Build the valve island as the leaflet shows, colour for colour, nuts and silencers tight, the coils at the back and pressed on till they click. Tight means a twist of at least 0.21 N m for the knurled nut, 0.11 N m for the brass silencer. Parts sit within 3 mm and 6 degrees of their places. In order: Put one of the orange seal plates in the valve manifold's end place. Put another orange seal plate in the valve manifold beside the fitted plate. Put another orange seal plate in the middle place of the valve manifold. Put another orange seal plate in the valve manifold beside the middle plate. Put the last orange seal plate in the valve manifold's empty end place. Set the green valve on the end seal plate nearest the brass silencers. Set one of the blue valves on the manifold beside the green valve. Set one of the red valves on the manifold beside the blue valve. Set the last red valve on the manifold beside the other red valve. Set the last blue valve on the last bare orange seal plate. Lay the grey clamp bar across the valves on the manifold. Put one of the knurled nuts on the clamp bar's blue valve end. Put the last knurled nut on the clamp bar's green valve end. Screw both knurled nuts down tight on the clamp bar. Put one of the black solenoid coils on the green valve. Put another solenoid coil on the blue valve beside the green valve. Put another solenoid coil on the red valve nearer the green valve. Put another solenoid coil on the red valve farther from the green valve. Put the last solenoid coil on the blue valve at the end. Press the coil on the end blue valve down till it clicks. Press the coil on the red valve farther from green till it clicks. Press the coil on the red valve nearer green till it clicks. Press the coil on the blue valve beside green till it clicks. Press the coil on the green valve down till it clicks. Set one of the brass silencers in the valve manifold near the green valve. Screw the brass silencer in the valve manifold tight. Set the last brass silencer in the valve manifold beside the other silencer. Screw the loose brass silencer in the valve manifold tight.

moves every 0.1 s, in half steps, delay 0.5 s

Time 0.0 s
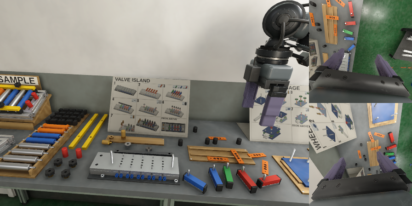C523 R620550436500600500494500400094e709502419 L567550353500600500495500400094e648505312

hold
L498498499
L491494499500502504500
L478486498497506512500
L464476497495510520500
L453468499491514525500
L445458501490518531500
L441450504491522537500
L444446508491528541500
L450444512488534542500
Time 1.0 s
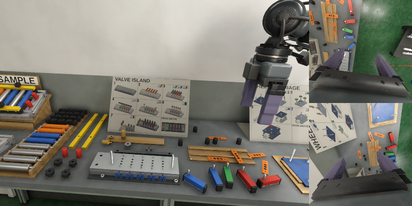C523 R620550436500600500494500400094e709502419 L565549352496600499493499400094e647505310

L459448513487538539500
L473456514489542538500e451462420
L493470512487546532500e451454411
L511486502487546525500e460446409
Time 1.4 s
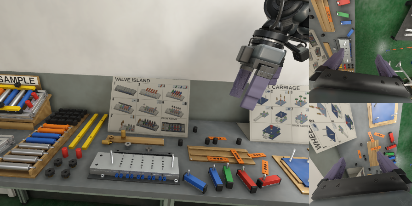C523 R620550436500600500494500400094e709502419 L554540353472596495481489402094e639503301

L529506492485548517500e467440409
L546526472484548507500e473434406
L559542450483544497500e482430407
L574556426481538488500e490426409
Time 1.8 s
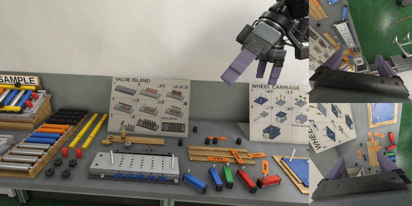C523 R620550436500600500494500400094e709503419 L545528356441580500457469415094e626494280

L587562405481532481500e501422414
L597564388481526474500e511422417
L604558376482518468500e518424424
L611550369484512464500e528428432
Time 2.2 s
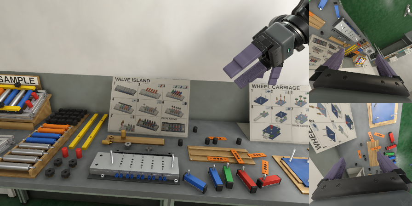C523 R620550436500600500494500400094e709502419 L552530352435575514435455439094e620480259

L615540371484506464500e532432440
L616528381487500464500e534438448
L613518393489496465500e535446458
L604510407489494468500e535458465
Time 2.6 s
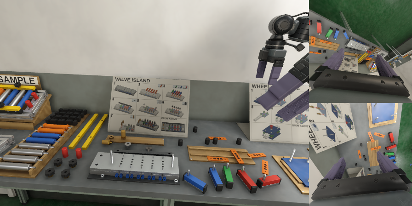C523 R620550436500600500494500400094e709502419 L572543330451586515417459462094e622463241

L594504424492494471500e533464473
L581500442494494475500e528470477
L564498457495494481500e522478483
L547498470497494486500e516486489
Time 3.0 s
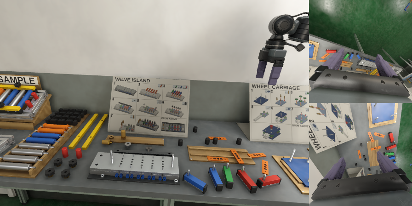C523 R620550436500600500494500400094e709503419 L597551303475597507408479468094e630449229

L527498484498496492500
L509498494
hold
hold
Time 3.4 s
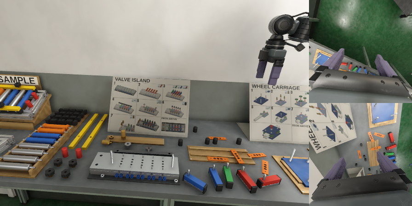C523 R620550436500600500494500400094e709502419 L616552287495600501407496465094e637442224

hold
B501502498
B504505493
B508509488
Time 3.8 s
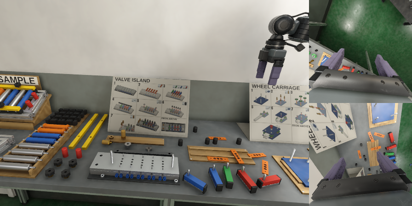C523 R620550436500600500494500400094e709503419 L621551284500600500407500463094e638441223

B512514482
B515518477
B518522472
B521525468
B524528463
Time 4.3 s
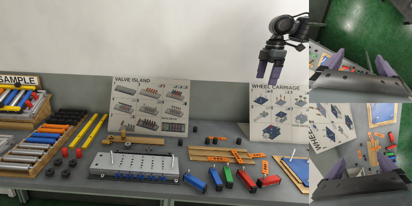C523 R620550436500600500492500400094e708502417 L618551283500600500407500464094e634441222

B527531458
B530535454
B533538450
B535540446
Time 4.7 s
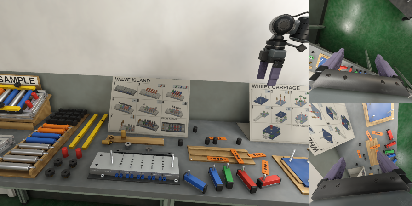C523 R618550432500600500484500401094e704502406 L604551280500600500404500472094e614441218

B538542443
B540545440
B542547436
B544549434
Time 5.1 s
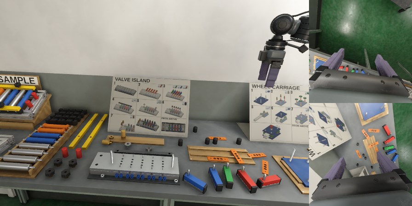C523 R614550426500600500471500404094e696502388 L579551278500600500401500486094e581441215

B546551432
B547552430
B548552429
B549553427
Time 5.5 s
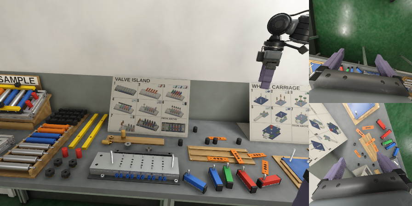C523 R609550420500600500456500410094e686502373 L551551280500600500400500502094e548441216

B549554427
B549555426
B549554426
B550554427
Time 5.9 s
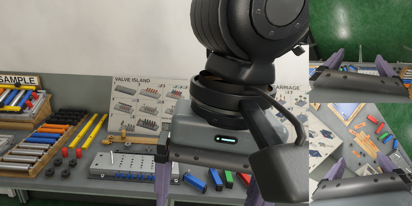C523 R600550414500600500436500423094e661502347 L510551291500600500403500526094e486441232

B549553428
B548552429
B546551431
B545550433
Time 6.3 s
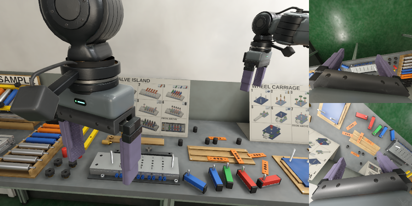C523 R591550409500600500422500438094e641502334 L478551307500600500410500544094e450441250

B543548435
B542547437
B540545440
B538542443
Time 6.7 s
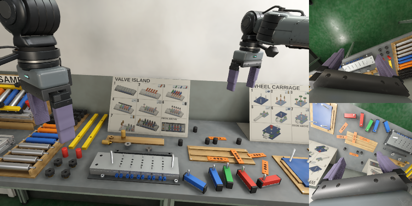C523 R579550408500600500409500459094e605502321 L445551336500600500424500565094e398441293

B535539447
B532537451
B529534455
B526531459
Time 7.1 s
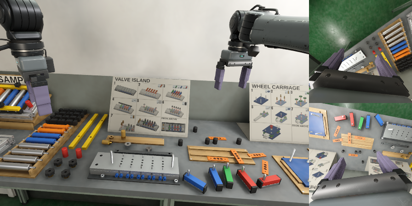C523 R571550408500600500403500475094e585502318 L426551360500600500436500577094e376441321

B523527464
B520524469
B517520473
B514516478
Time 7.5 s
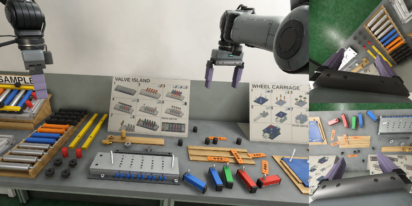C523 R563550409500600500400500491094e562502319 L413551386500600500449500586094e357441356

B510513484
B507509489
B503504494
hold
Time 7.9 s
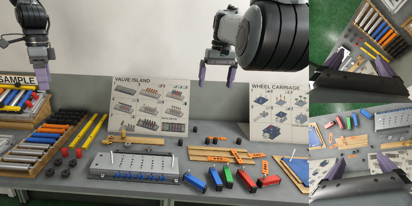C523 R558550411500600500400500502094e544502322 L406551405500600500460500591094e345441386

hold
L500500500
hold
hold
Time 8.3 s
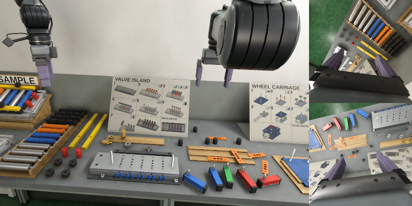C523 R556550412500600500400500506094e539503323 L404551411500600500463500593094e343441395

E502500
E518502
E548506
E582510
E608512
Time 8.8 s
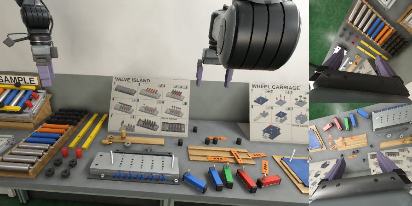C523 R557550411500600500400500506094e539503323 L404551411500600500463500593094e343441394

E617513
E608512
E582510
hold
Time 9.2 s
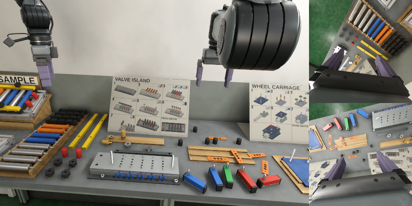C523 R557550411500600500400500506094e539503323 L404551411500600500463500593094e343441394

hold
hold
hold
hold
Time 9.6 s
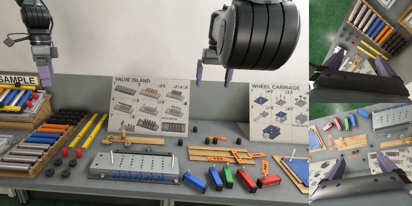C523 R557550411500600500400500506094e539503323 L404551411500600500463500593094e343441394

hold
hold
hold
R500500506502498499500
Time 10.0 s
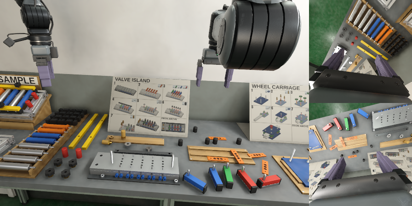C523 R557550411500600500400500506094e539503323 L404551411500600500463500593094e343441394

R499498515503492497500
R497494528507486496500
R495492542513482494500
R491490551516476491500e537506516
R488486561517468488500e549506520
R484484568519462488500e551506528
R477482573521458487500e554504531
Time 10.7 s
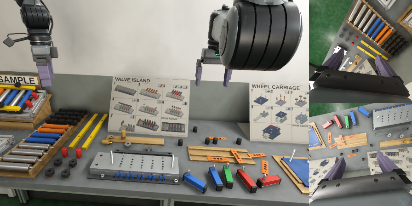C523 R556549415502600503400502501094e541503324 L404551411500600500463500593094e343441394

R472480576524454484500
R466480576525450481500
R460480572525444479500
R456482565524440477500
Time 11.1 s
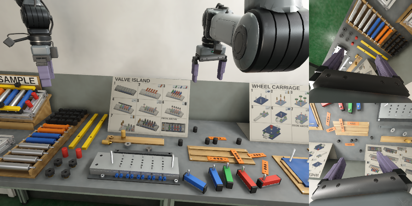C523 R554547428508598517403512478094e551504329 L404551411500600500463500593094e343441394

R453490555522438476500e576480547
R448498546521432474500e575474549
R439508539521426474500e577468557
R440522528517424474500e575464564
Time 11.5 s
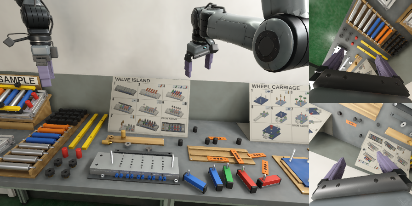C523 R548543442511593535417528452094e562504335 L404551411500600500463500593094e343441394

R444536514512426473500e565460565
R458548499508428472500e561454564
R482560485503430472500e559446559
R514570472500434473500e559440552
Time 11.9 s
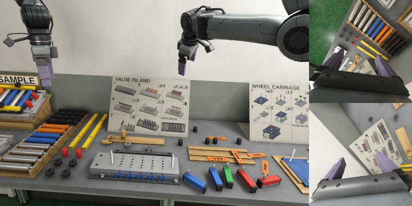C523 R535542455504583556463554424094e585498350 L404551411500600500463500593094e343441394

R542576461493438473500e559434546
R573576453489444472500e555430539
R599572447484450471500e550426530
R619566440483456472500e547426521
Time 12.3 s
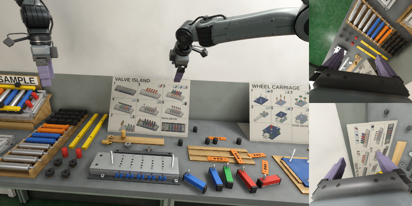C523 R527550457492579561512561422094e595491361 L404551411500600500463500593094e343441394

R635556435479464475500e544428511
R647546429476470478500e539430504
R650532424477476480500e534432495
R647522421478482484500e529438491
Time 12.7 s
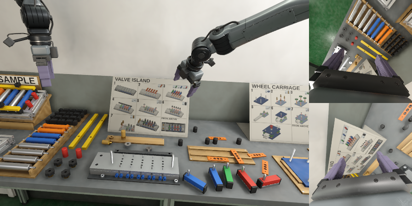C523 R542568446484586548562546437094e610473372 L404551411500600500463500593094e343441394

R638512420477488486500e525444486
R628504421477492488500e520452483
R615498421478494490500e517456480
R602494425481496493500e514462479
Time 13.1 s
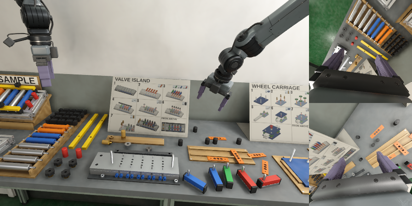C523 R573578431491595530582525449094e619457373 L404551411500600500463500593094e343441394

R585492432484498495500e512470477
R567490441486500496500e509474482
R553490449489502497500e506478487
R540492462493502498500
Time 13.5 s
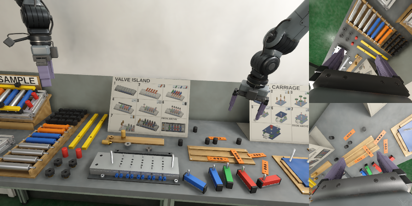C523 R598580415497599515587510452094e623448371 L404551411500600500463500593094e343441394

R525496473494500500500
R512498486
hold
hold
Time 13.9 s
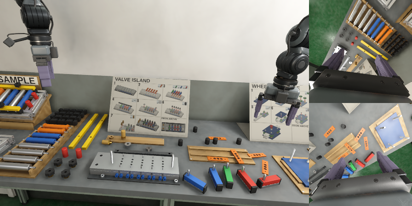C523 R617577399500600503588502452094e626440365 L404551411500600500463500593094e343441394

hold
R500502500 L500502500
R500508500e501508502 L500508500e500508500
R500520500e501520502 L500520500e500520500
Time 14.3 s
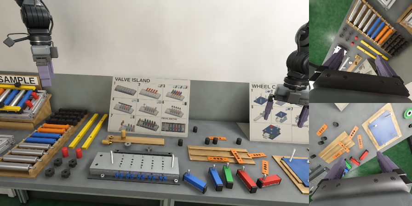C523 R621577395500600500588500452094e626439364 L404551411500600500463500593094e343441394

R498532501e500532500 L500530500e500532500
R500542500e500542500 L500540500e500540500
R500550500e499548503 L500550500e501546502
R500554500e498552507 L500556500e503550501
R500548500e499546504 L500550500e502546499
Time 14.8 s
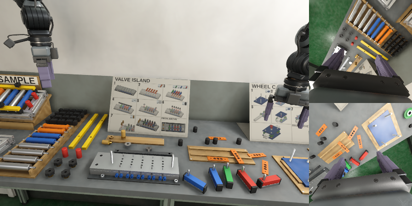C523 R621579396500600500588500452094e626441364 L404554411500600500463500593094e343443395

R500538500e500538500 L500538500e500538500
R502534499e501536497 L500534500e500534500
R500538500e500538500 L500538500e500538500
R499538498e500538500 L500536500e499538498
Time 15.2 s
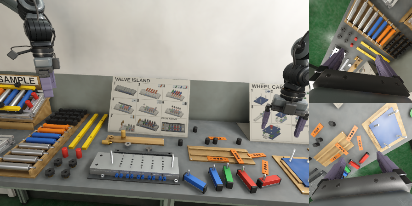C523 R620590395500600500588500452094e626451365 L404564411500600500463500593094e343453395

R500538500e500538500 L500538500e500538500
R502536499e501536497 L500536500e500536500
R500536500e500538500 L500536500e500538500
R500538500e500538500 L500538500e500538500
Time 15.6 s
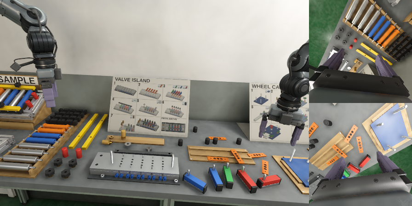C523 R620598395500600500588500452094e626460365 L404573411500600500463500593094e343462395

R500540500e500540500 L500540500e500540500
R500540500e500540500 L500540500e500540500
R500538500e500540500 L500538500e500540500
R500534500e501536496 L500534500e499538498
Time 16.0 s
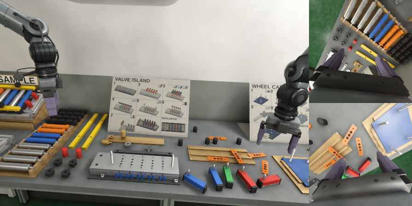C523 R621607395500600500588500452094e626468365 L404581411500600500463500593094e343470395

R500524500e503528491 L500524500e497532497
R500512500 L500512500
hold
hold
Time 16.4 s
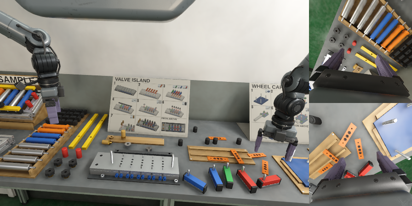C523 R621615395500600500588500452094e626475365 L404589411500600500463500593094e343477395

hold
hold
R499500498500500500460
R500500500500500500460
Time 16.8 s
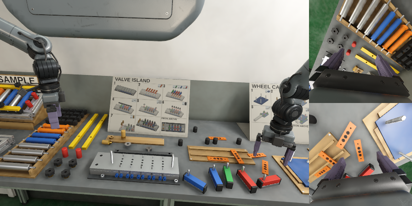C523 R620619395500600500588500452094e626481364 L404593411500600500463500593094e343483394

R500502500500500500460
hold
R500500500
R500500500500500500460
R500500500500500500464
hold
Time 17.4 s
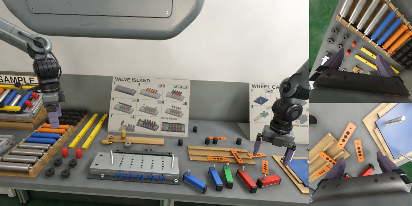C523 R621619395500600500588500452094e626481364 L404593411500600500463500593094e343483395

hold
hold
hold
R501510502
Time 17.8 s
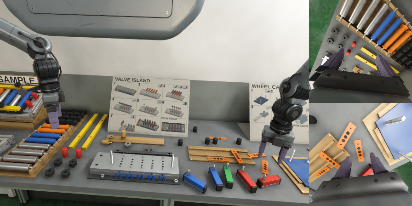C523 R621619395500600500588500452043e626481364 L404593411500600500463500593094e343483395

R499522504500502500500
R497538505
R499552504
R499548503
R498532501
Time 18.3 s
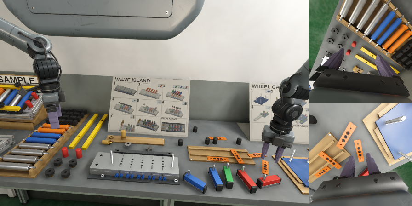C523 R621620396500600500588500452036e626481365 L404593411500600500463500593094e343483395

R500514500
R502506499
R502504499499500498465
hold
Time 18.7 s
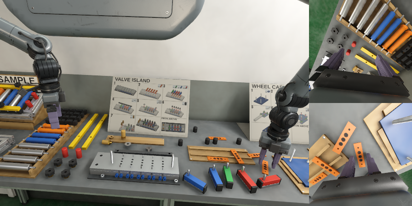C523 R620628396500600500587500451036e624487369 L404593411500600500463500593094e343483395

R500504500500500500500
hold
hold
hold
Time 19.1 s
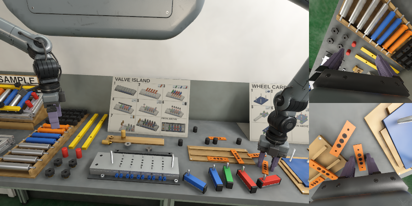C523 R620631396500600500587500451036e623490371 L404593411500600500463500593094e343483395

hold
hold
hold
hold
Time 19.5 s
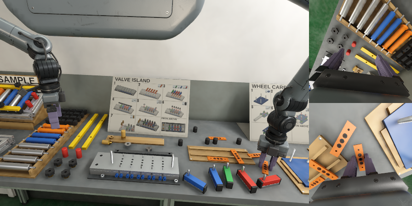C523 R620631397500600500587500451021e623490371 L404593411500600500463500593094e343483395

R501486497
R499464498
R487434500
R468418500 L500500500
R438432497500496500500
R412456495500490500500
R395476494499488503500
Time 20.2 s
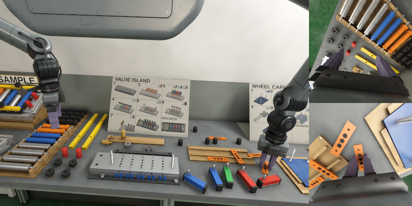C523 R620629396501600500587499451021e624487369 L404593411500600500463500593094e343483395

R393486495499490503500
R393490495500492500500
R393490495500492500500
R393490495500490500500e486530547
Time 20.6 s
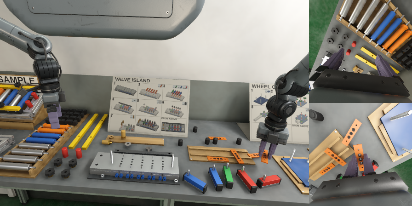C523 R611614396501600501588499453021e627479362 L405593411500600500463500593094e343483394

R394490496500490500500e482532556
R394490496500490500500
R393490495498490501500
R395490494498490501500
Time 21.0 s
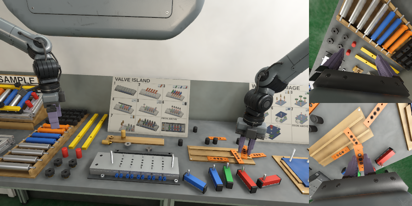C523 R590611395500600500591500459021e626481365 L404593411500600500463500593094e343483395

R395490494500490500500
R393490495500492500500
R393490495500492500500e422560584
R393490495500490500500e409558584
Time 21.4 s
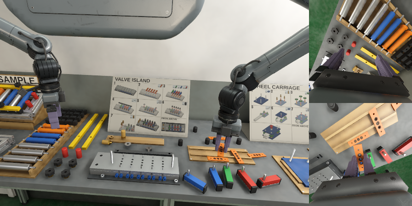C523 R567608394501600500594500466021e622489376 L404593411500600500463500593094e343483395

R393490495500490500500e397556577
R395490494500492500500e387552568
R393490495500492500500e374536572
R393490495500490500500e358510582
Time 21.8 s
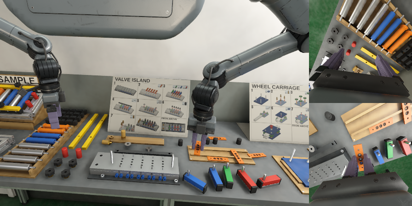C523 R543606393500600500596500472021e611501391 L404593411500600500463500593094e343483395

R394490496499490498500e348486583
R396490496497490499500e344470571
R395490494498490501500e348458555
R395494494500490500500e361466530
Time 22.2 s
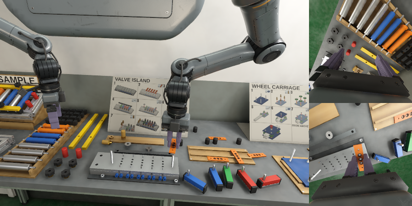C523 R520604392500600500598500479021e590513408 L404593411500600500463500593094e343483395

R399506495500490500500e385492501
R420538494
R448566494501496502500e464544467
R476564497e490542470
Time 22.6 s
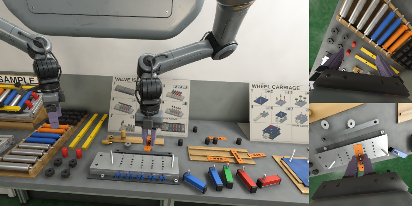C523 R493602391501600500599499488021e549509429 L404593411500600500463500593094e343483395

R496546499
R503524501
R503510501
hold
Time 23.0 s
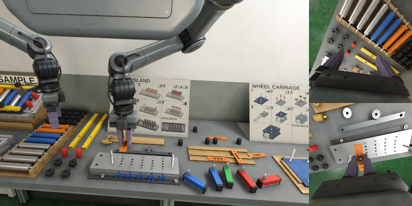C523 R475605390501600500600499493021e532510428 L404593411500600500463500593094e343483395

hold
R500500500
hold
hold
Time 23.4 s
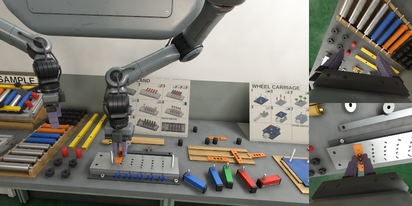C523 R472615390500600501600500494021e531516423 L404593411500600500463500593094e343483395

hold
R501504497
R501508497
R501510497
R504510499
R504510499
R502510499
R500510500
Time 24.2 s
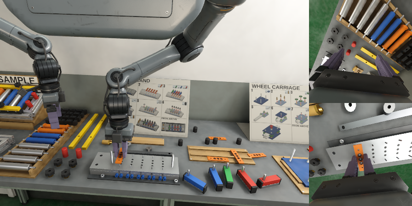C523 R472616390500600500600500494021e531517423 L404593411500600500463500593094e343483395

R498510501
R500510500
R500510500
R500512500
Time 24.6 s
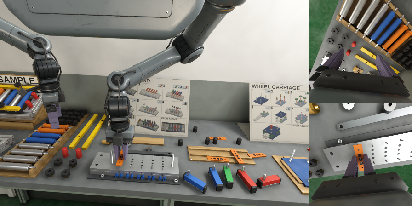C523 R473618389500600500600500494021e532518422 L404593411500600500463500593094e343483395

R500510500
hold
R500500500
hold
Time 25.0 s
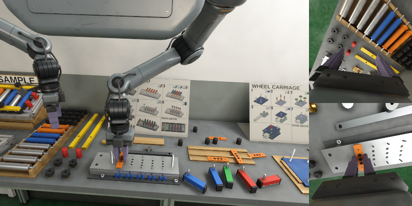C523 R473621389500600500600500494021e532518421 L404593411500600500463500593094e343483395

hold
hold
hold
hold
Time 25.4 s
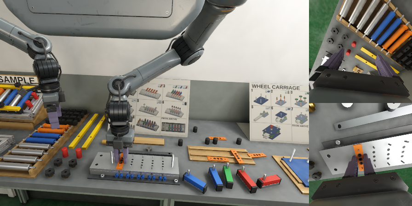C523 R473622389500600500600500494021e532519421 L404593411500600500463500593094e343483395

R500500500500500500510
R502500499500500500508
hold
R500500500
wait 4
R502484499
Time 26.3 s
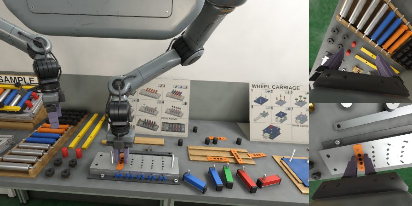C523 R473622389500600500600500494029e532519421 L404593411500600500463500593094e343483395

R507466502500500500506
R532456507
R560456510
R587472514497498499500
R600492516
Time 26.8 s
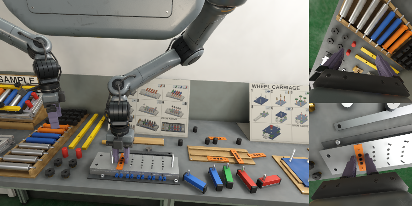C523 R473622389500600500600500494029e532519421 L404593411500600500463500593094e343483395

R604502515500498500500
R601504514500498500500
R602504516500498500500e614480482
R602504516500498500500e628488461
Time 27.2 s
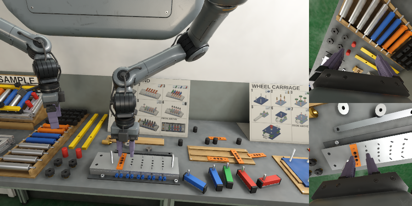C523 R482612391500600500600500494035e544513426 L404593411500600500463500593094e343483394

R604502515500498500500e627484451
R602502516500498500500e620476442
R600502518500498500500e612470437
R600504516500498500500e605468428
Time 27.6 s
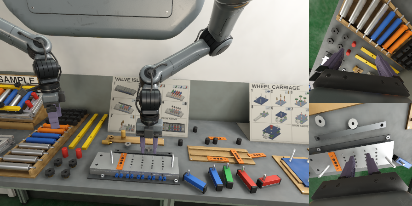C523 R505613394500600500600500496035e567508425 L404593411500600500463500593094e343483394

R602504516500498500500e593468424
R601502514500496500500
R600502516e569460427
R600502518500498500500e560466424
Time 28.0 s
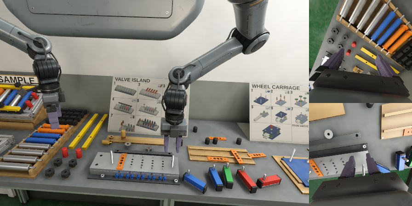C523 R527613397500600500600500497035e594503413 L404593411500600500463500593094e343483394

R604504515e548464434
R602504516500498500500
R600502518
R602502516500498500500
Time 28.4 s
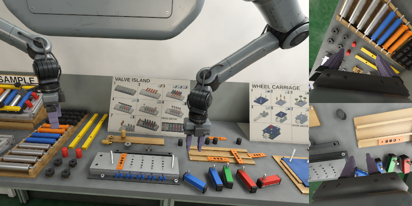C523 R550614401500600500600500500035e611495396 L404593411500600500463500593094e343483394

R599502514500498500500
R591506515500498500500
R560516510500498500500
R527522504
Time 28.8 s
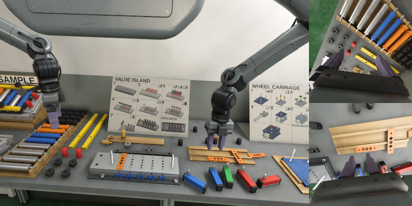C523 R572614404500600499600500501035e620488383 L404593411500600500463500593094e343483394

R506518500
R503508501
hold
hold
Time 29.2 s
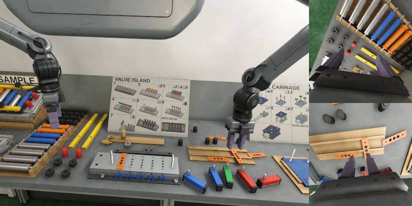C523 R593615407500600499600500502035e623484377 L404593411500600500463500593094e343483395

hold
hold
hold
R498510501
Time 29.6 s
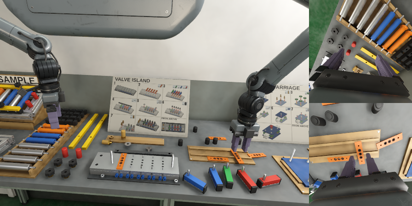C523 R595618408500600499600500503035e623485378 L404593411500600500463500593094e343483395

R497520499
R497530499503500501500
R500534500
R500528500500500500500
R500518500
R500510500
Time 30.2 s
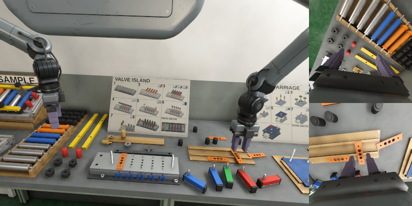C523 R595620408500600499600500503035e622487379 L404593411500600500463500593094e343483395

hold
hold
R500502500500500500465
hold
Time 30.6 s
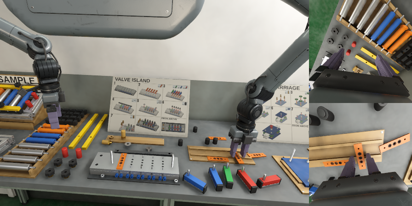C523 R594626408500600500600500503035e620490382 L404593411500600500463500593094e343483395

hold
hold
hold
hold
hold
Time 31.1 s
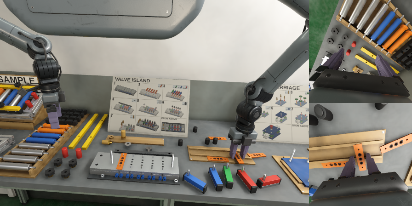C523 R594627407500600500600500503035e620491382 L404593411500600500463500593094e343483395

hold
R496484499
R487466498
R460460494500502500500
R427462488
R405468485500502500500
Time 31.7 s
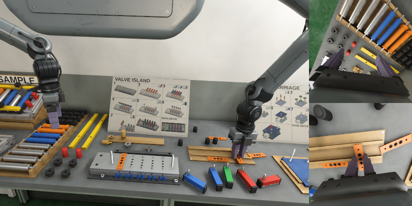C523 R595627407500600500600500503021e620491382 L404593411500600500463500593094e343483395

R398474483
R398476483500502500500
R398476483
R399476480498502501500
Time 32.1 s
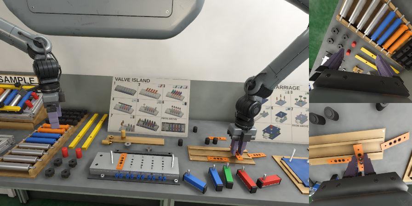C523 R589620406500600500600500502021e621488380 L405593411500600500463500593094e343483395

R400476482
R400478482499502498500
R398478483500504500500e439542566
R398476483e428542570
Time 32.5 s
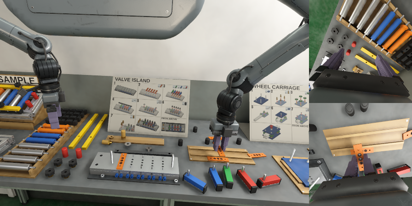C523 R566614403500600501600500500021e618492386 L404593411500600500463500593094e343483395

R400476482
R400476482499502498500
R400476482
R398476483498504501500e380526566
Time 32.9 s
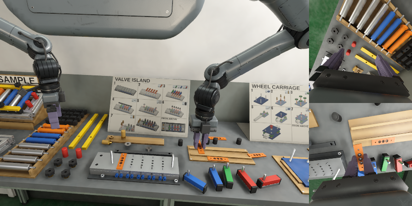C523 R547609399500600500600500499021e611499394 L404593411500600500463500593094e343483395

R398478483e363500576
R400478484499502498500e352482575
R400482484499502498500e360490549
R404502483e385514516
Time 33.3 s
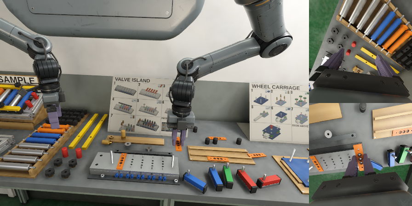C523 R521603395500600500600500498021e588511412 L404593411500600500463500593094e343483395

R414530481500504500500e409532492
R443562487e449538479
R473584494e483538474
R494572500
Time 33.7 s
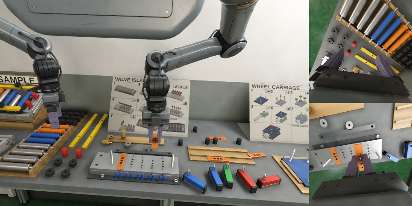C523 R502599392500600500600500496021e565510425 L404593411500600500463500593094e343483395

R502546499
R503524501
R503510501
R500502500
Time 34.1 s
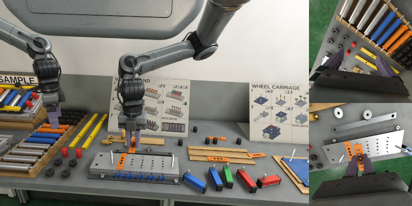C523 R483608389501600499600499494021e544517423 L404593411500600500463500593094e343483395

hold
R500500500
hold
hold
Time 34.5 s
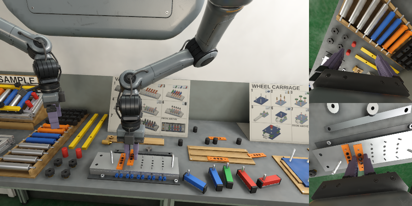C523 R483617389500600500600499494021e544520421 L404593411500600500463500593094e343483395

R500502500
R500506500
R500510500500498500500
R500510500
R500510500
R500510500
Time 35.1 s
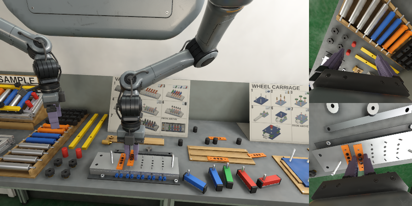C523 R483617389500600500600500494021e544520421 L404593411500600500463500593094e343483394

R500510500
R500510500
R500508500
R500508500
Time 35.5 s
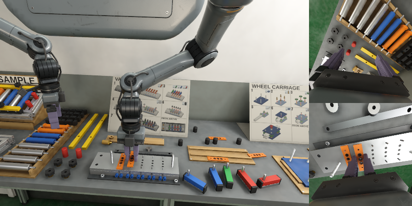C523 R483619389500600500600500495021e544521421 L404593411500600500463500593094e343483394

R500506500
hold
R500500500
hold
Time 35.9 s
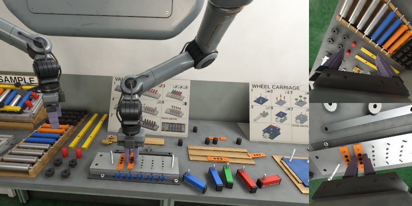C523 R483621389500600500600500495021e544521420 L404593411500600500463500593094e343483394

hold
hold
hold
hold
R500500500500500500510
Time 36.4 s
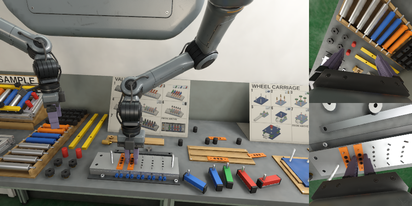C523 R483622389500600500600500495021e544522420 L404593411500600500463500593094e343483395

R500500500501500502508
hold
R500500500500500500500
hold
R499500498
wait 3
R501484502
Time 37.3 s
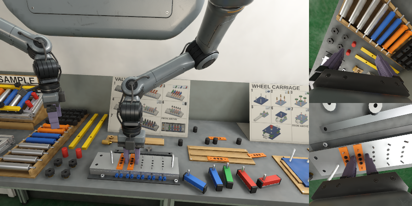C523 R483622389500600500600500495029e545522420 L404593411500600500463500593094e343483394

R506466504500502500506
R528458516500512500500
R553458529500522500500
R574476541500532500500
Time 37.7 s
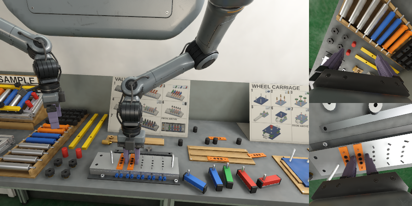C523 R483622389500600500600500495029e545522420 L404593411500600500463500593094e343483394

R586496546499536498500
R589506547499538498500
R587508550500538500500
R589508549500538500500e594466478
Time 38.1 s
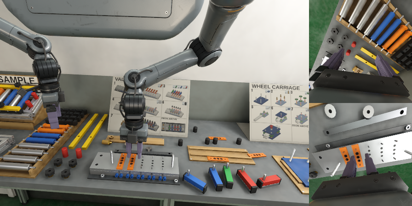C523 R489614392499600500599500486029e552518422 L404593411500600500463500593094e343483394

R589506549500536500500e586466474
R589506547500536500500e581468470
R589506547500538500500e573470466
R587506550500538500500e566470464
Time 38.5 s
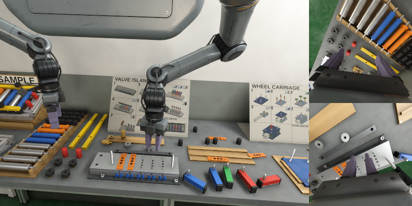C523 R506613401500600500592500462030e569514421 L404593411500600500463500593094e343483394

R587506550500536500500e558472464
R587506550500536500500e550474467
R589508547502538499500e544476467
R589506547502538499500
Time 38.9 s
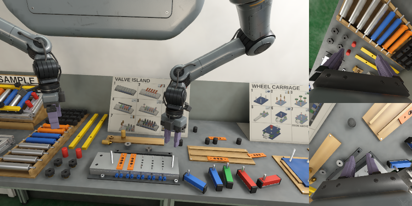C523 R528615413500600499576500435035e592505413 L404593411500600500463500593094e343483394

R587506550500538500500
R587506550500536500500
R587506548500536500500
R589508547500538500500
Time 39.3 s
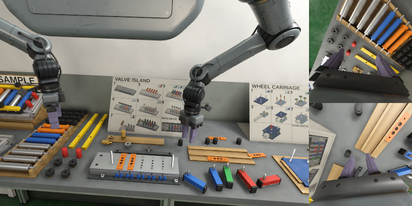C523 R548616423500600500554500416035e603499406 L404593411500600500463500593094e343483394

R589508549500538500500
R587506548500538500500
R577508544500534500500e497498505
R551516528499522498500
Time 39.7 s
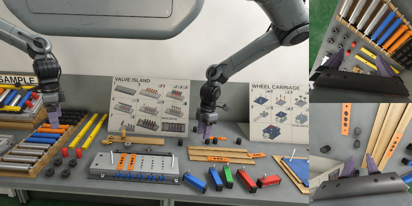C523 R567618434500600500528500404035e609496400 L404593411500600500463500593094e343483394

R523522514
R505518503502502499500
R503508501
R502502499500500500500
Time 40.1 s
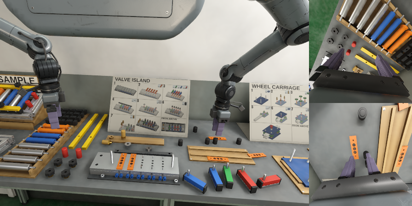C523 R584619443499600500503500400035e610496398 L404593411500600500463500593094e343483394

R500502500
hold
hold
hold
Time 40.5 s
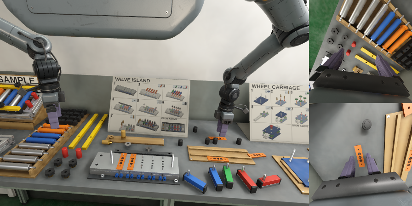C523 R589623446500600500496500400035e608497400 L404593411500600500463500593094e343483394

R497508503
R495518504
R495528504
R499532503
R500526500
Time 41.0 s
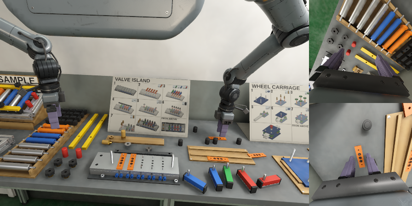C523 R589623446500600500496500400035e608497400 L404593411500600500463500593094e343483395

R500518500
R501510502
hold
hold
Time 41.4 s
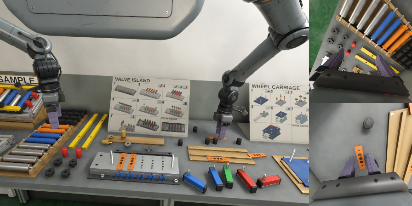C523 R589628447500600500496500400035e605501402 L404593411500600500463500593094e343483395

R500502500500500500466
hold
hold
hold
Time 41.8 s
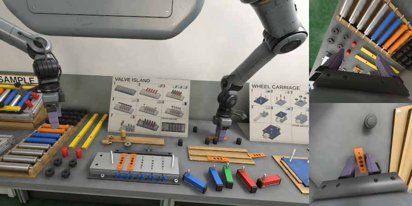C523 R589631447500600500496500400035e603503402 L404593411500600500463500593094e343483395

hold
hold
hold
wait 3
R499486498
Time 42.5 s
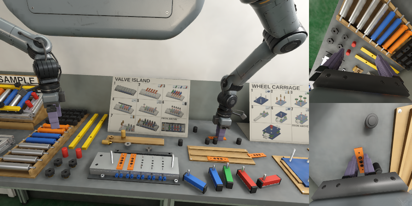C523 R589631447500600500496500400021e603503402 L404593411500600500463500593094e343483395

R496466495500498500500
R482442489500492500500
R461432477500484500500
R438450463500472500500
R419476451500460500500e505486503
R409492445500456500500e494496513
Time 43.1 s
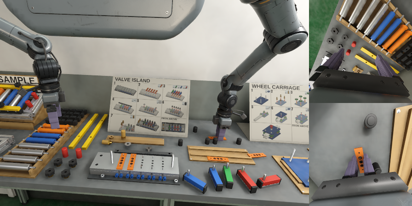C523 R588629447500600500496500400021e606501401 L404593411500600500463500593094e343483394

R409496447498458501500
R409496447498458501500
R409496445500458500500
R411496445500458500500
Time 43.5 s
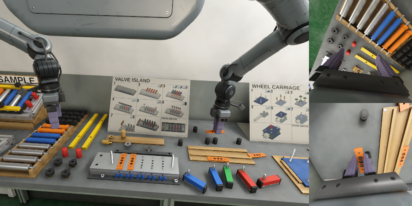C523 R578617440500600501513500401021e610494399 L404593411500600500463500593094e343483394

R411496447498458501500
R411498447498458501500e457522535
R409498447501458502500e449524537
R411496447501458502500
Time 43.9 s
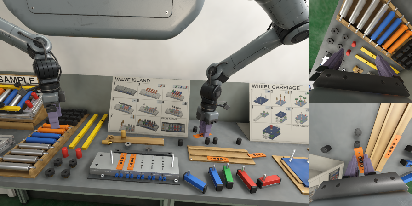C523 R558616429500600500544500410021e607497403 L404593411500600500463500593094e343483395

R411496445500460500500
R411496447500460500500
R409496447500458500500
R411496447500458500500
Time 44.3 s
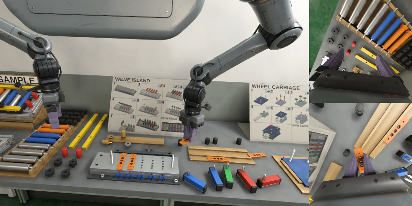C523 R538615417500600500571500429021e597502410 L404593411500600500463500593094e343483395

R409496447500458500500e400530530
R411496447500460500500
R419498452500462500500
R445510467500474500500
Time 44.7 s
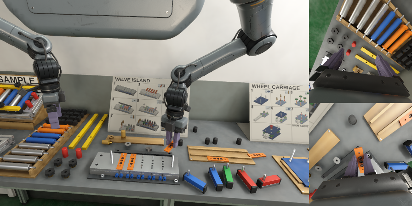C523 R521614407500600500587500451021e587507416 L404593411500600500463500593094e343483395

R474522485500488500500
R494518496
hold
R500502500
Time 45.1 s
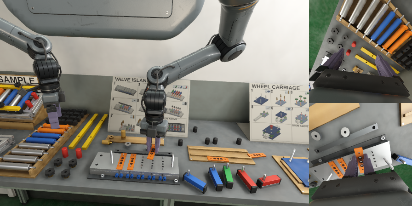C523 R499614394499600500599501485021e560516422 L404593411500600500463500593094e343483395

hold
hold
hold
hold
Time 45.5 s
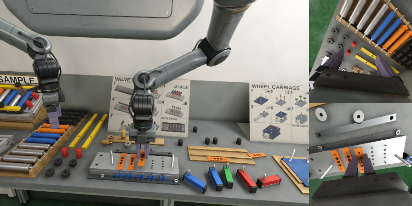C523 R493617391500600500600500494021e556518421 L404593411500600500463500593094e343483395

R500502500
R500506500499498498500
R500508500
R500510500
R500510500
R500508500
R500508500
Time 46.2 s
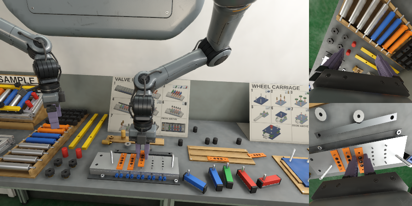C523 R493617391500600500600500494021e556519421 L404593411500600500463500593094e343483394

R500510500
R500510500
R500508500
R500506500
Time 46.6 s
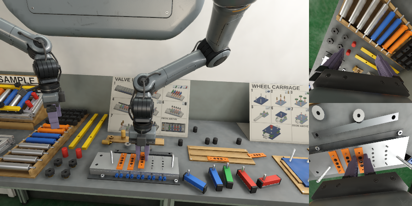C523 R493619390500600500600500494021e555520421 L404593411500600500463500593094e343483394

hold
hold
R500502500500500500510
R500502500500500500508
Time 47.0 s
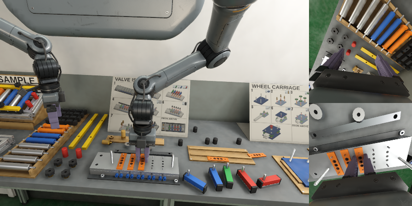C523 R493621390500600500600500494021e555520420 L404593411500600500463500593094e343483394

hold
hold
hold
hold
hold
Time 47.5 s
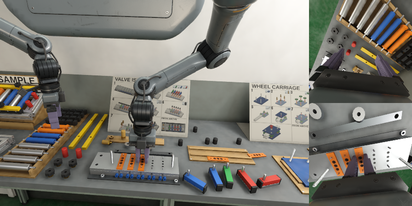C523 R493622390500600500600500495021e555520420 L404593411500600500463500593094e343483394

hold
R498484501
R504466501500500500540
R534456508500500500540
R567460512500500500540
R593478514500500500540e589456503
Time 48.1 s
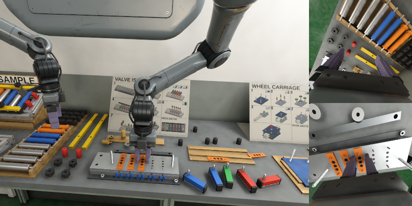C523 R494622390500600500600500494029e555520420 L404593411500600500463500593094e343483394

R602498516500500500540
R602506517498502501531
R604508517e616468450
R604508517e616470435
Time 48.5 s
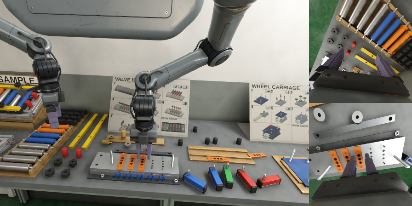C523 R498615392500600500600500494042e563515422 L404593411500600500463500593094e343483394

R606508516e608470425
R605506519e594462428
R604506517e580464424
R604508517e570464423
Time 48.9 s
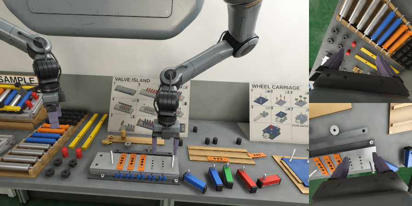C523 R520614395500600500600500494084e587507416 L404593411500600500463500593094e343483394

R604508517e558462431
R602508517e545460445
R594510518503500501500e534466455
R562518509
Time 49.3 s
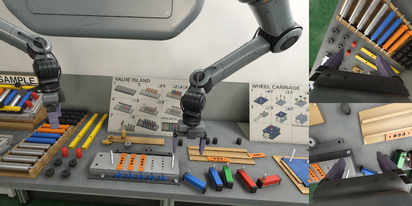C523 R544615399500600499600500494094e608499400 L404593411500600500463500593094e343483394

R529522505
R507518502
R503508501
hold
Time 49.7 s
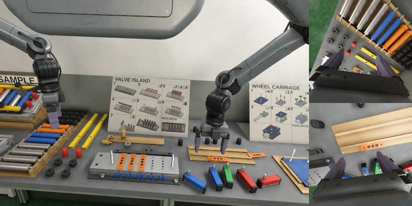C523 R567617402500600500600500494094e618491387 L404593411500600500463500593094e343483394

R500502500
hold
hold
hold
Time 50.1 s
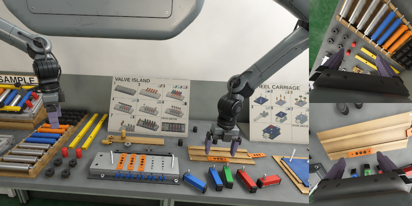C523 R573621403499600500600501494094e618492386 L404593411500600500463500593094e343483394

R502508499
R502518499499500498500
R500528500
R498532501
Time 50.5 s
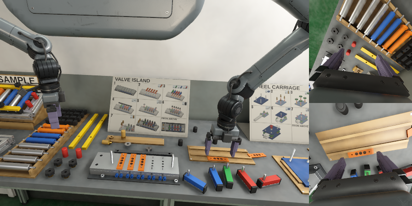C523 R573621403499600500600501494094e618492386 L404593411500600500463500593094e343483394

R500526500
R500518500
hold
R500504500
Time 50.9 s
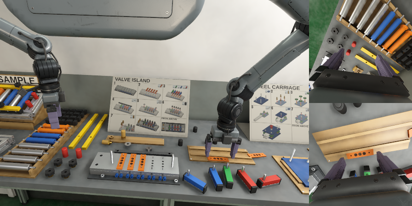C523 R573625403500600500600500494094e616494388 L404593411500600500463500593094e343483394

hold
R500502500500500500460
R500502500500500500460
R500502500498500501460
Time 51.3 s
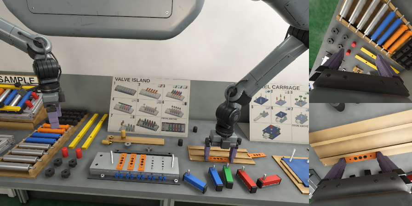C523 R573629403500600500600500494094e615497389 L404593411500600500463500593094e343483395

hold
R500502500500500500460
R500502500500500500490
R500502500500500500490
R500502500500500500490
hold
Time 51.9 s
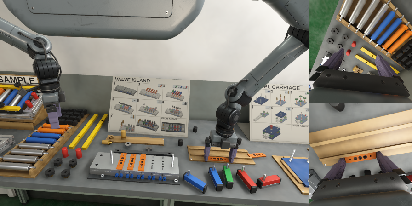C523 R573629403500600499600500493088e615497389 L404593411500600500463500593094e343483394

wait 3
R499486498
R497466499
R491438497
R475420495500496500500
R451428491500470500500
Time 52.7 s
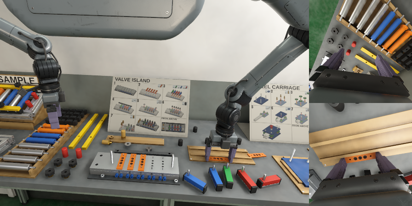C523 R573629403500600500600500493087e615497389 L404593411500600500463500593094e343483394

R427448484500444500500
R411468478500434500500
R402480477500432500500
R400484478498434501500
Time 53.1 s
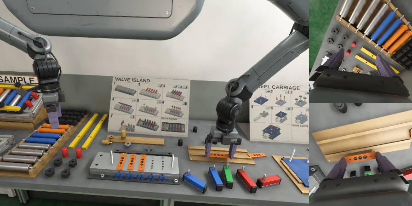C523 R572619403500600500600500494087e619490385 L404593411500600500463500593094e343483394

R400486476498436501500
R400484478501434502500e420536578
R402484475501434502500e406534581
R402484477500436500500
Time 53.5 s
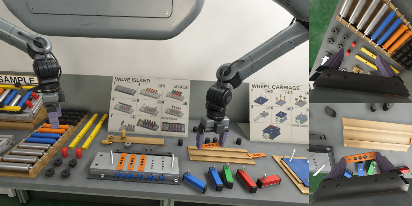C523 R555609399500600500594500534087e614493394 L404593411500600500463500593094e343483394

R402486477500436500500
R404494476500434500500
R414508480500436500500
R436538485500456500500
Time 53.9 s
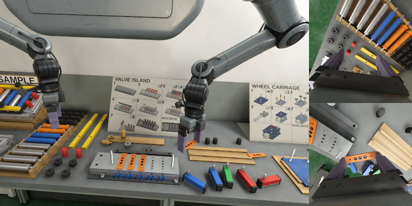C523 R533605394500600500566500575087e597501411 L404593411500600500463500593094e343483395

R461566490500480500500
R483562493500494500500
R495542497
R499520503
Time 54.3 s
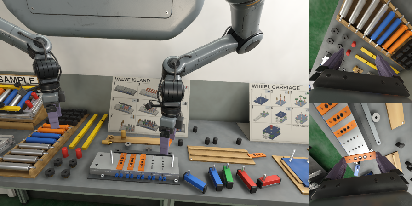C523 R512603389499600500521500598087e571508424 L404593411500600500463500593094e343483395

R501508502
R502502499
hold
hold
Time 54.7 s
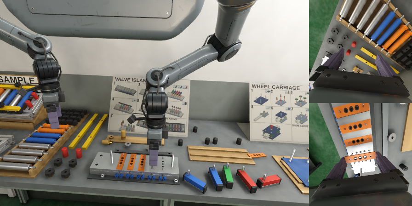C523 R504614387500600500506500600087e564514422 L404593411500600500463500593094e343483395

hold
hold
R500502500
R501506502
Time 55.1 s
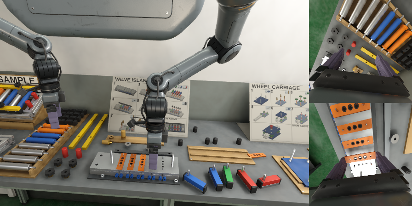C523 R504617387500600500506500600087e565515421 L404593411500600500463500593094e343483394

R499510503499498498500
R498510501
R497508499
R502508499
R502510499
R500510500
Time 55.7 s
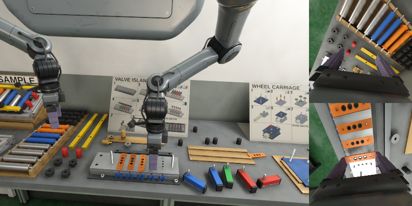C523 R504618388500600500506500600087e564516421 L404593411500600500463500593094e343483394

R500510500
R500510500
hold
R500502500
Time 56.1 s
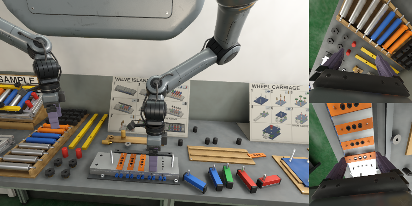C523 R504620388501600500505500600087e564517421 L404593411500600500463500593094e343483394

hold
hold
R500502500500500500510
hold
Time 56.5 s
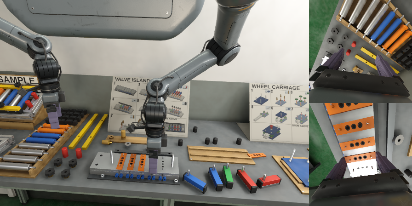C523 R504622387501600500505500600087e563517420 L404593411500600500463500593094e343483394

hold
hold
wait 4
R501484502
R501464502
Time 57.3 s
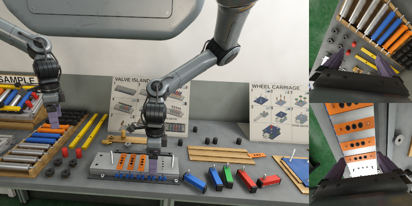C523 R504622387501600500505500600094e563517420 L404593411500600500463500593094e343483394

R503436503
R511418503500504500460
R532424509500520500460
R557446513498538501460
R579476517499556503500e603460473
R590500519499568503460e623464450
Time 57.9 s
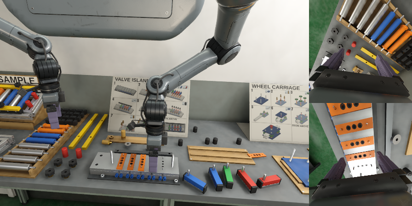C523 R504616388500600500506500600094e565514422 L404593411500600500463500593094e343483394

R595510522499570503464
R597514521499570503500
R600516522496568501500
R600516522496568501500
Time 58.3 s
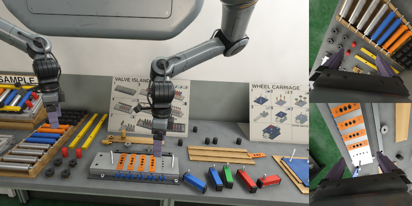C523 R513602390499600500526500597079e580506421 L404593411500600500463500593094e343483394

R598516525499568503500
R598516523499568503500
R598516523496568501500
R598516523496568501500
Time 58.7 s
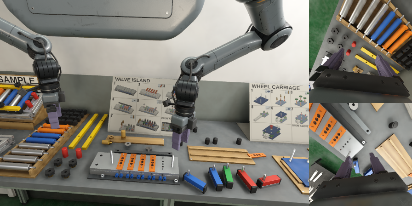C523 R534604394498600499571502570054e605498404 L404593411500600500463500593094e343483394

R598516523496570501500e524470452
R598516523494568502500
R598516525494568502500
R597516521494568500500
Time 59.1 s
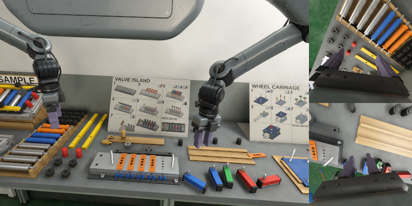C523 R556608399496600499597505525036e619490386 L404593411500600500463500593094e343483394

R597516521496568499500
R598516523494568500500
R600516522494568500500
R598516525494568500500
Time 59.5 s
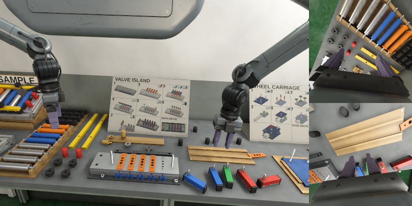C523 R578612404493600498596506473036e623484376 L404593411500600500463500593094e343483395

R595516522494568500500
R585518521494562500500
R554522512496540499500
R521524508497516499500
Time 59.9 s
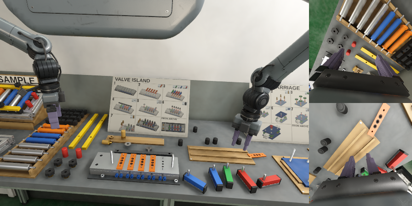C523 R600615409491600497569504428036e624484373 L404593411500600500463500593094e343483395

R504518501
R500510500500500500500
hold
R502500499
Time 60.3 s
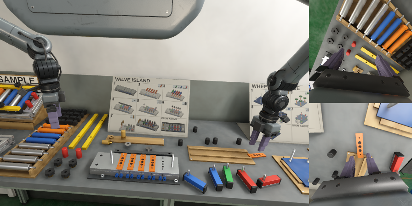C523 R620619413489599497528500404036e623487375 L404593411500600500463500593094e343483395

R500500500e500494506
hold
hold
hold
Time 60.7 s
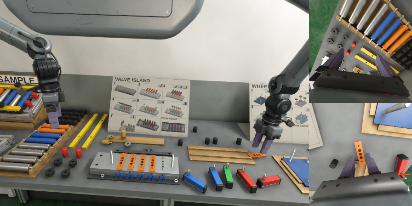C523 R621622414489599497524499403036e622489377 L404593411500600500463500593094e343483395

hold
R500506500503502497500
R499514503505502496500
R498526501503500497500
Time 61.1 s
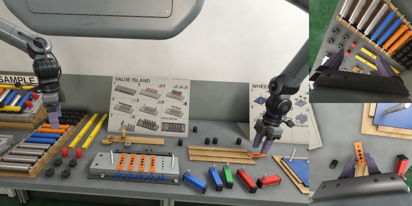C523 R621622414489599497524499403036e622488378 L404593411500600500463500593094e343483395

R498532501
R496528499
R497518499
R500508500
hold
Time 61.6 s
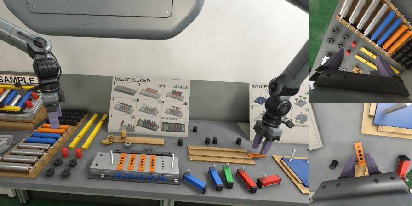C523 R621624414491600499523501403036e621490378 L404593411500600500463500593094e343483395

R500502500
R500502500500500500465
hold
hold
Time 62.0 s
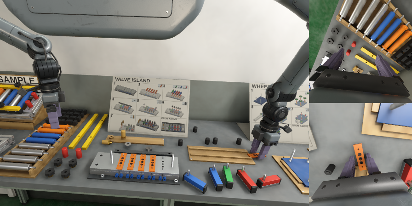C523 R620630414491600499524501403036e620493380 L404593411500600500463500593094e343483395

hold
hold
hold
hold
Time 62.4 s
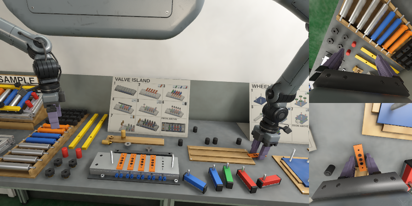C523 R620630414491600499524501403036e619494380 L404593411500600500463500593094e343483395

hold
R497482499
R489466497500498500500
R463458491502486499500
R429460483502474499500
R409466477504470499500
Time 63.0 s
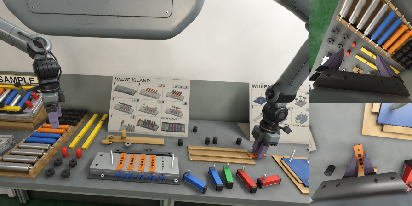C523 R620630414491600499524501403021e619494380 L404593411500600500463500593094e343483395

R403472474504468499500
R403474474502466499500
R402474477501466497500
R402474475501466497500e498498513
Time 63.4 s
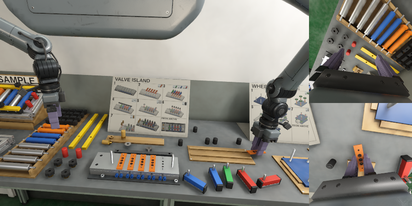C523 R615623413492600499531502405021e623487375 L404593411500600500463500593094e343483395

R402474475502466499500
R403474474502466499500
R401476473502466499500
R401476473501468497500
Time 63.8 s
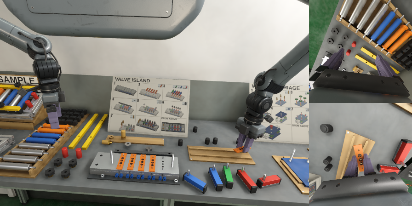C523 R593616407494600500553503415021e624485373 L404593411500600500463500593094e343483395

R402474475501468497500
R402474477501466497500e468530563
R403474474501466497500
R403474474501466497500
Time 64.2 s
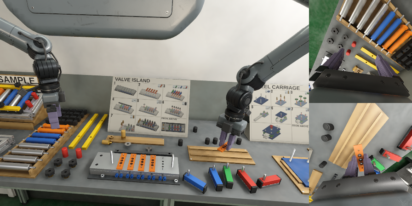C523 R575611402495600500571503430021e623486376 L404593411500600500463500593094e343483395

R403476474499466498500
R402476475499468498500
R402480477501468497500e390550590
R408502475501466497500e382550576
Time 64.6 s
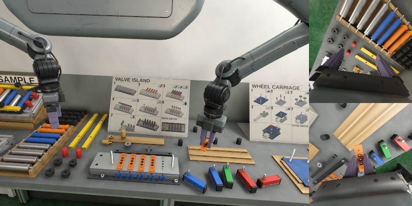C523 R550605396497600501588503453021e615495391 L404593411500600500463500593094e343483395

R417530478501468497500
R444562484499482498500
R474582492
R495572497
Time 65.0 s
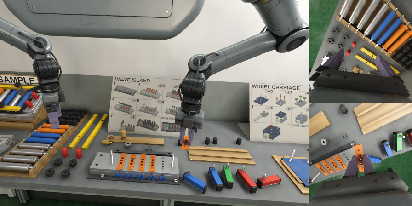C523 R528599391498600501597502477021e596506409 L404593411500600500463500593094e343483395

R500546500501500502500
R501522502
R503510501
hold
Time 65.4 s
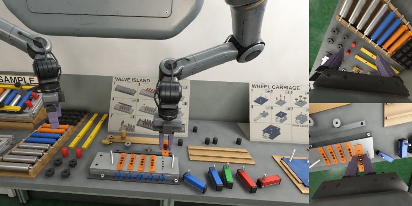C523 R513608387500600501600500495021e579516413 L404593411500600500463500593094e343483395

hold
hold
hold
hold
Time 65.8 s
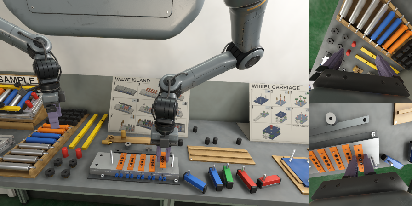C523 R513617387500600501600500495021e580518411 L404593411500600500463500593094e343483395

R500502500
R501506502
R501508502501500497500
R501508502
R498510501
R500510500
R500508500
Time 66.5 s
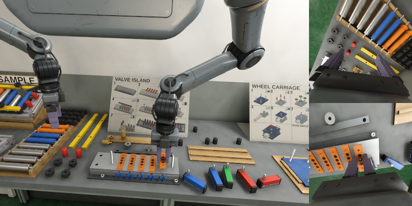C523 R513618387500600501600500494021e580518411 L404593411500600500463500593094e343483395

R500508500
R500508500
R500508500
R500506500
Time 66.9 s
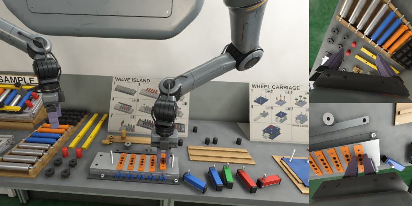C523 R513620387501600502600499495021e579519411 L404593411500600500463500593094e343483395

R500500500
hold
hold
hold
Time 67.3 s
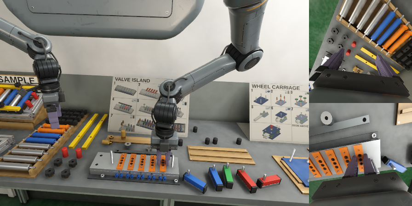C523 R513622387501600502600499494021e579520411 L404593411500600500463500593094e343483395

hold
hold
R500500500500500500510
R500500500500500500508
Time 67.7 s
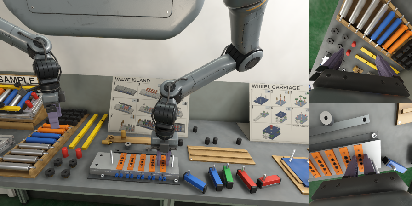C523 R513622387501600502600499494021e579520411 L404593411500600500463500593094e343483395

hold
hold
hold
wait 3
R500486500
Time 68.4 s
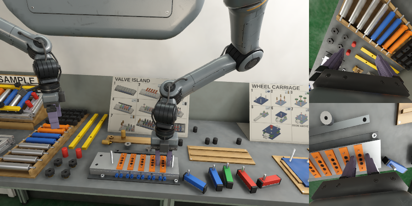C523 R513622387501600502600499494029e579520411 L404593411500600500463500593094e343483395

R500466500
R502440499
R510422497500500500506
R534426495
R561442493500502500500
R582472488498506501500
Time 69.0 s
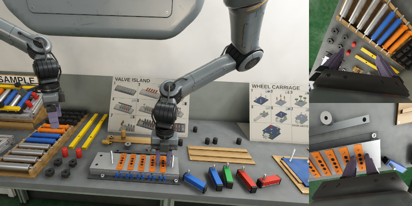C523 R513620387501600501600499495029e579519411 L404593411500600500463500593094e343483395

R592500487498506501500e602448440
R594514486500506500500
R593518489500506500500
R594520486498506501500
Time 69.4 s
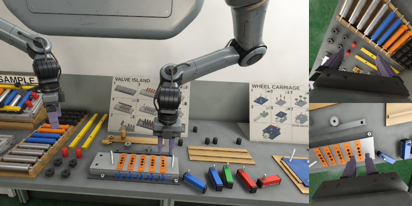C523 R518604387500600502600500494029e588512411 L404593411500600500463500593094e343483394

R595518488498506501500e572448397
R595518488501504502500
R594518486501504502500
R591520489500506500500
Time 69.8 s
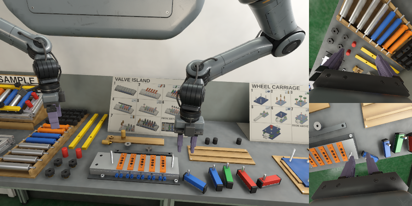C523 R538604384500600501599500490035e610501395 L404593411500600500463500593094e343483394

R581520491e520470439
R553524494500502500500e511488463
R522524495e501504496
R503518503
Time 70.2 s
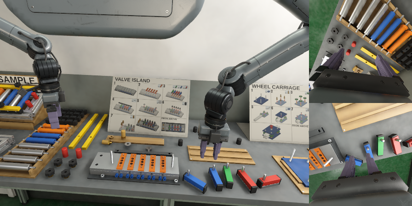C523 R559608381500600500599500485035e622489375 L404593411500600500463500593094e343483395

R501508502
hold
hold
hold
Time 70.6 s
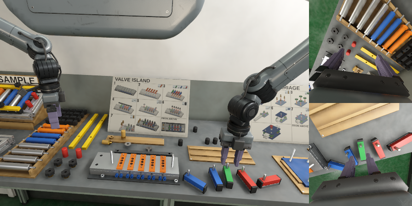C523 R573612379500600500599500483035e625486367 L404593411500600500463500593094e343483395

hold
hold
R500516500
R500532500500502500500
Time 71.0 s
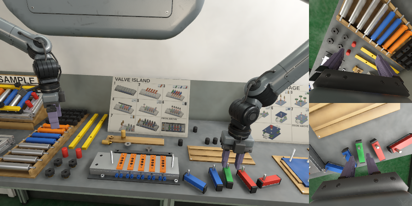C523 R574615379500600500598500483035e624487368 L404593411500600500463500593094e343483395

R497548499
R500558500
R500548500
R500528500
R500512500
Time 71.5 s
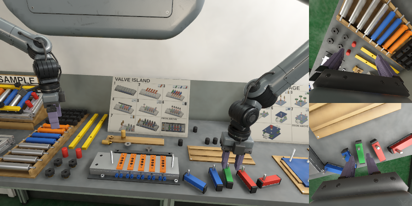C523 R574617379500600500598500483035e624488368 L404593411500600500463500593094e343483395

hold
hold
R500500500500500500465
hold
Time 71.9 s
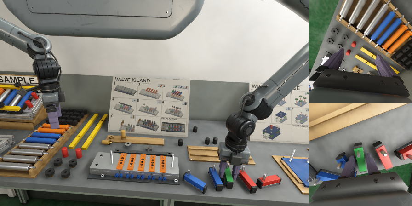C523 R574628379500600500598500482035e620496373 L404593411500600500463500593094e343483395

hold
hold
hold
hold
hold
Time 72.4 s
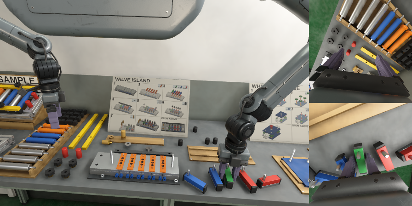C523 R574629379500600500598500482035e620497374 L404593411500600500463500593094e343483395

hold
R500484500
R500464500
R498436501
R490416501
R468416504
R441430506498498501500
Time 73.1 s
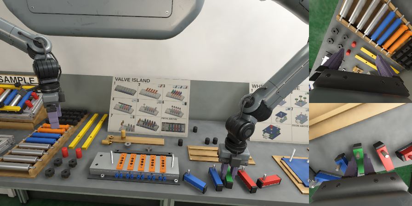C523 R574628379500600500598500482022e621496373 L404593411500600500463500593094e343483395

R416454508498496501500e486520547
R404476510500496500500
R401488511500496500500
R399492507500496500500
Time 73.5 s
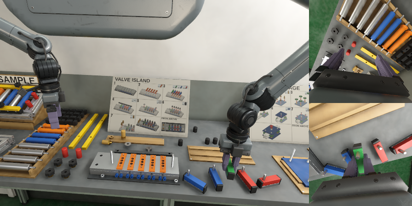C523 R572613379500600500598500482022e625486367 L404593411500600500463500593094e343483394

R398492510500496500500
R398492510500496500500e405570598
R399492512499496498500
R399492512
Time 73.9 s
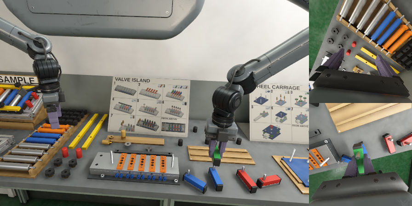C523 R553604381499600500599501484022e619495380 L404593411500600500463500593094e343483395

R399492507498498501500e377542580
R399492507498496501500e363512590
R401492511500496500500e353488592
R399492512500496500500e349470580
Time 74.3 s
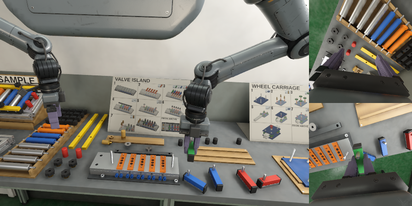C523 R534603383499600500599501487022e606507396 L404593411500600500463500593094e343483395

R400490509e353460564
R400492509500496500500e368466540
R402500509e390486512
R406512507500496500500e419516488
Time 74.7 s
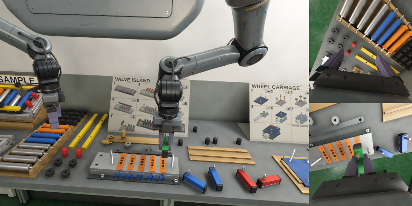C523 R511601385499600499599501490022e578515415 L404593411500600500463500593094e343483395

R428542504e450536474
R456568501
R482562502
R496542501
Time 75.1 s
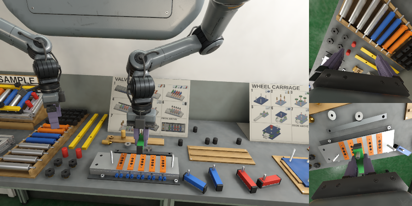C523 R487600388500600500600500493022e541508429 L404593411500600500463500593094e343483395

R503522501
hold
R500502500
hold
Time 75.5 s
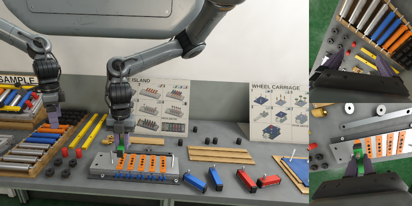C523 R473610389500600499600500494022e533516424 L404593411500600500463500593094e343483395

hold
hold
hold
R503502501498500501500
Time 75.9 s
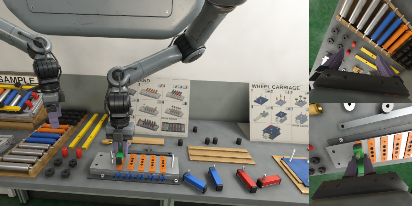C523 R473614389500600499600500494022e533517423 L404593411500600500463500593094e343483395

R503506501
R503508501
R500510500
R500510500
R500508500
R500508500
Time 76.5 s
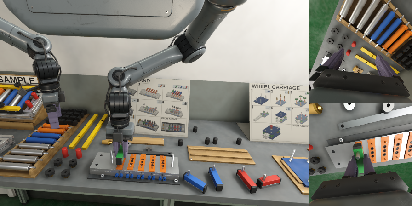C523 R473615389499600499600501494022e534517423 L404593411500600500463500593094e343483395

R500510500
R500508500
hold
R500502500498498501500
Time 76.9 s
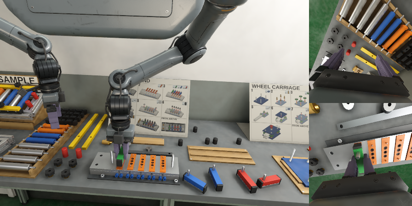C523 R473617389499600499600501494022e534518422 L404593411500600500463500593094e343483395

hold
hold
R500500500500500500500
hold
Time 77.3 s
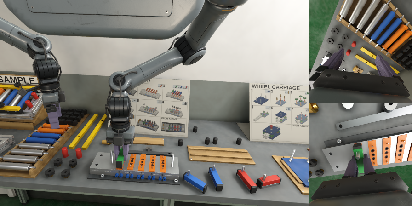C523 R473619389499600499600500495022e534518422 L404593411500600500463500593094e343483395

hold
hold
R500500500500500500510
R500500500500500500508
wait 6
R500484500
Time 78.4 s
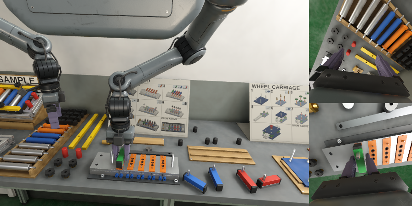C523 R473619389500600499600500495030e534518422 L404593411500600500463500593094e343483395

R504462501498500501506
R516436499498498501500
R534422495500492500500
R562442484502476499500
R589470476502462499500
R605490473500458500500
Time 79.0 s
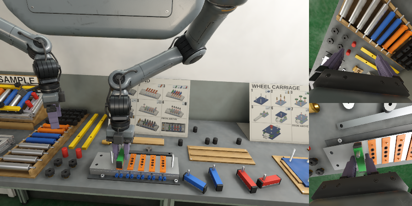C523 R473616389499600498600501495030e534518422 L404593411500600500463500593094e343483395

R605500473500458500500
R605504473500460500500
R602504471500460500500e606496478
R603504473500460500500e635510448
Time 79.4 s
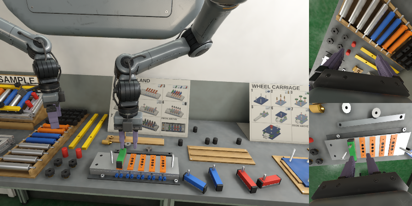C523 R486602386499600499599501511036e544511428 L404593411500600500463500593094e343483394

R604504471500460500500e654508423
R602502471502462499500e656490410
R599506474502462499500e637464416
R585526477500466500500e611460420
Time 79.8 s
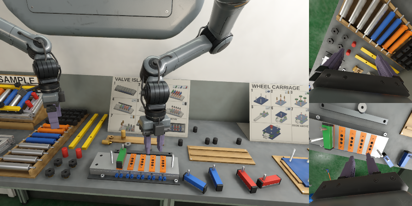C523 R509602380499600499591501541036e564508426 L404593411500600500463500593094e343483394

R570548482501472502500e586474415
R541552489501482502500e553498428
R514542498e519514456
R499526503e507514475
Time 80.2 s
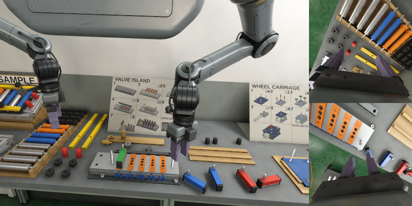C523 R531603374500600500575500566036e596506408 L404593411500600500463500593094e343483395

R498510501e505508484
R499502498e506506486
Re506504486
hold
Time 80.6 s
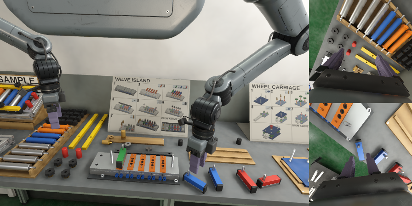C523 R541613371500600500566500575036e608504394 L404593411500600500463500593094e343483395

R501500502
hold
hold
hold
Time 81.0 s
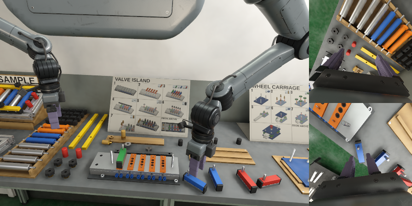C523 R541615371500600500566501575036e609506391 L404593411500600500463500593094e343483395

R499516498e498512488
R497532499501500497500e495526478
R497548499e493532473
R498558501500500500500e487532479
R500548500
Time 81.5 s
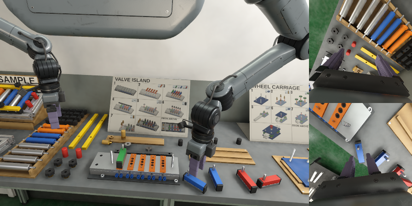C523 R541615371499600500566501575036e610505390 L404593411500600500463500593094e343483395

R500528500
R500512500
R502504499
hold
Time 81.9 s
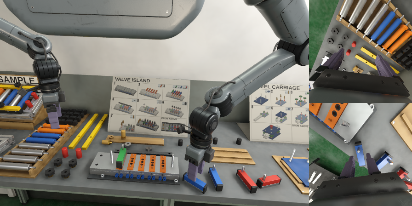C523 R541621371501600500566499575036e609510387 L404593411500600500463500593094e343483395

R500500500
R498500501500500500465
hold
hold
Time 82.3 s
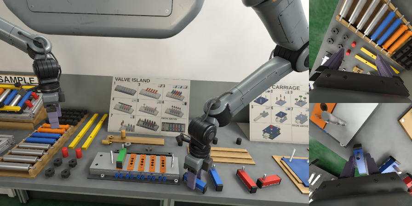C523 R541628371500600500566500575036e606514386 L404593411500600500463500593094e343483395

hold
hold
hold
hold
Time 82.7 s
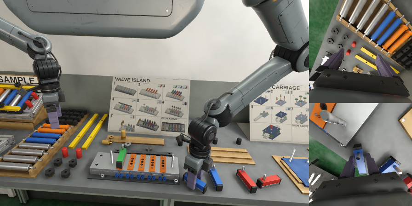C523 R541629371500600500566500575036e606514386 L404593411500600500463500593094e343483395

hold
R500482500
R502460499
R503432501
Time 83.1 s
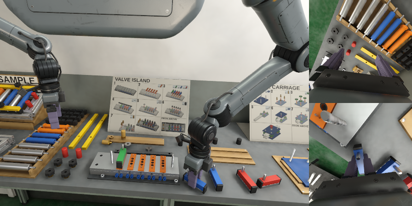C523 R541629371500600500566500575022e606514386 L404593411500600500463500593094e343483395

R496410501
R480402504500502500500
R463412510500508500500
R443442518499524498500
R428474523497538499500
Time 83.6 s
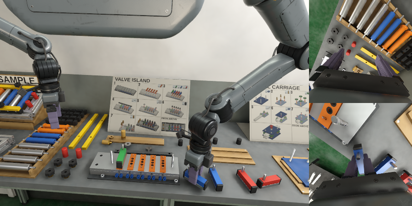C523 R541620371500600500566500575022e610510384 L404593411500600500463500593094e343483395

R414494528498544501500e394570570
R406506528499546498500e374554591
R401514532499546498500e362530601
R397516533499546498500e366508594
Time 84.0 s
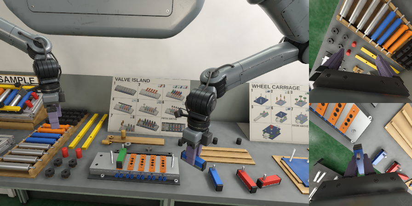C523 R534602373500600500572500569022e607510388 L405593411500600500463500593094e343483395

R400514530498546501500e372492577
R400512528498546501500e378482565
R404520529500544500500e387480547
R410530527500542500500e409496519
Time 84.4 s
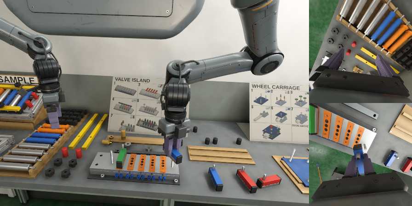C523 R514603380500600499591501542022e582521406 L404593411500600500463500593094e343483395

R435536521498530501500
R469536508498514501500
R494528502
R500514500
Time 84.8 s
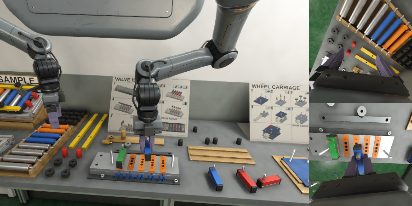C523 R492606386500600499600500509022e555519421 L404593411500600500463500593094e343483395

hold
R500500500
hold
hold
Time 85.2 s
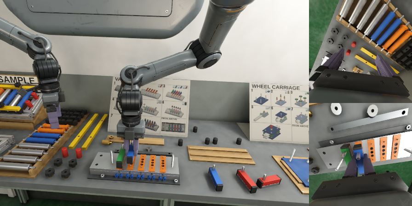C523 R483614389500600498600500494022e548521419 L404593411500600500463500593094e343483395

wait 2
R500502500
R500506500
R502508499
R502510499
R501510502
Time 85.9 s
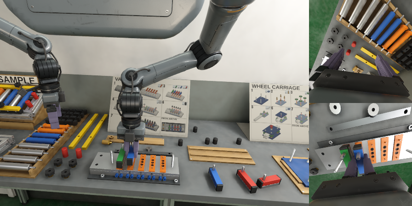C523 R483614389499600498600500495022e548522419 L404593411500600500463500593094e343483395

R501508502
R500508500
R500510500
R500508500
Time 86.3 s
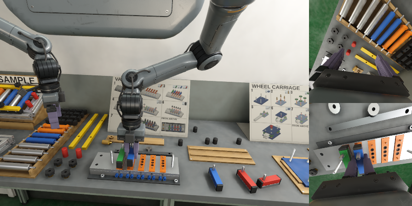C523 R483616389499600498600500495022e548522419 L404593411500600500463500593094e343483395

R500500500
hold
hold
hold
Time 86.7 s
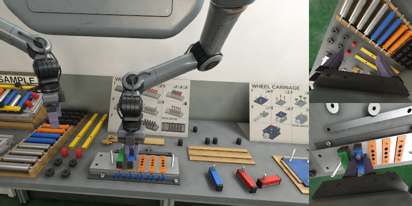C523 R483618389499600498600500495022e548523418 L404593411500600500463500593094e343483395

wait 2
R500500500500500500510
R500500500500502500508
hold
R500500500500500500500
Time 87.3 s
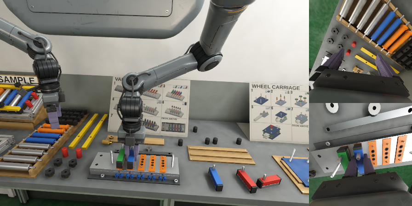C523 R483618389499600498600500495022e548523418 L404593411500600500463500593094e343483395

hold
hold
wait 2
R500482500
R502460499500500500506
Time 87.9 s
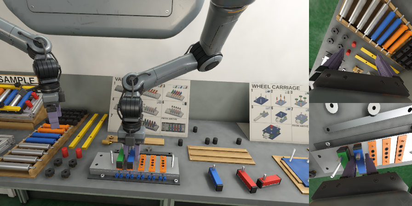C523 R483618389499600498600500494030e548523418 L404593411500600500463500593094e343483395

R515436500
R533424498e509446541
R565442494500496500500e529434545
R591470489499492498500
R606492485499492498500
R608502484500494500500
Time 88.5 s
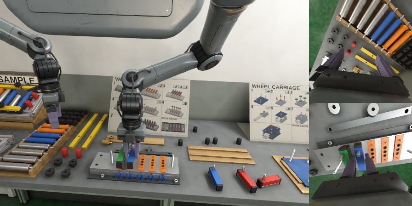C523 R484612389499600498600501494030e549520420 L404593411500600500463500593094e343483395

R604506485500494500500
R604506485500494500500e621476452
R604508485500494500500e634476427
R604508485500494500500e643476397
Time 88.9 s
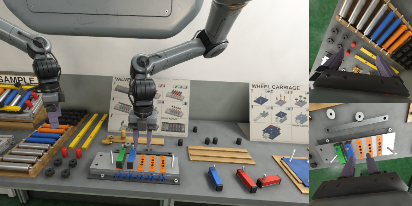C523 R499602387500600499600500498036e563510425 L404593411500600500463500593094e343483395

R604506485502492499500e637466378
R604506485502492499500e621454368
R605506487500492500500e604442366
R607506486500492500500e580436371
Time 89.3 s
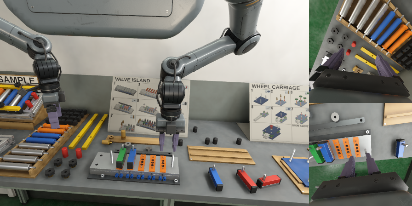C523 R522603384500600499600500502036e590505414 L404593411500600500463500593094e343483394

R607506486502494499500e559432389
R604506485503494501500e543432400
R603506486501492502500e529440409
R603508486500492500500
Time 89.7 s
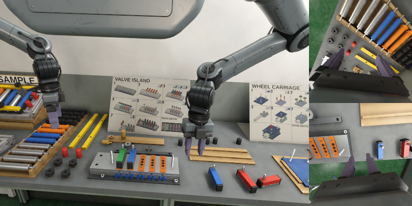C523 R545605381500600499600500507036e616496387 L404593411500600500463500593094e343483395

R599518487502494499500
R587528491502494499500
R553532494
R516532499
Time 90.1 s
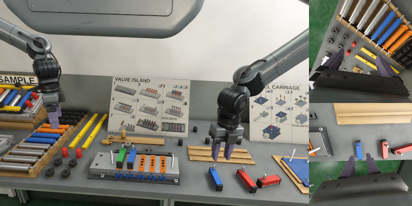C523 R569606377500600500599500512036e626482364 L404593411500600500463500593094e343483395

R500524500
hold
R500502500
hold
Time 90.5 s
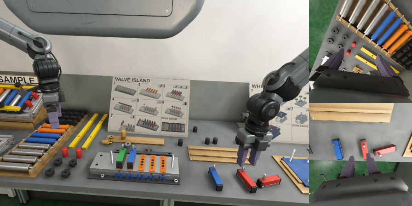C523 R589610375500600500599500517036e627477357 L404593411500600500463500593094e343483395

hold
R500500500
hold
hold
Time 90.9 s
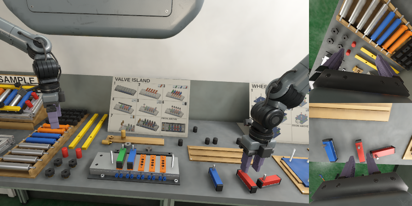C523 R590614374500600500599500517036e627479359 L404593411500600500463500593094e343483395

R500516500
R500532500498498501500
R501550502
R503558501
R500548500
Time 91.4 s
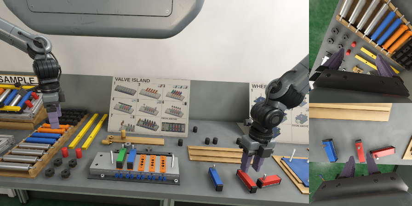C523 R590614375500600500599500517036e627479359 L404593411500600500463500593094e343483395

R499528498
R500514500
hold
hold
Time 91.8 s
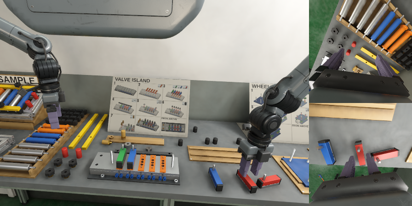C523 R590621375500600500598500518036e626484363 L404593411500600500463500593094e343483395

R500500500500500500465
hold
hold
hold
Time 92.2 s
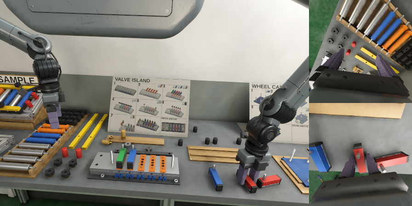C523 R590629375500600500598500518036e623490367 L404593411500600500463500593094e343483395

hold
hold
hold
hold
R500482500
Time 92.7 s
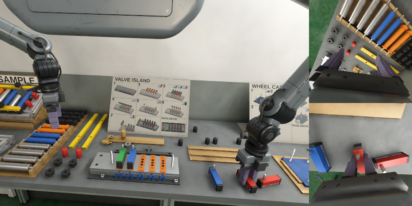C523 R590629375500600500598500518022e623490367 L404593411500600500463500593094e343483395

R497462499
R490436501
R475418506
R446428509500504500500
R418452512500508500500
R399472514500508500500
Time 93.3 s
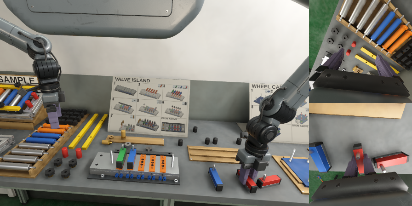C523 R589626375500600500598500518022e625487365 L404593411500600500463500593094e343483395

R397482514500508500500
R399486514500508500500
R399488512500506500500
R395486513500506500500
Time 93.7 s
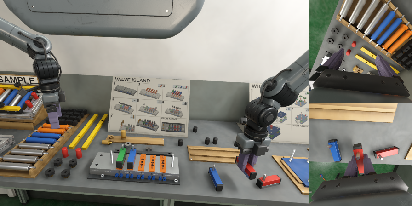C523 R583612376500600500599500517022e627480360 L405593411500600500463500593094e343483395

R396486515500508500500
R397486514500508500500e425574592
R399488514500508500500e408574593
R400488515499508498500e394574587
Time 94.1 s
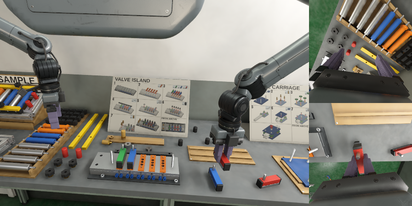C523 R559607379500600500600500510022e621493374 L404593411500600500463500593094e343483395

R397486514497508499500e378558592
R397486512500508500500e364528605
R397488514500508500500e354500608
R399492514499508498500e352484594
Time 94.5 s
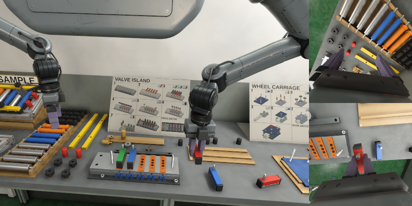C523 R536604382500600501600500505022e606509393 L404593411500600500463500593094e343483395

R403504512499508498500e358476573
R425538509500506500500e400488536
R453566505e451516499
R479562500e493532477
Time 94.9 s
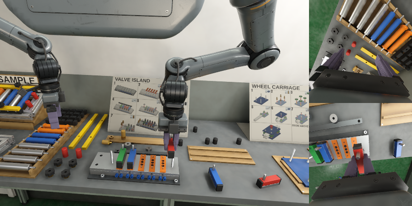C523 R513601385500600500600500499022e577517415 L404593411500600500463500593094e343483395

R494542500e508526479
R500522500
R502510499
hold
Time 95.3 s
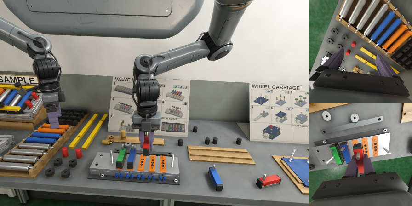C523 R496604388501600501600499495022e556514424 L404593411500600500463500593094e343483395

hold
hold
hold
hold
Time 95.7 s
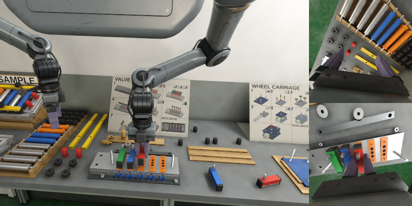C523 R493614388500600500600500494022e555519421 L404593411500600500463500593094e343483395

R498502501
R499506503498502501500
R500508500
R500508500498500501500
R500508500
R500508500
R500508500
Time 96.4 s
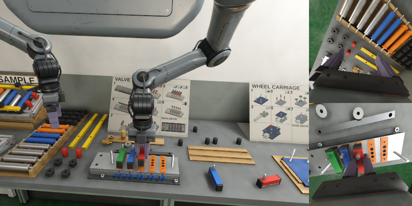C523 R493615388500600500600500494022e556519420 L404593411500600500463500593094e343483395

R500510500
R500508500
hold
hold
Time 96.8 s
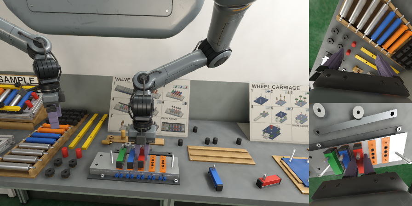C523 R493617389500600499600500494022e556520420 L404593411500600500463500593094e343483395

R500500500500500500510
R500500500500500500508
hold
hold
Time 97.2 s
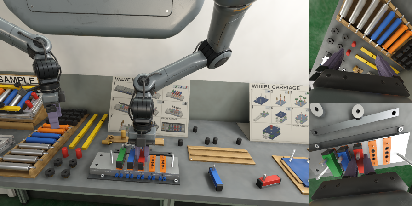C523 R493619388500600499600500494022e556520419 L404593411500600500463500593094e343483395

hold
hold
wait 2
R500484500
R503464501500500500540
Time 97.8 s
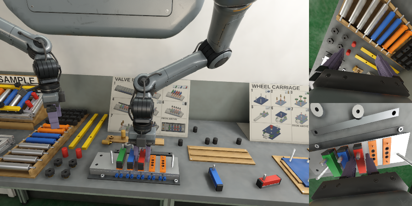C523 R493619388500600499600500494030e556520419 L404593411500600500463500593094e343483395

R513438500500500500540
R531424498500498500540
R561442495499496498540
R589470490499494498540
R603492486500492500540e604468483
R604504485500492500533e610466471
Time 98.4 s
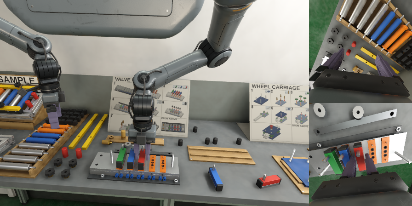C523 R493613388500600499600500494030e558517421 L404593411500600500463500593094e343483395

R601508488500492500500
R601510486500492500500e624464428
R601510486500492500500e636470393
R603508486500492500500e626462377
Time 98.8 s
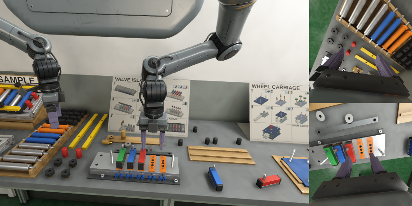C523 R508602387500600499600500497068e574510421 L404593411500600500463500593094e343483395

R603508488500492500500e608452373
R604508490502492499500
R603508488502492499500e567440390
R601508486501492502500e552440395
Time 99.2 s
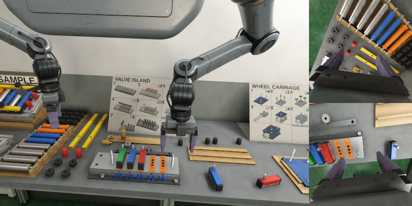C523 R531604384500600499600500503094e601503405 L404593411500600500463500593094e343483395

R601508486501492502500
R603508488500492500500
R603508488500492500500
R601510488502492499500
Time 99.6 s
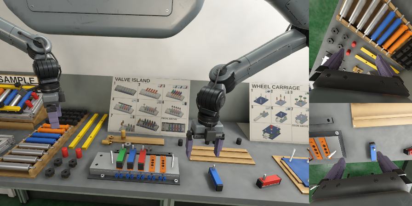C523 R554606381501600499600499509094e620491379 L404593411500600500463500593094e343483395

R603510488502492499500
R601508488500492500500
R599508487500492500500
R591510488500492500500
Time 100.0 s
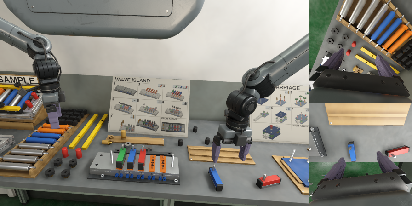C523 R576608378500600499599500515094e627479361 L404593411500600500463500593094e343483395

R561518493
R529524499
R506518500
R502508499
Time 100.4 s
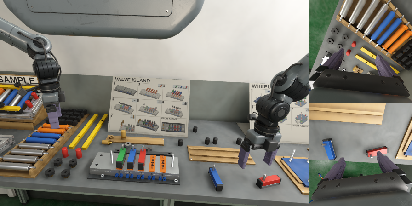C523 R599610375500600500598500521094e628472352 L404593411500600500463500593094e343483395

hold
hold
hold
hold
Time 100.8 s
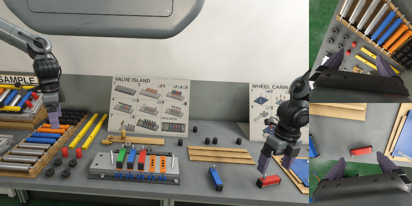C523 R610614374500600500597500523094e628473353 L404593411500600500463500593094e343483395

hold
R499516503500498500500
R499534504
R499550504500498500500
R501558502
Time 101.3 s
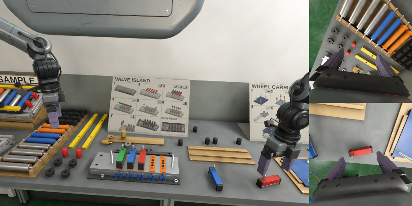C523 R610614374500600500597500523094e628473353 L404593411500600500463500593094e343483395

R500548500
R498528501
R500512500
hold
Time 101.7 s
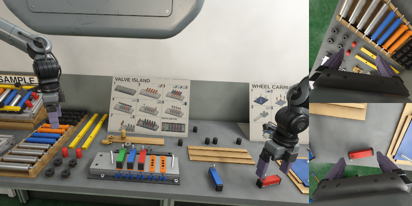C523 R610619374500600500597500524094e627476356 L404593411500600500463500593094e343483395

R500502500
R500500500500500500460
R500500500500500500460
R500500500500500500460
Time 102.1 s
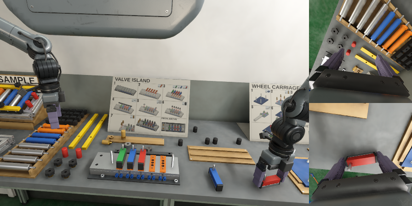C523 R610628374500600500597500525094e625485363 L404593411500600500463500593094e343483395

hold
hold
R500500500500500500490
R500500500500500500490
R500500500500500500490
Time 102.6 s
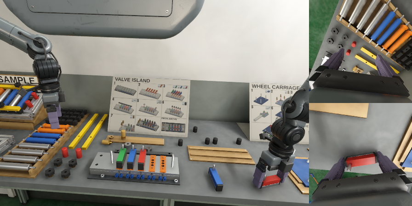C523 R610629374500600500597500525094e625485363 L404593411500600500463500593094e343483395

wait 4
R500480500
R494462502500502500500
R468448504500516500500
R435444506500534500500
R411456510500546500500
R399472512500550500500
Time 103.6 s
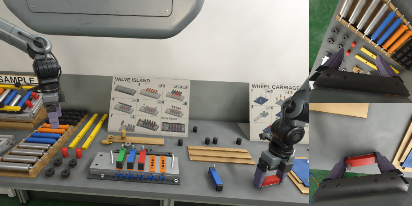C523 R610628374500600500597500525087e626484362 L404593411500600500463500593094e343483395

R395478513500552500500
R394480511501552502500
R395480513501554502500
R395480513500554500500e482544554
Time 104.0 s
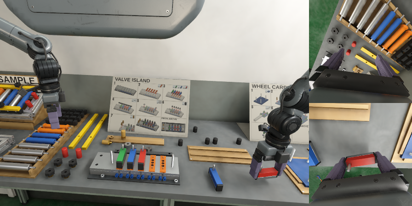C523 R600617375500600500600499507087e627478358 L404593411500600500463500593094e343483395

R393480514500554500500
R393480514500554500500
R394480511498554501500
R394480511498554501500
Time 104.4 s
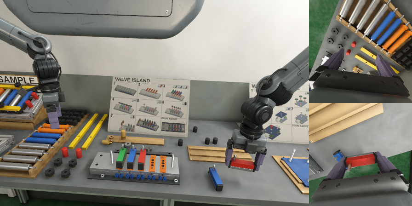C523 R577612378500600501595500468087e625485364 L404593411500600500463500593094e343483395

R397482512500554500500
R399482512500554500500
R399482512500552500500
R399482512500552500500
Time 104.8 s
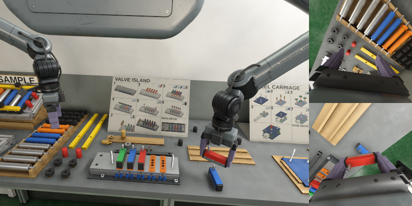C523 R554608381500600501574500433087e619497378 L404593411500600500463500593094e343483395

R399484512500556500500e378554577
R399490512497558499500e368526591
R417522510499546498500e389506578
R441560506500530500500e427504542
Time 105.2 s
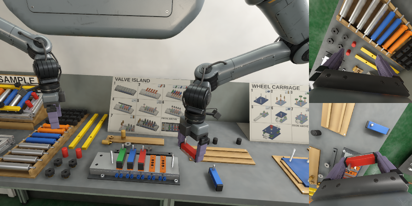C523 R531604384500600501542501409087e602514393 L404593411500600500463500593094e343483395

R472566503500514500500e470508510
R492548501e498508492
R500528500e508506491
R502512499
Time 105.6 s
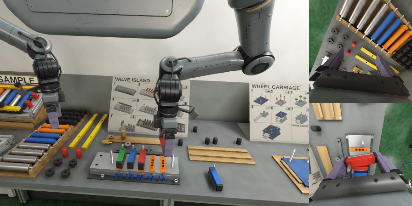C523 R509601387499600501504501400087e575522410 L404593411500600500463500593094e343483395

hold
R500500500
hold
hold
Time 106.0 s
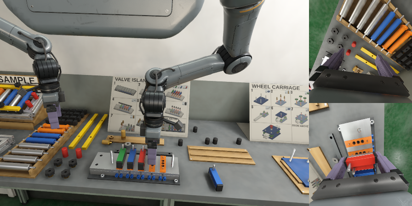C523 R503613388500600501494501400087e571523411 L404593411500600500463500593094e343483395

hold
R502502499
R503504501498502501500
R503508501
R503508501
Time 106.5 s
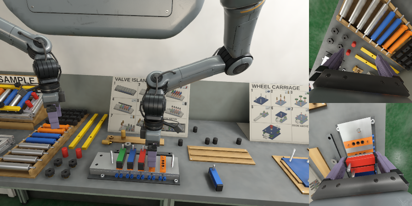C523 R503614387500600501494501400087e571524411 L404593411500600500463500593094e343483395

R502510499
R500510500
R500508500
R502510499
R502508499
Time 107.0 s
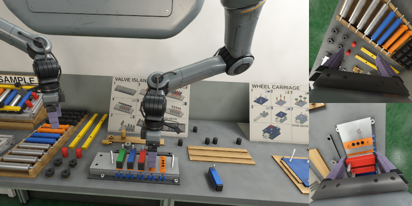C523 R503616388500600500493500400087e572524410 L404593411500600500463500593094e343483395

hold
hold
R500500500500500500500
hold
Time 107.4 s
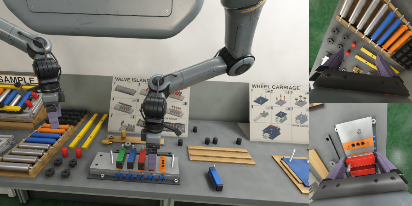C523 R503618388499600500494500400087e573524410 L404593411500600500463500593094e343483395

hold
hold
R502500499500500500510
hold
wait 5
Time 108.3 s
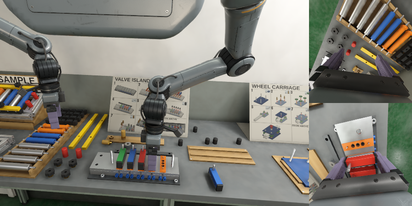C523 R503619388499600500494500400087e573524409 L404593411500600500463500593094e343483395

hold
R500482500
R500462500
R506434500e499480521
R515414500499496498460e491454549
R534428495499476498460e496434560
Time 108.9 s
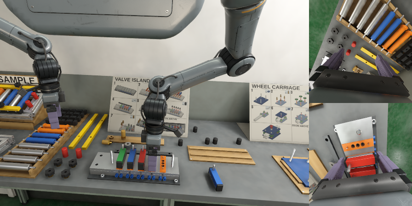C523 R504619387500600500494500400094e573524409 L404593411500600500463500593094e343483395

R554456491499454498460e523438539
R573486485499438498460e559458502
R580506482500428500460e587470470
R582516482500428500472
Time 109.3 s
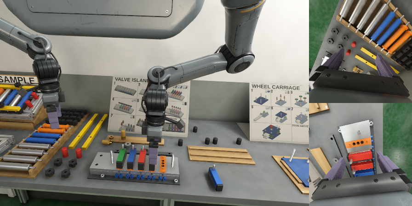C523 R505605387499600500495500400094e572519415 L404593411500600500463500593094e343483395

R583518484500430500500
R583520484500430500500
R583522484500430500500
R581520484500430500500e567448455
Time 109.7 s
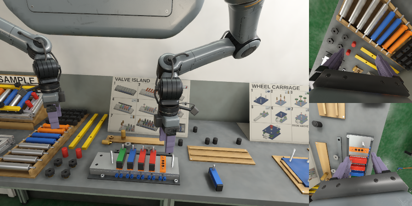C523 R519600384500600500538500407049e584509416 L404593411500600500463500593094e343483395

R581520484500430500500e558448458
R579520485500432500500e555456449
R579522485501430502500e560464424
R569524486501438502500e549478419
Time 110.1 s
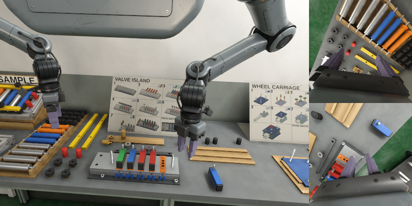C523 R538605381500600500579500439035e603500406 L404593411500600500463500593094e343483395

R543526490500464500500e526500443
R514524498500486500500e509512470
R502516499500494500500e503512484
R502506499e503506489
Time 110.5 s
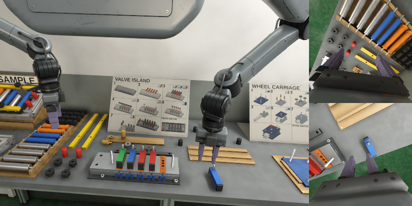C523 R555609377500600500599500486035e615490393 L404593411500600500463500593094e343483395

Re505502488
hold
hold
hold
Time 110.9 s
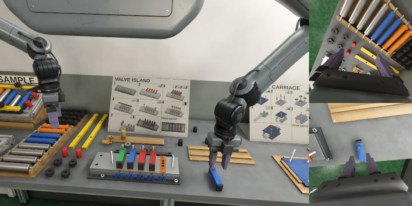C523 R561614376500600500600500504035e619491385 L404593411500600500463500593094e343483395

hold
R500516500e499512492
R501534502501498502500e496526487
R500550500e490536489
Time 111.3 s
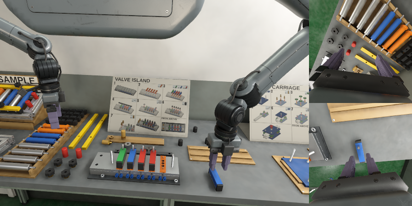C523 R561614376500600500600500504035e619491383 L404593411500600500463500593094e343483395

R500558500e484544490
R500546500e487536492
R500528500e493522492
R501512502e497510490
R500504500e499506492
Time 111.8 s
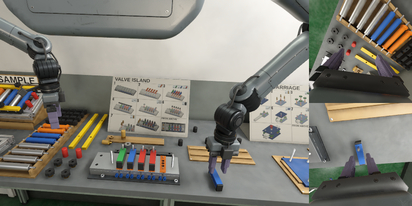C523 R561619376500600500600500505035e619494382 L404593411500600500463500593094e343483395

R500502500e501502496
Re501500497
hold
R500500500500500500465
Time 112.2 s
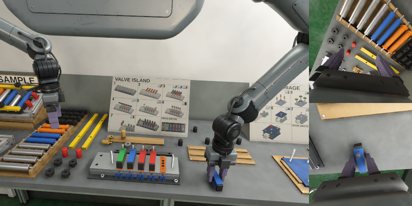C523 R561628376500600500600500505035e616502380 L404593411500600500463500593094e343483395

hold
hold
hold
hold
hold
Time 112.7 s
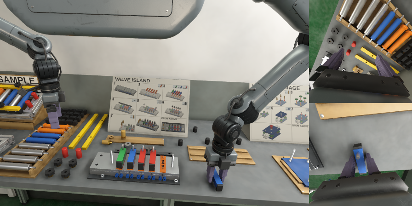C523 R561629376500600501600500505035e616502379 L404593411500600500463500593094e343483395

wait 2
R498482501
R492464502
R467448509500502500500
R439440513500504500500
R421440517500506500500
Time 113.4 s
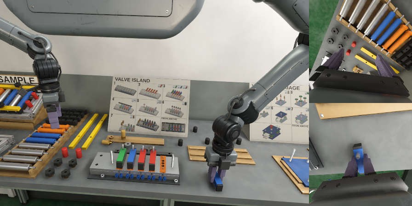C523 R561629376500600500600500505022e616502379 L404593411500600500463500593094e343483395

R415444517497506499500
R411446518497506499500
R410446521
R412448520500504500500e418546585
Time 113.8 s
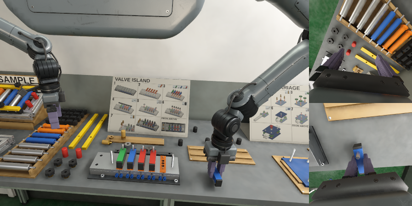C523 R557620377500600501600500503022e617499379 L405593411500600500463500593094e343483395

R414452519500506500500e398542594
R412470520499506498500e380528604
R416498519499506498500e376512597
R444542514e425512547
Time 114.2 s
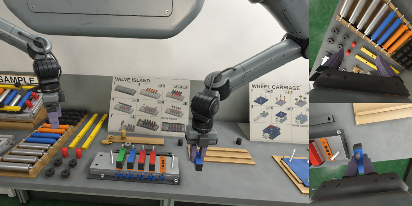C523 R540609380500600500600500499022e611505388 L404593411500600500463500593094e343483395

R477576505e479530488
R495570497e507530468
R499546498
R501524502
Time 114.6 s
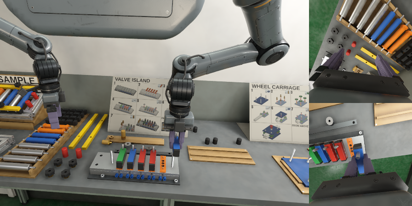C523 R518599386499600500600501495022e584514413 L404593411500600500463500593094e343483395

R503510501
hold
hold
hold
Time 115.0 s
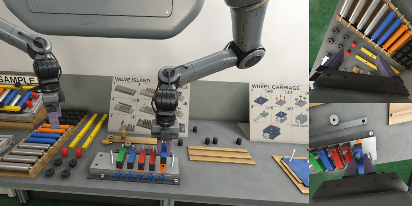C523 R513612387500600500600500494022e581519410 L404593411500600500463500593094e343483395

hold
hold
R500502500
R501506502
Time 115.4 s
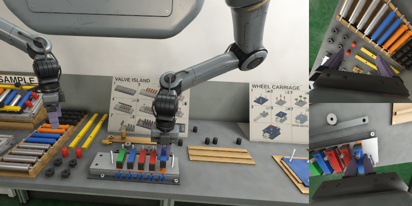C523 R513614387500600500600500494022e581519409 L404593411500600500463500593094e343483395

R501508502498502501500
R500510500
R500510500500500500500
R500510500
R500508500
R500508500
R500506500
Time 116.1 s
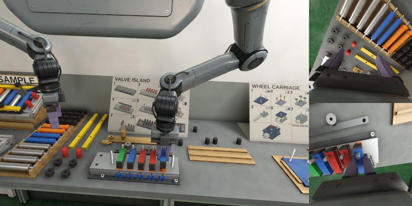C523 R513616387500600499600500493022e582519409 L404593411500600500463500593094e343483395

hold
R500502500
hold
hold
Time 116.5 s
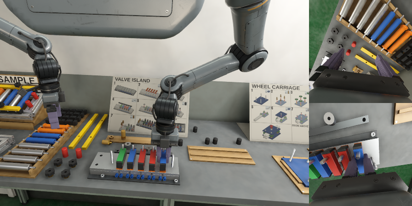C523 R513618387500600499600500494022e582520409 L404593411500600500463500593094e343483395

R500500500500500500500
hold
hold
hold
R500500500500500500510
R500500500500500500508
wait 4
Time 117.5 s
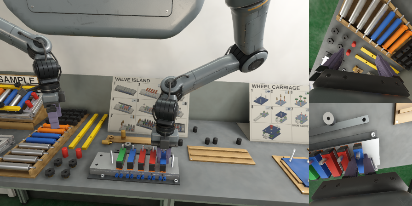C523 R513619387500600500600500494022e581520408 L404593411500600500463500593094e343483395

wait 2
R500484500498500501500
R501464502
R500438506
R499418509499502498523e488476529
R496424520499518498500e479462547
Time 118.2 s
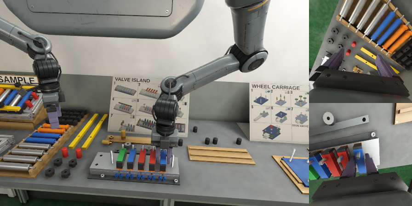C523 R513619387500600500600500494030e581520408 L404593411500600500463500593094e343483395

R495442529500536500500e477448554
R495462529501554497500e472446555
R494476527499566498500e475458540
R493484530499572498500e484466528
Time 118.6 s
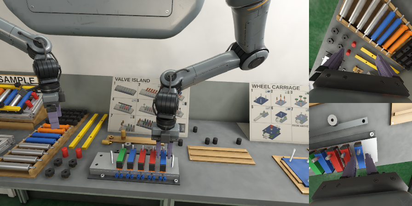C523 R513608388499600499600501494030e582516412 L404593411500600500463500593094e343483395

R493488532499572498500e490470522
R493492536500572500500e497482509
R491494539502574499500e502492506
R493494538502574499500e494480513
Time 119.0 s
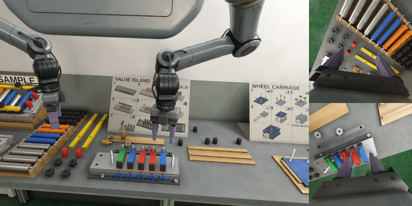C523 R512597393500600500595500469053e578508421 L404593411500600500463500593094e343483395

R491494539500572500500e492478513
R493496536500570500500
R493500532500566500500
R496510520500542500500
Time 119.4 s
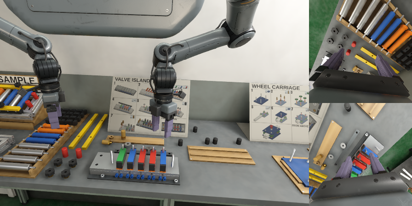C523 R510594401500600500560500420053e576501425 L404593411500600500463500593094e343483395

R497518511502518499500
R499516504
R501508502500502500500
R501502502
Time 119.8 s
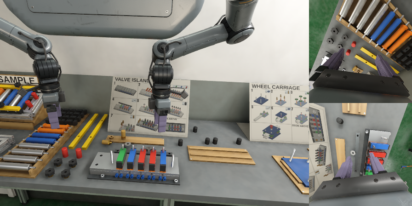C523 R509593409500600500509500400053e575499427 L404593411500600500463500593094e343483395

hold
hold
hold
hold
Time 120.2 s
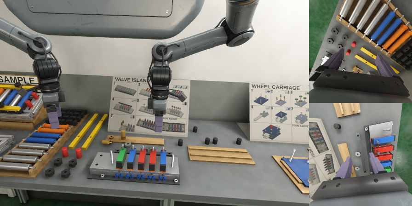C523 R508596411501600500495501400053e575501426 L404593411500600500463500593094e343483395

R500500500500500500474
hold
hold
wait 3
R496508499
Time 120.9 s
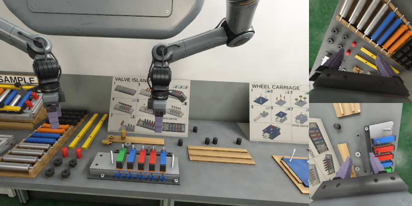C523 R508596411500600500495500400052e575501426 L404593411500600500463500593094e343483395

R485522500
R471542501
R454566502
R447580505500498500500e439544494
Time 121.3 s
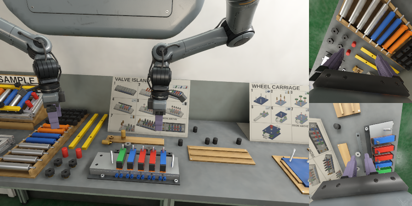C523 R508596411500600500495500400027e575501426 L404593411500600500463500593094e343483395

R442584504e434544492
R449582504e441542486
R463580502e452540482
R480566502e467530483
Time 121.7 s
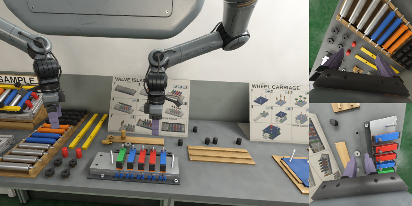C523 R502606412501600500495500400027e569507425 L404593411500600500463500593094e343483395

R492542501
R498522501
hold
R500502500
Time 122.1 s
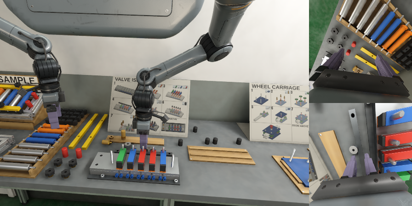C523 R492624413501600500495500400027e555517422 L404593411500600500463500593094e343483395

hold
hold
R500500500498500501474
hold
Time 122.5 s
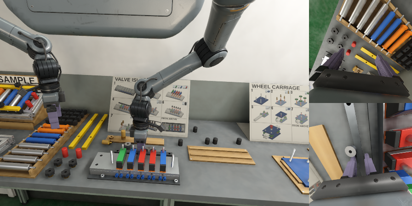C523 R491630413501600500495500400027e553520420 L404593411500600500463500593094e343483395

hold
hold
hold
hold
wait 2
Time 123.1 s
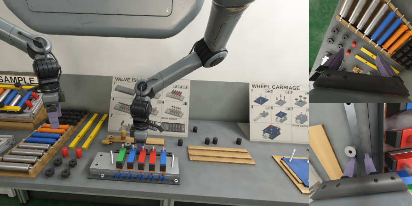C523 R490631413500600499495499400018e553520420 L404593411500600500463500593094e343483395

R500482500
R500460500
R501430502
R500408500e517462526
R500400485e512460525
R500406466e506470519
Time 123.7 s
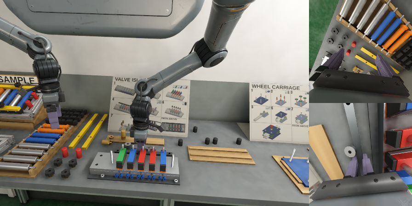C523 R491629413500600499495499400018e553519421 L404593411500600500463500593094e343483395

R499432437500500500500e488478516
R500462414502502499500e467484515
R500484401e447490513
R500500403500502500500e448508502
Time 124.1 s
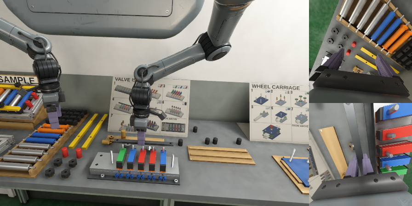C523 R491611412500600500495500400018e557512425 L404593411500600500463500593094e343483395

R502516434e470520491
R501522470
R500516494
R499506498
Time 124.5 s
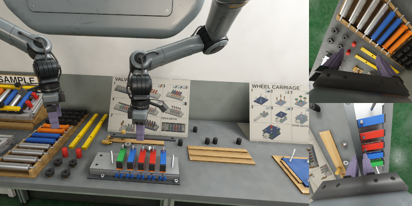C523 R490601395500600501494501400018e551508428 L404593411500600500463500593094e343483395

R501502497
hold
hold
hold
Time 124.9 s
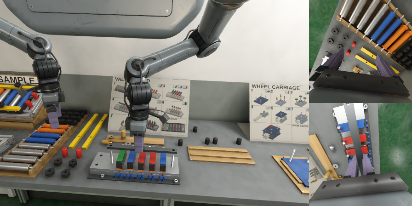C523 R490605386500600501494501400018e547512427 L404593411500600500463500593094e343483395

hold
R500500500499500498500
R501504502497500499500
R501506502
R503508501
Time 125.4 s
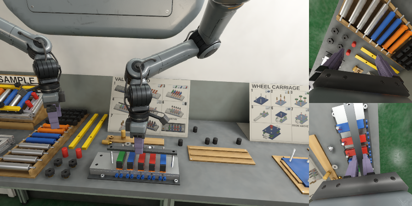C523 R490606385500600501494501400018e547512426 L404593411500600500463500593094e343483395

R500508500
R498508501
R501508502
R501508502
R501508502
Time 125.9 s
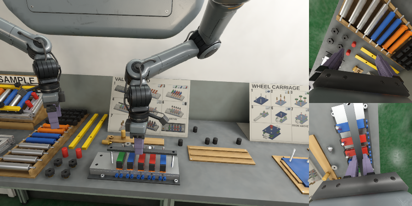C523 R491607386500600499494499400018e548513426 L404593411500600500463500593094e343483395

R500508500
R500508500
R501508502
R501508502
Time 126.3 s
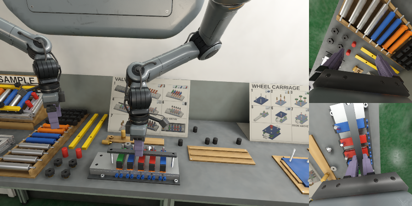C523 R491609385500600499494499400018e548514425 L404593411500600500463500593094e343483395

R501508502
R500506500
hold
hold
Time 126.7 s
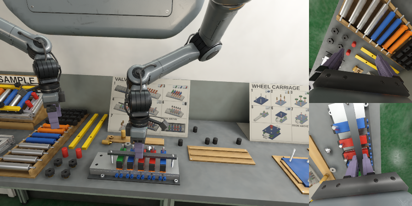C523 R491611385500600499494499400018e548515425 L404593411500600500463500593094e343483395

hold
R501502502500500500510
R501502502500500500508
hold
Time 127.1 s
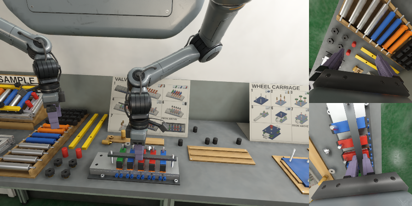C523 R491613385500600499494499400018e548516424 L404593411500600500463500593094e343483395

hold
hold
hold
hold
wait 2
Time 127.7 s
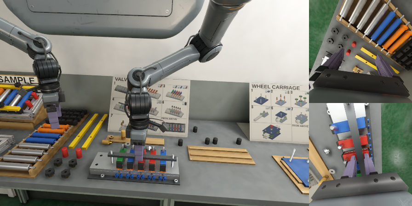C523 R491613386500600500494500400028e549516424 L404593411500600500463500593094e343483395

hold
R500482500
R499462503500500500512
R500442513500496500500e495466523
R504434524497486499500
R507456534494464500500
R509488535490442501500
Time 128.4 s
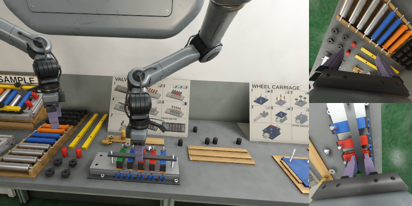C523 R491613386500600499494499400026e549515424 L404593411500600500463500593094e343483395

R511510541489432504500
R511520547489430506500
R513526553489430506500e513470513
R511528553488430508500e502472512
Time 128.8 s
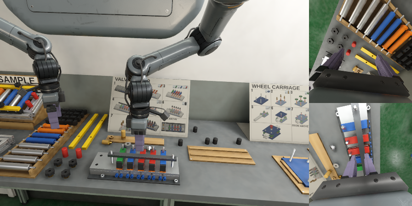C523 R491602388500600499499499400028e548509428 L404593411500600500463500593094e343483395

R509530554489430510500e501476510
R513530553489430512500e496482508
R513528553489430512500e501494502
R511528553490432514500e503506497
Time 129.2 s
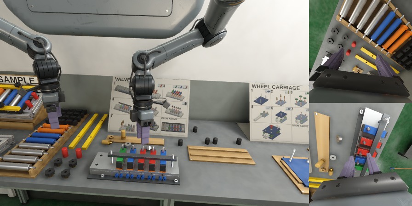C523 R494603398501600490551491414038e554500432 L404593411500600500463500593094e343483395

R512530549488432514500e502516493
R510530545490436514500e494512496
R507528527495460510500e494518494
R502526508497484505500e502528487
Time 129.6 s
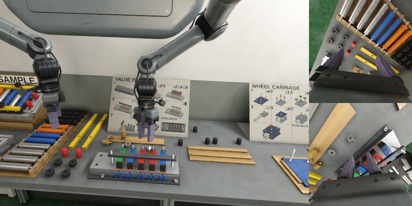C523 R496610410501598482588491453038e554497434 L404593411500600500463500593094e343483395

R501518497
R502510499500498500500
hold
hold
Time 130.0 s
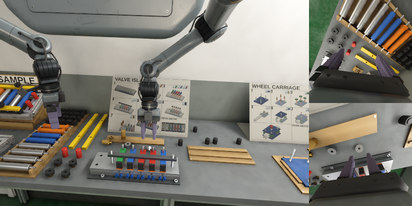C523 R499615420501597475600497495038e553499433 L404593411500600500463500593094e343483395

R499500498
hold
hold
R497506499504504501505
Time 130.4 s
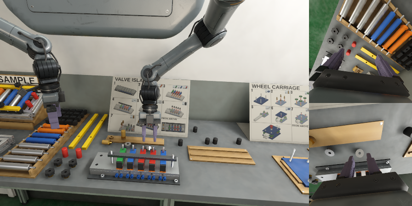C523 R499619421501597474600500503038e553503431 L404593411500600500463500593094e343483395

R497514497507506502500
R499528492504504501500
R501540491
R498534492
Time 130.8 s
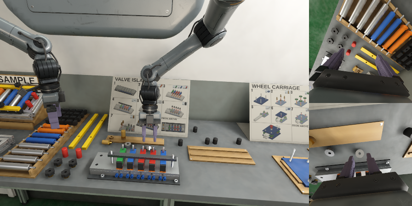C523 R499619421501597474600499503038e553503431 L404593411500600500463500593094e343483395

R500522494
R499510498
R500504500
hold
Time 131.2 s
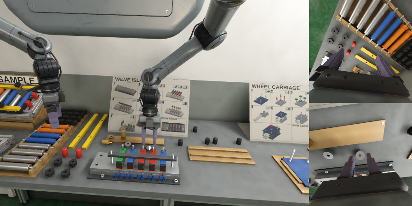C523 R499625420500597477600500500043e552507429 L404593411500600500463500593094e343483395

R500500500
R500500500501502502460
R500500500501502502460
R500500500500500500460
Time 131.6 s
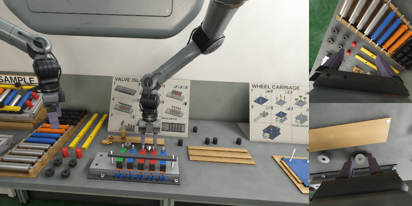C523 R499628419500597477600500500043e551509428 L404593411500600500463500593094e343483395

hold
R500500500500500500466
hold
hold
hold
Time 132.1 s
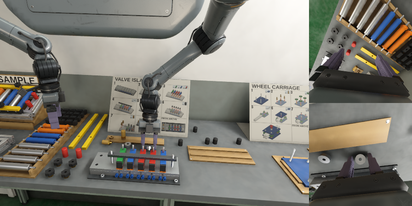C523 R499628419499597477600501499042e552509428 L404593411500600500463500593094e343483395

hold
hold
hold
R500484500
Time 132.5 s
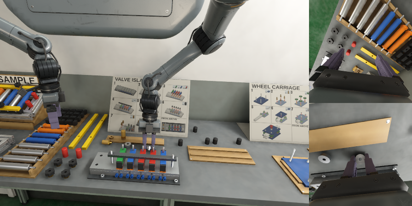C523 R499628419499597477600501499027e552509428 L404593411500600500463500593094e343483395

R501462497
R506436492
R512420484502498499500
R517430475511486507500
R522450465520476517500
R529464453527470519500
R532472450529470518500e579490477
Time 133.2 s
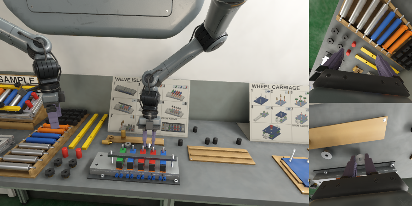C523 R499620418499597478600501499027e556504430 L404593411500600500463500593094e343483395

R533476445531470517500e593512455
R535478445531470517500e604522433
R531480448530472514500e598520426
R528482455526476510500e583510431
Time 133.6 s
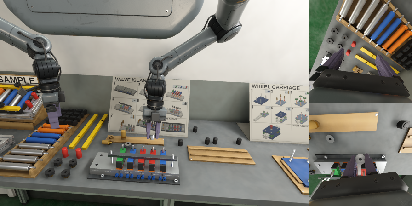C523 R504608411493599491598509515027e569497430 L404593411500600500463500593094e343483395

R523482461526478508500e571504435
R521484466523480505500e560506439
R520486470520482504500e545510444
R518486471521484506500e537520440
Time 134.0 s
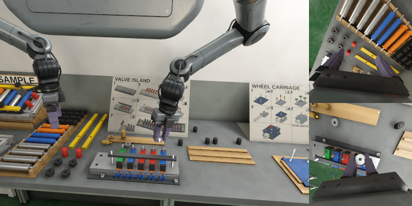C523 R511603399481598511591513539027e590500418 L404593411500600500463500593094e343483395

R520492470523484505500e534534424
R524502469527482504500e527544414
R523512474526484502500e517540423
R512522486515490501500e508528447
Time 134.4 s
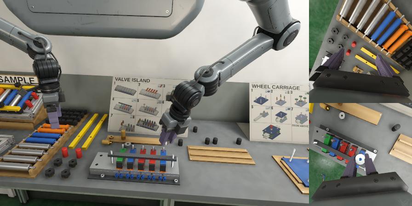C523 R516600391475594523583509554027e603501404 L404593411500600500463500593094e343483395

R501526497e505516469
R499518503e503508478
Re503504484
R500502500e504502486
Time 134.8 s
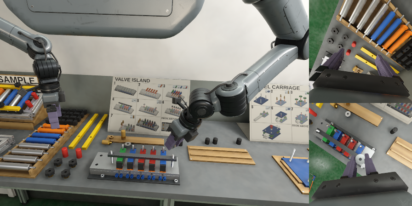C523 R520599384469589534577502564027e608507392 L404593411500600500463500593094e343483395

Re505502484
R499500498500500500500
Re502500487
hold
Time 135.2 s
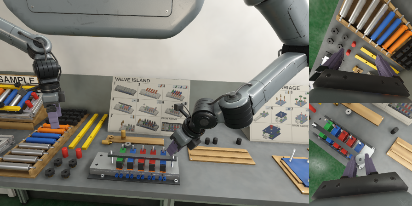C523 R521603383468587537575500566027e610511383 L404593411500600500463500593094e343483395

hold
hold
hold
R501500502
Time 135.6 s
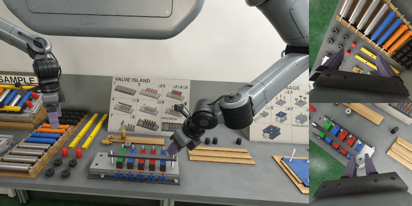C523 R521603383468587537575500566027e611511380 L404593411500600500463500593094e343483395

R501506502e502502493
R501510502501500502500e502504487
R499510503e502502487
R501510502e502502487
R501510502e500504487
R500510500e501506489
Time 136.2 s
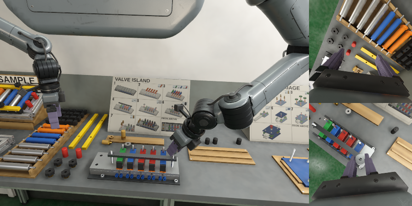C523 R521604384468587537575500566027e611511379 L404593411500600500463500593094e343483395

R500510500e501504489
R500508500e501504489
R500504500
hold
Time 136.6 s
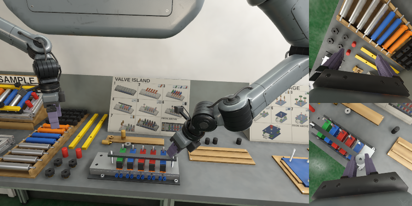C523 R521606384467587537575500566027e611511377 L404593411500600500463500593094e343483395

hold
R500500500
hold
hold
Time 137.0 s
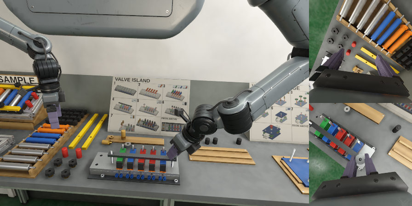C523 R522608384467587537575500566027e612512374 L404593411500600500463500593094e343483395

hold
R500500500500500500512
hold
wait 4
R500502500494500494500e501500496
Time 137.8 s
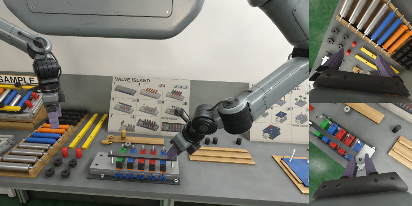C523 R522608384467587537575500566028e612512374 L404593411500600500463500593094e343483395

R499504498487500487500e501500496
R497504499482500485500
R497502499477498482500
R500500500479498481500
R499500498482500483500
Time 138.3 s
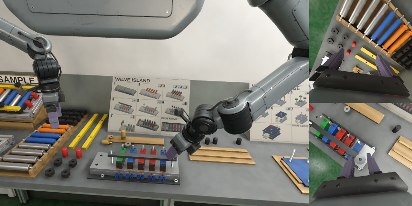C523 R522608384468587536575500566039e612512374 L404593411500600500463500593094e343483395

R499502496480500483500
R502500499482500485500e470526524
R504500499484500484500
R504502499482500485500e450542529
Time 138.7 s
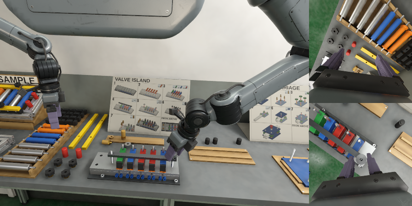C523 R521609384477594525575500566039e611512376 L404593411500600500463500593094e343483395

R501502497482500485500
R503502501487500487500
R502502499493502492500
hold
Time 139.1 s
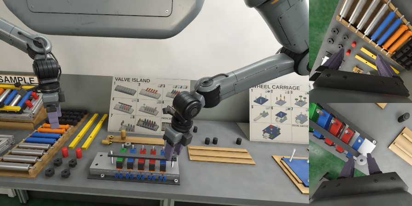C523 R521609383489599512575500566039e607515381 L404593411500600500463500593094e343483395

hold
L514504504500512500460
L532510507500526500460
L554520512500544500460
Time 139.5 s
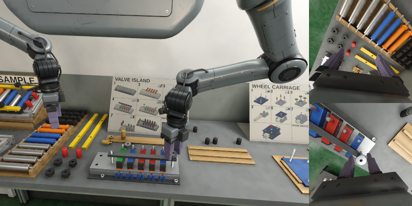C523 R522609384500600501575499566039e596524387 L404593411500600500463500593094e343483395

L572526515500560500460
L583528517500568500469
L588528518500570500500e578540584
L585528517500570500500
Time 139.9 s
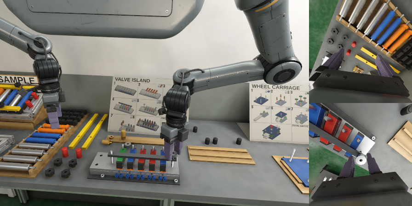C523 R521609383500600501575499566039e596524388 L406594411500600500469500595094e345485398

L586528519500570500500
L585530517500570500500
L587530516500572500500
L586530519500572500500e596520549
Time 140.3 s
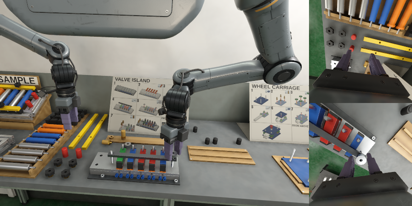C523 R522609383501600501575499566039e595524388 L422600415500600500514500599054e359494415

L586528519500570500500e598514544
L586528519500570500500e598512536
L585528517500570500500e597512527
L583530517502570499500e595508522
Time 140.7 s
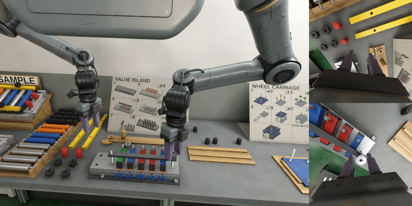C523 R522609383501600501575499566039e595524388 L439605418500600500558500582043e374500425

L576530515501564497500
L547528510500540500500
L518526505500516500500
L503518501500504500500
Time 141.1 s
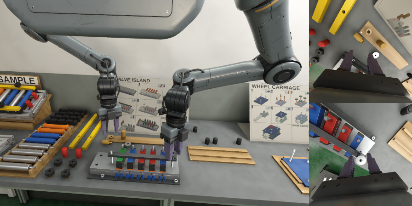C523 R522609383501600501575499566039e595524388 L460613422499600500594501533043e401505436

L500508500
L502502499
hold
hold
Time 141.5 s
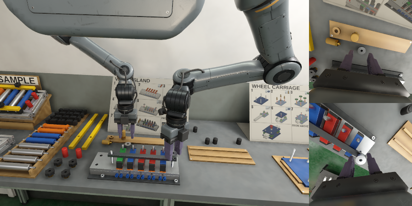C523 R522609383501600501575499566039e595525388 L474619425500600500600500496043e414507437

L500500500
hold
hold
L499510498500502500500
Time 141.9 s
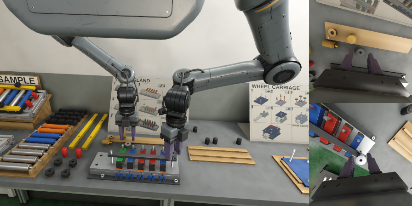C523 R522609383501600501575499566039e595524388 L474621425500600500600500495043e415507437

L499520496
L501530496
L500536500
L500530500
L500520500
L501510502
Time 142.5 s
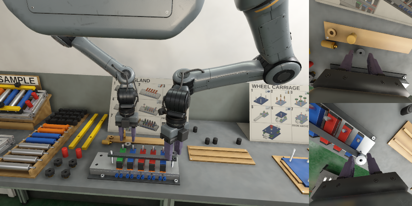C523 R522609383501600501575499566039e595524388 L474623424500600500600500494043e415509436

hold
hold
L499500498499500498460
L500500500500500500460
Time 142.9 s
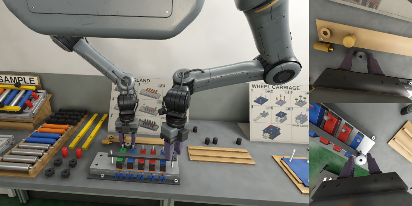C523 R522609383501600501575499566039e595524388 L474630424500600500600500494043e417512434

L500500500500500500460
hold
L500500500500500500462
hold
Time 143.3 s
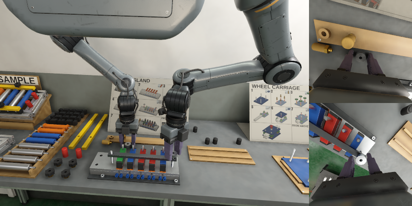C523 R522609383501600501575499566039e595524388 L474630424500600500600500494043e417512434

L500500500
hold
hold
hold
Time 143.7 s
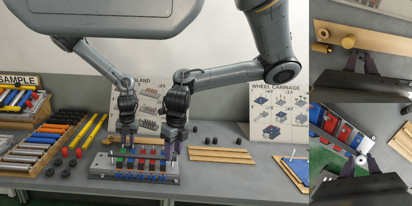C523 R522609383501600501575499566039e595524388 L474630424500600500600500494027e417512434

hold
L499484498
L498466492500496500500
L492448475500478500500
L487438452500460500500e465488503
L483436434498448501500
L482438426498440501500
L481440422501438502500
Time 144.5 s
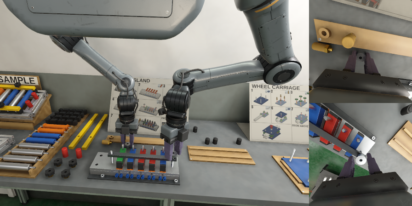C523 R522609383501600501575499566039e596524388 L474628424500600500600500494027e415511435

L479440423501438502500
L482440424498438501500e503500501
L482446426498440501500e530480520
L484478436501448502500e537488516
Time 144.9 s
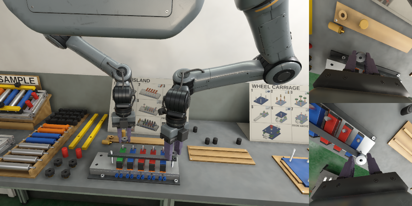C523 R522609383500600501575499566039e596524388 L471616415501600500598499521027e409509435

L486512450499458503500e522512495
L492530469498476501500e502522487
L497530490
L500520500
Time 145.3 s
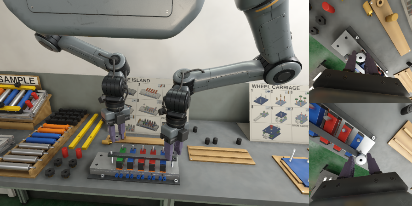C523 R522609383500600501575499566039e596524388 L467601396501600500574500567027e407510434

L501508502
hold
L500502500
hold
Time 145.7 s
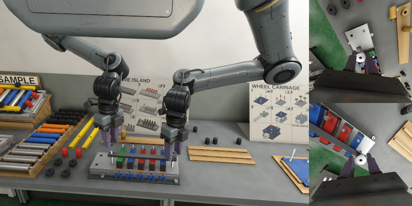C523 R522609383501600501575499566039e596524388 L464602387500600500555500583027e410512433

hold
hold
hold
L501504497
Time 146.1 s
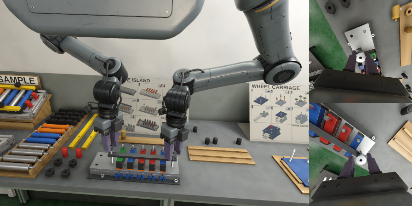C523 R522609383501600501575499566039e595525388 L464605387500600500555500583027e409514432

L501508496501500502500
L501510496
L501508497
L500508500
L500510500
L500510500
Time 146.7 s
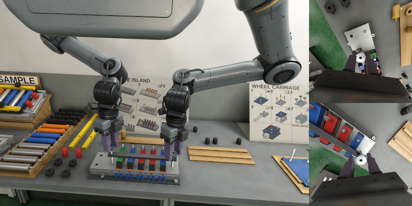C523 R522609383501600501575499566039e595525388 L464606387500600500555500583027e410514432

L500508500
L500500500
hold
hold
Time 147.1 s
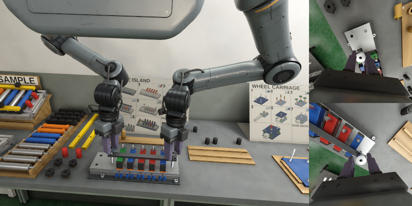C523 R522609383501600501575499566039e595525388 L464608386499600500555501583027e410515431

hold
hold
hold
R500500500500462500500 L502500499500500500506
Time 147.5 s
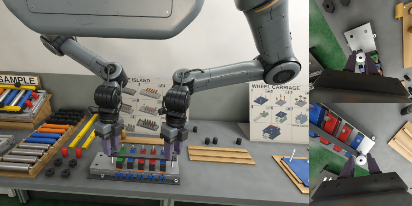C523 R522609383501600501575499566039e595525388 L464609386499600500555500583027e409515431

R500500500500422500500
R501500502500408500500
R501500502500408500500
R500500500500408500500
R502500499499408498500
R502500499499406498500
R502500499498414501484
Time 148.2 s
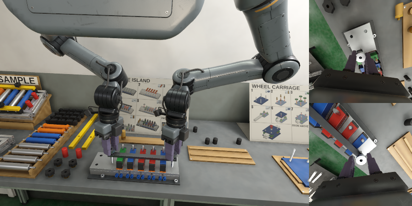C523 R521609383500600501553499585039e595523390 L464609386499600500555501583027e410516431

R502500499498448501500
R502500499500490500500 L502500499500506500500
R500500500500544500500 L502500499500536500500
R502500499500588500500 L502500499500566500500
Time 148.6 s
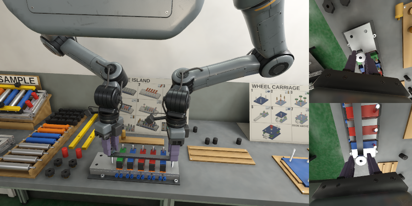C523 R522609383501600501477499597039e593520398 L464609386499600500555501583027e410516431

R502500499500606500500 L502500499500580500500
R501500497500608500500 L502500499500584500500e530474520
R501500497500608500500 L502500499498582501500e522480516
R501500497500610500500 L502500499498582501500e508492506
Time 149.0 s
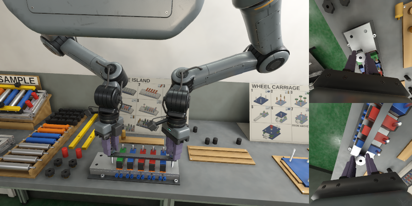C523 R522609384500600501453499588029e593519399 L464609386499600500560501580027e411515432

R501500497500608500500 L502500499500582500500e500498500
R499500498500608500500 L500500500500584500500e497500499
R499500498502608499500 L500500500498584501500e500500500
R499500498502608499500 L500500500498582501500e499502498
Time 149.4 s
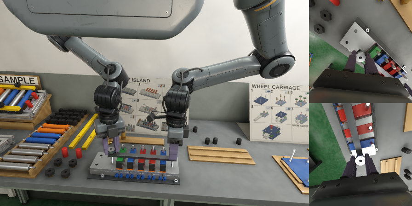C523 R522609384500600501520499598029e595522393 L464609386499600501592501539027e415511434

R499500498500608500500 L500500500498582501500e502500499
R499500498501610502500 L500500500500584500500e502500499
R499500498501610502500 L500500500500584500500e509494503
R499500498500608500500 L500500500498582501500e502500499
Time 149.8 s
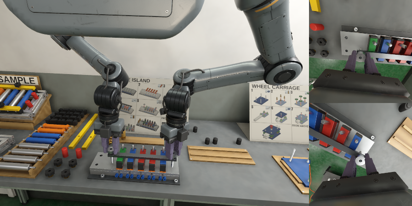C523 R522609384501600500590499543029e596526384 L464609386499600501595501470027e416510435

R499500498500608500500 L500500500499582503500e504500501
R499500498501608502500 L500500500500582500500e499502498
R499500498500608500500e497506478 L500500500500584500500e503498501
R500500500500610500500e496504489 L500500500500584500500e499502498
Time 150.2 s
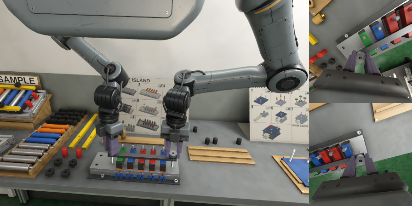C523 R522609384501600501596500473029e596528379 L464609386499600500565501424027e416510435

R500500500500610500500e500502494 L500500500498582501500e503498501
R499500498500608500500e499504492 L500500500498582501500e497504499
R499500498501608502500e501500497 L500500500498584501500e503500501
R499500498500608500500e501500497 L500500500498584501500e497502499
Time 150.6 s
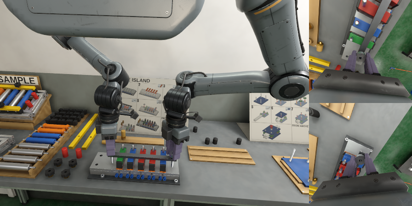C523 R522609384500600501545501411028e595531371 L464609386499600500509500400027e416510435

R499500498500608500500e499500498 L500500500498584501500
R499500498500610500500e502498499 L500500500498582501500e520484510
R499500498500610500500e501502496 L500500500499582503500
R499500498500600500510 L500500500500578500510
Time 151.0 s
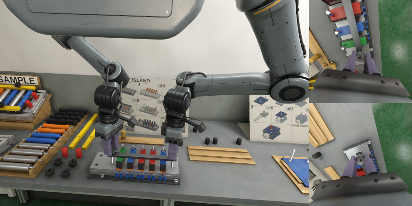C523 R522609384501600501456501410027e595532369 L464609386499600501442500419027e416510435

R499500498502564499500 L500500500500550500500
hold
R499500498500504500500
L500500500500500500500
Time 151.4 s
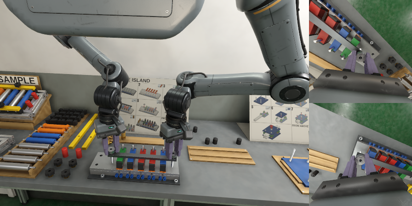C523 R522609384501600500407501462027e595532369 L464609386499600500408500461027e418508436

hold
L500500500
hold
hold
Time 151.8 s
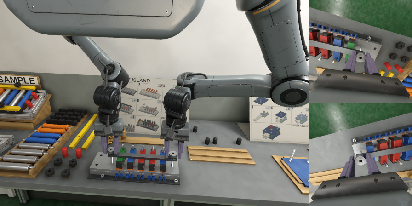C523 R522609383501600501401501510037e594533366 L464609386499600501400499498034e422505438

R500500500500454500500 L500500500500454500500
R500500500500408500500 L500500500500408500500
R500500500500392500500e509486541 L500500500500394500500
R500500500500392500500 L500500500502392499500
R500500500498392501500 L500500500502390499500
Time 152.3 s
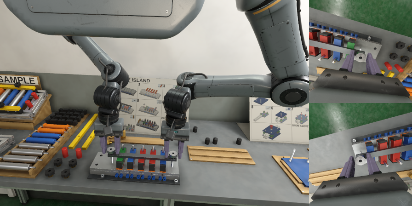C523 R522609384501600501401501510037e594533366 L464609386499600501400499498037e422505438

R499500498497392499500 L499500498502392499500
R500500500499390498500 L499502498500392500500
R500500500500392500500e503482537 L500500500500392500500
R502500499500392500500 L500500500502392499500
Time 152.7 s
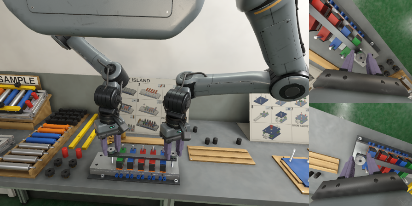C523 R522609384501600501420501440037e596530373 L464609386499600500428500431037e414512434

R503500501500392500500 L500500500502392499500e479524475
R500500500498392501500 L499500498502392499500e493510490
R500500500499392498500 L501500502502392499500e503500501
R500500500500390500500 L503500501502392499500e502500499
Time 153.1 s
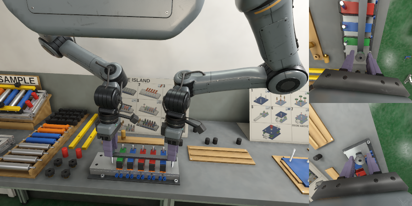C523 R521609383501600501490501400037e596528381 L464609386499600500502500400037e407518428

R500500500500392500500 L499500498500392500500e503498503
R500498500500392500500 L501500497500390500500e499504496
R498500501500392500500 L501500502502390499500e499502498
R498500501499392498500 L498500501502392499500e499502498
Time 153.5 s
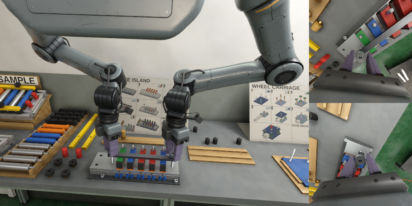C523 R522609383501600501566500425037e595524388 L464609386499600501575501433037e404521425

R500500500499392498500 L500500500500392500500e501500502
R500500500498392501500 L499500498500392500500e503498503
R502500499498392501500 L502500499502392499500e500500500
R502500499500392500500 L502502499502392499500e503498501
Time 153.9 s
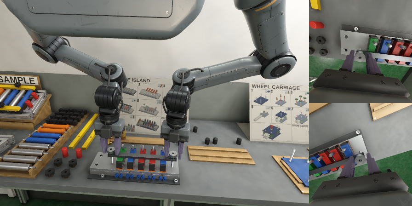C523 R522609383500600501600500498037e594520396 L464609386499600501599501510037e404521425

R498500501500390500500 L498502501500390500500e500500500
R500500500499390498500 L499500503500390500500e501498502
R500498500499392498500 L500500500500392500500e497504497
R500498500497392499500 L500498500502392499500e499502496
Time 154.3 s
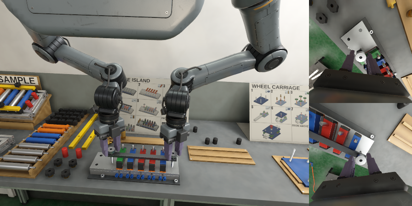C523 R522609384500600501570499572037e592516404 L465609386499600501561500579037e404521425

R500500500498400501486e488486516 L499500498502398499486
R501500502500438500500e503500497 L500500500500438500500
R501500497500488500500 L501500497500488500500
R499500498500544500500 L500500500500544500500e511488515
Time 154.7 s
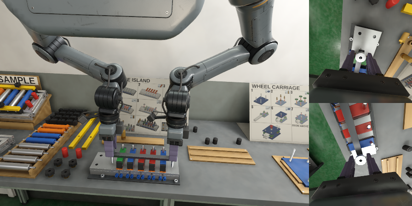C523 R522609384501600501494499600037e587512412 L464609386499600500483500599037e404522425

R499500498500588500500 L502500499500588500500
R499500498501606502500 L502500499498606501500
R499500498501610502500 L501500497498608501500e529470531
R499500498500610500500 L501500497498610501500
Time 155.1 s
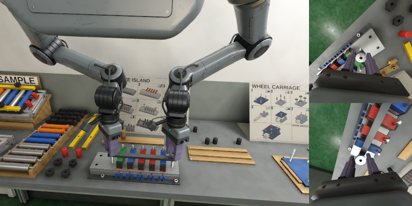C523 R522609384501600501451500587029e586511414 L464609386499600501441499580028e403523423

R499500498500608500500 L501500497498608501500
R499500498501610502500 L499500498498608501500e535468524
R499500498501610502500 L500500500498608501500
R499500498500608500500 L500500500498608501500e518484511
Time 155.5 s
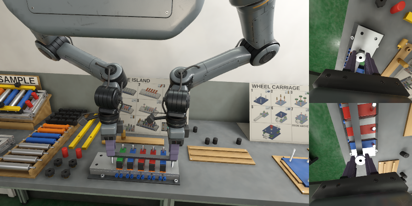C523 R522609384500600501511499599029e589514408 L464609386499600501499499600028e406519427

R499500498500608500500 L500500500499610503500e504500501
R499500498500608500500 L502500499499608503500e506500500
R499500498500608500500 L502500499498608501500e503498501
R500500500500608500500 L502500499498610501500e497504499
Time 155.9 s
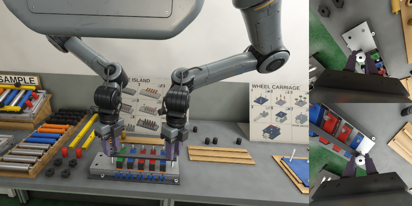C523 R522609384500600501586499551029e594519398 L464609386499600501579500561027e415511435

R500500500502610499500 L502500499500610500500e503500501
R500500500502610499500 L502500499500608500500e500500500
R500500500501608502500 L502500499498608501500e504496501
R500500500501608502500 L502500499498608501500e503498501
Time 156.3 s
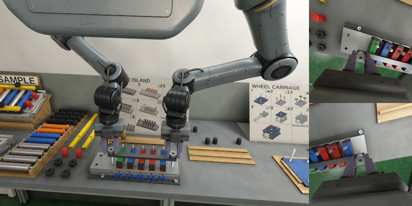C523 R522609383501600500598499482028e595522392 L464609386499600500600501494027e416510435

R502500499500610500500 L502500499498610501500e497504497
R502500499500608500500 L502500499498608501500e500502500
R502500499502608499500 L504500499498608501500e503498501
R501500497502608499500 L504500499498608501500e497504497
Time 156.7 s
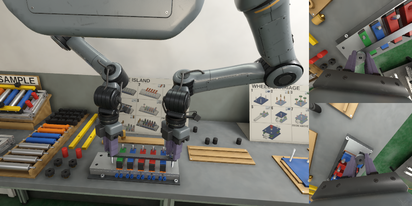C523 R522609384501600500553500415028e596526385 L464609386499600501563501422027e416510435

R501500497500608500500 L503500497498608501500e500500500
R501500497500608500500 L503500497498610501500e503498501
R501500497500608500500 L503500497498610501500
R499500498501608502500 L503500497498608501500
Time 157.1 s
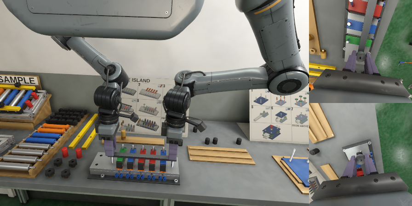C523 R522609384501600500464501407028e596530375 L464609386499600501475501403027e416510435

R499500496503602501510 L501500497496600501510
R499500496500564500500 L501500497498564501500
R499500496500522500500
L501500497499504503500
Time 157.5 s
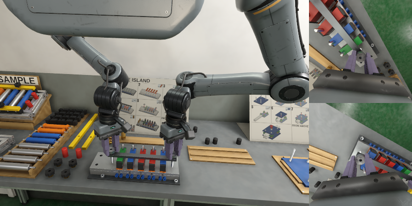C523 R522609384501600500407501463027e594533367 L464609387499600501412500453027e418509436

R502500499500500500500
hold
hold
hold
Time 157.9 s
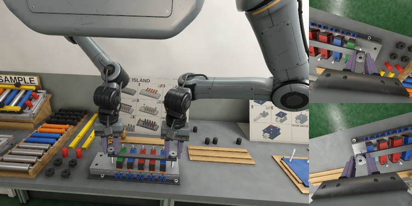C523 R522609384501600501401501512037e593535361 L464609387500600501400500500027e423504438

R500500500
hold
hold
R500500500500454500500e506494525 L500500500502454499500
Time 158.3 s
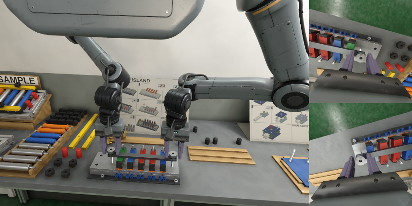C523 R522609383501600501401501512037e593534361 L464609386499600500400499500037e424504438

R500500500500408500500 L500500500501408497500
R501500502500394500500 L500500500501392497500
R498500501498392501500 L500500500500392500500
R502500499499392498500 L500500500500392500500
R500500500499392498500 L501500502502392499500
R500500500500390500500e504482539 L499500498502392499500
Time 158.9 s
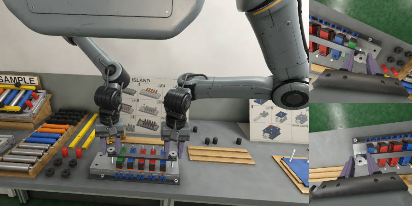C523 R522609383501600501401501488037e593534363 L465610386499600501403499476037e422506438

R500500500500390500500 L499500498502392499500
R502500499497392499500 L500500500502392499500
R499500498497392499500 L500500500502392499500
R498500501500392500500 L500500500500392500500e489514485
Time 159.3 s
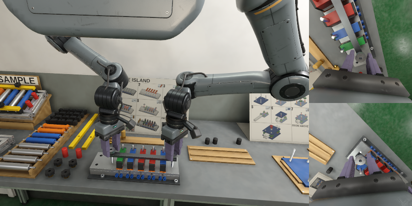C523 R522609383501600501450501414037e595531373 L464609386499600500461500408037e411515432

R500500500500392500500 L502500499500390500500e496504495
R503500501500392500500 L501500502502390499500e502500499
R500500500500392500500 L498500501502392499500e503498503
R500500500497392499500 L500500500502392499500e500502500
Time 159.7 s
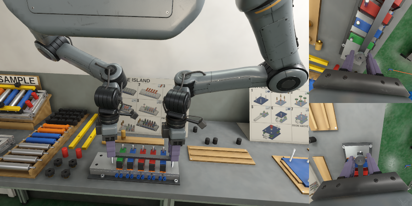C523 R522609383501600501530500404037e596527381 L464609386499600501540501408037e405521425

R500500500497392499500 L500500500500392500500e503498501
R500500500500390500500e493478538 L500500500500392500500e498504494
R500498500500392500500 L502500499502392499500e499502498
R500500500500392500500 L499500498502390499500e499502498
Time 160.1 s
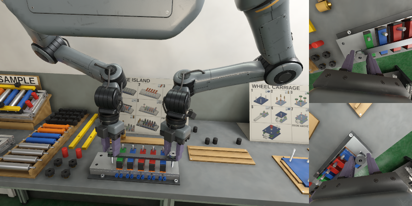C523 R522609383501600501590500457037e596524388 L464609386499600501595501468037e404522425

R498500501498392501500 L501500502500392500500e501500502
R500500500498392501500 L500500500500392500500e503498503
R501500502500392500500 L500500500502390499500e500500500
R500500500500390500500 L500500500502390499500e501498502
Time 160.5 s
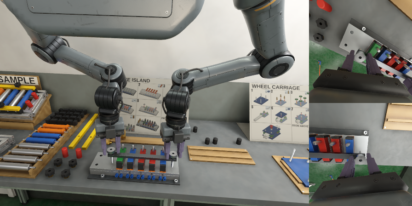C523 R522609383501600501593499537037e594520397 L464609386499600501588500547037e404522424

R499500498499392498500 L498500501500392500500e500500500
R500498500499392498500 L501500502500392500500e500500500
R500498500498398501486 L500500500500398500486
R500500500498438501500 L502500499502438499500e493508490
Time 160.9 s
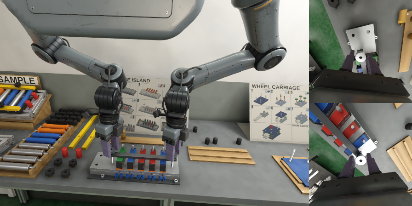C523 R522609384500600501546499589037e592517403 L464609386499600501535500594037e404522425

R502500499500488500500 L499500498500486500500
R500500500500544500500 L500500500500544500500
R500500500500586500500 L501500497498588501500
R499500498500606500500 L501500497498606501500e527472531
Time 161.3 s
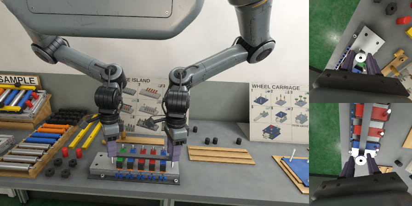C523 R522609384500600501458499591037e586511413 L464609386499600500447499585037e403523424

R499500498500608500500 L501500497498608501500
R499500498500608500500 L499500498500608500500
R499500498501610502500 L499500498500610500500e533468529
R499500498503610501500 L499500498498610501500
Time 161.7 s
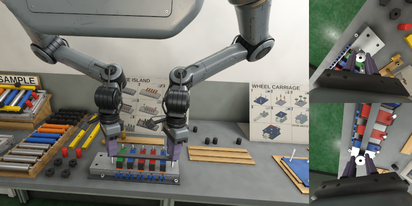C523 R522609384501600501472500596029e587511412 L464609386499600501460499592028e404522424

R499500498500608500500 L500500500498608501500
R499500498500608500500 L500500500498608501500e518484511
R499500498500608500500 L500500500499608503500e505498503
R499500498500610500500 L500500500499608503500e502502499
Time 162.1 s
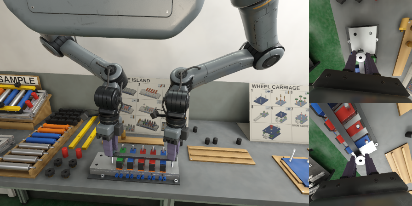C523 R522609384500600500560499580029e592517402 L464610386499600501550500587027e412514432

R499500498500608500500 L502500499498608501500e500502500
R499500498501608502500 L502500499498610501500e500502500
R499500498501610502500 L502500499500610500500e507496502
R499500498500610500500 L502500499500610500500e504498501
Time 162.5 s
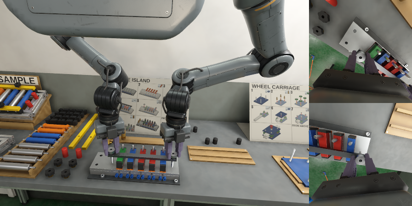C523 R522609384501600501599499511029e595522394 L464610386499600501597501523027e416511435

R499500498500608500500 L502500499498608501500e497504497
R499500498500608500500 L502500499498608501500e502500499
R499500498500608500500 L502500499498608501500e502500499
R499500498501608502500 L504500499498608501500e497504497
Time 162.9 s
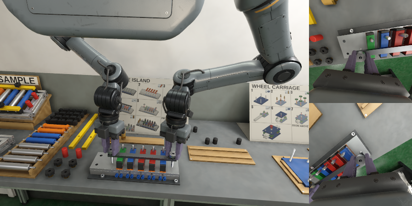C523 R522609384500600501575500434029e596525386 L464610386499600501583501444027e416510435

R499500498501608502500 L504500499498610501500e503498501
R499500498500608500500 L504500499498608501500e503498501
R499500498500610500500 L503500497498608501500e503498503
R499500498500610500500 L503500497497610499500e503496503
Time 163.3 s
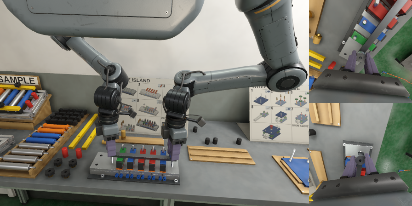C523 R522609384501600500503500400028e596528379 L464610386499600501515501401027e416510435

R499500498501608502500 L503500497498610501500
R499500498501608502500 L503500497498608501500
R499500498500602500510e491510465 L503500497496600501510e535470516
R499500498500564500500 L501500497498564501500
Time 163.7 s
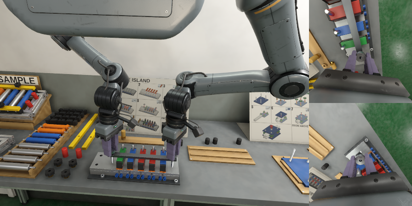C523 R522609384501600501429501430028e595531371 L464610386499600501438500422027e416510435

R499500498500522500500 L501500497498524501500
R499500498500504500500
hold
hold
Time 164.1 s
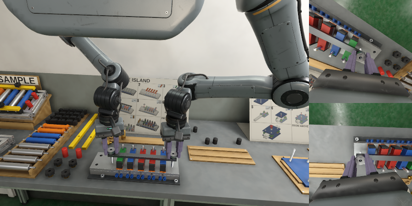C523 R522609384501600500400501503028e593534362 L464610387499600501400499490027e422505438

hold
hold
hold
R500500500500454500500 L500500500502454499500
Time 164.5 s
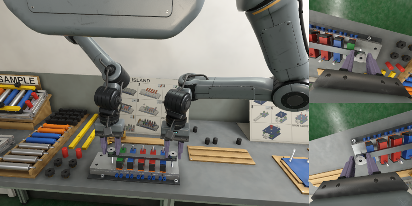C523 R522609383501600500401501513038e593534361 L465610386499600500400499501037e423504438

R500500500500408500500 L500500500502408499500
R501500502500392500500 L500500500500392500500
R498500501500392500500 L500500500500392500500
R500500500500392500500 L500500500502392499500
R500500500499392498500e504488545 L499500498502392499500
R500500500499392498500 L502500499502392499500
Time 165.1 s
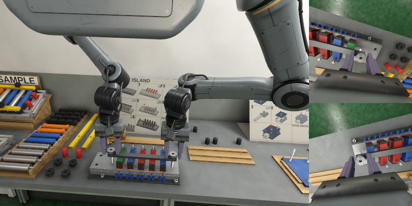C523 R522610383501600500400501499038e593534363 L464610386499600501401499487037e422506438

R498500501498390501500 L500500500502392499500
R501500497498392501500 L500500500502392499500
R502500499500392500500 L500500500502392499500
R500500500500392500500 L500500500502392499500e486516483
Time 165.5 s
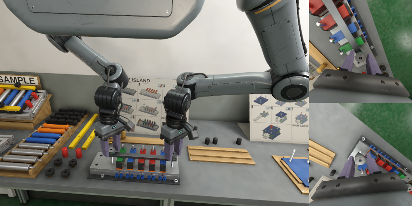C523 R522610383501600501440501420038e596530373 L464610386499600500450500413037e411515431

R498500501499392498500 L500500500502390499500e493508492
R499500503499392498500 L501500502502392499500e501500502
R500500500500390500500 L500500500500392500500e500500500
R502500499498390501500 L502500499500390500500e501500502
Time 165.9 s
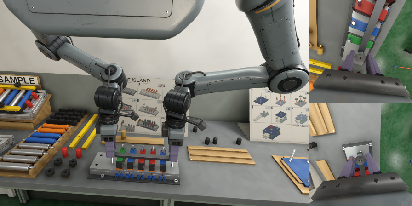C523 R522610383500600501518501402038e596527381 L465610386499600500530501405037e404521425

R502500499498392501500 L499500498502390499500e503498503
R498500501500392500500 L498500501502392499500e500500500
R498498501500392500500 L500500500500392500500e501498502
R500500500499392498500 L500500500500392500500e500500500
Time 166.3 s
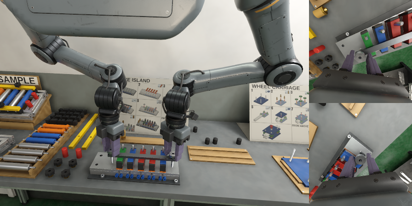C523 R521610384501600501585500447038e596524389 L464610386499600501590501457037e404522424

R502500499499392498500 L503500501502392499500e500500500
R500500500498392501500e486478540 L500500500502392499500e503498501
R500500500498392501500 L499500498502392499500e499502498
R501500502500392500500 L500500500500390500500e497502497
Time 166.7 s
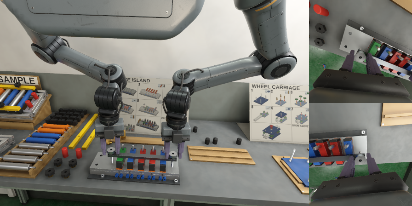C523 R522610383500600501597500526038e594520396 L464610386499600501593501537037e404522424

R499500498500392500500 L500500500500390500500e496504495
R500500500500392500500 L500500500502392499500e501500502
R500500500497400499486 L499500498502400499486e497502499
R500500500497438499500 L500500500500438500500
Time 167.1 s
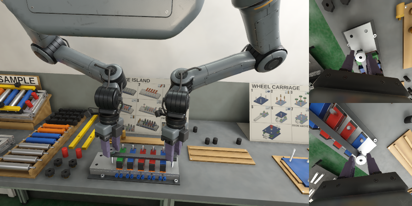C523 R522610383501600500555499583038e592517403 L464610386499600501545500589037e404522424

R500500500500486500500 L500500500500486500500
R502500499501542502500 L502500499500542500500
R500498500501588502500 L500500500500588500500
R501500497500606500500 L502500499498606501500e525472532
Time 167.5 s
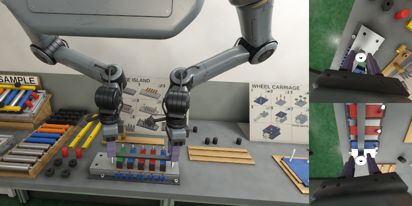C523 R522610383501600501467499595038e586511413 L464610386499600501457499590037e404523424

R501500497500608500500 L502500499498608501500
R501500497500608500500 L502500499498608501500e531468530
R501500497500610500500 L501500497498608501500
R501500497500610500500 L501500497498610501500
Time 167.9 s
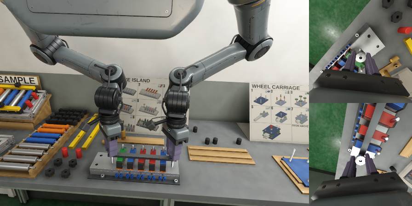C523 R522610384500600501472499596029e588512410 L464610386499600501461499592029e405521425

R499500498500608500500 L501500497498610501500
R499500498500608500500 L501500497498608501500e521484512
R499500498502608499500 L501500497498608501500e504500501
R499500498502608499500 L502500499498610501500e502502499
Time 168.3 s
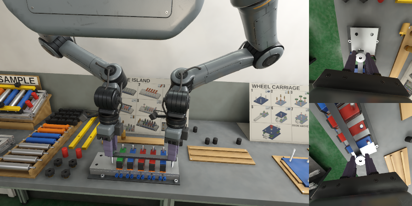C523 R522610384500600500542499591029e592516404 L464610386499600501532500595029e410516430

R499500498500608500500 L502500499500608500500e504498501
R499500498501608502500 L502500499500608500500e502500499
R499500498501610502500 L502500499498608501500e501502497
R499500498501610502500 L502500499498608501500e499502498
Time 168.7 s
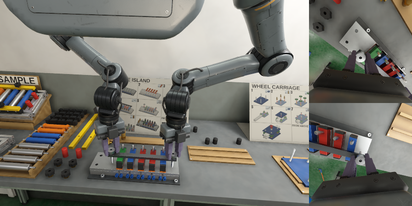C523 R522610384500600500598499520029e595522394 L464610386499600500595501531028e415511435

R499500498500608500500 L502500499500610500500e499502498
R499500498500608500500 L501500497500610500500e500500500
R499500498501610502500 L501500497498608501500e500500500
R499500498501608502500e499512471 L501500497498608501500e498500501
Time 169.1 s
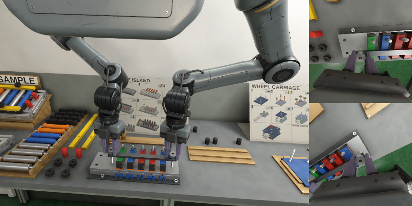C523 R522610384501600501587500451029e596524388 L464610386499600501592501461028e416511435

R499500498500608500500 L499500498498610501500e505496503
R499500498500608500500 L499500498498608501500e503498501
R499500498500608500500 L499500498498608501500e495502497
R497500499500608500500 L500500500498610501500e502498499
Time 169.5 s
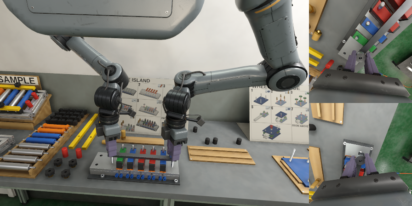C523 R522610384501600501512501401028e596528378 L464610386499600501524501403028e416511435

R497500499501610502500 L500500500499610503500
R497500499501610502500 L500500500499608503500
R497500499501602502510 L500500500499602503510
R499500498500562500500 L502500499498564501500
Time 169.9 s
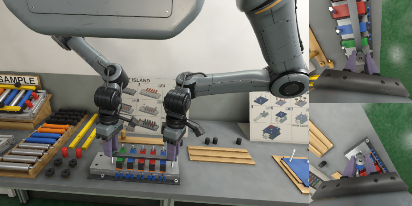C523 R522610384501600501444501417028e596530373 L464610386499600501454501411027e416510435

R500500500500522500500
L500500500501504502500
R500500500500500500500 L500500500501500502500
hold
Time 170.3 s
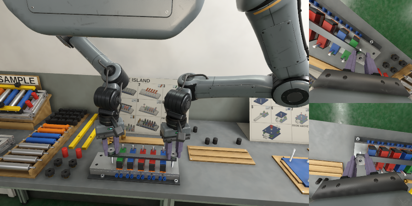C523 R522610384501600501400501495028e593534361 L464610386499600501401500483027e423505438

R498500501
hold
hold
hold
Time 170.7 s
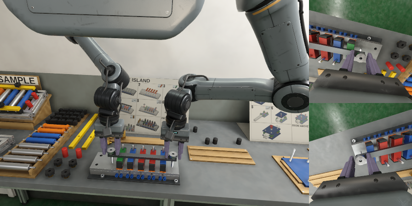C523 R522610383501600500401501514038e593535360 L464610386499600501400499503037e424504438

R500500500500454500500 L500500500500454500500
R500500500500408500500e514484542 L500500500500408500500
R501500502500394500500 L498500501502394499500
R500500500500392500500 L498500501502392499500
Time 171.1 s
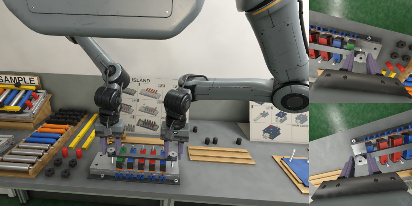C523 R522610383501600501401501514038e592535360 L465610386499600501400499502037e424504438

R499500498498392501500 L500500500502392499500
R502500499497392499500 L500500500502392499500
R503500501499392498500 L500500500502392499500
R500500500500392500500e505484541 L500500500502392499500
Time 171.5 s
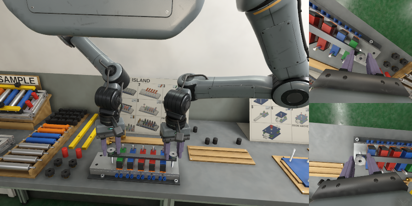C523 R522610384501600501408501461038e595532367 L464610386499600500413499450037e418509436

R499500498500390500500 L500500500502390499500
R500498500500392500500 L501500502502392499500
R498498501498392501500 L500502500502392499500
R500500500498392501500 L500502500502392499500e489512487
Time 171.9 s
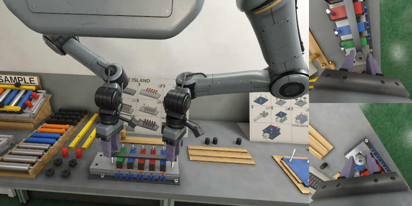C523 R522610384501600501466501406038e596530375 L464610386499600500478500403037e410516430

R500500500500392500500 L500500500502392499500e501498502
R500500500500392500500 L502498499502392499500e501500502
R500500500500392500500 L499500498502392499500e501500502
R500500500499390498500 L499500498500392500500e498500501
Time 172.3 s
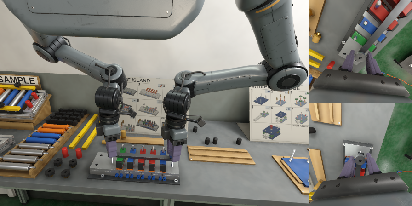C523 R522610383500600501546500411038e596526383 L464610386499600501557501418037e404523424

R500500500499390498500 L503500501500390500500e501498502
R500500500500392500500 L500500500502390499500e501498504
R502500499500392500500 L500500500502392499500e497502499
R500500500498392501500 L500500500502392499500e501498502
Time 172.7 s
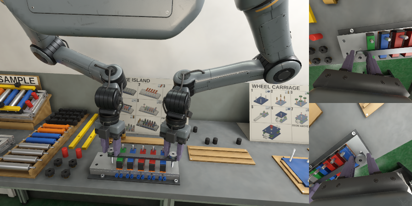C523 R522610383500600501596500474038e596523390 L464610386499600501599501485037e403523424

R498500501498392501500 L498500501500392500500e500500500
R501500502500392500500 L500500500500390500500e500500500
R500500500499392498500 L499500498500390500500e503498501
R500500500499390498500 L500500500502392499500e500500500
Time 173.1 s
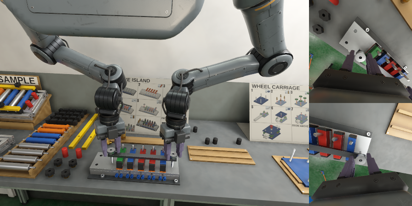C523 R522610383501600501585499553038e593519398 L465610386499600501578500563037e403523424

R501500502500392500500 L501500502502392499500e501500502
R502500499498400501486 L502500499502400499486e497504497
R500498500498438501500 L502500499500438500500
R498500501500488500500 L497500499500486500500
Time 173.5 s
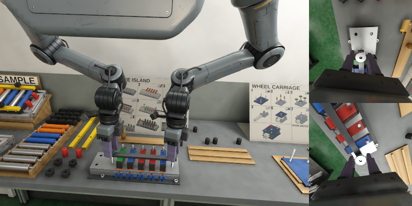C523 R522610383501600501519499598038e590515407 L464610386499600500507500600037e404522424

R499500498500544500500 L500500500500542500500
R500500500500586500500 L501500497498588501500e521478527
R502500499500606500500 L501500497498606501500
R501500497500610500500e519520467 L501500497498608501500
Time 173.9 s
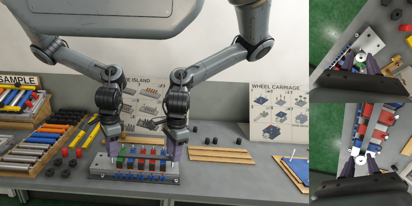C523 R522610384500600501453500588038e586511414 L465610386499600500443499582037e403523423

R501500497500608500500 L501500497498608501500e531468530
R501500497500608500500 L501500497498610501500
R501500497502608499500 L501500497498610501500
R499500498502610499500 L502500499498608501500
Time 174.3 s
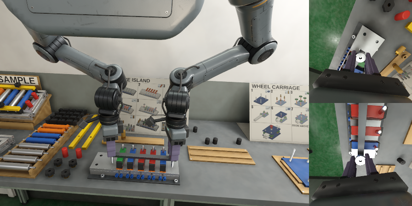C523 R522610384501600500504500600029e589514408 L464610386499600501492499600029e406520427

R499500498500610500500 L502500499498608501500e521484512
R499500498501608502500 L502500499500608500500e504500501
R499500498501608502500 L502500499500608500500e502500499
R499500498500608500500 L502500499498608501500e503498501
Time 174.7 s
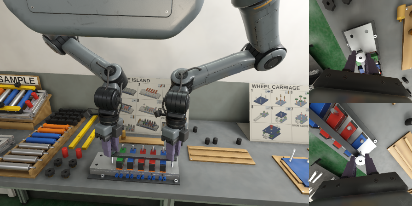C523 R522610384501600501576499565029e593518400 L464610386499600501568500573028e413513433

R499500498500608500500 L502500499498610501500e497504497
R499500498500608500500 L502500499500608500500e502502499
R499500498501610502500 L502500499500608500500e503498501
R499500498501610502500 L502500499500610500500e497504497
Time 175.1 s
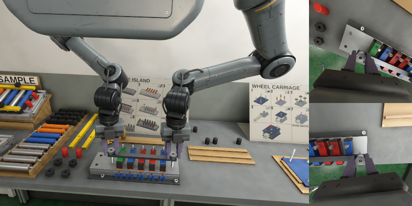C523 R522610384500600501600500498029e595522394 L464610386499600501599501510028e415511435

R500500500500610500500 L502500499498610501500e500500500
R500500500500610500500 L502500499498608501500e503498501
R500500500500610500500 L502500499498610501500e497502497
R502500499500610500500 L502500499498610501500e500500500
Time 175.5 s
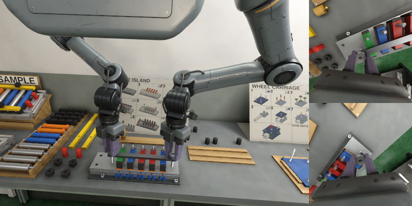C523 R522610384500600501559500419030e596526384 L464610386499600501568501427028e416511435

R499500498502610499500 L502500499498610501500e505496503
R501500497502610499500 L501500497498612501500e503498503
R497500499500610500500 L500500500498612501500e501498502
R499502498500612500500 L500500500498610501500e500500500
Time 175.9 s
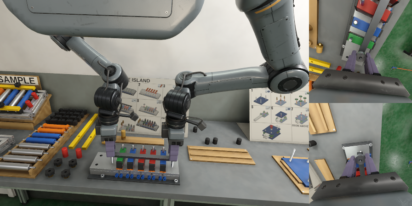C523 R522610384500600500491500400030e596528378 L464610386499600501503501400028e416511435

R497502499501610502500 L500498500500610500500
R499502498501602502508 L501500502500604500510
R498500501500566500500 L501500502498566501500
Re495504497 L501498502498524501500
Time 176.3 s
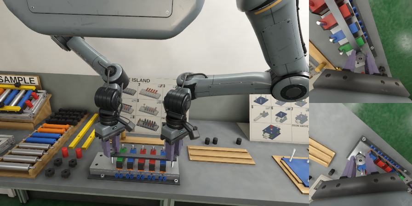C523 R522610384501600501415501447030e595532368 L465610386499600500422499438028e416511435

L501498502500506500500
hold
R500500500
hold
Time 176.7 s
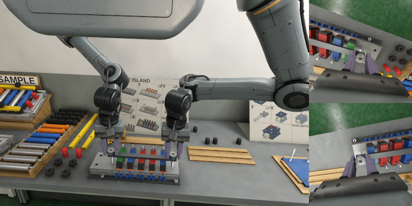C523 R522610383500600500401500510030e594534361 L464610386499600501400499498030e420508436

hold
R500500500500502500500
hold
hold
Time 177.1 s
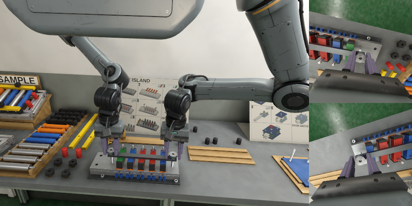C523 R522610383501600500401501515037e593535360 L464610386499600501400499503038e421507437

R500500500500472500500 L500502500500454500500
R500500500500444500500 L502500499500408500500
R500500500500436500500 L500500500502394499500
R500500500500436500500 L500500500502394499500
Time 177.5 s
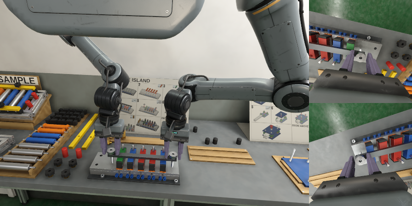C523 R522610383501600500401501515037e593534360 L464610386499600500400499504038e421506437

R500500500500436500500 L500500500502394499500
R500500500500438500500 L500500500502394499500
R500500500500438500500 L500500500502392499500
R500500500500436500500 L500502500500392500500
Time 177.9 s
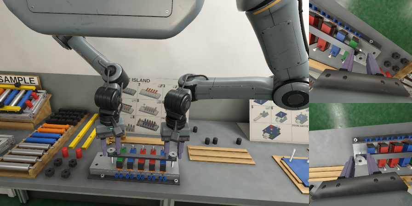C523 R522610384501600501402501483037e594533364 L465610386499600500413499452038e415511434

R500500500499436498500 L500502500502394499500
R502500499499436498500e502494531 L500500500502394499500e482520478
R500500500498436501500 L498500501502392499500e490512489
R501500502500438500500 L501500502502392499500e500500500
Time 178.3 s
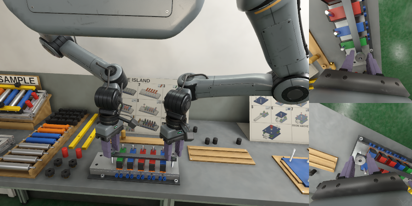C523 R522610384500600501421501439037e595531369 L465610386499600500475500403038e407518428

R500500500500438500500 L502500499500394500500e500500500
R499500498500436500500 L499500498500392500500e500500500
R500500500500436500500 L499500498502392499500e503498503
R500500500500440500486 L500498500502400499486e503500501
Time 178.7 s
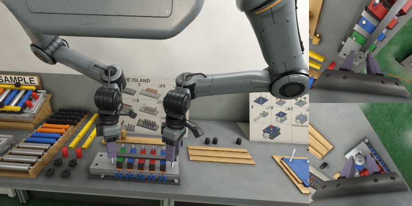C523 R522610383501600501454501411037e596530373 L464610386499600500544501410038e404522424

R500500500500464500500 L501500502500440500500
R500500500500494500500 L500500500500488500500
R500500500500522500500 L499500498500542500500
R500500500500542500500 L502500499500586500500
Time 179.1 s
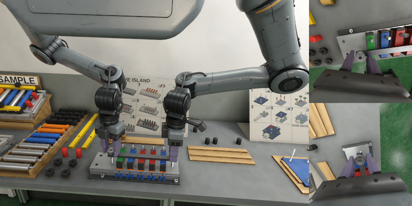C523 R522610383500600501506501400037e596528379 L464610386499600500598501481038e403523424

R500500500500552500500 L503500501498606501500
R499500498500554500500 L502500499498608501500e534466533
R502500499500554500500 L502498499498608501500
R502500499500554500504 L502498499498610501500
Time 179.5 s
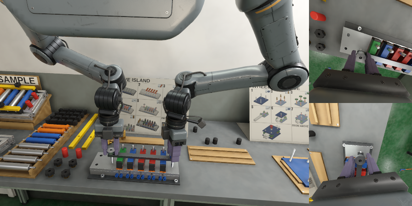C523 R522610384500600501519501402036e597527381 L464610386499600501600501502030e403523424

R501500497500554500500 L501498497498610501500
R501500497500552500500 L501500497500608500500e528480516
R501500497500552500500 L501500497500610500500e520488508
R499500498500550500500 L499500498501606502500e506500500
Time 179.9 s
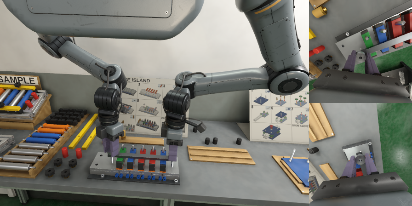C523 R521610384501600501476501403030e596529376 L464610386499600500565501424030e410515431

R499500498500544500500 L499500498501576502500
R499500498500536500500 L499500498500546500500e505496503
R499500498500528500500 L500500500498528501500
R499500498501520502500 L498500501498518501500
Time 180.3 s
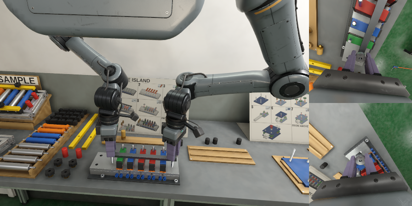C523 R522610384501600501441501420029e596531372 L464610386499600500489500401030e416511435

L500500500500510500500
hold
hold
R499500498498514501500 L500500500500516500500e492506496
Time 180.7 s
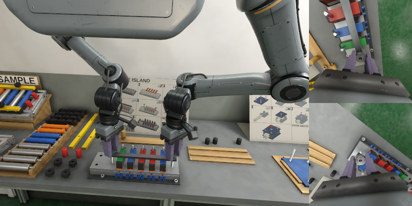C523 R522610384501600501423501437030e595532369 L465610386499600501451500413029e416510435

R499500498498530501500 L500500500500530500500e487512492
R498500501500536500500 L500500500500536500500
R498500501500532500500 L500500500500534500500
R500500500500520500500 L500500500500522500500
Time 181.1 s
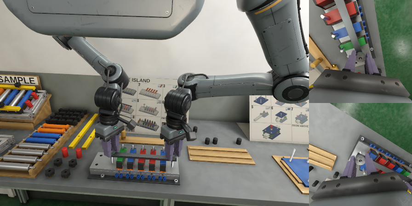C523 R522610384500600501419501442029e596531368 L464610386499600500447500415029e417510435

hold
hold
R498500501500514500500e499500503 L500500500500516500500e490508495
R498500501500528500500 L500500500500530500500e485512492
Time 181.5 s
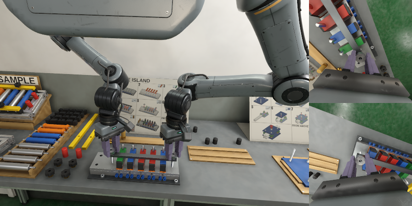C523 R522610384500600501409501460029e595532366 L465610386499600500431500428030e416511435

R498500501500534500500 L498500501500534500500
R499500498500532500500 L499500503500532500500
R499500498500522500500 L500500500500520500500
hold
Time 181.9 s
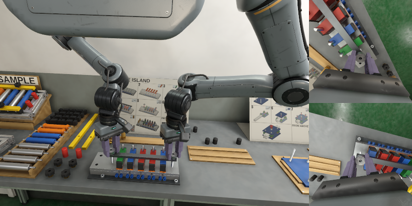C523 R522610384500600501405501469028e595533365 L465610386499600500423500436029e416511435

hold
R500500500500502500510 L502500499500500500510
R500500500500502500509 L502500499500500500509
hold
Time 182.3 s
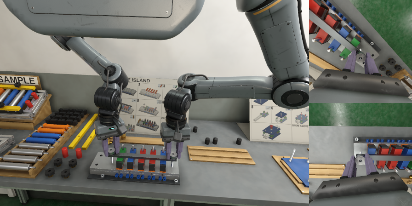C523 R522610384501600501401501489029e594534363 L464610386499600501411500454028e416510435

hold
hold
hold
hold
hold
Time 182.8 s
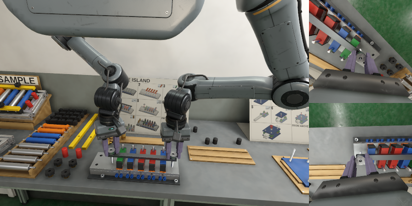C523 R522610384501600501401501489035e594534363 L465610386499600501411500454037e417510435

hold
L500500500500456500500
L500500500500412500500
L498500501500396500500
L498500501502396499500
L500500500502396499500
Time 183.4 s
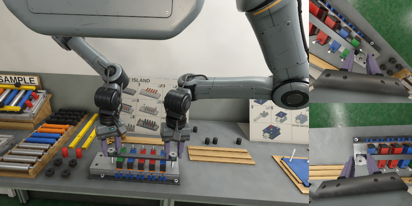C523 R522610384501600501400501490037e594534363 L465610386499600501411500454037e417510435

L500500500502394499500
L500500500502394499500
L500500500502404499484
L500502500500442500500
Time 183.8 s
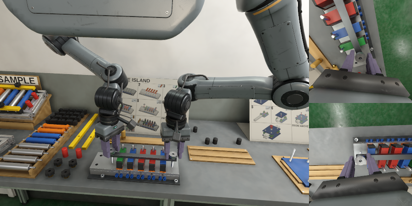C523 R522610384501600501400501490037e594534363 L464610386499600500455500411037e411515432

L500500500500486500500
L500500500500532500500
L500500500500564500500
L501500497498578501500
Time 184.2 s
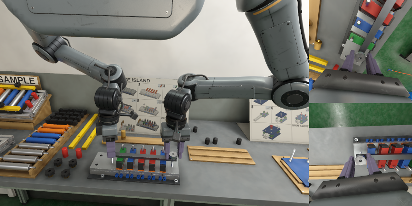C523 R522610383501600501400501490037e594534363 L464610386499600501539501408037e403523424

R499500498 L501500497498582501500
L501500497500582500500
L501500497500580500500
L501500497498564501504
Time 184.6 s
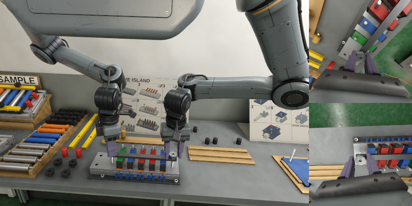C523 R522610384501600501400501490037e594534363 L464610386499600501531501405028e403522424

L499500498498544501500
L498500501500528500500
L500500500500518500500
L500500500500510500500
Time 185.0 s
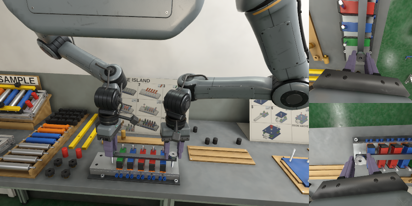C523 R522610384501600501400501490037e593534363 L465610386499600501467501406029e409517430

hold
hold
hold
hold
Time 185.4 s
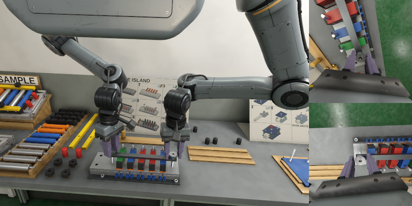C523 R522610383501600501400501490037e593534363 L464610386499600500446500416029e411515431

L500500500500516500500
L500500500500530500500
L500500500500534500500
L500498500500532500500
L500498500500520500500
hold
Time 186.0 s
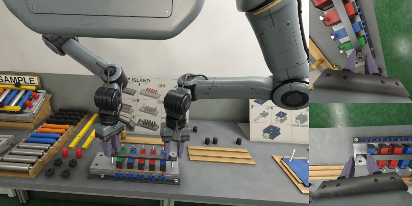C523 R522610383501600501400501490037e593534363 L464610386499600500443500418029e411515432

hold
hold
hold
hold
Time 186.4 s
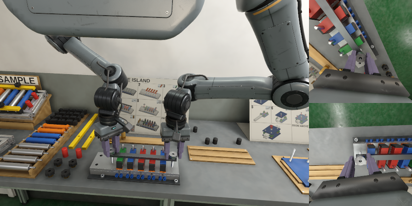C523 R522610383501600501400501490037e593534363 L464610386499600501426500432028e413513433

L502498499
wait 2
L502498499500514500500
L502498499500528500500
L500498500498534501500
L500498500498536501500
L501498502501524502500
hold
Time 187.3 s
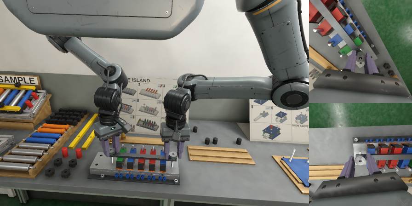C523 R522610383501600501400501490037e593534363 L464610386499600501423500436027e414512434

hold
L501498502500502500510
L501498502500502500509
hold
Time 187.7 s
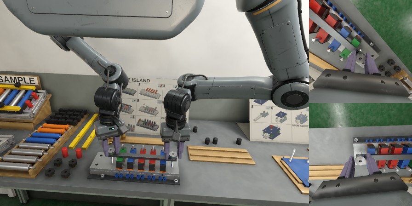C523 R522610383501600501400501490037e593534363 L464610386499600500412499452029e416511435

hold
hold
L499500498500502500500
hold
hold
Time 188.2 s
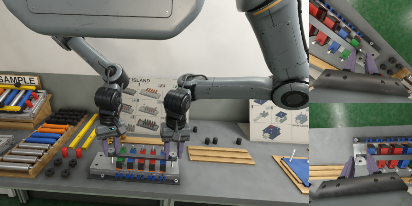C523 R522610383501600501400501490037e593534363 L464610386499600500411499455029e417511435

hold
hold
hold
hold
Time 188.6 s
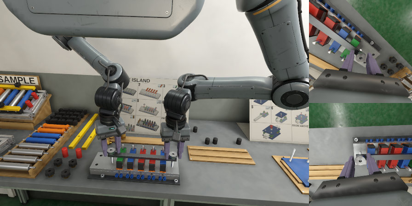C523 R522610383501600501400501490037e593534363 L465610386499600501410499456037e417510435

L498502501
hold
L500500500
hold
L500498500500498500500
R500496500500490500500 L500496500500488500500
R500490500500476500500e504492526 L500492500500472500500
R499482503500456500500e506484559 L500484500500450500500
R501476504500440500500e506476582 L499480503502434499500
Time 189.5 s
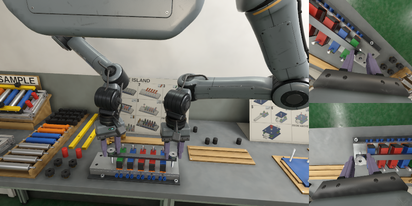C523 R522610383501600501400501490037e593534363 L464610386499600501410499456037e417510435

R502476506500432500500e505472587 L495480504502426499500
R504478507497432499497e502466585 L489482499502424499500
R509482522497440499500e504458577 L470484504500424500500
R514488542500452500500e509452568 L446484509500422500500
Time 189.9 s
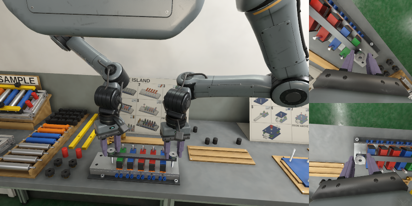C523 R522608383501600501404501472037e594532370 L464608386499600500422499438037e415511434

R517506566500472500500e516446562 L420492513502422499500
R525522582498488501500e517448547 L403498512502424499500
R528528592498494501500e514462525 L397502514500424500500
R528528594500494500500e509478514 L398502516500424500500
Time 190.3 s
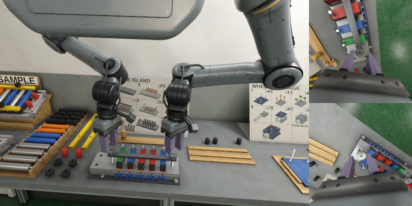C523 R523603386501600501429501430037e595525388 L461604386499600500468500405037e407513432

R528528592e504492505 L397502514502424499500
R529528591500496500500 L397502514502424499500
R528530588500494500500 L397500514502426499500
R525528582502494499500 L404500516502430499500
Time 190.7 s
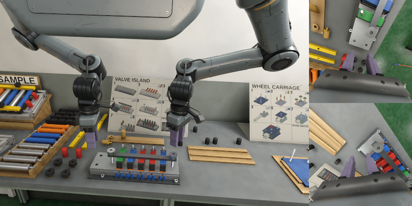C523 R528606403501600500440501420034e599514398 L442603390499600500526501403037e380508424

R517528553 L426500511500444500500
R507528523 L450502508500462500500
R503520503500500500500 L478502503502482499500
R500508500 L494500500
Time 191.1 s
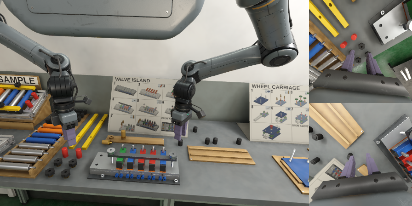C523 R534612421501600500443500418034e599513399 L422603392499600500570501429037e358499411

hold
hold
hold
hold
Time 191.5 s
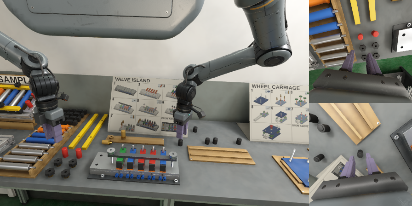C523 R536618430501600500444501417034e596514401 L407603395499600501591501459037e344489394

hold
R501510502500498500500
R499522504499496503500
R499534503
R500540500500500500500
R500534500
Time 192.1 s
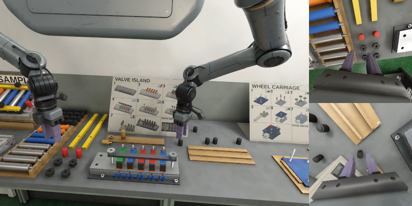C523 R537618430501600501445501417034e596514401 L407603395499600501591502459037e344489394

R498522501
R500510500
R502504499
hold
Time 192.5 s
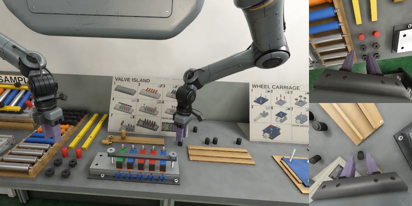C523 R537624431500600500446500416034e594517401 L407603395499600501591502459037e344489394

hold
R500500500500500500466
hold
hold
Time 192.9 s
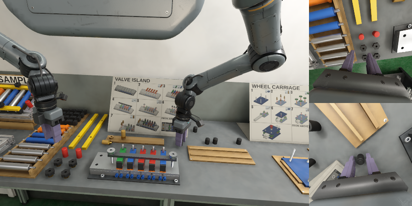C523 R536628431500600500446500416034e592518401 L407603395499600501591502459037e344489394

hold
hold
hold
hold
hold
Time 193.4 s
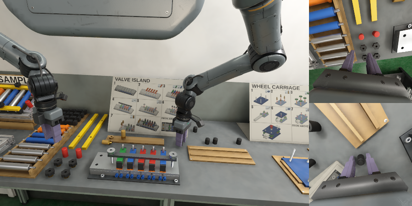C523 R537628431500600500446500416023e593518401 L407603395499600501591502459037e344489394

R497484499
R492466496
R470456485500496500500e499490511 L500500500
R441452468500492500500e485498518
R421456458500492500500e469510521
R418464453499492498500
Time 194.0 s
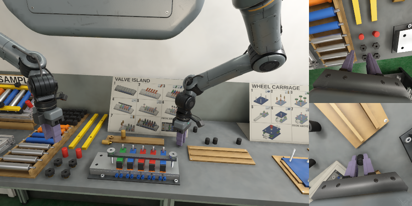C523 R537628431500600500446500416020e593518401 L407603395499600501591502459037e344489394

R418466453499490498500
R416466454500490500500e440518528
R416464454500492500500e431502546
R416464456500492500500e418484564
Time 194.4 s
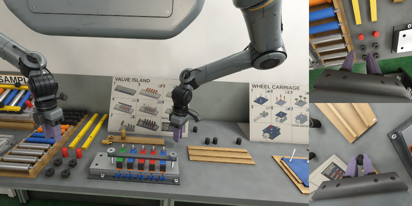C523 R528618426500600501449500414020e591517404 L407603395499600501591502459037e344489394

R416466456497490499500e405472571
R418466455497490499500e394464568
R418464453500490500500e385456560
R419466452500490500500e379452549
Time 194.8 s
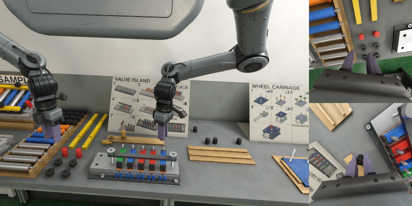C523 R511612417500600501454501411020e582521408 L407603395499600501591502459037e344489394

R421478456499492498500e377452536
R429494462499492498500e385456520
R457514476e430478506
R487524492
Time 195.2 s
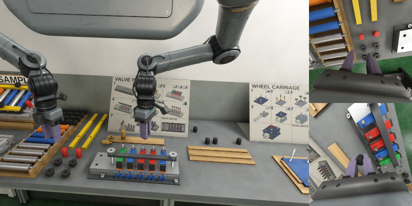C523 R491603406501600501461501408020e555513426 L407603395499600501591502459037e344489394

R501520497
hold
R498502501
hold
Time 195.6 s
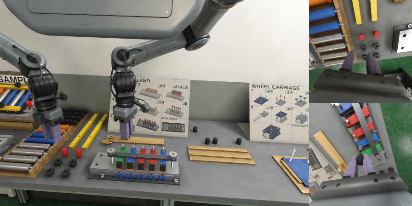C523 R474600397501600501468501405020e532505430 L407603395499600501591502459037e344489394

hold
R500500500
hold
hold
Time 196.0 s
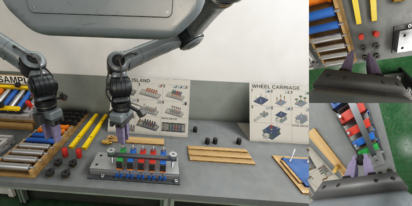C523 R474603397501600501468501405020e532506430 L407603395499600501591502459037e344489394

R500502500
R499506498498498501500
R499510498
R499510498
R499510498
R500510500
R500510500
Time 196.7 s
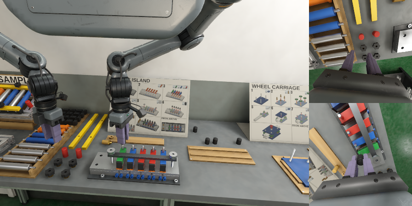C523 R474604396501600500468500405020e532506429 L407603395499600501591502459037e344489394

R500510500
R500510500
R500510500
R500510500
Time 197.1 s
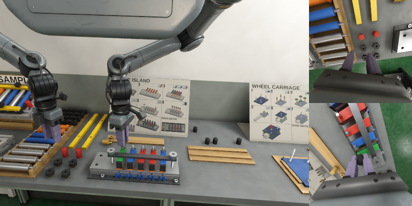C523 R474606396501600500468500405020e532508429 L407603395499600501591502459037e344489394

R500510500
R500510500
R500510500
R500510500
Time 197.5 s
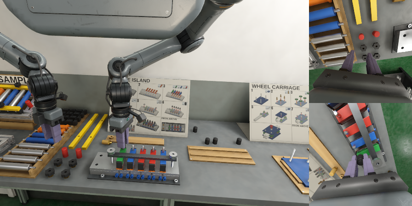C523 R474608396501600500468500405020e532509428 L407603395499600501591502459037e344489394

R500510500
R500516500
R500520500
R500522500
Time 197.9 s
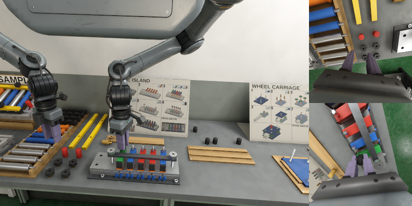C523 R474611396501600500468500405020e532510427 L407603395499600501591502459037e344489394

R500526500
R500528500
R497500499500500500500
hold
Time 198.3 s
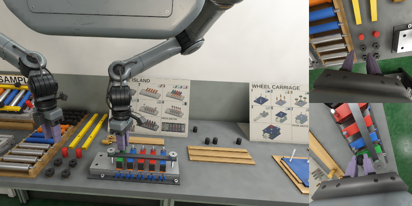C523 R474611396501600500469500405020e532510427 L408603395499600501591501459037e344489394

hold
hold
hold
hold
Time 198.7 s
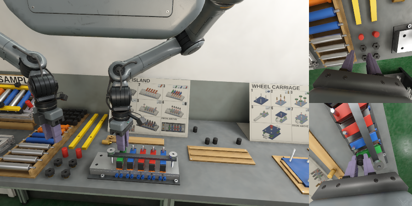C523 R474611396501600500469500405021e532511427 L407604395499600501591502459037e344489394

R497486499
R497476499
R500478500
R500494500
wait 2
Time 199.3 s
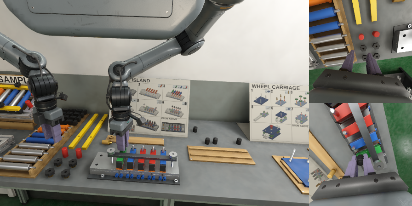C523 R474611396501600500469500405021e532510427 L407603395499600501591502459037e344489394

R500500500500500500510
R500500500500500500508
hold
hold
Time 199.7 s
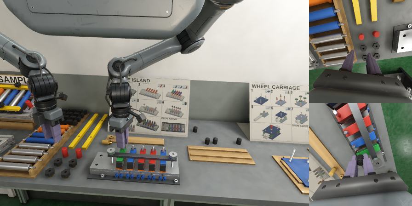C523 R473608396501600500469500405020e533509428 L407603395499600501591502459037e344489394

hold
hold
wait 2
R500482500
R507464502500500500507
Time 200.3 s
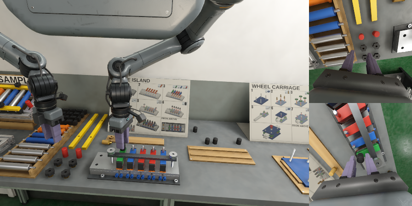C523 R473608396501600500469500405028e533509428 L407603395499600501591502459037e344489394

R535460516500502500500
R566470529e568466522
R588490537500502500500e590468517
R595508541500504500500e603476507
R599518540500504500500e606480497
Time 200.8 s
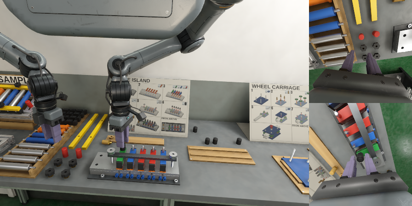C523 R474604396501600500469500405028e533508429 L407603395499600501591502459037e344489394

R597518540500504500500e604478490
R597518540e602476484
R598518542500502500500e600476476
R598518542500504500500e594474472
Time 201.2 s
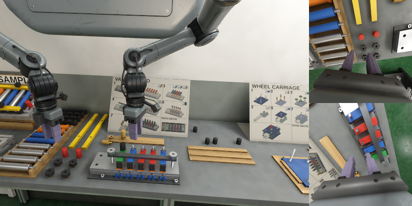C523 R489601403501600500467500406035e546502432 L407603395499600501591501459037e344489394

R597516540501504502500e594480459
R598516542501504502500e592490447
R599518540
R597518540500502500500
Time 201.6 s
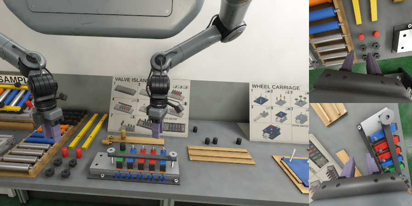C523 R510605411501600500465500406035e569498430 L407603395499600501591501459037e344489394

R596518543502504499500e561492449
R598518542e553496449
R599518540500504500500e542488461
R595516541e531486471
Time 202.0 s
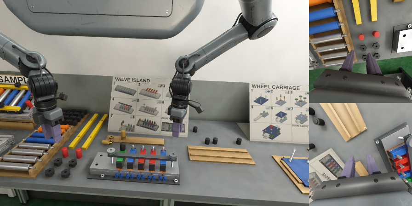C523 R535609421500600500462500408035e594493418 L407603395499600501591501459037e344489394

R588518539500504500500e522490478
R559524525
R527528512
R506520504
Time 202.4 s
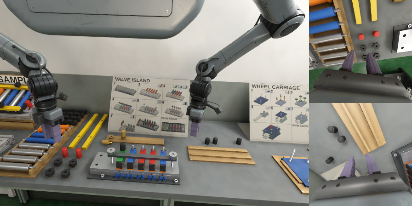C523 R554613429500600500460500408035e603491410 L407603395499600501591501459037e344489394

R500508500
hold
hold
R500500500
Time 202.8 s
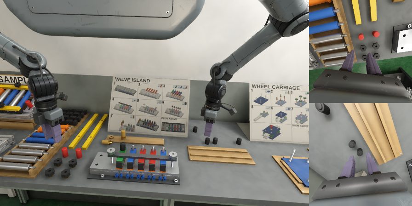C523 R570618436500600500458500409035e607490406 L407603395499600501591501459037e344489394

hold
hold
R500502500500490500500
R499508498500482500500
R499528498500484500500e494524494
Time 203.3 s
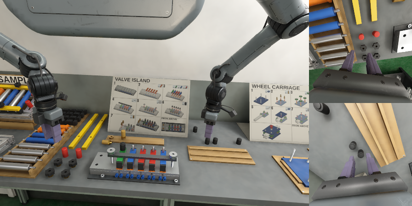C523 R570619436500600500458500409035e607491406 L407603395499600501591502459037e344489394

R499546498500490500500
R499542498
R498526501500498500500
R501512502
R502506499
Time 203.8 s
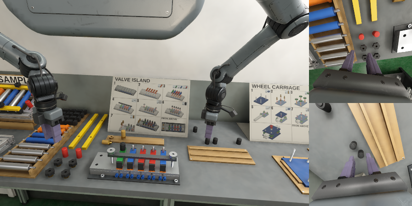C523 R570620436500600500464500407035e606491406 L407603395499600501591502459037e344489394

hold
hold
R500498500500500500465
hold
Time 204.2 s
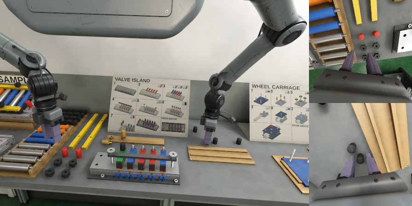C523 R570628436500600500469500405035e603498406 L407603395499600501591502459037e344489394

hold
hold
hold
hold
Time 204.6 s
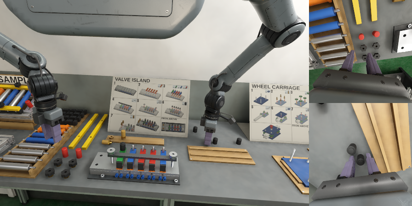C523 R570629436500600500469500405035e603498406 L407603395499600501591502459037e344489394

hold
hold
R497486499
R492470496
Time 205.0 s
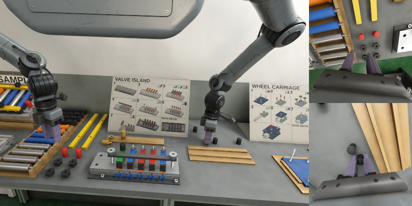C523 R570628436500600500469500405021e603498406 L407603395499600501591502459037e344489394

R468460485
R441460473
R421468463e492496513
R414474461e481504521
R413476459e475512521
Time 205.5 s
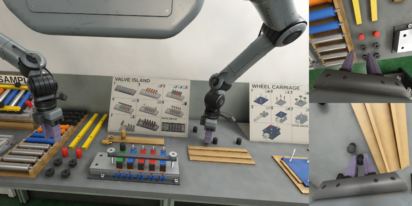C523 R569625435500600500469500405021e604496406 L407603395499600501591502459037e344489394

R413478459e469516522
R411478459e462518527
R413478459e455520531
R413478459
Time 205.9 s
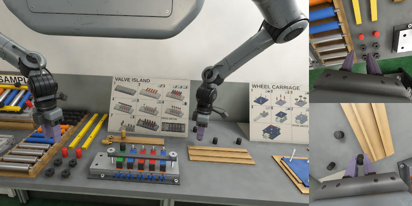C523 R554618428500600500469500405021e603495408 L407603395499600501591501459037e344489394

R413476459
R413476459
R413478459
R411478459e416524533
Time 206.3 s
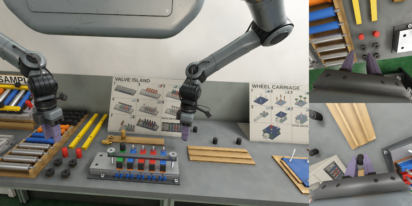C523 R534613419500600500469500405021e595499414 L407603395499600501591502459037e344489394

R411476459
R413476459
R415478458e395510526
R416478460499502498500e384492531
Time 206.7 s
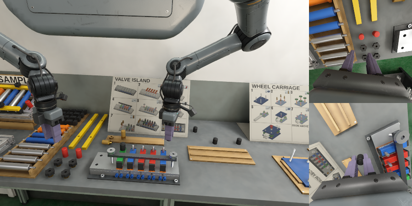C523 R515608410500600500469500405021e582505420 L407603395499600501591502459037e344489394

R422482466e387482526
R448500475e425488514
R477514488
R494514496
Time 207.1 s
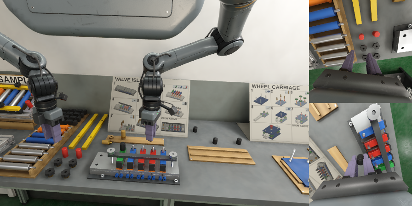C523 R496603401500600500469500405021e561509426 L407603395499600501591502459037e344489394

R497508499
hold
hold
hold
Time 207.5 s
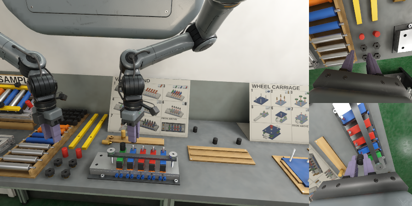C523 R484602396501600500468500405021e544507430 L407603395499600501591502459037e344489394

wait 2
R500502500
R503506501
R503510501
R500510500
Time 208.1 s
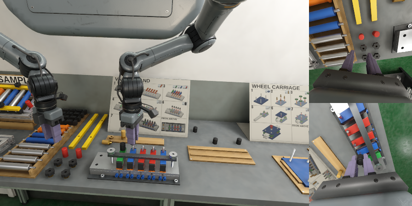C523 R484603396501600500468500405021e543508429 L407603395499600501591502459037e344489394

R500510500
R500510500
R500510500
R500510500
R500510500
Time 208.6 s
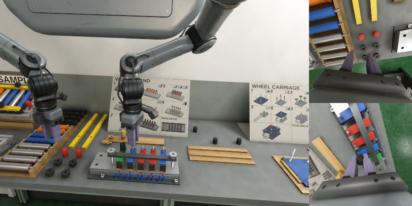C523 R484605396501600500468500405021e544509429 L407603395499600501591502459037e344489394

R500510500
R500510500
R500508500
R500506500
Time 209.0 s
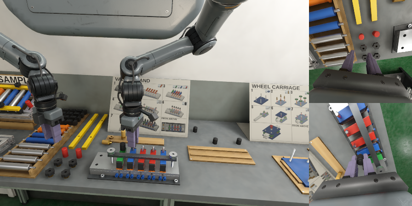C523 R484607396501600500468500405021e544510428 L407603395499600501591502459037e344489394

hold
hold
hold
R500500500500500500510
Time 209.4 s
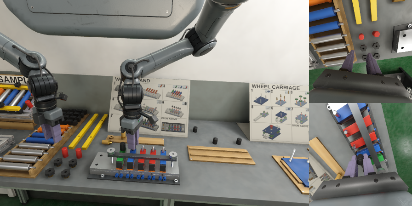C523 R484609396501600500468500405021e544511427 L407603395499600501591502459037e344489394

R500500500500500500507
hold
hold
hold
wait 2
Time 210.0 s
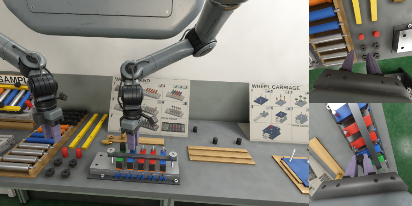C523 R484610396501600500468500405022e544511427 L407603395499600501591502459037e344489394

hold
R503482501
R508464504500500500507
R535460516
R564468528e566460516
R588486537e589460509
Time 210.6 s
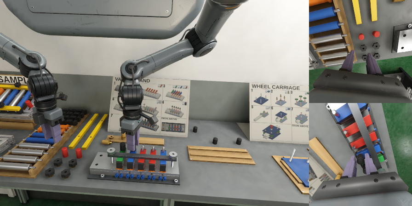C523 R484610396501600500468500405028e544511427 L407603395499600501591502459037e344489394

R595506541
R597516540
R597516540
R598516542e596466473
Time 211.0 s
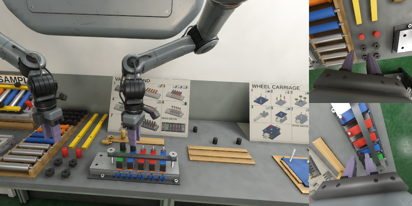C523 R487604397500600500468500405032e548508429 L407603395499600501591502459037e344489394

R596516543500498500500e589466469
R596516543
R598516542e583486446
R598516542
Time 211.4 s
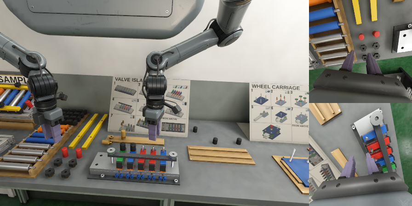C523 R510604407501600500468500405035e575499427 L407603395499600501591501459037e344489394

R597516540
R596516543501500502500
R596516543e549490450
R598516542
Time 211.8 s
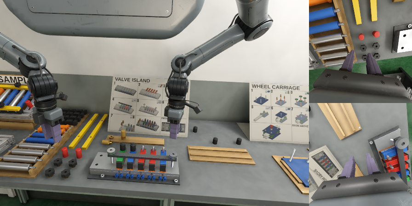C523 R531607416501600500469500405035e594493418 L407603395499600501591501459037e344489394

R597516540
R596514543
R588516539
R559522525
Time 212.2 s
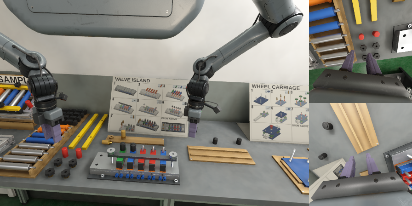C523 R553611425500600500469500405035e606490407 L407603395499600501591502459037e344489394

R526528510
R506520504
R501508502
hold
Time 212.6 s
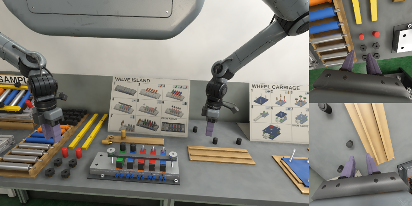C523 R574614434500600500469500405035e611488401 L407603395499600501591501459037e344489394

hold
R500500500
hold
hold
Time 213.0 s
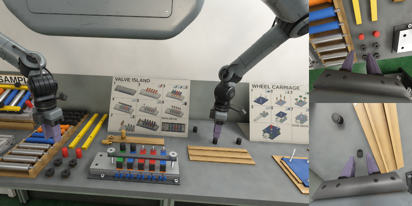C523 R580619437500600500469500405035e610490402 L407603395499600501591502459037e344489394

R500512500
R503522501
R501532502
R501538502e481520512
R497532499
R500520500
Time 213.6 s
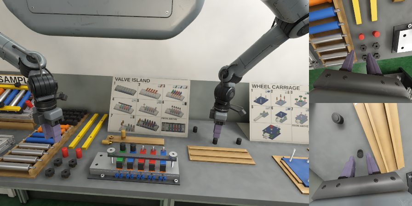C523 R580619437500600500469500405035e610491402 L407603395499600501591502459037e344489394

R502510499
R500504500
hold
hold
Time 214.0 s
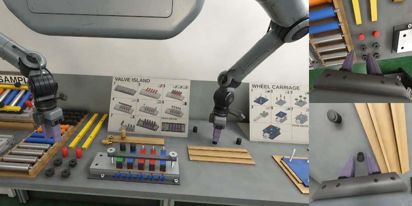C523 R580626437500600500469500405035e606495404 L407603395499600501591502459037e344489394

R502500499500500500465
hold
hold
hold
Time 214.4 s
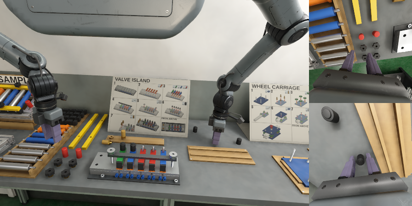C523 R580629437500600500469500405035e606496404 L407603395499600501591501459037e344489394

hold
hold
hold
hold
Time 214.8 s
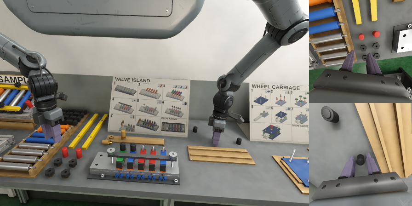C523 R580629437500600500469500405035e606496404 L407603395499600501591502459037e344489394

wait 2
R498484501
R491468497
R468460485
R440462469
R420468461e498492507
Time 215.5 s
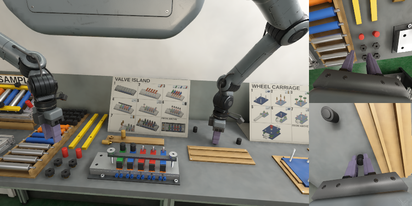C523 R580629437500600500469500405021e606496404 L407603395499600501591502459037e344489394

R413474459e490500514
R413476459e483508518
R414478456e479512519
R412478457e474516523
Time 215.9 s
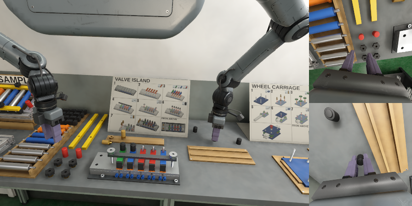C523 R575622434500600500469500405021e608492403 L407603395499600501591501459037e344489394

R412478457e467518528
R412478457
R412476457
R413476459
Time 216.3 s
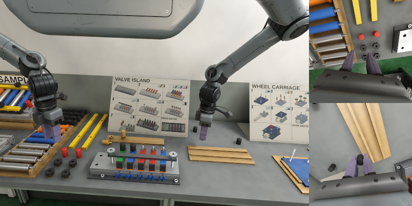C523 R556616425500600500469500405021e605493406 L407603395499600501591502459037e344489394

R413478459e434526538
R412478457e426526539
R412478457e419528537
R414478456
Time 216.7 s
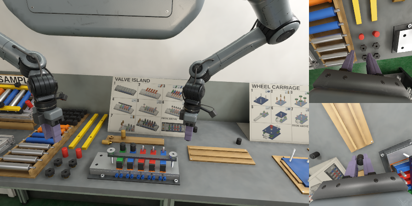C523 R537611416500600500469500405021e597498413 L407603395499600501591502459037e344489394

R414478456 L500500500
R414478461499502498500e400522528
R421482463e393502533
R448498475e425498520
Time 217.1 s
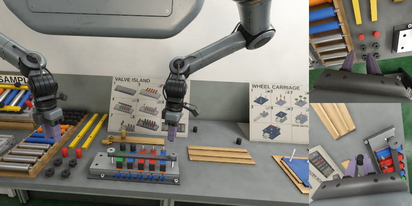C523 R518606407500600500469500405021e582504421 L407603395499600501591502459037e344489394

R477514488e470506504
R496516495498500501500e495508497
R499508498
hold
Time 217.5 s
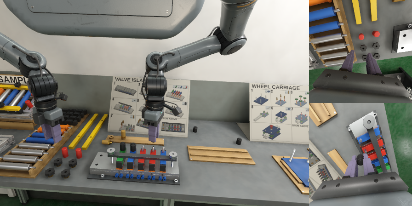C523 R499601398500600500468500405021e560508427 L407603395499600501591502459037e344489394

hold
R500500500
hold
hold
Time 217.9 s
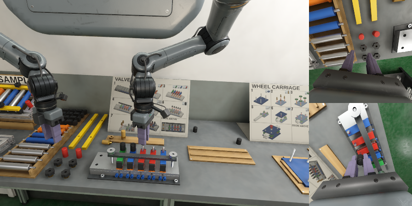C523 R494603395501600499468500405021e555509427 L407604395499600501591501459037e344489394

R500502500
R500506500
R500510500
R500510500
R500510500
R500510500
R500510500
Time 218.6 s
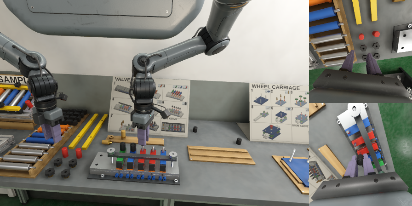C523 R494604395500600499468499405021e556510427 L407603395499600501591502459037e344489394

R500510500
R500510500
R500508500
R500508500
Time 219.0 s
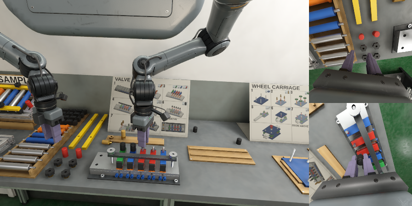C523 R494606395500600499468499405021e556511426 L407603395499600501591502459037e344489394

R500510500
R500508500
hold
hold
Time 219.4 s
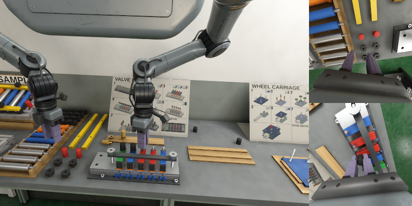C523 R494608395500600499468499405021e556512426 L407603395499600501591502459037e344489394

hold
R500500500500500500510
R500500500500500500508
hold
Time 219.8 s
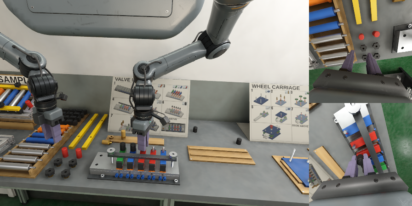C523 R494610395500600499468499405021e556513425 L407603395499600501591502459037e344489394

hold
hold
hold
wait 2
R501482502
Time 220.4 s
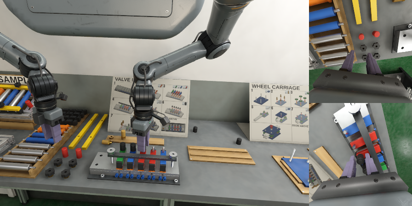C523 R494610395500600499468499405031e556513425 L407603395499600501591502459037e344489394

R507466502500500500507
R533460512
R562464524
R584482532e585458498
R591502534e596460486
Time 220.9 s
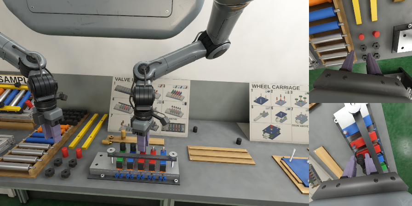C523 R494610395500600499468499405029e556513425 L407603395499600501591502459037e344489394

R595512534
R598514536
R598514536
R596514536e583462457
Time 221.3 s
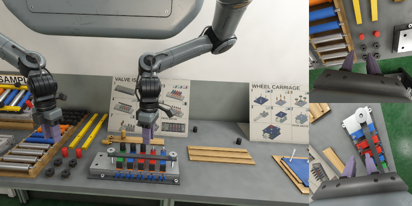C523 R503601399500600499468499405036e569505427 L407603395499600501591501459037e344489394

R596512538e574460455
R596512536e568468449
R595512534e565484435
R595514534
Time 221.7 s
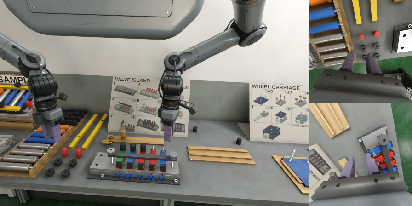C523 R522603405500600499468499405036e586499421 L407603395499600501591501459037e344489394

R596514536
R596512538
R596512536
R596512536
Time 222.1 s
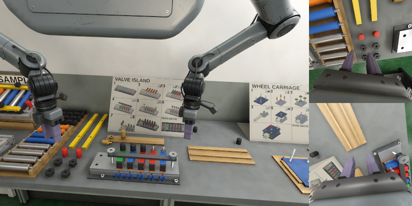C523 R545607414500600499468499405036e606491407 L407603395499600501591501459037e344489394

R596514536503500501500e516486478
R596514536e512484486
R596512536e508500485
R596512536e506508486
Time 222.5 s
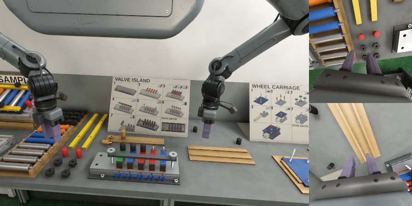C523 R564609421500600499468499405036e613487399 L407603395499600501591501459037e344489394

R595514533e501508496
R586514533
R556520524
R525524511
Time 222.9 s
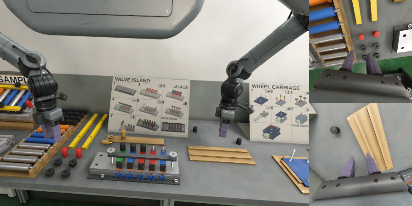C523 R588612430500600500469500405036e617485393 L407603395499600501591501459037e344489394

R506520500
R502508499
R502502499
hold
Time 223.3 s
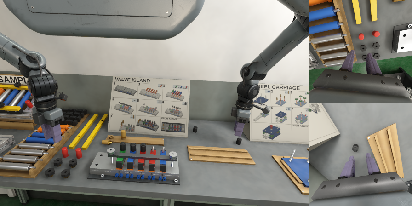C523 R606615436500600500468500405036e617486392 L407603395499600501591501459037e344489394

R500502500500498500500
hold
hold
hold
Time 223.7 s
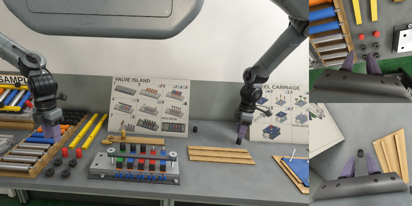C523 R609619438500600500469500405036e615488394 L407603395499600501591502459037e344489394

R499508498
R499520498500502500500
R499532498
R500538500
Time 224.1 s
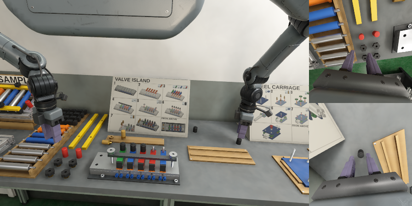C523 R610619438500600500469500405036e615489394 L407603395499600501591502459037e344489394

R500532500
R500520500
R501510502
hold
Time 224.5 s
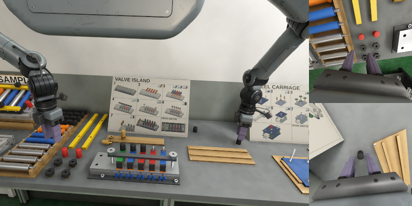C523 R610622438500600500469500405036e614490395 L407603395499600501591502459037e344489394

hold
R502500499500500500465
hold
hold
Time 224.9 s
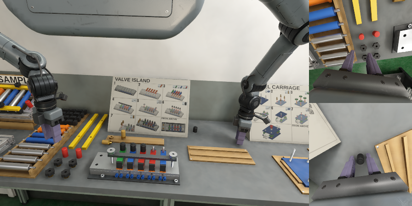C523 R610628438500600500469500405036e611495397 L407603395499600501591502459037e344489394

hold
hold
hold
hold
hold
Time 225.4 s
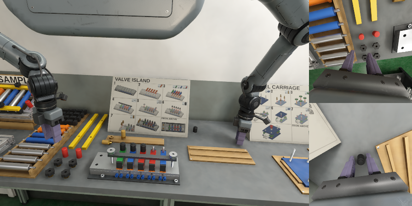C523 R610628438500600500469500405036e611495397 L407603395499600501591502459037e344489394

hold
hold
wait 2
R496484499
R488466495
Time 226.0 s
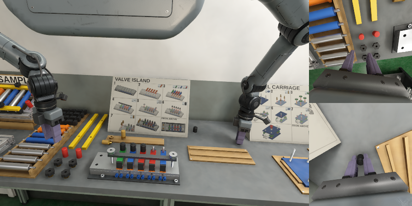C523 R610628438500600500469500405021e611495397 L407603395499600501591502459037e344489394

R463460484
R432464472
R410472462e511480490
R405476461
R405478461
R405480459
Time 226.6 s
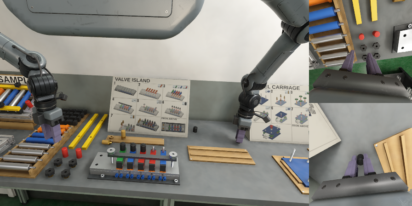C523 R608624437500600500468500405021e614491394 L407603395499600501591501459037e344489394

R403482460
R404480462e486510521
R405480461e481510527
R407480461
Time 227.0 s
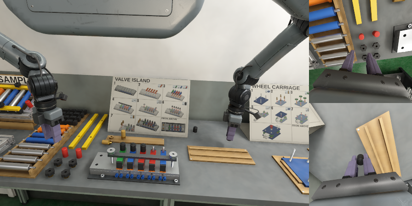C523 R589617429500600500468500405021e616488392 L407603395499600501591502459037e344489394

R405480461
R403480460
R404480462
R405480461e445530551
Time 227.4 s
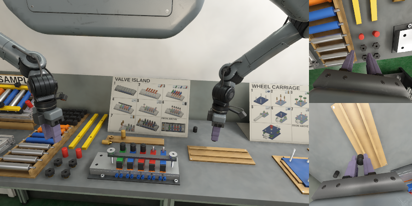C523 R567613420500600500468500405021e614490396 L407604395499600501591502459037e344489394

R405480459
R405478461
R405480459499500498500
R405480461
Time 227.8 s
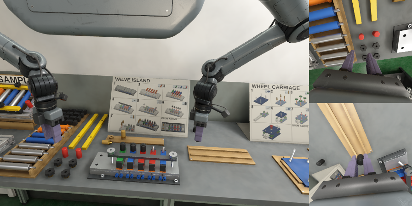C523 R546608412500600500468500405021e606496403 L407603395499600501591502459037e344489394

R405480461e397534546
R413484465e393518545
R442500477e417504535
R474516490e459502515
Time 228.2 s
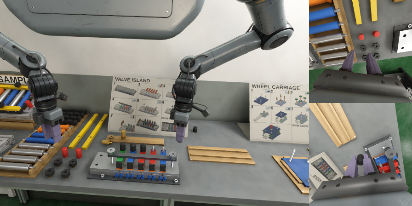C523 R525604403500600500469500405021e591504415 L407603395499600501591502459037e344489394

R492516496
hold
R498502501
R500502500
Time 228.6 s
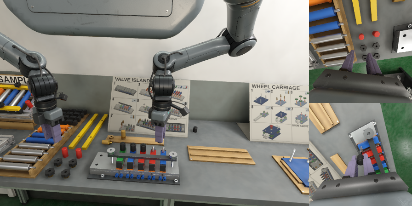C523 R506600395500600500469500405021e569509424 L407603395499600501591502459037e344489394

hold
hold
hold
R500502500
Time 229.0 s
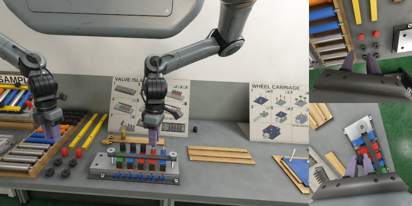C523 R504603395500600500468500405021e567510424 L407603395499600501591502459037e344489394

R502506499
R502508499
R500508500
R500510500
R500510500
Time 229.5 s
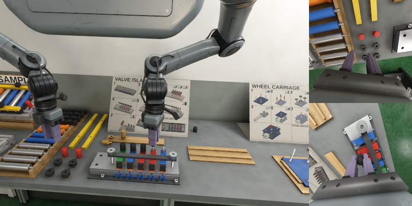C523 R504603395500600500468500405021e567510424 L407603395499600501591502459037e344489394

R500510500
R500510500
R500508500
R500508500
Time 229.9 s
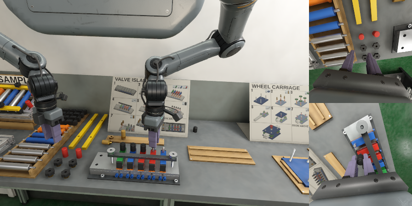C523 R504605394500600500469500405021e568511423 L407603395499600501591502459037e344489394

R501510502
R501510502
R500506500
hold
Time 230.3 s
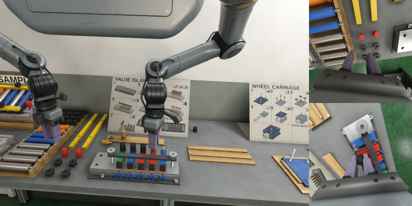C523 R504607394500600500469500405021e568512422 L407603395499600501591502459037e344489394

hold
R500500500500500500510
R500500500500500500507
hold
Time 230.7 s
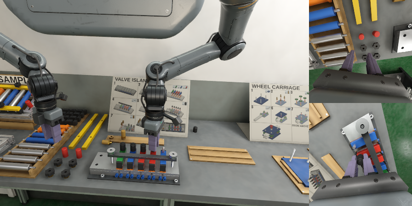C523 R504609395500600500469500405021e568512422 L407603395499600501591502459037e344489394

hold
hold
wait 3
R500484500
R506468504500500500507
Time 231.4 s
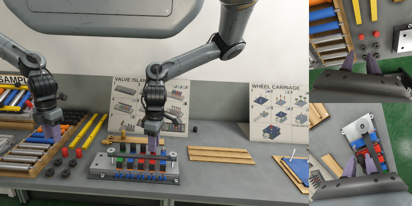C523 R504609395500600500468500405030e568513422 L407603395499600501591502459037e344489394

R522456522499498503500
R539452542499496504500
R556468557500494506500e582442494
R564488568501492508500
R569498570501492508500
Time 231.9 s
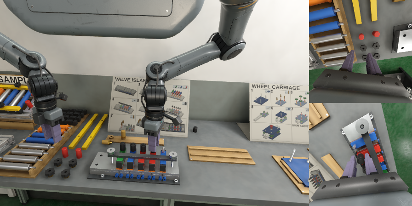C523 R504608394500600500468500405028e568512422 L407603395499600501591502459037e344489394

R569498570501492508500
R568498573501492508500
R568498573502492508500
R568498573502492508500e548462468
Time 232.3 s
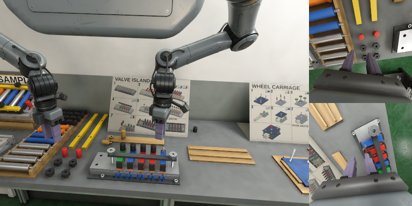C523 R512599403497600500471499404028e580503423 L407603395499600501591501459037e344489394

R569498570502492508500e539468471
R570498572502492508500e532472475
R569498570501492508500
R568498573503492510500
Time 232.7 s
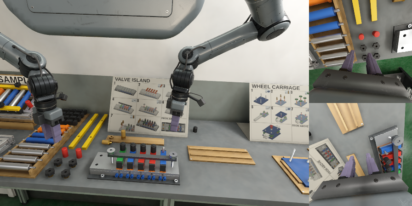C523 R529599420490600500478498402035e601491412 L407603395499600501591501459037e344489394

R568498573502492508500
R567498571502492508500
R565504571502492508500
R555528566502492508500
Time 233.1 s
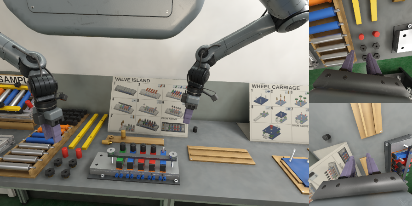C523 R542598434485599501483498401035e607486407 L407604395499600501591501459037e344489394

R537554557502494508500e467526529
R511576534501496504500e458540532
R492584515e454550527
R484568503
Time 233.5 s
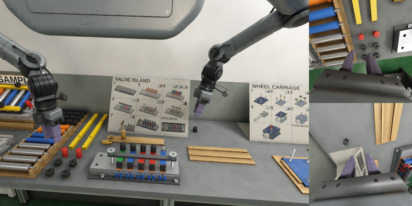C523 R559598452478598501490499400035e610483405 L407603395499600501591502459037e344489394

R487542500
R496520501
R500508500
hold
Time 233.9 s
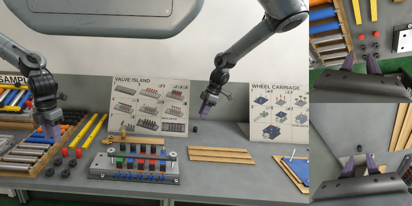C523 R565611462474596501495499400035e601492412 L407604395499600501591502459037e344489394

hold
hold
R500500500
hold
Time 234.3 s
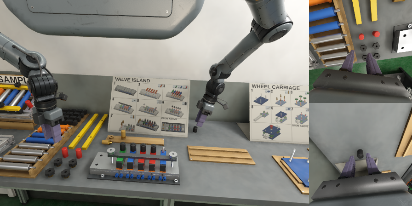C523 R563619462474597501495500400035e598496413 L407603395499600501591502459037e344489394

hold
R496510501502500499495
R492520501
R487532500
R488536502
R492530501
R494520502
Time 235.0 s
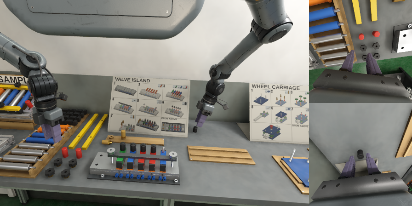C523 R563619462474597501495500400035e597496413 L407603395499600501591502459037e344489394

R498510501
R498504501
hold
hold
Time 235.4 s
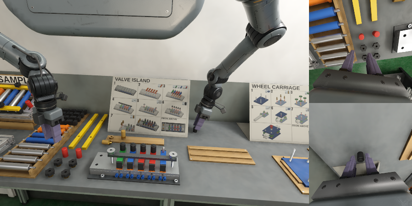C523 R561626462474597502495500400030e593501415 L407603395499600501591502459037e344489394

R500500500500500500470
hold
hold
hold
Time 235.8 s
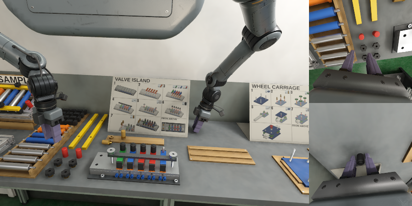C523 R560628463474597502495500400030e592503415 L407603395499600501591502459037e344489394

hold
hold
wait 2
R502480499
R499458498
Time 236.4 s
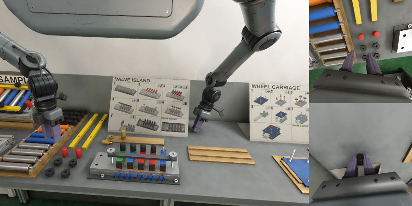C523 R560628463474597502495500400021e592503415 L407603395499600501591502459037e344489394

R493432492
R484418476e549442484
R467428450
R452450429
R443468415
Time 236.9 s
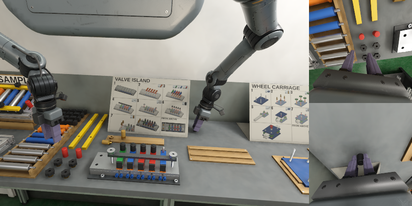C523 R560624462474597502495501400021e595500414 L407603395499600501591501459037e344489394

R440478412
R440482412e515496482
R440480412
R441480414
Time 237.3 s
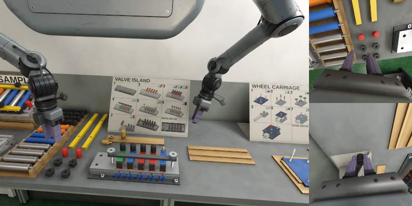C523 R554609453475597502495501400021e605490409 L407603395499600501591501459037e344489394

R440482412
R440482412
R440482412e491514505
R442482412
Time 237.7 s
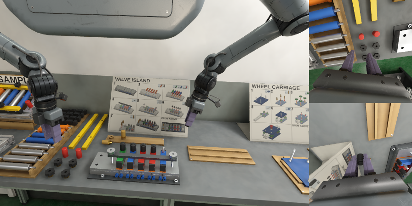C523 R542605436475597502495501400021e608489405 L407603395499600501591501459037e344489394

R441482414
R443492415497502499500
R448504424
R468520454500500500500
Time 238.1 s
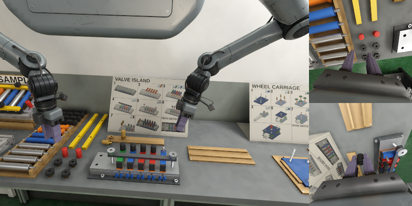C523 R527600414474597502495501400021e608492403 L407603395499600501591501459037e344489394

R488530483e487522500
R501524497e494508502
R501510502
hold
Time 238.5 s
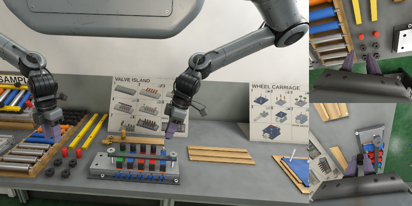C523 R516598398475597502494500400021e604498405 L407603395499600501591502459037e344489394

hold
hold
hold
hold
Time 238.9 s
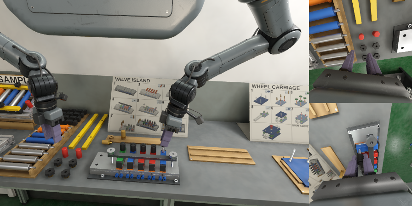C523 R513603394475597502494500400021e601503405 L407603395499600501591502459037e344489394

R501502502
R501506502
R501510502499500498500
R502510499
R500510500
R502510499
R500510500
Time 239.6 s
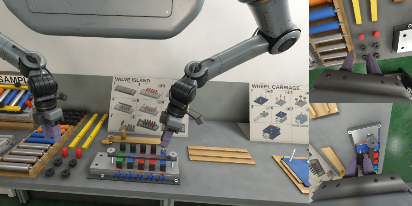C523 R513603394475597502494500400021e600503406 L407603395499600501591502459037e344489394

R501510502
R501510502
R500510500
R500510500
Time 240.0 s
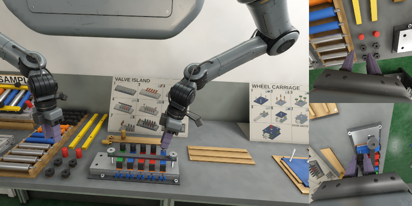C523 R513606394476597501494500400021e600505406 L407603395499600501591502459037e344489394

R500510500
hold
R500502500
hold
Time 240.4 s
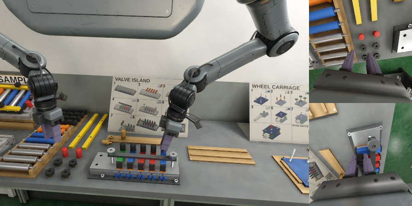C523 R513608394476597501494500400021e599506405 L407603395499600501591502459037e344489394

hold
hold
R501500502500500500510
R501500502500500500508
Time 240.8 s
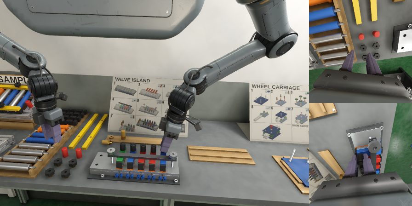C523 R513610394476597501494500400021e599507405 L407603395499600501591502459037e344489394

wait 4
R499500498
hold
hold
hold
R504486499
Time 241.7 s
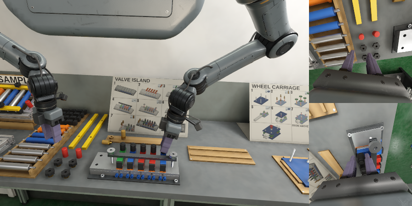C523 R514610394476597502494500400029e599506405 L407603395499600501591502459037e344489394

R506470498499500498472
R506462500499500492500
R504464499499500484500
R497480499498500475500
R496496499499500471500e402518567
R492502502500500475500
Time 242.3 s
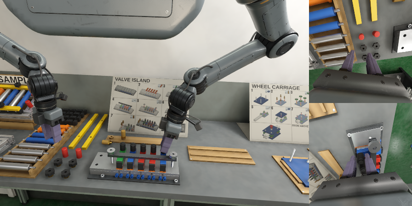C523 R514609394476597501494500400029e599506405 L407603395499600501591502459037e344489394

R497504503498500482500
R500504500
hold
hold
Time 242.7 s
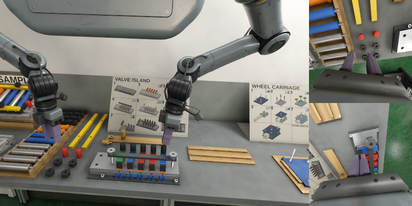C523 R515602393487599500494500400000e593505412 L407604395499600501591501459037e344489394

hold
hold
R500504500
R500508500
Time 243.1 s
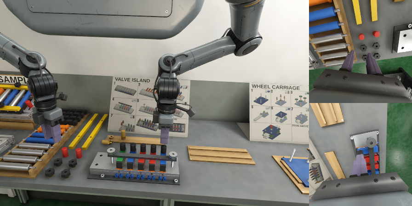C523 R513602394500600500494500400000e580508420 L407603395499600501591502459037e344489394

R500510500
R500512500
R500512500
R500510500
R500510500
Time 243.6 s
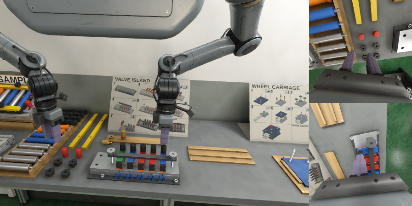C523 R514603394500600500494500400000e579508420 L407603395499600501591502459037e344489394

R500512500
R500518500
R500522500
R500524500
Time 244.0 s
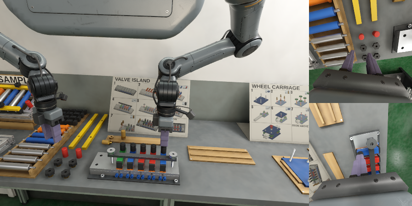C523 R514605394500600499494499400000e580509419 L407603395499600501591502459037e344489394

R500528500
R500524500
R497500499
hold
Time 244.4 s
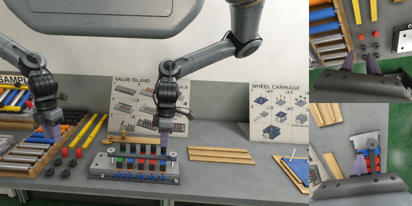C523 R514606394500600500494500400000e580510418 L407603395499600501591501459037e344489394

R500502500
hold
hold
hold
R501490502
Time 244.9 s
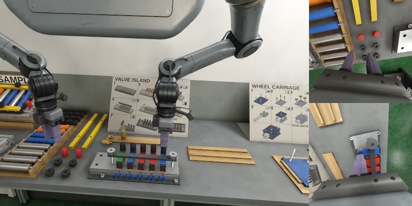C523 R513606394500600500494500400000e580510418 L407604395499600501591502459037e344489394

R494478502
R468472504502500499500
R447478505
R453496503
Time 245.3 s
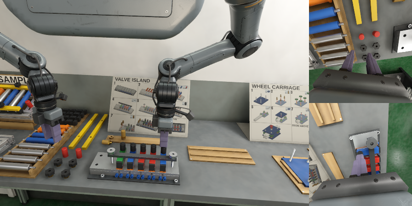C523 R513606394499600500494499400000e580510418 L407603395499600501591502459037e344489394

R477510501499500498500
R494510500
hold
hold
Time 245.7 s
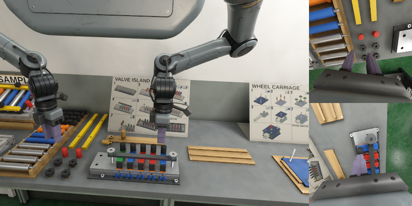C523 R509601394500600500494500400000e576510420 L408603395499600501591501459037e344489394

hold
hold
R501504502
R501510502
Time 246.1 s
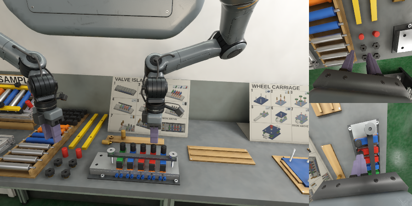C523 R504602395501600500494500400000e569512422 L407603395499600501591502459037e344489394

R500512500
R499512498
R501512497
R502510499
R500510500
R500514500
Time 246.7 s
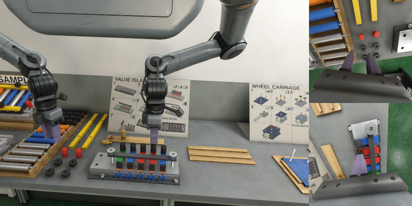C523 R504604395501600500494500400000e569512422 L407603395499600501591502459037e344489394

R500518500
R500524500
R500526500e497504497
R500528500
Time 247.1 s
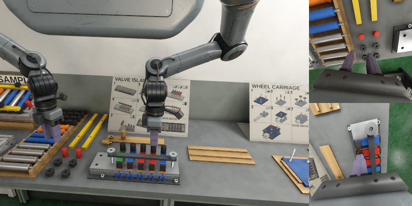C523 R504605395500600500494500400000e569513421 L407603395499600501591502459037e344489394

R498500501
hold
hold
hold
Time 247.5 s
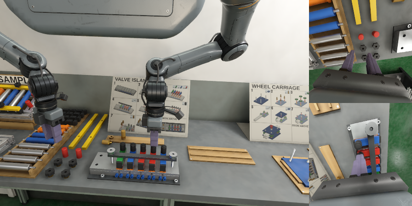C523 R504606395500600500494500400000e569513421 L408604395499600501591501459037e344489394

hold
hold
R500488500
R494478500
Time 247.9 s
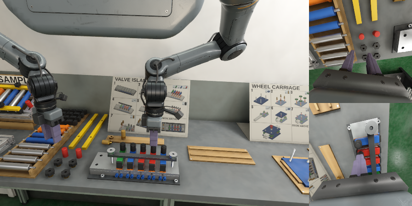C523 R504606395500600500494500400000e569513421 L407604395499600501591502459037e344489394

R467474502e454486525
R444478501e422474540
R453494503e434478530
R475510502e464490514
R496512499500500500500e487498504
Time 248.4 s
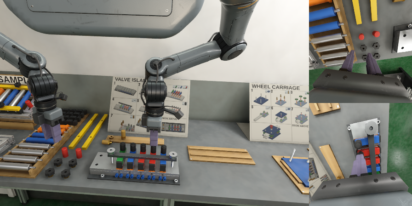C523 R504605395501600500494500400000e569512422 L407603395499600501591502459037e344488394

R498504501
hold
hold
hold
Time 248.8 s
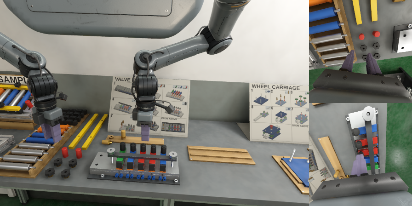C523 R494601395500600500494500400000e555508428 L407603395499600501591502459037e344489394

R500504500
R500508500
R500512500
R500512500
R500512500
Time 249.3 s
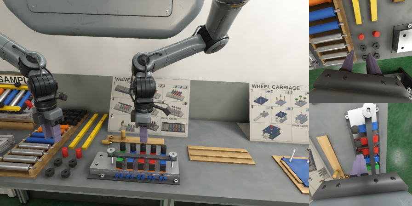C523 R494602395500600500494500400000e555508428 L407603395499600501591502459037e344489394

R500512500
R500512500
R500514500
R502518499
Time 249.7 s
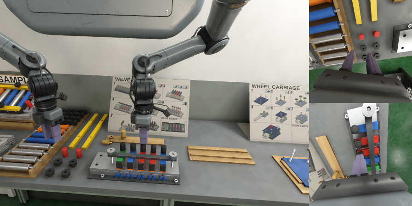C523 R494604395500600500494500400000e555509428 L407603395499600501591502459037e344489394

R502524499
R501526497
R502528499
R497500499500500500500
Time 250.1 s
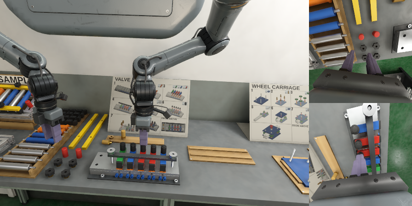C523 R494606395500600500494500400000e555510427 L407603395499600501591501459037e344489394

R499500498
hold
hold
hold
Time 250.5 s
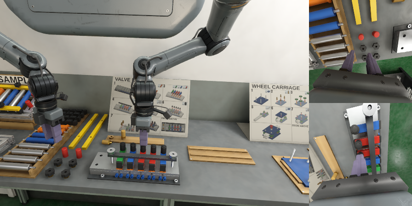C523 R494606395500600500494500400000e555510427 L408604395499600501591501459037e344489394

hold
R501488502
R494476502
R467474502
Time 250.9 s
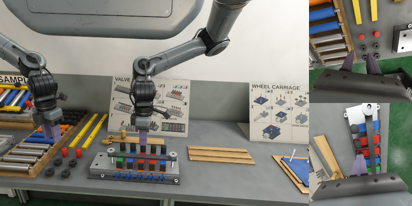C523 R494606395500600500494500400000e556510427 L407603395499600501591502459037e344489394

R444480503499500498500e433486515
R451496503e435482515
R473510502e463488508
R494510500e486496502
R500504500
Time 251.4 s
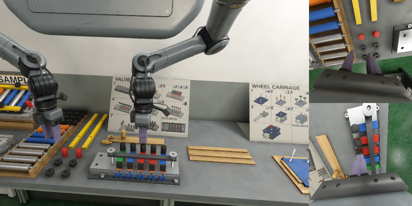C523 R491602395500600500494500400000e553509428 L408603395499600501591501459037e344489394

hold
hold
hold
R500504500
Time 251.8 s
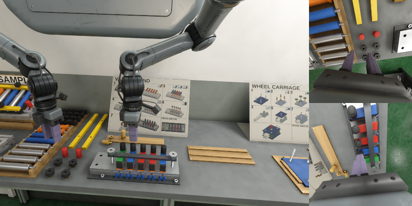C523 R484602396501600500494500400000e544507430 L407603395499600501591502459037e344489394

R500510500
R500512500
R500510500
R500510500
R502512499
R499512498
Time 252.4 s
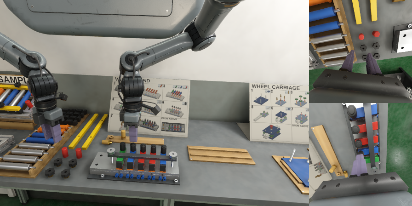C523 R484603396501600500494500400000e543507430 L407603395499600501591502459037e344489394

R500514500
R502518499
R501524497
R501526497
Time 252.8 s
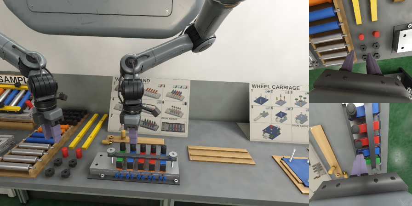C523 R484605396501600500494500400000e543508429 L407603395499600501591502459037e344489394

R501530497
R497500499500500500500
R499500498
L500498500
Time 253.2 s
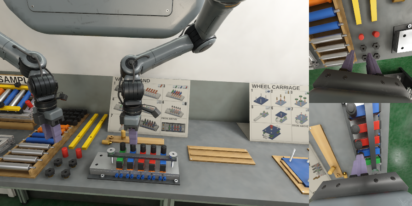C523 R484606396500600500494500400000e543508429 L407604395499600501591501459037e344489394

hold
hold
hold
R503498501
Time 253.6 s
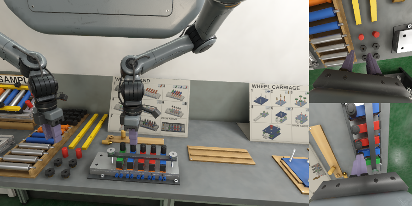C523 R484605396500600500494500400000e544509429 L407604395499600501591502459037e344489394

R501488502
R492478501
R465474503
R444480503
R453496503
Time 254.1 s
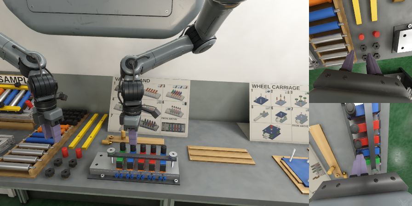C523 R484606396500600500494500400000e544509429 L407603395499600501591502459037e344489394

R475510500
R494510500
hold
hold
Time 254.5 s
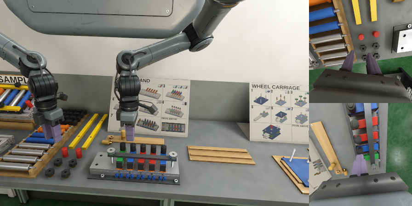C523 R477601397500600500494500400000e538507430 L407603395499600501591502459037e344489394

hold
R500504500
R500510500
R500512500
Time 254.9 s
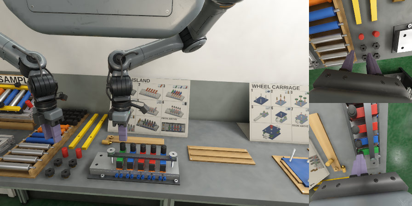C523 R474602397500600500494500400000e535508429 L407603395499600501591502459037e344489394

R500512500
R500512500
R500512500
R500510500
R500514500
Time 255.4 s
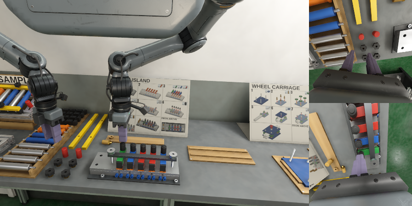C523 R474604397500600500494500400000e535509428 L407603395499600501591502459037e344489394

R502518499
R499522498
R500526500e496506495
R500530500
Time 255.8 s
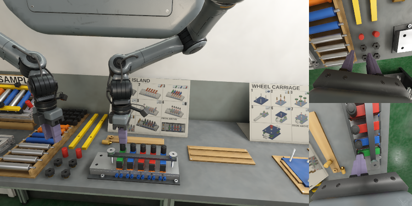C523 R474605397500600500494500400000e535510428 L407603395499600501591502459037e344489394

R497500499500500500500
R499500498
hold
hold
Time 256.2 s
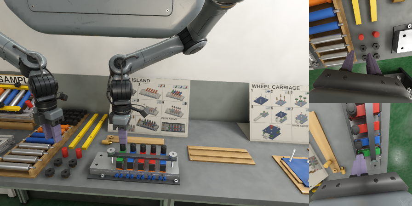C523 R474606397500600500495500400000e535509428 L408604395499600501591501459037e345488394

hold
hold
R503498501 L502498499
R504484501500502500500 L503486501
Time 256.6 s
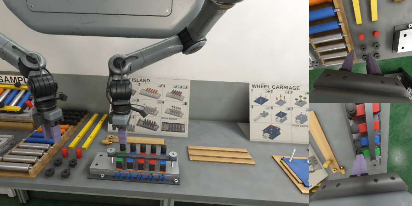C523 R474606396500600500495500400000e535509428 L407604395499600501591502459037e344489394

R510470499500498500540 L506474506499496498490
R537468497500478500500 L514480517498476494500
R572474494499458498500 L523496526498456488500
R596488490499448498500 L534512533496444482500
R601500488500444500500 L536520539494440481500
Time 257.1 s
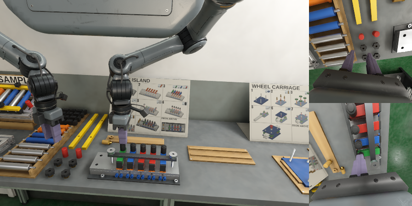C523 R474604396500600500494500400000e535509428 L408602395499600501591501459037e344488394

R603506488500442500500e584470506 L536522539490440482500
R604506490500440500500e588470499 L536522539488440483500
R602506490498440501500e612488476 L534522541486440483500
R601506486498442501500e637506449 L536524539486440483500
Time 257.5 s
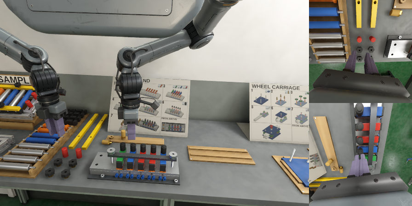C523 R488599395501600500521500402019e546503431 L412601400507600500599493487027e344487394

R603506486500442500500e649510427 L536524539484440484500
R603506486500440500500e649500410 L536522539480440483500
R604506490500440500500e641486396 L534522540478442484500
R604506490500440500500e621464400 L534522540478444484500
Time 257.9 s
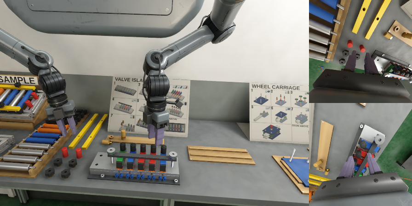C523 R510600393500600500561500421040e567499430 L420605409521598498593481533027e347491397

R603506488500440500500e601448404 L536522539476444485500
R600504491501440502500e592448388 L534522540472444486500
R600504491501442502500e583456368 L533522538472446486500
R597506488500444500500e563464370 L533522531473450488500
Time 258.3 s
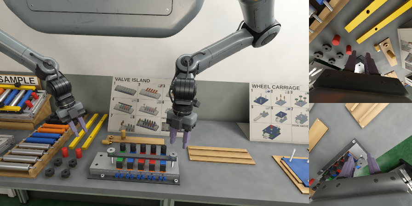C523 R533601390500600500589500455040e599498411 L428611418534594496565480573027e350496401

R575504491500456500500e536472404 L525522519483470493500
R549502497500470500500e520480439 L518522511494488496500
R523502499 L508516504
R506502498500496500500 L503506501500500500500
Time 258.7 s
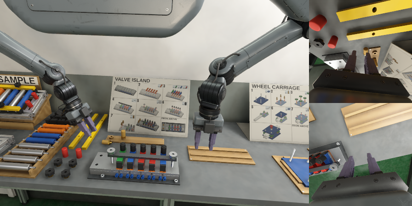C523 R552602388500600500600500492040e615490394 L435615425545589495532490594027e354501403

L501502502
hold
hold
hold
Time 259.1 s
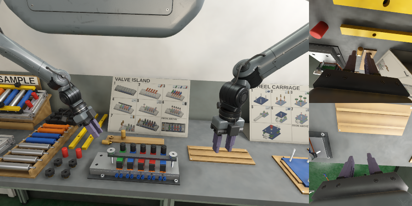C523 R567603386500600500598500520040e624483371 L440620429551586494513499599027e359507405

hold
L503506497499496503500
L509514495499492503500
L518528496498494501500
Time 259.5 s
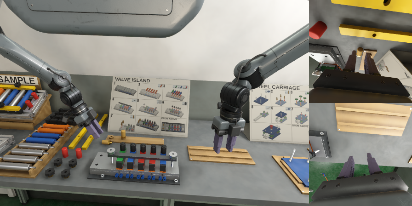C523 R567603386500600500598500521040e624483371 L440620429550586494513499599027e360507405

L522538497
L518532498
L512520498
L504510499
L500504500
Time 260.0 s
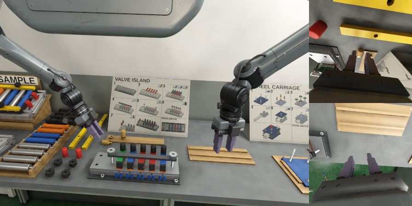C523 R567603386500600500598500521040e624483371 L441622429550587495510500599027e360508405

hold
L500500500500500500473
hold
hold
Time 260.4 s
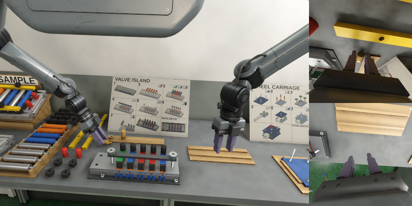C523 R567603386500600500598500521040e624483371 L445628428550587495509500600027e365513406

hold
hold
hold
hold
hold
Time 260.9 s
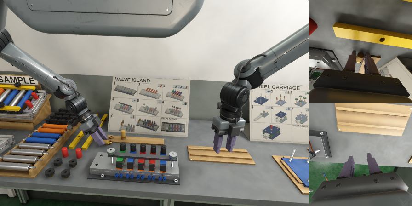C523 R567603386500600500598500521040e624483371 L445629428550587495509500600020e365514406

L502482499
L503466497499500503500
L503458489492496507500e486476509
L505456477483492512500e495478516
L505466475475488519500
L503482478468484523500
L505490475467482528500
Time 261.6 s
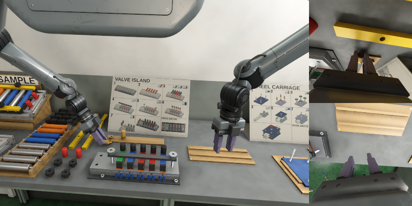C523 R567603386500600500598500521040e624483371 L445626428549587495509500600019e364512406

L506490473467482529500
L505490471468482531500
L505490471471482533500
L507492470473482534500
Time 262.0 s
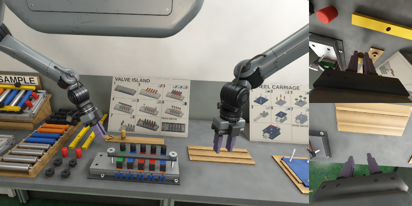C523 R567603386500600500598500521040e624483371 L446618423540590486501515599019e365509411

L507492470474482536500
L507490470476482537500e569508539
L505488471477484539500e573496544
L505488471479484540500e579490544
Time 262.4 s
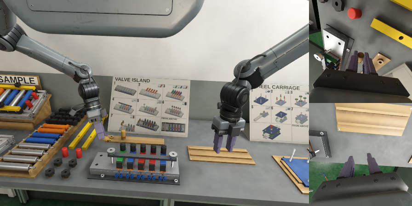C523 R567603386500600500598500521040e624483371 L447616418523592468481536591019e375512418

L505488471481484540500e582488541
L505488471482486542500e584486534
L505488471484486543500e591490527
L506488473486486542500e591492521
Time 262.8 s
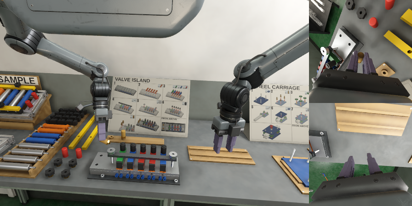C523 R567603386500600500598500521040e624483371 L448614411503588453458544579019e390513426

L504488473487488544500e594494512
L504486473489490544500e598496504
L506486473491492543500e601498495
L505490475493492544500e606504485
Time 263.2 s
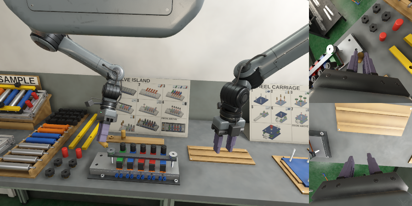C523 R567603386500600500598500521040e624483371 L449611404483579440436538567019e409511433

L503494478495494542500e608504476
L504504486496496527500e577510473
L504514494500498513500e545514475
L499512496499500504500e522510484
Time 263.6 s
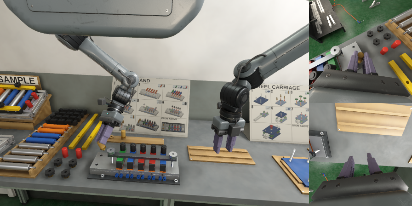C523 R567603386500600500598500521040e624483371 L450609399465564432421519558019e430510434

L499506498e511502494
L502504499e506496500
Le505494503
hold
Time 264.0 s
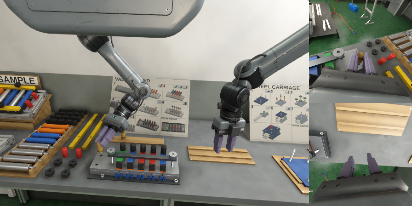C523 R567603386500600500598500521040e624483371 L451609395453551428416500555019e447512429

hold
hold
L499502503
L497504505
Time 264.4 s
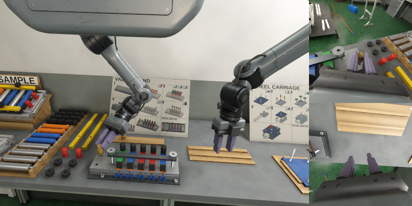C523 R567603386500600500598500521040e624483371 L451610394452551428416499555019e448512428

L498506507
L501506508
L500506506
L499508504
L498510501
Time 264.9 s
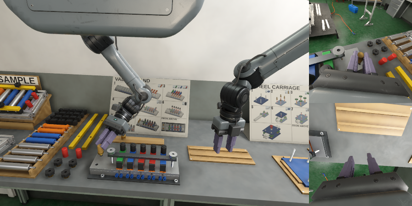C523 R567603386500600500598500521040e624483371 L451610395453551428416500555019e449512428

L500512500
L500508500
hold
hold
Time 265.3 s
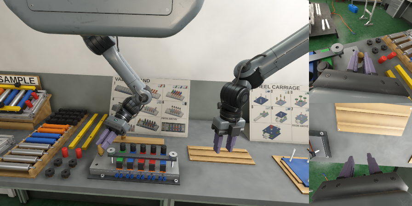C523 R567603386500600500598500521040e624483371 L451612396453551428416500555019e451513426

L500500500500500500500
hold
hold
hold
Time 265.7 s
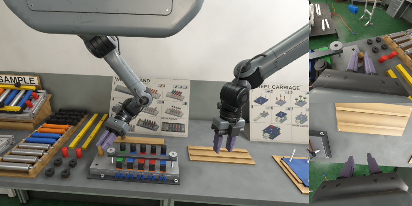C523 R567603386500600500598500521040e624483371 L451613396452550428416500555019e452515424

L500500500500500500511
hold
hold
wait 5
L497506499509502495500
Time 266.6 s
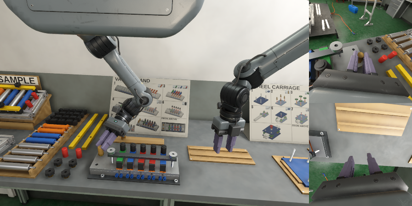C523 R567603386500600500598500521040e624483371 L451613396452550428416500555024e452515424

L498510501519502488500
R498500501 L499508504527500481500
L503506503531500479500
L504504501531500479500
L504504499531500479500
L500504500531498479500
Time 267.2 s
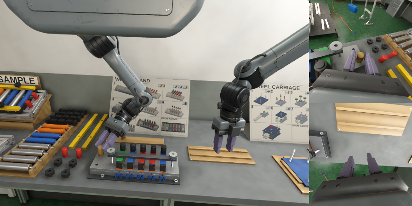C523 R567603386500600500598500521040e624483371 L451614396453552429417500555030e449514426

L500504500529500480500e425498503
L502504499529500480500e421514490
L499506498531500479500e426514486
L500506500531500479500e429514481
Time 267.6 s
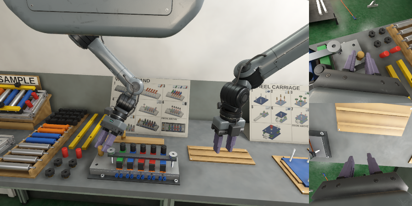C523 R567603386500600500598500521040e625483371 L451615396461573443417499556030e431508435

L500504500531500479500e432516478
L500504500531500479500e431520470
L501506502531500479500
L501506502528500483500
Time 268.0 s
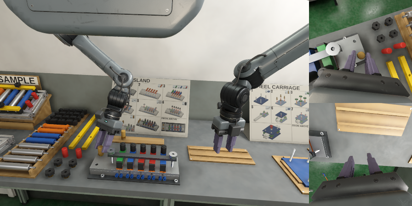C523 R567603386500600500598500521040e625483371 L451616396476591465417499555030e411507436

L501504502523500486500
L500500500512500492500
hold
L501500502
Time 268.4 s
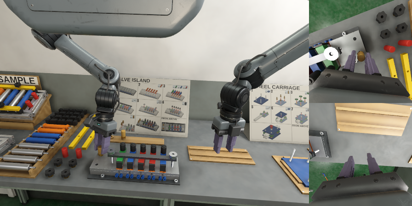C523 R567603386500600500598500521040e624483371 L451617396491599487416500555030e397511430

hold
L500500500500502500485
hold
L500500500500508500500
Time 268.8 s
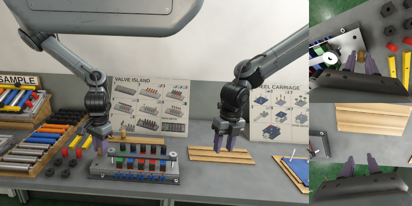C523 R567603386500600500598500521040e624483371 L451617397500600501416499555030e392511428

L500500500500546500500e501500502
L500500500500586500500e503498503
L500500500501604502500e500500500
L500500500501610502500e499502498
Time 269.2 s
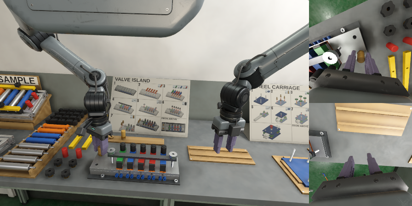C523 R567603386500600500598500521040e624483371 L451618397500600501417499556030e392511428

L500500500501610502500e499502498
L500500500501608502500e502502499
L501500502501608502500e505498503
L501500502501610502500e508498506
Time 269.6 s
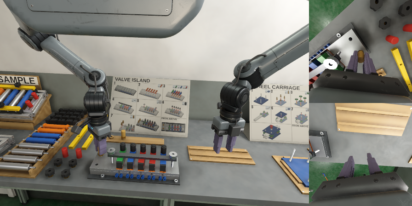C523 R567603386500600500598500521040e625483371 L451618397500600501448499586020e392511429

L501500502501610502500e503500503
L501500502501608502500e497504497
L501500504501608502500e499504496
L501500504501610502500e503498503
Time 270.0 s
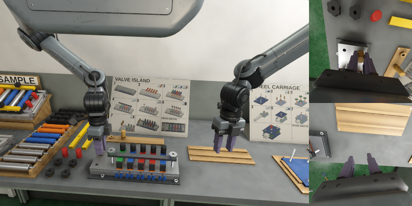C523 R567603386500600500598500521040e624483371 L451618396500600501528499596020e392511429

L501500504503608501500e506498504
L501500504502608499500e505498503
L503500503500610500500e503500501
L503500503501608502500e499504496
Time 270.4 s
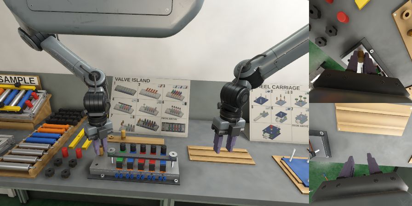C523 R567603386500600500598500521040e624483371 L451618396500600500589500545020e392511428

L503500503501608502500e502502499
L503500503501610502500e506498504
L505500503500610500500e505500503
L505500503500608500500e503500501
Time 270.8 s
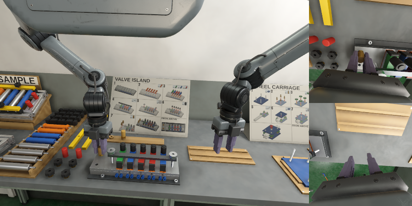C523 R567603385500600500598500521040e625483371 L451618396500600500593500465020e392511429

L505500503500608500500e508498504
L505500503500608500500e504500501
L504500501501610502500e502502499
L504500501500610500500
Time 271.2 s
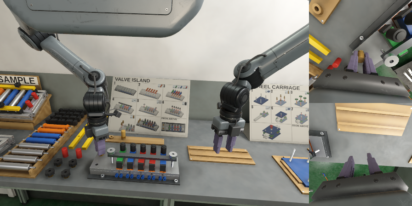C523 R567603386500600500598500521040e624483371 L451618396500600500537501407020e392511429

L506500500500608500500
L504500501500602500510
L504500499500564500500
hold
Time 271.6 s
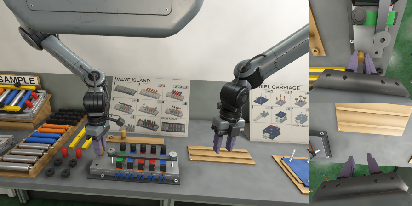C523 R567603386500600500598500521040e624483371 L451618397500600500467500406020e393510429

L504500499500504500500
hold
hold
hold
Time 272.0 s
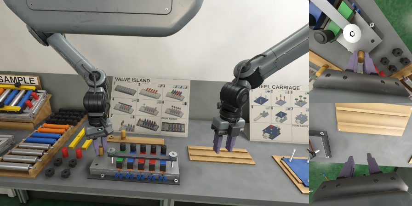C523 R567603386500600500598500521040e624483371 L451618397500600501407500464020e400505435

hold
L500500500500454500500
L500500500500408500500
L497500499499392498500
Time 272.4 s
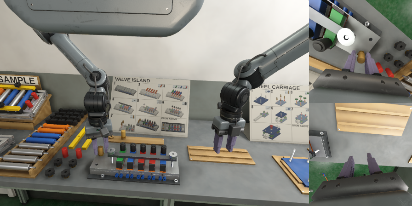C523 R567603386500600500598500521040e624483371 L451618397500600501405500468030e401505435

L499500498501392497500
L500500500502392499500
L500502500500392500500
L500502500500392500500
L500500500502392499500
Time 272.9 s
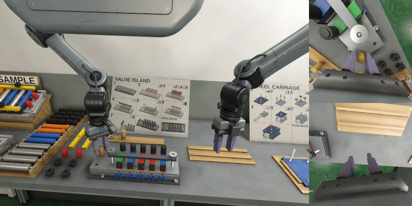C523 R567603386500600500598500521040e624483371 L451618397500600500436500423030e394510430

L500500500502392499500
L500500500499392498500
L500500500499392498500
L500500500502392499500
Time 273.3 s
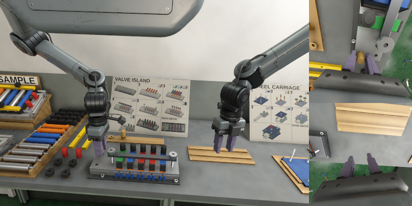C523 R567603386500600500598500521040e624483371 L451618397500600501512501401030e386516421

L500500500502392499500
L500500500500392500500
L500500500499392498500
L502500499501392497500
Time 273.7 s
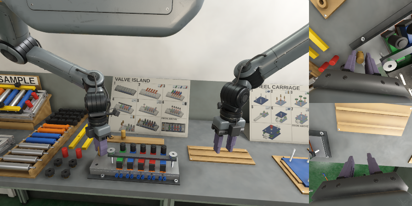C523 R567603386500600500598500521040e624483371 L451618397500600500581500442030e381522412

L499500498502390499500
L499500498500390500500e497520459
L500500500500392500500
L501500502500394500500
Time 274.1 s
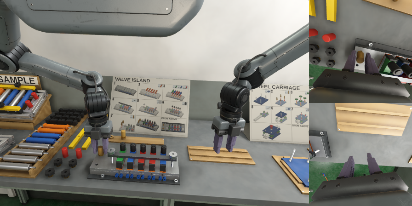C523 R567603386500600500598500521040e624483371 L451618397500600501600500510030e379526405

L500500500499392498500
L502500499501392497500
L500500500502392499500
L502500499500392500500
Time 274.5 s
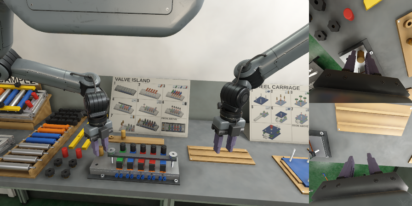C523 R567603386500600500598500521040e624483371 L451618396500600501560500580030e377530395

L500500500500392500500
L499500498500400500485e510516446
L499500498502438499500
L501500502502488499500
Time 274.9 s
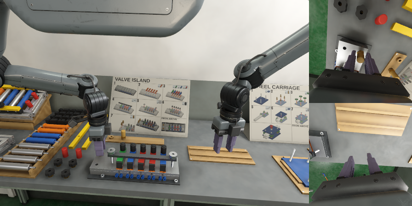C523 R567603386500600500598500521040e624483371 L451618397500600501482499598030e376535384

L501500502500544500500
L504500499498588501500
L504500499500606500500
L504500499500610500500
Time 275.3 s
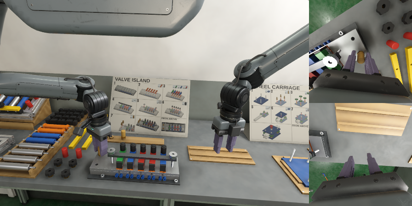C523 R567603385500600500598500521040e624483371 L451618396500600501418499557030e379539370

L504500499501610502500
L504500499501610502500
L504500499501610502500
L504500499500610500500
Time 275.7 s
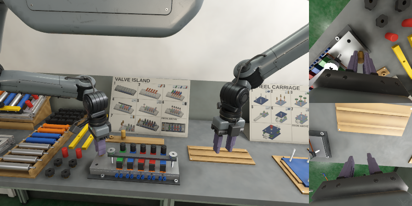C523 R567603386500600500598500521040e624483371 L451618396500600501458499591020e376536379

L504500499500610500500
L503500497500608500500e506478553
L503500497500608500500
L503500497501610502500
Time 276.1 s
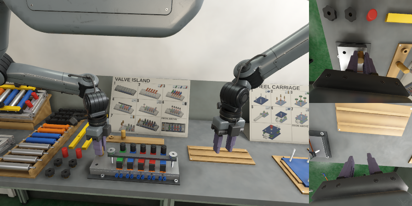C523 R567603386500600500598500521040e624483371 L451618397500600501539499592020e376532391

L503500497501610502500
L503500497498608501500
L501500497498608501500
L501500497501610502500
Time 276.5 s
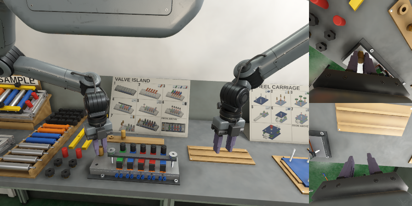C523 R567603386500600500598500521040e624483371 L451618397500600501590500544020e377529399

L501500497501610502500
L501500497499608503500
L501500497499608503500e532474546
L501500497501608502500
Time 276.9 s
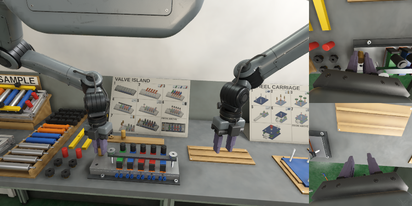C523 R567603386500600500598500521040e625483371 L451618397500600501589500454020e380523410

L501500497501608502500
L501500497501608502500
L502500499501608502500
L502500499501608502500
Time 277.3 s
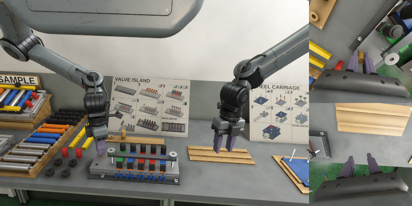C523 R567603386500600500598500521040e625483371 L451618397500600501526501403020e385517420

L502500499501608502500
L502500499501602502510
L502500499501564502500
L502500499500522500500
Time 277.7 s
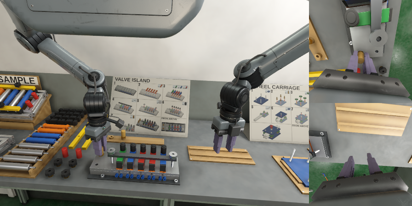C523 R567603386500600500598500521040e625483371 L451618396500600500447501415020e392511428

hold
hold
hold
hold
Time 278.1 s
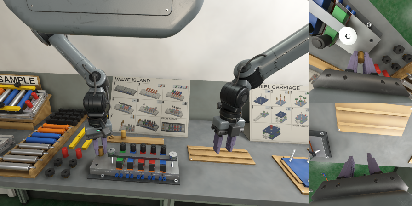C523 R567603386500600500598500521040e625483371 L451618396500600501406500465020e399506434

hold
hold
L500500500500454500500
L500500500502410499500
L497500499502394499500
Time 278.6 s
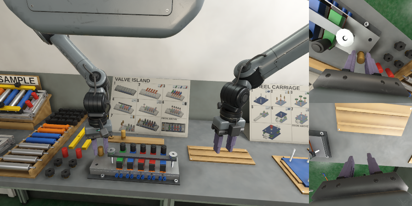C523 R567603386500600500598500521040e625483371 L451618396500600501405500469030e401505435

L500500500499392498500
L501500502499390498500
L500500500500392500500
L500500500502392499500
L500500500502392499500
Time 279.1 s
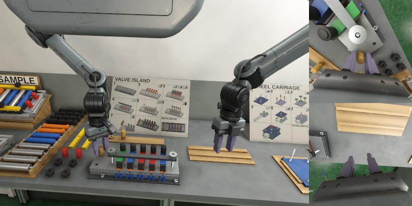C523 R567603386500600500598500521040e625483371 L451618396500600501434501425030e394510430

L498500501500392500500
L500502500499392498500
L502502499501392497500
L500500500502392499500
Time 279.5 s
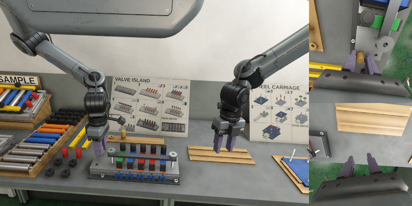C523 R567603386500600500598500521040e625483371 L452618396500600501511501401030e386517421

L500500500500392500500
L500500500500390500500
L500500500502392499500
L500500500502392499500e490516461
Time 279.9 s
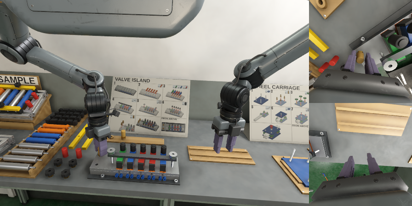C523 R567603386500600500598500521040e625483371 L451618396500600500574500433030e382521414

L500500500499392498500
L500500500499392498500
L499500498502392499500
L502500499502392499500
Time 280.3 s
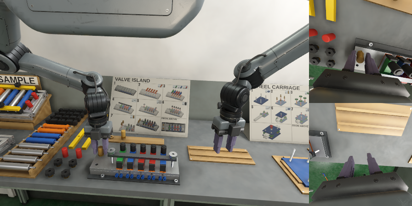C523 R567603386500600500598500521040e625483371 L451618396499600501598500519030e378528402

L503500501499390498500
L500500500499392498500
L500500500500392500500e503518451
L500500500500392500500
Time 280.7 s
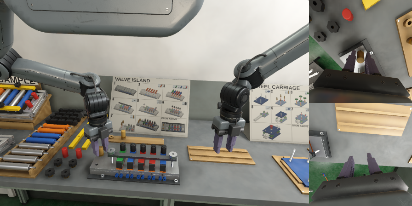C523 R567603386500600500598500521040e624483371 L451618396500600501561500579030e377530395

L500500500502392499500
L499500498502400499485
L500500500500438500500
L503500501500488500500
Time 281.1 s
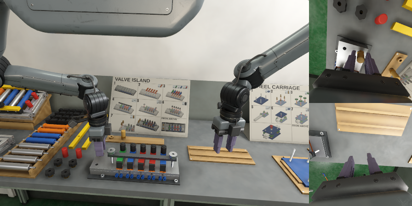C523 R567603386500600500598500521040e624483371 L451618396500600501473499596030e377536381

L501500502500544500500
L498500501500588500500
L501500497500608500500e489480571
L502500499501610502500
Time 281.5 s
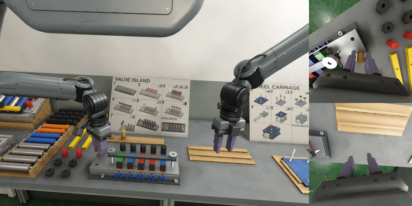C523 R567603385500600500598500521040e624483371 L451618396500600501419499558030e379539369

L502500499501608502500
L502500499501608502500
L502500499501608502500
L502500499501608502500
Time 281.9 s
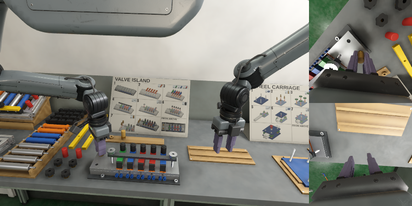C523 R567603386500600500598500521040e624483371 L451618397500600501460499592020e376536380

L502500499501608502500
L502500499501608502500
L502500499500608500500
L502500499500608500500
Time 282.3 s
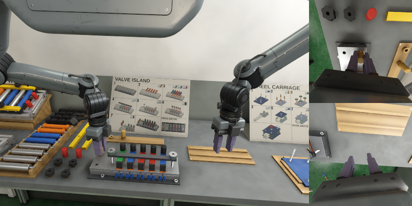C523 R567603386500600500598500521040e624483371 L451618397500600501540499591020e376532391

L502500499501608502500
L502500499501608502500e518476549
L502500499501608502500
L502500499501608502500
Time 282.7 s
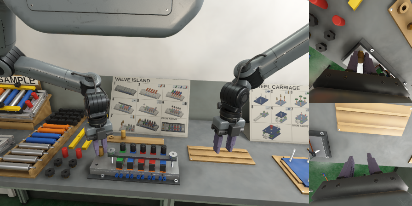C523 R567603386500600500598500521040e624483371 L451618396500600501595500533020e377528401

L502500499501608502500
L502500499501608502500
L502500499501610502500
L504500499501610502500
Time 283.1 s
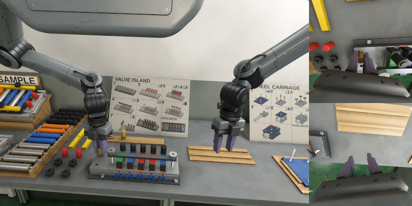C523 R567603386500600500598500521040e624483371 L451618396500600501588500453020e380522411

L504500499501608502500
L504500499501608502500
L504500499501608502500
L504498499501608502500
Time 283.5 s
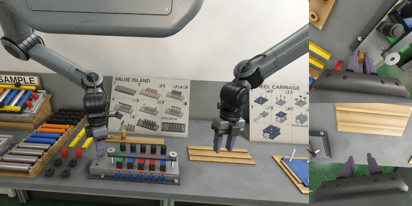C523 R567603386500600500598500521040e624483371 L451618397501600501535501406020e384518418

L504498499501608502500
L504498499501600502510
L502498499500564500500
L502498499500524500500
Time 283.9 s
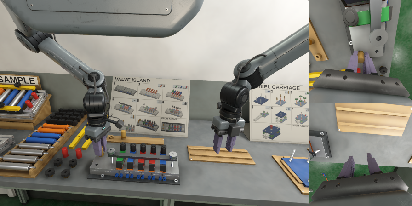C523 R567603386500600500598500521040e624483371 L451618397500600501446500416020e393511429

hold
hold
hold
hold
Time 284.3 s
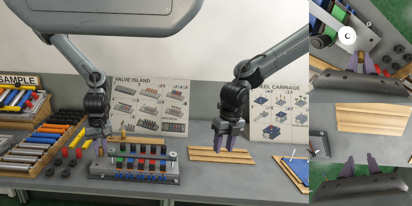C523 R567603386500600500598500521040e624483371 L451619397500600501406500466020e400506435

hold
L502502499500454500500
L501500497500408500500
L497500499499392498500
L498500501501392497500
L501500502502392499500
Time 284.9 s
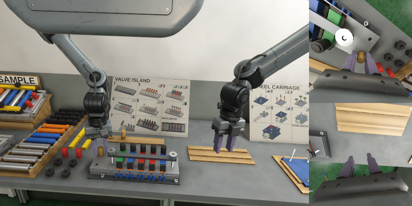C523 R567603386500600500598500521040e624483371 L451618397500600501405500470030e402505435

L502500499500392500500
L500502500500392500500
L498502501502392499500
L500500500502392499500
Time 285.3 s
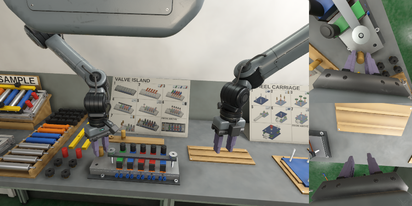C523 R567603386500600500598500521040e624483371 L451618396500600500434500425030e395510430

L500500500499392498500
L500500500501390497500
L500500500502392499500
L502500499500392500500
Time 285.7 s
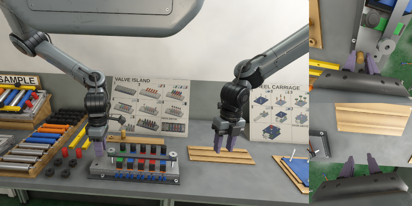C523 R567603386500600500598500521040e624483371 L451618396500600501520501402030e385518420

L501500502500392500500
L500500500501392497500e488518462
L499500498501392497500
L500500500500392500500
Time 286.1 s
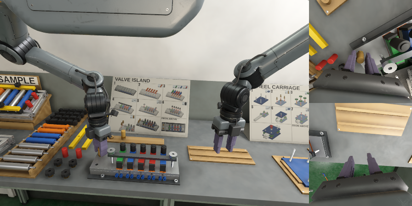C523 R567603386500600500598500521040e624483371 L451618396500600501586501449030e380523410

L500500500500392500500
L502500499501390497500
L500500500500390500500
L500500500500392500500
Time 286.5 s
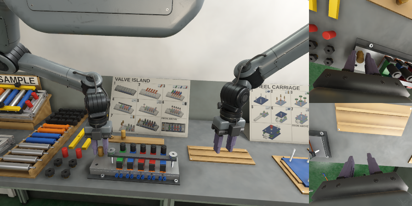C523 R567603386500600500598500521040e625483371 L451618396500600501596500528030e377528401

L503500501501392497500
L500500500502392499500e500514449
L497500499500392500500
L502500499499392498500
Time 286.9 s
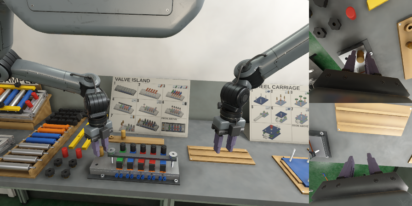C523 R567603386500600500598500521040e625483371 L451618396500600501545499589030e376533390

L500500500499400498485
L500500500500438500500
L500500500500486500500
L501500502502544499500
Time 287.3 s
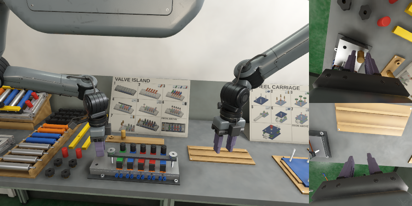C523 R567603386500600500598500521040e624483371 L451618396500600501465499594030e377536378

L502500499500588500500
L502500499501606502500e493484570
L504500499501610502500
L504500499500610500500
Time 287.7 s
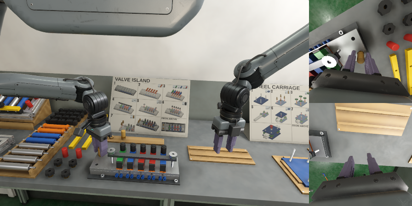C523 R567603385500600500598500521040e624483371 L451618396500600501419499559020e378539370

L504500499500610500500
L504500499501610502500
L504500499501608502500
L504500499500608500500
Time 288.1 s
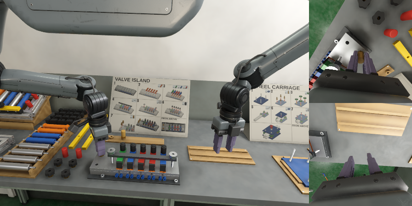C523 R567603386500600500598500521040e624483371 L451618397500600501470499596020e376535383

L504500499500608500500
L503500497500608500500
L503500497500608500500
L503500497501610502500e516476549
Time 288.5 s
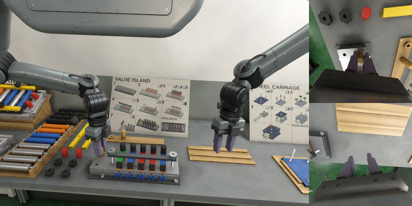C523 R567603386500600500598500521040e624483371 L451619397500600501551500586020e377531394

L501500497501608502500
L501500497499608503500
L501500497499608503500
L501500497499608503500
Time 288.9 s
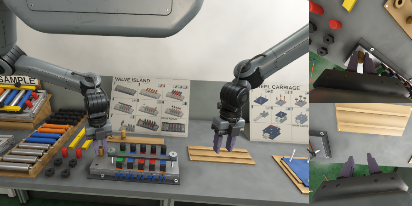C523 R567603386500600500598500521040e624483371 L451619397500600501595500532020e377528401

L501500497501610502500
L501500497501610502500
L501500497501608502500
L502500499501608502500
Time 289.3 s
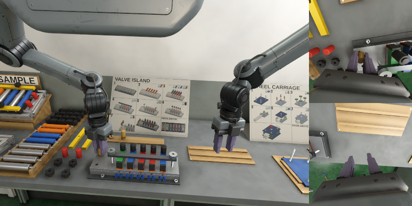C523 R567603386500600500598500521040e624483371 L451619397500600501582501443020e382521414

L502500499501608502500
L502500499501608502500e530482528
L502500499501610502500e526486523
L502500499501610502500
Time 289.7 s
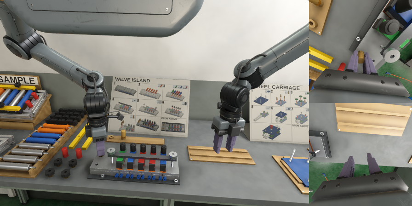C523 R567603386500600500598500521040e624483371 L451619397500600501514501401020e387515423

L502500499501600502510
L502500499501562502500
L502500499500522500500
L502500499500504500500
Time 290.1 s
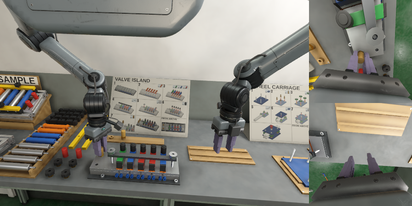C523 R567603386500600500598500521040e625483371 L451619396500600501437501422020e393510429

hold
hold
hold
hold
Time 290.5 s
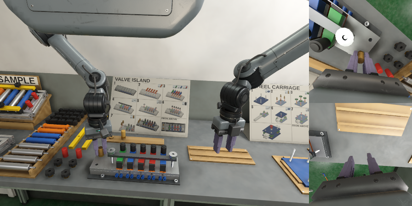C523 R567603386500600500598500521040e625483371 L451619396500600501405500470020e399507434

L500500500502454499500
L500500500502408499500
L497500499499392498500
L500500500499392498500
L501500502500392500500
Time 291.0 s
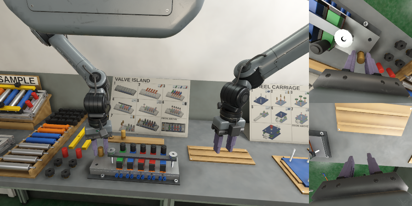C523 R567603386500600500598500521040e625483371 L451619396500600501404500472030e399507434

L500500500500392500500
L500500500502392499500
L500500500502392499500
L500500500501392497500
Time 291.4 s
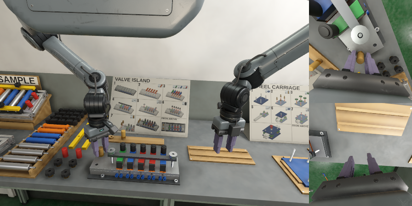C523 R567603386500600500598500521040e625483371 L451619396500600501441501419030e390513426

L500500500499392498500
L500500500500392500500
L501500502502392499500
L502500499501392497500
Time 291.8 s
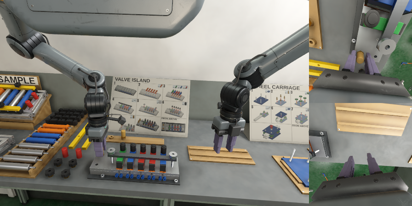C523 R567603386500600500598500521040e625483371 L451619396500600501519501402030e384519418

L499500498499392498500
L500500500500392500500
L500500500500390500500
L500500500502392499500
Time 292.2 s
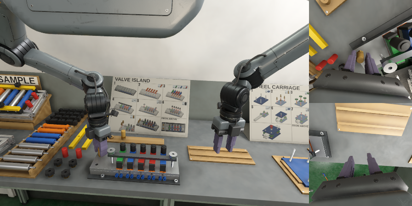C523 R567603386500600500598500521040e625483371 L451619396500600501585501447030e380525408

L500502500502392499500
L500500500499392498500
L500500500499392498500
L500500500500392500500
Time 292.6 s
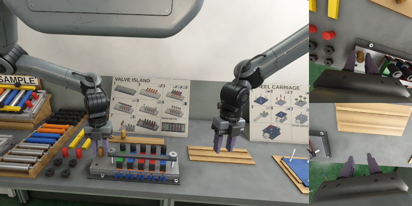C523 R567603386500600500598500521040e625483371 L451619396500600501596500526030e377530398

L502500499500392500500
L502500499502392499500e504514448
L500500500502392499500
L500500500500392500500
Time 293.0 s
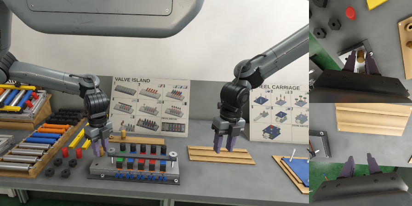C523 R567603386500600500598500521040e625483371 L451619396500600501546499589030e376534387

L500500500499400498485
L500500500502438499500
L498500501502488499500
L501500502500544500500
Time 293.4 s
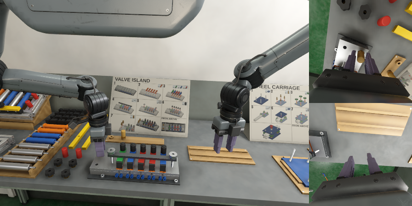C523 R567603386500600500598500521040e625483371 L451619396500600501476499597030e377537378

L504500501500586500500
L504500499500602500500
L504500499501606502500
L504500499501608502500
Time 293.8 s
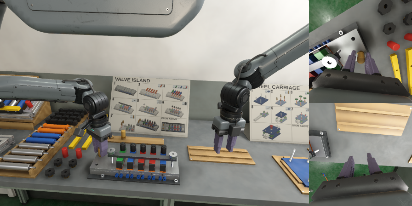C523 R567603385500600500598500521040e624483371 L451619396500600501420499560027e379540365

L504500499501606502500
L504500499500606500500
L504500499500608500500
L504500499501608502500
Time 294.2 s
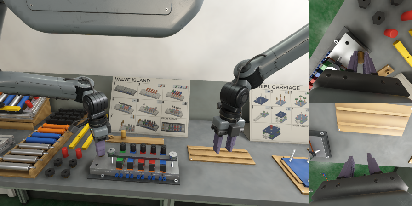C523 R567603386500600500598500521040e624483371 L451619396500600501469499595020e376536378

L503500497501606502500
L503500497500606500500
L503500497498606501500e508476552
L503500497498606501500
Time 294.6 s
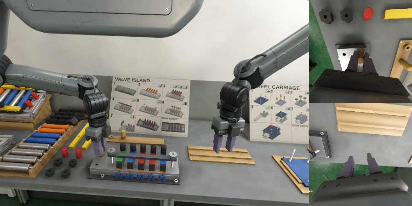C523 R567603386500600500598500521040e624483371 L451619397500600501547499589020e376532390

L503498497498606501500
L503498497499606503500
L501498497501606502500
L501498497500604500500
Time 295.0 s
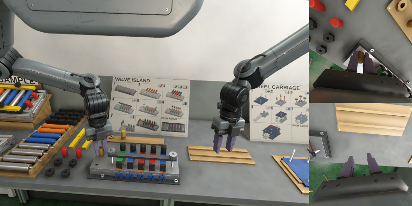C523 R567603386500600500598500521040e624483371 L451619397500600501593500538020e377529398

L501498497499604503500
L501498497499606503500
L501500497501606502500
L501498497501606502500
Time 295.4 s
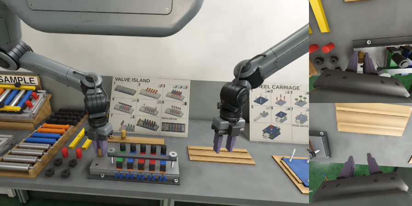C523 R567603386500600500598500521040e624483371 L451619397500600501591501459020e379524408

L501498497501606502500
L502500499500606500500
L499500498500606500500
L498500501501606502500
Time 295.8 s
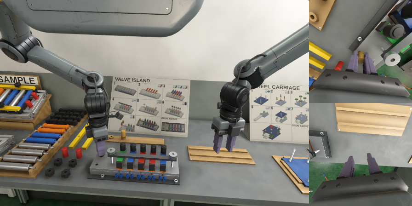C523 R567603386500600500598500521040e624483371 L451619397500600501526501403020e385518419

L500500500501602502500
L500500500500576500500
L501500502500546500500
L501498502500528500500
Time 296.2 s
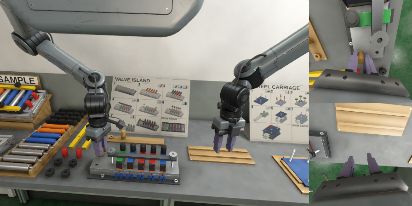C523 R567603386500600500598500521040e624483371 L452619396500600501458501409020e390514425

L501498502500518500500
hold
L501500502502502499500
hold
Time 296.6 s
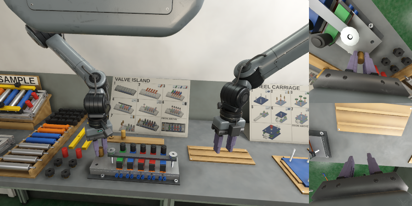C523 R567603386500600500598500521040e624483371 L451619396500600501409500458020e397508432

hold
hold
hold
hold
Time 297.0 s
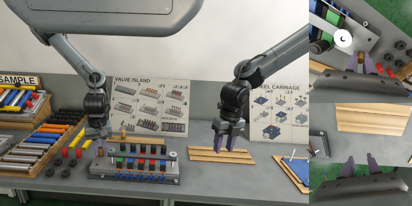C523 R567603386500600500598500521040e624483371 L451619396500600500404500471020e399507434

L503498503
hold
hold
L503498503500500500510
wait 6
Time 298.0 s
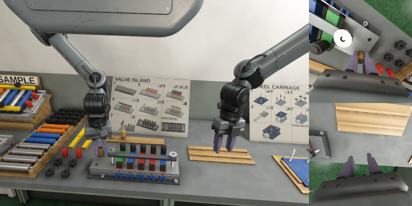C523 R567603385500600500598500521040e624483371 L451619396500600501404500472025e400507434

hold
L499502498
hold
L499500498
hold
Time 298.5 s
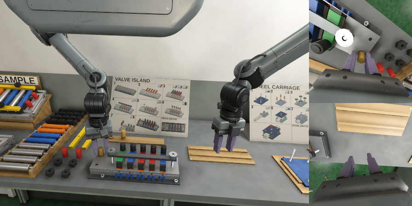C523 R567603386500600500598500521040e624483371 L452619397500600501404500472030e400506434

hold
L498500501500462500500
L500500500500424500500
L497500499500412500500
L500500500502412499500
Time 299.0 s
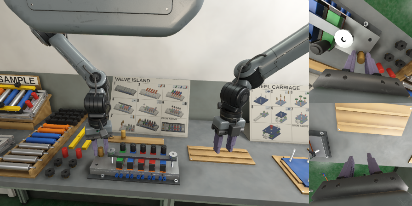C523 R567603386500600500598500521040e624483371 L451619396500600501404500472030e400507434

L501500502502412499500
L500500500499410498500
L500500500499410498500
L500500500502412499500
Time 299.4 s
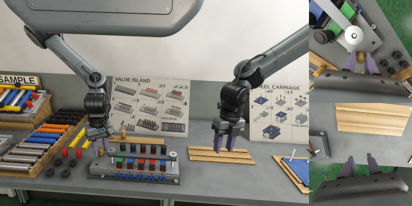C523 R567603386500600500598500521040e624483371 L451619396499600500426500433030e394510429

L500502500502412499500
L500502500500416500483
L498500501500448500500
L502498499500490500500
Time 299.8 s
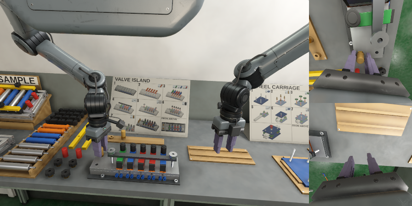C523 R567603386500600500598500521040e624483371 L451619396500600500485500401030e387516422

L502500499500532500500
L502500499500564500500
L501500497500578500500
L501500497500582500500
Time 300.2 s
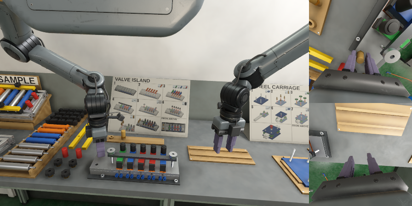C523 R567603386500600500598500521040e624483371 L451619396499600501539501408030e383520416

L499500498500582500500
L499500498501578502500
L500500500501562502504
L500500500500542500500
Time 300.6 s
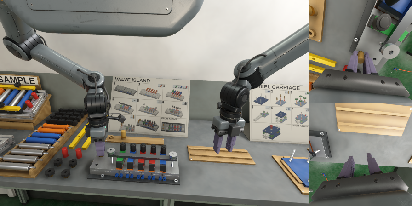C523 R567603386500600500598500521040e624483371 L451619397500600501502501400020e386517420

L500500500500526500500
L500500500502518499500
hold
L500500500500504500500
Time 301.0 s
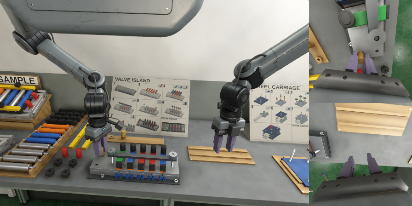C523 R567603386500600500598500521040e624483371 L451619396500600501450500414020e391513426

hold
hold
hold
hold
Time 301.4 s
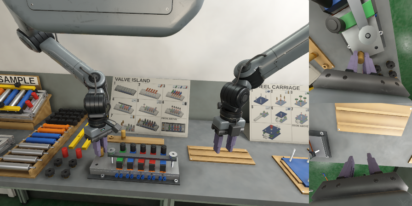C523 R567603386500600500598500521040e624483371 L451619396500600501438501421020e392512427

L500500500500500500510
hold
hold
hold
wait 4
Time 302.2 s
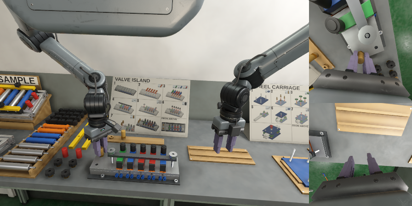C523 R567603386500600500598500521040e624483371 L451619396500600501438500422022e392512428

L500500500500458500500
L500500500502416499500
L499500498502402499500
L500500500500402500500
L501500502499400498500
L500500500501408497483
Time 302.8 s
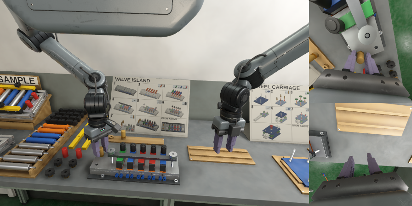C523 R567603386500600500598500521040e624483371 L451619397500600501448500415030e391513426

L497500499500444500500
L502500499500488500500
L503500501500532500500e512490519
L502500499500564500500
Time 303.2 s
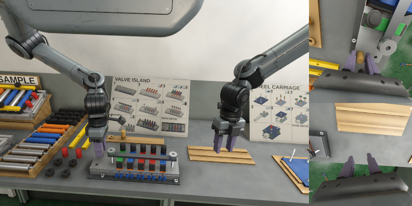C523 R567603386500600500598500521040e624483371 L452619397500600501520501402030e384519418

L502500499500578500500
L501500497501580502500
L499500498501582502504
L499500498501578502500
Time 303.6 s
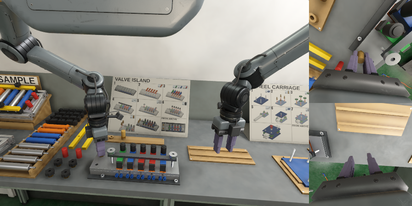C523 R567603386500600500598500521040e624483371 L451619397500600501534501406020e383519417

L500500500500560500500
L500500500500542500500
L500500500500528500500
L500500500500518500500
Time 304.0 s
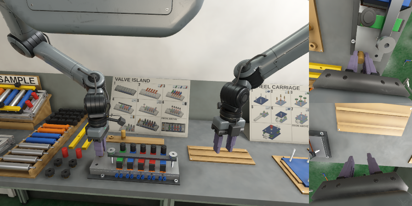C523 R567603386500600500598500521040e624483371 L451619396500600501476501403020e388515423

L500500500502510499500
hold
hold
L500500500500500500510
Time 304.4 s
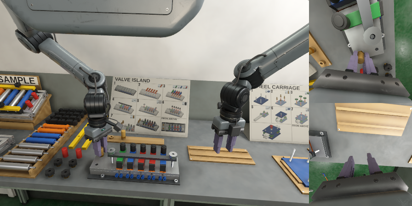C523 R567603386500600500598500521040e624483371 L451619396500600500445500417020e391512427

hold
hold
hold
hold
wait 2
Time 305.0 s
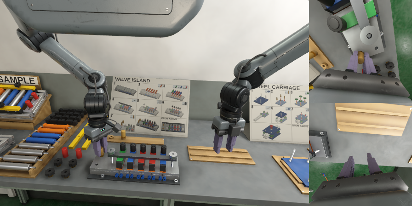C523 R567603386500600500598500521040e624483371 L451619396500600500441500419020e392512427

hold
L500492500500488500500
L500482500500474500500
L500472500500454500500
L503466501500438500500
L502466508500430500500
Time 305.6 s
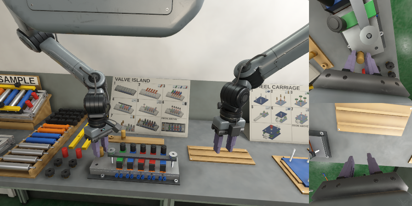C523 R567603386500600500598500521040e624483371 L451619396500600501441501419030e392512427

L506468513500428500505
L512470530501438502500
L521474552501452502500
L531488576501468504500
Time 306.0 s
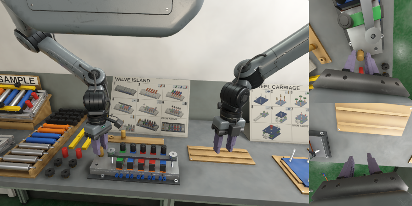C523 R567603386500600500598500521040e624483371 L451614396500600501464501407030e388512425

L537502589499482504500
L541508594499486504500
L540508597501486504500
L538508593501488504500
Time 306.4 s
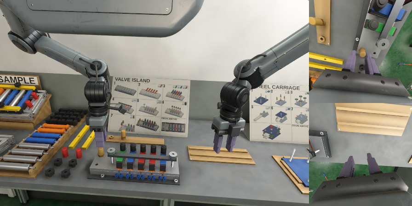C523 R567603385500600500598500521040e624483371 L453608400499600501508501400030e387513424

L535510588501488502500
L523518558501492502500
L509524527
L502520506
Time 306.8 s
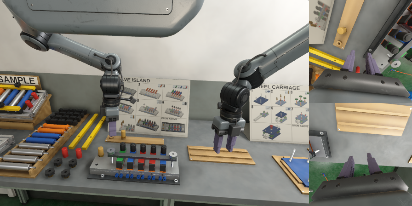C523 R567603386500600500598500521040e624483371 L460607418496600500527501404035e395511430

hold
L498502501502498499500
hold
L500502500500500500500
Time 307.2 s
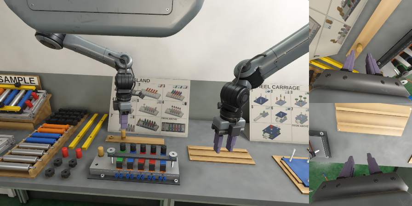C523 R567603386500600500598500521040e624483371 L468611436494600500535502406035e406511433

hold
hold
hold
L498500501500488500500
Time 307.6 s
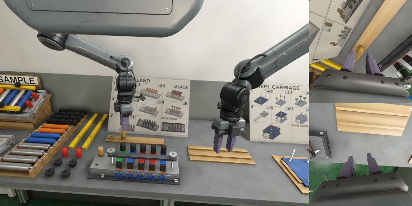C523 R567603386500600500598500521040e624483371 L468613437494600501535503406035e406511433

L498506501500478500500
L496530501500478500500
L498548501502482499500
L497544499502490499500
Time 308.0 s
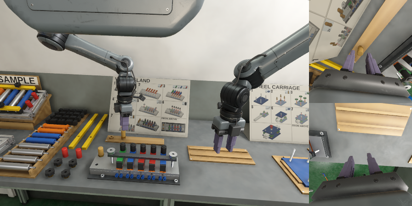C523 R567603386500600500598500521040e624483371 L468613437494600500535503406035e406511433

L497530499
L498516501
hold
hold
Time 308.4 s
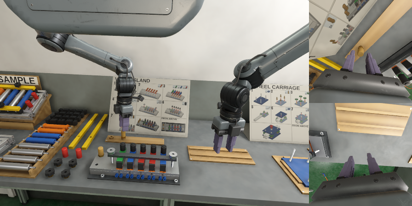C523 R567603386500600500598500521040e624483371 L467617437494600500548503412035e406515430

L502500499500500500465
hold
hold
hold
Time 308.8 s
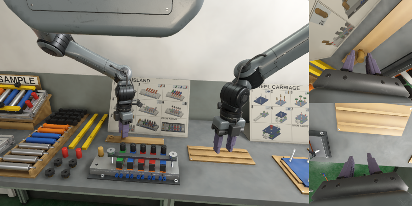C523 R567603386500600500598500521040e624483371 L467623437494600500550503414035e407516429

hold
hold
hold
hold
L499482498
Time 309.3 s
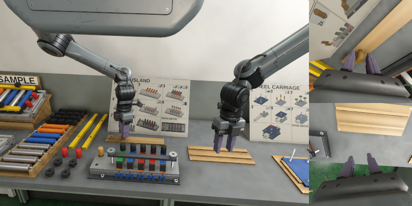C523 R567603386500600500598500521040e624483371 L467623437494600500550503414029e407516429

L497464490500494500500
L488456464499470498500
L478458433501444497500
L472464414502430499500
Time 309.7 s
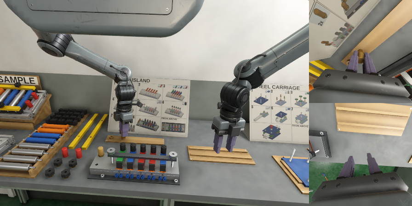C523 R567603386500600500598500521040e624483371 L467623437494600500550503414019e407516429

L472468408501426497500e455508479
L472470406501424497500e463494491
L470470407501424497500e472486498
L472470406499422498500e483480507
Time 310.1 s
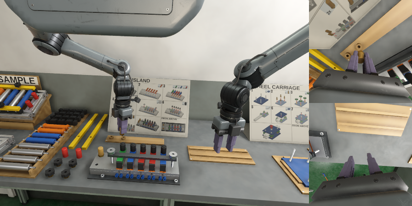C523 R567603386500600500598500521040e624483371 L466615432496600500563503423019e403515429

L472472408497422499500e492484507
L474478414497422499500e491496497
L476490419500426500500e493508490
L482526437500448500500e487524473
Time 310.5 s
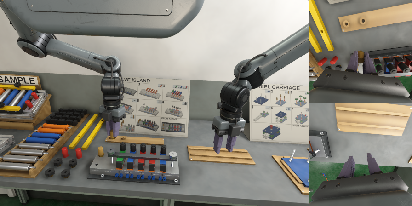C523 R567603386500600500598500521040e625483371 L458607409498600500597502475019e391516425

L488558458497470499500e475534455
L493560477498486501500
L496544495500496500500
L501524502
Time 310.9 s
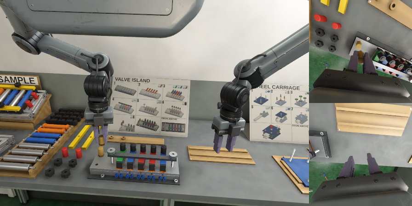C523 R567603386500600500598500521040e624483371 L452603390500600499595501532019e389514424

L501510502
hold
hold
hold
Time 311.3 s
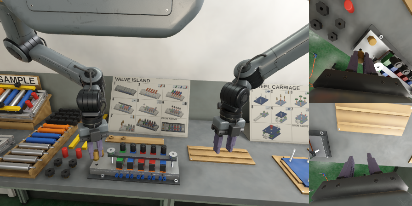C523 R567603385500600500598500521040e625483371 L451613384500600498589501545019e385520418

hold
hold
L498502501
L496506501501500497500
L496508501503500497500
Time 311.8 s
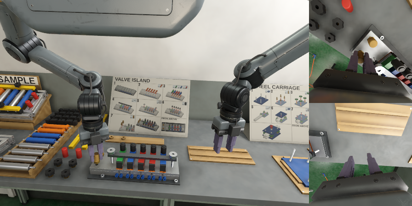C523 R567603386500600500598500521040e625483371 L451615384500600498589501545019e385520417

L498508501
L502508499
L503510501
L501510502
L501500502500500500500
hold
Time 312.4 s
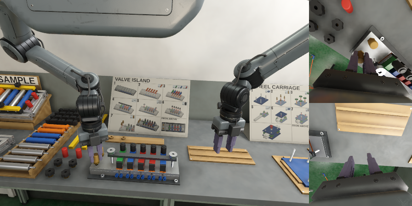C523 R567603386500600500598500521040e625483371 L450617384501600499589499545020e383520416

hold
hold
hold
hold
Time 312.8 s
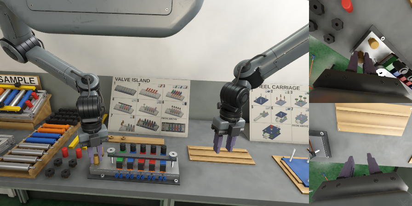C523 R567603386500600500598500521040e624483371 L450617384501600499589499545019e384520416

L505500503
L508500504
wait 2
L505500503
L503500501
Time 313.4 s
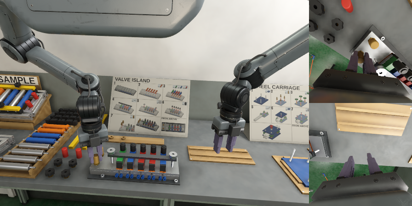C523 R567603386500600500598500521040e625483371 L450617384501600499589500545019e384520416

hold
hold
L503500501501540497505
L503500501501582497500
L503500501501596497500
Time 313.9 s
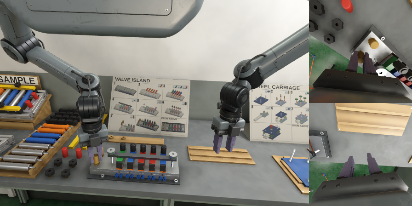C523 R567603386500600500598500521040e624483371 L450617384501600499590500545019e384520416

L501500502501598497500e528478533
L501500502501596497500e514486518
L501500502501596497500e502494508
L499500503503598497500e496498499
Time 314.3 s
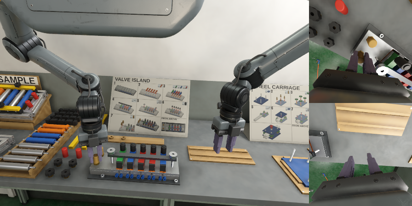C523 R567603386500600500598500521040e625483371 L450617384501600499599499516019e387519420

L499500503503598495500e493496498
L499500503501596497500e490500495
L497500503501596497500e494498496
L497500503501596497500e496494501
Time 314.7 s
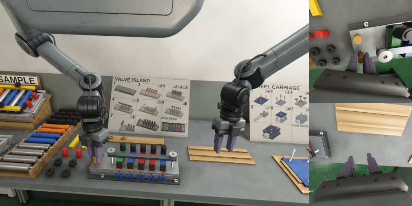C523 R567603386500600500598500521040e625483371 L451617384500600499589499454020e391516424

L497500503502596499500e497498499
L497500505502598499500e497500497
L497500505502598499500e501498502
L497500505502596499500e502496506
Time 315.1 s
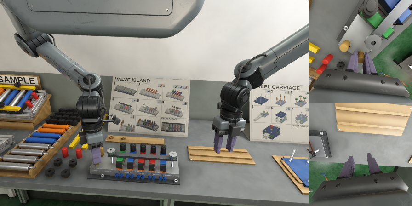C523 R567603385500600500598500521040e625483371 L451617384501600499525499403020e391516424

L497500505502590499510
L498500507502556499500
L498500507502520499500
hold
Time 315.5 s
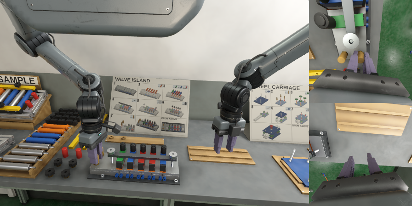C523 R567603385500600500598500521040e624483371 L451617383501600499454500411020e391516424

hold
hold
hold
L499500498500500500500
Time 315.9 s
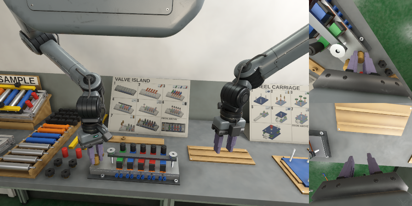C523 R567603385500600500598500521040e624483371 L451617383501600498420500439020e394514427

L500500500
hold
hold
L500500500500454500500
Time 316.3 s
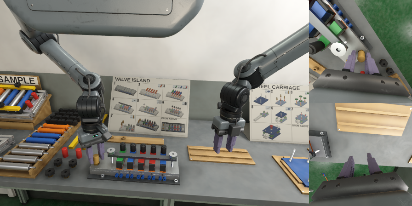C523 R567603386500600500598500521040e624483371 L450617384501600499420500440030e394514427

L500500500498408501500
L499500498498392501500
L500500500498392501500
L500500500498392501500
L500500500499392503500
L500502500501392502500
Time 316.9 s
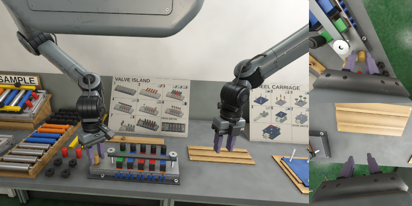C523 R567603386500600500598500521040e624483371 L451617384501600499437500423030e392515426

L502502499501392502500
L500500500498392501500
L500500500498392501500
L500500500500392500500
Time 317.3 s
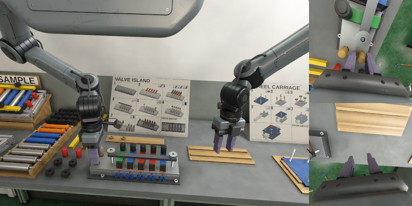C523 R567603386500600500598500521040e624483371 L450617384501600498524498403030e382522413

L502500499501392502500
L502500499499392503500
L500500500498392501500
L498500501500392500500
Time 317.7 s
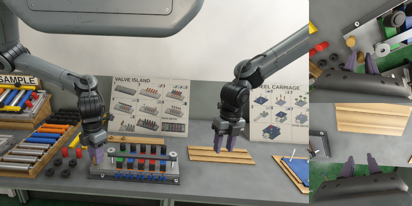C523 R567603386500600500598500521040e624483371 L450617384501600498587498452030e376527401

L500500500501392502500
L502500499498392501500
L504500499498392501500
L500500500499392503500
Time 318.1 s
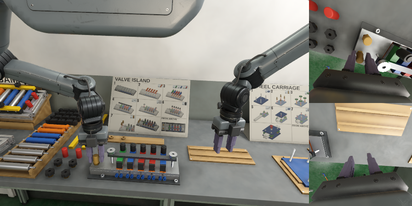C523 R567603386500600500598500521040e624483371 L451617384501600499598499522030e374530392

L502500499500392500500
L500500500500392500500
L498500501499392503500
L502500499499394503500
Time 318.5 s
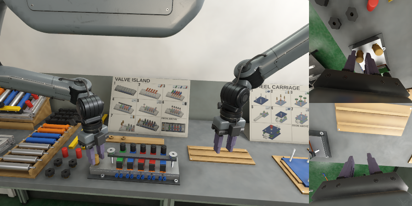C523 R567603386500600500598500521040e625483371 L451617384501600499541501591030e373534376

L502500499500392500500
L500500500500392500500
L499500503501402502485
L503498501500440500500
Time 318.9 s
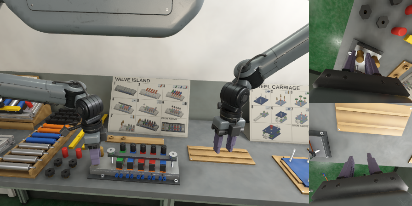C523 R567603386500600500598500521040e624483371 L450617384501600499471502596030e373536364

L503498501500488500500
L501500502502546499500e490502535
L502500499501590497500
L502500499501606497500
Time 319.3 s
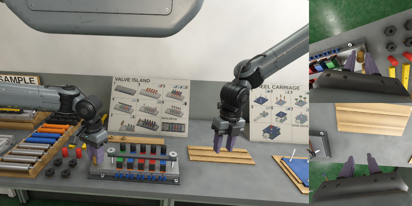C523 R567603386500600500598500521040e624483371 L450618384501600499410502544030e376536348

L502500499501610497500e485500578
L501500502501612497500
L501500502501612497500
L501500502501610497500
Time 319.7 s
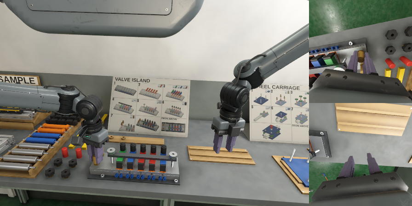C523 R567603386500600500598500521040e624483371 L451618384501600499418501558020e375536349

L501500502501610497500
L501500502501610497500
L501500504502612499500
L501500504502612499500
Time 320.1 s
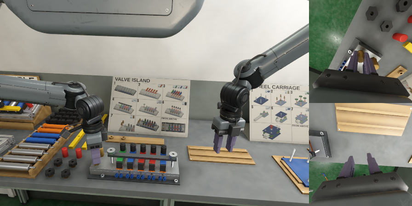C523 R567603386500600500598500521040e625483371 L451618384501600499476501597020e374537362

L501500504501610497500
L502500506501610497500
L502500506503612497500
L502500506503612497500e510476564
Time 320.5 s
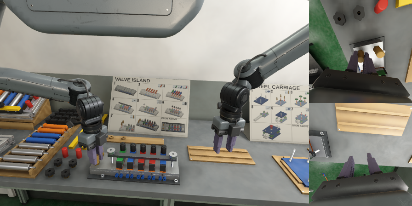C523 R567603386500600500598500521040e625483371 L451618383501600499564500577020e373534380

L504500505503610497500
L504500505503610497500
L504500505501610497500
L504500505501610497500
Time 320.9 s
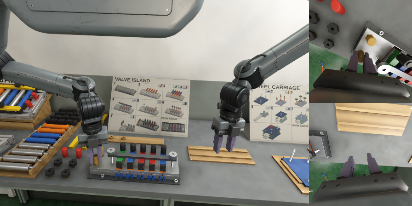C523 R567603385500600500598500521040e625483371 L450618383501600498600499505020e375530393

L506500504501610496500
L506500504501612496500
L506500504501612496500
L506500504501610497500
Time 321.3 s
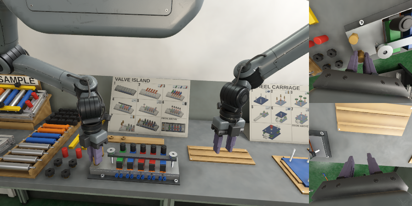C523 R567603386500600500598500521040e625483371 L450618383500600499572499431020e379526405

L507500502501610497500
L507500502501610497500
L505500503501602497510
L504500501499566498500
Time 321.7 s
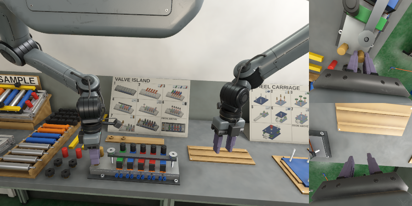C523 R567603386500600500598500521040e625483371 L450618384500600499498499400020e384521416

L504500501499526498500
hold
hold
hold
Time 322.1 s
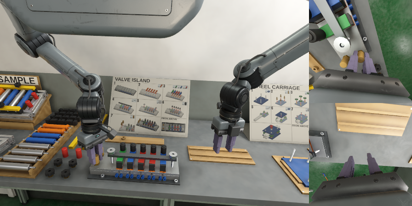C523 R567603386500600500598500521040e625483371 L450618384500600499433500426020e391516424

hold
L500500500500454500500
L500500500498408501500
L497500499498394501500
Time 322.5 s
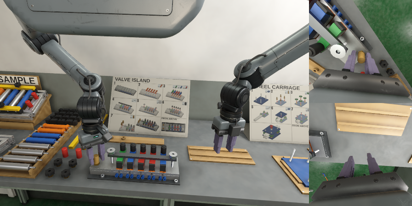C523 R567603386500600500598500521040e625483371 L451618384501600499420500440030e395514428

L500500500499392503500
L501500502499392503500
L500502500500392500500
L500502500500392500500
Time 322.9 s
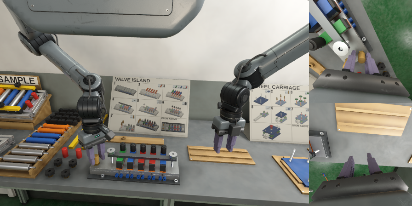C523 R567603386500600500598500521040e625483371 L451618384501600499444500417030e390516424

L500500500498392501500
L501500502499392503500
L500500500499392503500
L501500497500392500500
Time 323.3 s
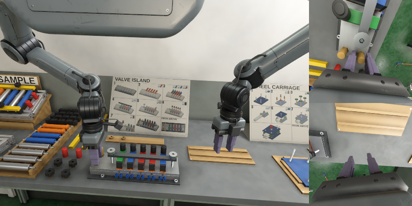C523 R567603386500600500598500521040e625483371 L451618384501600499523499403030e382522413

L500500500500392500500
L500500500499392503500
L500500500499392503500
L502500499500392500500
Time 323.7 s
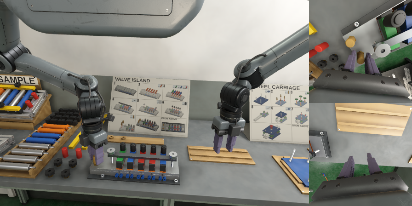C523 R567603386500600500598500521040e625483371 L451618384501600498587498450030e377527402

L500500500500392500500
L500500500498392501500
L502500499498392501500
L500500500499392503500e502512441
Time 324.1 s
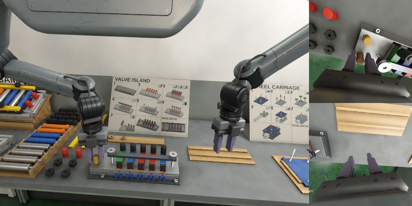C523 R567603386500600500598500521040e625483371 L451618384501600499595499530030e374531390

L500498500499392503500
L501498502501392502500
L502500499500392500500
L502500499500392500500
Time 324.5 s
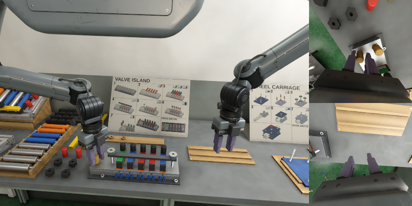C523 R567603386500600500598500521040e625483371 L451618384502600499552500586030e372534380

L500500500498392501500
L500500500498392501500
L500500500501402502485
L501498502501440502500
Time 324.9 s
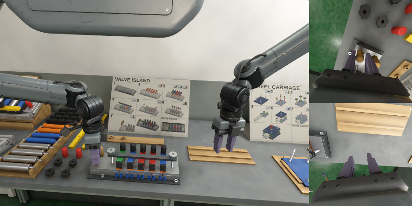C523 R567603386500600500598500521040e624483371 L451618384501600499462501593030e373536361

L501498502500488500500
L501500502502544499500e488502535
L499500503502588499500
L503500501501608497500
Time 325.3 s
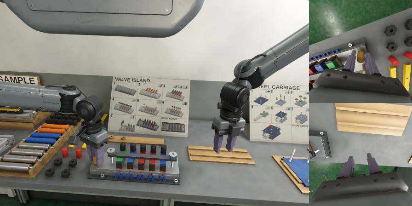C523 R567603385500600500598500521040e624483371 L451618384501600499407501537030e376536346

L503500501501610497500e485498578
L503500501501612497500
L503500501501612497500
L503500501501612497500
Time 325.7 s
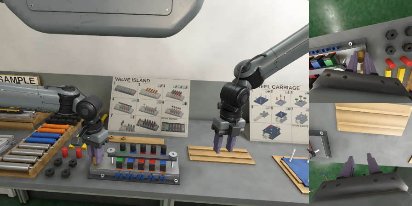C523 R567603386500600500598500521040e625483371 L451618384501600499419501558020e375537350

L501500504501612497500
L501500504501610497500
L501500504501610497500
L501500504501612497500
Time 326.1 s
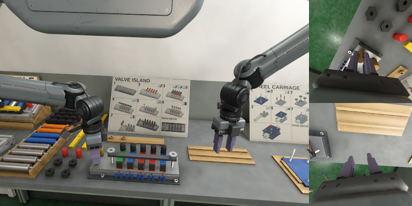C523 R567603386500600500598500521040e625483371 L451618384501600499478501597020e373536363

L501500504502610499500
L501500504502610499500
L503500503501612497500
L504500505503612497500
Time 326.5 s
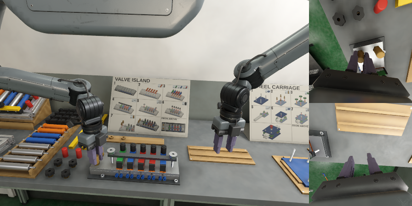C523 R567603385500600500598500521040e625483371 L451618383501600499564500576020e373533382

L504500505503612497500
L504500505501610497500
L504500505501610497500e520472561
L504500505501610496500
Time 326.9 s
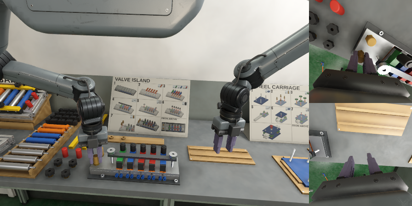C523 R567603386500600500598500521040e625483371 L450618383500600498600500505020e375530394

L506500504501612496500
L505500503501612496500
L505500503501610496500
L505500503501610497500
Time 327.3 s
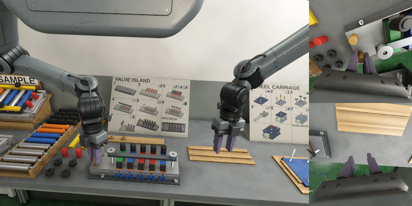C523 R567603386500600500598500521040e624483371 L450618383500600499571499430020e379526406

L505500503501612497500
L505500503501612497500
L505500503501604497510
L505500503499566498500
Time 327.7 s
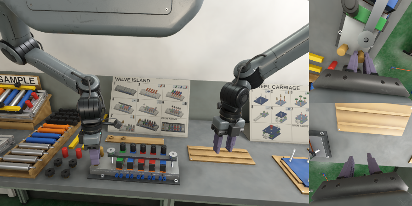C523 R567603386500600500598500521040e624483371 L450618384500600499507499400020e384522414

L505500503499524498500
hold
hold
L500500500500502500500
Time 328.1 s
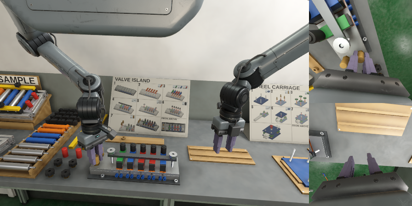C523 R567603386500600500598500521040e624483371 L450618384501600499426500433020e395514427

hold
hold
hold
L501500502500454500500
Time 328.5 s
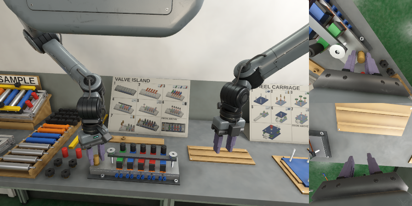C523 R567603386500600500598500521040e624483371 L451618384501600499419500441030e396513429

L500500500500408500500
L497500499498392501500
L500500500498392501500
L501500502499392503500
L499500498499392503500
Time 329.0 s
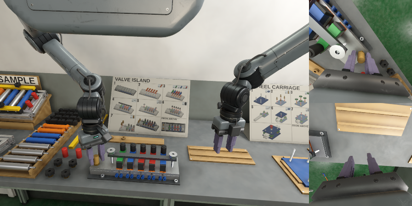C523 R567603386500600500598500521040e624483371 L451618384501600499419500442030e396513429

L499500498500392500500
L500500500500392500500
L500500500499392503500
L502500499499392503500
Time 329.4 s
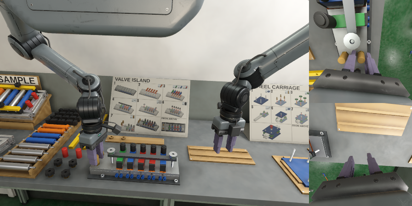C523 R567603386500600500598500521040e624483371 L451618384501600499491499400030e385520417

L502500499500392500500
L500500500500392500500
L500500500498392501500
L500500500498392501500
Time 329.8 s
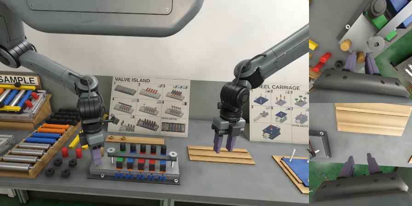C523 R567603386500600500598500521040e624483371 L451618384501600499567498426030e378525405

L500500500501392502500
L500500500501392502500
L502500499498392501500
L500500500498392501500e499514444
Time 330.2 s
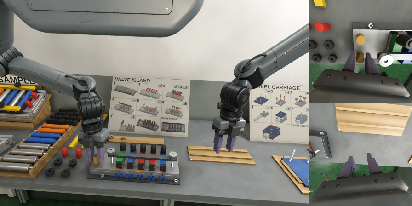C523 R567603386500600500598500521040e624483371 L451618384501600499599499488030e375529397

L500500500498392501500
L503500501500392500500
L502500499501392502500
L500500500499392503500
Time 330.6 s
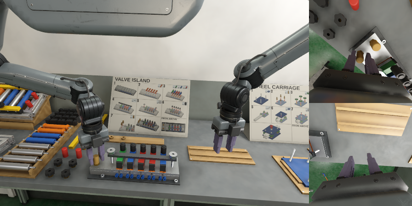C523 R567603386500600500598500521040e624483371 L451618384501600499569500572030e372533380

L500500500498392501500
L500500500500394500500
L500498500501394502500
L501498502499400503485e513500448
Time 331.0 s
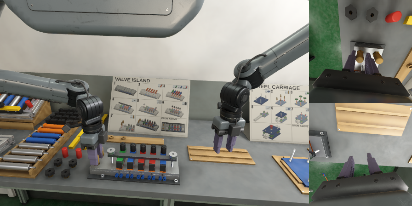C523 R567603386500600500598500521040e624483371 L451618384502600499504501600030e372535370

L502500499500440500500
L501500502502488499500
L499500503502544499500
L501500502500588500500
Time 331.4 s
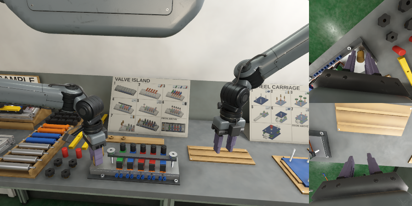C523 R567603386500600500598500521040e624483371 L451618384501600499422502563030e375536350

L501500502499606498500
L503500501501610497500
L503500501501610497500
L501500502501612497500
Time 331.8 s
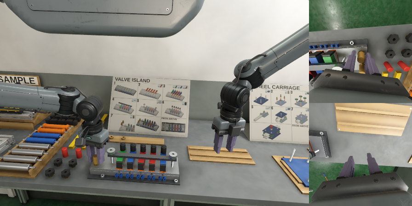C523 R567603386500600500598500521040e624483371 L451618384501600499407501536029e375536350

L501500502501610497500
L501500502501610497500
L501500504502610499500
L501500504502610499500
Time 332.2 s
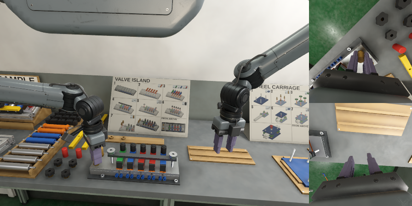C523 R567603386500600500598500521040e624483371 L451618384501600499459501591020e373536363

L501500504501610497500
L501500504501612497500
L502500506502610499500
L502500506503610497500
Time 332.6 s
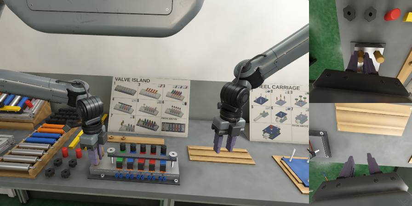C523 R567603386500600500598500521040e624483371 L451618383501600499539500592020e372534379

L502500506503610497500
L504500505503610497500
L504500505503610497500
L504500505501610497500e523476560
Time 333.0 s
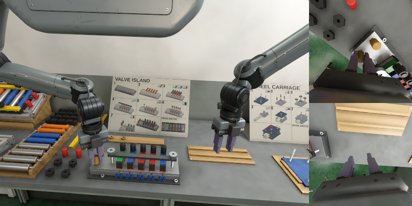C523 R567603385500600500598500521040e624483371 L451618383501600498590500543020e373531389

L504500505501610497500
L506500504501610496500
L506500504501610496500
L506500504501610497500
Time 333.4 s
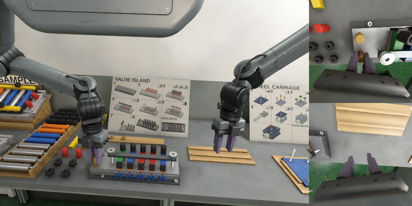C523 R567603385500600500598500521040e624483371 L450618383500600499589499453020e378527403

L505500503501610497500
L505500503501610497500
L505500503501610497500e530478534
L505500503501604497510e523482526
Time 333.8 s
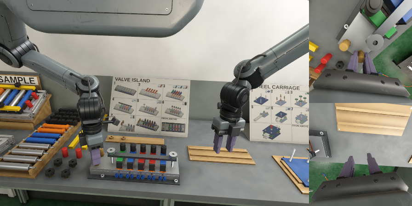C523 R567603385500600500598500521040e624483371 L450618383500600499526499403020e384521415

L505500503499566498500
L504500501499524498500
hold
hold
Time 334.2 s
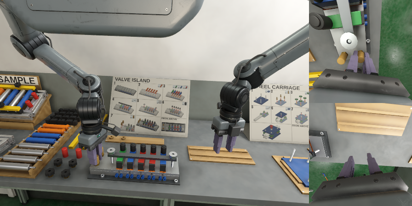C523 R567603386500600500598500521040e624483371 L450618384500600499447499415020e392516424

hold
hold
hold
L500500500500454500500
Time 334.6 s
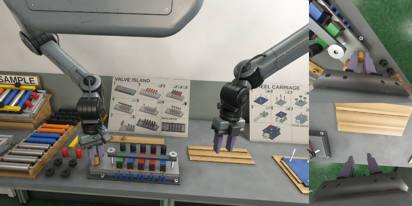C523 R567603386500600500598500521040e624483371 L451618384501600499418500443030e394514427

L500500500498410501500
L499500498498394501500
L500500500499392503500
L500500500499390503500
L500500500500392500500
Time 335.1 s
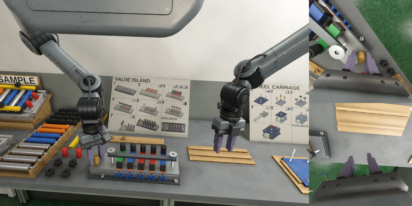C523 R567603386500600500598500521040e624483371 L451618384501600499427501432030e392515425

L500500500500392500500
L500500500498392501500
L502500499498392501500
L500500500501392502500
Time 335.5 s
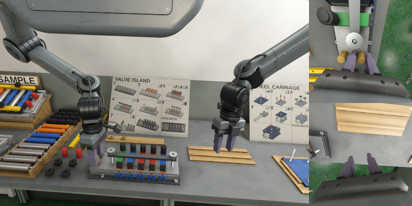C523 R567603386500600500598500521040e624483371 L451618384501600499500499400030e383521415

L499500498499392503500
L500500500498392501500
L501500502500392500500
L500500500501392502500
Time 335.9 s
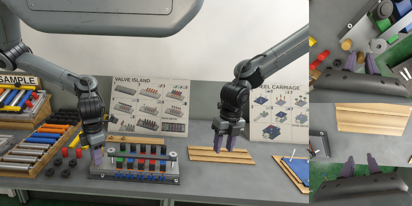C523 R567603386500600500598500521040e624483371 L451618384502600499573498432030e377526403

L501500497499392503500
L502500499498392501500
L501500502500392500500
L500500500500392500500
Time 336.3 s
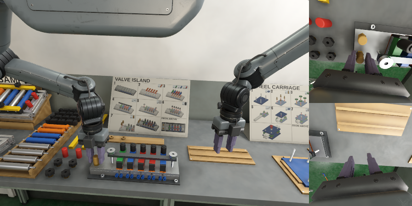C523 R567603386500600500598500521040e624483371 L451618384501600499600499508030e374530391

L502500499498392501500
L502500499498392501500
L500500500499392503500
L498498501499392503500
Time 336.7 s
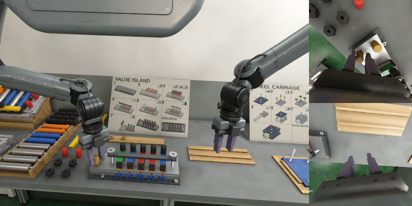C523 R567603386500600500598500521040e624483371 L451618384501600499570500572030e373533381

L502498499500394500500
L500500500501394502500e507498445
L501500502499392503500
L503500501500400500485
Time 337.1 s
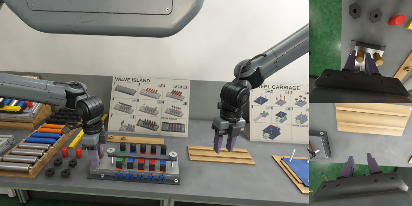C523 R567603386500600500598500521040e624483371 L451618384501600499484502599030e373536362

L500500500500440500500
L497498503500488500500
L501498502502546499500
L503498501502590499500
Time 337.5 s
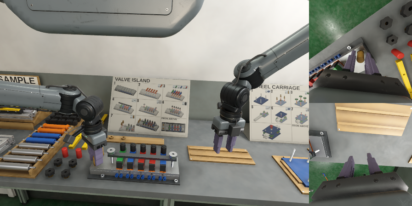C523 R567603386500600500598500521040e624483371 L451618384501600499417502555030e377537347

L503498501501608497500e484502568
L503498501501608497500
L503498501501610497500
L501498502501610497500
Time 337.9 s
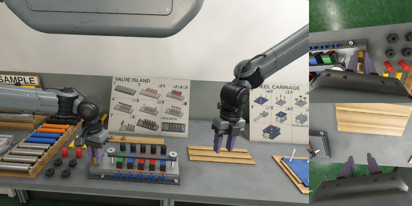C523 R567603386500600500598500521040e624483371 L451619384501600499410501544020e376536345

L501498502501612497500
L501498502501610497500
L501498504501610497500
L501498504501612497500
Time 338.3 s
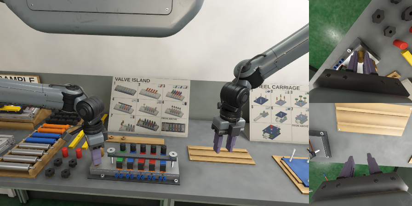C523 R567603386500600500598500521040e624483371 L451619384500600499460501592020e374537356

L501498504501612497500
L501498504501610497500
L501498504501610497500
L502498506501610497500
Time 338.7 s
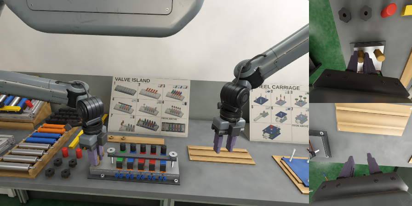C523 R567603385500600500598500521040e624483371 L451619383501600499549501587020e372534375

L504498505501610497500
L504498505503610497500
L504498505503610497500
L504498505501610496500
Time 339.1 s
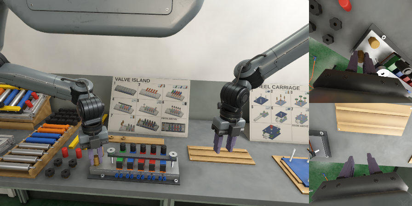C523 R567603385500600500598500521040e624483371 L450619383501600499597500522020e374531389

L504498505501610496500
L506498504501610497500e525474559
L506498504501610497500
L506498504501610496500
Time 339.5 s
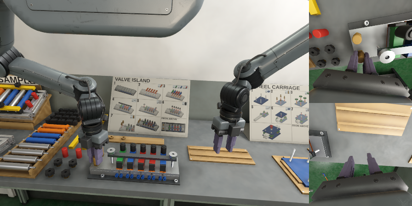C523 R567603385500600500598500521040e624483371 L450619383500600499583499444020e377528401

L505498503501610496500
L505498503501610497500
L505498503501612497500
L505498503501604497510
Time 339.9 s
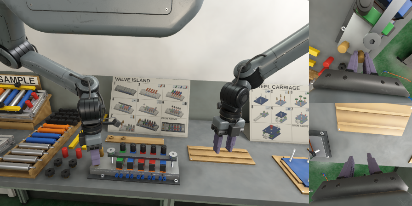C523 R567603386500600500598500521040e624483371 L450619384500600499515499401020e383523413

L505498503501564497500
L504498501499524498500
hold
hold
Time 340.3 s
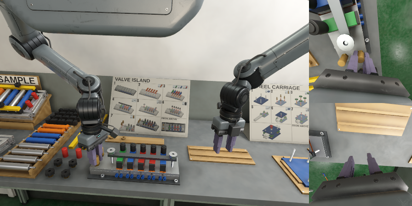C523 R567603386500600500598500521040e624483371 L450619384501600499446500416020e388518421

hold
hold
hold
hold
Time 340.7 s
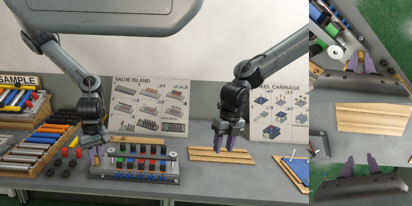C523 R567603386500600500598500521040e624483371 L451619384501600499418500443028e395514427

L500500500500460500500
L500500500501418502500
L498502501499404503500
L500500500498402501500
L500500500500402500500
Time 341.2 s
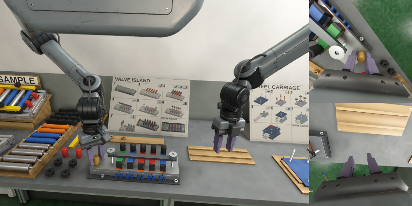C523 R567603386500600500598500521040e624483371 L451618384501600499418500443030e394514427

L499500498500404500500
L500500500498402501500
L501500502498402501500
L500500500501404502500
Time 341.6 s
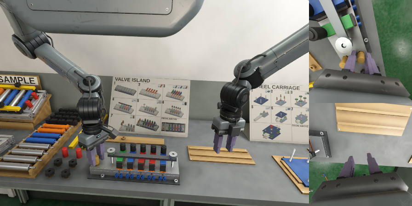C523 R567603386500600500598500521040e624483371 L451619384501600499454499411030e389518421

L499500498501404502500
L502500499498402501500
L501500502498402501500
L500500500500402500500
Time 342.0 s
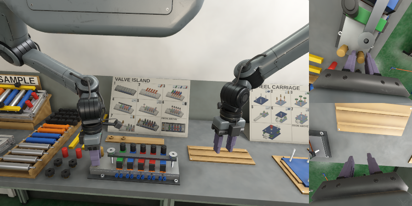C523 R567603386500600500598500521040e624483371 L451619384501600499526498404030e381523411

L499500498500404500500
L500500500499404503500
L503500501499410503485
L502500499500444500500
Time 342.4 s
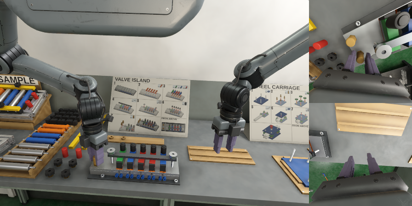C523 R567603386500600500598500521040e624483371 L451619384501600499589498455030e376528398

L499500498500488500500
L499500503502538499500
L503500503501576497500
L503500503501592497500
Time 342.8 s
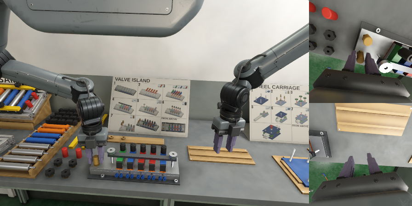C523 R567603386500600500598500521040e624483371 L450619384501600499598499518030e374531390

L503500503501596497500
L503500503501596497500
L503500503503596497500
L503500503503596497500
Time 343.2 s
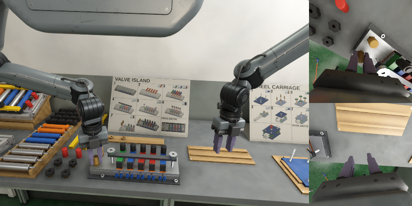C523 R567603386500600500598500521040e624483371 L450619383501600499598499522020e374531390

L503500501501596497500
L502498499499596498500
L500498500499596498500
L500498500499594498500
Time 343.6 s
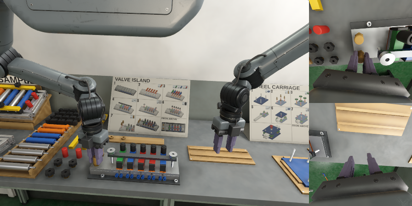C523 R567603386500600500598500521040e624483371 L450619384500600498592499462020e376528398

L498500501499596498500
L499500503500596500500
L499500503502590499500
L499500504500570500500
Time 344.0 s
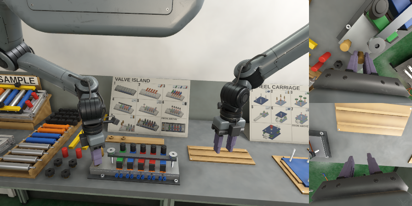C523 R567603386500600500598500521040e624483371 L451619384501600500545499410020e380525408

L499498504500546500500
L501498504502528499500
L501498504500518500500
L501500504500508500500
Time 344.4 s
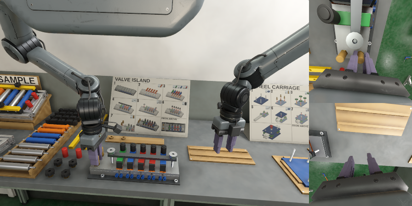C523 R567603386500600500598500521040e624483371 L451619383501600499475499403021e386520418

hold
hold
L501500504500500500510
hold
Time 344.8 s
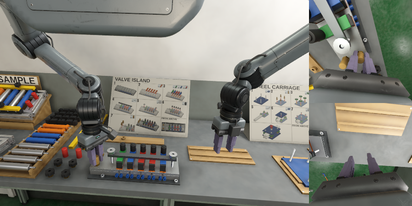C523 R567603386500600500598500521040e624483371 L451619383501600499441500420020e390517423

hold
hold
hold
hold
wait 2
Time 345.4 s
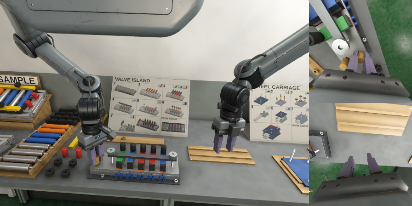C523 R567603385500600500598500521040e624483371 L451619383501600499437500422020e390517423

hold
L502498499500458500500
L502500499500414500500
L497500499498400501500
L498500501498398501500
L501500502501398502500
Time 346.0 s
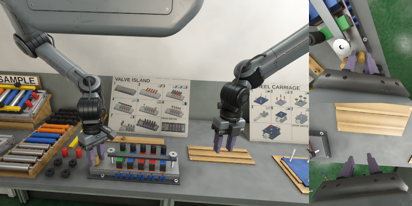C523 R567603386500600500598500521040e624483371 L451619384501600499438500422030e390517423

L500500500501400502500
L499500498498400501500
L500500500498398501500
L500500500501398502500
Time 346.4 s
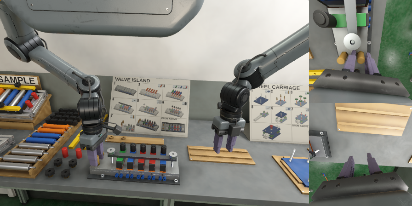C523 R567603386500600500598500521040e624483371 L451619384501600498493499400030e383521414

L502500499501400502500
L500500500500400500500
L500500500498400501500e486514456
L500500500498398501500
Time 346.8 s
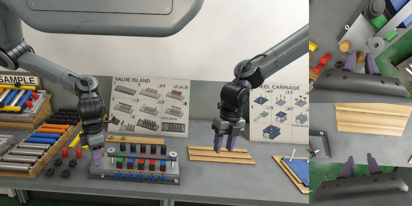C523 R567603386500600500598500521040e624483371 L451619384501600499564498424030e377526403

L501500502500406500485
L500500500500442500500
L500500500500488500500
L503500501500546500500
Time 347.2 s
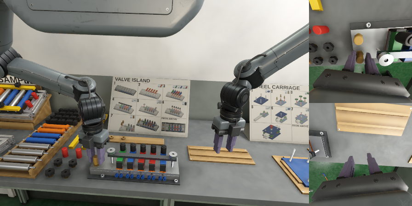C523 R567603386500600500598500521040e624483371 L451619384501600499600499490030e374530393

L502500499502588499500
L503500501502604499500
L503500503501610497500
L503500501501612497500
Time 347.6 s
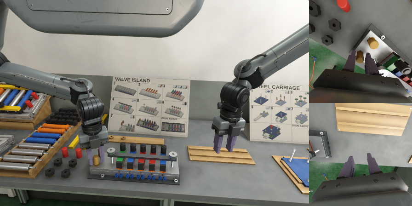C523 R567603385500600500598500521040e624483371 L451619384502600499590499543030e373532386

L503500501501612497500
L502498499501612497500
L502498499499610498500
L500498500499610498500
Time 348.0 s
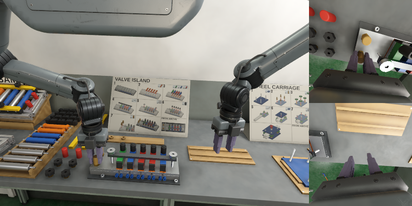C523 R567603386500600500598500521040e624483371 L450619384500600499598500481021e376529397

L500498500499610498500
L498498501499610498500
L499498503499606498500
L499500504500578500500
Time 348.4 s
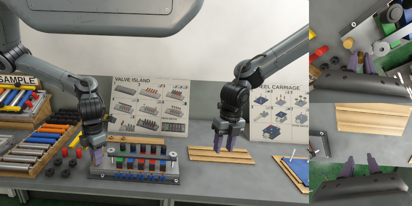C523 R567603386500600500598500521040e624483371 L451619384501600500552500415020e380524409

L499500504502548499500
L501500504502528499500
L501498504500518500500
hold
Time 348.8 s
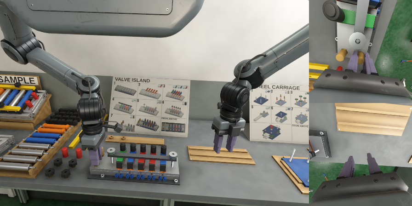C523 R567603386500600500598500521040e624483371 L451619383501600499473499404021e387519419

hold
L501500504500500500510
hold
hold
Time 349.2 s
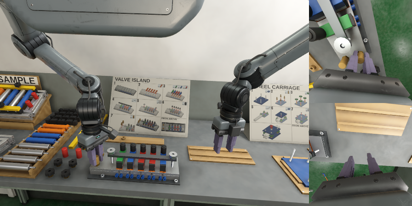C523 R567603386500600500598500521040e624483371 L451619383501600499442500418020e390517423

hold
hold
hold
L500486500
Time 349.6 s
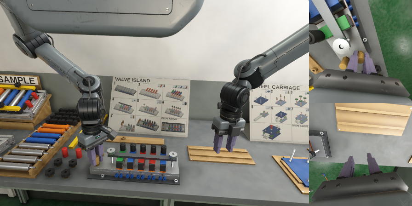C523 R567603386500600500598500521040e624483371 L451619384501600499440500420024e390517423

L500468500500500500540
L500444500502500499540
L500422500500500500540
L500414500500500500540
L501418502500500500540e528470533
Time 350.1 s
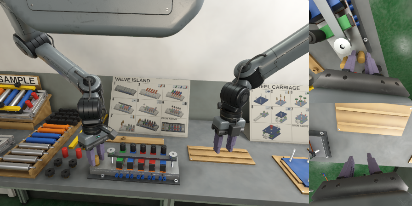C523 R567603386500600500598500521040e624483371 L451619384501600499441500420030e390517423

L501436502501500502535e538466540
L498460501e539468536
L500482500e524480522
Le509494510
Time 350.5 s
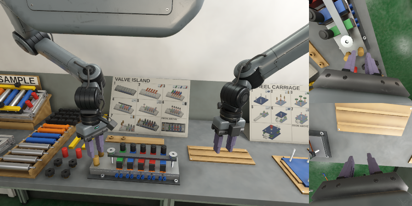C523 R567603386500600500598500521040e624483371 L451605384502600499440500420038e390512427

hold
L500500500
hold
hold
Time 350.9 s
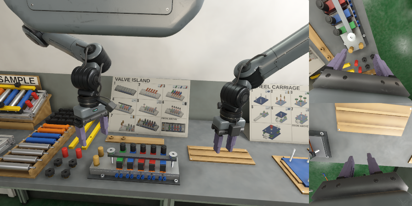C523 R567603386500600500598500521040e624483371 L451592384501600499440500420080e397506433

hold
hold
hold
hold
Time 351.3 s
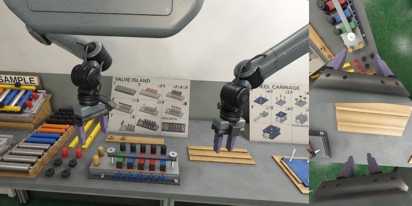C523 R567603386500600500598500521040e625483371 L451592384501600499440500420080e397506434

hold
hold
hold
hold
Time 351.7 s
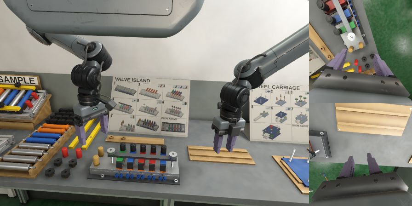C523 R567603386500600500598500521040e625483371 L451592384501600499440500420080e397506434

hold
hold
hold
hold
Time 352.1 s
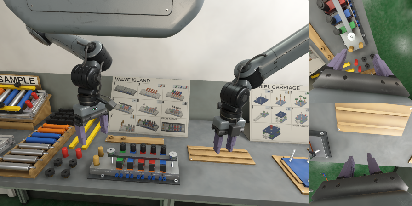C523 R567603386500600500598500521040e625483371 L451592384501600499440500420080e397506434

done
